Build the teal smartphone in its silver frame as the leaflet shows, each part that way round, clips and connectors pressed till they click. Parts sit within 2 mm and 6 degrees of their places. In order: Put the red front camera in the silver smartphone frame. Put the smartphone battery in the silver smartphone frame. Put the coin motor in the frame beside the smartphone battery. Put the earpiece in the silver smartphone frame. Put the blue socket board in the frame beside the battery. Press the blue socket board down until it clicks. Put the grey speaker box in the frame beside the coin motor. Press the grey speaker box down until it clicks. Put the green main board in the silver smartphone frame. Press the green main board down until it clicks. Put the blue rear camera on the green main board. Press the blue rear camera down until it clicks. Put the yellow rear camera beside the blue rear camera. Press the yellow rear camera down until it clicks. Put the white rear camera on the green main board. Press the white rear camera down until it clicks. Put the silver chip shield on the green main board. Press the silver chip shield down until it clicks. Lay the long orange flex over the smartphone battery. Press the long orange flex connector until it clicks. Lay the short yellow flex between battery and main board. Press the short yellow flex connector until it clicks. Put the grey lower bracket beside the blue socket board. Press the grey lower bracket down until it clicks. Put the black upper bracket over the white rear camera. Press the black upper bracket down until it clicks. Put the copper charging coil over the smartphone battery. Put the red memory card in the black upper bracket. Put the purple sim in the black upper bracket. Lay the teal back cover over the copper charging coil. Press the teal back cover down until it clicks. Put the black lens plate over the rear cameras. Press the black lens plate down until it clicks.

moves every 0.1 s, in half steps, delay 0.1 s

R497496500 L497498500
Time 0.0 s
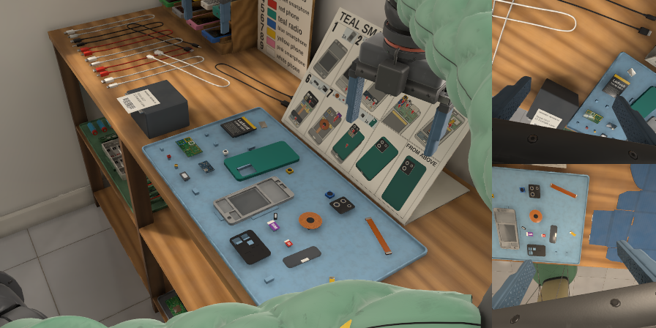C539 R549605395500600500576500435110e530540270 L474627536500600500576500435110e349588522

R496496499
R497496497
R499496494
R500496490502502501500
R500496487502504501500
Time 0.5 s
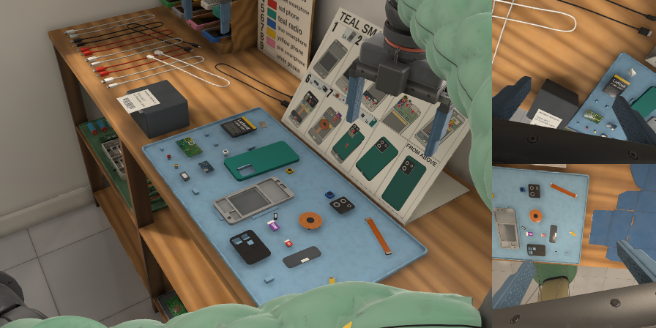C539 R549605395500600500576500435110e530541268 L474627536500600500576500435110e349588522

R503496484502504501500 L497496497
R504494483502504501500e500502497
R504494480503504503500e499504492
R503494477503506503500e502506488
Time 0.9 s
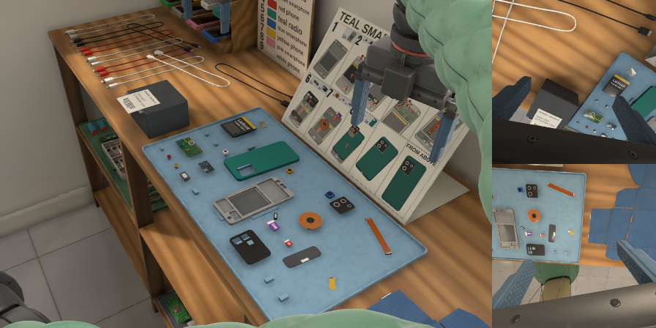C539 R550605391498600502574502433110e529542264 L474627536500600500576500435110e349588522

R504496473503506503500e503510484
R507496469503508503500e501512483
R505496468505508504500e501516480
R505496468505508504500e502518478
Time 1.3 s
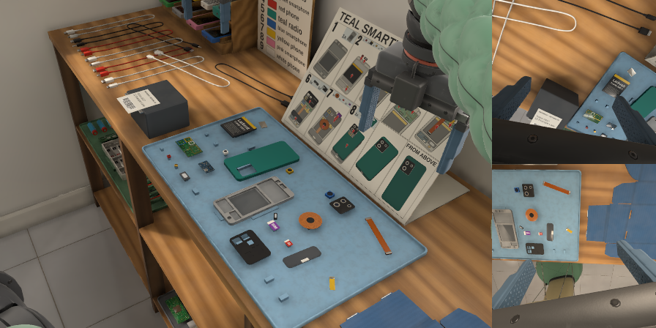C539 R552604385496600505570506429110e529546257 L474627536500600500576500435110e349588522

R505498465505508507500e502520476
R505498463505508507500e502522473
R505500463505508507500e503526471
R503502461506508508500e503528471
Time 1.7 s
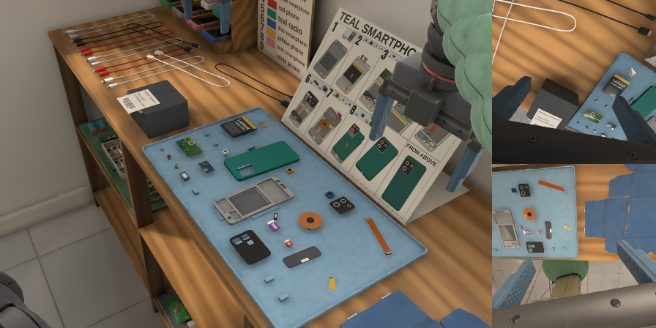C539 R554605378492599509566512426110e528552248 L474627536500600500576500435110e349588522

R502504463506508508500e504532470 L497498500
R499504463506508508500e504534470
R499508463508508509500e504538470
R498508465507508511500e504540470
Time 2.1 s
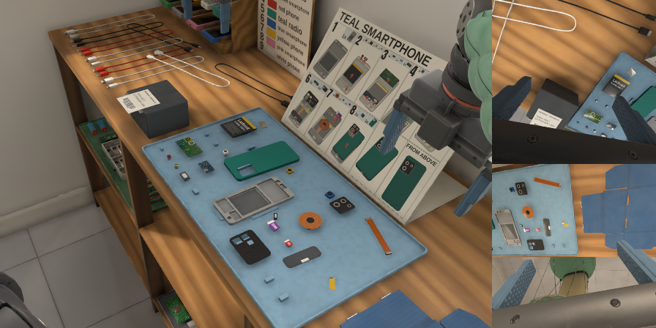C539 R554606371487598515560520423110e528561239 L474627536500600500576500435110e349588522

R497510466507508511500e506542474
R496514471507506511500e509546474
R494516472508506512500e510550475
R492518475508506512500
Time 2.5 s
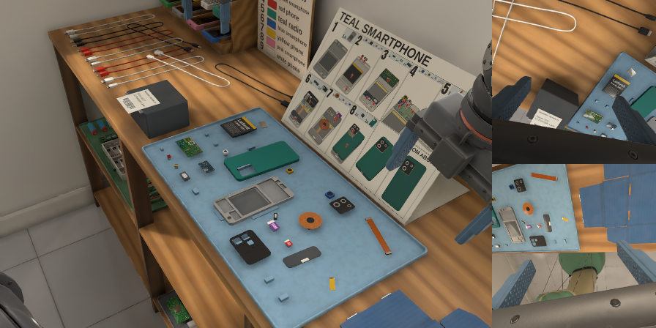C539 R554609364480596521555529421110e528572231 L474627536500600500576500435110e349588522

R492522478508506512500
R494524482507504514500
R494528485507504514500e520568491
R496532489505504512500e524574493
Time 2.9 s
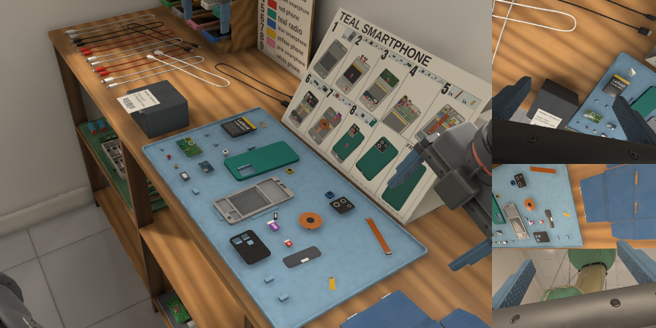C539 R553615360472592528548539421110e530587225 L474627536500600500576500435110e349589522

R497536495505504512500e527578499
R496538502505504512500e531582507
R494542508504502511500e535592514
R493546515502500510500e542602524
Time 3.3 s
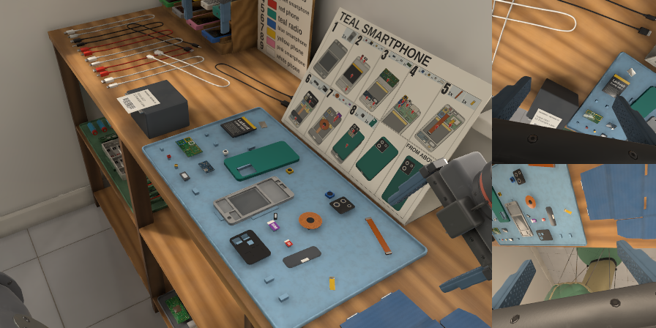C539 R553622360466588533543546422110e533598224 L474627536500600500576500435110e349588522

R493544525502500510500e546602535
R489544532501500511500e550606546
R484544539500498510500e549614553
R480540546499498507500e550608562 Le513502500
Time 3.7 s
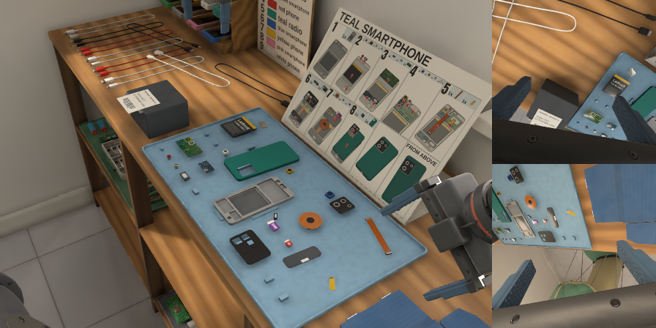C539 R552633366458584534538551423110e542619230 L474627536500600500576500435110e349589522

R475538552499496507500e550600569
R469534563499494507500e552596584
R467534569499492504500e550588590
R467526566497494503500e543568587
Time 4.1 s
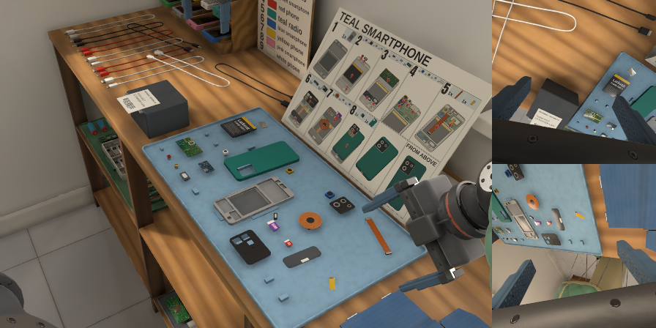C539 R548641377452582532538552424110e551636244 L474627536500600500576500435110e349588522

R461522569496492502500e542558591
R456518573496492499500e541548601
R453514573497492497500e537540603
R452512574495490496500e535538606
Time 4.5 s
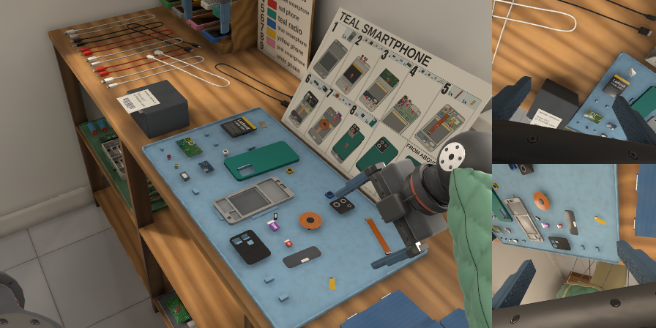C539 R540647392450583527542550424110e559645262 L474627536500600500576500435110e349588522

R449510575494490495500e532528612
R445506574495490493500e529518609
R445502571495492493500e525512606
R443500570495492491500e521504613
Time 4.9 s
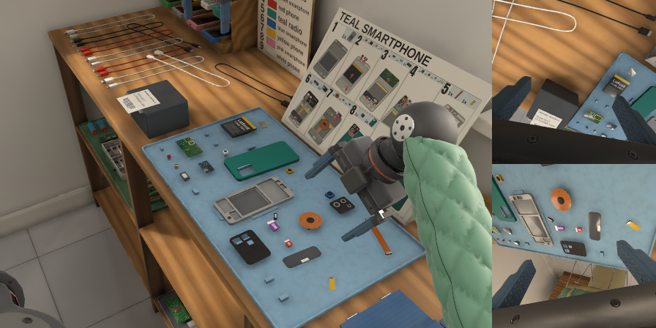C539 R530649408451585520549545426110e565649283 L474627536500600500576500435110e349588522

R441498568495490488500e519496609
R442496561495490488500e515490605
R442494558495492488500e511486600
R440494557496492486500e507482602
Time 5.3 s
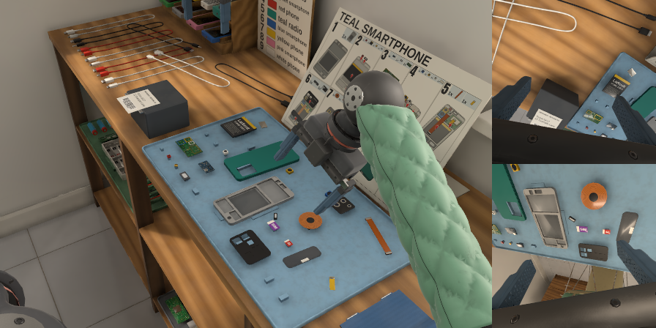C539 R520649420456589513556539427110e568647299 L474627536500600500576500435110e349588522

R443492554496492486500e503480601
R445492548494494485500e502476592
R446492544496494483500e498472591
R449492541497494485500e497470580
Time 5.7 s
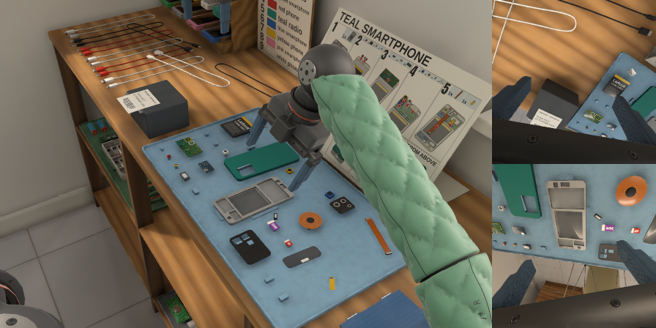C539 R507649433466594506565528429110e570640323 L474627536500600500576500435110e349588522

R450490539497494485500e493468582
R455492533497496485500e490468575
R455492530498496483500e491470568
R460492527499496486500e489468561
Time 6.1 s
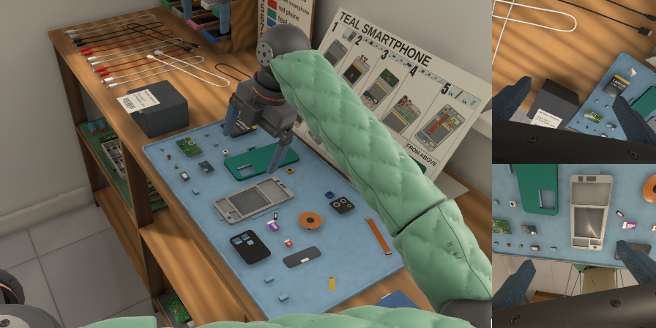C539 R498647441476597503570519431110e569634334 L474627536500600500576500435110e349588522

R461492525499496486500e487472560 Le514508501
R464492522499496486500e487472557
R468496517500496487500e487480551
R473490517499498489500e487474544 Le516500500
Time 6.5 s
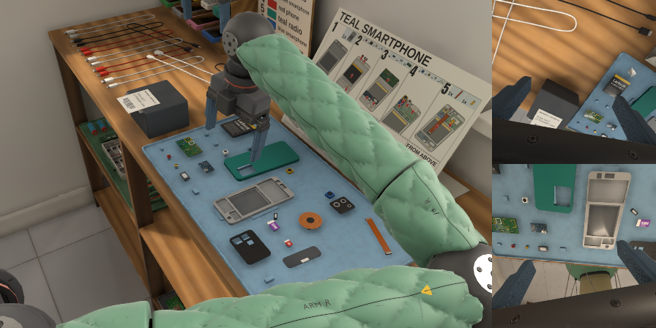C539 R490647447487599501574510433110e566625349 L474627536500600500576500435110e349588522

R476494514499498489500e487478541
R477496512500498490500e488480534
R481494510502498491500e489482530
R484496507501498493500e490492528
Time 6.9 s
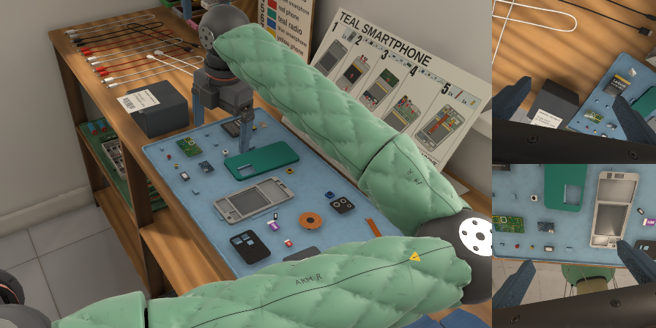C539 R485646450494600500575504434110e564620354 L474627536500600500576500435110e349588521

R486494507499498494500e492490522 Le515506504
R489500501499500494500
R493498502
R496494502
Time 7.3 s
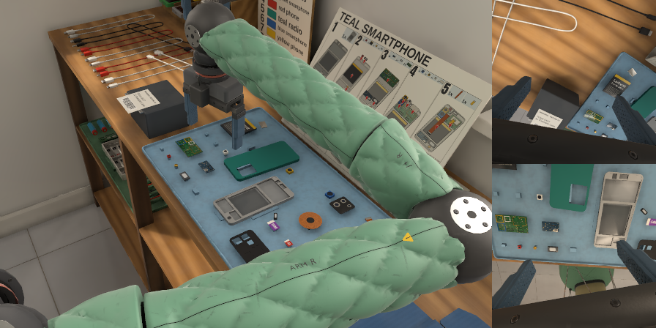C539 R482646452500600500576500435110e562616359 L474627536500600500576500435110e349588522

hold
hold
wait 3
R499496494
hold
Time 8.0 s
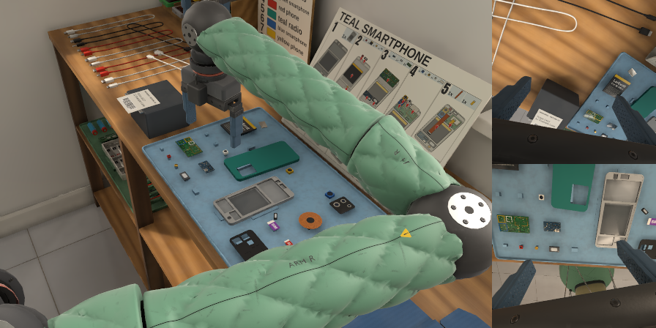C539 R482646452500600500576500435110e562616359 L474627536500600500576500435110e349588522

hold
R500496497
hold
R497500500500500500460 L496494499
R489508507500504500460 L482488503
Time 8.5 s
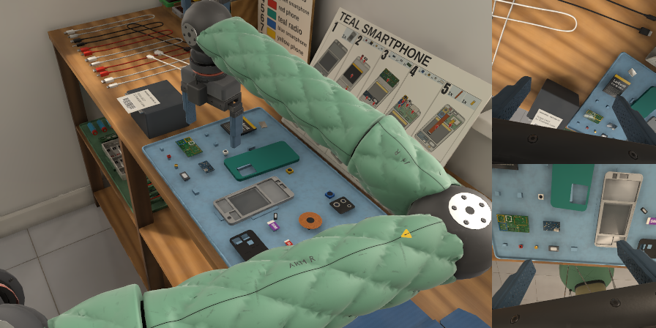C539 R482646452500600500576500434106e562616359 L473627536500600500576500435110e349588522

R480518515501508498460 L460478511
R467532527501514498460 L434464521
R454544540500518500460 L415454528e443496497
R444556552500524500468 L405450531e434494495
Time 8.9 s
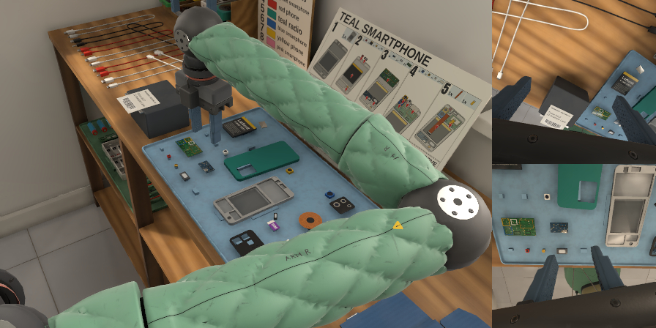C539 R476652458500600500569500428027e559619367 L461620541500600500576500435110e338588521

R441558553500524500500 L412456529e444500496
R447556549500522500500 L434464521e461504497
R457548540503520500500 L460476511e483504499
R469534529503516500500 L483484502
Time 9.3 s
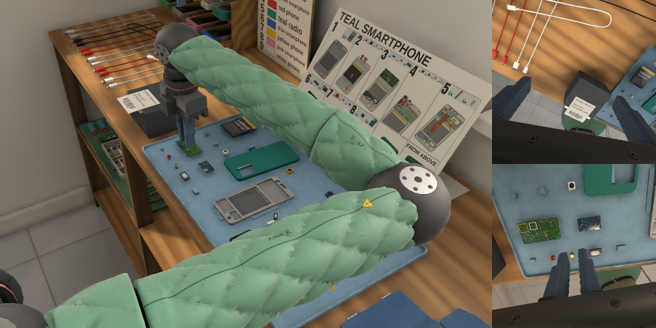C539 R465664469501600499556499417014e553624380 L447614546500600500576500435110e326587520

R479520516502510501500
R489506507
L500498497
hold
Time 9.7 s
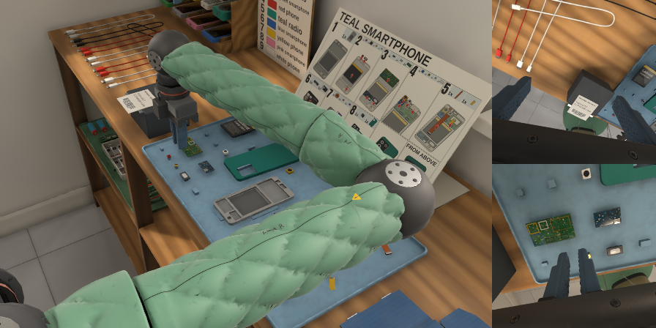C539 R462667471500600500553500415014e551626384 L447613546500600500576500435110e326587520

hold
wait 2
L501494496
L502492494
hold
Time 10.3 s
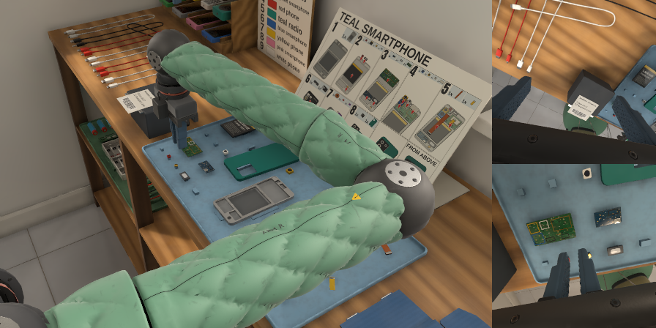C539 R462667472500600500553500415014e551626384 L446613546500600500576500435110e326587520

hold
hold
R484508500
R472518503
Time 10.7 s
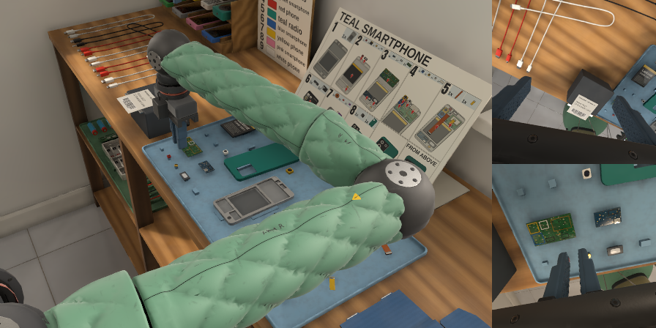C539 R461668472500600500553500415014e551626384 L447613546500600500576500435110e326586520

R467532502500498500500e484518529
R473538501
R484532500
R496516499
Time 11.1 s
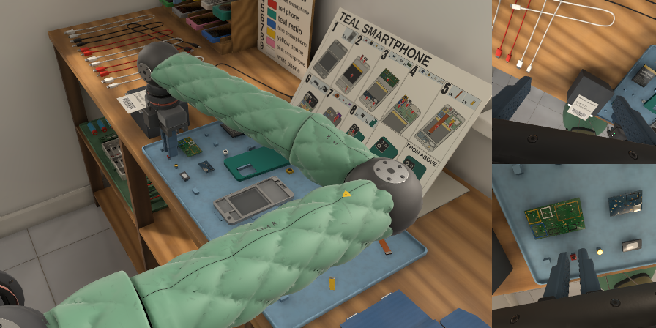C539 R456675473500600500554500416014e548629388 L447613546500600500576500435110e326587520

R498508496 L499496494
hold
R500498497
hold
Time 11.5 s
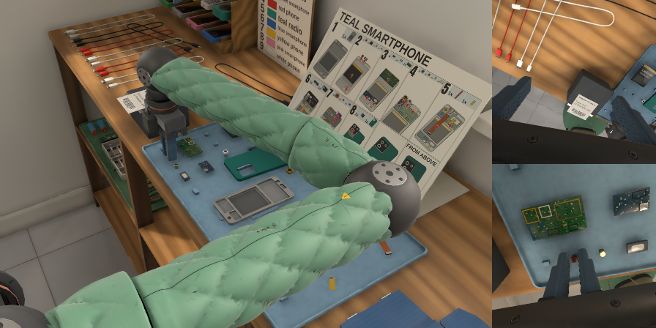C539 R455676472500600500554500416014e548630388 L446613546500600500576500435110e326587520

R501496498500500500494
R500496497
hold
hold
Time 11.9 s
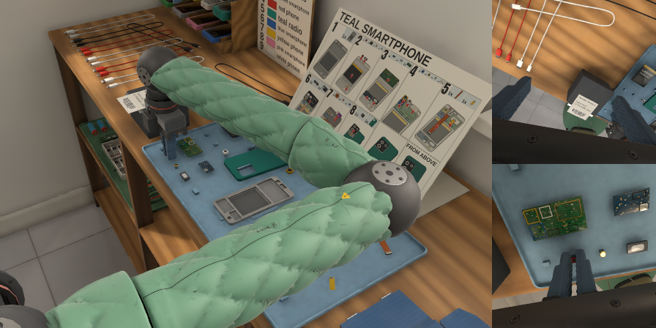C539 R456676473500600500554500416008e548630388 L446613546500600500576500435110e326587520

R500496497
R500482497500500500497
R500470497
R500474497
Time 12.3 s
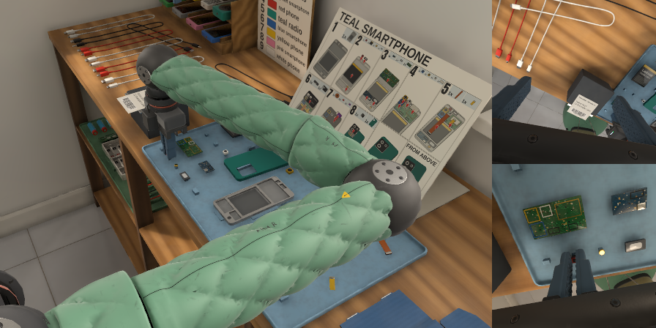C539 R455674472500600500554500416007e548628388 L447613546500600500576500435110e326587520

hold
hold
hold
R515494494
R533490488
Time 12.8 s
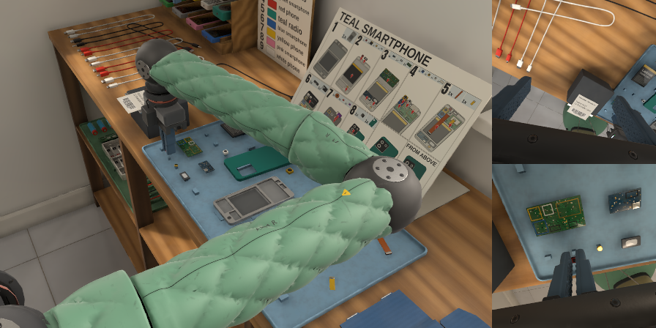C539 R456672472500600500554500416007e549628387 L447613546500600500576500435110e326587520

R556488479
R577490472
R596494468
R609498465e545502413
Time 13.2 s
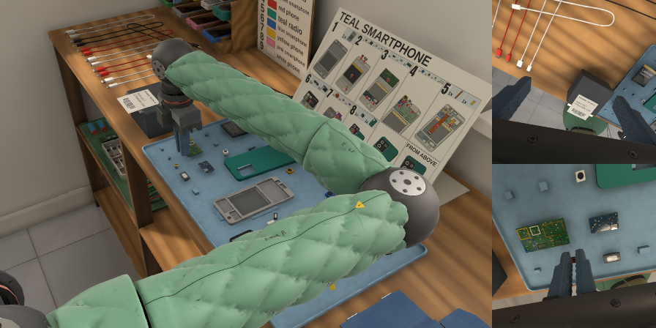C539 R469671468500600500554500416007e556628375 L447613546500600500576500435110e326587520

R613500463
R611500462
R611502462
R610502463
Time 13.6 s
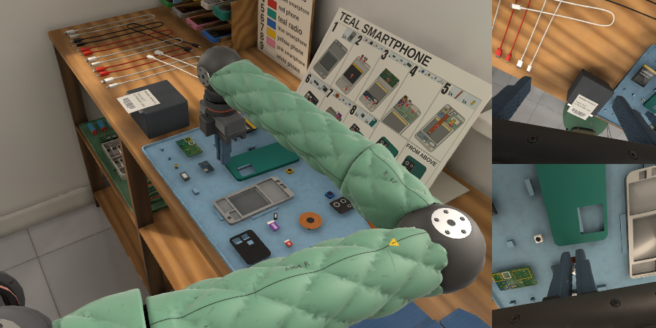C539 R489671462500600500554500416007e562628360 L446613546500600500576500435110e326587520

R600504466
R591506468e518508434
R566508476e511504455
R544508484501500498500
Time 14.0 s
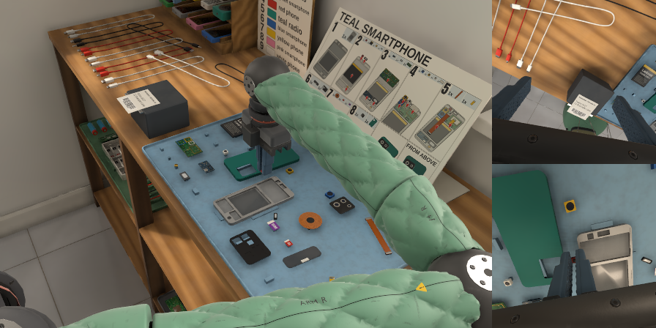C539 R512673454500600500554500416007e568629340 L447613546500600500576500435110e326587520

R519506492
hold
hold
hold
R500502497
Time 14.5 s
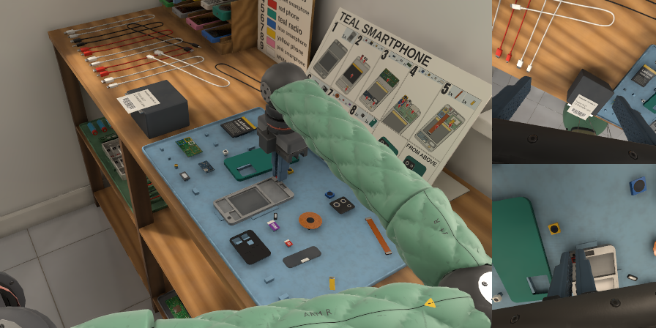C539 R516674453500600500554500416007e568630338 L447613546500600500576500435110e326587520

R499508494
R499510494
R500506497
hold
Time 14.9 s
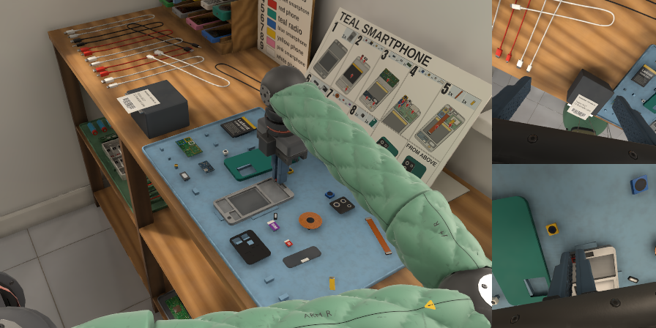C539 R516676452500600500554500416007e568631338 L447613546500600500576500435110e326587520

hold
hold
R500498497500500500507
hold
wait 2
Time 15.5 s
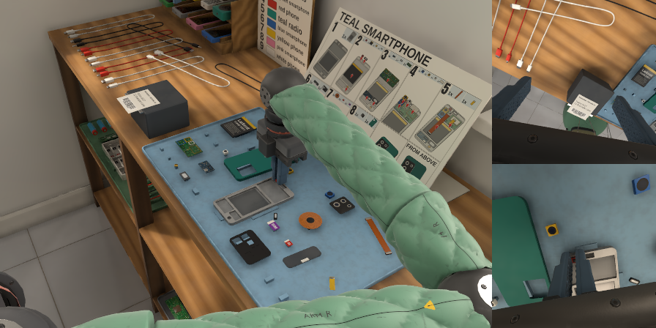C539 R516676452500600500554500416014e568631338 L447613546500600500576500435110e326587520

R500492497
R500482497
R498480499
R498488499
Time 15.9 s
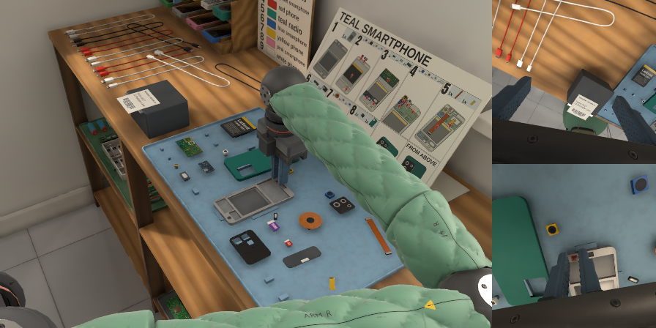C539 R516674452500600500554500416014e568630338 L447613546500600500576500435110e326587520

hold
hold
R497492510500500500540
R488486527500500500540
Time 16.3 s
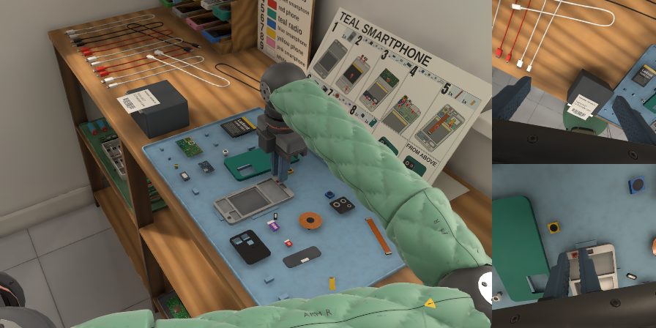C539 R516674452500600500554500416014e568630338 L447613546500600500576500435110e326587520

R478482552500500500540
R472484572500500500540
R466484591500500500528e470494600
R462484603e464490610
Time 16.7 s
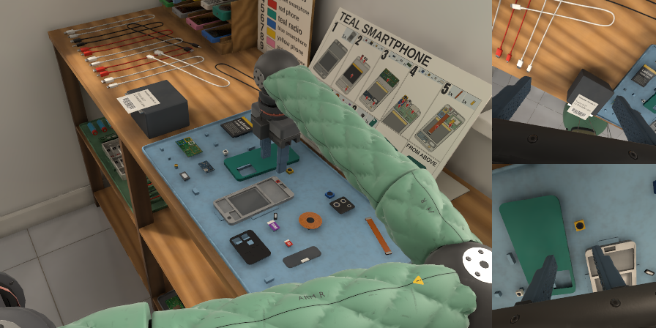C539 R511671465500600500554500416065e564628355 L446613546500600500576500435110e326587520

R461484605e457494612
R461486605502502501500e451502610
R464484597e451500597
R469488586e453500586
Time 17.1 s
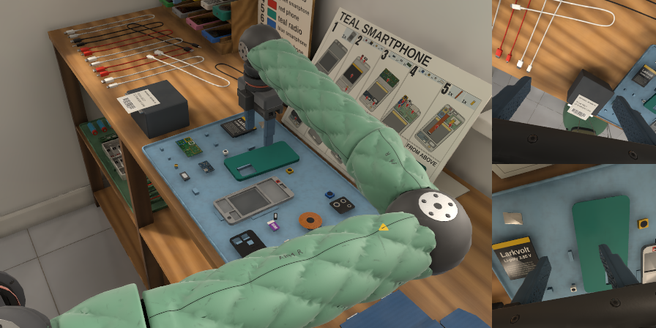C539 R504668488499600499553500415066e555626376 L447613546500600500576500435110e326587520

R476492561e462498565
R484494541e469500550
R492494519e483508527
R499498504e491510514
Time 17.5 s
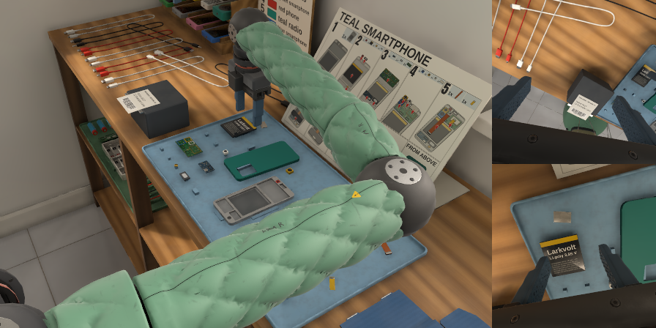C539 R499667500499600499553500415066e550624384 L447613546500600500576500435110e326587520

Re494508511
hold
hold
R486508499
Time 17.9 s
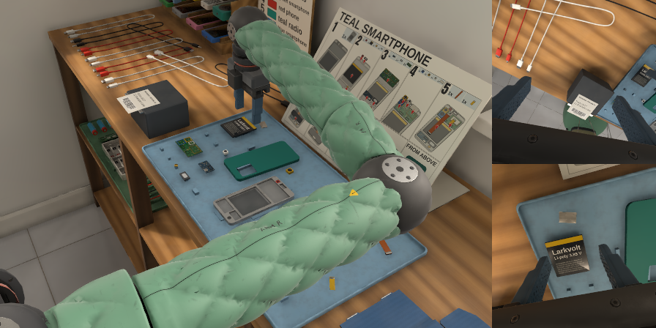C539 R499667500499600500553500415066e550625385 L446613546500600500576500435110e326587520

R474518500
R472530500
R478536498
R487530497501498498500
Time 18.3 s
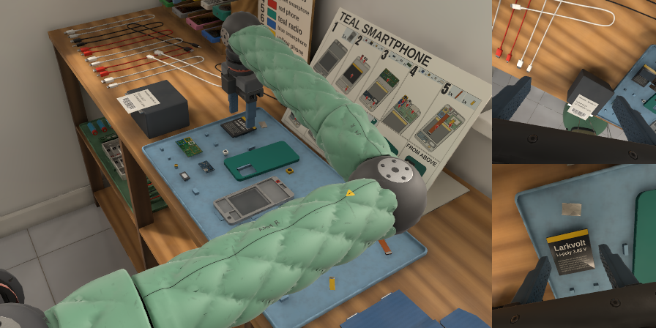C539 R495671501499600500553500415066e549627387 L446613546500600500576500435110e326587520

R497516497
R500506497500500500500
hold
hold
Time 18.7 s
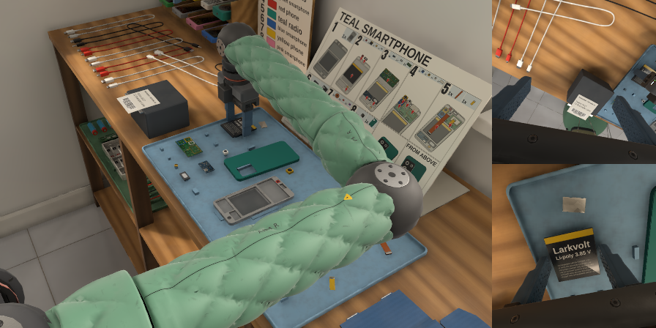C539 R493677501500600500553500415066e549630387 L447613546500600500576500435110e326587520

hold
R500496497500500500497
R500496497500500500496
hold
R500496497500500500497
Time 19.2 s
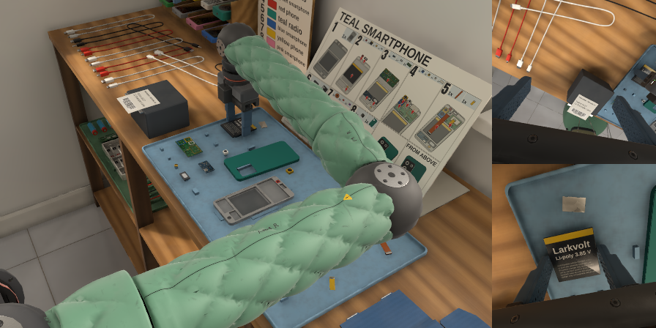C539 R493676501500600500553500415062e549630387 L446613546500600500576500435110e326587520

hold
R500496497500500500497
R501488498
R501474498e495490509 Le516506503
R500470497
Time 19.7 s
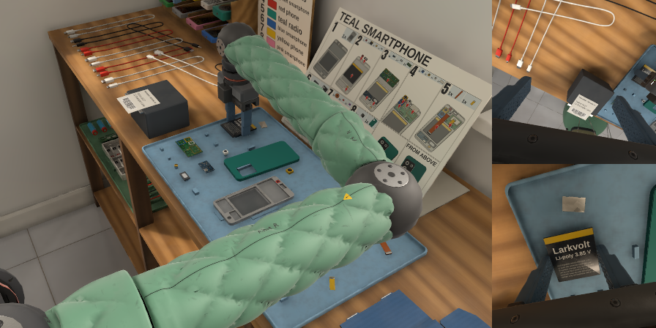C539 R493675501500600499553500415060e548629387 L447613546500600500576500435110e326587520

R500480497
hold
hold
hold
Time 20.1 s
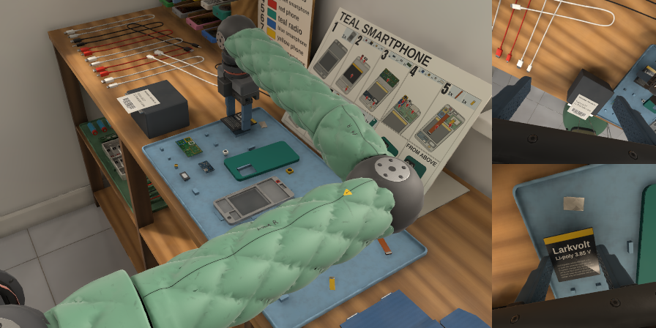C539 R493672501500600499553500415060e548627387 L446613546500600500576500435110e326587520

R501492480
R503488461
R509488432
R509492410
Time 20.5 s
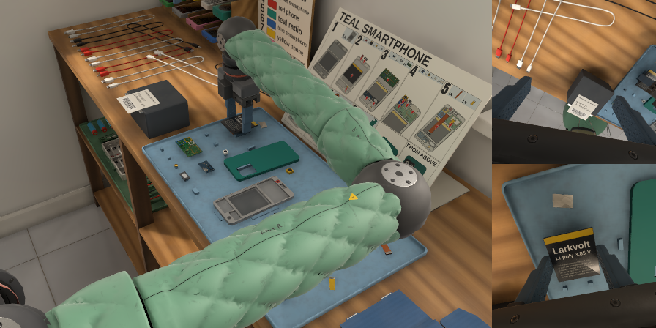C539 R494671496500600500553500415060e550627385 L447613546500600500576500435110e326587520

R514494388e545506420
R514498379500500500500e542506411
R513500374e544508402
R513500371
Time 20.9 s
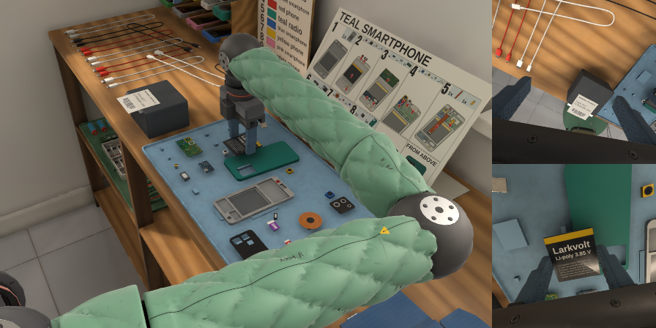C539 R496671470500600501553500415060e562627362 L447612546500600500576500435110e326586520

R514506372
R515504375
R513508389
R511510411
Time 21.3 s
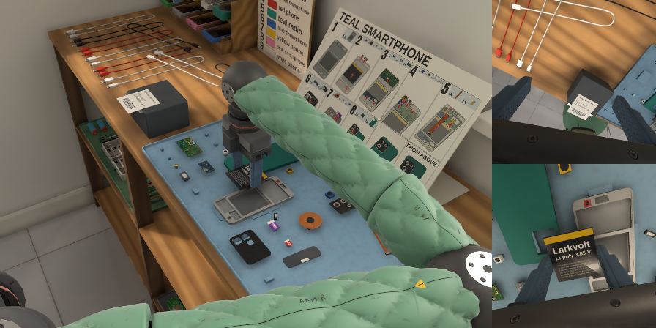C539 R499672448501600501553500415060e567629345 L447613546500600500576500435110e326587520

R507512441
R503514468
R500514487
R499510494
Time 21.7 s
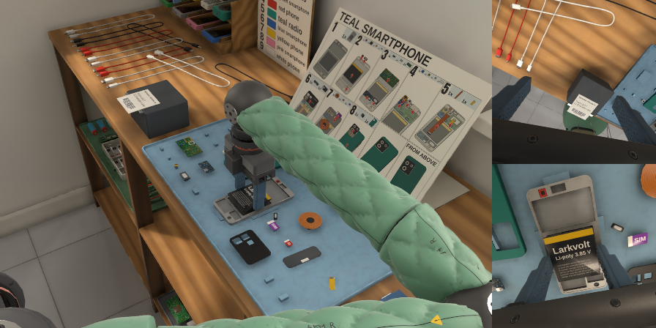C539 R500676437500600500553500415060e569631332 L447613546500600500576500435110e326587520

R500504497
hold
hold
hold
hold
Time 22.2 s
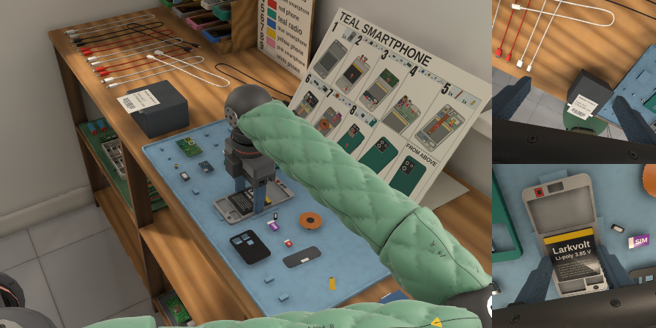C539 R500676437500600500553500415060e569632332 L447613546500600500576500435110e326587520

R500498497500500500506
hold
hold
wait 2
R500492497
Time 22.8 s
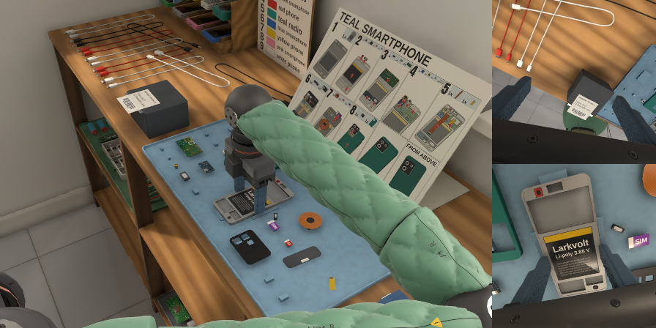C539 R500676437500600500553500415066e569632332 L447613546500600500576500435110e326587520

R500482497
R498482499e499490507
hold
hold
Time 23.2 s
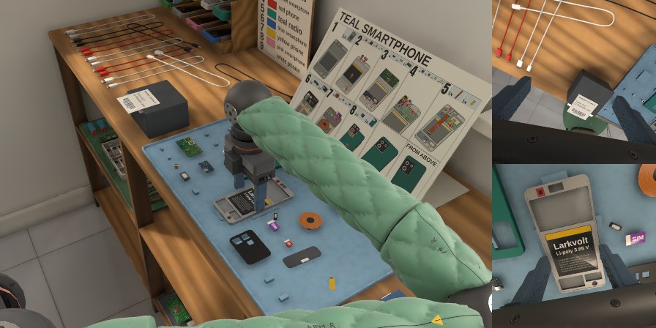C539 R500674437500600500553500415066e569630332 L446613546500600500576500435110e326588520

R501496498
R500498497502500501460
R492492504502500501460
R479486514500500500460
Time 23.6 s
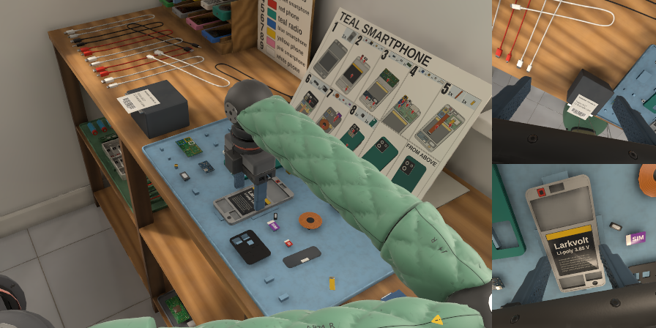C539 R499674437500600501553501415057e569630333 L447613546500600500576500435110e326588520

R458480533500500500460
R437480549500500500478
R420480563
R408480572e463490625
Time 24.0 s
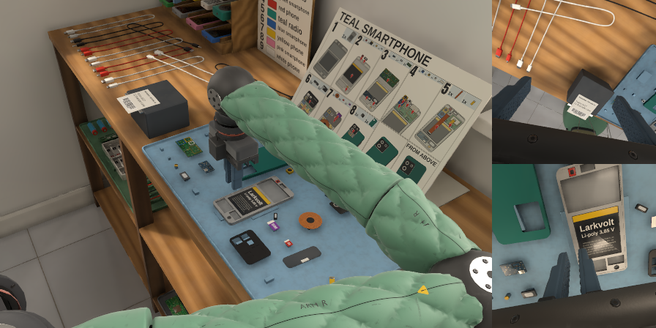C539 R490671445500600500553500415014e567629343 L447613546500600500576500435110e326588520

R407482569e456488619
R413484566e455488608
R435490548e463502580 Le516510503
R454488534
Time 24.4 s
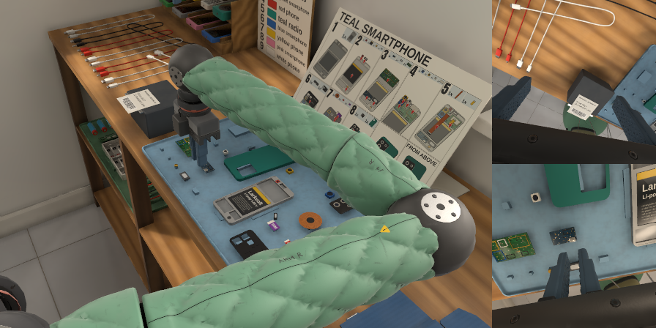C539 R470668461500600500553500415014e557625371 L446613546500600500576500435110e327589520

R476492517
R490500502
hold
hold
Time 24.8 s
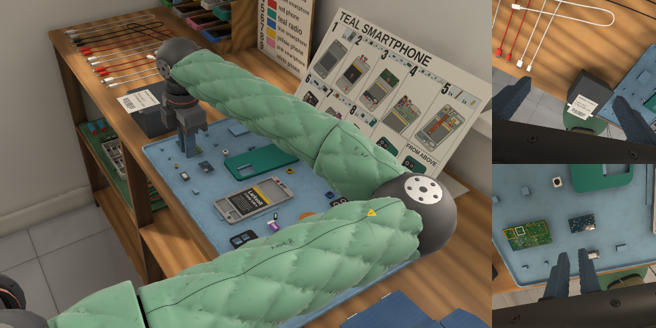C539 R467667463500600500553500415014e556625375 L447613546500600500576500435110e326588520

R484508500 Le509496505
R469518503
R466532503
R472542503
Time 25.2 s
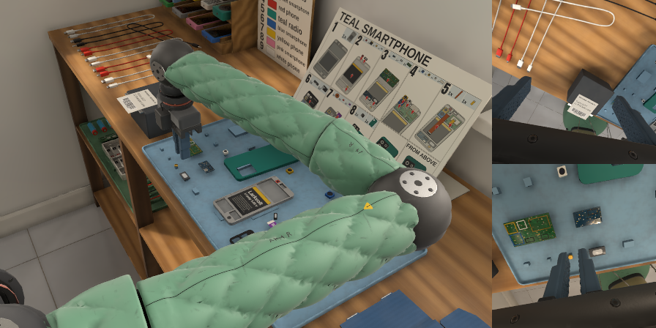C539 R462671465500600500553500415014e554626379 L446613546500600500576500435110e326587520

R484534500
R494518498
R500506497
R500500497
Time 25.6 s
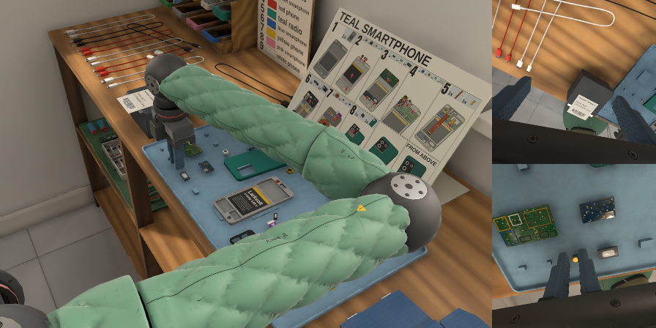C539 R460676465500600500553500415014e553629380 L447613546500600500576500435110e326586520

hold
hold
R500498497501500498494
hold
R500496497500500500500
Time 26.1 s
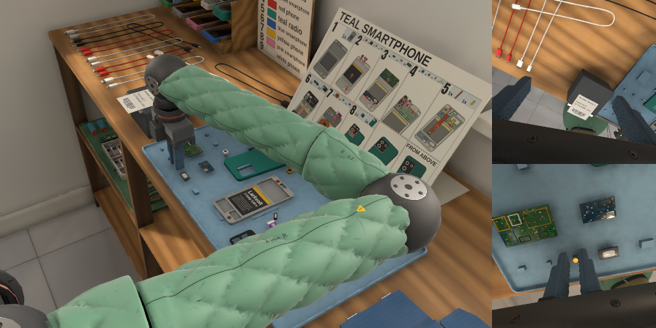C539 R460677465500600501553500415012e553629380 L446613546500600500576500435110e326587520

hold
R500494497
R500482497500500500497
R500470497
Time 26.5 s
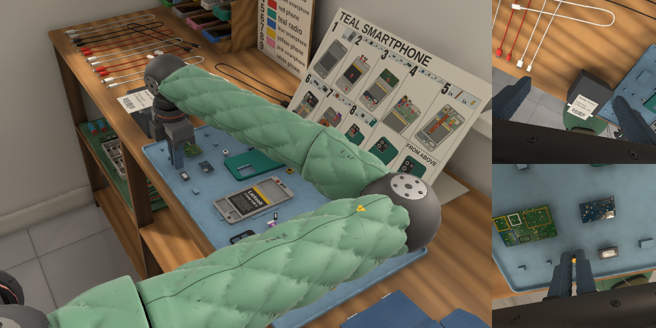C539 R460676465500600500553500415007e553629380 L447613546500600500576500435110e326587520

R500474497
hold
R501496498
hold
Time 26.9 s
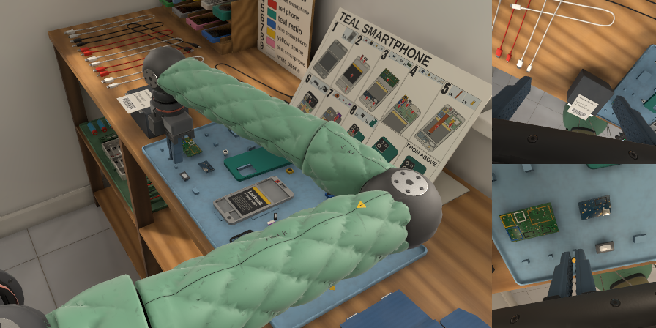C539 R460672465500600500553500415007e553627380 L446613546500600500576500435110e326586520

hold
hold
R510492485
R520488470501500498500
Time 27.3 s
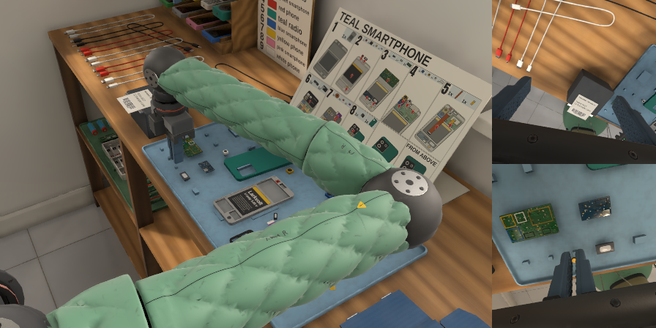C539 R461672464500600500553500415007e553627379 L446613546500600500576500435110e326586520

R539488446
R553492429501500498500e541500422
R568496414503500497500e545500400
R573498405503500497500e547504386
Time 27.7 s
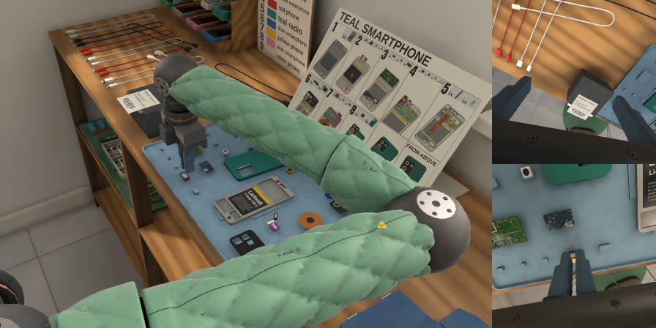C539 R469671453501600501553500415007e559626369 L447613546500600500576500435110e326586520

R574500403503500497500e542508379
R574504403e536508374
R565506414500500497500
R553510429500500497500
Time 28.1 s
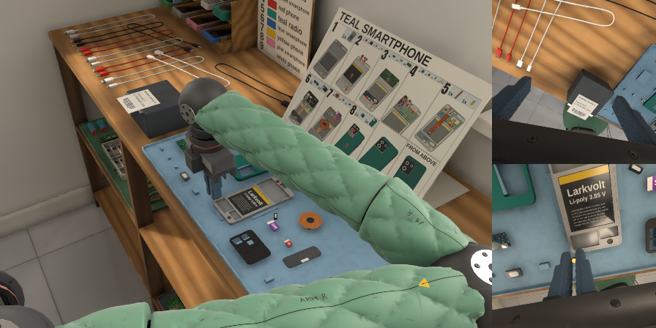C539 R486672431504600503553501415007e569626337 L446613546500600500576500435110e326587520

R533512457
R519514477
R508514491
R501510496
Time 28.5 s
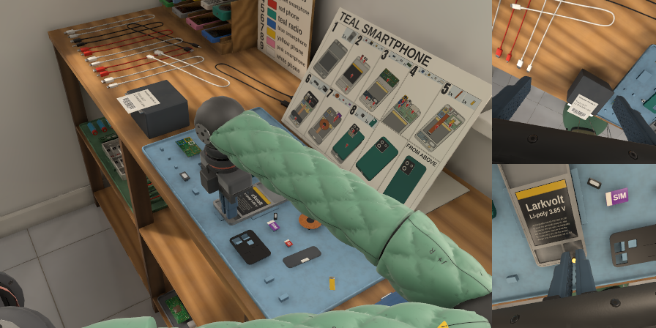C539 R491675425504600503553500415007e570628328 L447613546500600500576500435110e326587520

R498506499
R498500499
hold
hold
R500498497500500500507
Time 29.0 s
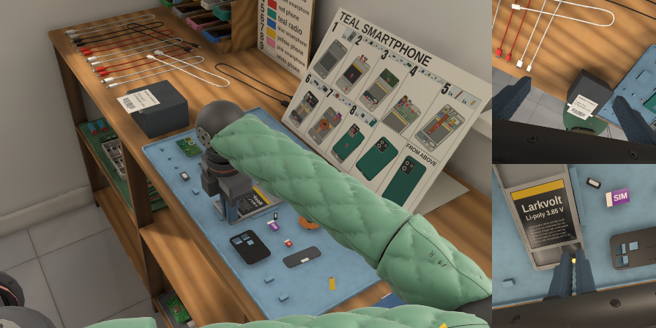C539 R491676425504600503553500415007e570629328 L447613546500600500576500435110e326587520

hold
hold
hold
R498492499
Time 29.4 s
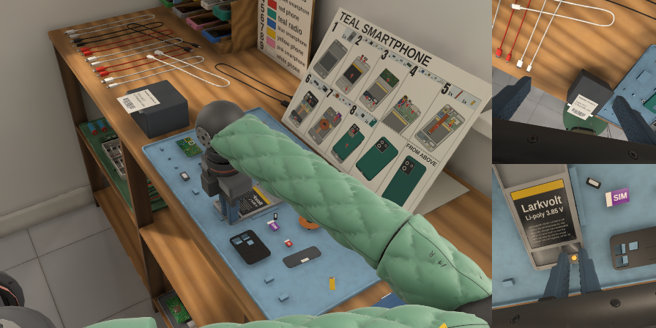C539 R491676425504600503553500415014e570629328 L447613546500600500576500435110e326587520

R498482499
R500480497
hold
hold
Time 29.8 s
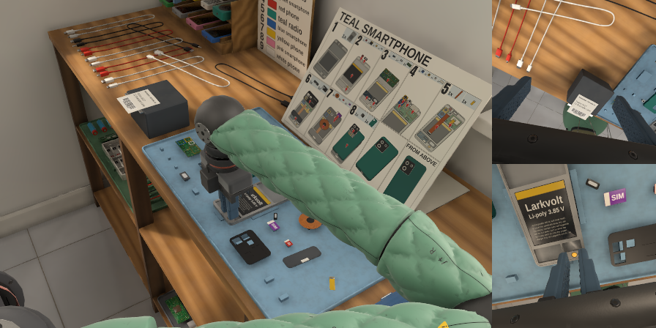C539 R491674425505600503553500415014e570628328 L447613546500600500576500435110e326587520

hold
R507490501500490500500
R515484504500476500500
R526480506499460502500
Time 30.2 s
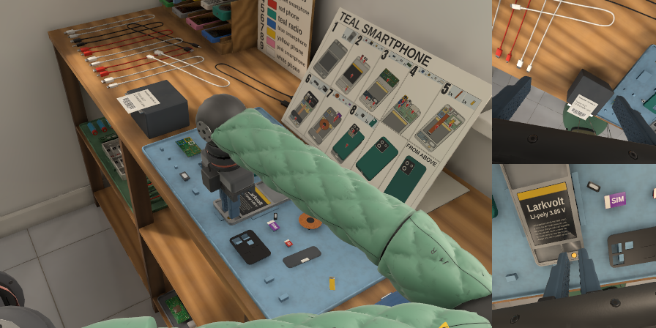C539 R492673425504600503557500418014e570628328 L447613546500600500576500435110e326587520

R536482506499444502500e504496480
R546482510497430503500
R551482511496422502500
R548486511496426502500
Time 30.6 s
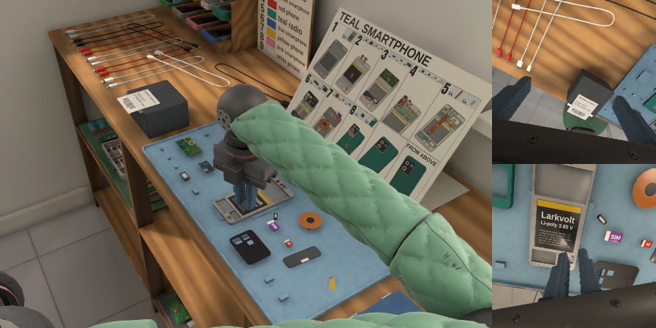C539 R500669427501600503586500450014e570626324 L447613546500600500576500435110e326587520

R544486510497434500500
R531490507497450500500
R520492504498466499500
R510496500500482500500e501500506
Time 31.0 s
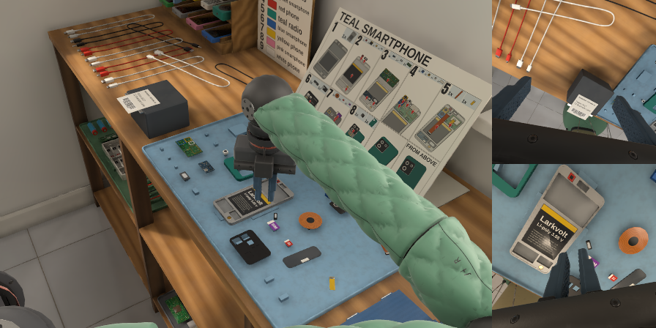C539 R508667430500600500600500492014e570627321 L447613546500600500576500435110e326587520

Re499498504
hold
hold
R509510492
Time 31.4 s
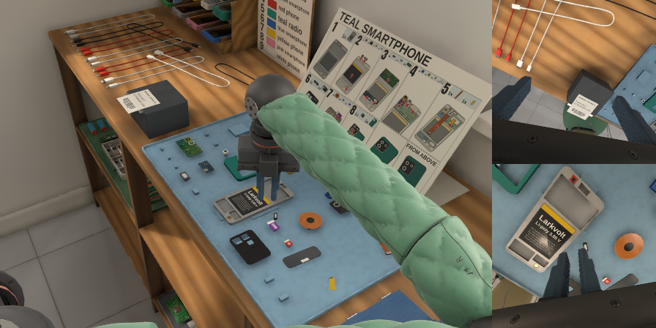C539 R509667430500600500600500495014e570626320 L447613546500600500576500435110e326587520

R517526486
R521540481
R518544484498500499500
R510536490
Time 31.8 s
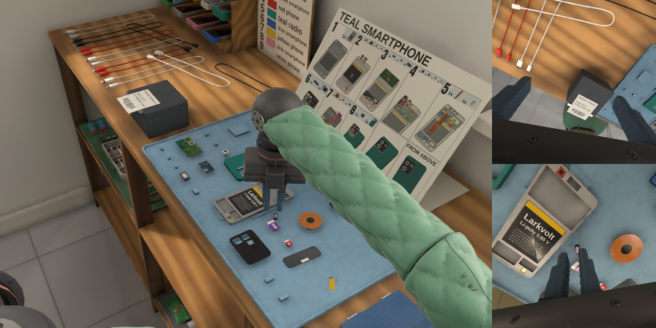C539 R513675427500600500600500495014e571630315 L447613546500600500576500435110e326587520

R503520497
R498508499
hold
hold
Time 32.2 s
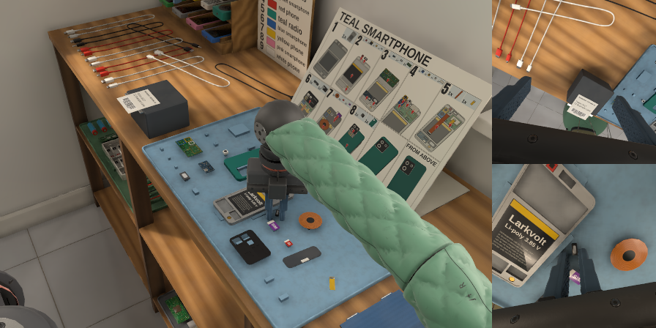C539 R513678427500600500600500495014e571631315 L447613546500600500576500435110e326587520

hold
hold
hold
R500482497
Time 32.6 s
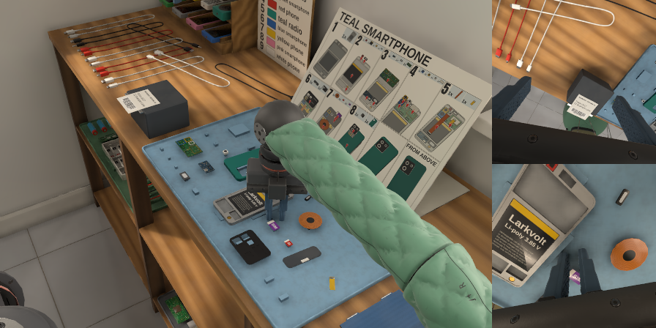C539 R513678427500600500600500495014e571631315 L447613546500600500576500435110e326587520

R500468497
R498460499
R498464499
R498476499
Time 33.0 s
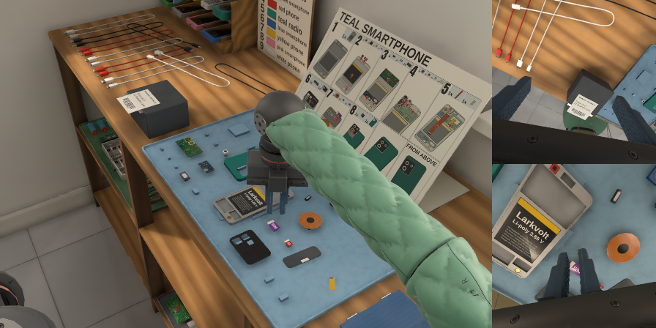C539 R513672426500600500600500495014e571629315 L447613546500600500576500435110e326587520

hold
hold
R495488503e501492511
R488478508
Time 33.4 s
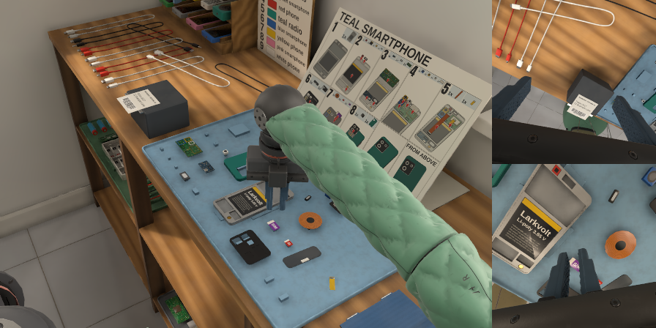C539 R513670427500600500600500495014e571627316 L447613546500600500576500435110e326587520

R479478514
R477486515502500501500
R485492509
hold
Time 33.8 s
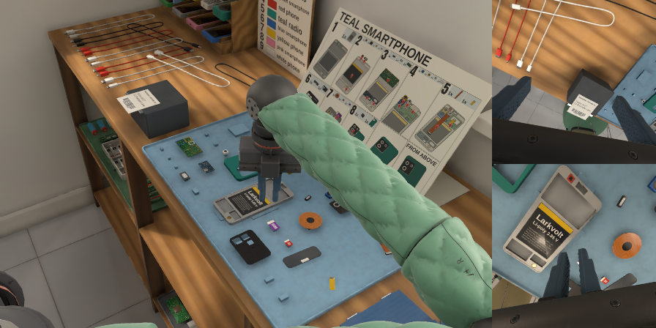C539 R509667430500600500600500494014e570626320 L447613546500600500576500435110e326587520

hold
R498498499
hold
hold
hold
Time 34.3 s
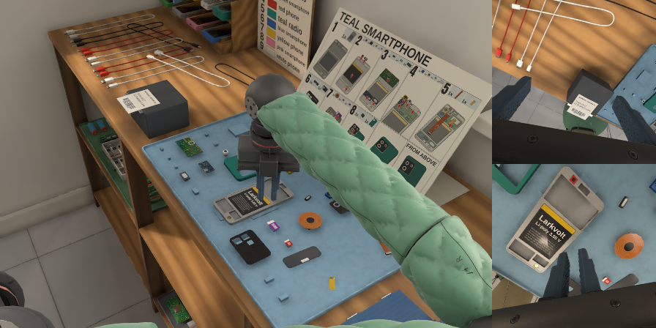C539 R509667430500600500600500495014e570626321 L447613546500600500576500435110e326587520

R498498499
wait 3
R512496507501514498500
R529496516501530498500
R550498528500550500500
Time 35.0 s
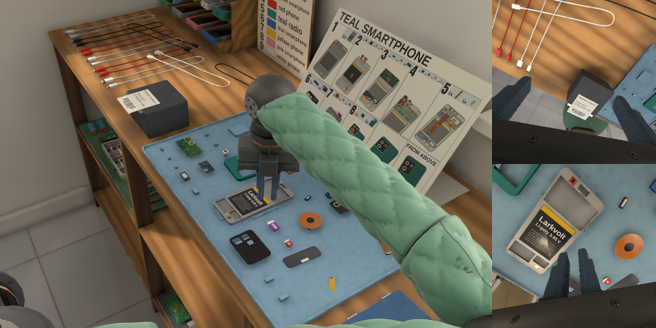C539 R510667430500600500600500491014e570626321 L447613546500600500576500435110e326587520

R566498536500568500500
R575496541500576500500e500502516
R575496541500576500500e497494516
R559496533501560498500e499500517
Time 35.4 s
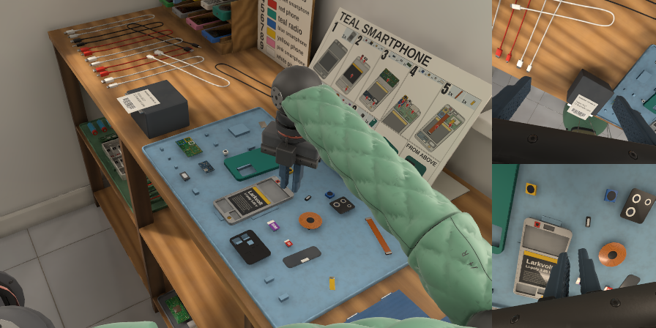C539 R524667439500600500582500443014e570625322 L447613546500600500576500435110e326586520

R538496520501540498500e499504514
R519498508501520498500
hold
hold
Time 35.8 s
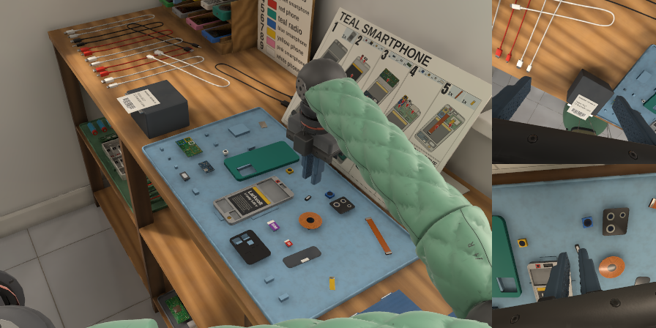C539 R532667443500600500565500424014e570625323 L447613546500600500576500435110e326587520

R498498499500500500500
R498500499
R495512493500492500500
R495528488500486500500
R493540486502484501500
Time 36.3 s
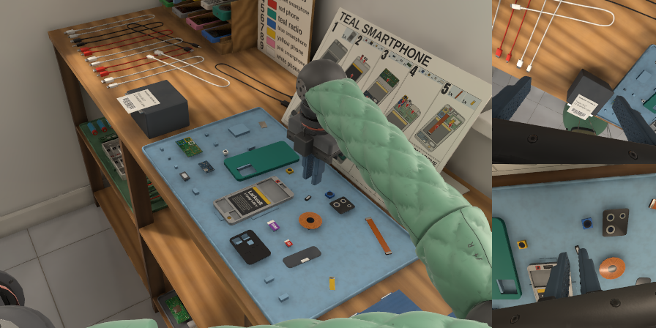C539 R531669442501600500568500426014e570627322 L447613546500600500576500435110e326587520

R495544488502486501500
R496536492
R498522496
hold
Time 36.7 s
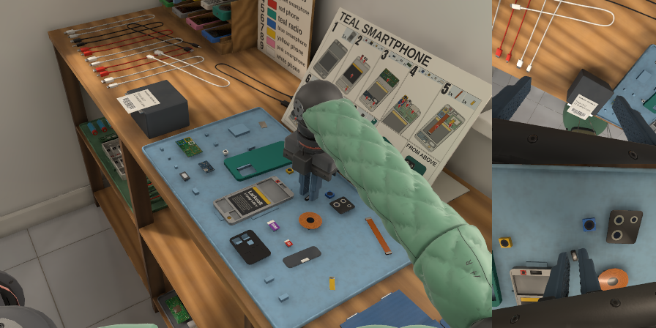C539 R530678440500600500573500432014e570631321 L447613546500600500576500435110e326587520

hold
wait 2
R498498499500500500493
hold
hold
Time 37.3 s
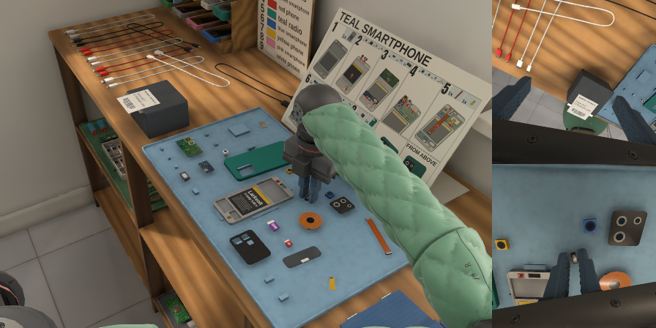C539 R530678441500600500573500432014e570631321 L447613546500600500576500435110e326587520

hold
R500496500
R500488500
R500478497
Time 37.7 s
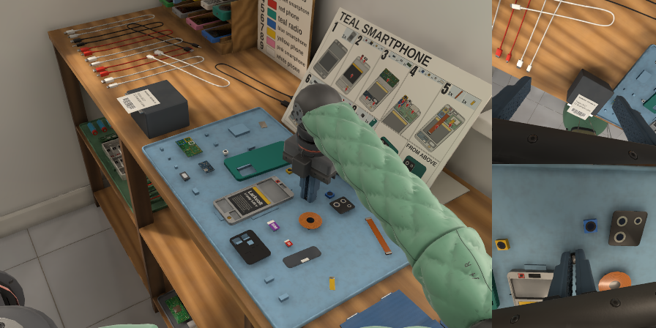C539 R530678441500600500573500432007e570630321 L447613546500600500576500435110e326587520

R500474497
R500476497
R498484499
hold
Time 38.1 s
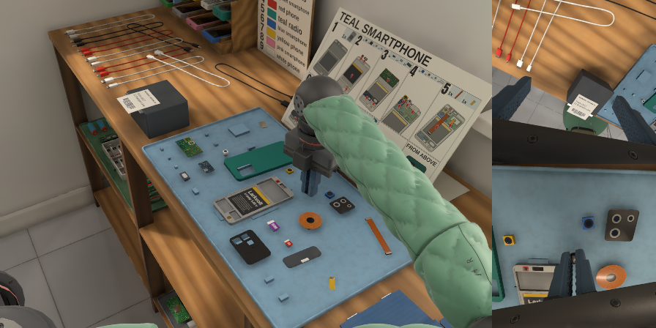C539 R530674441500600500573500432007e570629321 L447613546500600500576500435110e326587520

hold
hold
R494492501500488500500
R490488502500472500500e499492517
R484488507500452500500
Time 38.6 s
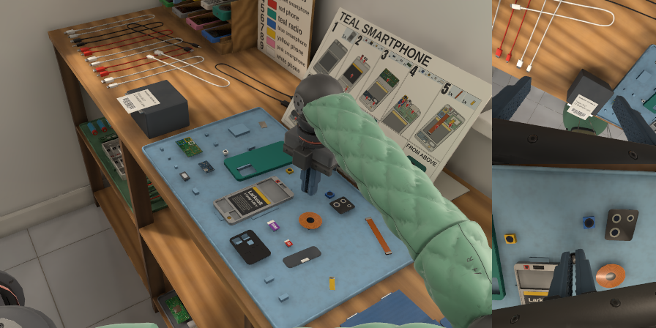C539 R530673441500600500577500436007e570628322 L447613546500600500576500435110e326587520

R477490512500434500500
R473494514500422500500
R470498514500414500500
R467500515500410500500e495504537
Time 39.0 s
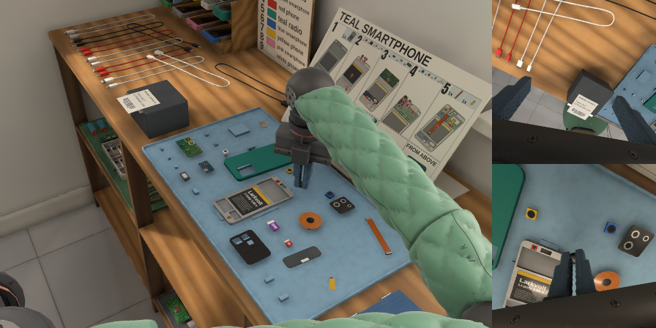C539 R525672444500600500598500480007e570628327 L447613546500600500576500435110e326587520

R469500516500412500500e495504537
R471504513500420500500e495504535
R476510511500434500500
R486508507500456500500
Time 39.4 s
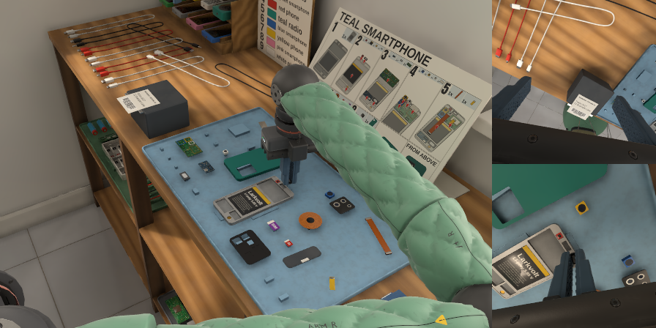C539 R519673447500600499592500539007e569628332 L447613546500600500576500435110e326587520

R492512504500474500500
R496514499
R497512497
hold
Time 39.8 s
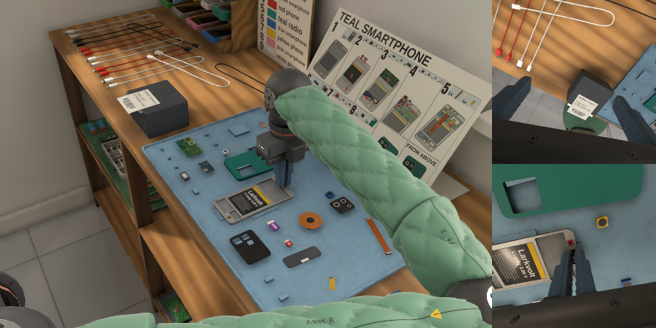C539 R517676448500600499584500554007e569630334 L447613546500600500576500435110e326587520

R500500497
hold
R500498497500498500500
hold
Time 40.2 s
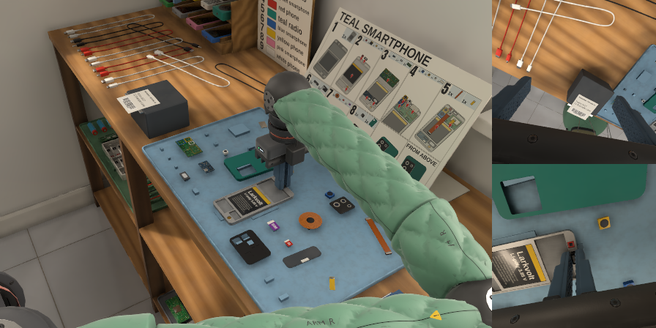C539 R517676448500600499584500554007e569630333 L447613546500600500576500435110e326587520

hold
hold
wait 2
R503496497
hold
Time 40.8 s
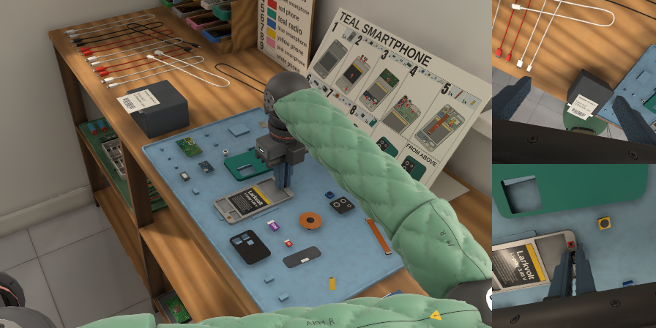C539 R517676448500600499584500554007e569630333 L447613546500600500576500435110e326587520

hold
hold
R498498499503502500500
R497498500
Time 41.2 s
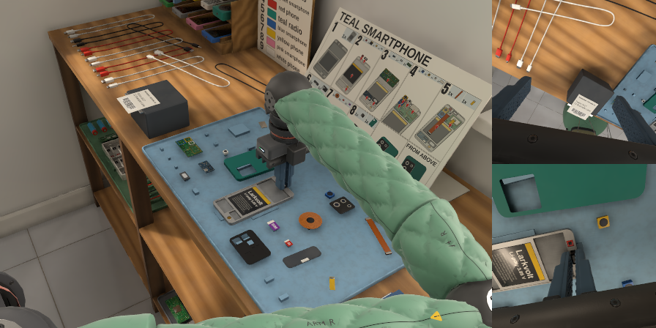C539 R518676448500600500584500554007e569630333 L447613546500600500576500435110e326587520

hold
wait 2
R500498497500500500506
hold
hold
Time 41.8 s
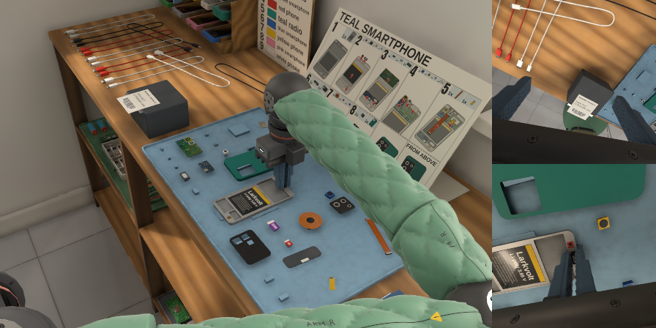C539 R518676448500600500584500554007e569630333 L447613546500600500576500435110e326587520

hold
R500492497
R500482497
R500480497
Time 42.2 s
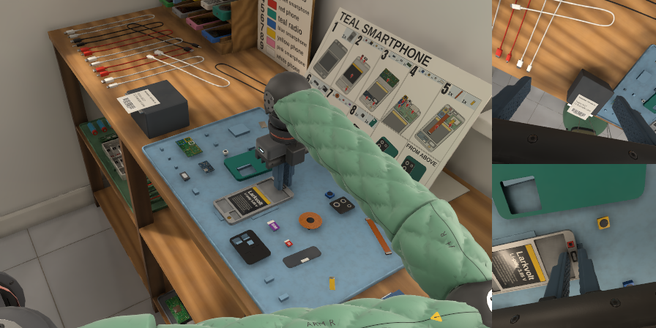C539 R518676448500600500584500554013e569630333 L447613546500600500576500435110e326587520

R498488499
hold
hold
hold
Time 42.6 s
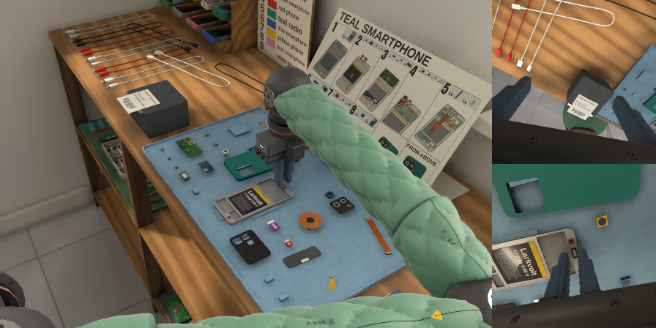C539 R517674448500600500584500554013e569629333 L447613546500600500576500435110e326587520

R486490504500500500515
R468484510
R441480522
R419480532e482490579
R399480541
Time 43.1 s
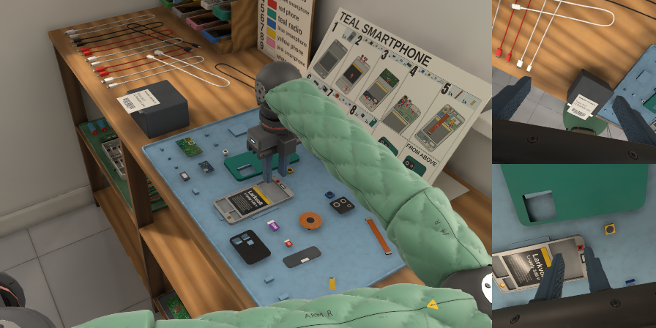C539 R511672451500600500584500553028e568629339 L447613546500600500576500435110e326587520

R392482543
R395484540
R407486535
R429490527e471498570
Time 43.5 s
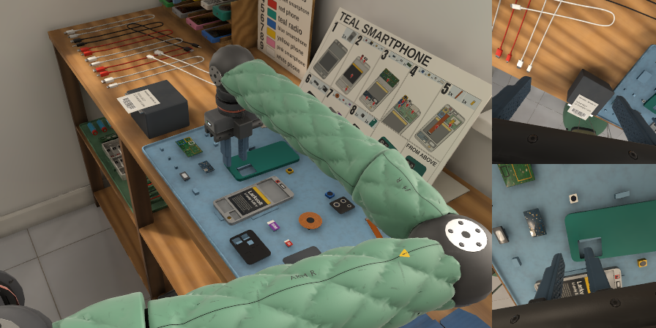C539 R490669460500600500584500554028e563626358 L446613546500600500576500435110e326587520

R453492516e479498548
R479494506e489500522
R493498499
hold
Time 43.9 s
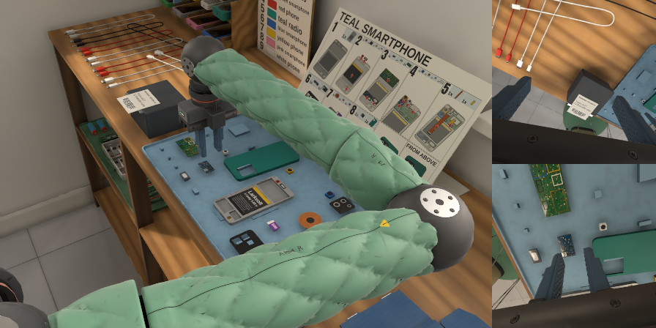C539 R479667465500600500585500553028e559625368 L447613546500600500576500435110e326586520

hold
R494510495500502500500
R489526491
R489536491
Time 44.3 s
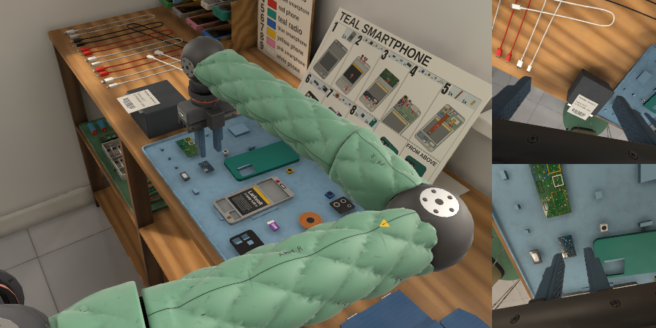C539 R478669465500600500585500553028e559626369 L446613546500600500576500435110e326586520

R491538492
R494528495
R498518496
hold
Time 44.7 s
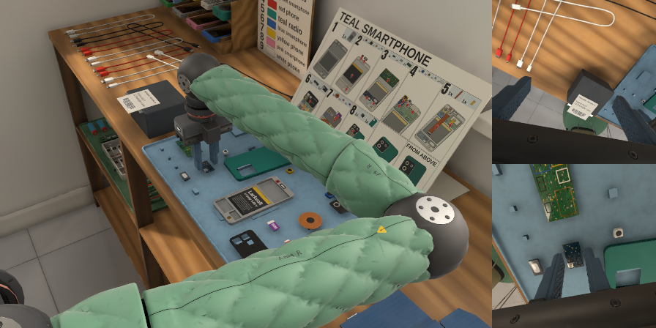C539 R476676464500600500585500553028e559630369 L447613546500600500576500435110e326586520

hold
hold
hold
R501498498500500500497
hold
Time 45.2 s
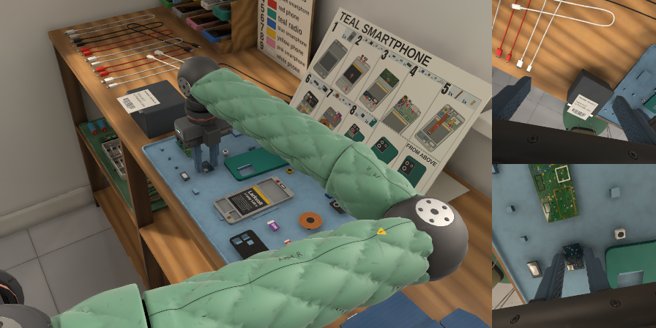C539 R477677464500600500585500553028e559630369 L446613546500600500576500435110e326586520

hold
R500496497502500501497
hold
R500498497500500500497
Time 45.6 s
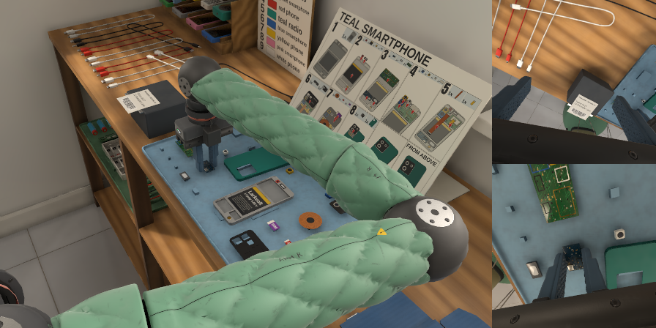C539 R477677464500600500585500553022e559630369 L446613546500600500576500435110e326586520

hold
hold
R500494497500500500496
R500488497500500500509
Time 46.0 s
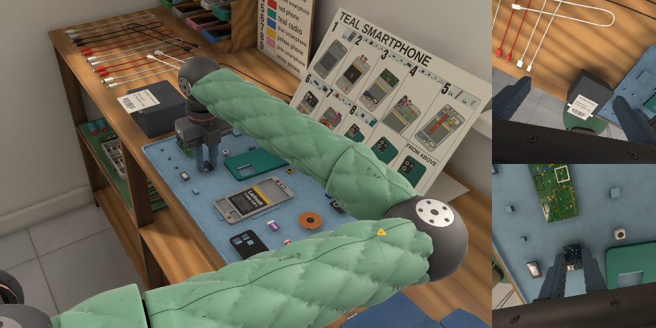C539 R477677464500600500585500553022e559630369 L446613546500600500576500435110e326586520

R500480497
R500478497
R500478497
hold
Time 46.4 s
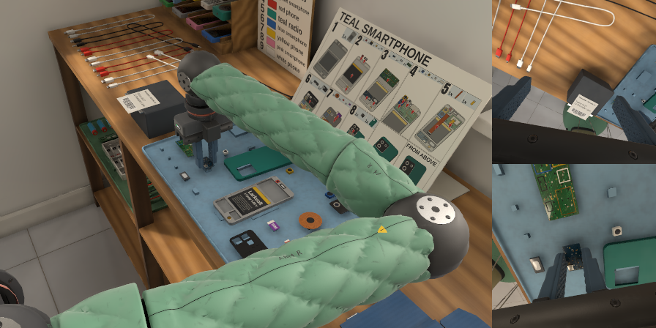C539 R476673463500600500585500553022e559628369 L446613546500600500576500435110e326586520

R500492500
hold
R500496497
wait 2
R504492485
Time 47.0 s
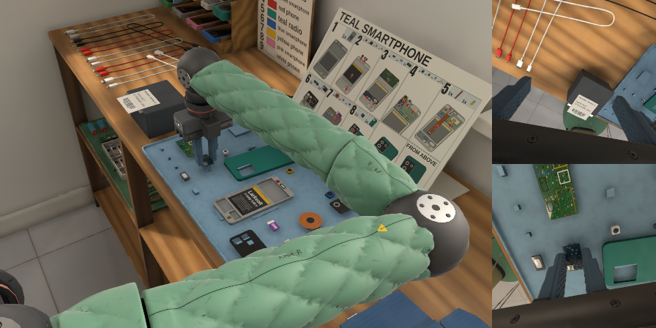C539 R476672464500600500585500553022e559628369 L447613546500600500576500435110e326586520

R510488469
R520488444
R528494425e529498433
R536500405
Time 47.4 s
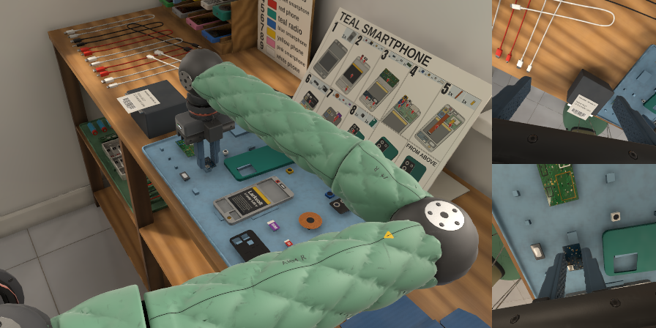C539 R479671456500600500585500553022e563627359 L447613546500600500576500435110e326587520

R537502401
R532506410500498500500
R524512429
R514514457
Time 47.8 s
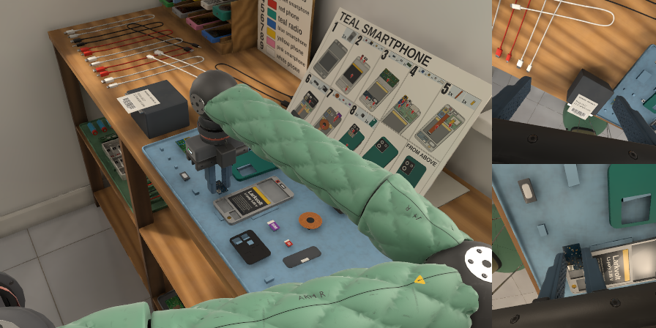C539 R486672437500600501584500554022e568629340 L446613546500600500576500435110e326587520

R506516479
R504514493
R501510496
R500504497
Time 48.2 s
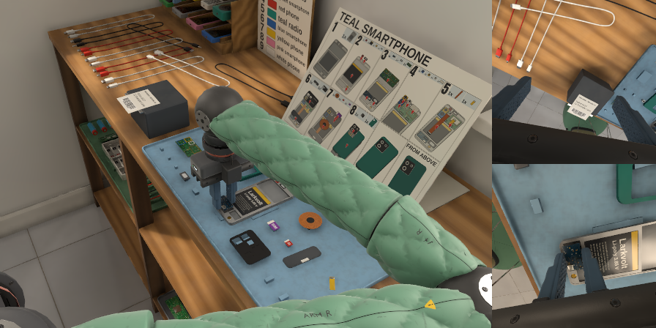C539 R488676433500600500584500554022e568630337 L446613546500600500576500435110e326587520

hold
hold
hold
hold
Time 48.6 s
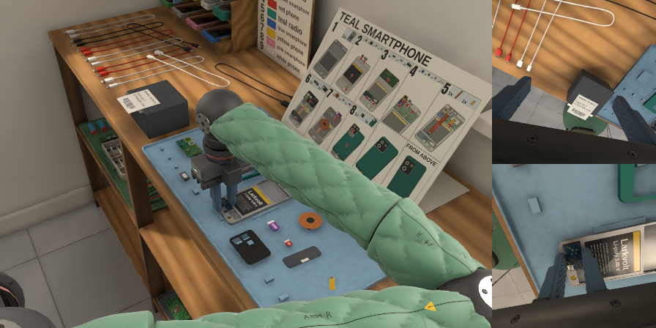C539 R487676433500600500584500554022e568631337 L447613546500600500576500435110e326587520

hold
R500498500500500500510
R501498498500500500506
R500498497
hold
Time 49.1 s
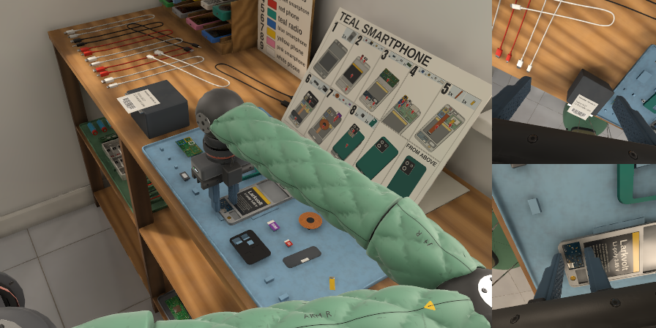C539 R488676433500600500584500554028e568631337 L447613546500600500576500435110e326587520

R500492497
R500482497
R500480497
hold
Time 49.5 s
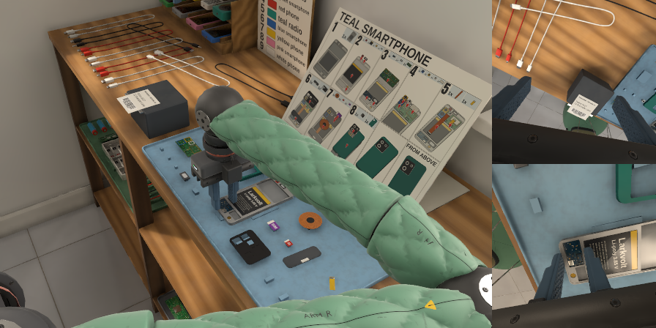C539 R488674433500600500584500554028e568629338 L447613546500600500576500435110e326587520

hold
hold
R501498498500500500492
hold
hold
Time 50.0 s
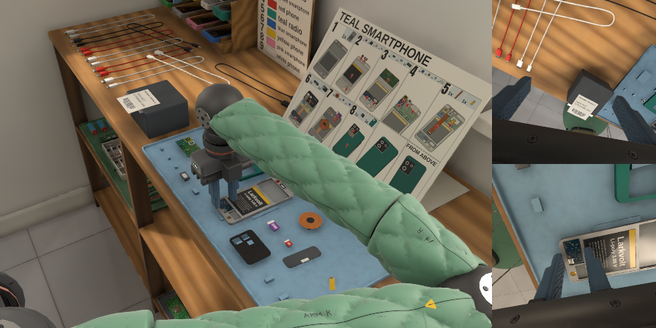C539 R488674433500600500584500554028e568629338 L447613546500600500576500435110e326587520

hold
R498498499502500501492
hold
R500498497500500500495
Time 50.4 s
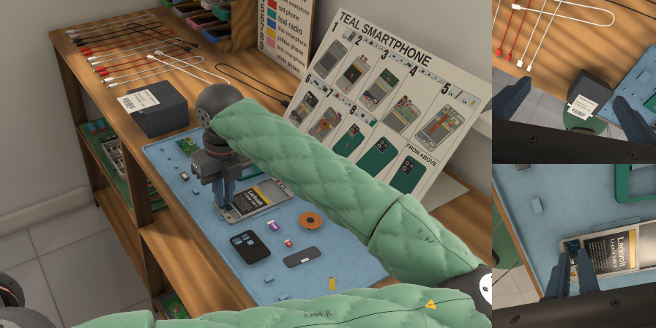C539 R487674433500600501584500554012e568630337 L447613546500600500576500435110e326587520

hold
R500496497500500500497
hold
R500502497
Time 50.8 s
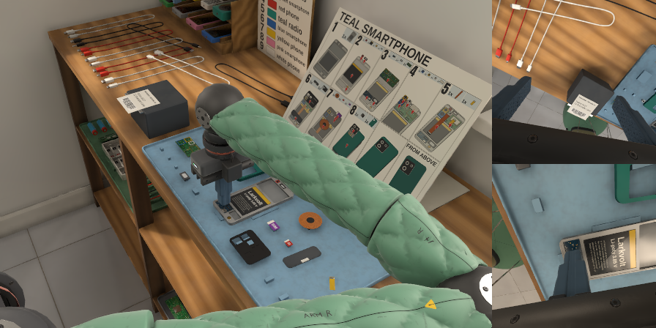C539 R487674433500600500584500554000e568629337 L446613546500600500576500435110e326587520

R500512500
R500516500500502500500
R501512498
R500510497
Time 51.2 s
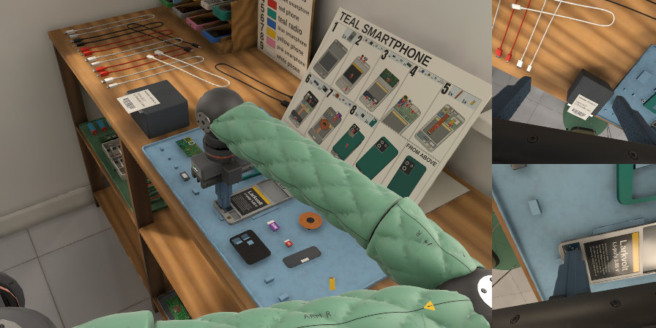C539 R487677434500600500585500553000e568631338 L447613546500600500576500435110e326587520

R500514497
R500516497
R501512498
R501504498
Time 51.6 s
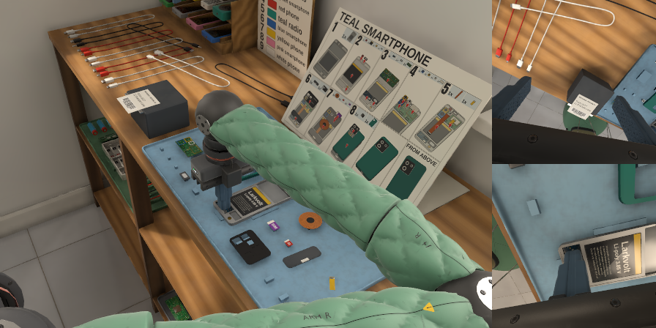C539 R487677433500600500585500553000e568632338 L446613546500600500576500435110e326587520

R501486498e499492502
R501478498 Le515502504
R500480497
hold
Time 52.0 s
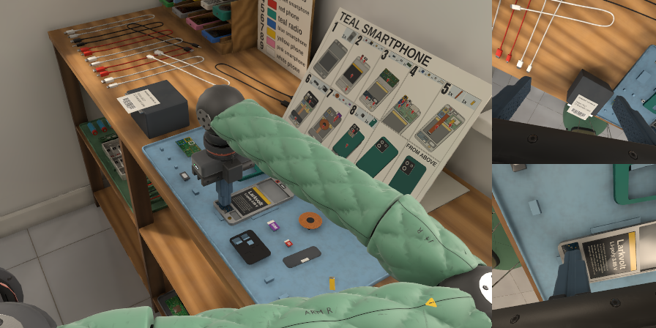C539 R488675433500600500585500553000e568631338 L447614546500600500576500435110e326587520

hold
hold
R490490510500500500519e496494520
R477480522
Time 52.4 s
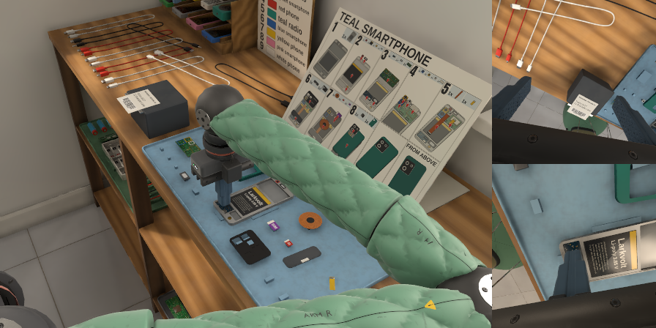C539 R487674434500600500585500553000e568629339 L447613546500600500576500435110e326587520

R455474543
R436474559
R427476570
R429478568501498498500e462490606
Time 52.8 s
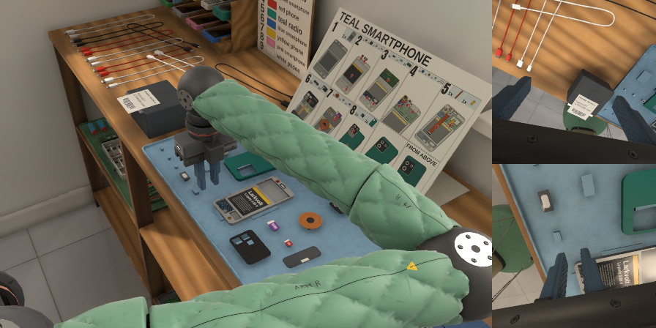C539 R476669446500600500585500553019e563627357 L446613546500600500576500435110e326587520

R443482554e466490583 Le512500502
R462488534e479498550
R481494513e490508525
Re495504509 Le515508504
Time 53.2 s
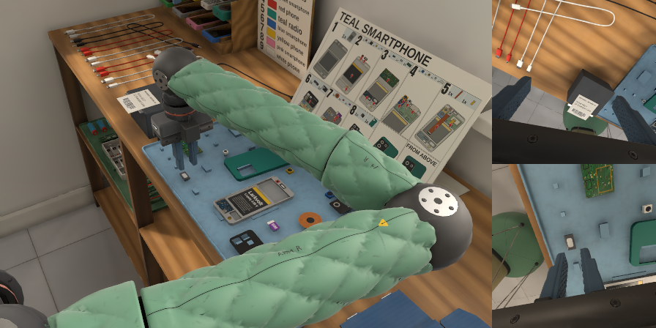C539 R467667455501600500585500553019e558624370 L447613546500600500576500435110e326586520

hold
hold
hold
hold
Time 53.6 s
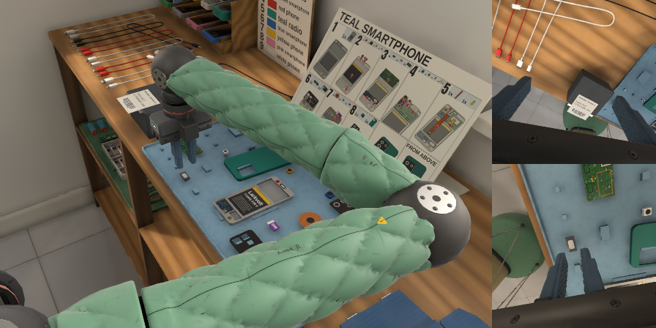C539 R467667455500600500584499553019e558624370 L446613546500600500576500435110e326587520

R496512499
R494526501499502502500
R494536501
R496534499
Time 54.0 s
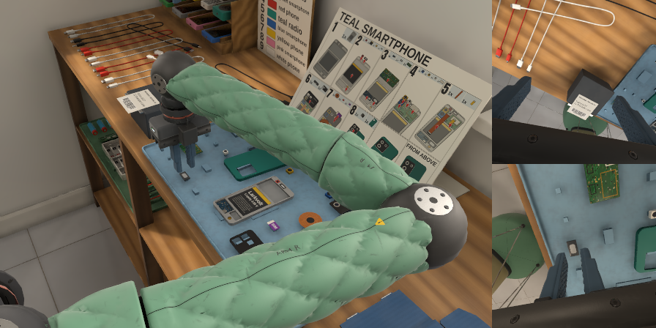C539 R466672455500600499585501553019e558627371 L446613546500600500576500435110e326587520

R497526497502500501500
R498514496
R500506497
hold
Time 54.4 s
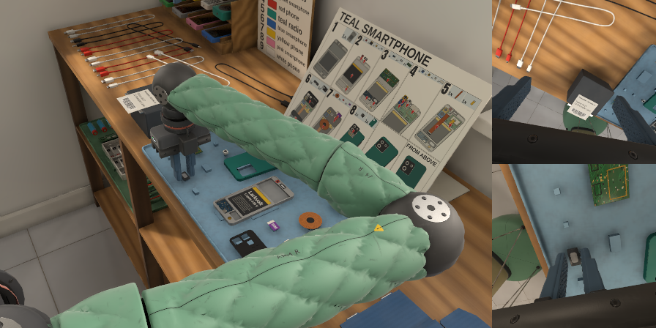C539 R465676455499600500585501553019e558630370 L447613546500600500576500435110e326587520

hold
hold
R501496498500500500497
R501496498500500500496
hold
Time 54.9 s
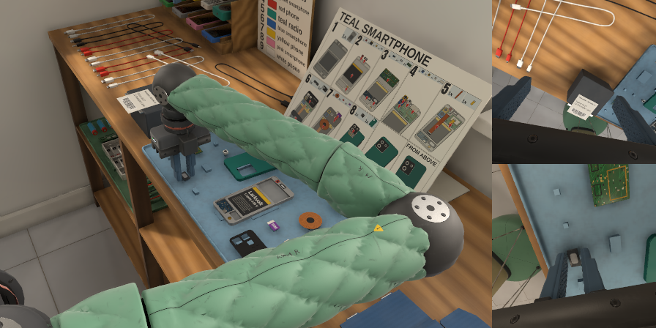C539 R465676455499600500585501553015e558630370 L446613546500600500576500435110e326587520

R500498497500500500497
hold
hold
R500490497
R500474497
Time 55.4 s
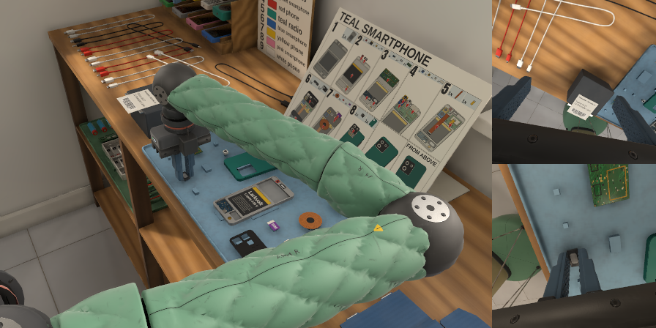C539 R465676455499600500585501553014e558630371 L446613546500600500576500435110e326587520

R500470497
hold
hold
hold
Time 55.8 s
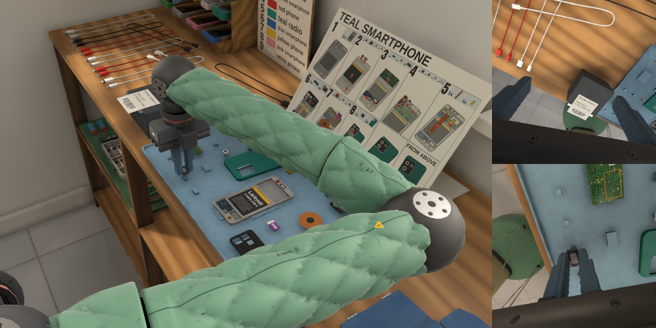C539 R465672455499600500585501553014e558628371 L446613546500600500576500435110e326587520

R511492486
R527488470
R547488448501500498500e529496436
R566494432e536500408
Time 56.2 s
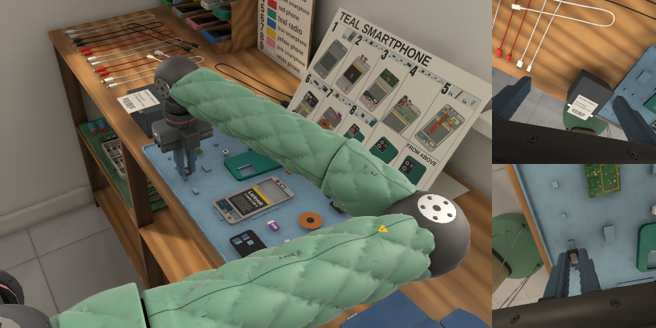C539 R468671453499600500585501553014e559628367 L447613546500600500576500435110e326587520

R580498418501502498500e541504384
R585504412
R576508420500502500500
R566510432
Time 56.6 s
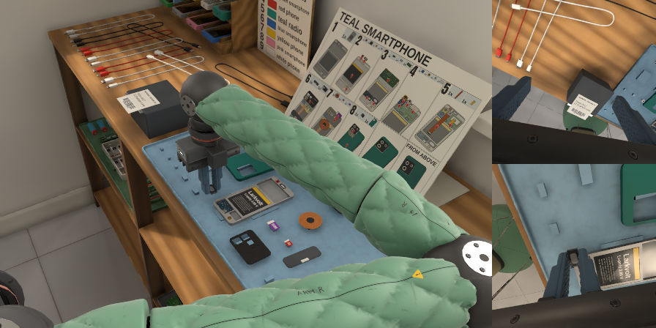C539 R485672435500600501585499552014e568628338 L447613546500600500576500435110e326587520

R544514456
R522516477
R506514492
R501512496
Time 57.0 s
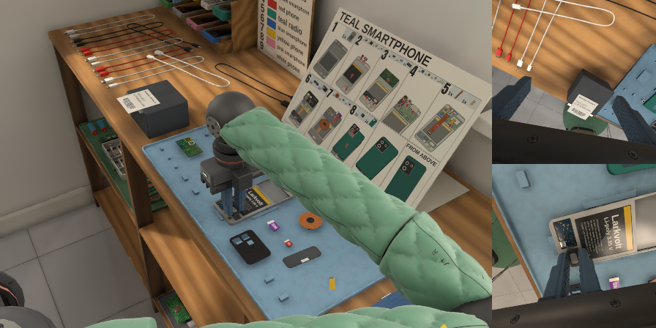C539 R493675427500600501586500552014e570630328 L446613546500600500576500435110e326587520

hold
hold
hold
hold
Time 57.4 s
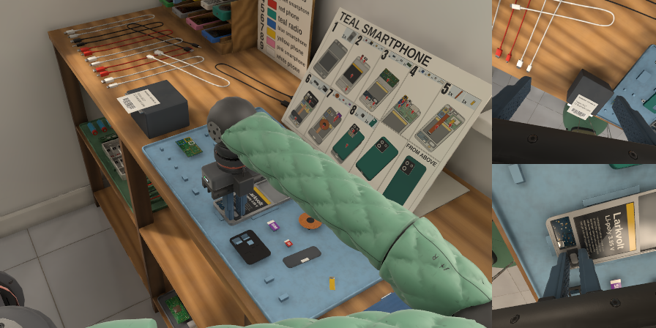C539 R493676427500600500586500552014e570631327 L447613546500600500576500435110e326587520

hold
R500498500500500500506
hold
hold
R500498497
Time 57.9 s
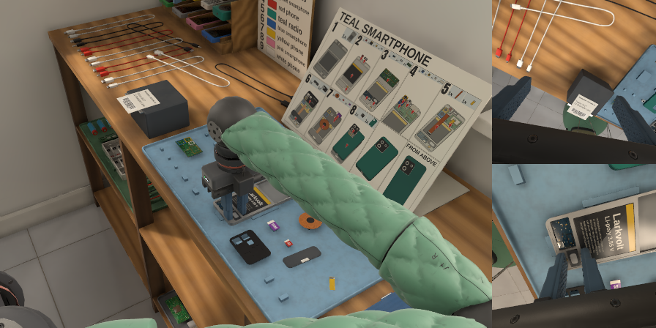C539 R493676427500600500586500552020e570631328 L447613546500600500576500435110e326587520

R500496497
R500488497
R500480497
hold
R498492499
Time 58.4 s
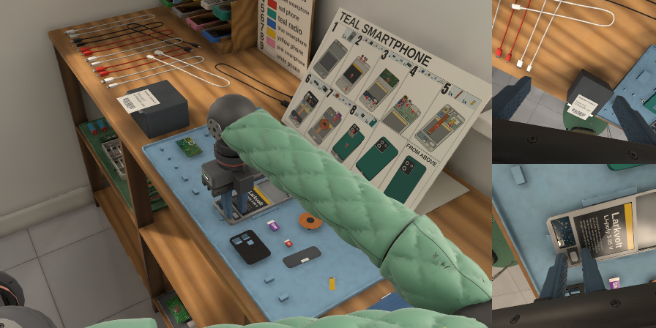C539 R493674427500600500586500552020e570630328 L447613546500600500576500435110e326587520

hold
hold
R500498497500500500492
hold
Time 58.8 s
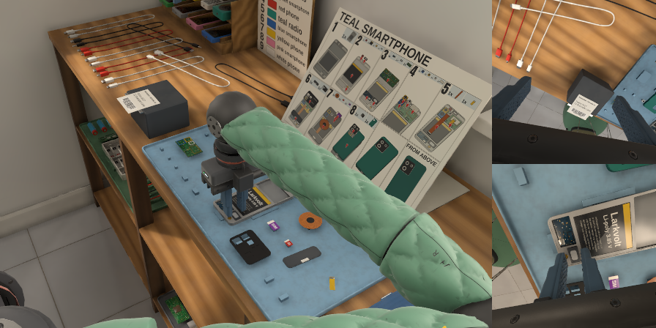C539 R493674427500600500586500552020e570630328 L447613546500600500576500435110e326587520

R500498497500500500493
R500496497501500498495
R500496497501500498497
R498498499500500500497
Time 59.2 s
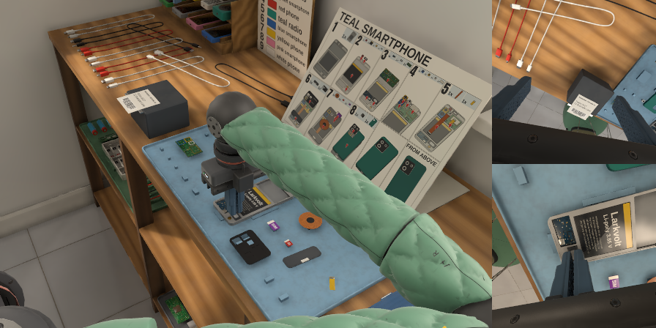C539 R493674427501600501586499552000e570629328 L447613546500600500576500435110e326587520

hold
R501506496500498500500
R502512494500494500500
R501514496
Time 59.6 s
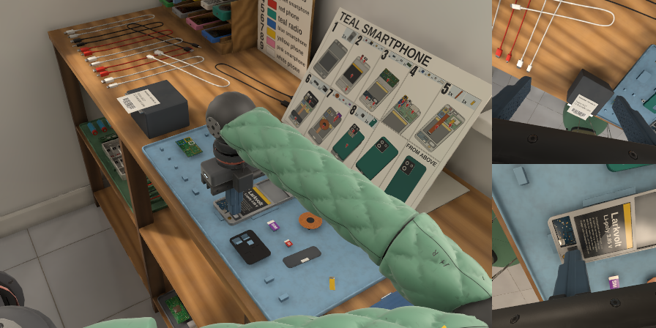C539 R493675427501600500585499553000e570630327 L447613546500600500576500435110e326587520

R501510498
R501510498
R501514498
R500514497
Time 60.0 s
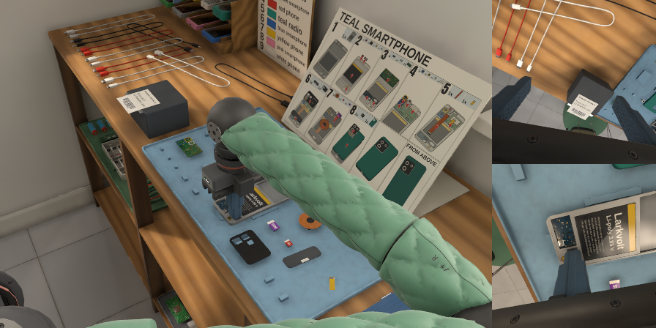C539 R493677426500600500584499554000e570631327 L446613546500600500576500435110e326587520

R500510497
R500498497e499496504
R500484497
R500480497
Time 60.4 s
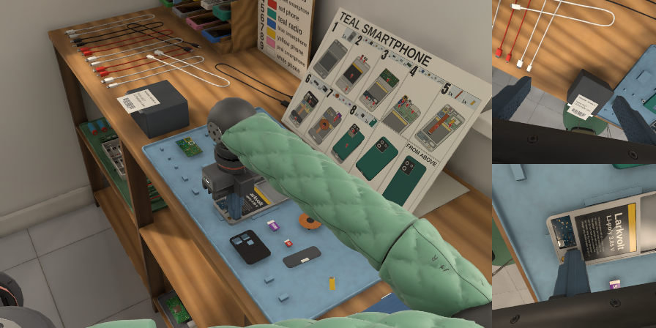C539 R493677426500600500584500554000e570630327 L447613546500600500576500435110e326587520

hold
hold
hold
R493492515500500500540
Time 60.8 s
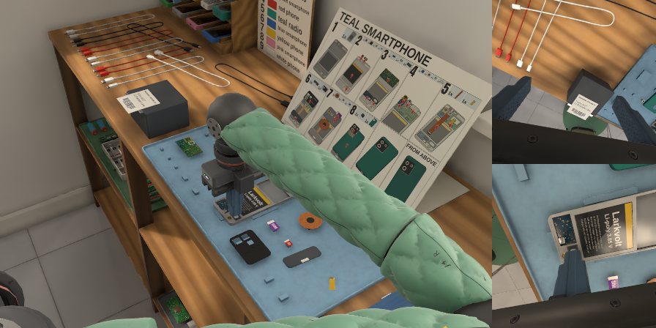C539 R493674426500600500584499554000e570629327 L446613546500600500576500435110e326587520

R482486534500500500540
R465482562500500500540
R452482584500500500522
R444482604e470492628
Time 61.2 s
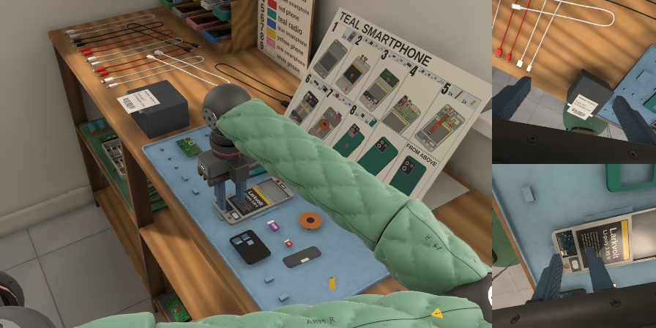C539 R488672436500600500584500554044e567628343 L447613546500600500576500435110e326587520

R439484613e461490633
R436484616
R437484614
R443486608502502501500
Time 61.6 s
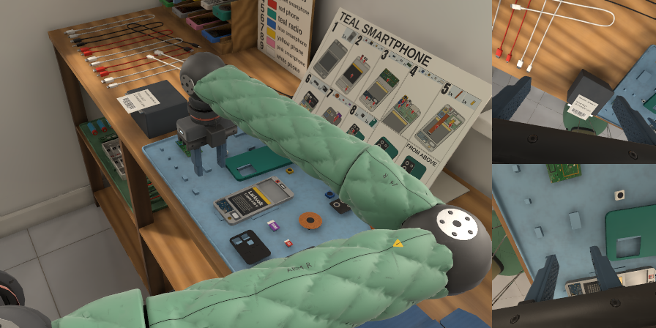C539 R478670457500600499584500554044e561626364 L447613546500600500576500435110e326587520

R449488598
R460490574e456500575
R474492548e468496549
R487494523
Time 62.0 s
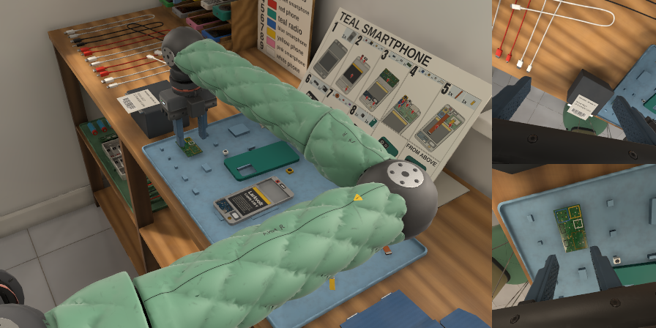C539 R467667479500600499585501553044e549623386 L447613546500600500576500435110e326586520

hold
hold
hold
R500514500 Le511500506
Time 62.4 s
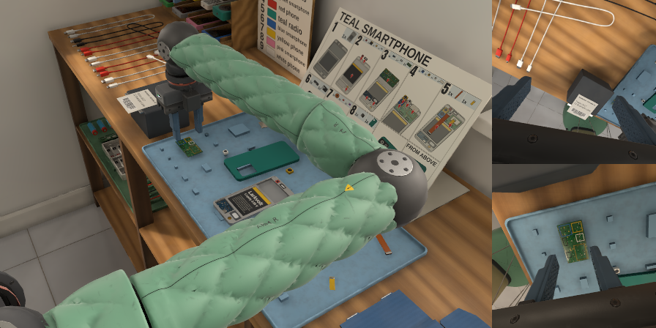C539 R465667480500600500585500553044e549624387 L447613546500600500576500435110e326587520

R497528503
R497538503
R500540500
R501528498
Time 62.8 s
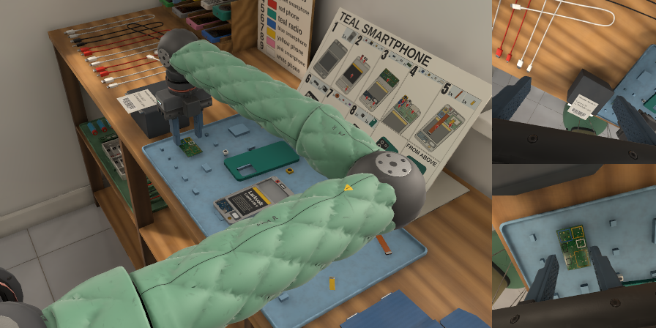C539 R465674481500600500585500553044e549627387 L446613546500600500576500435110e326586520

R500514497
hold
hold
hold
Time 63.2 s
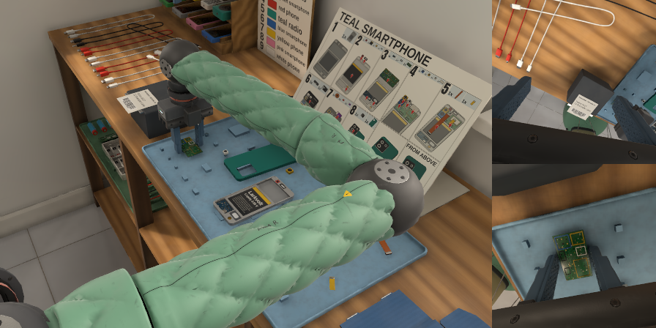C539 R465677481500600500585500553044e549628387 L446613546500600500576500435110e326586520

R501498498
hold
hold
R500496497502500501497
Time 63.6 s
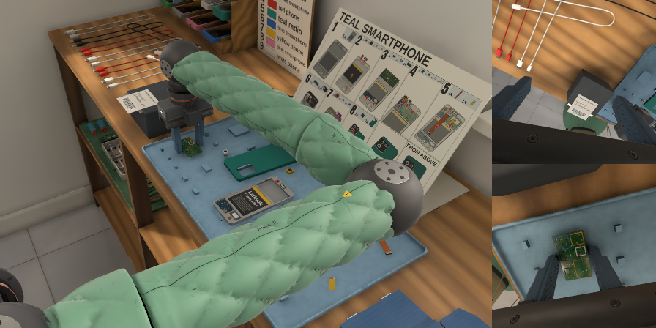C539 R465677481500600500585500553044e549629387 L447613546500600500576500435110e326586520

R500496497503500500496
hold
hold
R500498497500500500497
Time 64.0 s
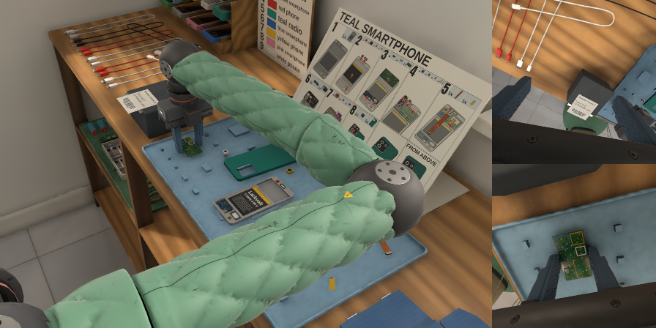C539 R465677481500600501585500553040e549629387 L446613546500600500576500435110e326586520

hold
hold
hold
R500492497
R500484497
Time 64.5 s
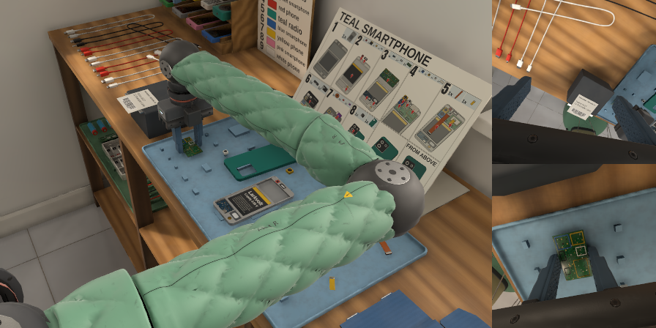C539 R465677481500600501585500553038e549628387 L446613546500600500576500435110e326586520

R498478499
R498476499
R500480497
hold
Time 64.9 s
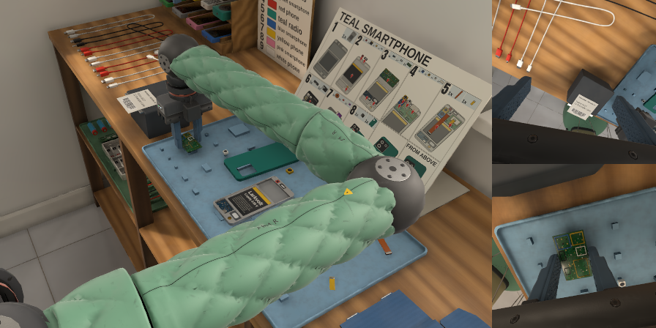C539 R465673482500600501585500553038e549627387 L446613546500600500576500435110e326586520

hold
hold
R512492489
R526488477
R550488461
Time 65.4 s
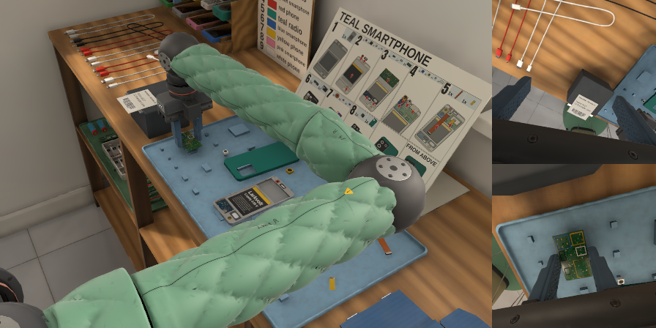C539 R466673481500600501585500553038e549626386 L447613546500600500576500435110e326586520

R567490446499498502500e540500435
R584492435
R591494430
R594500427
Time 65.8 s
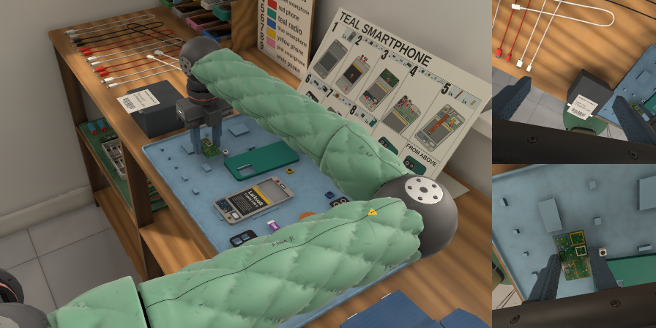C539 R479671471499600501584500554038e557626372 L447613546500600500576500435110e326586520

R594500427e537508401
R594502427e535504397
R592504428500498500500
R578506437
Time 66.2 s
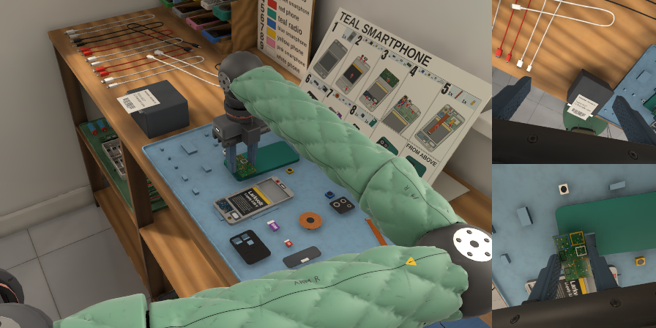C539 R501672454499600501584500554038e567627343 L446613546500600500576500435110e326587520

R563506451
R538510469
R520514482
R505514494
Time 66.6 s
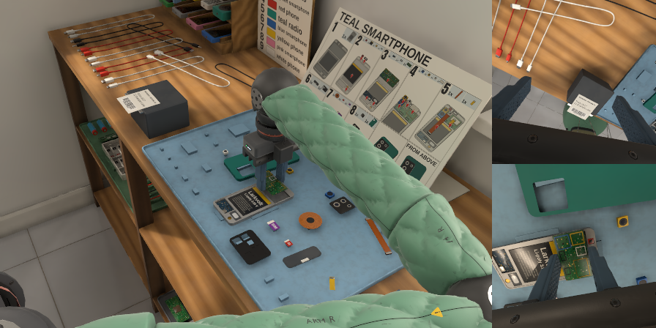C539 R512674445499600501584501555038e569629332 L446613546500600500576500435110e326587520

R501510498
R498504499
R500500497
hold
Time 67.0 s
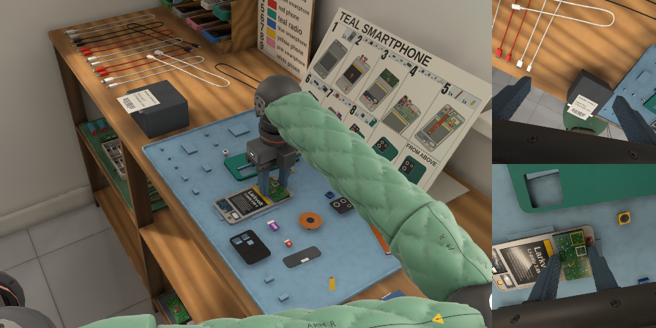C539 R512676445499600500584501555038e569630332 L447613546500600500576500435110e326587520

hold
R498496499500500500506
hold
hold
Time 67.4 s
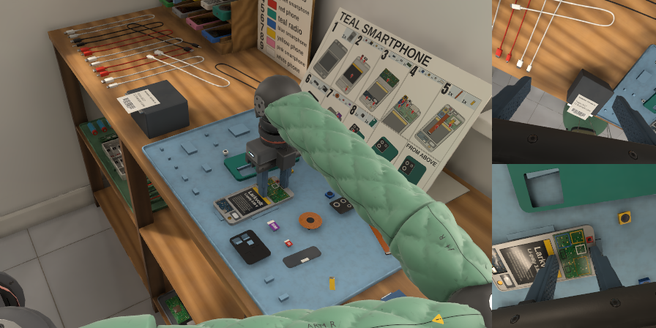C539 R512676445499600500584501555044e569630332 L447613546500600500576500435110e326587520

hold
hold
R501488498
R500480497
R500482497
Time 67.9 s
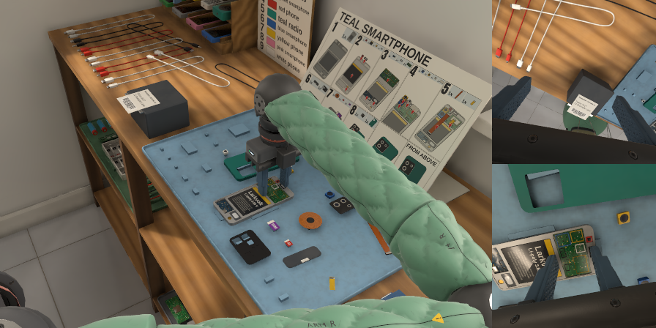C539 R513674445499600500584501555044e569629332 L447613546500600500576500435110e326587520

hold
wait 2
R500498497500500500492
hold
hold
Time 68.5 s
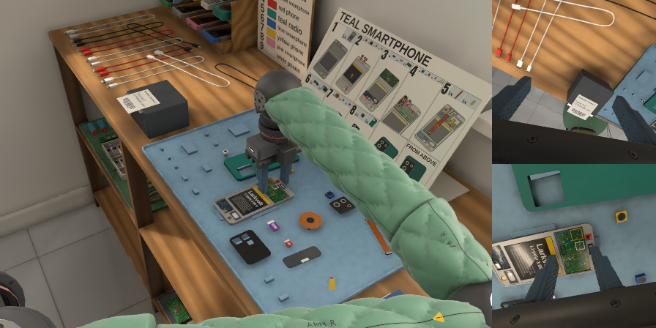C539 R513674445499600500584501555044e569629332 L447613546500600500576500435110e326587520

R498498499500500500492
hold
R500498497500500500492
hold
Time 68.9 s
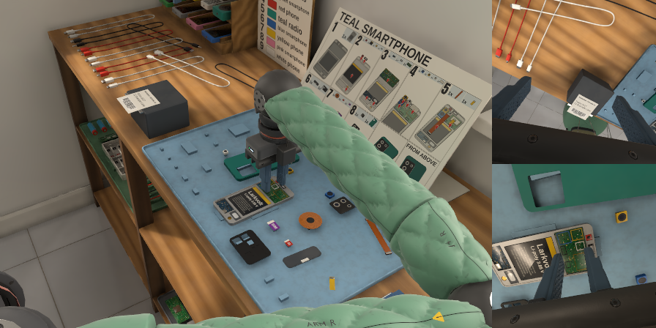C539 R512674445499600500584501555021e569629332 L447613546500600500576500435110e326587520

R500498497500500500492
hold
R500498500500500500495
Re499498504
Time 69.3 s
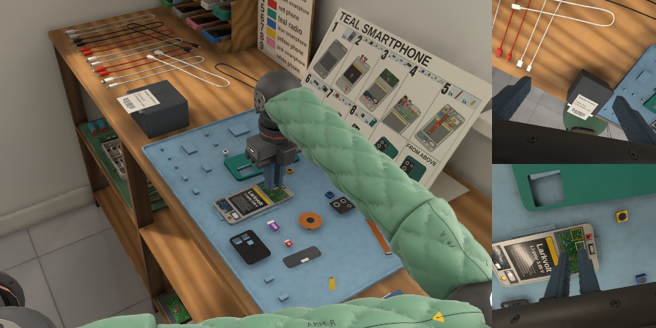C539 R512674445499600500584501555005e569629332 L447613546500600500576500435110e326587520

R500496497502500501497
hold
R500500497501500498500
R500502500
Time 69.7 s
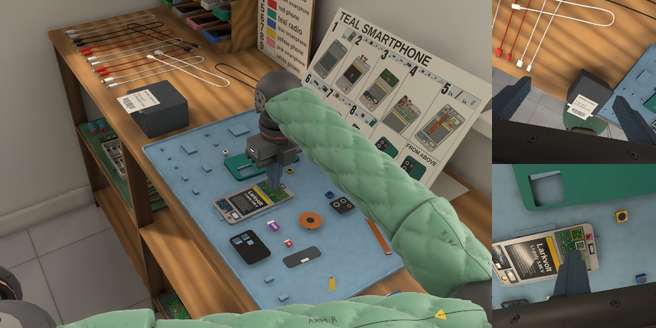C539 R512674445499600500584501555000e569628332 L446613546500600500576500435110e325586520

R498514499
R498518499498502499500
R500514497
R500510497
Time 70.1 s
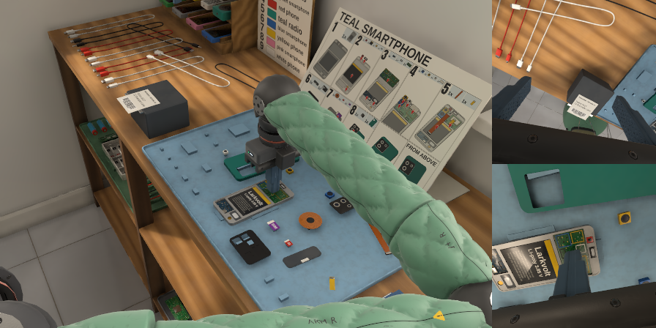C539 R512677445500600500584500554000e569629333 L447613546500600500576500435110e326586520

R500516497
R500520497
hold
R500506497
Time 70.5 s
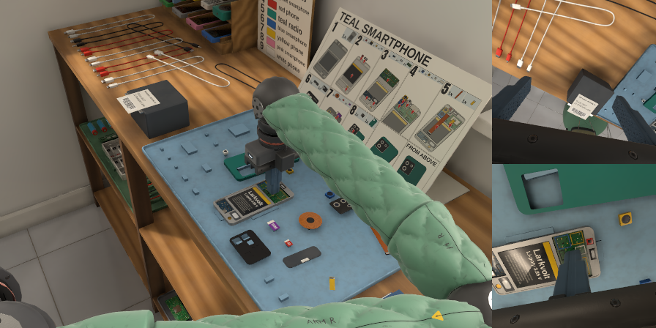C539 R512677445501600500584499554000e569630332 L446613546500600500576500435110e326586520

R500488497
R500478497
hold
hold
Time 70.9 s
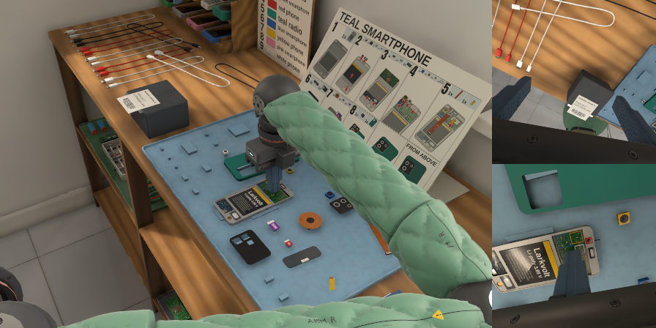C539 R513676445500600500584500554000e569629333 L447613546500600500576500435110e326586520

R498496496
hold
R506492499500500500520
R516484500500498500500
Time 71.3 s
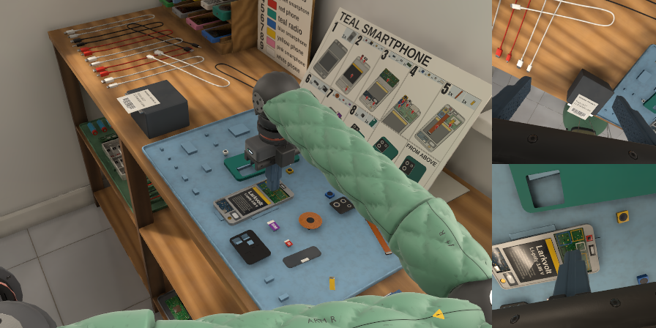C539 R512675445500600500584500554000e569628333 L447613546500600500576500435110e326586520

R534478499502494501500
R555476499502490501500
R572474500500488500500
R578476502501486498500
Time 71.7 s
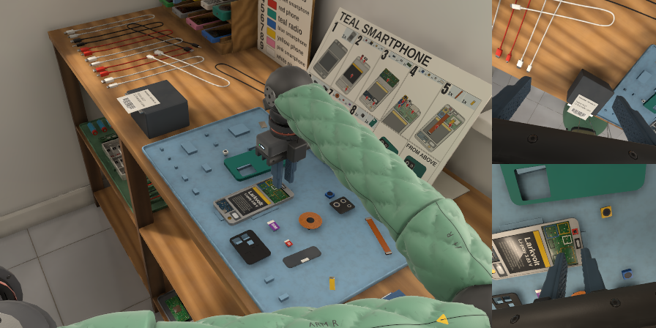C539 R519671445500600500582500557020e570627329 L447613546500600500576500435110e326586520

R567480503501486498500
R551486501500490500500
R531490500
hold
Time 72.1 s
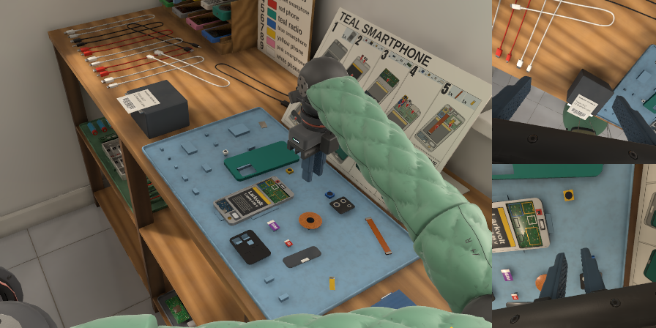C539 R534667446499600500576500565020e570626325 L447613546500600500576500435110e325586520

hold
hold
hold
R514510493501498498500
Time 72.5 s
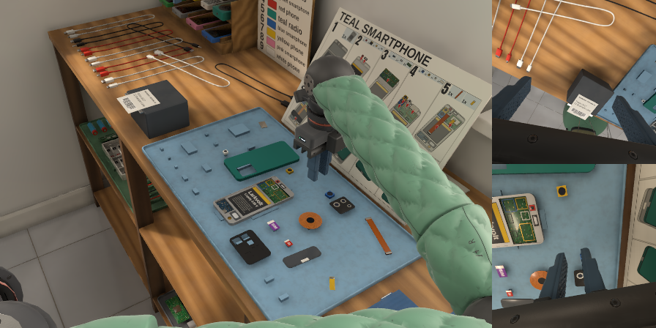C539 R535667446500600500576500565020e570626325 L447613546500600500576500435110e325586520

R526522487
R531538484
R529544487
R518538491
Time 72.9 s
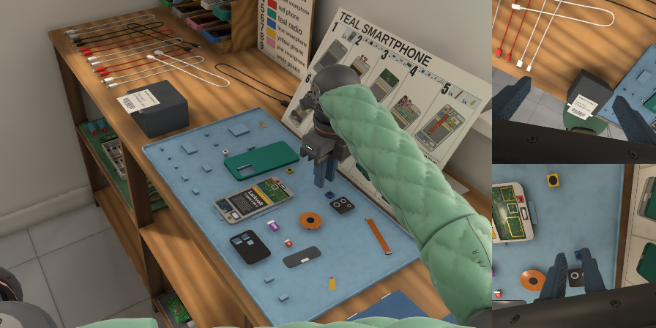C539 R540673444500600500576500565020e570630321 L447613546500600500576500435110e325586520

R507522495
hold
R498500499
hold
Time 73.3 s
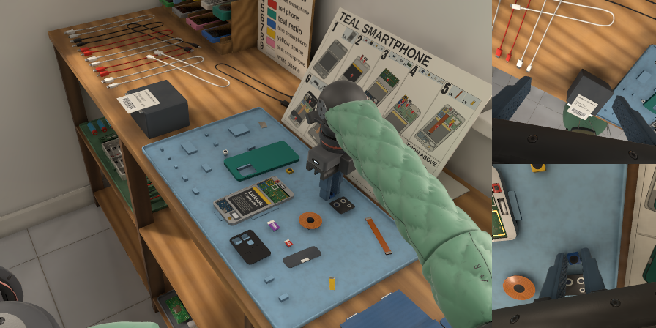C539 R541678443500600501576499565020e570631320 L447613546500600500576500435110e325586520

hold
R498496499500500500497
R498496499500500500496
hold
R498498499500500500497
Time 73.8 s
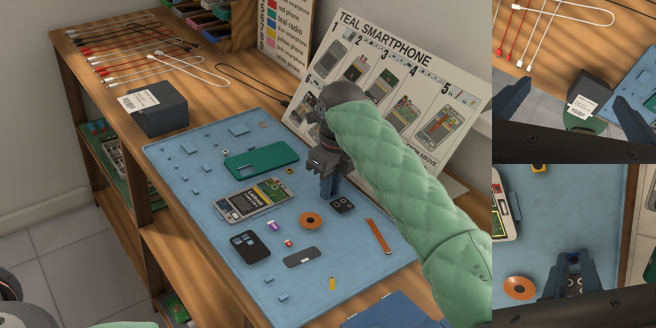C539 R541678443500600500576500565016e570631320 L447613546500600500576500435110e326586520

hold
hold
R498496499
R500488497
R500480497
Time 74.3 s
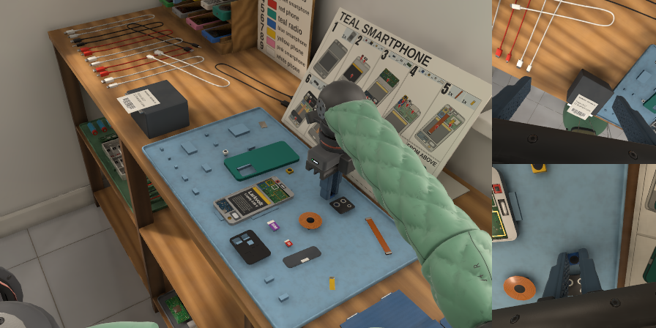C539 R541678443500600500576500565015e570631320 L447613546500600500576500435110e326586520

R498474499
R498474499
hold
hold
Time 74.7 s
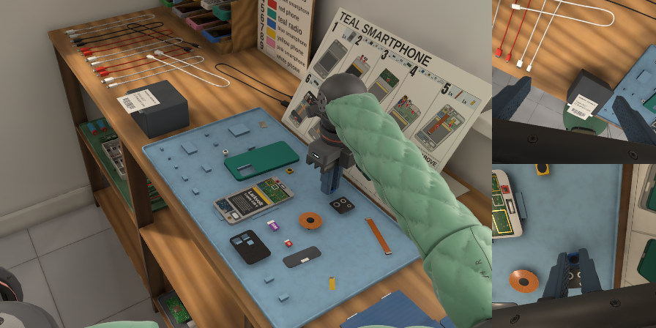C539 R541673443500600500576500565015e570629320 L447613546500600500576500435110e325586520

R500498500
hold
R498496499
hold
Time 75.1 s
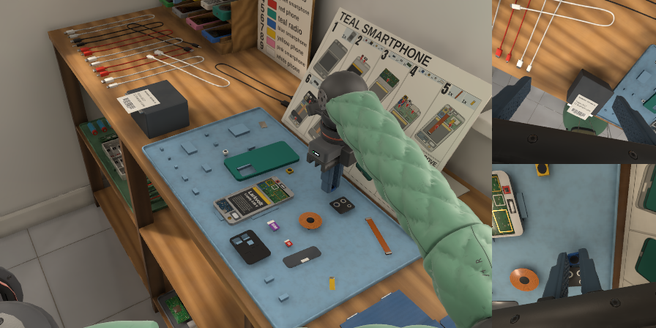C539 R541673443500600500576500565015e570629320 L447613546500600500576500435110e325586520

hold
R498496499
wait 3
R484492500
R466488503500504500500
R440488507500506500500
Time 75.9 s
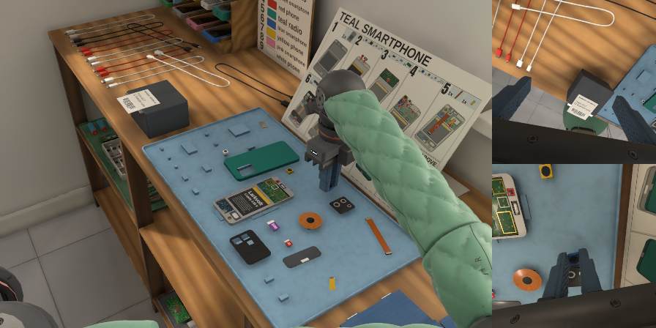C539 R538672444500600500576500565015e570629322 L447613546500600500576500435110e325586520

R417492513500508500500
R398496514500510500500
R391500517500512500500
R403506514500510500500
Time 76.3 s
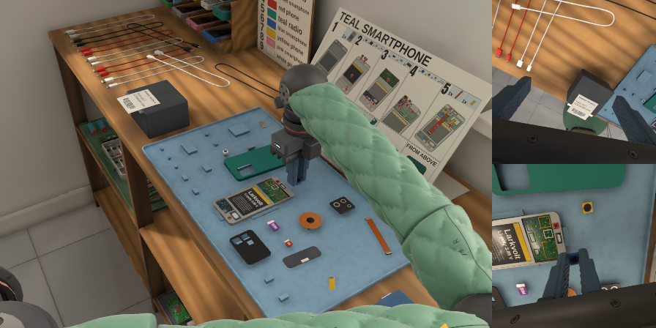C539 R521671446500600500580499560015e570630329 L447613546500600500576500435110e325586520

R421510511499508502500
R449512505
R477514502500502500500
R494514498e499504507
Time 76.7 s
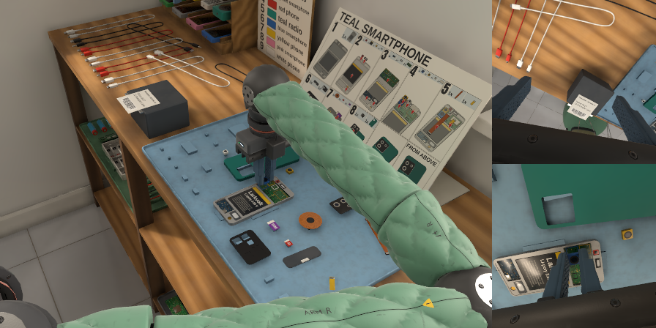C539 R507674449500600500583500556015e568632339 L447613546500600500576500435110e326586520

R498510496e500506503
R500504497502500501500e500508500
Re498504506
hold
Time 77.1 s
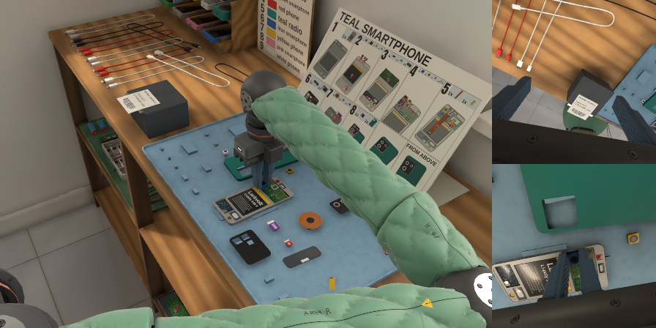C539 R507676449500600500583500556015e568632339 L447613546500600500576500435110e326586520

hold
R500498497
hold
hold
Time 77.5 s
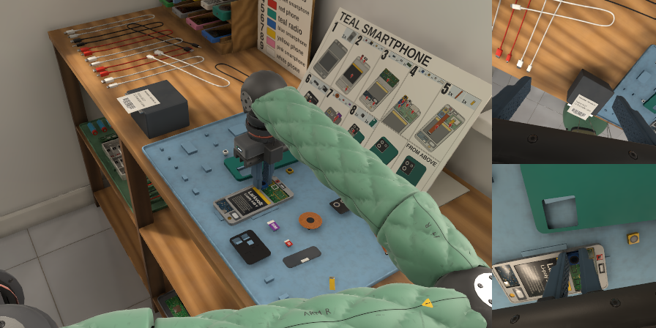C539 R507676449500600500583500556015e568632339 L447613546500600500576500435110e326587520

hold
R500498497500500500506
hold
hold
hold
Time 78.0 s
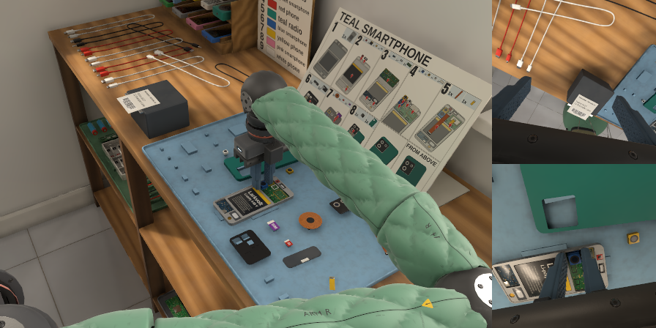C539 R507676449500600500583500556021e568632339 L446613546500600500576500435110e326587520

hold
R501490498
R501480498
R500480497
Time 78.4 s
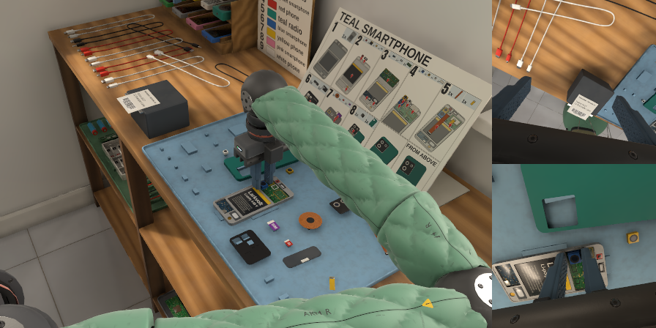C539 R507675449500600500583500556021e568631339 L447613546500600500576500435110e326587520

hold
R500496497
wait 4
R501498498
hold
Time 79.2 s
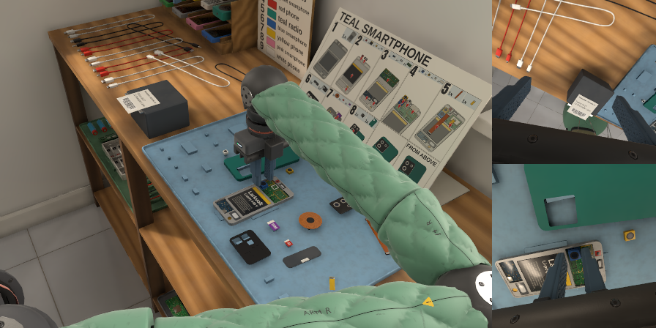C539 R507674449500600500583500556021e568631339 L447613546500600500576500435110e326587520

hold
hold
R500498497500500500492
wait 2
R500496497500500500495
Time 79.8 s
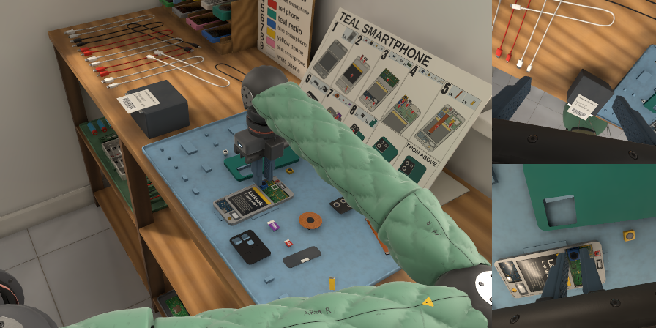C539 R507674449500600500583500556013e568631339 L447613546500600500576500435110e326587520

hold
R500498497500500500497
hold
hold
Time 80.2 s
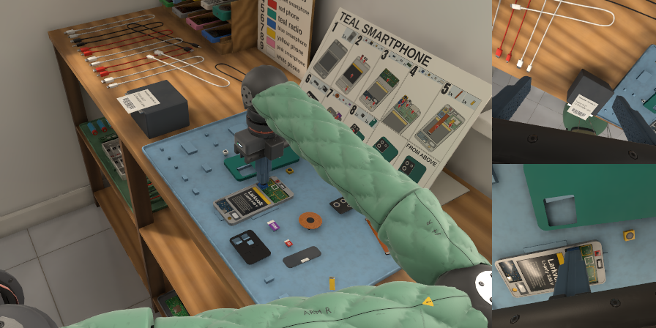C539 R507674449500600500583500556000e568631339 L446613546500600500576500435110e326587520

hold
R501502496500502500500
R501508496500504500500
R501510496
R500508497
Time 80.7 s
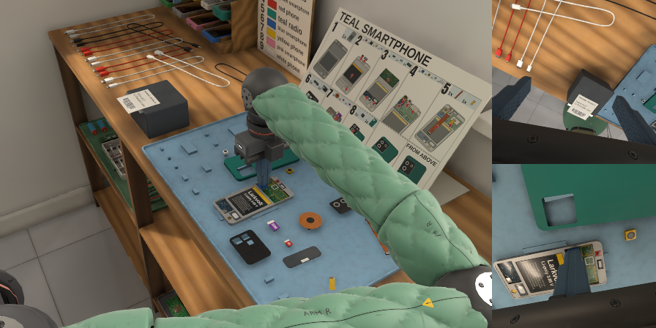C539 R507675449500600500584500554000e568632339 L446613546500600500576500435110e326587520

R500508497
R500512497
hold
R500506497
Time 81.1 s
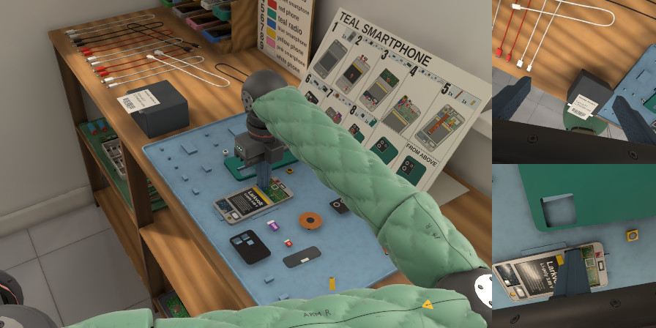C539 R507676449500600500584500554000e568632339 L446613546500600500576500435110e326587520

R500494497
R500486497
R500484497
hold
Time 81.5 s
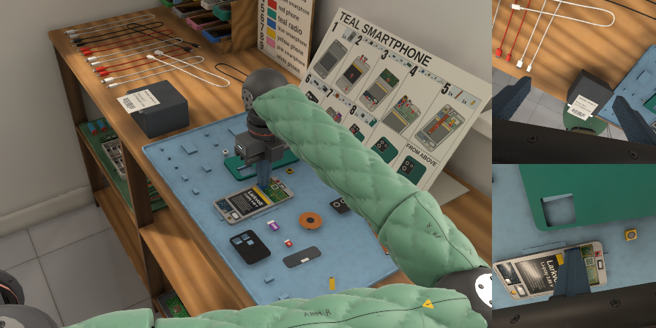C539 R507674449500600500584500554000e568631339 L447613546500600500576500435110e326587520

hold
hold
R508488509500498500518
R516478521
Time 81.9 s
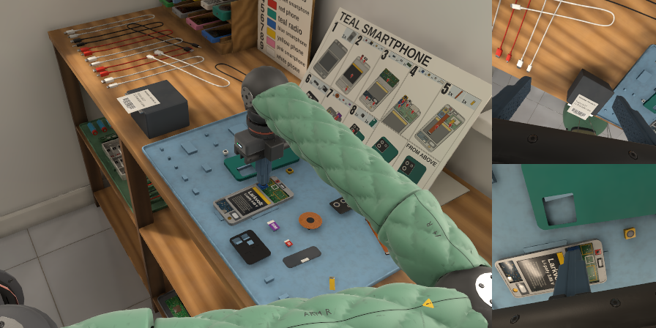C539 R508674449500600500584500555000e568631340 L446613546500600500576500435110e326587520

R530470540500496500500
R539470553500494500500e491484539
R536476550502494501500
R528482538503494500500
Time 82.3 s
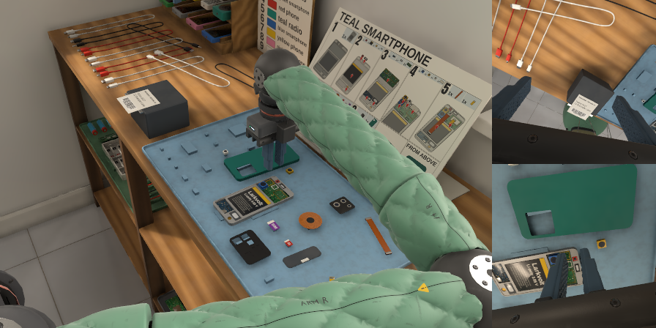C539 R515668459500600499582501557018e567628345 L447613546500600500576500435110e326587520

R513488519
hold
R500498497
R500498497500500500500
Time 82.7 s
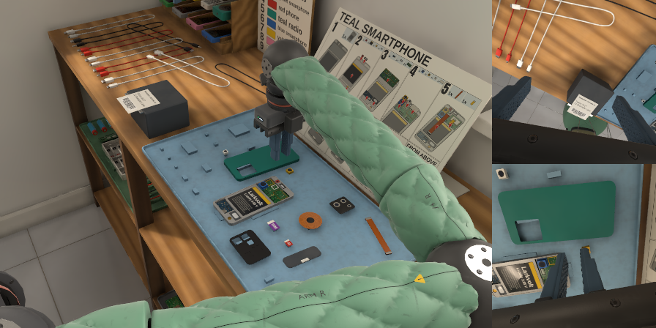C539 R517667462500600500581500559018e566627346 L447613546500600500576500435110e326587520

R503500497
R511510499
R523524498500502500500
R525538497
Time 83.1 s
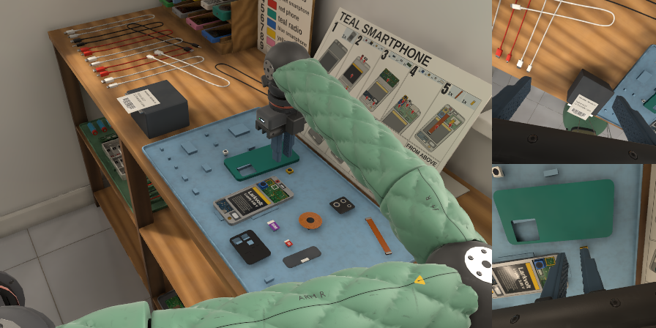C539 R519670462500600500581500558018e567629346 L446613546500600500576500435110e326587520

R523544498
R514536499
R507518498
R500506497
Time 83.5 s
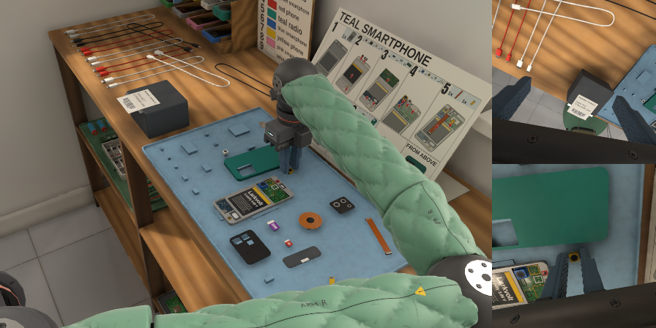C539 R522677462500600500581500558018e567632344 L447613546500600500576500435110e326587520

hold
R500498497
hold
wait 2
R500498497500500500497
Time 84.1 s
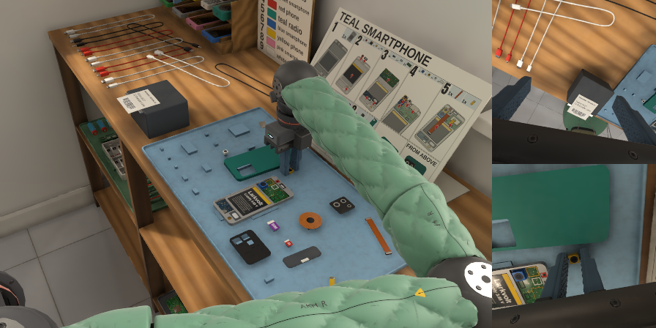C539 R522678462500600500581500558018e567633344 L447613546500600500576500435110e326587520

R500498497500500500496
hold
R500496497500500500497
hold
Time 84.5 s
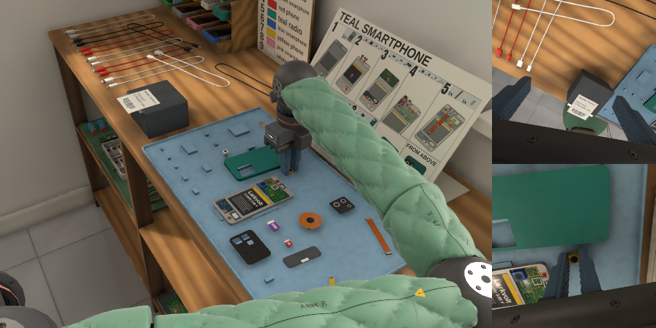C539 R522678462500600500581500558013e567633344 L447613546500600500576500435110e326587520

hold
R501494498
R501484498
R498476499
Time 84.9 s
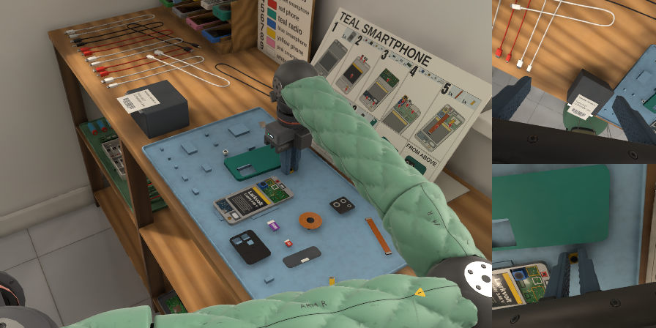C539 R522677462500600500581500558013e567632344 L447613546500600500576500435110e326587520

R498474499
R500480497
R500488497
R500494497
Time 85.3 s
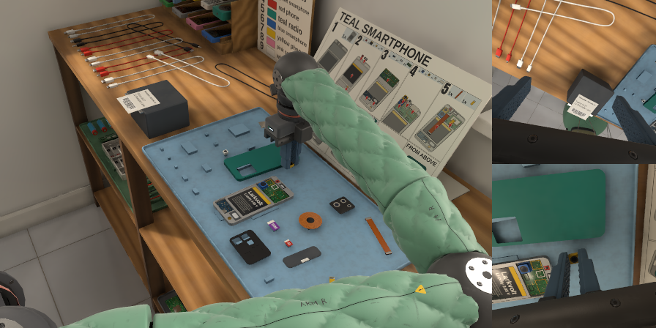C539 R522673462500600500581500558013e567631344 L446613546500600500576500435110e326587520

hold
hold
R489490486e500496500
R475484474500502500500
R457488457501506498500
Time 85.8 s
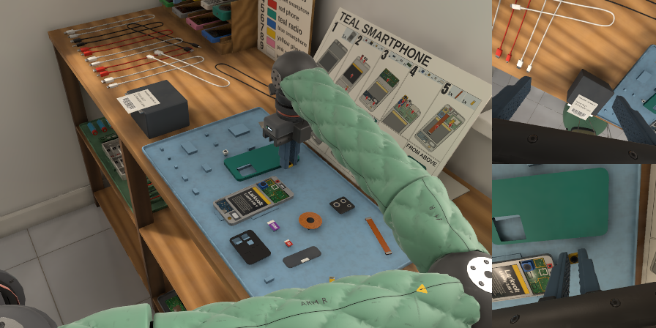C539 R519672460500600500582500558013e567629343 L447613546500600500576500435110e326586520

R448502447501506498500
R457510457500504500500
R476516475
R490518490499502502500
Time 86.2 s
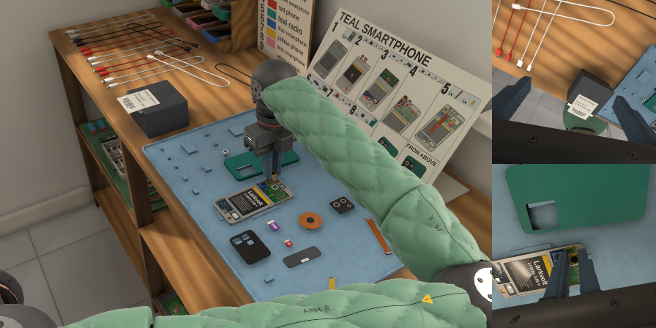C539 R511674452501600500583499555013e568631340 L446613546500600500576500435110e326587520

R498514496
R500506497
R500500497
hold
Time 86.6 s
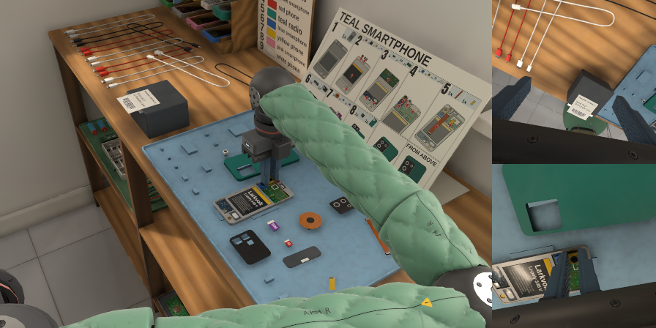C539 R511676451500600500584500555013e568632340 L447613546500600500576500435110e326587520

hold
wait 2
R501498498502500501506
hold
R500496497
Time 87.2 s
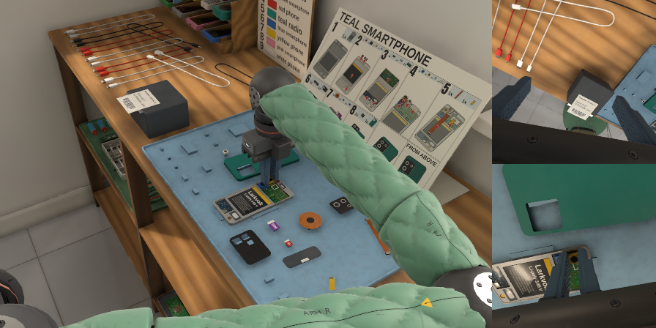C539 R511676452500600500584500555015e568632339 L447613546500600500576500435110e326587520

hold
R500494497
R500486497
R500480497
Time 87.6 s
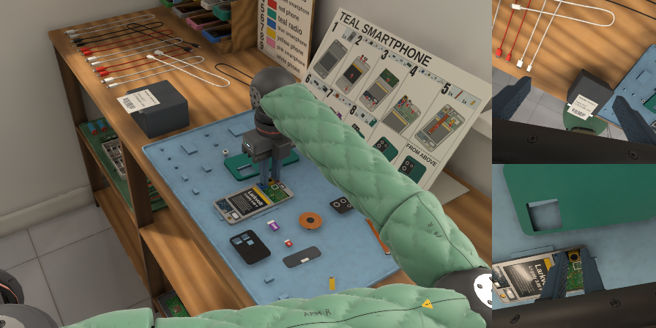C539 R511675451500600500584500555019e568632339 L447613546500600500576500435110e326587520

hold
hold
hold
R500498497500500500492
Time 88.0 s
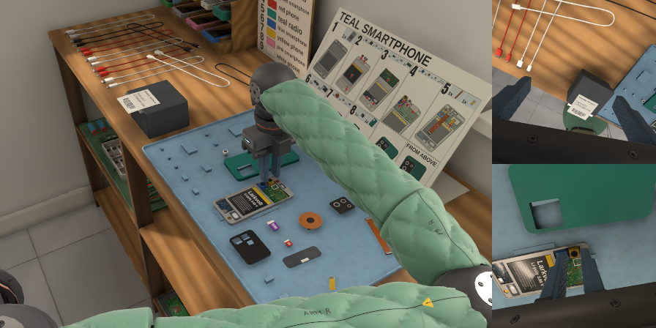C539 R511673451500600500584500555019e568631339 L446613546500600500576500435110e326587520

hold
hold
R501496498501500498496
hold
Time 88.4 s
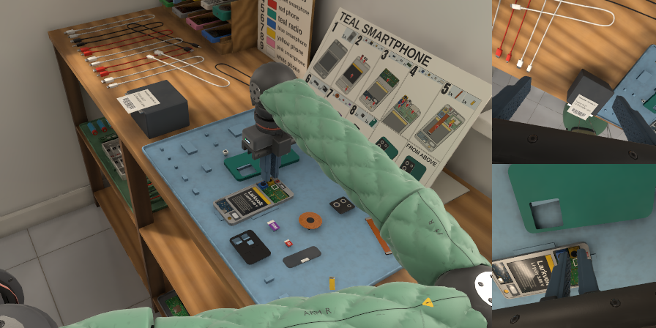C539 R511673451500600500584500555004e568631340 L447613546500600500576500435110e326587520

R500498497500500500497
R500500497
R501506498
R503512500e499504504
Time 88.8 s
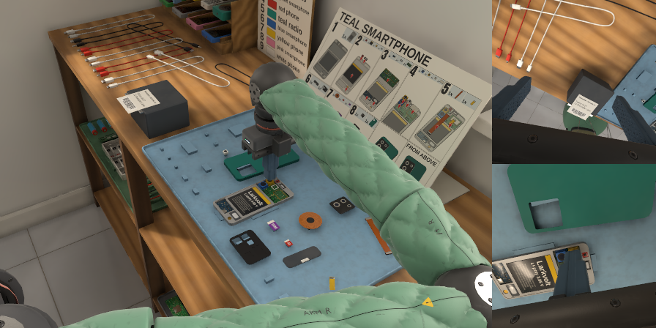C539 R511674451500600500584500555000e568631340 L447613546500600500576500435110e326587520

R503512500
R501508498
R500508497
R500512497
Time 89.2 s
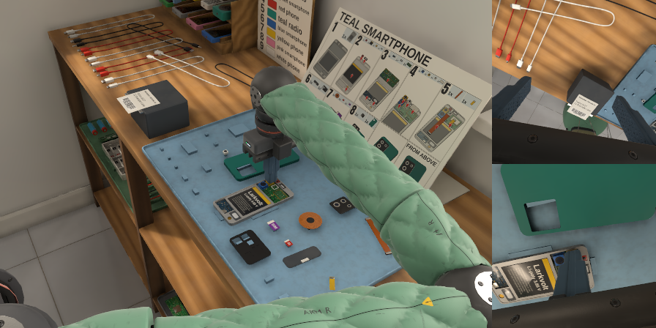C539 R511676452500600500584499555000e568631339 L446613546500600500576500435110e326586520

hold
R500506497
R500494497
R500486497
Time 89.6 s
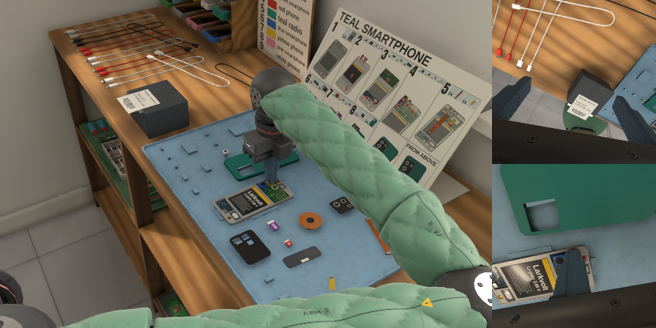C539 R511676452500600500584500555000e568632339 L447613546500600500576500435110e326587520

R500486497
R500490497
hold
hold
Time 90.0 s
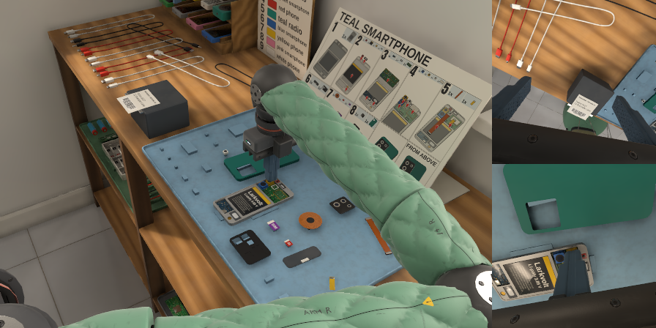C539 R511674452500600500584500555000e568631339 L446613546500600500576500435110e326586520

R491490508500502500516
R479484519
R462480536
R448480551
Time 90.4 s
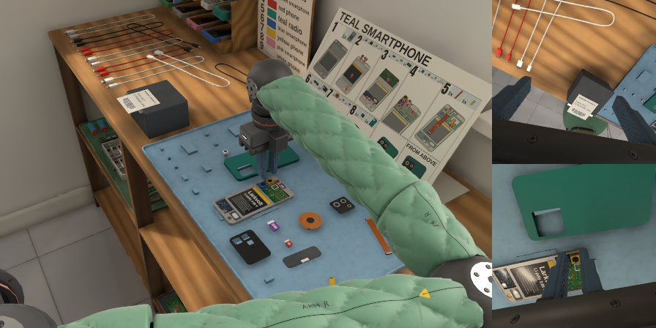C539 R507672456500600500584500554016e567630346 L447613546500600500576500435110e326586520

R434480565e471492595
R426480574500502500500
R428482573
R441486560500502500500
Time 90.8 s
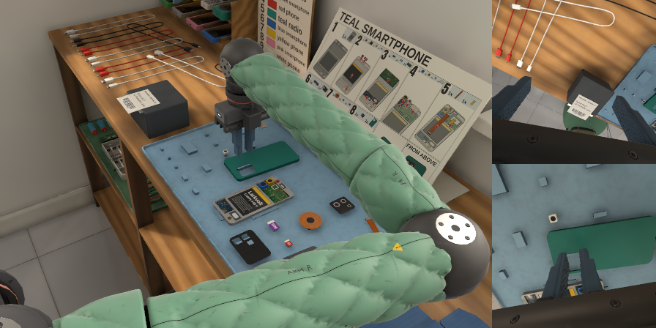C539 R495669469500600500585500553016e562628360 L446613546500600500576500435110e326587520

R453488544
R470492527
R487494513
R495496503
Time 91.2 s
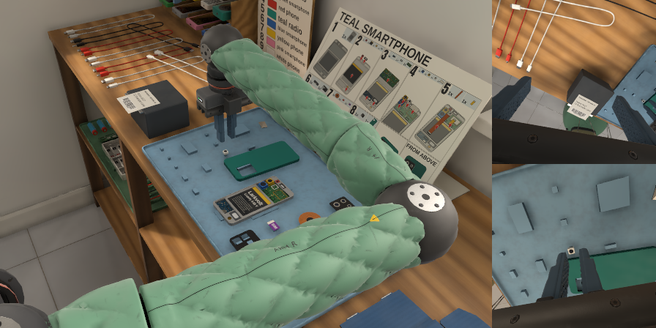C539 R486667478500600499585500553016e556627374 L447613546500600500576500435110e326587520

hold
R500498497
R501500496
R502510488
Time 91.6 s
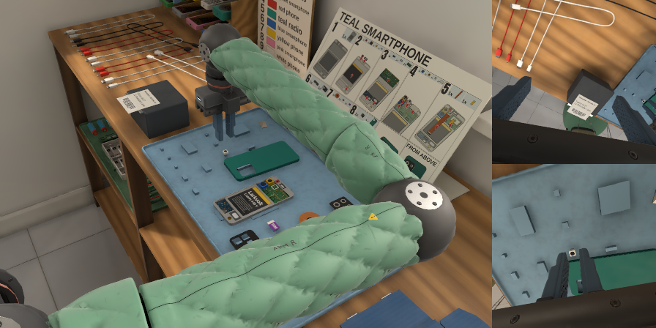C539 R486667478500600500585500553016e556627375 L446613546500600500576500435110e326587520

R502520481
R504530480502498501500e507520485
R503534484
R502526491
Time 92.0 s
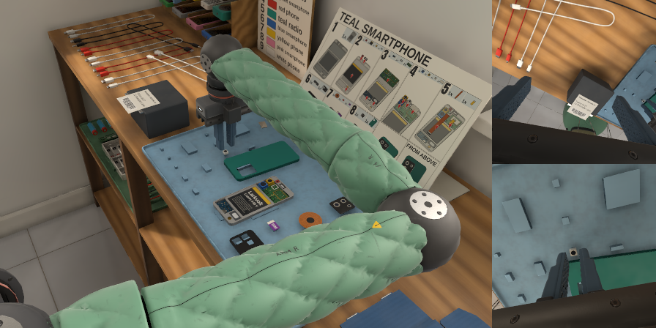C539 R487674475500600500585500553016e557630371 L447613546500600500576500435110e326586520

R499516494
R500504497
R500500497
hold
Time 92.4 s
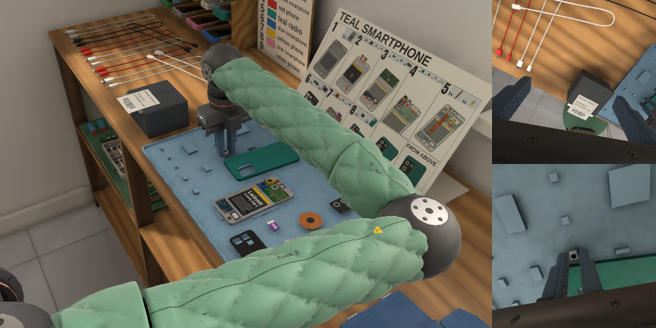C539 R487676475500600500585500553016e558632371 L446613546500600500576500435110e326586520

hold
R500498497500500500497
R500498497500500500496
hold
R500496497500500500497
hold
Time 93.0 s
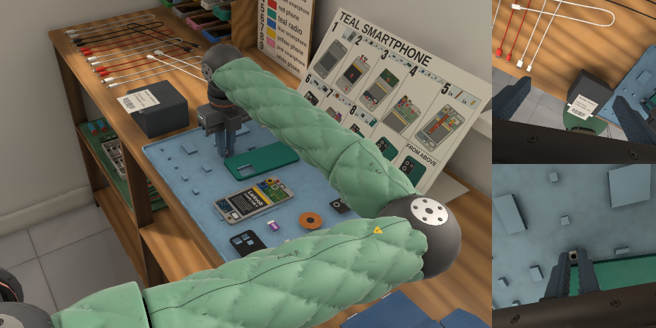C539 R487676475500600500585500553010e558632371 L447613546500600500576500435110e326586520

hold
R501496498
R501484498
R500472497
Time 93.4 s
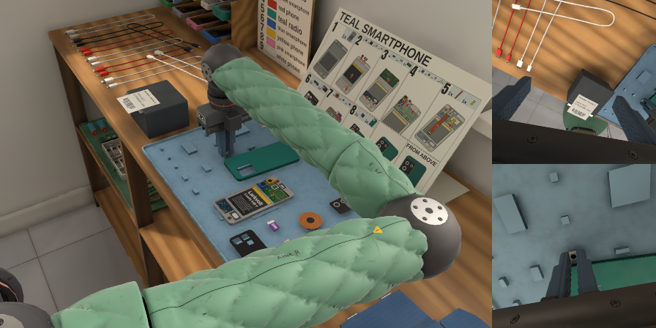C539 R487676475500600500585500553010e558631371 L447613546500600500576500435110e326586520

R500476497
R500488497
hold
hold
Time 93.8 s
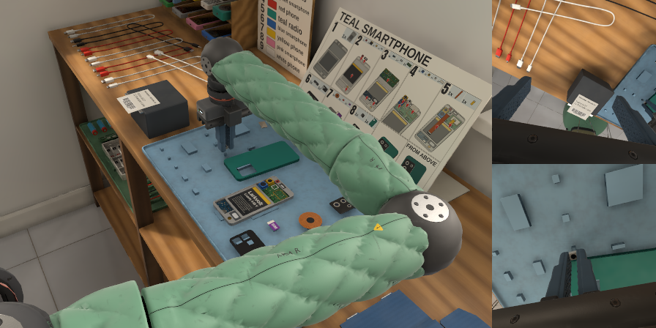C539 R487672475500600500585500553010e558630371 L446613546500600500576500435110e326586520

R511492486
R526488472
R546488450
R563494433500498500500e532500423
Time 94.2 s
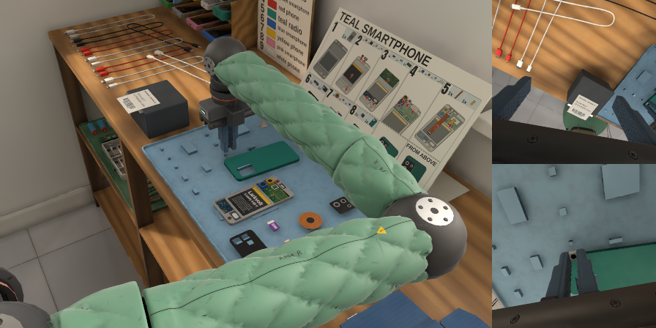C539 R490671471500600500585500553010e560630364 L447613546500600500576500435110e326586520

R579498420
R584502413500498500500
R579506420
R563512433
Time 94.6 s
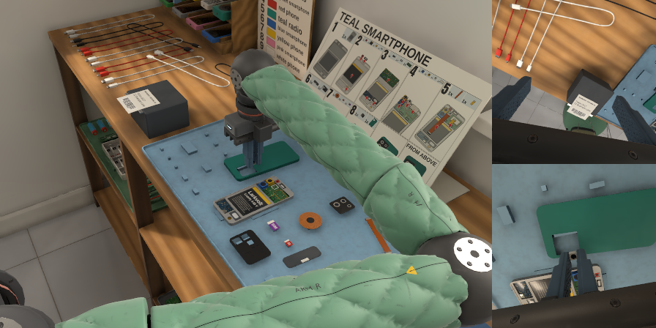C539 R506672455500600500584500555010e567630342 L447613546500600500576500435110e326587520

R539514459
R519516477
R508516491e500504497
R503512497e500506500
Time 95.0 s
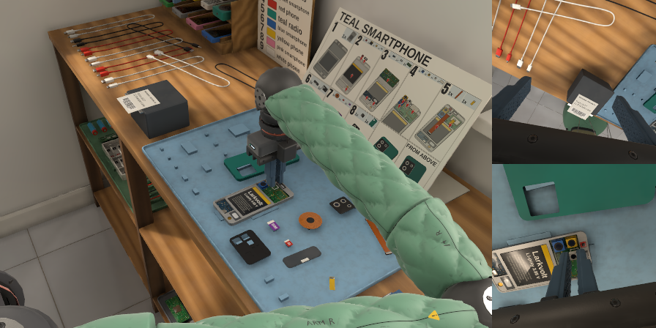C539 R514675447500600500584500555010e569632334 L446613546500600500576500435110e326587520

Re498506509
hold
hold
hold
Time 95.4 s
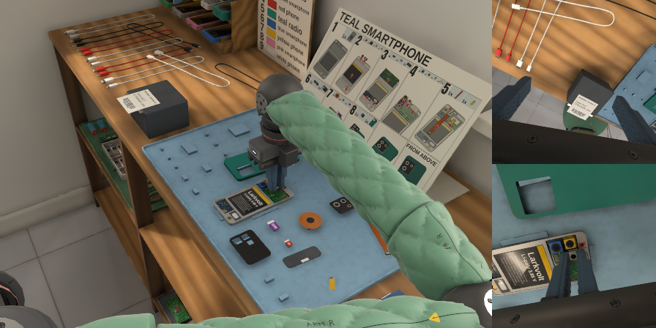C539 R514677447500600500584500555010e569632334 L447613546500600500576500435110e326587520

hold
hold
R500498497500500500506
hold
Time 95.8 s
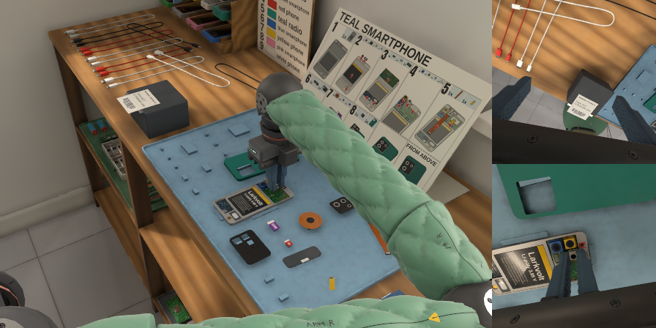C539 R514676447500600500584500555010e569632334 L447613546500600500576500435110e326587520

hold
hold
hold
R500488497
R500480497
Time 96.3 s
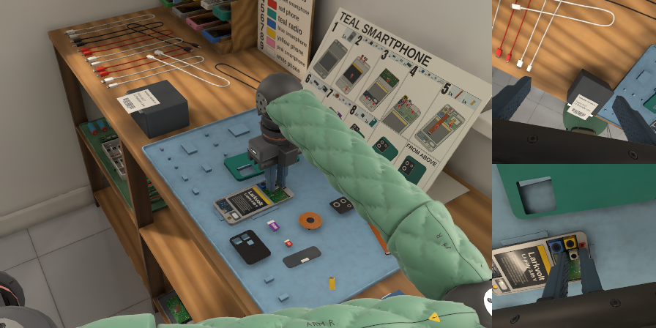C539 R514676447500600500584500555016e569632334 L447613546500600500576500435110e326587520

R498482499
hold
hold
hold
R501498498500498500493
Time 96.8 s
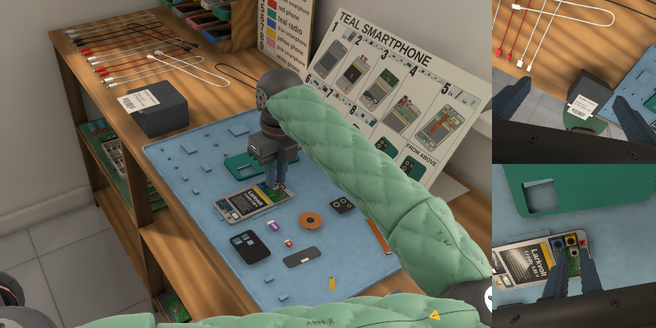C539 R514674447500600500584500555016e569631334 L447613546500600500576500435110e326587520

hold
hold
R500496497501502498497
hold
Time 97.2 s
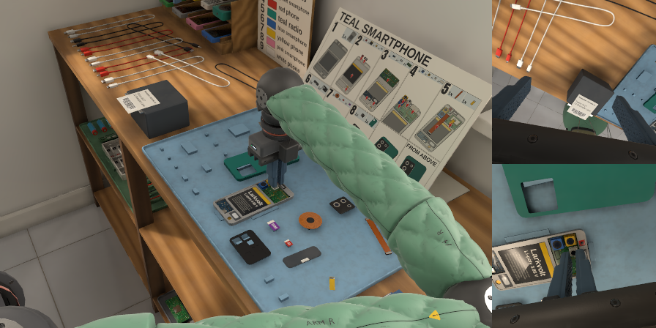C539 R514674447500600500584500555000e569631334 L447613546500600500576500435110e326587520

R500498497502500501500
R500500497
R503506500
R503508500500502500500
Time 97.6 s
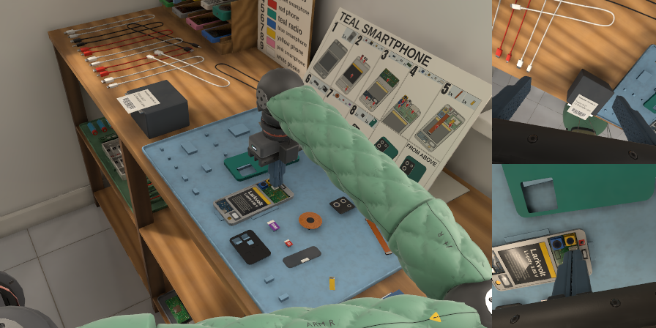C539 R514674447500600501584500555000e569631334 L447613546500600500576500435110e326587520

R501508498
R500508497
R500510497
R500512497
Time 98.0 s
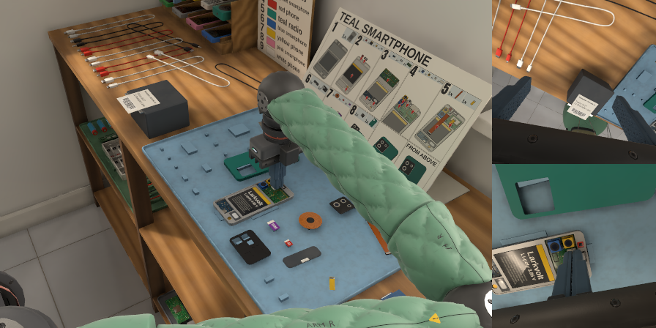C539 R514676447500600501584500554000e569632334 L446613546500600500576500435110e326587520

hold
R500502497
R500490497
R500484497
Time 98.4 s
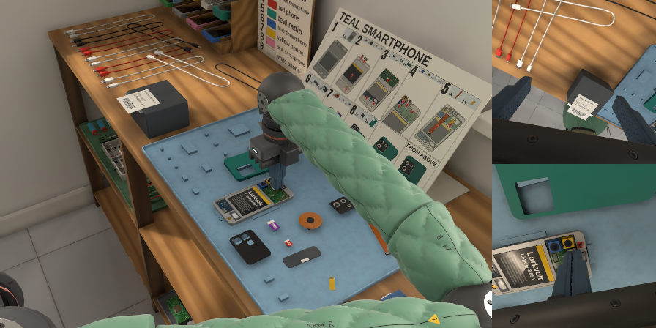C539 R514676447500600500584500554000e569632334 L447613546500600500576500435110e326587520

hold
hold
hold
hold
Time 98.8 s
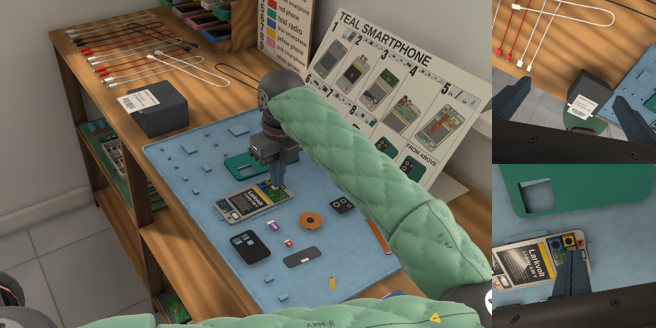C539 R514674447500600500584500554000e569631334 L446613546500600500576500435110e326587520

R500492510500510500531
R498488524500524500500
R497486542500542500500
R498486556500556500500e486496561
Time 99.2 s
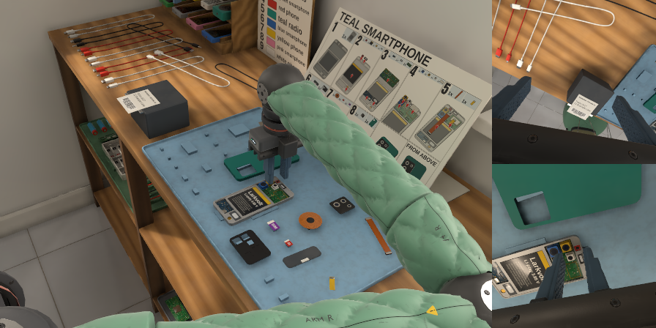C539 R514673452500600500592500540031e568631339 L447613546500600500576500435110e326587520

R499484571500570500500e483494571
R499486580500578500500e478496580
R497490583500582500500e474496585
R497488586501584498500
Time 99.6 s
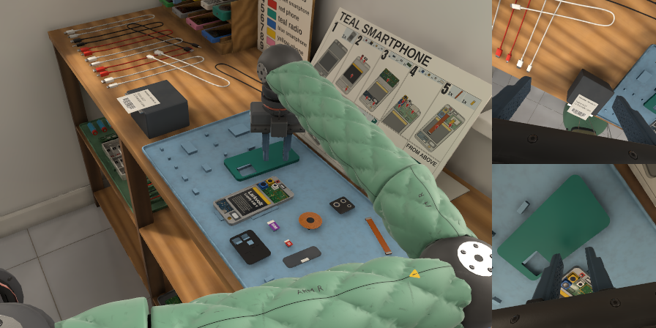C539 R514671469500600499599500486031e564629354 L446613546500600500576500435110e326587520

R498486584501584498500
R498488581501582498500
R498488584503584500500
R498490584503582500500e464496576
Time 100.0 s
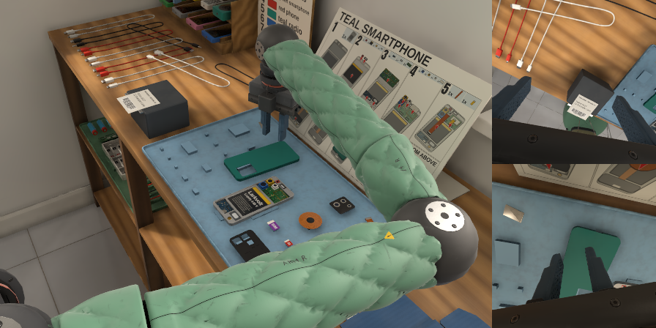C539 R514668487500600499574500433031e558628369 L447613546500600500576500435110e326587520

R500492575502576501500
R500490567500566500500
R499492548501550498500
R499492533501534498500
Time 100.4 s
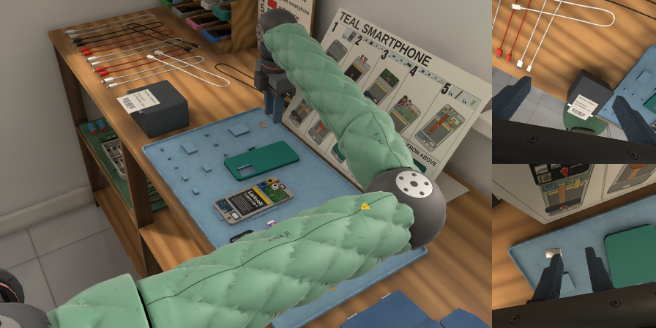C539 R514668501500600499535499406031e552626381 L446613546500600500576500435110e326586520

R501494514503518500500
R500496503
hold
hold
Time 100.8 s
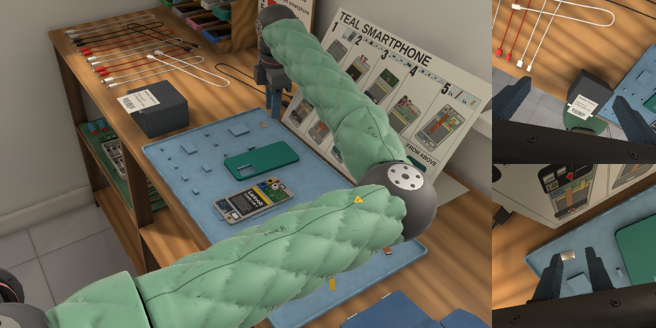C539 R514667503500600500527500404031e551626383 L447613546500600500576500435110e326586520

R489510504
R478526511
R474542513
R480546509e485528521
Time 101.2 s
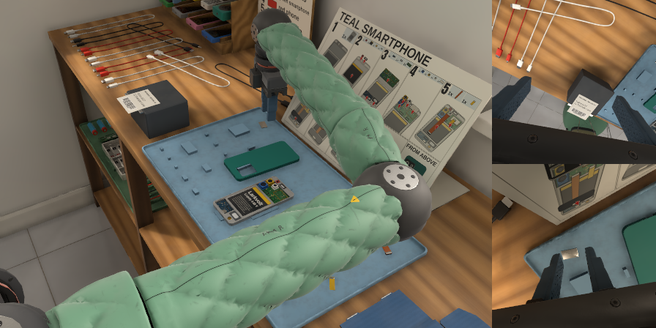C539 R510672505500600500527500404031e550629385 L446613546500600500576500435110e326586520

R487536503e488522518
R496520499e490516515
R500506497
hold
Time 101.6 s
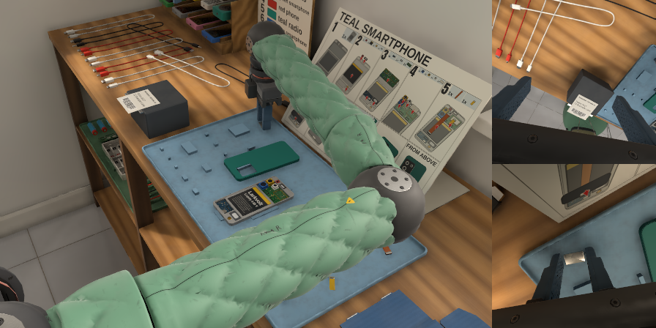C539 R509678506500600500527500404031e549631386 L447613546500600500576500435110e326586520

hold
hold
R500498497500500500497
R500498497500500500496
hold
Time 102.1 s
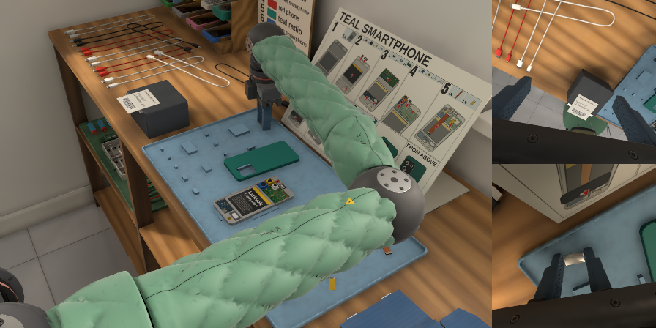C539 R509678506500600500527500404027e549631386 L446613546500600500576500435110e326586520

R500498497500500500497
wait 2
R500496497
R500488497
R500480497
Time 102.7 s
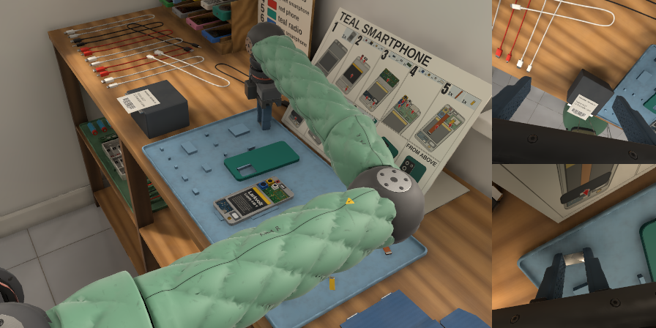C539 R509678506500600500527500404026e549631386 L447613546500600500576500435110e326586520

R500474497
R500474497
hold
R501492498
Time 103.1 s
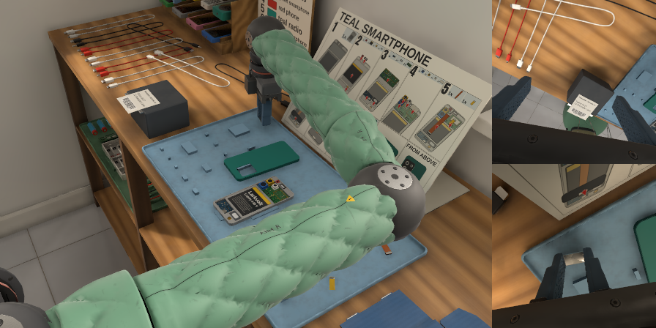C539 R509674506500600500527500404026e549629386 L446613546500600500576500435110e326586520

hold
hold
R500494482500498500500
R503488461500496500500
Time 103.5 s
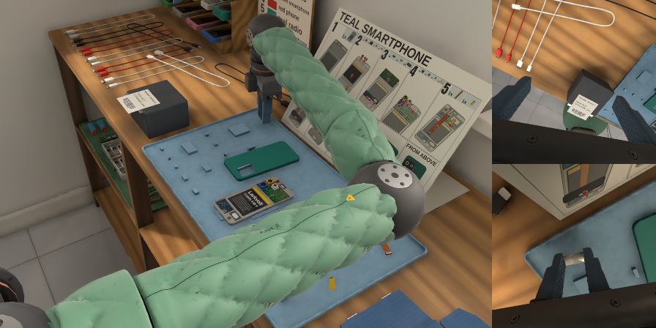C539 R509674506500600500527500404026e549629386 L447613546500600500576500435110e326586520

R509486432500492500500
R512488409500488500500e536504437
R516492389500486500500e545504413
R515494378500484500500e546508403
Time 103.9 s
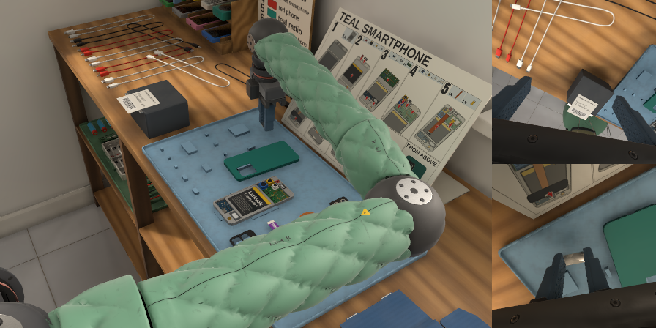C539 R511672491500600500534500406026e558629371 L447613546500600500576500435110e326586520

R514496372500484500500e544514396
R514498372499482502500e539508395
R515500375499484502500
R517502375499484502500
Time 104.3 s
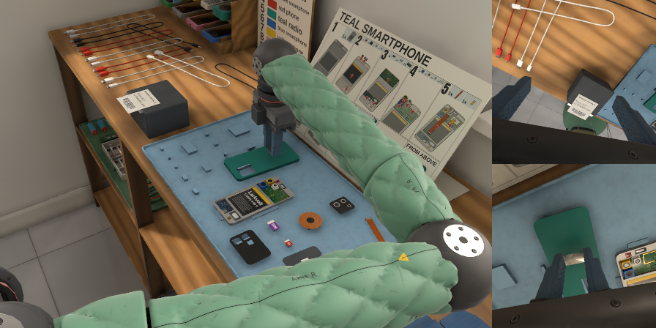C539 R513672466500600501545500411026e566630348 L446613546500600500576500435110e326587520

R513500389499486502500
R511506408499488502500
R507510441497492500500
R504512470
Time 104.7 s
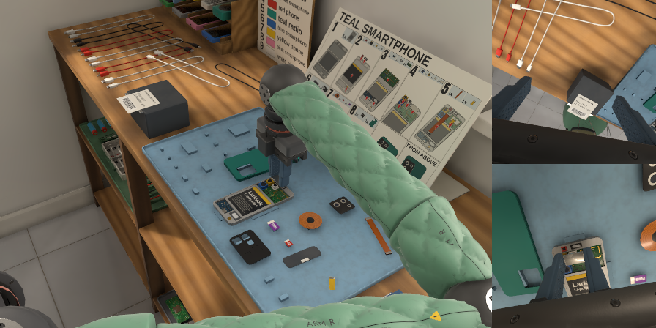C539 R516673446500600501553501415026e569631332 L446613546500600500576500435110e326587520

R500514487500498500500
R499512494
R500506497500500500500
hold
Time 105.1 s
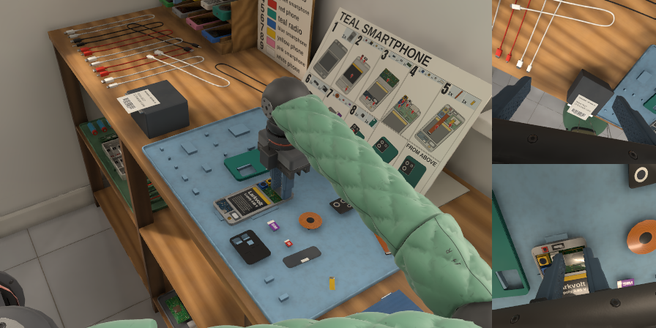C539 R516676442500600501554500416026e570632328 L447613546500600500576500435110e326587520

hold
hold
hold
R498498499500500500506
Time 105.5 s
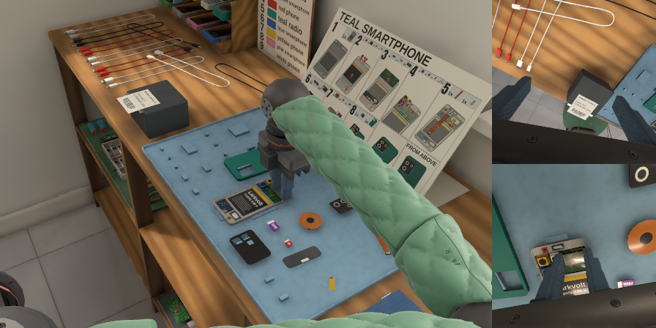C539 R516676442500600500554500416026e570632328 L447613546500600500576500435110e326587520

hold
hold
hold
hold
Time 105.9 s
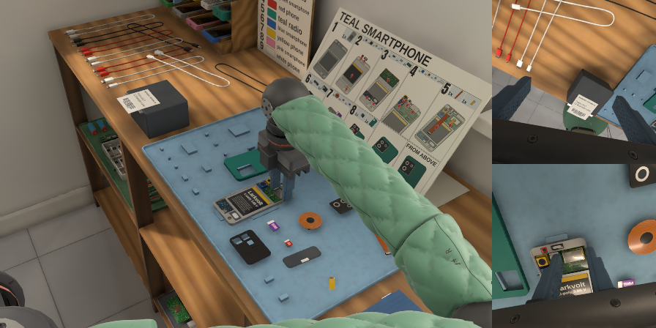C539 R516676442500600500554500416032e570632328 L447613546500600500576500435110e326587520

R500490497
R500482497
R501482498
R498490499
hold
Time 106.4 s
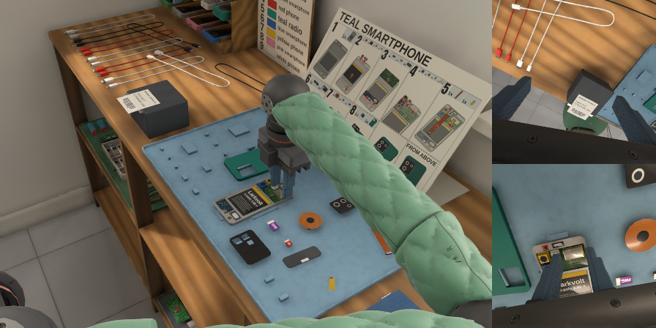C539 R516673442500600500554500416032e570631328 L447613546500600500576500435110e326587520

hold
R501498498500500500492
hold
R500498497
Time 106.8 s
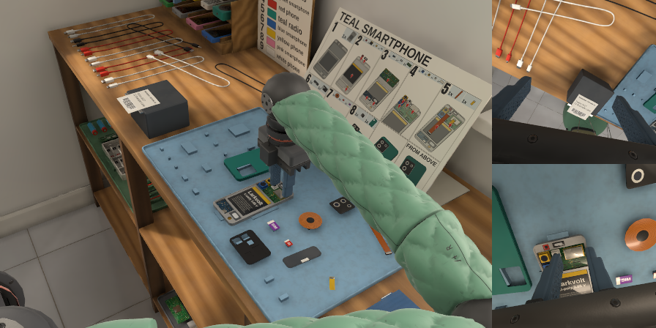C539 R516673442500600500554500416032e570631328 L447613546500600500576500435110e326587520

R500498497500500500492
hold
R498496499500500500493
hold
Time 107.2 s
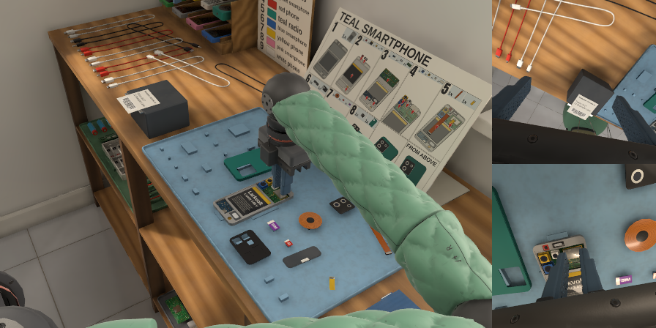C539 R516673442500600500554500416008e570631329 L447613546500600500576500435110e326587520

R500498497500500500497
R500498497
hold
hold
R500506497
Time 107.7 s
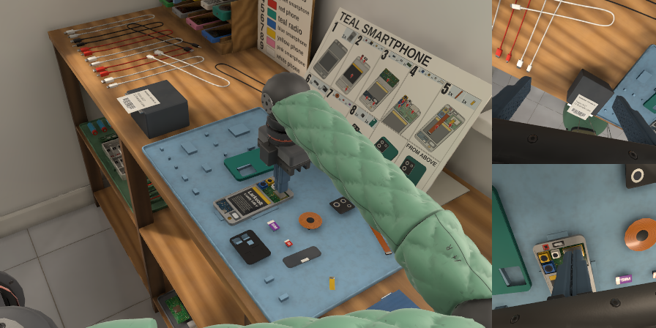C539 R516673442500600500554500416000e570631329 L447613546500600500576500435110e326587520

R498516499
R498518499
R498512499e499506504
R500510497e499502504
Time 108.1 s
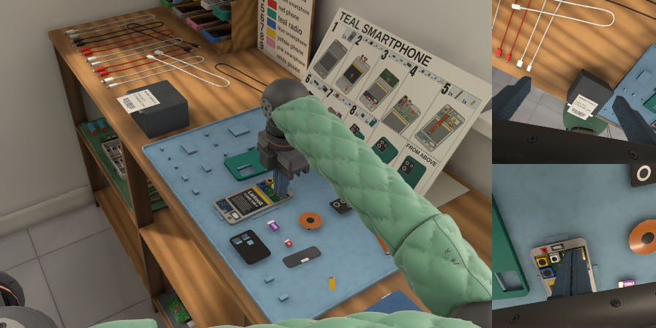C539 R516677442500600500554500416000e570633328 L447613546500600500576500435110e326587520

R500514497
R500514497
hold
R501500498
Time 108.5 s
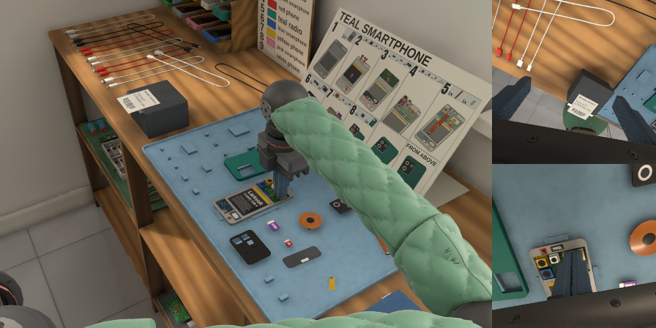C539 R516677442500600500554500416000e570632328 L446613546500600500576500435110e326587520

R501484498
R500480497
hold
R498492496
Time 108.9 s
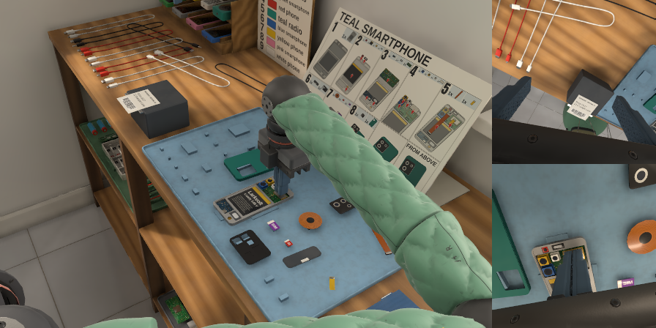C539 R516675442500600500554500416000e570631328 L447613546500600500576500435110e326587520

hold
R501496498500498500517
R508494494500492500500
R521488484500482500500
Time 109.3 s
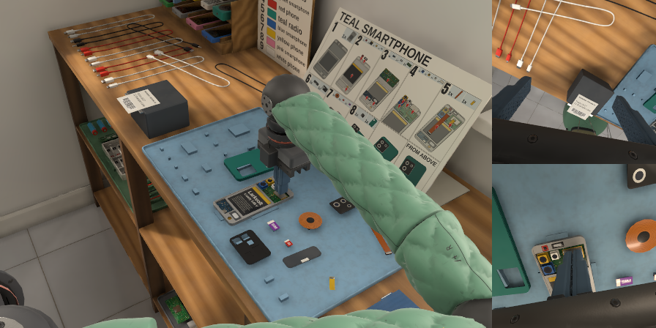C539 R517674442500600500556500417009e570631328 L447613546500600500576500435110e326587520

R543482470500464500500
R564482457500448500500
R581482445500432500500
R591482440500424500500e502496419
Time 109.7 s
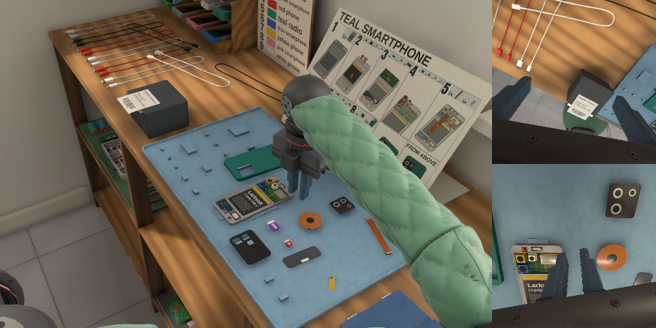C539 R526671435500600500577500436018e570630320 L447613546500600500576500435110e326587520

R596482436500420500500e499492419
R596484436500418500500e497492422
R588488440500424500500
R580486447500432500500
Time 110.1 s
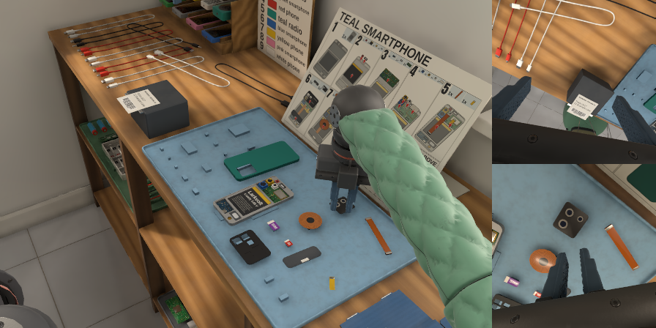C539 R549668421499600500600501495018e570628297 L447613546500600500576500435110e326586520

R559492460498448499500
R540492473498462499500
R520494485500480500500
R506496492501492498500
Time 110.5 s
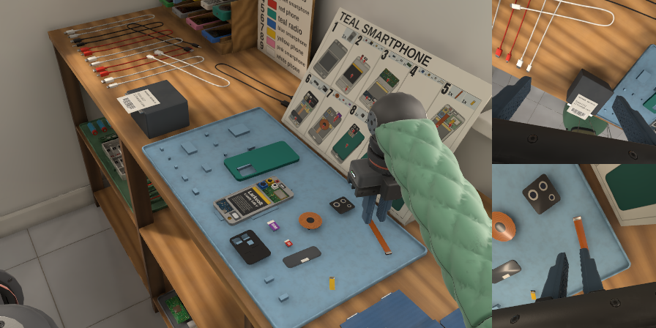C539 R558667414499600500597501524018e569628289 L447613545500600500576500435110e326586520

R498496499
hold
hold
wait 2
R497496500
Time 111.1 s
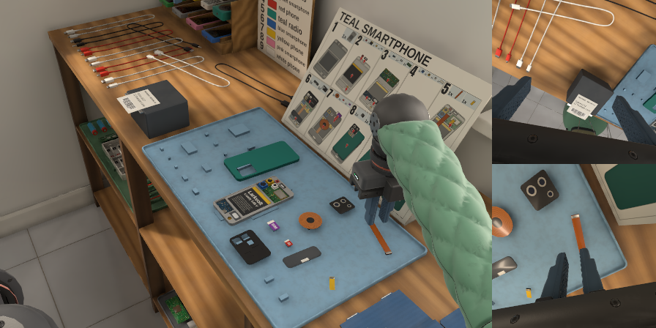C539 R558667414500600500597500524018e568628289 L447613545500600500576500435110e326586520

hold
hold
hold
R504512501
R512528502
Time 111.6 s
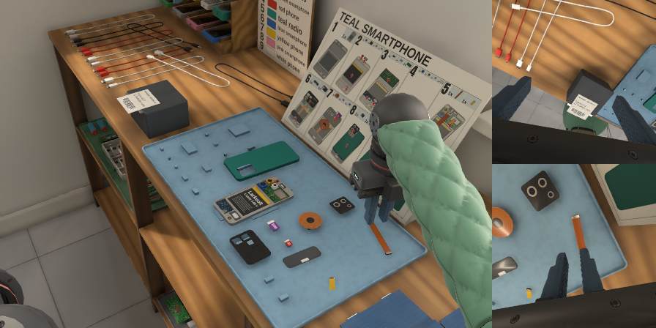C539 R559668415500600500597500524018e568629289 L447613545500600500576500435110e326586520

R513542500
R510546500
R506536499
R502518501e501504514
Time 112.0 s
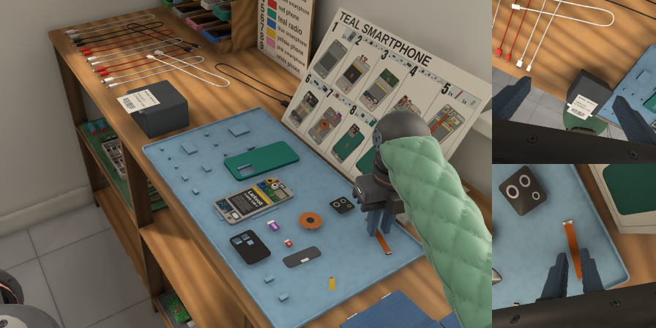C539 R561677415500600500597500524018e568632289 L447613545500600500576500435110e326586520

R498506499
hold
hold
hold
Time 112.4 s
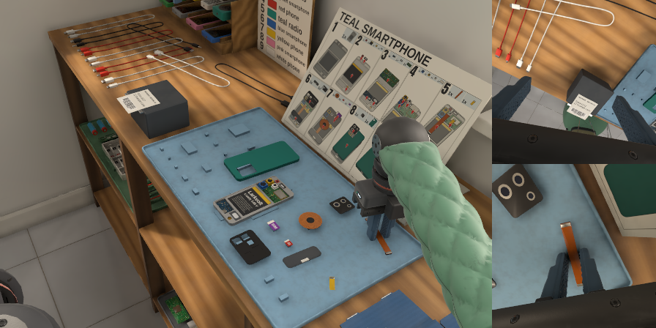C539 R561678415500600500597500524018e568631289 L447613545500600500576500435110e326586520

R498496499500500500497
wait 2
R497498500500500500497
hold
R498498499500500500497
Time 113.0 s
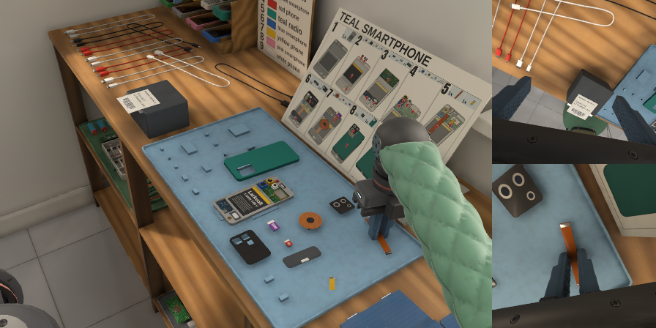C539 R561678415500600500597500524012e568631289 L447613545500600500576500435110e326586520

R498496499
hold
R498492499
R498482499
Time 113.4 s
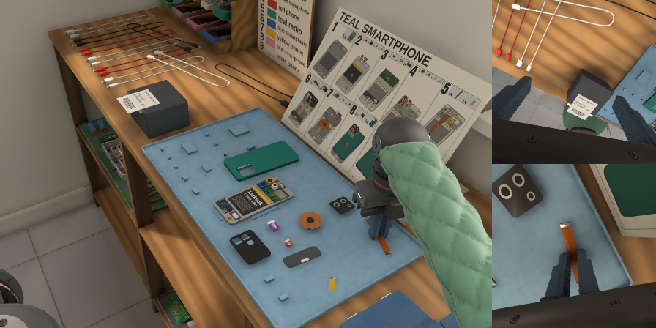C539 R561678415500600500597500524011e568632289 L447613545500600500576500435110e326586520

R498476499
R497474500
R497478500
hold
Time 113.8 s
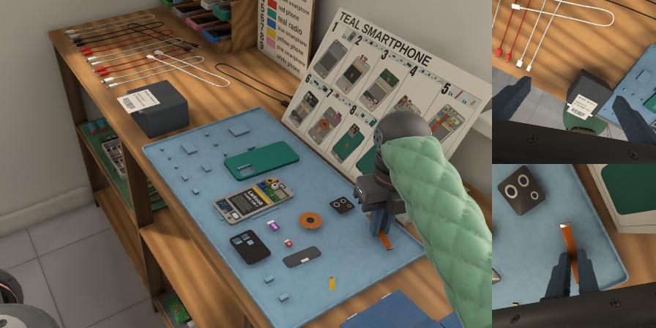C539 R561674415500600500597500524011e568630289 L447613545500600500576500435110e326586520

hold
hold
R483494504500510500500
R464488512500522500500
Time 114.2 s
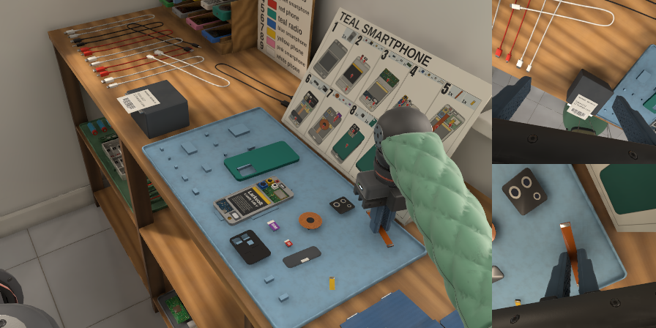C539 R561673415500600500597500524011e568630290 L447613545500600500576500435110e326586520

R437488523500536500500
R412490531498548499500e508500556
R393494539498558499500e509502572
R382494543500566500500e507504583
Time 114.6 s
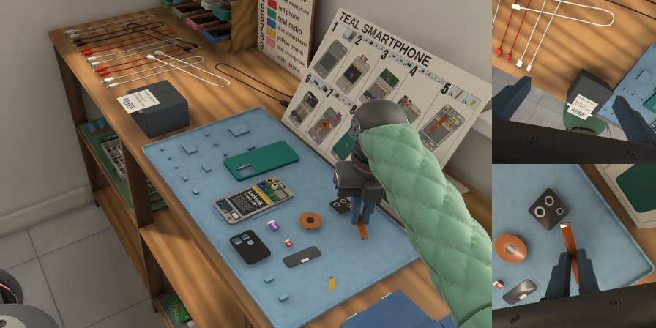C539 R546672421500600500600500494011e570630299 L447613545500600500576500435110e326586520

R382496543500568500500e505504589
R376498544500570500500e501508599
R379500543500568500500e498508604
R383504541502566501500e493508603
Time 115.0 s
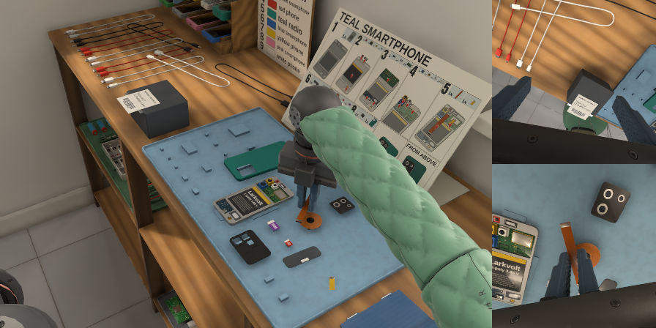C539 R522672430501600499585499448011e570630318 L447613546500600500576500435110e326586520

R396506536502560501500e492506592
R413506530502550501500e488510584
R444510518500534500500
R470514509500518500500
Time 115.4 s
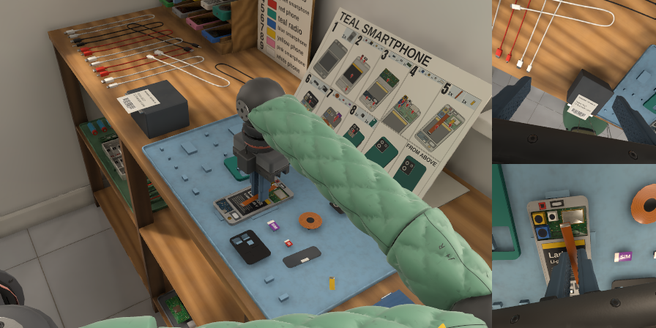C539 R502674438501600500559499419011e569631333 L447613546500600500576500435110e326588520

R489510501
R497510497502502501500
R501506498
hold
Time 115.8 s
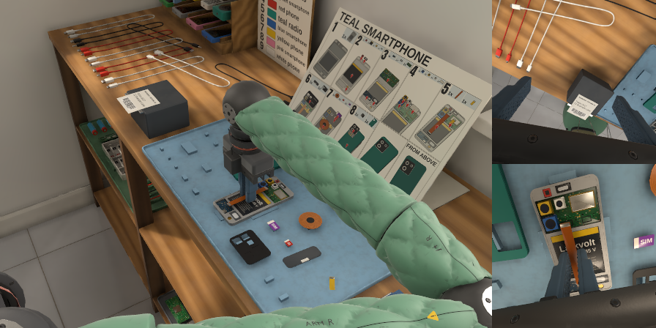C539 R499677439500600500554499416011e569633335 L447613546500600500576500435110e326587520

hold
R500498497
hold
hold
R501498496
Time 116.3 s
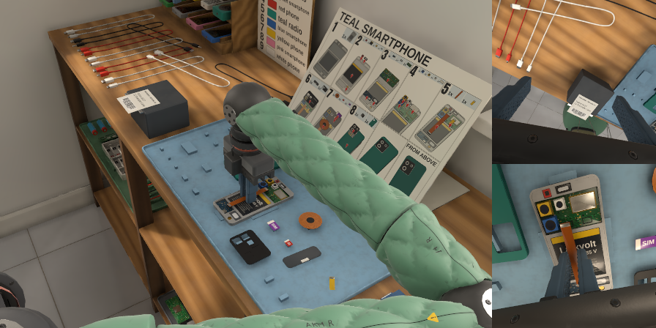C539 R499677439500600500554500416011e569633335 L446613546500600500576500435110e326587520

hold
R501498496
hold
hold
hold
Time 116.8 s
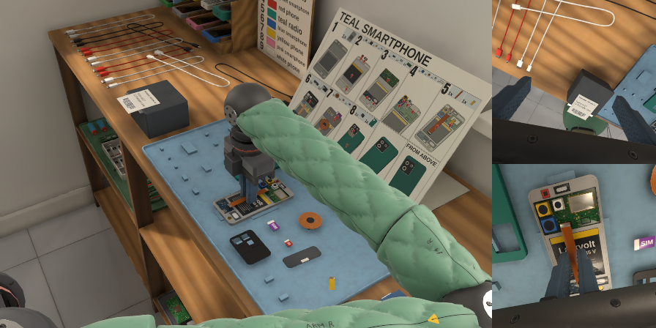C539 R500677439500600500554500416011e569633334 L446613546500600500576500435110e326587520

hold
R498498496500498500500
hold
hold
hold
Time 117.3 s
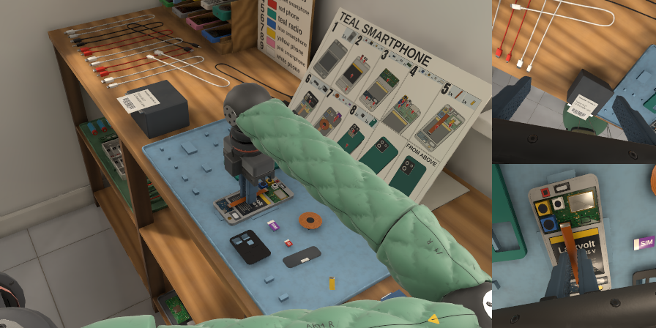C539 R500677438500600500555500417011e569633334 L447613546500600500576500435110e326587520

R500498497500500500507
hold
hold
hold
R500492497
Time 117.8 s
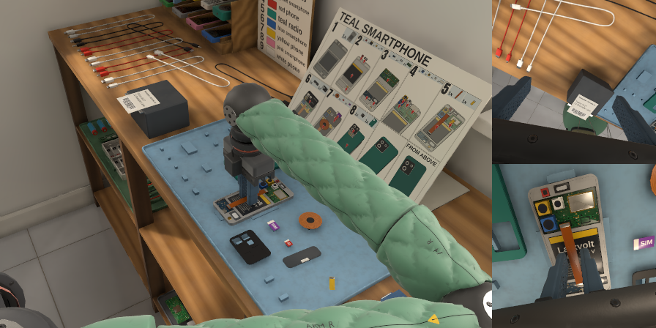C539 R500677438500600500555500416018e569633334 L447613546500600500576500435110e326587520

R500484497
R498482499
R498488499
hold
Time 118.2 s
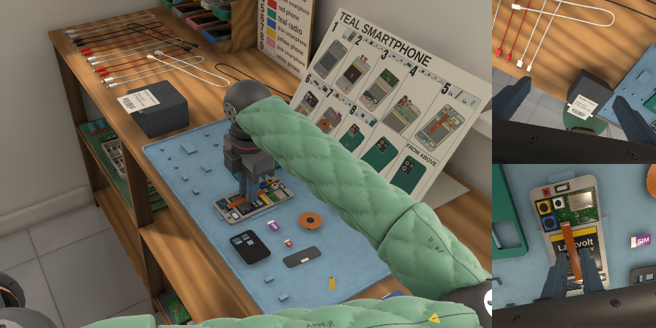C539 R499674438500600500555500417018e569632334 L447613546500600500576500435110e326587520

hold
R501496498502500501492
hold
R500498497500500500500
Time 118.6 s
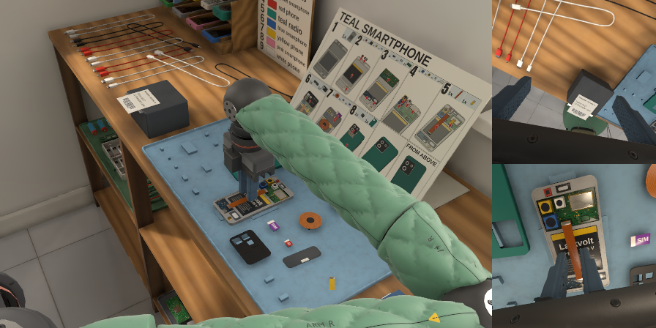C539 R500674438500600500555500416012e569632334 L447613546500600500576500435110e326587520

R500498497500500500495
R500498497
R500498497500500500497
hold
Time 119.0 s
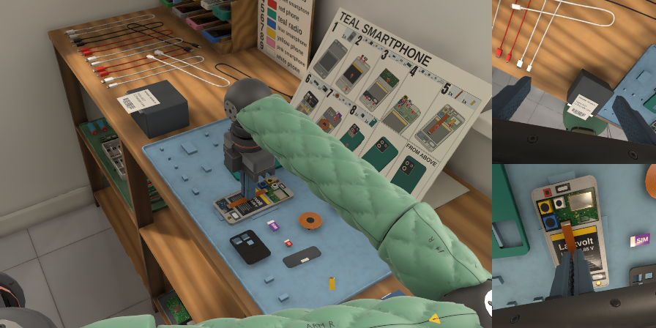C539 R499674438500600500555500417000e569632334 L447613546500600500576500435110e326587520

R500504497500502500500
R500508497
R500510497
R501508498
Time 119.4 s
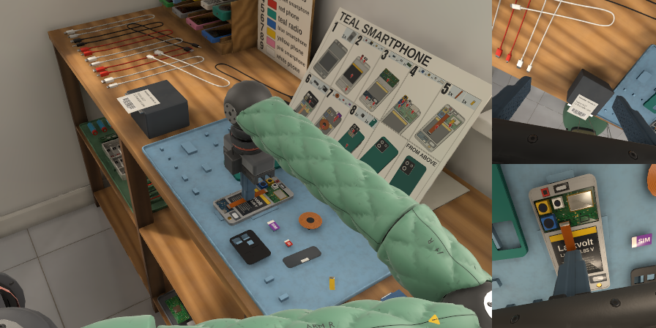C539 R499676438500600500554500416000e569632334 L447613546500600500576500435110e326587520

R501510498
R500512497
R500514497
R498508499
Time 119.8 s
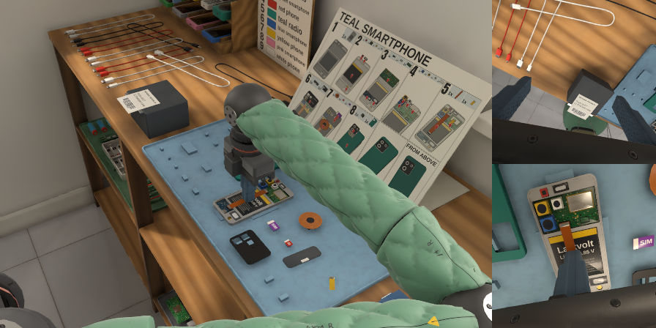C539 R500677438500600500554500416000e569633334 L446613546500600500576500435110e326587520

R498496499
R500484497
R500482497
R500486497
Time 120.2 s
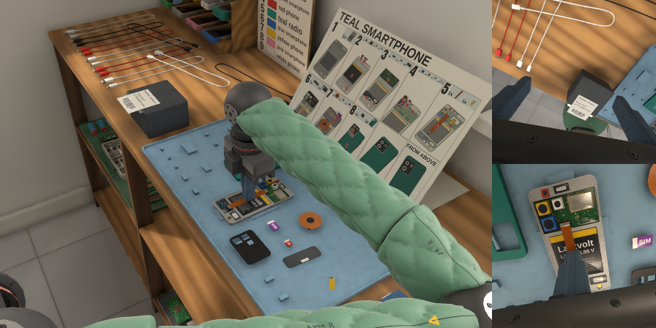C539 R500675438500600500554500416000e569632334 L447613546500600500576500435110e326588520

hold
hold
R509492486500494500515
R521486471500486500500
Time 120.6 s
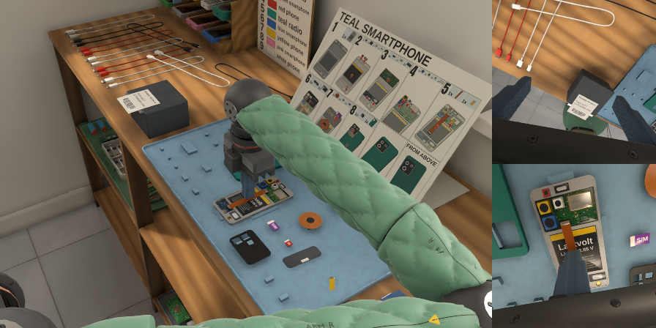C539 R500674438500600500556500417000e569632333 L447613546500600500576500435110e326587520

R540482448502476501500
R557482428502466501500e509494404
R569482412500458500500
R574484406498454499500
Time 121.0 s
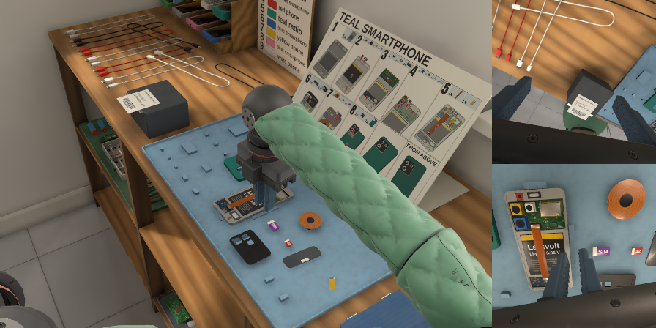C539 R511671424499600501573501432015e571630314 L447612545500600500576500435110e326586520

R578488401498450499500
R577486403500450500500
R571486411500456500500
R563488420500460500500
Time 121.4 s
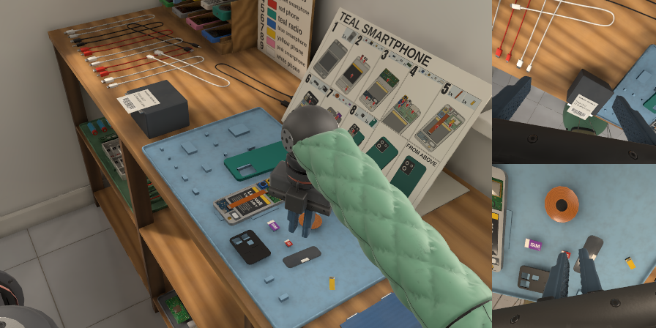C539 R525669406499600500591501458015e569630292 L447613546500600500576500435110e326587520

R547492440500468500500
R531494458498478499500
R514496480
hold
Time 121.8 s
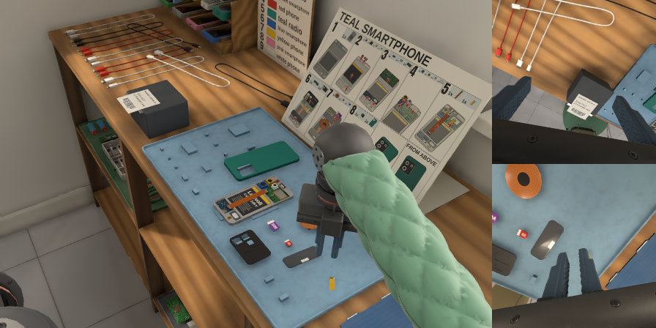C539 R534668394500600500597500477015e565629273 L447613545500600500576500435110e326587520

R497498500501500498500
hold
R498496499500500500500
R500498497500498500500
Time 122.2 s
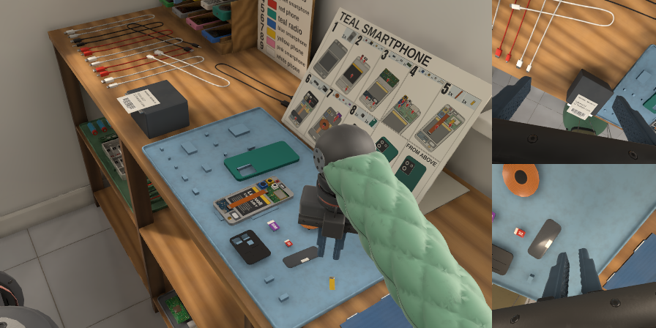C539 R534668394500600500597500477015e564629273 L447613545500600500576500435110e326587520

R503508487498492499500
R506522474498484499500
R507536469500480497500
R507544472500482497500
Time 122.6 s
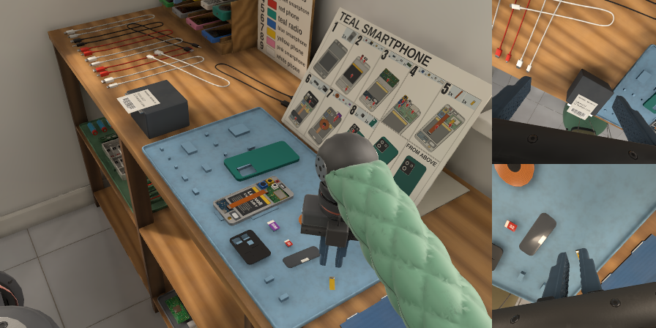C539 R535672390501600500599499486015e563630268 L447613545500600500576500435110e326587520

R503536484498490499500
R499520494500496500500
R497508500
hold
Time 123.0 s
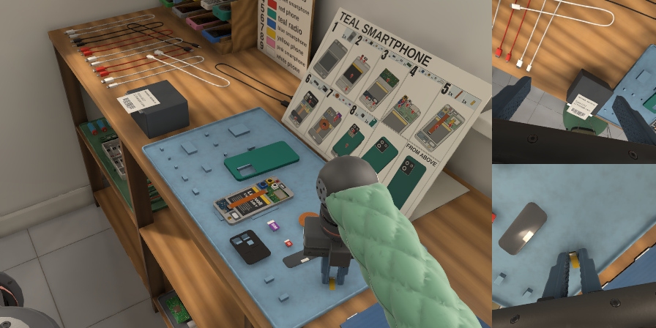C539 R536678388501600500600499491015e562632266 L447613545500600500576500435110e326587520

hold
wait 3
R496496502
hold
hold
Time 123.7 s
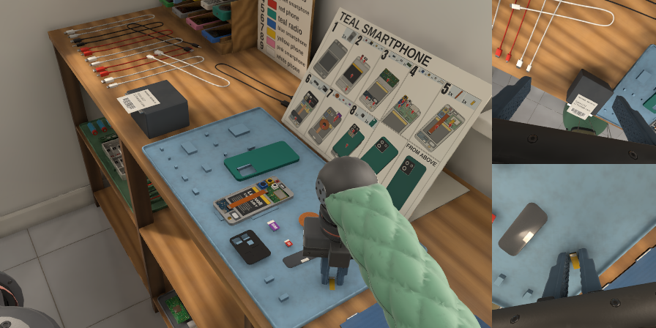C539 R536678389501600500600499491015e562632266 L447613545500600500576500435110e326587520

hold
R498496499500500500497
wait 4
R497496500500500500496
hold
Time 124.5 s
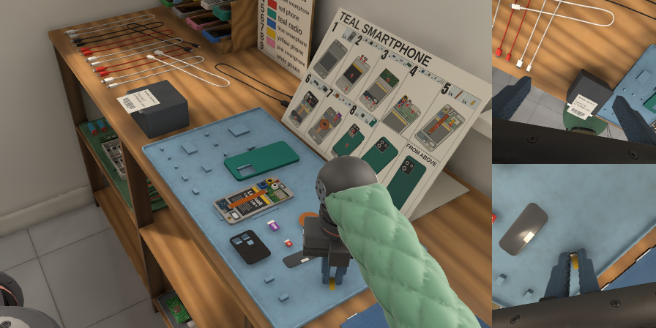C539 R536678389501600500600499491011e562632266 L447613545500600500576500435110e326587520

R497498500501500498497
R498498499
hold
R498492499
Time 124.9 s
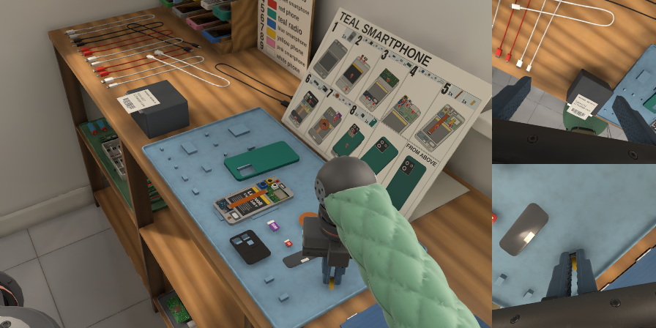C539 R536678389502600500600498491009e562632266 L447613545500600500576500435110e326587520

R497482500
R497476500498500499496
R497474500
R497480500
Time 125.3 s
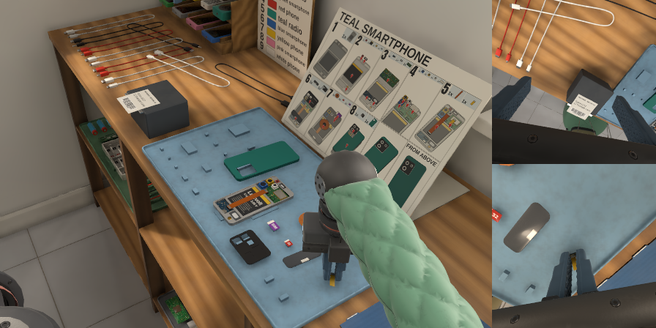C539 R536674389502600499600498491008e562631266 L447613545500600500576500435110e326587520

R498488499500500500509
hold
hold
hold
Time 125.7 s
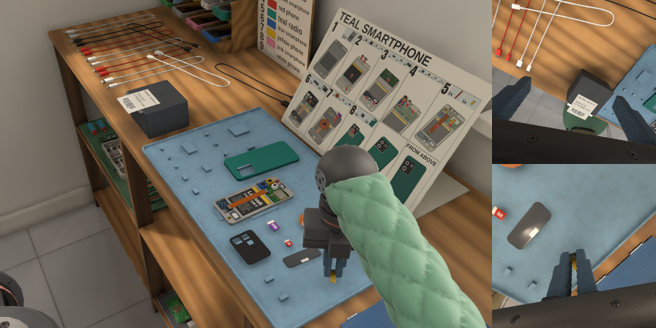C539 R536673389502600499600498491009e562631266 L447613545500600500576500435110e326587520

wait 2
R490492515500508500500
R479488535499518502500
R466488563496532502500e528504595
R453490586496544502500e531504623
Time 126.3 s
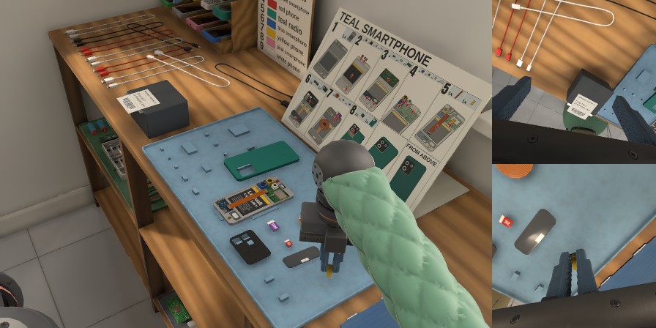C539 R534672392501600499599498485009e564631271 L447612545500600500576500435110e326587520

R445492605496554502500e530508643
R440496611497558503500e521512651
R439498616497558503500e514512651
R437500614497560503500
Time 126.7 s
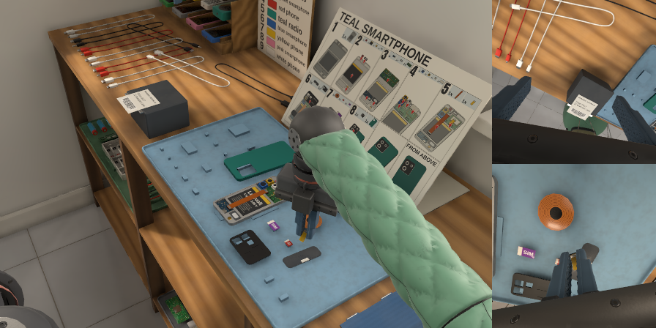C539 R523671416498600495584499446009e570632306 L447613546500600500576500435110e326587520

R445502602499554504500
R453508586500546503500
R470510556500530503500
R483514530502518501500
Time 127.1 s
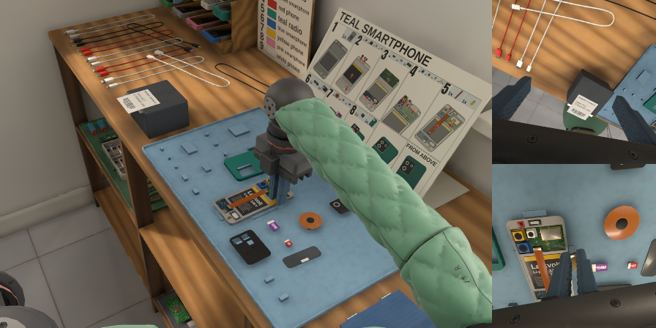C539 R512673436494600495559500420009e570634328 L447613546500600500576500435110e326587520

R495512509
R497512500
hold
hold
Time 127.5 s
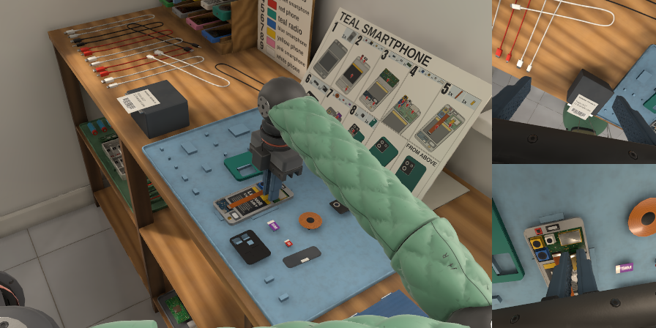C539 R511676439493600496555500417009e569636329 L447613546500600500576500435110e326587520

hold
hold
hold
R503498497
hold
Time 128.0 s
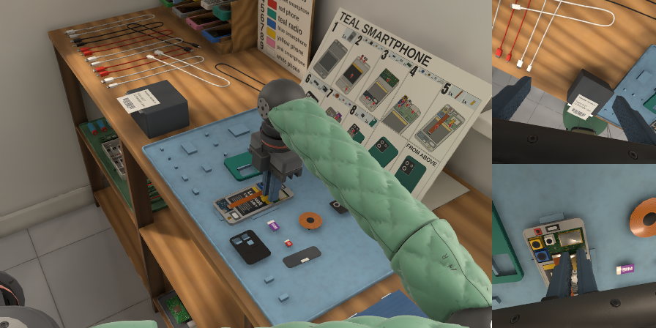C539 R511676439493600496556500417009e569636329 L447613546500600500576500435110e326587520

hold
hold
R500498497500500500510
R500498497500500500506
hold
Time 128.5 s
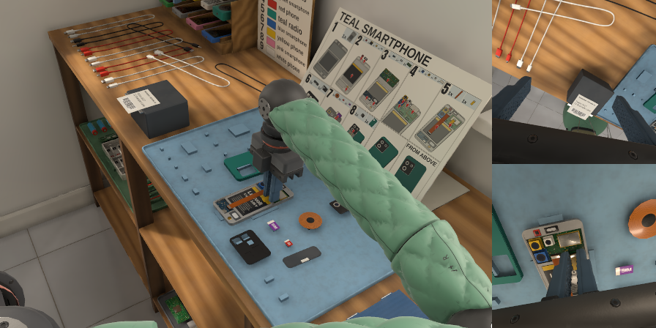C539 R511676439493600496556500417019e569636328 L447613546500600500576500435110e326587520

hold
hold
hold
R498492499
R500482497
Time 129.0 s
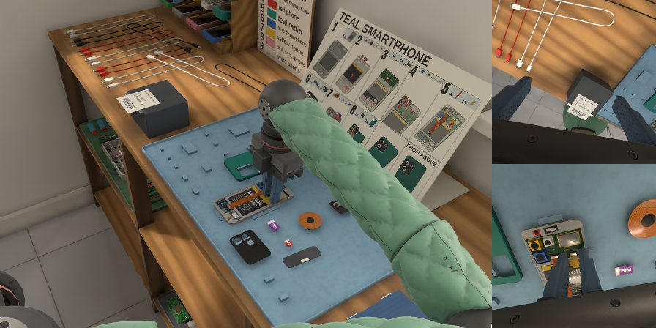C539 R511676439493600496556500417015e569636328 L447613546500600500576500435110e326587520

R500480497
hold
hold
hold
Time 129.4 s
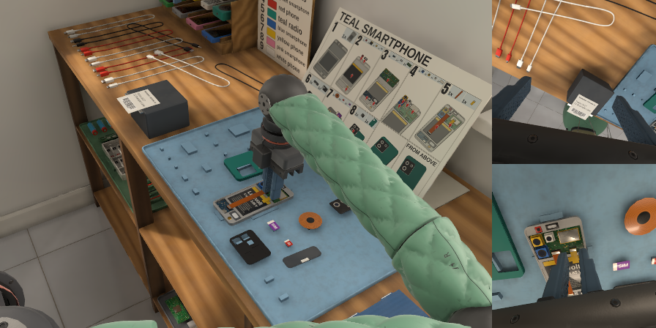C539 R511674439493600496556500417015e570635328 L447613546500600500576500435110e326587520

R498498499500500500494
hold
R500496497500500500494
hold
R501498498500500500497
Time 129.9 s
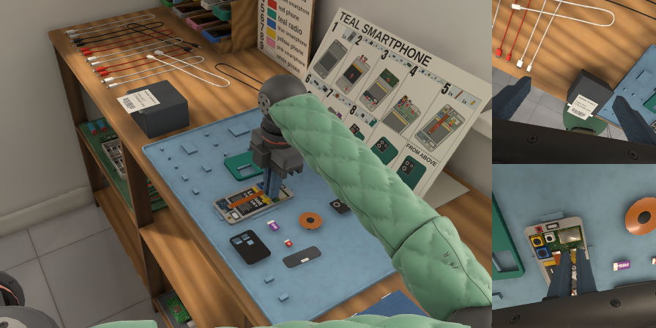C539 R511674439493600496556500417008e570635328 L447613546500600500576500435110e326587520

hold
R498498499
hold
R500502497504502495500
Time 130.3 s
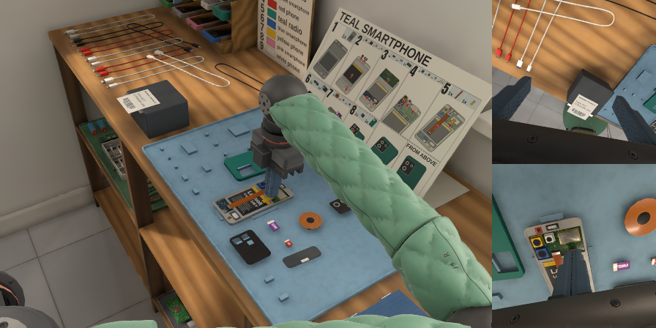C539 R511674439493600495556500417000e569635329 L447613546500600500576500435110e326587520

R501510498507504488500
R501514498507502488500e500502500
R500512500505502494500e498504506
R498510499e499502504
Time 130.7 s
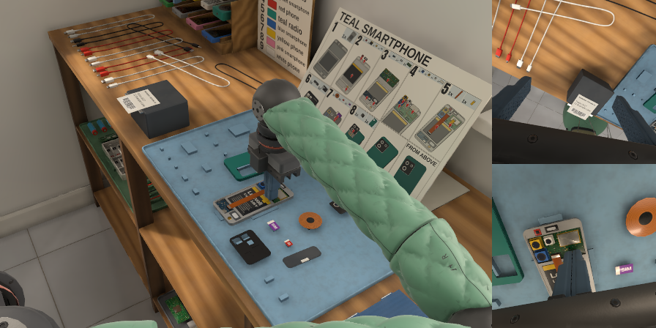C539 R511676439500600500554500416000e570635328 L447613546500600500576500435110e326586520

R500510497e499508504
R500510497e498512506
hold
R500502497
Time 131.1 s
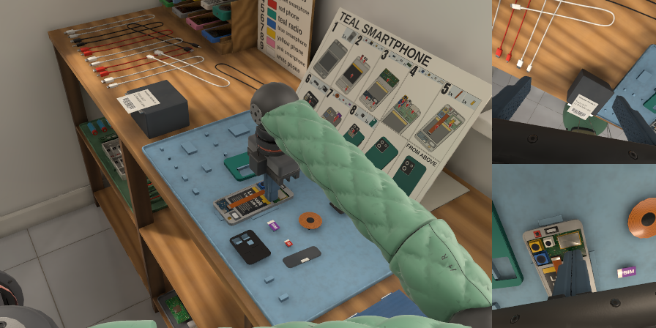C539 R511677439500600500554500416000e570635328 L446613546500600500576500435110e326587520

R500488497
R500482497
hold
hold
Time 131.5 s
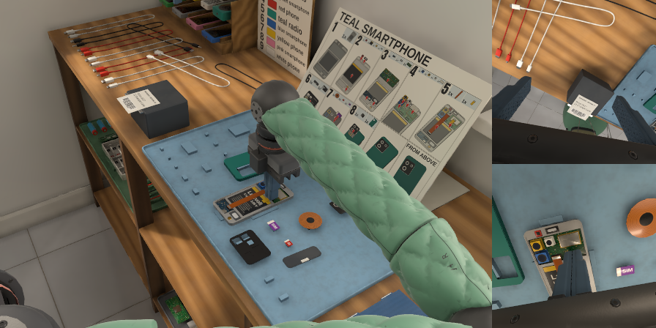C539 R511675439500600500554500416000e570634328 L447613546500600500576500435110e326587520

hold
hold
R503490490500486500540
R505484478500470500540
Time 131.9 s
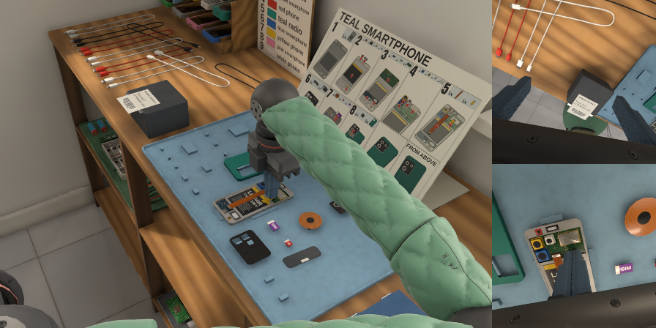C539 R511675439500600500554500416000e570634327 L447613546500600500576500435110e326587520

R510480462500450500540
R516482449500432500540
R521482440500418500540e504494441
R522484435500410500540e502494437
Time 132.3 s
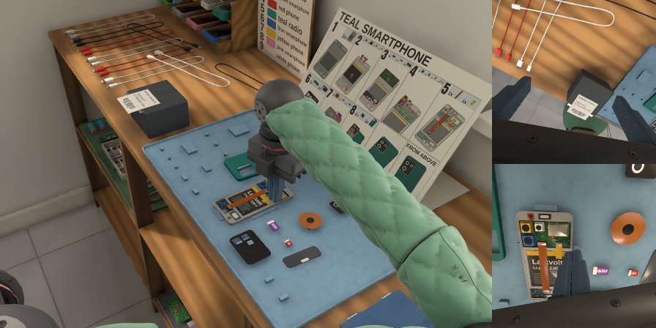C539 R514671430500600500583500444014e570632317 L447613546500600500576500435110e326587520

R523484434500408500540e500496433
R522484435500408500535e498500436
R519486438500414500500e497498438
R517490444498422499500e497500443
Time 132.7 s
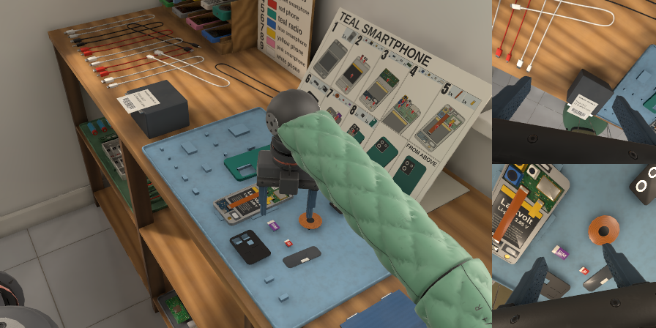C539 R518668417500600500600500507078e570631302 L447613546500600500576500435110e326587520

R513490456498440499500e496498461
R507494472500460500500
R504496485500478500500
hold
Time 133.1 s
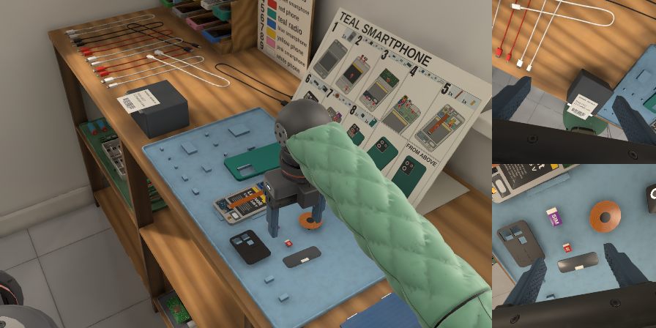C539 R521667409500600501589500545078e569630294 L447613545500600500576500435110e326587520

hold
hold
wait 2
R497496500
hold
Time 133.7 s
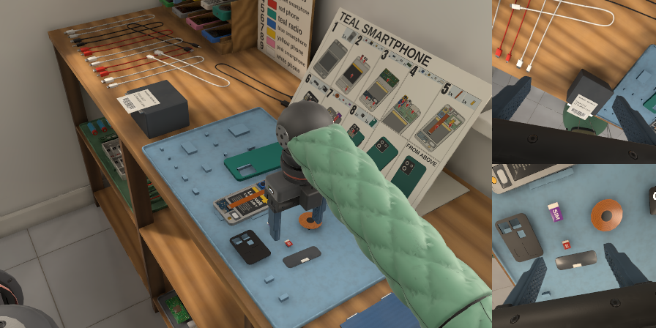C539 R521667409500600500589500546078e569630294 L447613546500600500576500435110e326586520

R497498500
hold
hold
hold
R504508483
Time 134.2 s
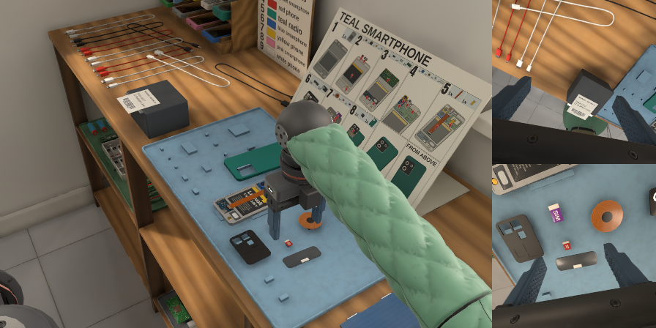C539 R521667409500600500589500546078e569630294 L447613546500600500576500435110e326586520

R511522468
R515538460500502500500
R514546465
R508540478
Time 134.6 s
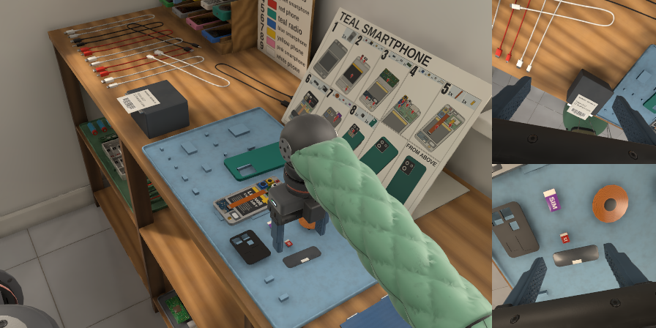C539 R523673403500600500589500546078e568633285 L447613545500600500576500435110e326586520

R502524491
hold
R497500500
hold
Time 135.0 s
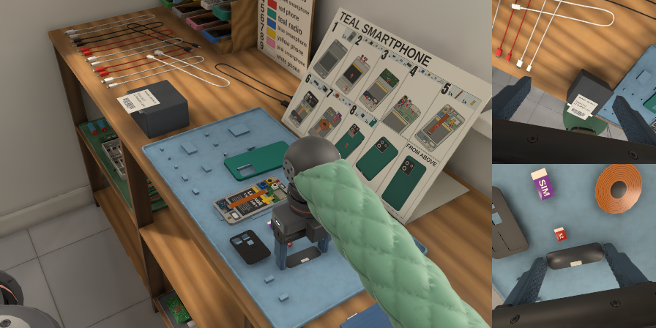C539 R524678401500600500589500546078e567634284 L447613546500600500576500435110e326587520

hold
R498498499500500500497
R498498499500500500496
hold
R498496499500500500497
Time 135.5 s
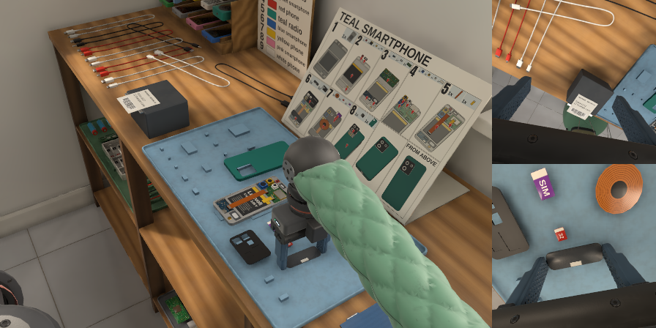C539 R524678401500600500589500546074e567634283 L447613545500600500576500435110e326587520

hold
hold
hold
R500488500
R500480500
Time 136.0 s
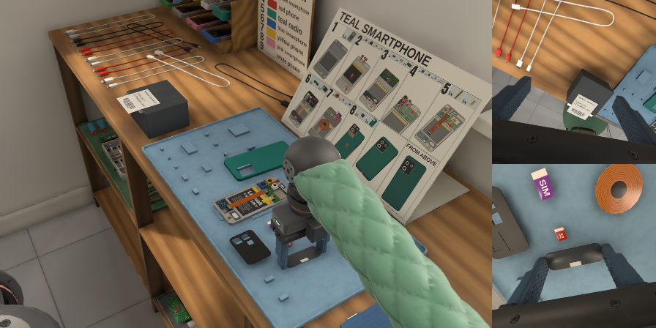C539 R524678401500600500589500546073e567634283 L447613546500600500576500435110e326587520

R497474500
R496476499
R498484499
hold
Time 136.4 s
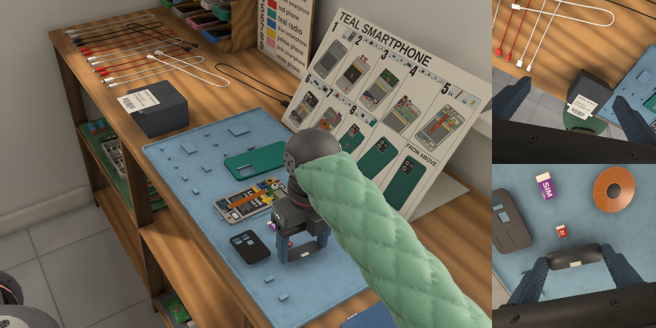C539 R524674401500600500589500546073e567633284 L447613546500600500576500435110e326587520

hold
hold
R489492507500510500500
R477488515500524500500
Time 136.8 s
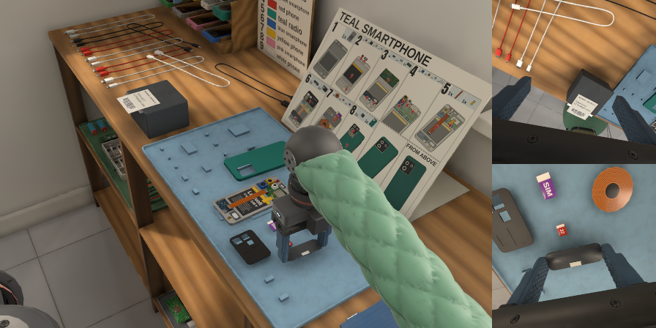C539 R523673402500600500590500543073e567633285 L447613545500600500576500435110e326587520

R462486528500544500500e510498557
R448490538500558500500e510498576
R438492547500570500500e512502587
R433492551500578500500e508504597
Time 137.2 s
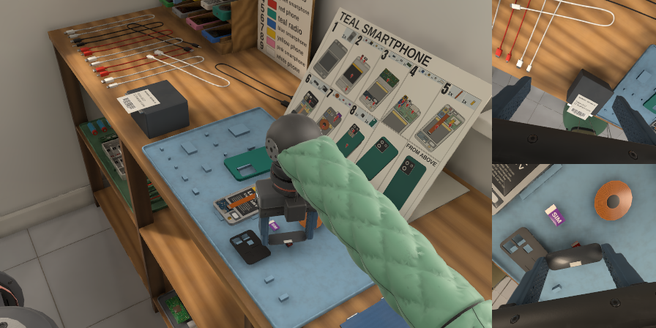C539 R514672410500600500600500505073e570632298 L447613546500600500576500435110e326586520

R429496553500582500500e505506605
R427498554500584500500e503506603
R429500553500584500500
R433500551502580501500
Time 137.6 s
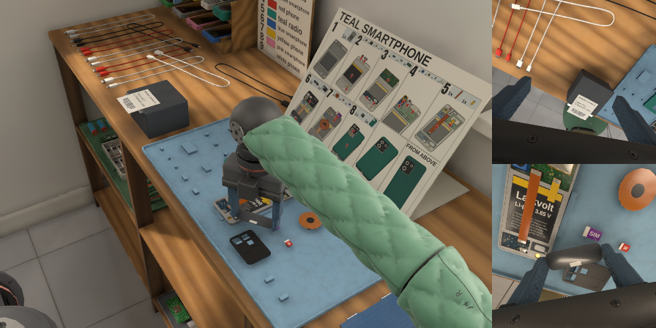C539 R499672421500600499585500447073e570632319 L447613546500600500576500435110e326587520

R440504544502570501500
R452506533500556500500
R469510522500536500500
R484512510500518500500
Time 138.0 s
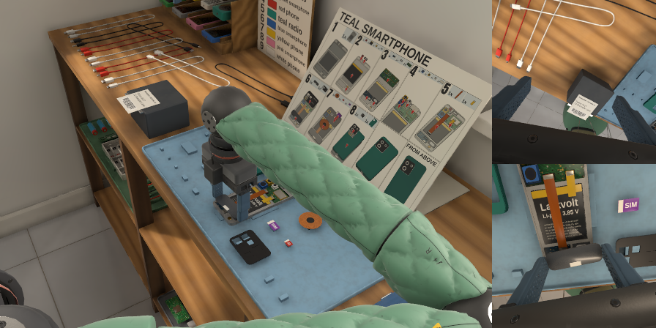C539 R489673429500600499557499418073e569634334 L447613546500600500576500435110e326587520

R494512501502506501500
R500510497
R501506496
hold
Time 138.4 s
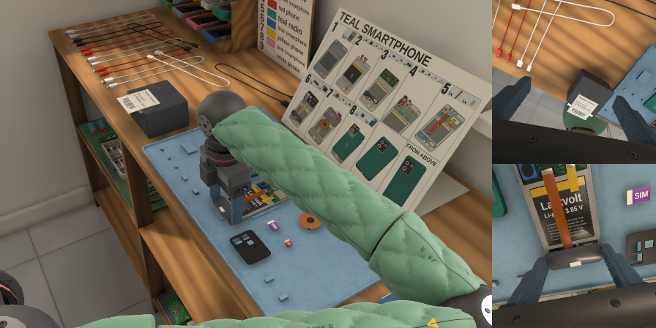C539 R488676430499600500555500416073e569635334 L447613546500600500576500435110e326587520

hold
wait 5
R500498497500502500506
hold
hold
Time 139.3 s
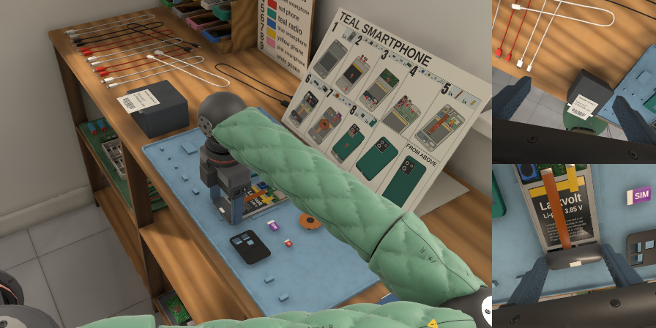C539 R489676430500600500554500416075e569635334 L447613546500600500576500435110e326587520

hold
R501492498
R501482498
R500480497
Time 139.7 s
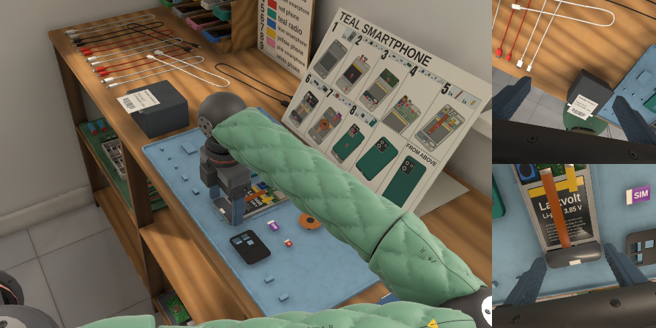C539 R489675430499600500554500416079e569635334 L447613546500600500576500435110e326587520

hold
R500496497
hold
hold
R500498497500500500492
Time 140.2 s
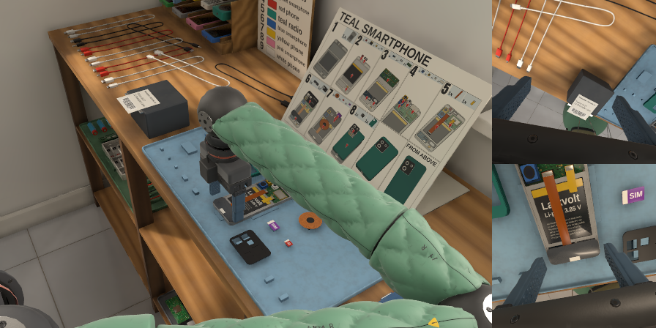C539 R489673430500600500554500416079e569634334 L447613546500600500576500435110e326587520

hold
hold
R500498497500500500492
hold
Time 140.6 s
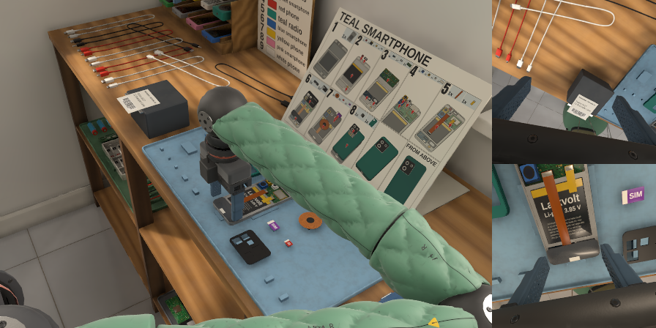C539 R489673430500600500554500416063e569634334 L447613546500600500576500435110e326587520

R498498499500500500492
hold
R500496497501500498492
hold
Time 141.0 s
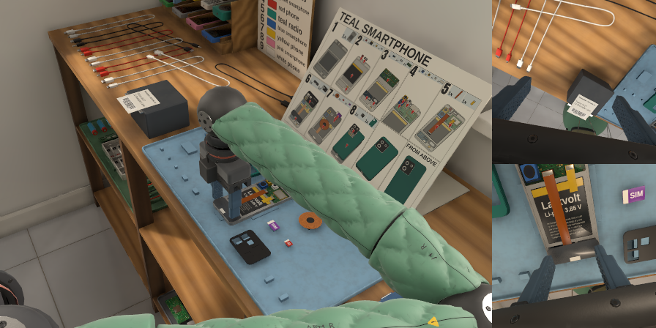C539 R489673430500600500554500416047e569634334 L447613546500600500576500435110e326587520

R501498498500500500492
hold
R500498497500500500492
hold
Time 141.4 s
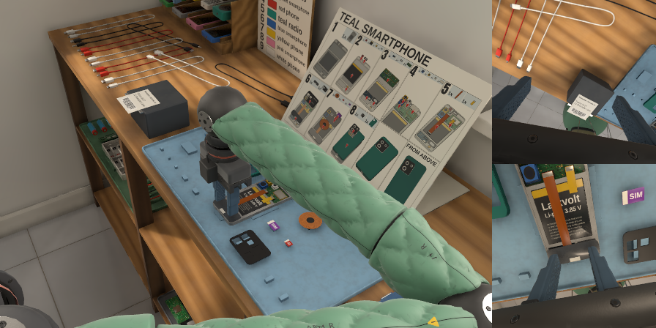C539 R489673430500600500554500416031e569634334 L447613546500600500576500435110e326587520

R500496497500500500492
hold
R498498499502500501492
hold
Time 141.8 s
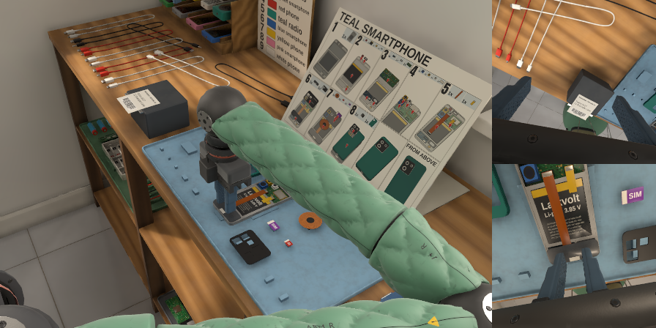C539 R489673430500600500554500416015e569634334 L447613546500600500576500435110e326587520

R500498497500500500494
hold
R501498498500500500497
hold
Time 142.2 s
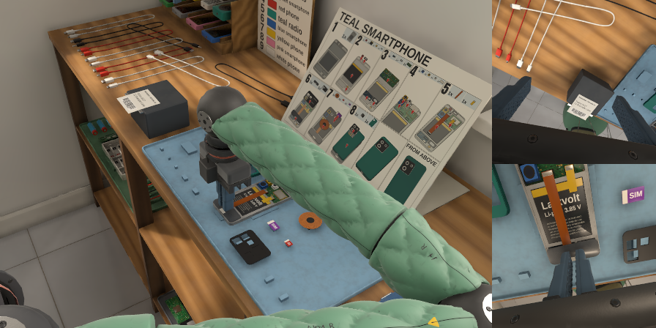C539 R489673430500600500554500416000e569634334 L447613546500600500576500435110e326587520

hold
R500502497
R500508500e500504500
R500512500501500498500
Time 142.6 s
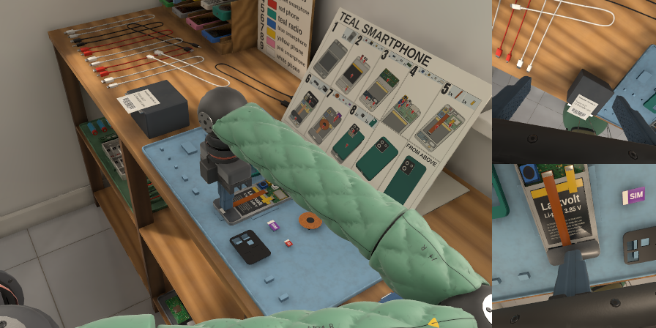C539 R489674430500600500554500416000e569634334 L447613546500600500576500435110e326587520

R500510500
R500512497
R501516498
R501520498
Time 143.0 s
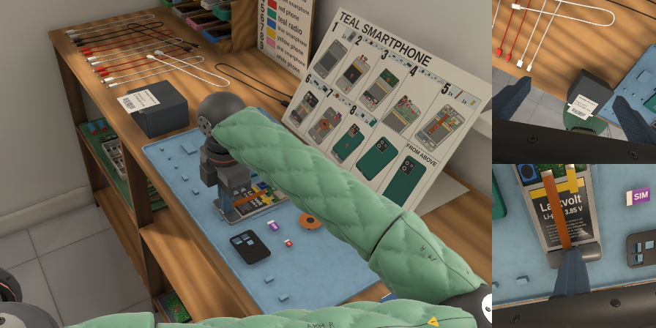C539 R489676430500600500554500416000e569635334 L446613546500600500576500435110e326586520

hold
R501508498
R501492498
R501484498
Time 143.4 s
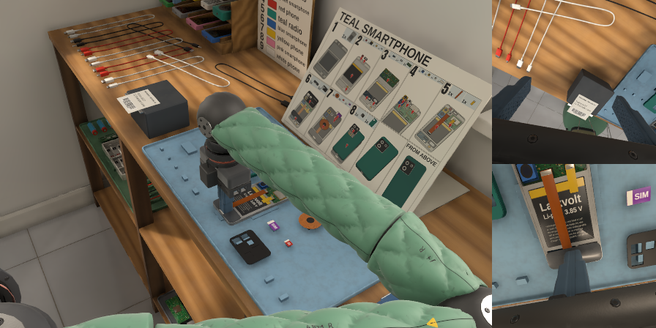C539 R489676430500600500554500416000e569635334 L447613546500600500576500435110e326586520

hold
hold
hold
hold
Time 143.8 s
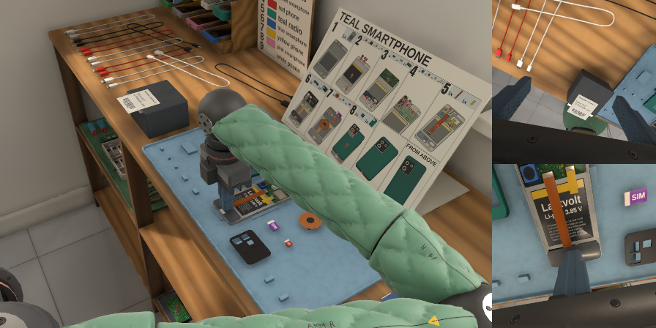C539 R489674430500600500554500416000e569634334 L446613546500600500576500435110e326586520

R506490489500500500540
R515482479500500500540
R527474460500502500540
R536474447500502500540
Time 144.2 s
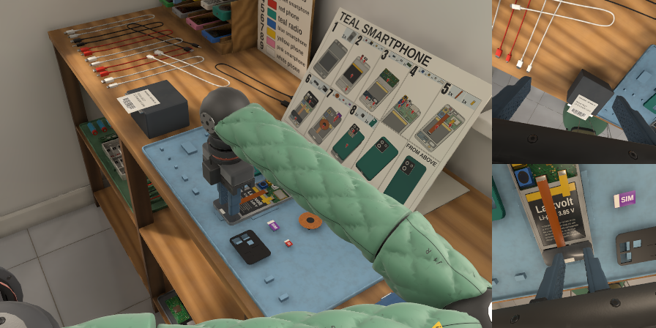C539 R492672426500600500554500416044e570632329 L447613546500600500576500435110e326586520

R542476436500500500534
R542480436499500502500
R535484451
R522488467
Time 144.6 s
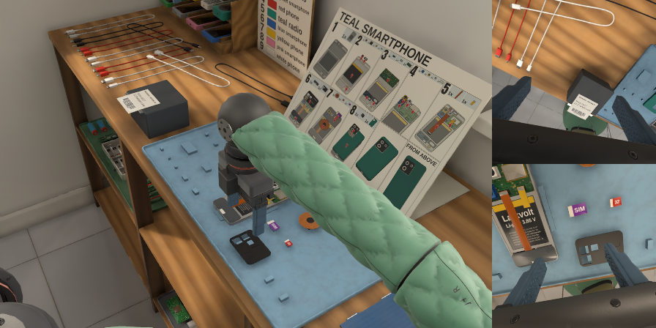C539 R499668415500600500553500415078e570631315 L447613546500600500576500435110e326586520

R511494483
hold
hold
hold
R497508485
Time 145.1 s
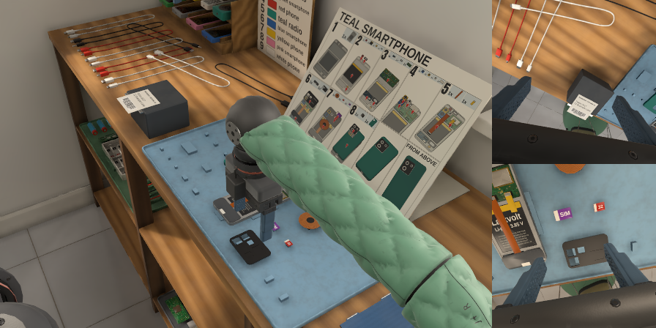C539 R501667412500600500553500415078e570630309 L447613546500600500576500435110e326586520

R494520472
R494534467503500500500
R494540472e497516472
R497534485
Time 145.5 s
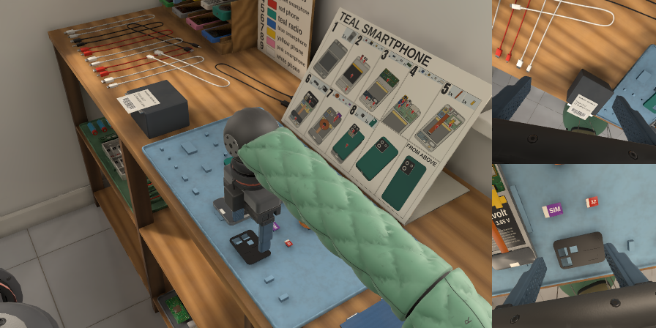C539 R501673407500600501553500415078e570633302 L447613546500600500576500435110e326586520

R498520496
hold
R498500499
hold
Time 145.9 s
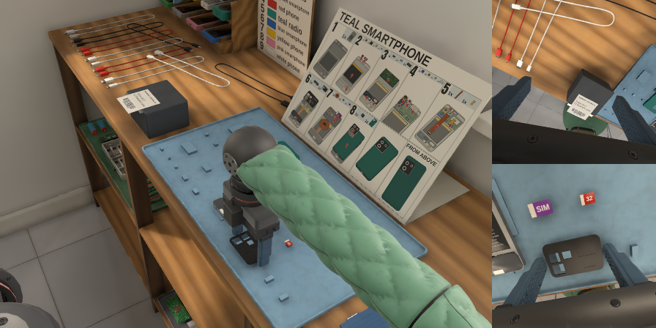C539 R500677406500600501553501415078e570634302 L447613546500600500576500435110e326586520

hold
R498498499500502500497
R498498499500502500496
R498498499500500500500
R498496499500498500497
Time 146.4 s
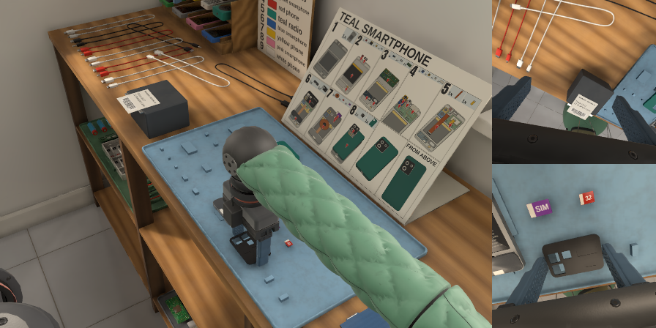C539 R500677406500600501552501415074e570634302 L447613546500600500576500435110e326586520

hold
hold
hold
R501490498
R501482498
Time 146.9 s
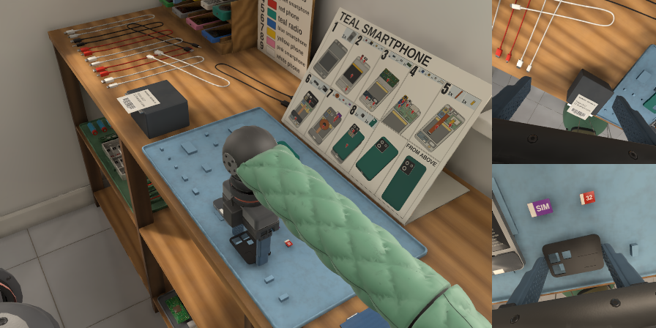C539 R500677406500600500553500415073e570634302 L447613546500600500576500435110e326586520

R498476499
R498478499
R498486499
hold
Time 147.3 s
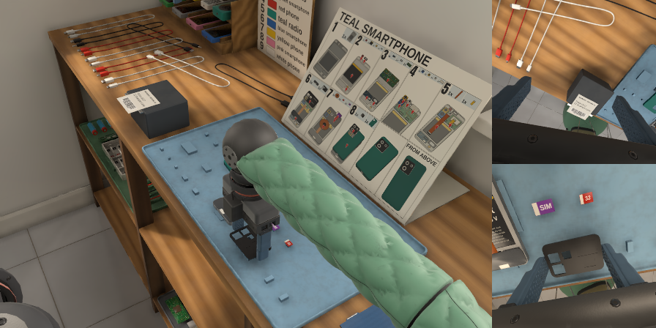C539 R500673406500600501553501415073e570632302 L447613546500600500576500435110e326586520

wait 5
R498498499
hold
hold
R503492515
R509488536
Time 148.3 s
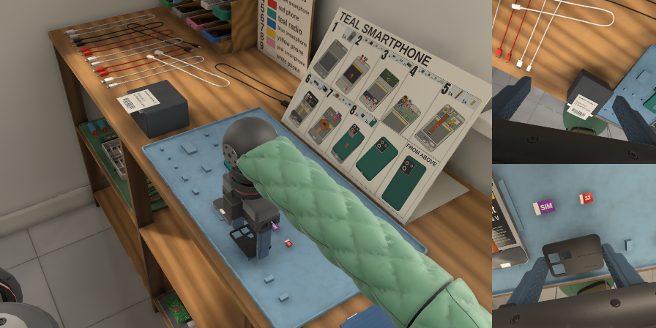C539 R500673406500600500553500415073e570632303 L447613546500600500576500435110e326586520

R519488565
R529492591
R534498610e497502596
R536502617
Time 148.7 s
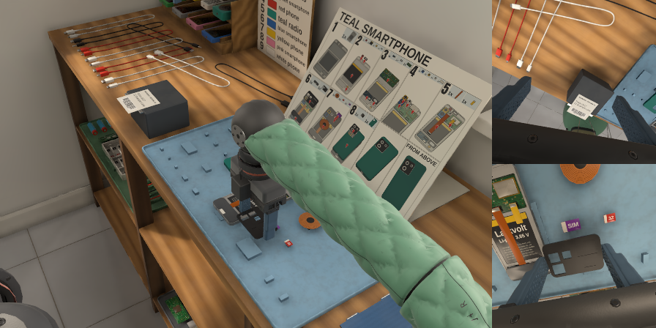C539 R505671422499600500553500415073e570632318 L447613546500600500576500435110e326586520

R533504608500500497500
R529508591
R520512561
R510516529
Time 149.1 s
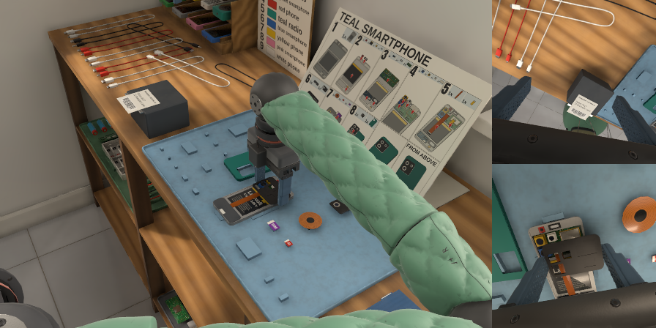C539 R512673443500600499553499415073e569634332 L447613546500600500576500435110e326586520

R504514511
R502512501
hold
hold
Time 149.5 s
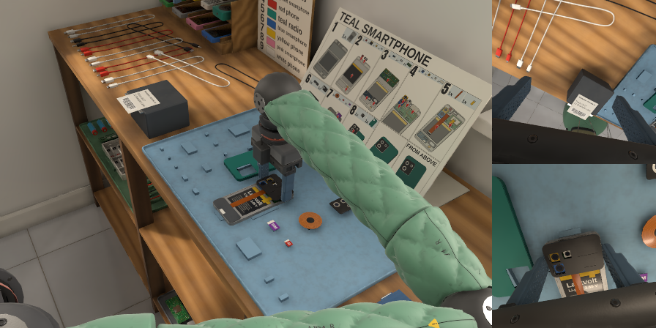C539 R513676445501600499553499415073e569635333 L446613546500600500576500435110e326586520

R498498499
hold
R498498499502500501506
hold
hold
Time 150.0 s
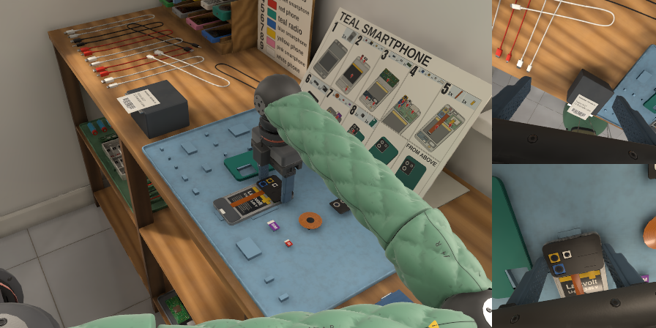C539 R513676445500600500553500415079e569635333 L447613546500600500576500435110e326586520

hold
R500496497
R500488497
R500480497
R500482497
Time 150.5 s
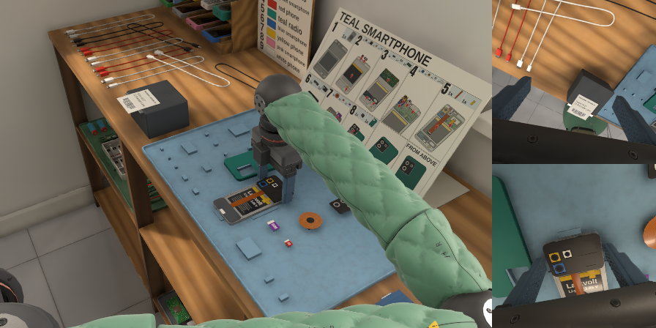C539 R513675445500600500553500415079e569635333 L447613546500600500576500435110e326586520

hold
hold
hold
R501498498500500500492
hold
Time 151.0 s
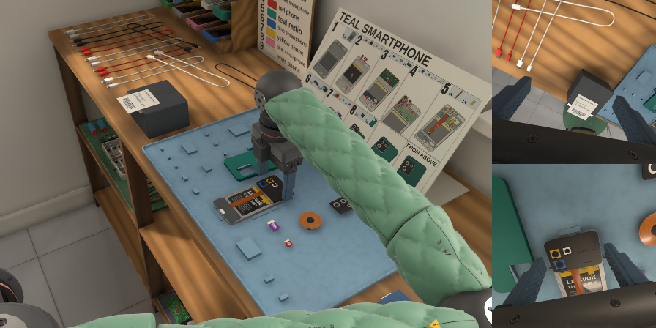C539 R513674445500600500553500415079e569634333 L447613546500600500576500435110e326586520

hold
R498496499500500500492
hold
R500498497500500500492
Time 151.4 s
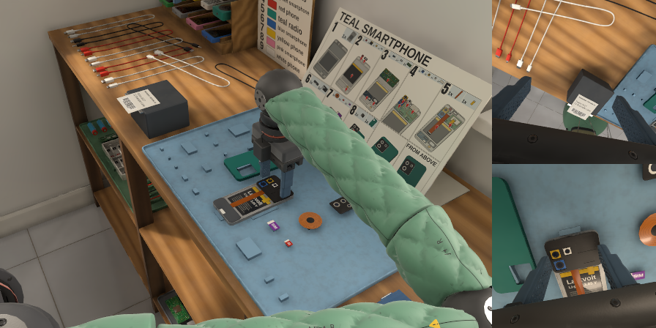C539 R513674446500600500553500415063e569634334 L447613546500600500576500435110e326586520

hold
R500498497501500498492
hold
R500496497500500500492
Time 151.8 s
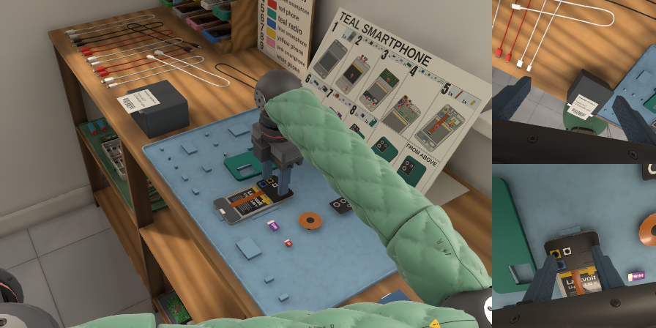C539 R513674445501600500553500415047e569634333 L447613546500600500576500435110e326586520

hold
R500498497500500500492
hold
R498498499500500500492
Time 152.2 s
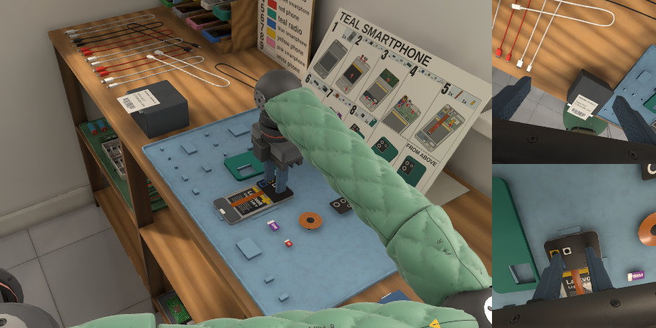C539 R513674445501600500553500415031e569634333 L447613546500600500576500435110e326586520

hold
R500496497500500500492
hold
R500498497500500500494
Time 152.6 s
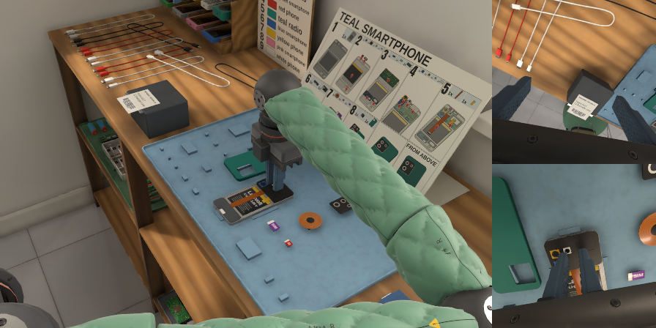C539 R513674445501600500553500415015e569634333 L447613546500600500576500435110e326586520

hold
R500498500500500500497
hold
hold
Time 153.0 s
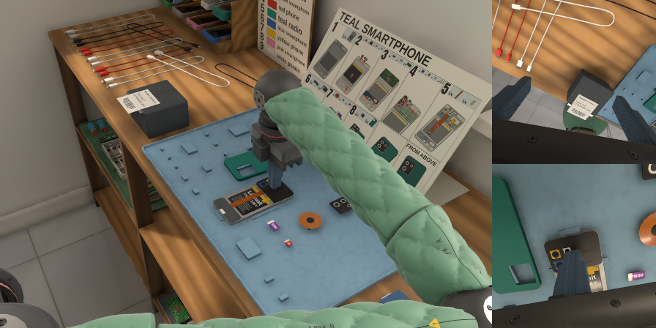C539 R513674446500600500553499415000e569634334 L447613546500600500576500435110e326586520

R501500493e500500500
R503506484e502504488
R504510483e500508490
R502510488e500508497
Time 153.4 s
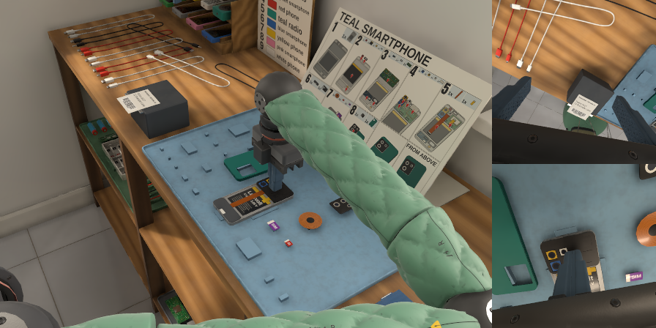C539 R514675444501600500553499415000e569634331 L447613546500600500576500435110e325586520

R501512496
R501516498
R501520498
R501520498
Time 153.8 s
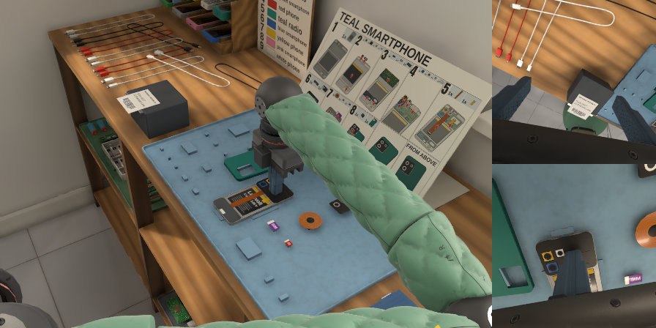C539 R514676443501600500553500415000e569634331 L446613546500600500576500435110e326586520

R500510497
R500494497
R500486497
R500486497
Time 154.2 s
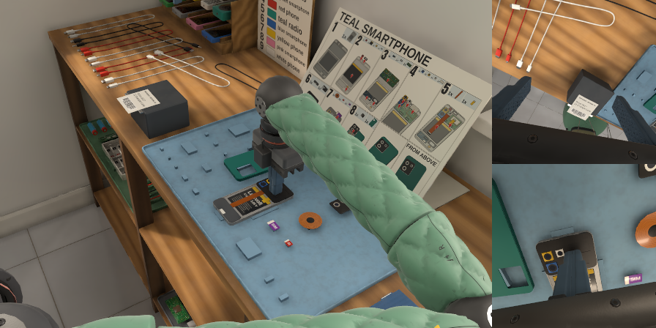C539 R514676443500600499553499415000e569634331 L447613546500600500576500435110e326586520

hold
R500494497
hold
hold
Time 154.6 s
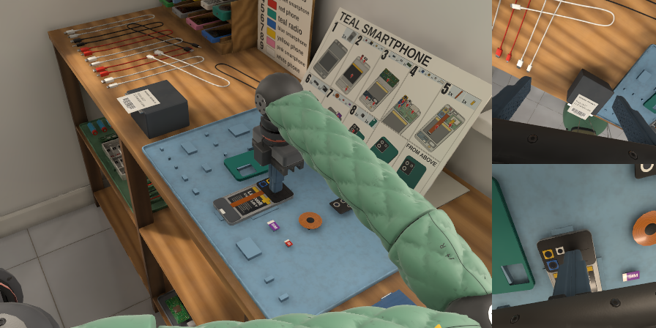C539 R514674443501600500553499415000e569634331 L446613546500600500576500435110e326586520

hold
hold
hold
R508490491500500500540
R520482482500500500540
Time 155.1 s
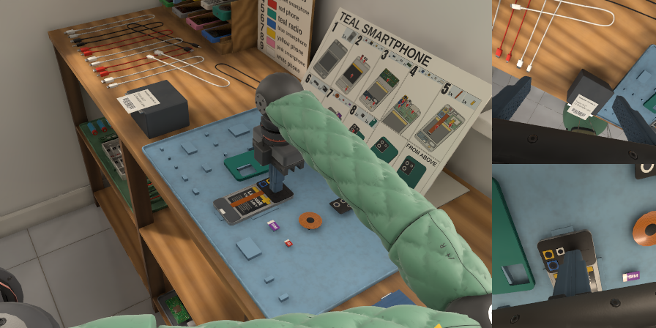C539 R514674443501600499553499415000e569633331 L447613546500600500576500435110e326586520

R534476468502500501540
R547474456502500501534
R556476448
R555480449e504490439
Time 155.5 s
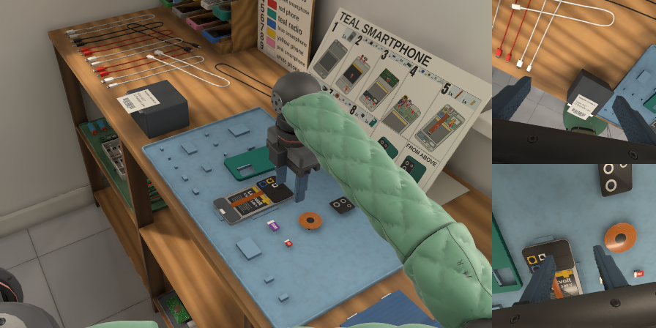C539 R523669435500600500553500415052e570632319 L447613546500600500576500435110e326586520

R544486459
R528488472
R514492486
hold
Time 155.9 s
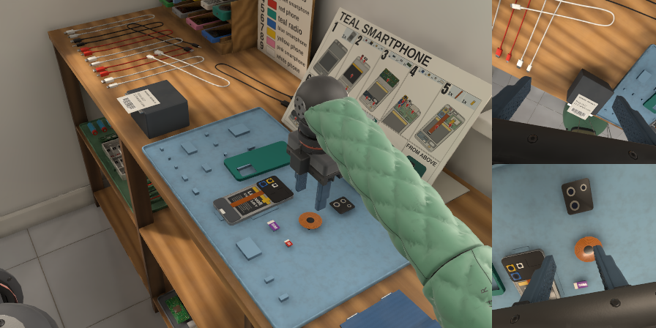C539 R530667429500600500553500415052e571630310 L447613546500600500576500435110e326586520

R498498499
hold
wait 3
R497496497
hold
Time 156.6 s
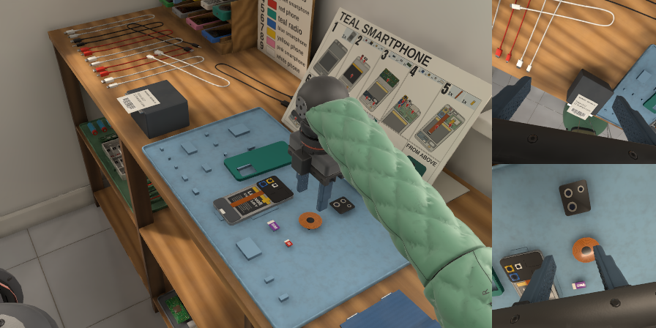C539 R530667428500600500553500415052e571630310 L447613546500600500576500435110e326586520

hold
hold
R500510487
R499522476
R500534472
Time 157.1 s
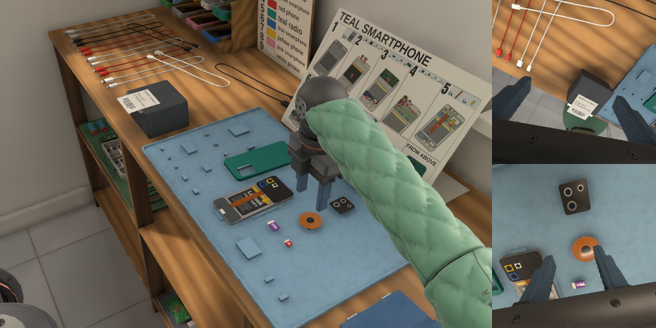C539 R530668428500600500553500415052e570630309 L447613546500600500576500435110e326586520

R499540476
R499534486
R499518494
R498506499
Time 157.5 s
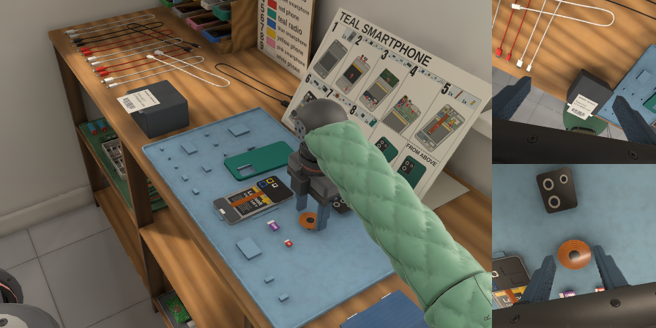C539 R530676423500600500553500415052e570634304 L447613546500600500576500435110e326586520

hold
hold
R498496499500502500497
R498498499500502500496
hold
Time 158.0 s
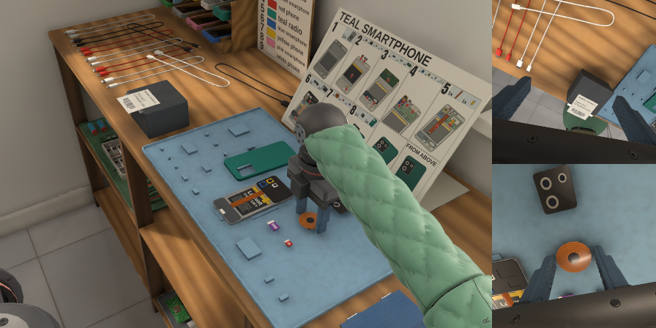C539 R530677423500600500552500415048e570634304 L447613546500600500576500435110e326586520

R498498499500500500497
hold
hold
R500494500
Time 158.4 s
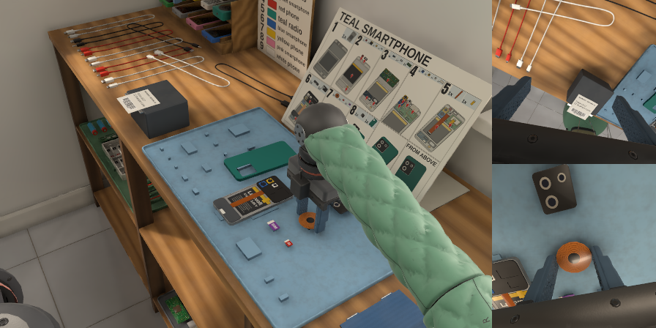C539 R530677423500600500552500415046e570634304 L447613546500600500576500435110e326586520

R500488500
R498480499
R500476497
R500478497
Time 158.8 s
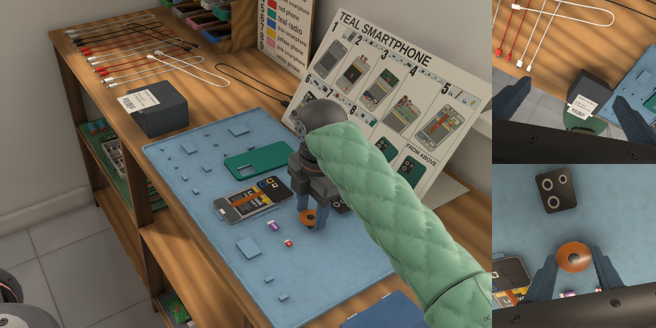C539 R530674423500600500552500415046e570633304 L447613546500600500576500435110e326586520

R498486499
hold
hold
hold
R483492504
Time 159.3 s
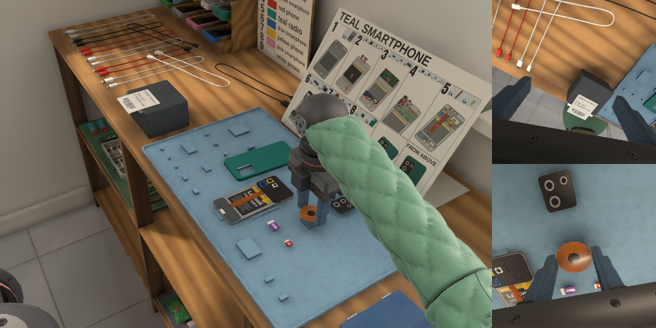C539 R530673423500600500552500415046e570633305 L447613546500600500576500435110e326586520

R464488512e501496537
R441488522501498498500e500498557
R428492529e501502565
R415498534500498500500e498508581
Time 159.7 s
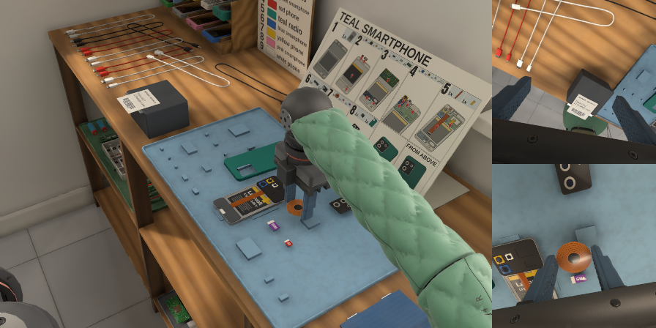C539 R521671427500600500553500415046e570632310 L447613545500600500576500435110e326586520

R415500534e494510586
R418506531e491514583
R426510527e490512575
R445514520502498501500
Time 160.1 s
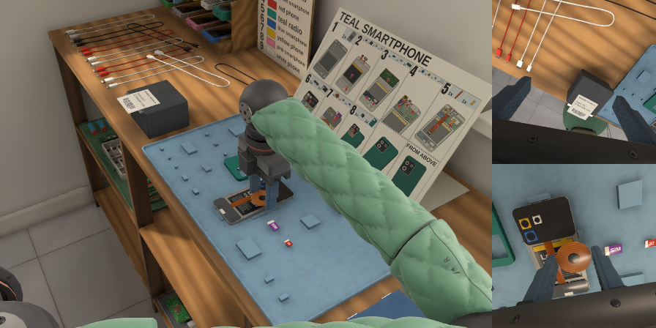C539 R503673435500600500553500415046e569633329 L447613546500600500576500435110e326586520

R470514509
R489516501
R498512499
hold
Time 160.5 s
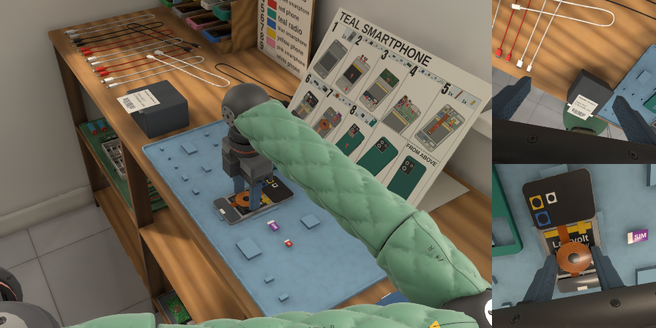C539 R499676436500600500554500416046e569635333 L447613546500600500576500435110e326586520

R500500497
hold
hold
R500498497500500500505
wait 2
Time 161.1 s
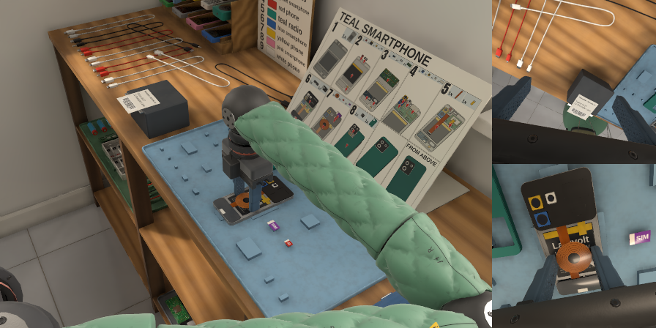C539 R499677436500600500554500416047e569635332 L446613546500600500576500435110e326586520

hold
R501496498
R501488498
R500480497
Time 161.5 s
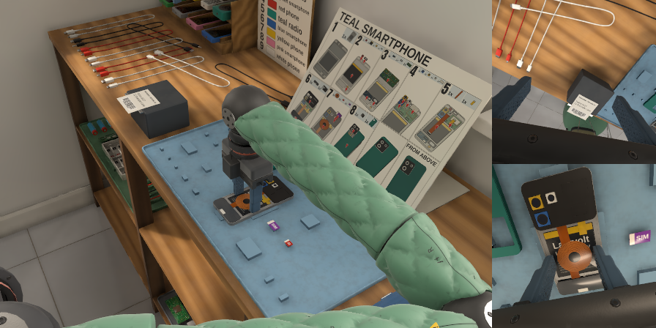C539 R499676436500600500554500416051e569635332 L446613546500600500576500435110e326586520

R498484499
R498492499
hold
hold
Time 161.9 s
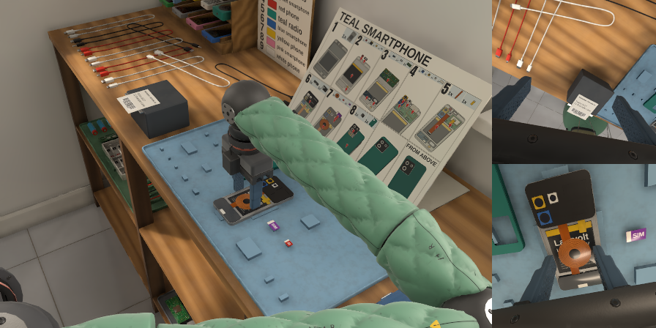C539 R499674436500600500554500416051e569634333 L447613546500600500576500435110e326586520

R511488486500500500470
R523480472
R543476450
R560476433500502500500
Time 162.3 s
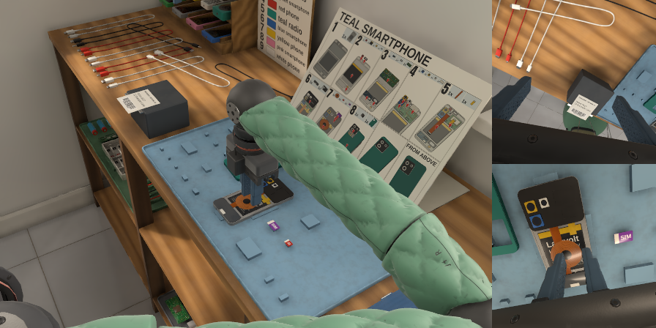C539 R503671431500600500554500416021e570633325 L447613546500600500576500435110e326586520

R571478423
R566480425e501488400
R554486441
R534490461498502499500
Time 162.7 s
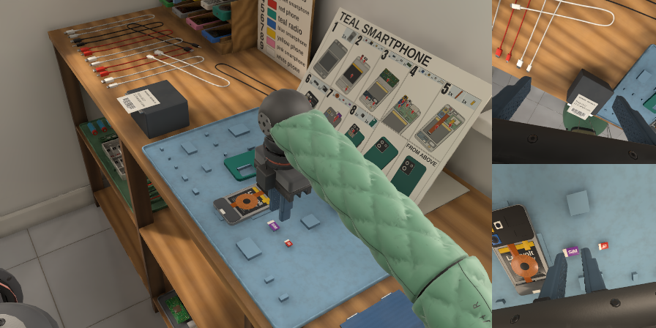C539 R516668418500600500553500415021e570631308 L447613545500600500576500435110e326586520

R516494480
hold
hold
R498498499
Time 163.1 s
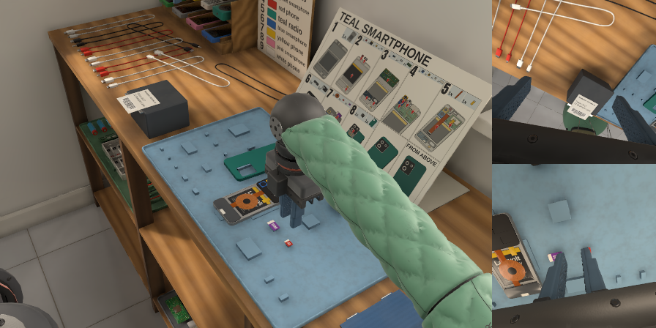C539 R519667414500600500552500415021e570630301 L447613546500600500576500435110e326586520

R500500497
R499510486
R497522475
R497534472502500501500
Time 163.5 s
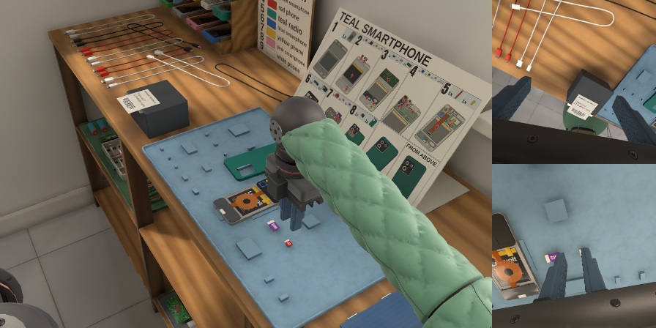C539 R519670412500600500552499415021e570631298 L447613546500600500576500435110e326586520

R498540477
R499534486
R499520494
R498506499
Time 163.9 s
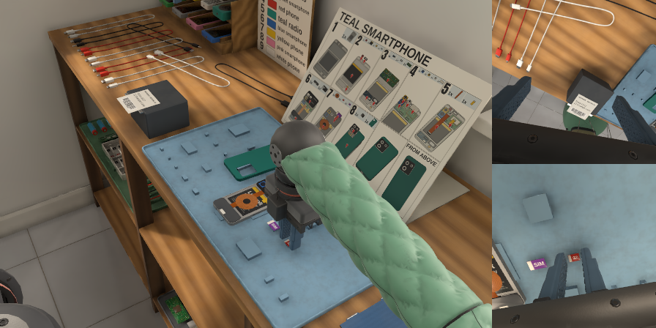C539 R519677409500600500552500415021e569634294 L447613546500600500576500435110e326586520

hold
hold
R498498499500500500497
R498498499500500500496
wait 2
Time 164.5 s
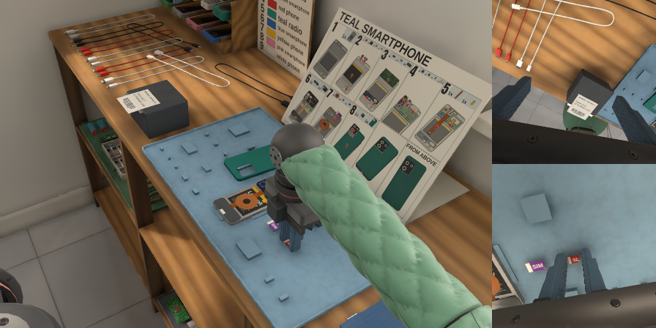C539 R519677409500600500552500415017e569634294 L447613546500600500576500435110e326586520

R498498499500500500497
hold
R498496499
R498488499
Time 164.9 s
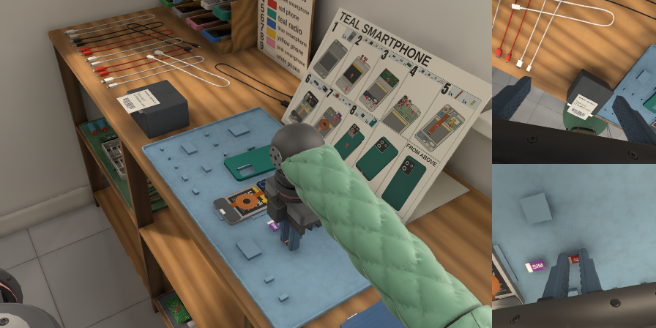C539 R519677409500600500552500415015e569634294 L447613546500600500576500435110e326586520

R498480499
R498476499
R498478499
R498484499
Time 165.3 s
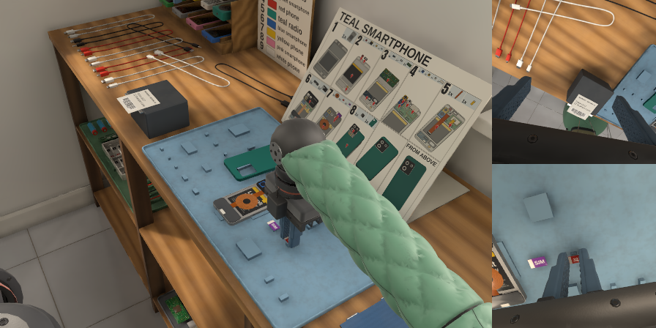C539 R519674409500600500552500415015e569633294 L447613546500600500576500435110e326586520

hold
hold
hold
R497492513
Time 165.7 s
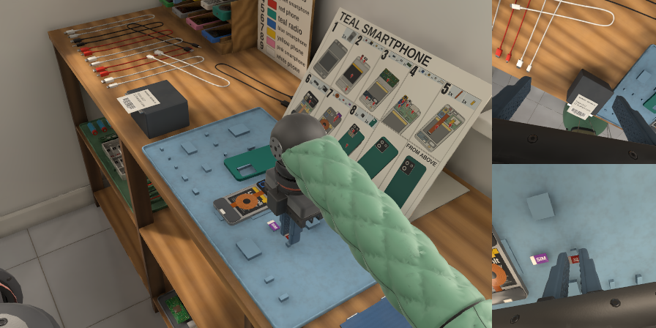C539 R519673409500600500552500415015e569632294 L447613546500600500576500435110e326586520

R494488529e504496542
R489488551e506496565
R485492568501500498500
R484498577
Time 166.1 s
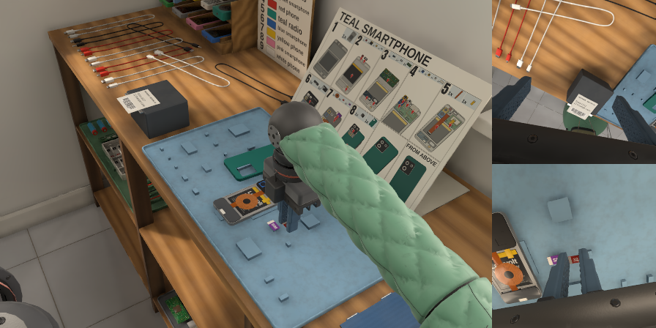C539 R517671419500600500552500415015e570632305 L447613546500600500576500435110e326586520

R485498578
R484502580
R485504575
R490508556
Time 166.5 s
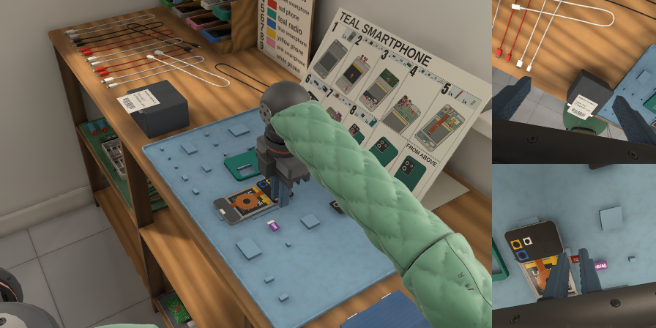C539 R515672433500600500552500415015e570633319 L447613546500600500576500435110e326586520

R492510538501498498500
R496506517
hold
hold
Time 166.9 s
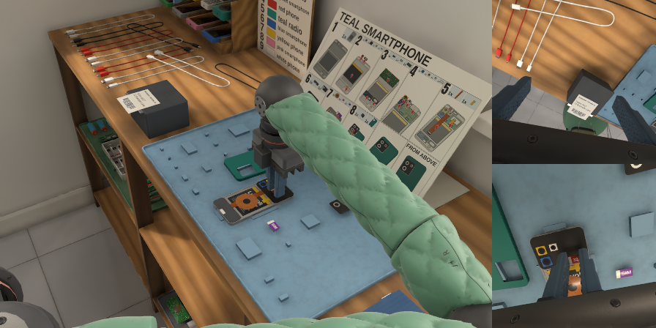C539 R514674441501600500553500415015e569634329 L447613546500600500576500435110e326586520

hold
R500506497
R499512494499502502500
R499510494
hold
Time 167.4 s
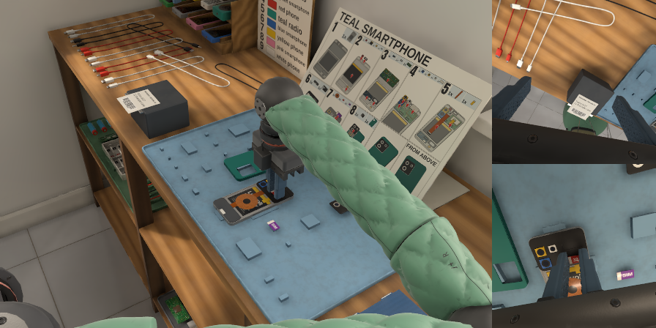C539 R514676440500600500552500415015e569635328 L447613546500600500576500435110e326586520

hold
hold
R498498499502500501506
hold
R500498497500500500500
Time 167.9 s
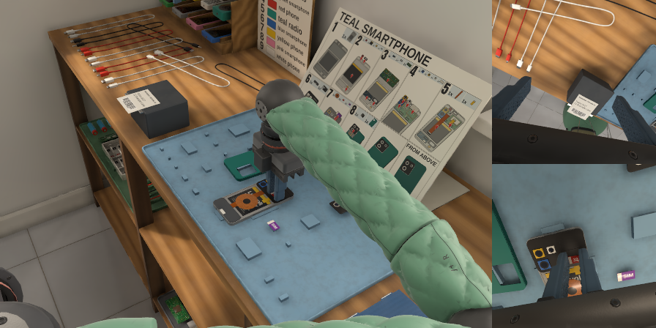C539 R513676440500600500552500415020e569635328 L447613546500600500576500435110e326586520

hold
R501492498
R500482500e501492506
R498480499
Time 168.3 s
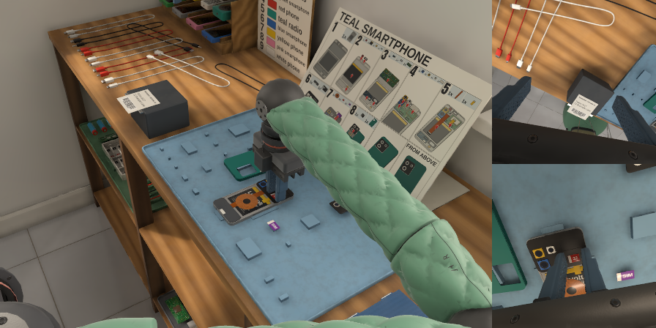C539 R514675440500600500552500415021e569634328 L447613546500600500576500435110e326586520

hold
R500496497
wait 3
R500496497500500500492
hold
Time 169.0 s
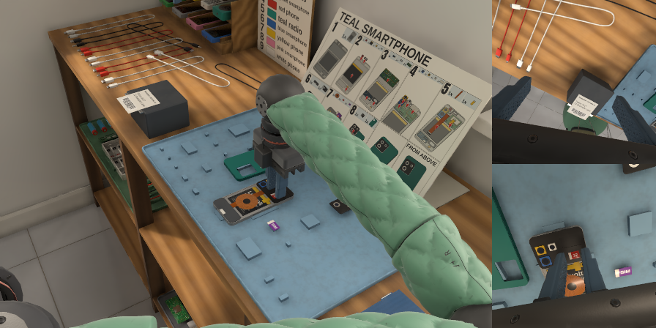C539 R514673440500600500552500415021e570633328 L447613546500600500576500435110e326586520

hold
R498498499500500500495
hold
R498498499500500500497
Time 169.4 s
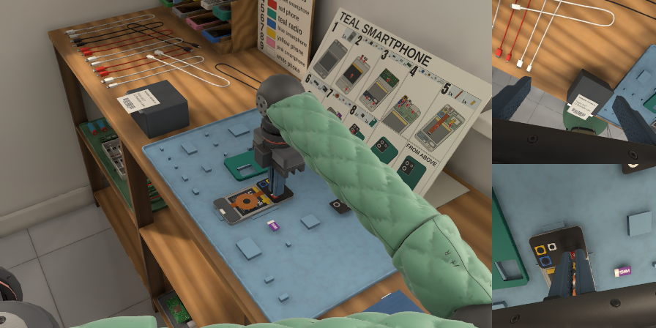C539 R513673440500600500552500415006e570633328 L447613546500600500576500435110e326586520

hold
hold
R498498496
R486502489501498498500
R476506483
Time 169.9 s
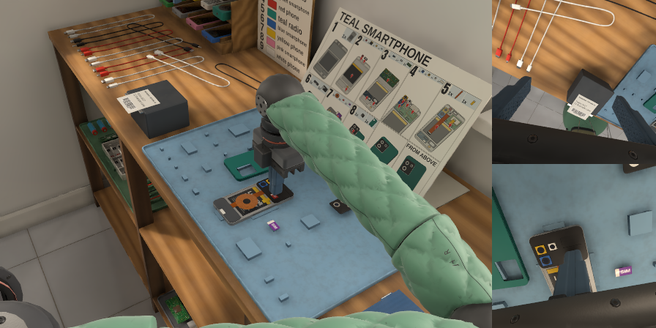C539 R513673440500600500552500415000e570633328 L447613546500600500576500435110e326586520

R477508484
R486510489
hold
hold
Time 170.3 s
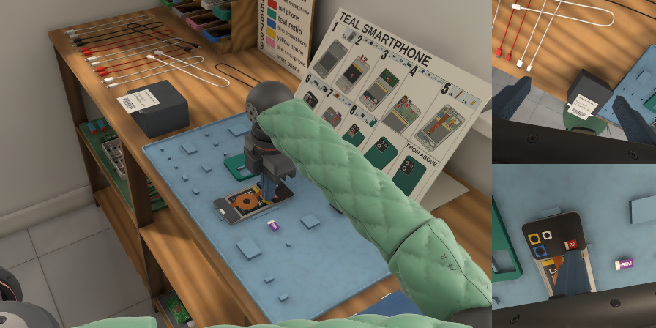C539 R509676437501600500553500415000e569635328 L446613546500600500576500435110e326586520

R501498498
R503498500
R504498501
hold
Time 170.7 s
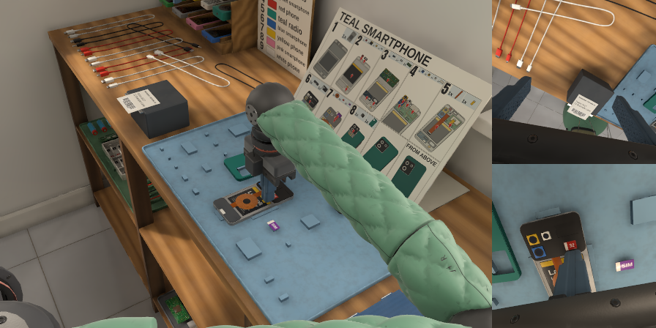C539 R510676438500600500553500415000e569635328 L447613546500600500576500435110e326586520

hold
R503496500
R512488507
R523480513
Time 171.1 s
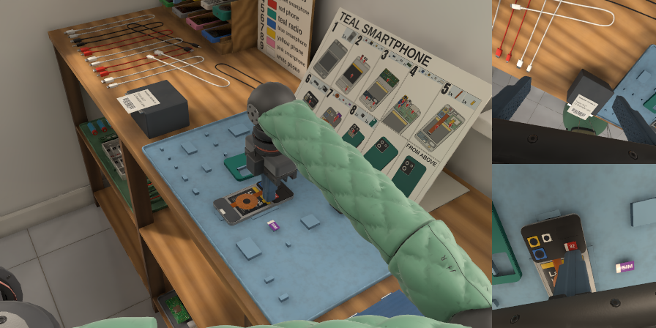C539 R510676438500600500553500415000e569635328 L447613546500600500576500435110e326586520

R532482518
R532488518502498501500
R520492511
R507494504
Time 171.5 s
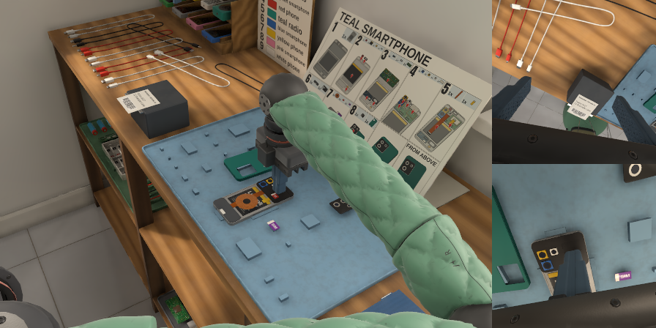C539 R516673442500600500554500416000e569634328 L447613546500600500576500435110e326586520

hold
hold
R499488486500500500530
R497478469498502499500
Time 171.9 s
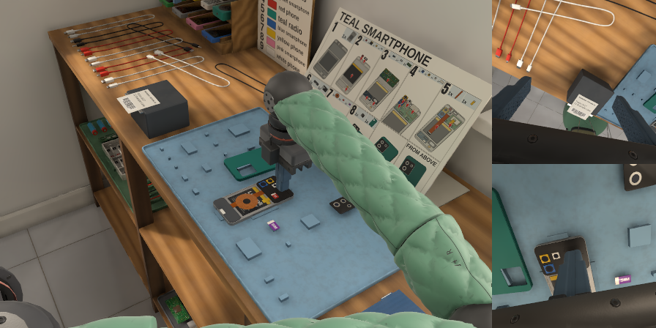C539 R517673442500600500554501416000e570633328 L447613546500600500576500435110e326586520

R497474446
R496476429
R498482433500502500500
R498488449
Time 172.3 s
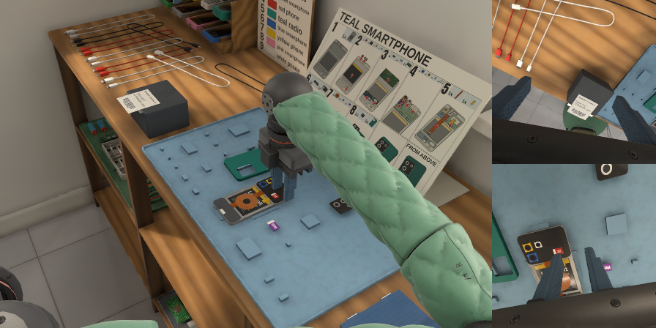C539 R516668431500600500553500415030e570632317 L447613546500600500576500435110e325586520

R499494473
hold
hold
hold
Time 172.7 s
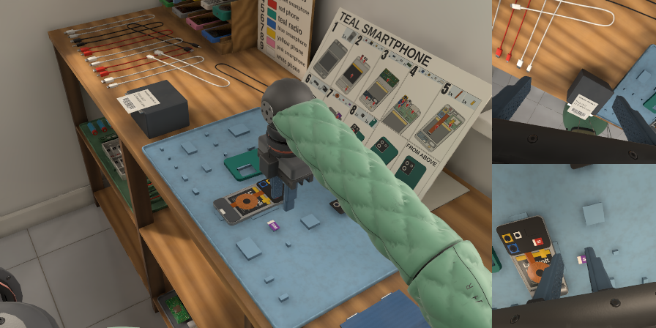C539 R516667426500600500552500415030e570631314 L447613546500600500576500435110e326586520

R490506484
R483516470
R481532466
R482540472
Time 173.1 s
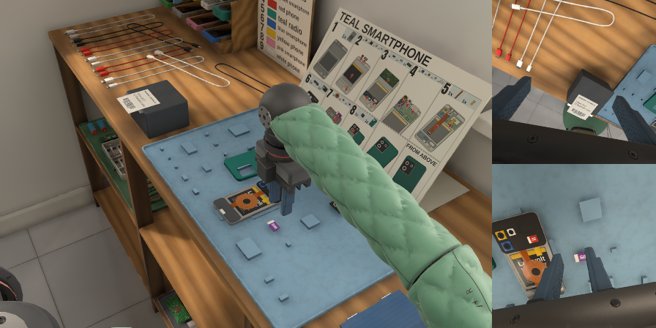C539 R514670422500600500552500415030e570633311 L447613546500600500576500435110e326586520

R490534484
R495520493
R498510499
hold
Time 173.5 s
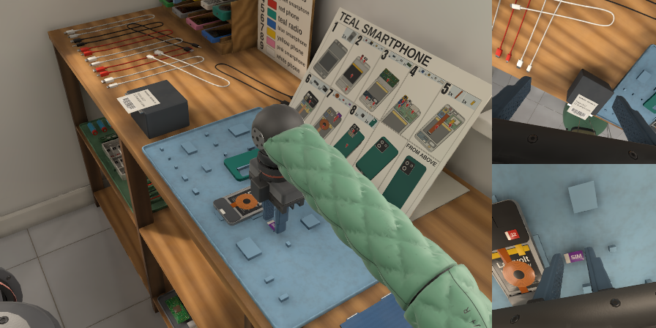C539 R512677420500600500552500415030e570636309 L447613546500600500576500435110e326586520

hold
hold
R500496497500498500497
R500496497500498500496
hold
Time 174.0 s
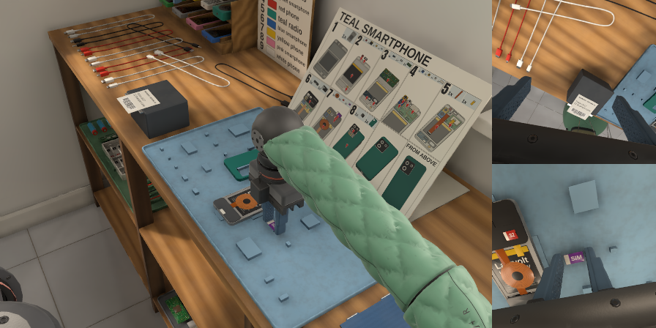C539 R512677420500600500553500415026e570636309 L447613546500600500576500435110e326586520

R500498500500500500497
hold
R498498499
R498494499
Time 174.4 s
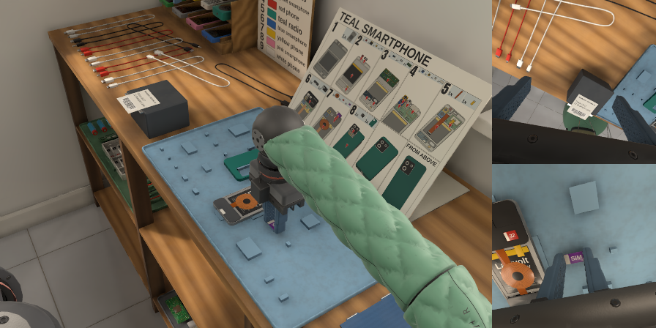C539 R512677420500600500553500415025e570636309 L447613546500600500576500435110e326586520

R498486499
R500478497
R500474497
R498480499
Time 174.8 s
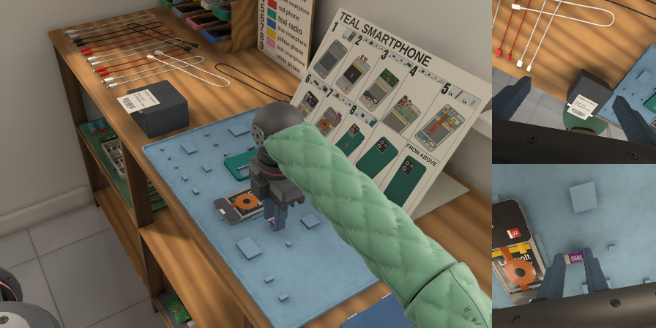C539 R512674420500600500553500415025e570635310 L447613546500600500576500435110e326586520

hold
hold
hold
R504490511
R507486526
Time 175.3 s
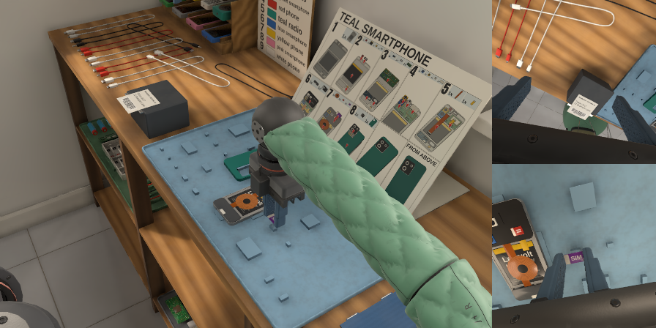C539 R512673420500600500553500415025e570634311 L447613546500600500576500435110e326586520

R511486550
R514494568502500501500
R518500576
R517506574
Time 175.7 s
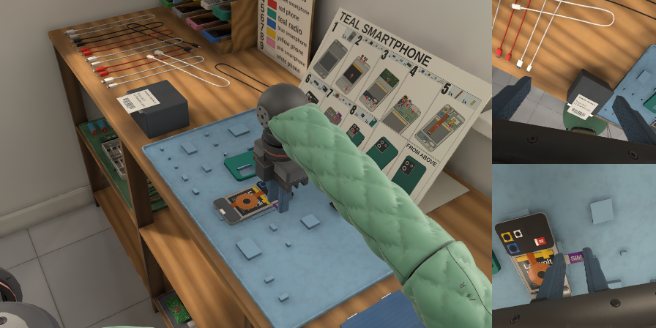C539 R515671432500600500553500415025e570635322 L447613546500600500576500435110e326586520

R513508557
R508510538
R504506517
hold
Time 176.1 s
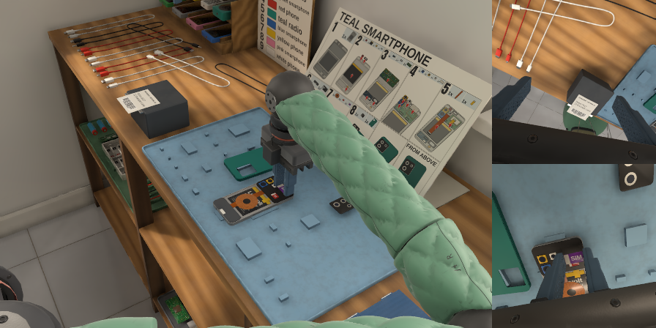C539 R518673443499600500553500415025e569636329 L447613546500600500576500435110e326586520

hold
hold
R498504496500498500500
R498510496
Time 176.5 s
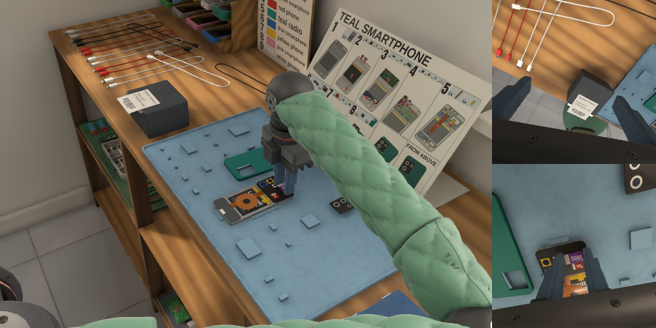C539 R518673443500600500553500415025e569636329 L447613546500600500576500435110e325586520

R498510496
R500506497
R498502499501498498500
hold
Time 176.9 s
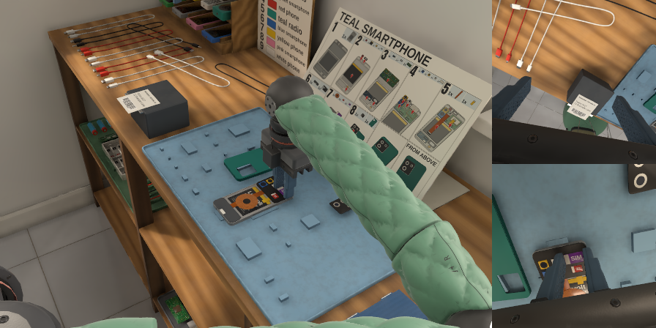C539 R518676443500600500554500416025e569637329 L447613546500600500576500435110e325586520

R500498497500500500500
hold
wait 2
R501496498500502500500
hold
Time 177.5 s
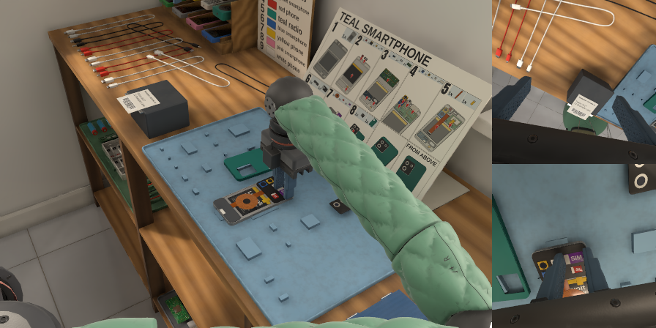C539 R518676443500600500554500416025e569637329 L447613546500600500576500435110e326586520

hold
R498498499
hold
R498498499500500500506
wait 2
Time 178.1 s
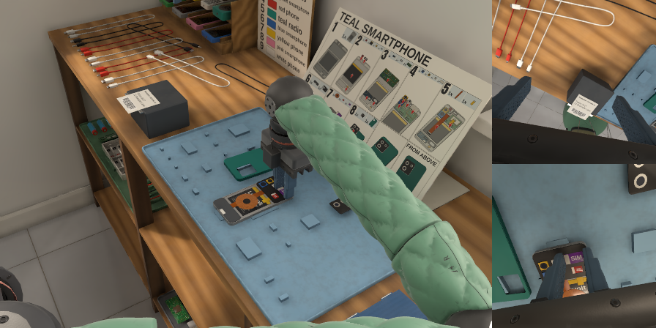C539 R518676443500600500553500415025e569637329 L447613546500600500576500435110e326586520

hold
R500496497
R500488497
R500480497
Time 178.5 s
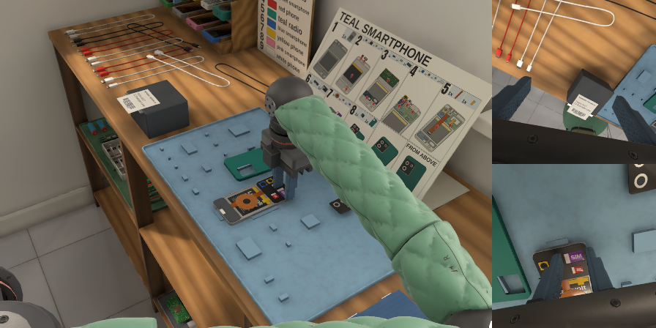C539 R518676443500600500553500415031e569637329 L447613546500600500576500435110e325586520

R500482497
hold
hold
hold
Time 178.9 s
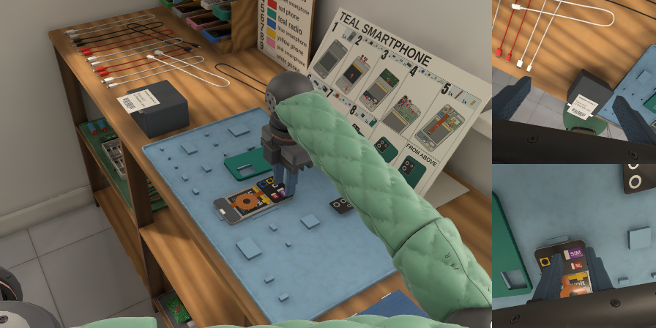C539 R518673443500600500553500415031e569636329 L447613546500600500576500435110e325586520

R492490509500502500540
R482482522500502500540
R466478542500504500540
R455478559500506500531
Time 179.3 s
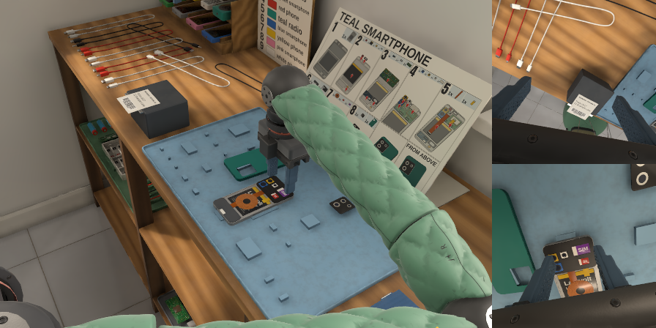C539 R514671447500600500552500415071e568636336 L447613546500600500576500435110e325586520

R447480568500508500500
R448484563500508500500
R458488551
R473492532
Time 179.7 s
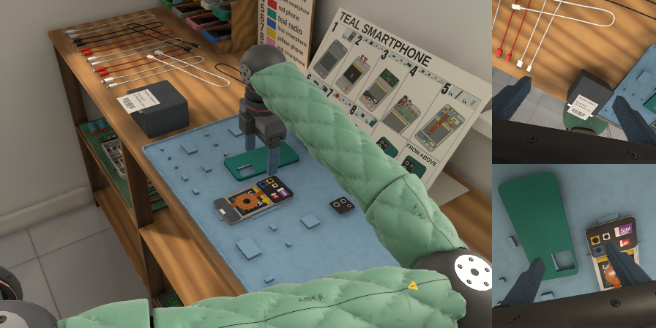C539 R504668461500600499548499412083e564635352 L447613546500600500576500435110e326586520

R486494514503502500500
hold
hold
R501498498500500500500
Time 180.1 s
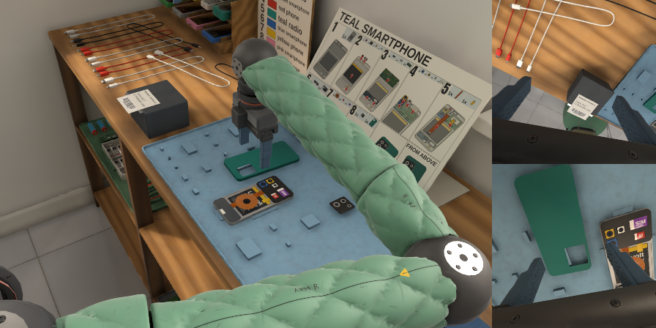C539 R503667463500600500547500412083e564635355 L447613546500600500576500435110e326586520

R502498501
R510506513
R517518527
R520534532
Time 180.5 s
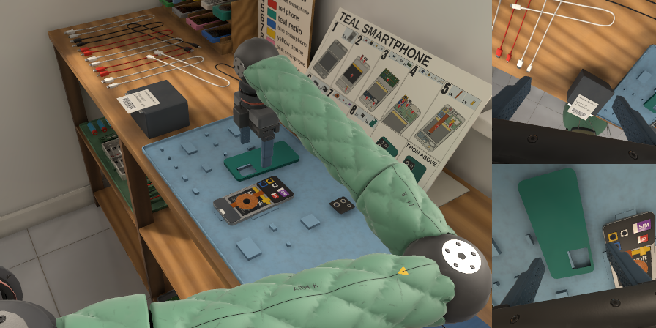C539 R504669466500600500547500412083e563636357 L446613546500600500576500435110e325586520

R518542528
R510536516
R505522504
R501508498
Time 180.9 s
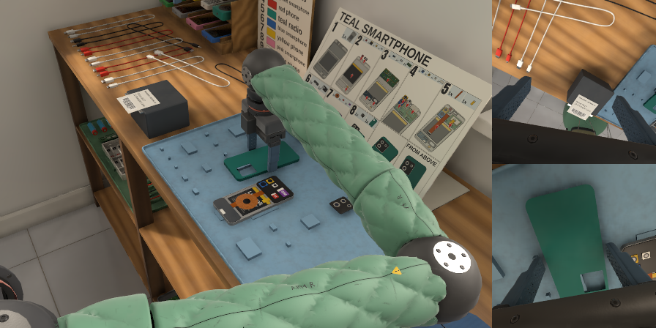C539 R507677471500600500547500412083e562639358 L447613546500600500576500435110e326586520

hold
hold
hold
R501506496
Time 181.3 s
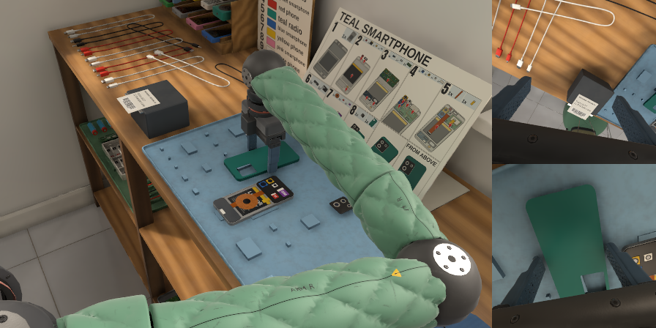C539 R507677471499600501547501412083e562640358 L446613546500600500576500435110e326586520

R501508496496500499500
hold
hold
R501510496497500497497
hold
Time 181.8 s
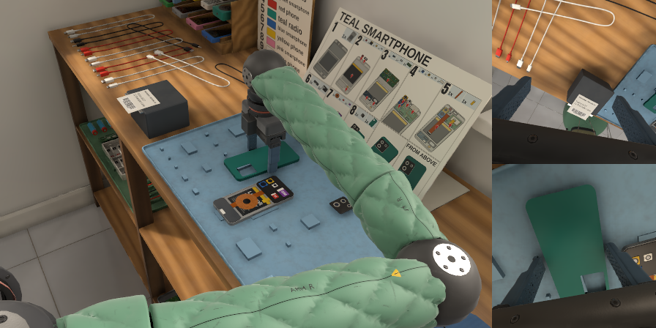C539 R507677471499600501547501412083e562640358 L446613546500600500576500435110e326586520

hold
hold
hold
hold
hold
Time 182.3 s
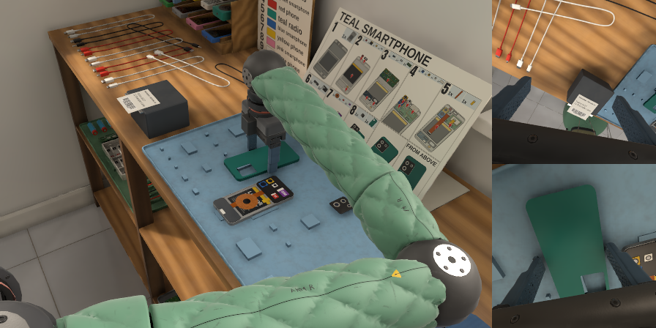C539 R507677471499600501547501412080e562640358 L446613546500600500576500435110e326586520

R501508493496500499497
hold
R502508491495500496497
hold
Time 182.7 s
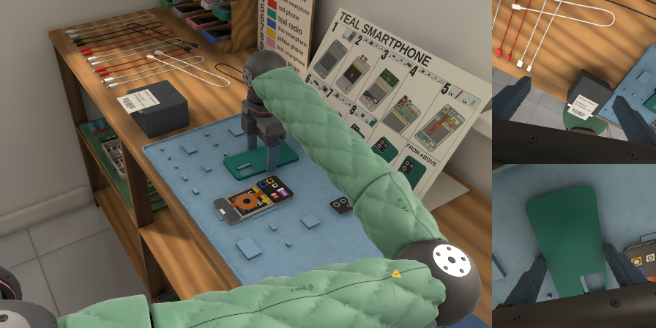C539 R507677471499600502547502412077e562640358 L446613546500600500576500435110e326586520

R502508491494500498497
R502506491
R502498491
R502488491
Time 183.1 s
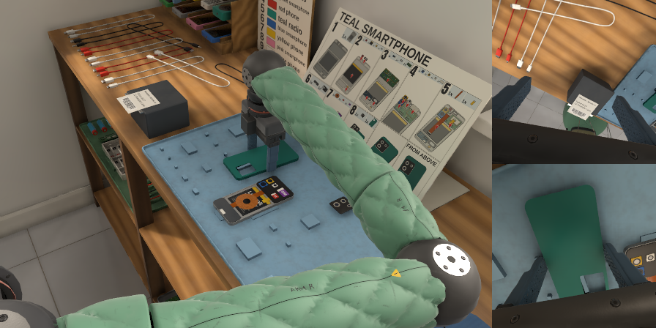C539 R507677471499600501547501412077e562640358 L446613546500600500576500435110e326586520

R501480493
R500474497
R498480499
hold
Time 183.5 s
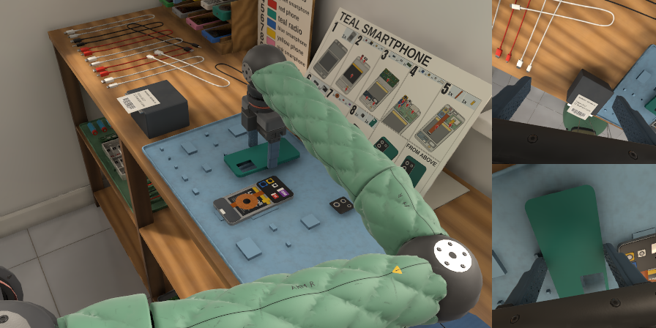C539 R507673470500600499547499412077e562638359 L447613546500600500576500435110e326586520

R500496497500500500497
hold
hold
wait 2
R499494494500488500500
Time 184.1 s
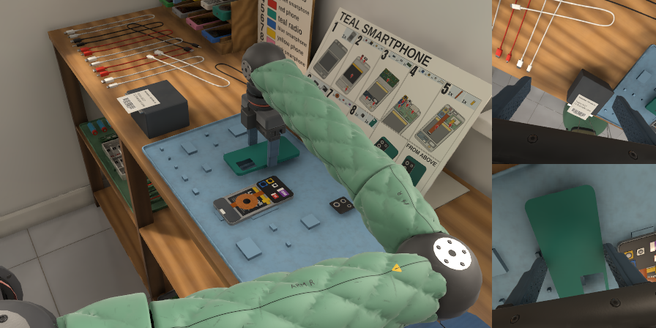C539 R507673470500600499547499412077e562638359 L446613546500600500576500435110e325586520

R499492489500474500500
R498490480500454500500
R497490475500440500500
R497492472500426500500e505494488
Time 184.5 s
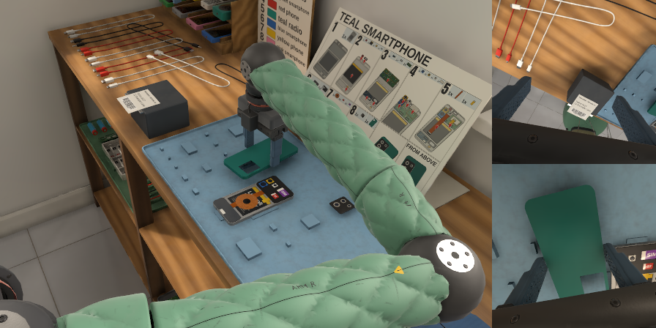C539 R507672467501600499571499430077e563637357 L447613546500600500576500435110e325586520

R496494471500418500500
R497494469500416500500
R495494468499416502500
R495494468499414502500
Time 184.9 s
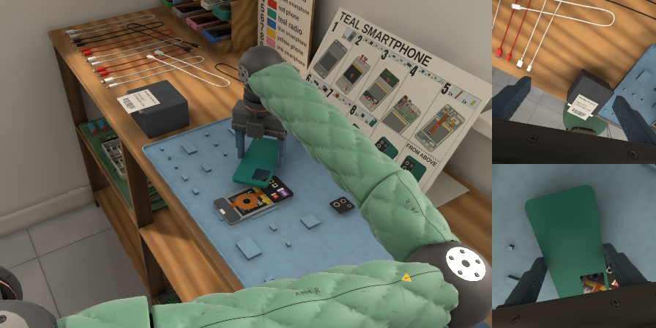C539 R506671462501600499597499475077e564636353 L446613546500600500576500435110e325586520

R495496468502414501500e505500481
R497496469502416501500e505498481
R497496466500414500500e505500481
R497496466500414500500e504502483
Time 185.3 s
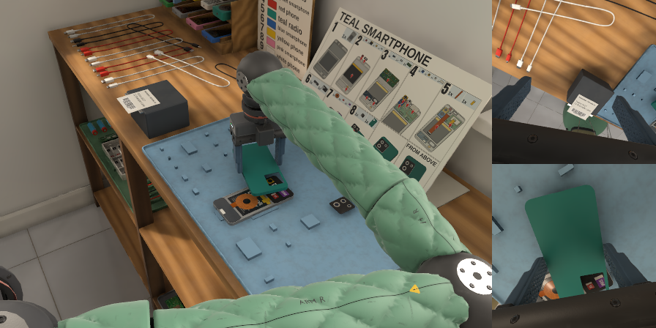C539 R505671455501600500590499544077e566635347 L446613546500600500576500435110e325586520

R497498469500416500500
R495498468499414502500
R495498468499414502500
R495498468500414500500
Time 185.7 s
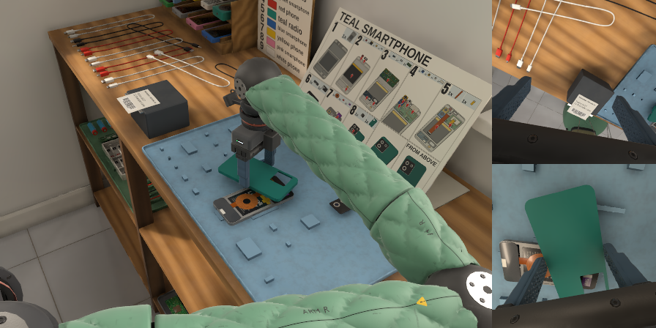C539 R504671449500600500548500588077e567635342 L447613546500600500576500435110e325586520

R495498468500412500500e505502478
R497500469500414500500e505502478
R497500469500416500500e505504478
R497504469500422500500e504508480
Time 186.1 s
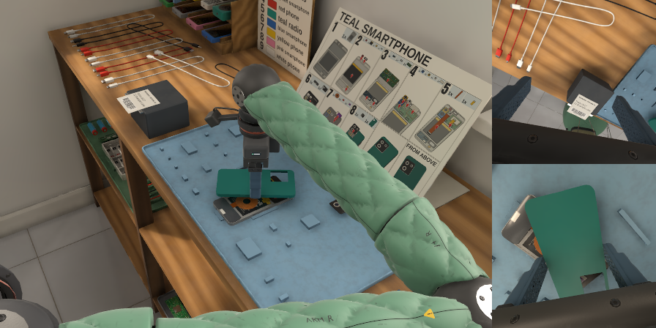C539 R503671442500600500487500599077e568635336 L446613546500600500576500435110e325586520

R496500473500430500500e504502483
R498504480500446500500
R499504486500464500500
R499502492500482500500
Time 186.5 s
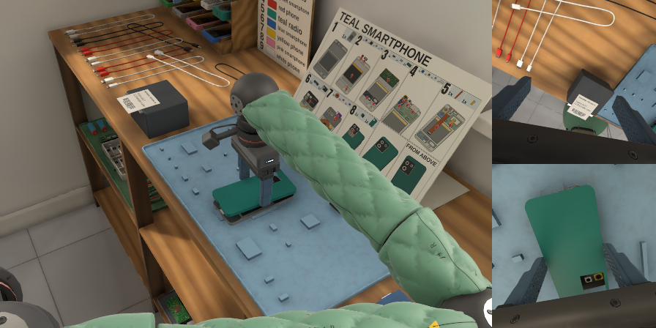C539 R503672439500600500451500587077e569635334 L446613546500600500576500435110e326586520

hold
hold
hold
R498504499
R498510499
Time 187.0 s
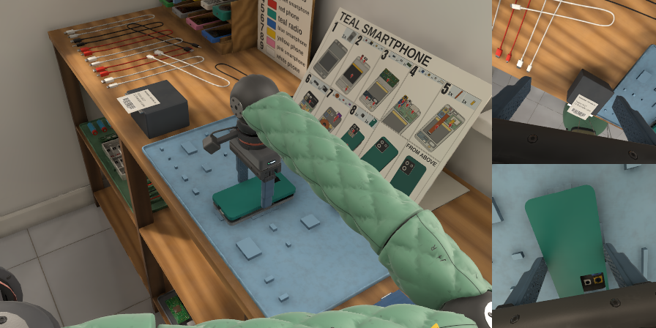C539 R502673438500600500447500585077e569636333 L447613546500600500576500435110e326586520

R498510499
R498506499
hold
hold
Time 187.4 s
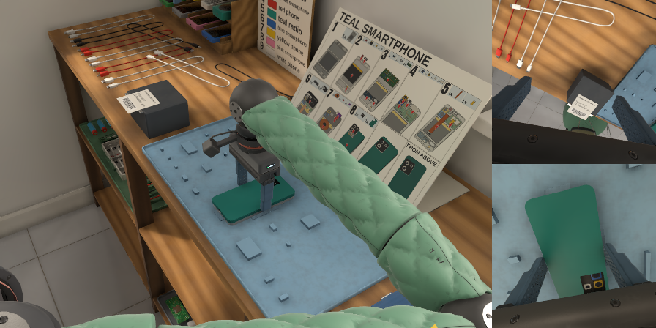C539 R502675438500600500447500585077e569637333 L447613546500600500576500435110e326586520

hold
R500498497500500500506
hold
hold
hold
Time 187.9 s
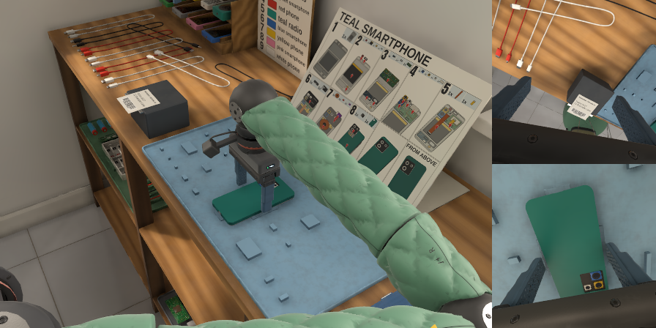C539 R502675438500600500447500585083e569637333 L447613546500600500576500435110e326586520

R501492498
R500482497
R500480497
hold
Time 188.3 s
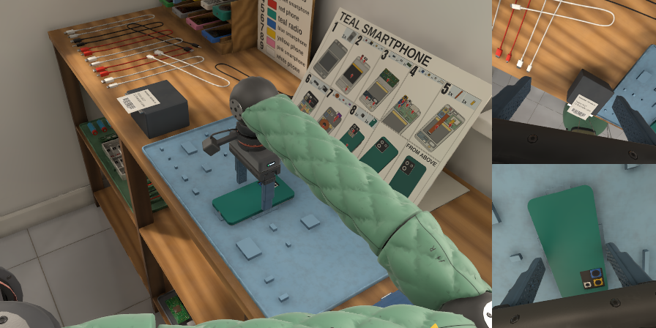C539 R502673438500600500447500585083e569636333 L447613546500600500576500435110e326586520

hold
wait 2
R500498497500500500492
hold
hold
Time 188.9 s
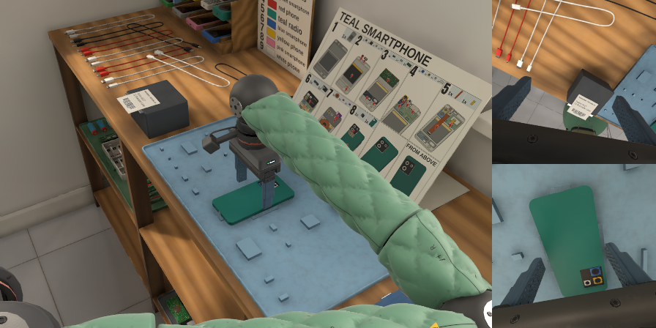C539 R502673438500600500447500585077e569636333 L447613546500600500576500435110e326586520

R498496499502500501492
hold
R501498498500500500492
hold
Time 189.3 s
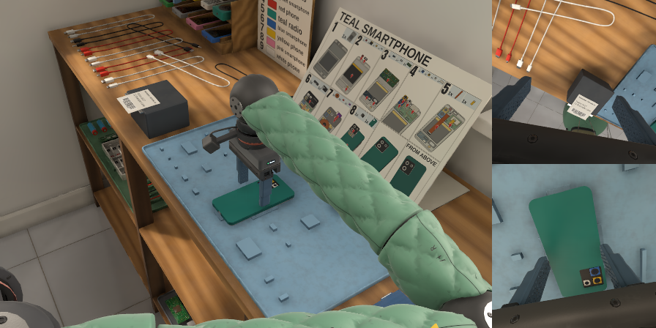C539 R502672438500600500447500585061e569636333 L447613546500600500576500435110e326586520

R500498497500500500492
hold
R500496497500500500492
hold
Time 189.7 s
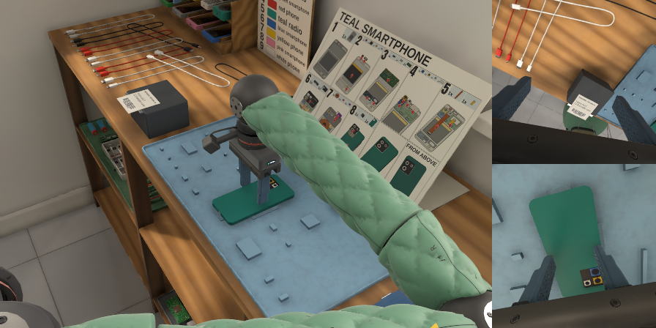C539 R502672438500600500447500585045e569636333 L447613546500600500576500435110e326586520

R498498499500500500492
R498498499
R500498497500500500492
hold
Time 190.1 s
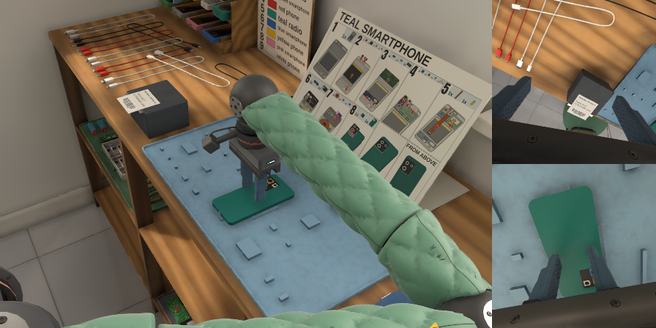C539 R502672438500600500447500585029e569636333 L447613546500600500576500435110e326586520

R500498497500500500492
hold
R500496497500500500492
hold
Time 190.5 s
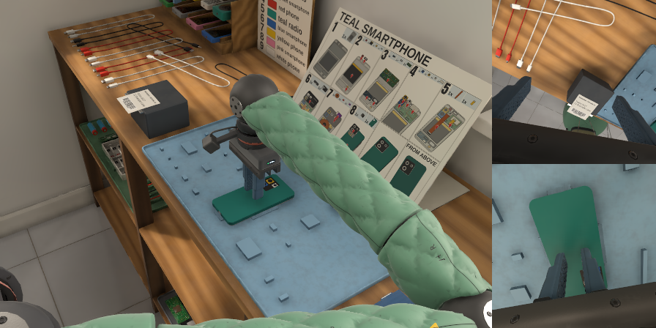C539 R502672438500600499447500585013e569636333 L447613546500600500576500435110e326586520

R501498498502500501495
hold
R500498497501500498497
hold
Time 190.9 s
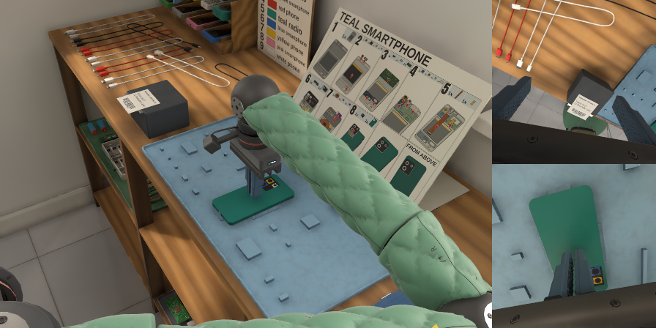C539 R502673438500600500447500585000e569636333 L447613546500600500576500435110e326586520

R498496499
R500498500
R501508498
R501518498500498503500
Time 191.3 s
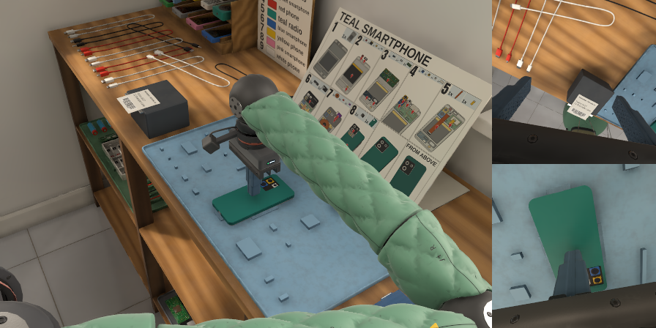C539 R502673438500600500447500585000e569636333 L446613546500600500576500435110e326586520

R500518497
R500512497500500500500
R500514497
R500524497
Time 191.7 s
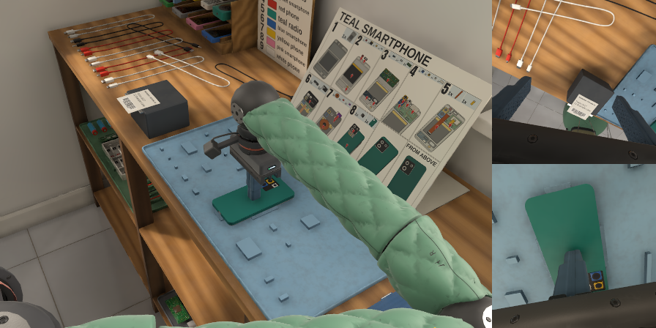C539 R502676438500600501446499584000e569638332 L446613546500600500576500435110e326586520

R500524497
R500520497
R500504497
R500488497
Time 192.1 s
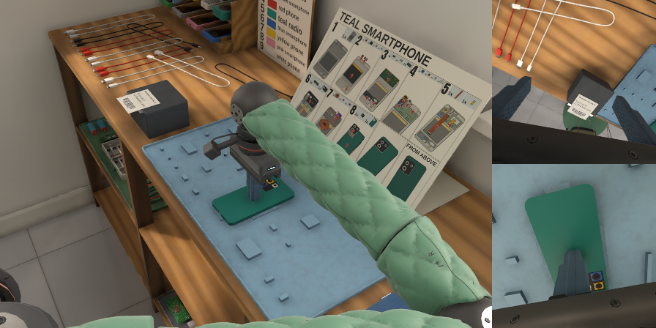C539 R502676439500600500446500584000e569638333 L446613546500600500576500435110e326586520

R500486497
R498486496
hold
hold
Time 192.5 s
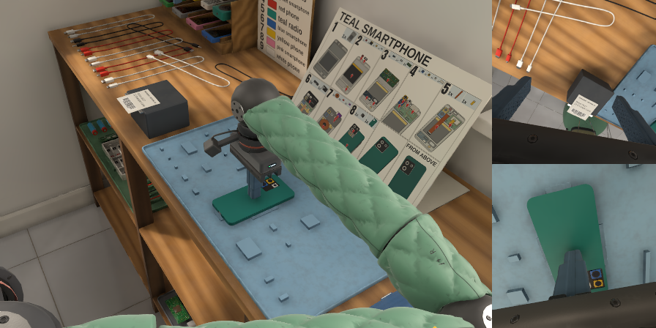C539 R502674438500600500446500584000e569637333 L447613546500600500576500435110e326586520

R508492499500510500540
R520488498500524500540
R535484498500542500540
R549484496500558500535e505494475
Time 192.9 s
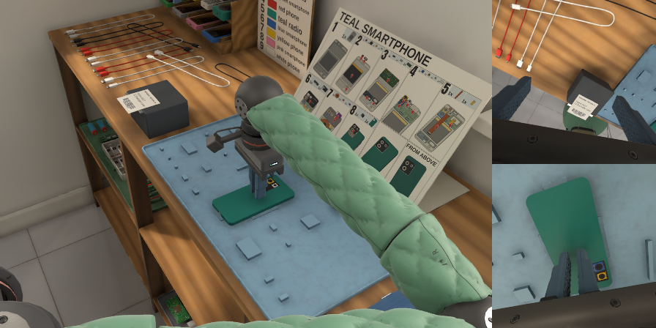C539 R506672438500600500461500592032e569636331 L447613546500600500576500435110e326586520

R559484497500572500500e506488471
R565486496500580500500
R568486496500582500500
R571488496500584500500
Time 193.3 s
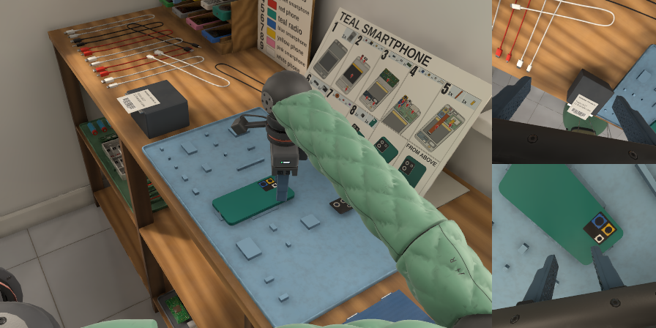C539 R519670438499600500514500599046e570634324 L447613546500600500576500435110e326586520

R571488496501584498500
R569490497501582498500
R562490497500576500500e500498487
R554492497500566500500e500496490
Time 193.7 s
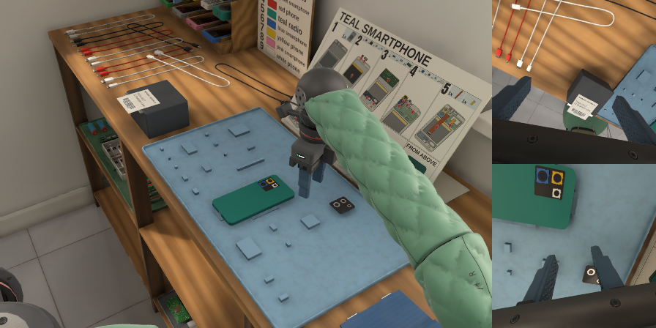C539 R534668437500600500567500574046e570633318 L447613546500600500576500435110e325586520

R541492497500550500500e500498497
R528494497500534500500e499504504
R514494499500518500500e499504507
Re500500510
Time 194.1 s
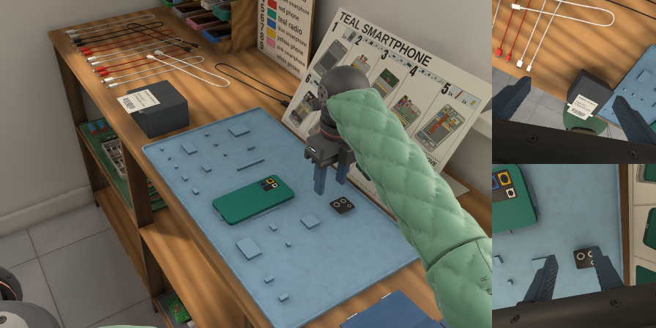C539 R540667437499600500585500553046e570633316 L447613546500600500576500435110e325586520

hold
hold
R512506492
R525520485
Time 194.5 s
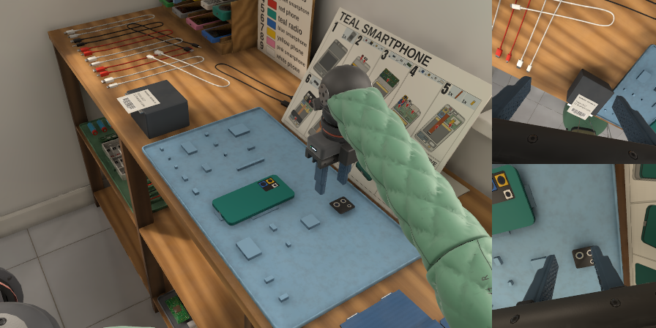C539 R541668437500600500585500553046e570632315 L447613546500600500576500435110e326586520

R532534480498500499500
R527540483
R514534489
R504520495
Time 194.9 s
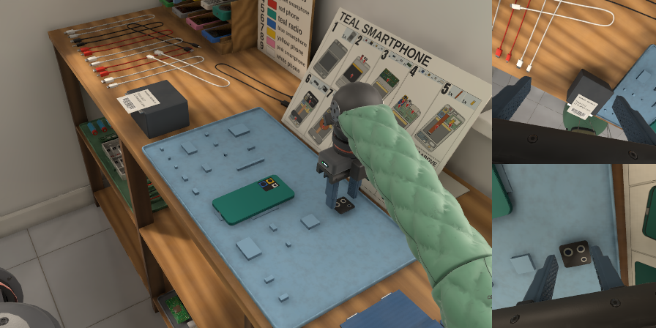C539 R547675434500600499585500553046e570635311 L447613546500600500576500435110e326586520

R498508499
hold
hold
hold
R500496497501500498497
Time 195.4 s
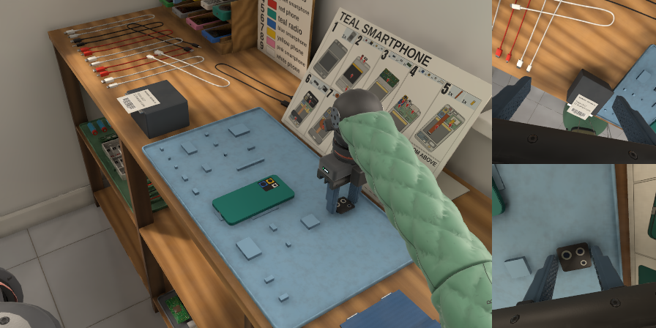C539 R547677434500600500585500553046e570636310 L447613546500600500576500435110e326586520

R498496499501500498496
hold
R498498499500500500497
hold
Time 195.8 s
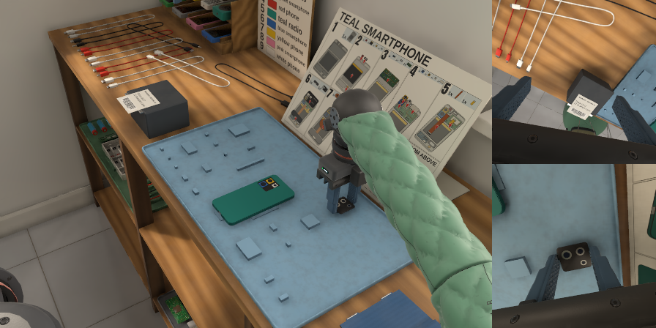C539 R546677434501600500585499553040e570636310 L447613546500600500576500435110e326586520

hold
R498492499
R498484499
R498478499
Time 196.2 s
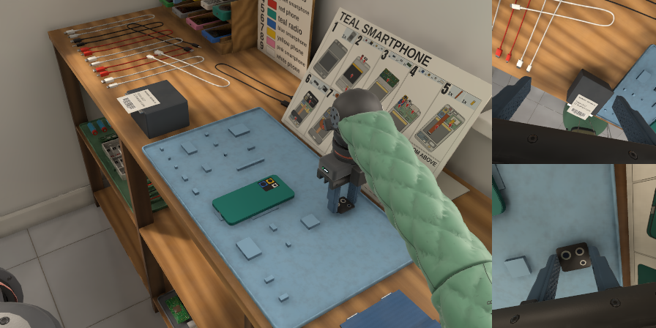C539 R547676434501600500585499553040e570636310 L447613546500600500576500435110e326586520

R498476499
R498482499
R500490500
hold
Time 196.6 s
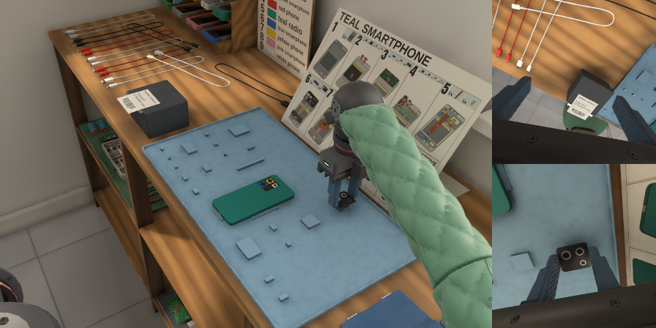C539 R547673434501600500585499553040e570635311 L447613546500600500576500435110e326586520

R500496497
hold
hold
R483492504
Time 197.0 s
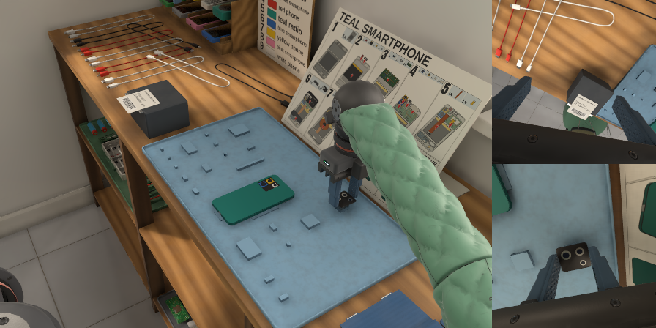C539 R547672434501600500585499553040e570634311 L447613546500600500576500435110e326586520

R464488512
R436488525
R412490534e497500570
R393496542499500502500e493504587
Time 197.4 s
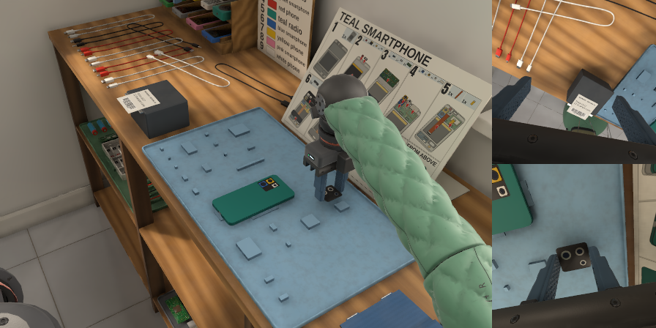C539 R537671437501600500585499553040e570635315 L447613546500600500576500435110e326586520

R386500544e492506589
R395504540500498503500e487514588
R414508533e489516571
R444512518
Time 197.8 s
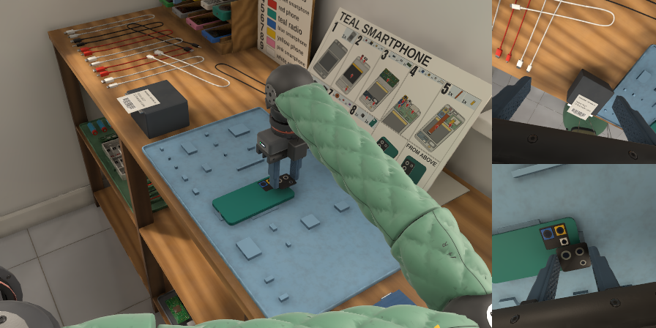C539 R514672447500600499584500554040e568635335 L447613546500600500576500435110e326586520

R468514510
R489514501
R498512499
hold
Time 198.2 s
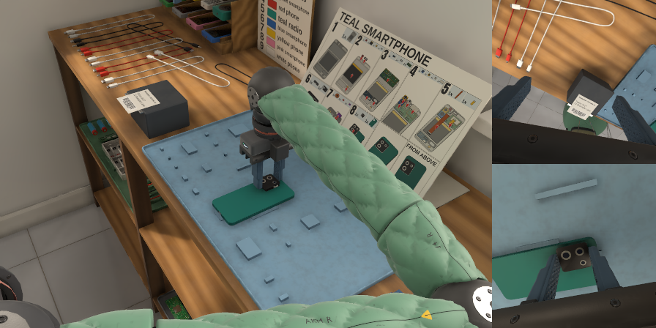C539 R510675449500600500584501554040e568637338 L447613546500600500576500435110e326586520

hold
hold
hold
R500498497501500498506
hold
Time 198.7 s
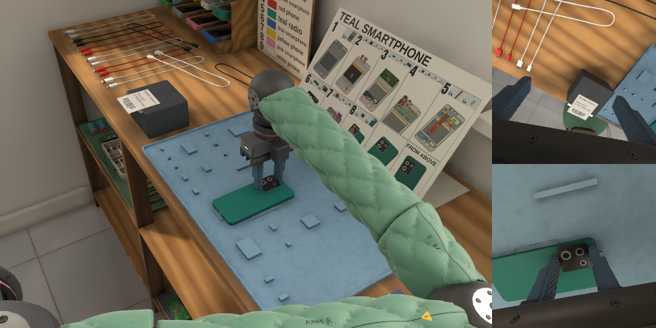C539 R510676449500600500584500554040e568637338 L446613546500600500576500435110e325586520

hold
hold
R500496497
R500488497
R500480497
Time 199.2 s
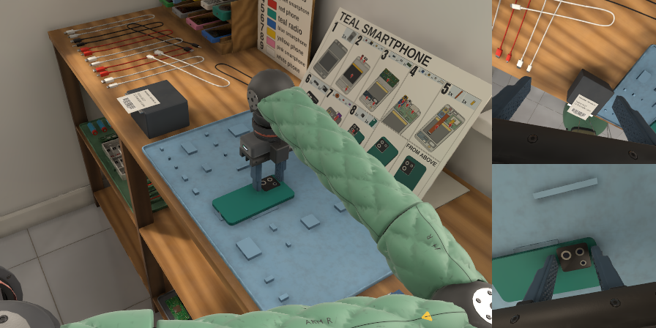C539 R510675449500600500584500554046e568637338 L447613546500600500576500435110e325586520

R498482499
hold
hold
hold
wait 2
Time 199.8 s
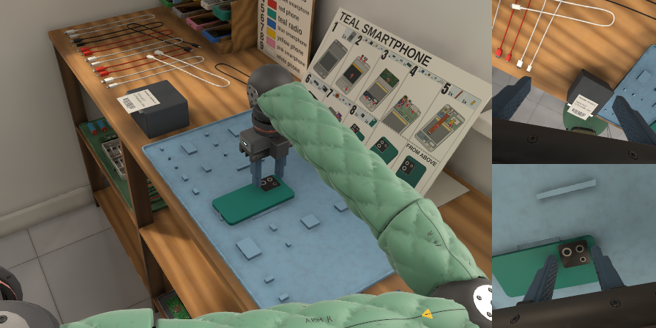C539 R510673449500600500584500554046e568636339 L447613546500600500576500435110e325586520

R503498497
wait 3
R500496497500500500492
hold
hold
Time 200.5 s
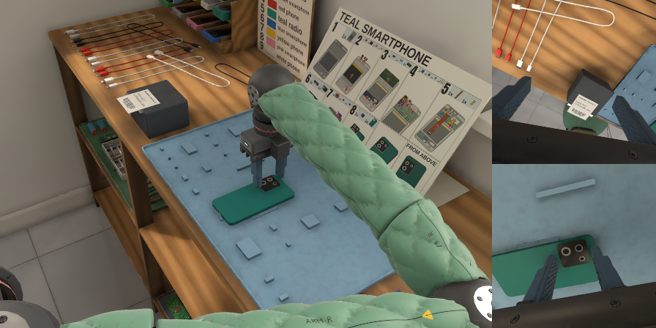C539 R510673449500600500584500554040e568636338 L447613546500600500576500435110e325586520

R500498497500500500492
hold
R498498499502500501492
hold
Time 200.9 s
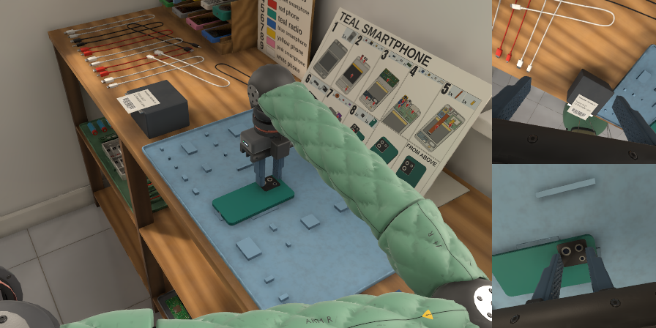C539 R510673449500600500584500554024e568636338 L447613546500600500576500435110e325586520

R500498497500500500492
hold
R500496497500500500493
hold
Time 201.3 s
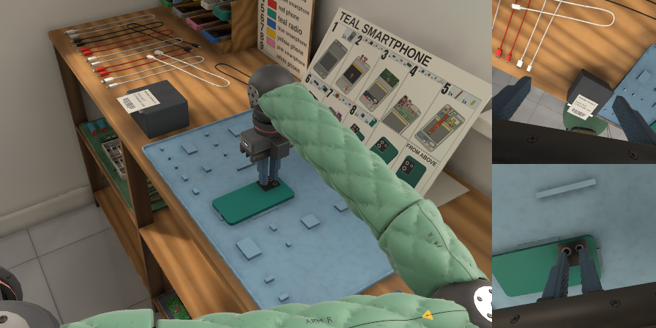C539 R510673449500600500584500554008e568636338 L447613546500600500576500435110e325586520

R501498498500500500497
hold
hold
R500500497
R498506496
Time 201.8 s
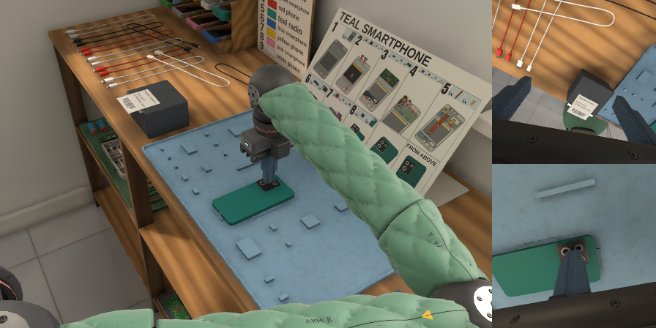C539 R510673449500600500584500554000e568636338 L447613546500600500576500435110e325586520

R498510496
R500508497
R500508497
R500510497
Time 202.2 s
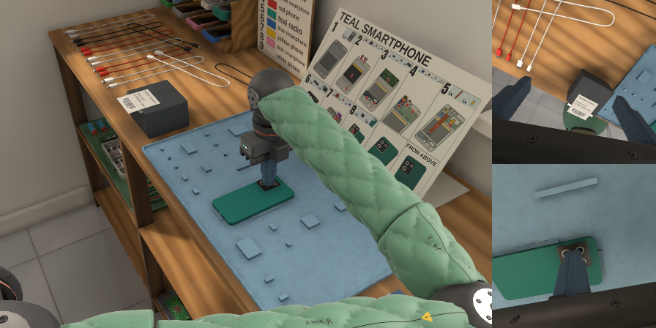C539 R510675449500600500584500554000e568637338 L447613546500600500576500435110e325586520

R500514497
hold
R500504497
R500490497
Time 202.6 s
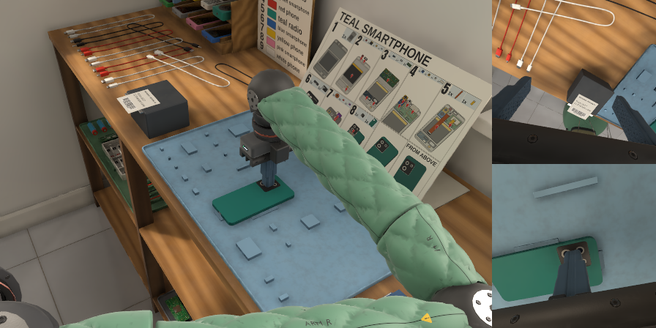C539 R510675449500600500584500554000e568638338 L446613546500600500576500435110e326586520

R500484497
hold
hold
hold
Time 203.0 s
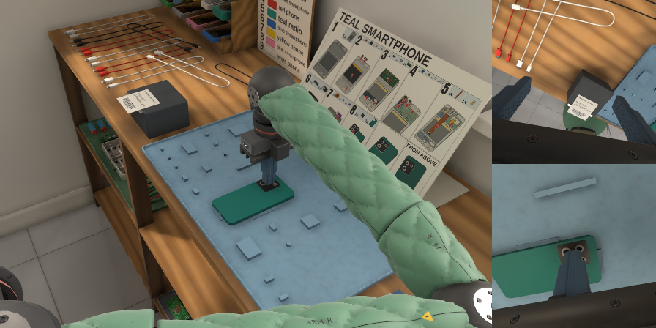C539 R510674449500600500584500554000e568637338 L447613546500600500576500435110e325586520

hold
R502484494502500501540
R503468487500500500540
R506450474500500500540
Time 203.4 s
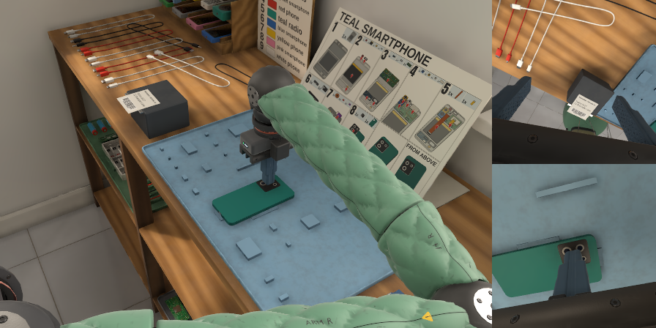C539 R510673448500600500584500554000e568637338 L447613546500600500576500435110e325586520

R506438461500500500540
R512428445500500500528
R515420435
R513426433e509448445
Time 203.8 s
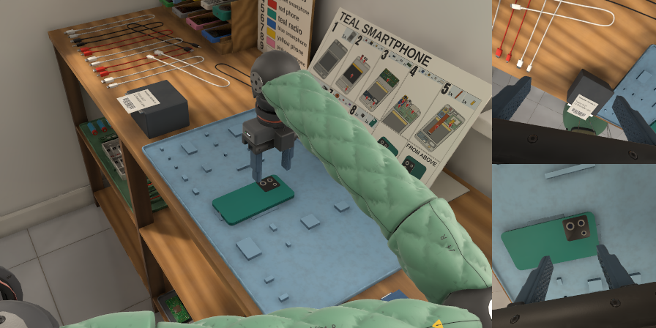C539 R512659439500600500584500554061e570630328 L447613546500600500576500435110e325586520

R511436442e505444450
R509452458e503460461
R506468471e501486480
R503482484
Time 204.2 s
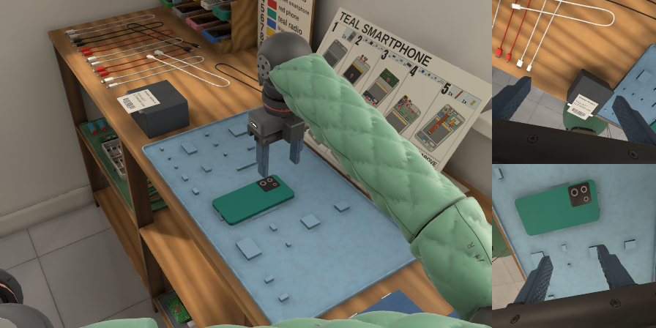C539 R514648429500600500584500554061e570621320 L446613546500600500576500435110e326587520

hold
hold
hold
hold
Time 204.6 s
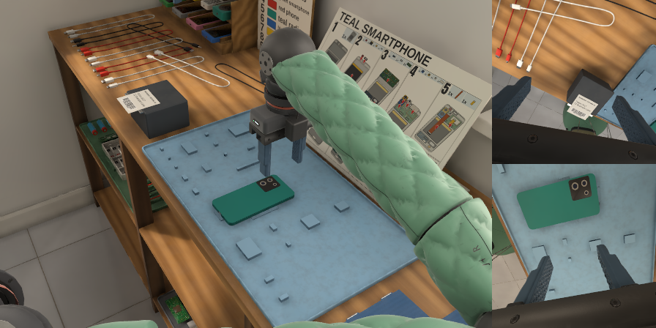C539 R514646427500600500584500554061e570620318 L447613546500600500576500435110e326587520

hold
hold
hold
hold
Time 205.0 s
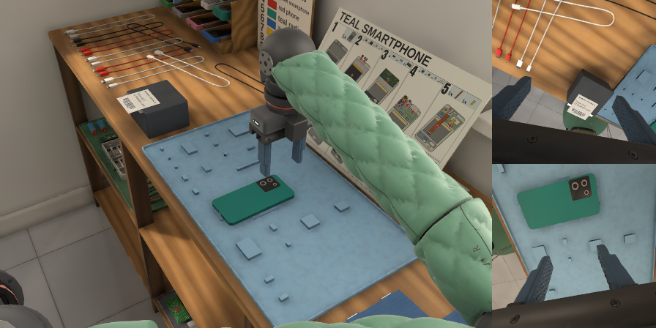C539 R514646427500600500584500554061e570620318 L447613546500600500576500435110e326587520

hold
hold
hold
hold
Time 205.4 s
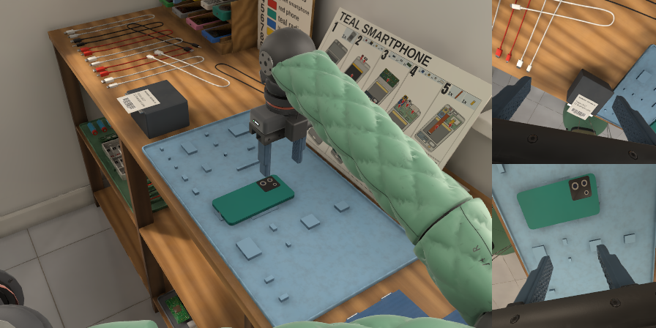C539 R514646427500600500584500554061e570620319 L447613546500600500576500435110e326587520

done
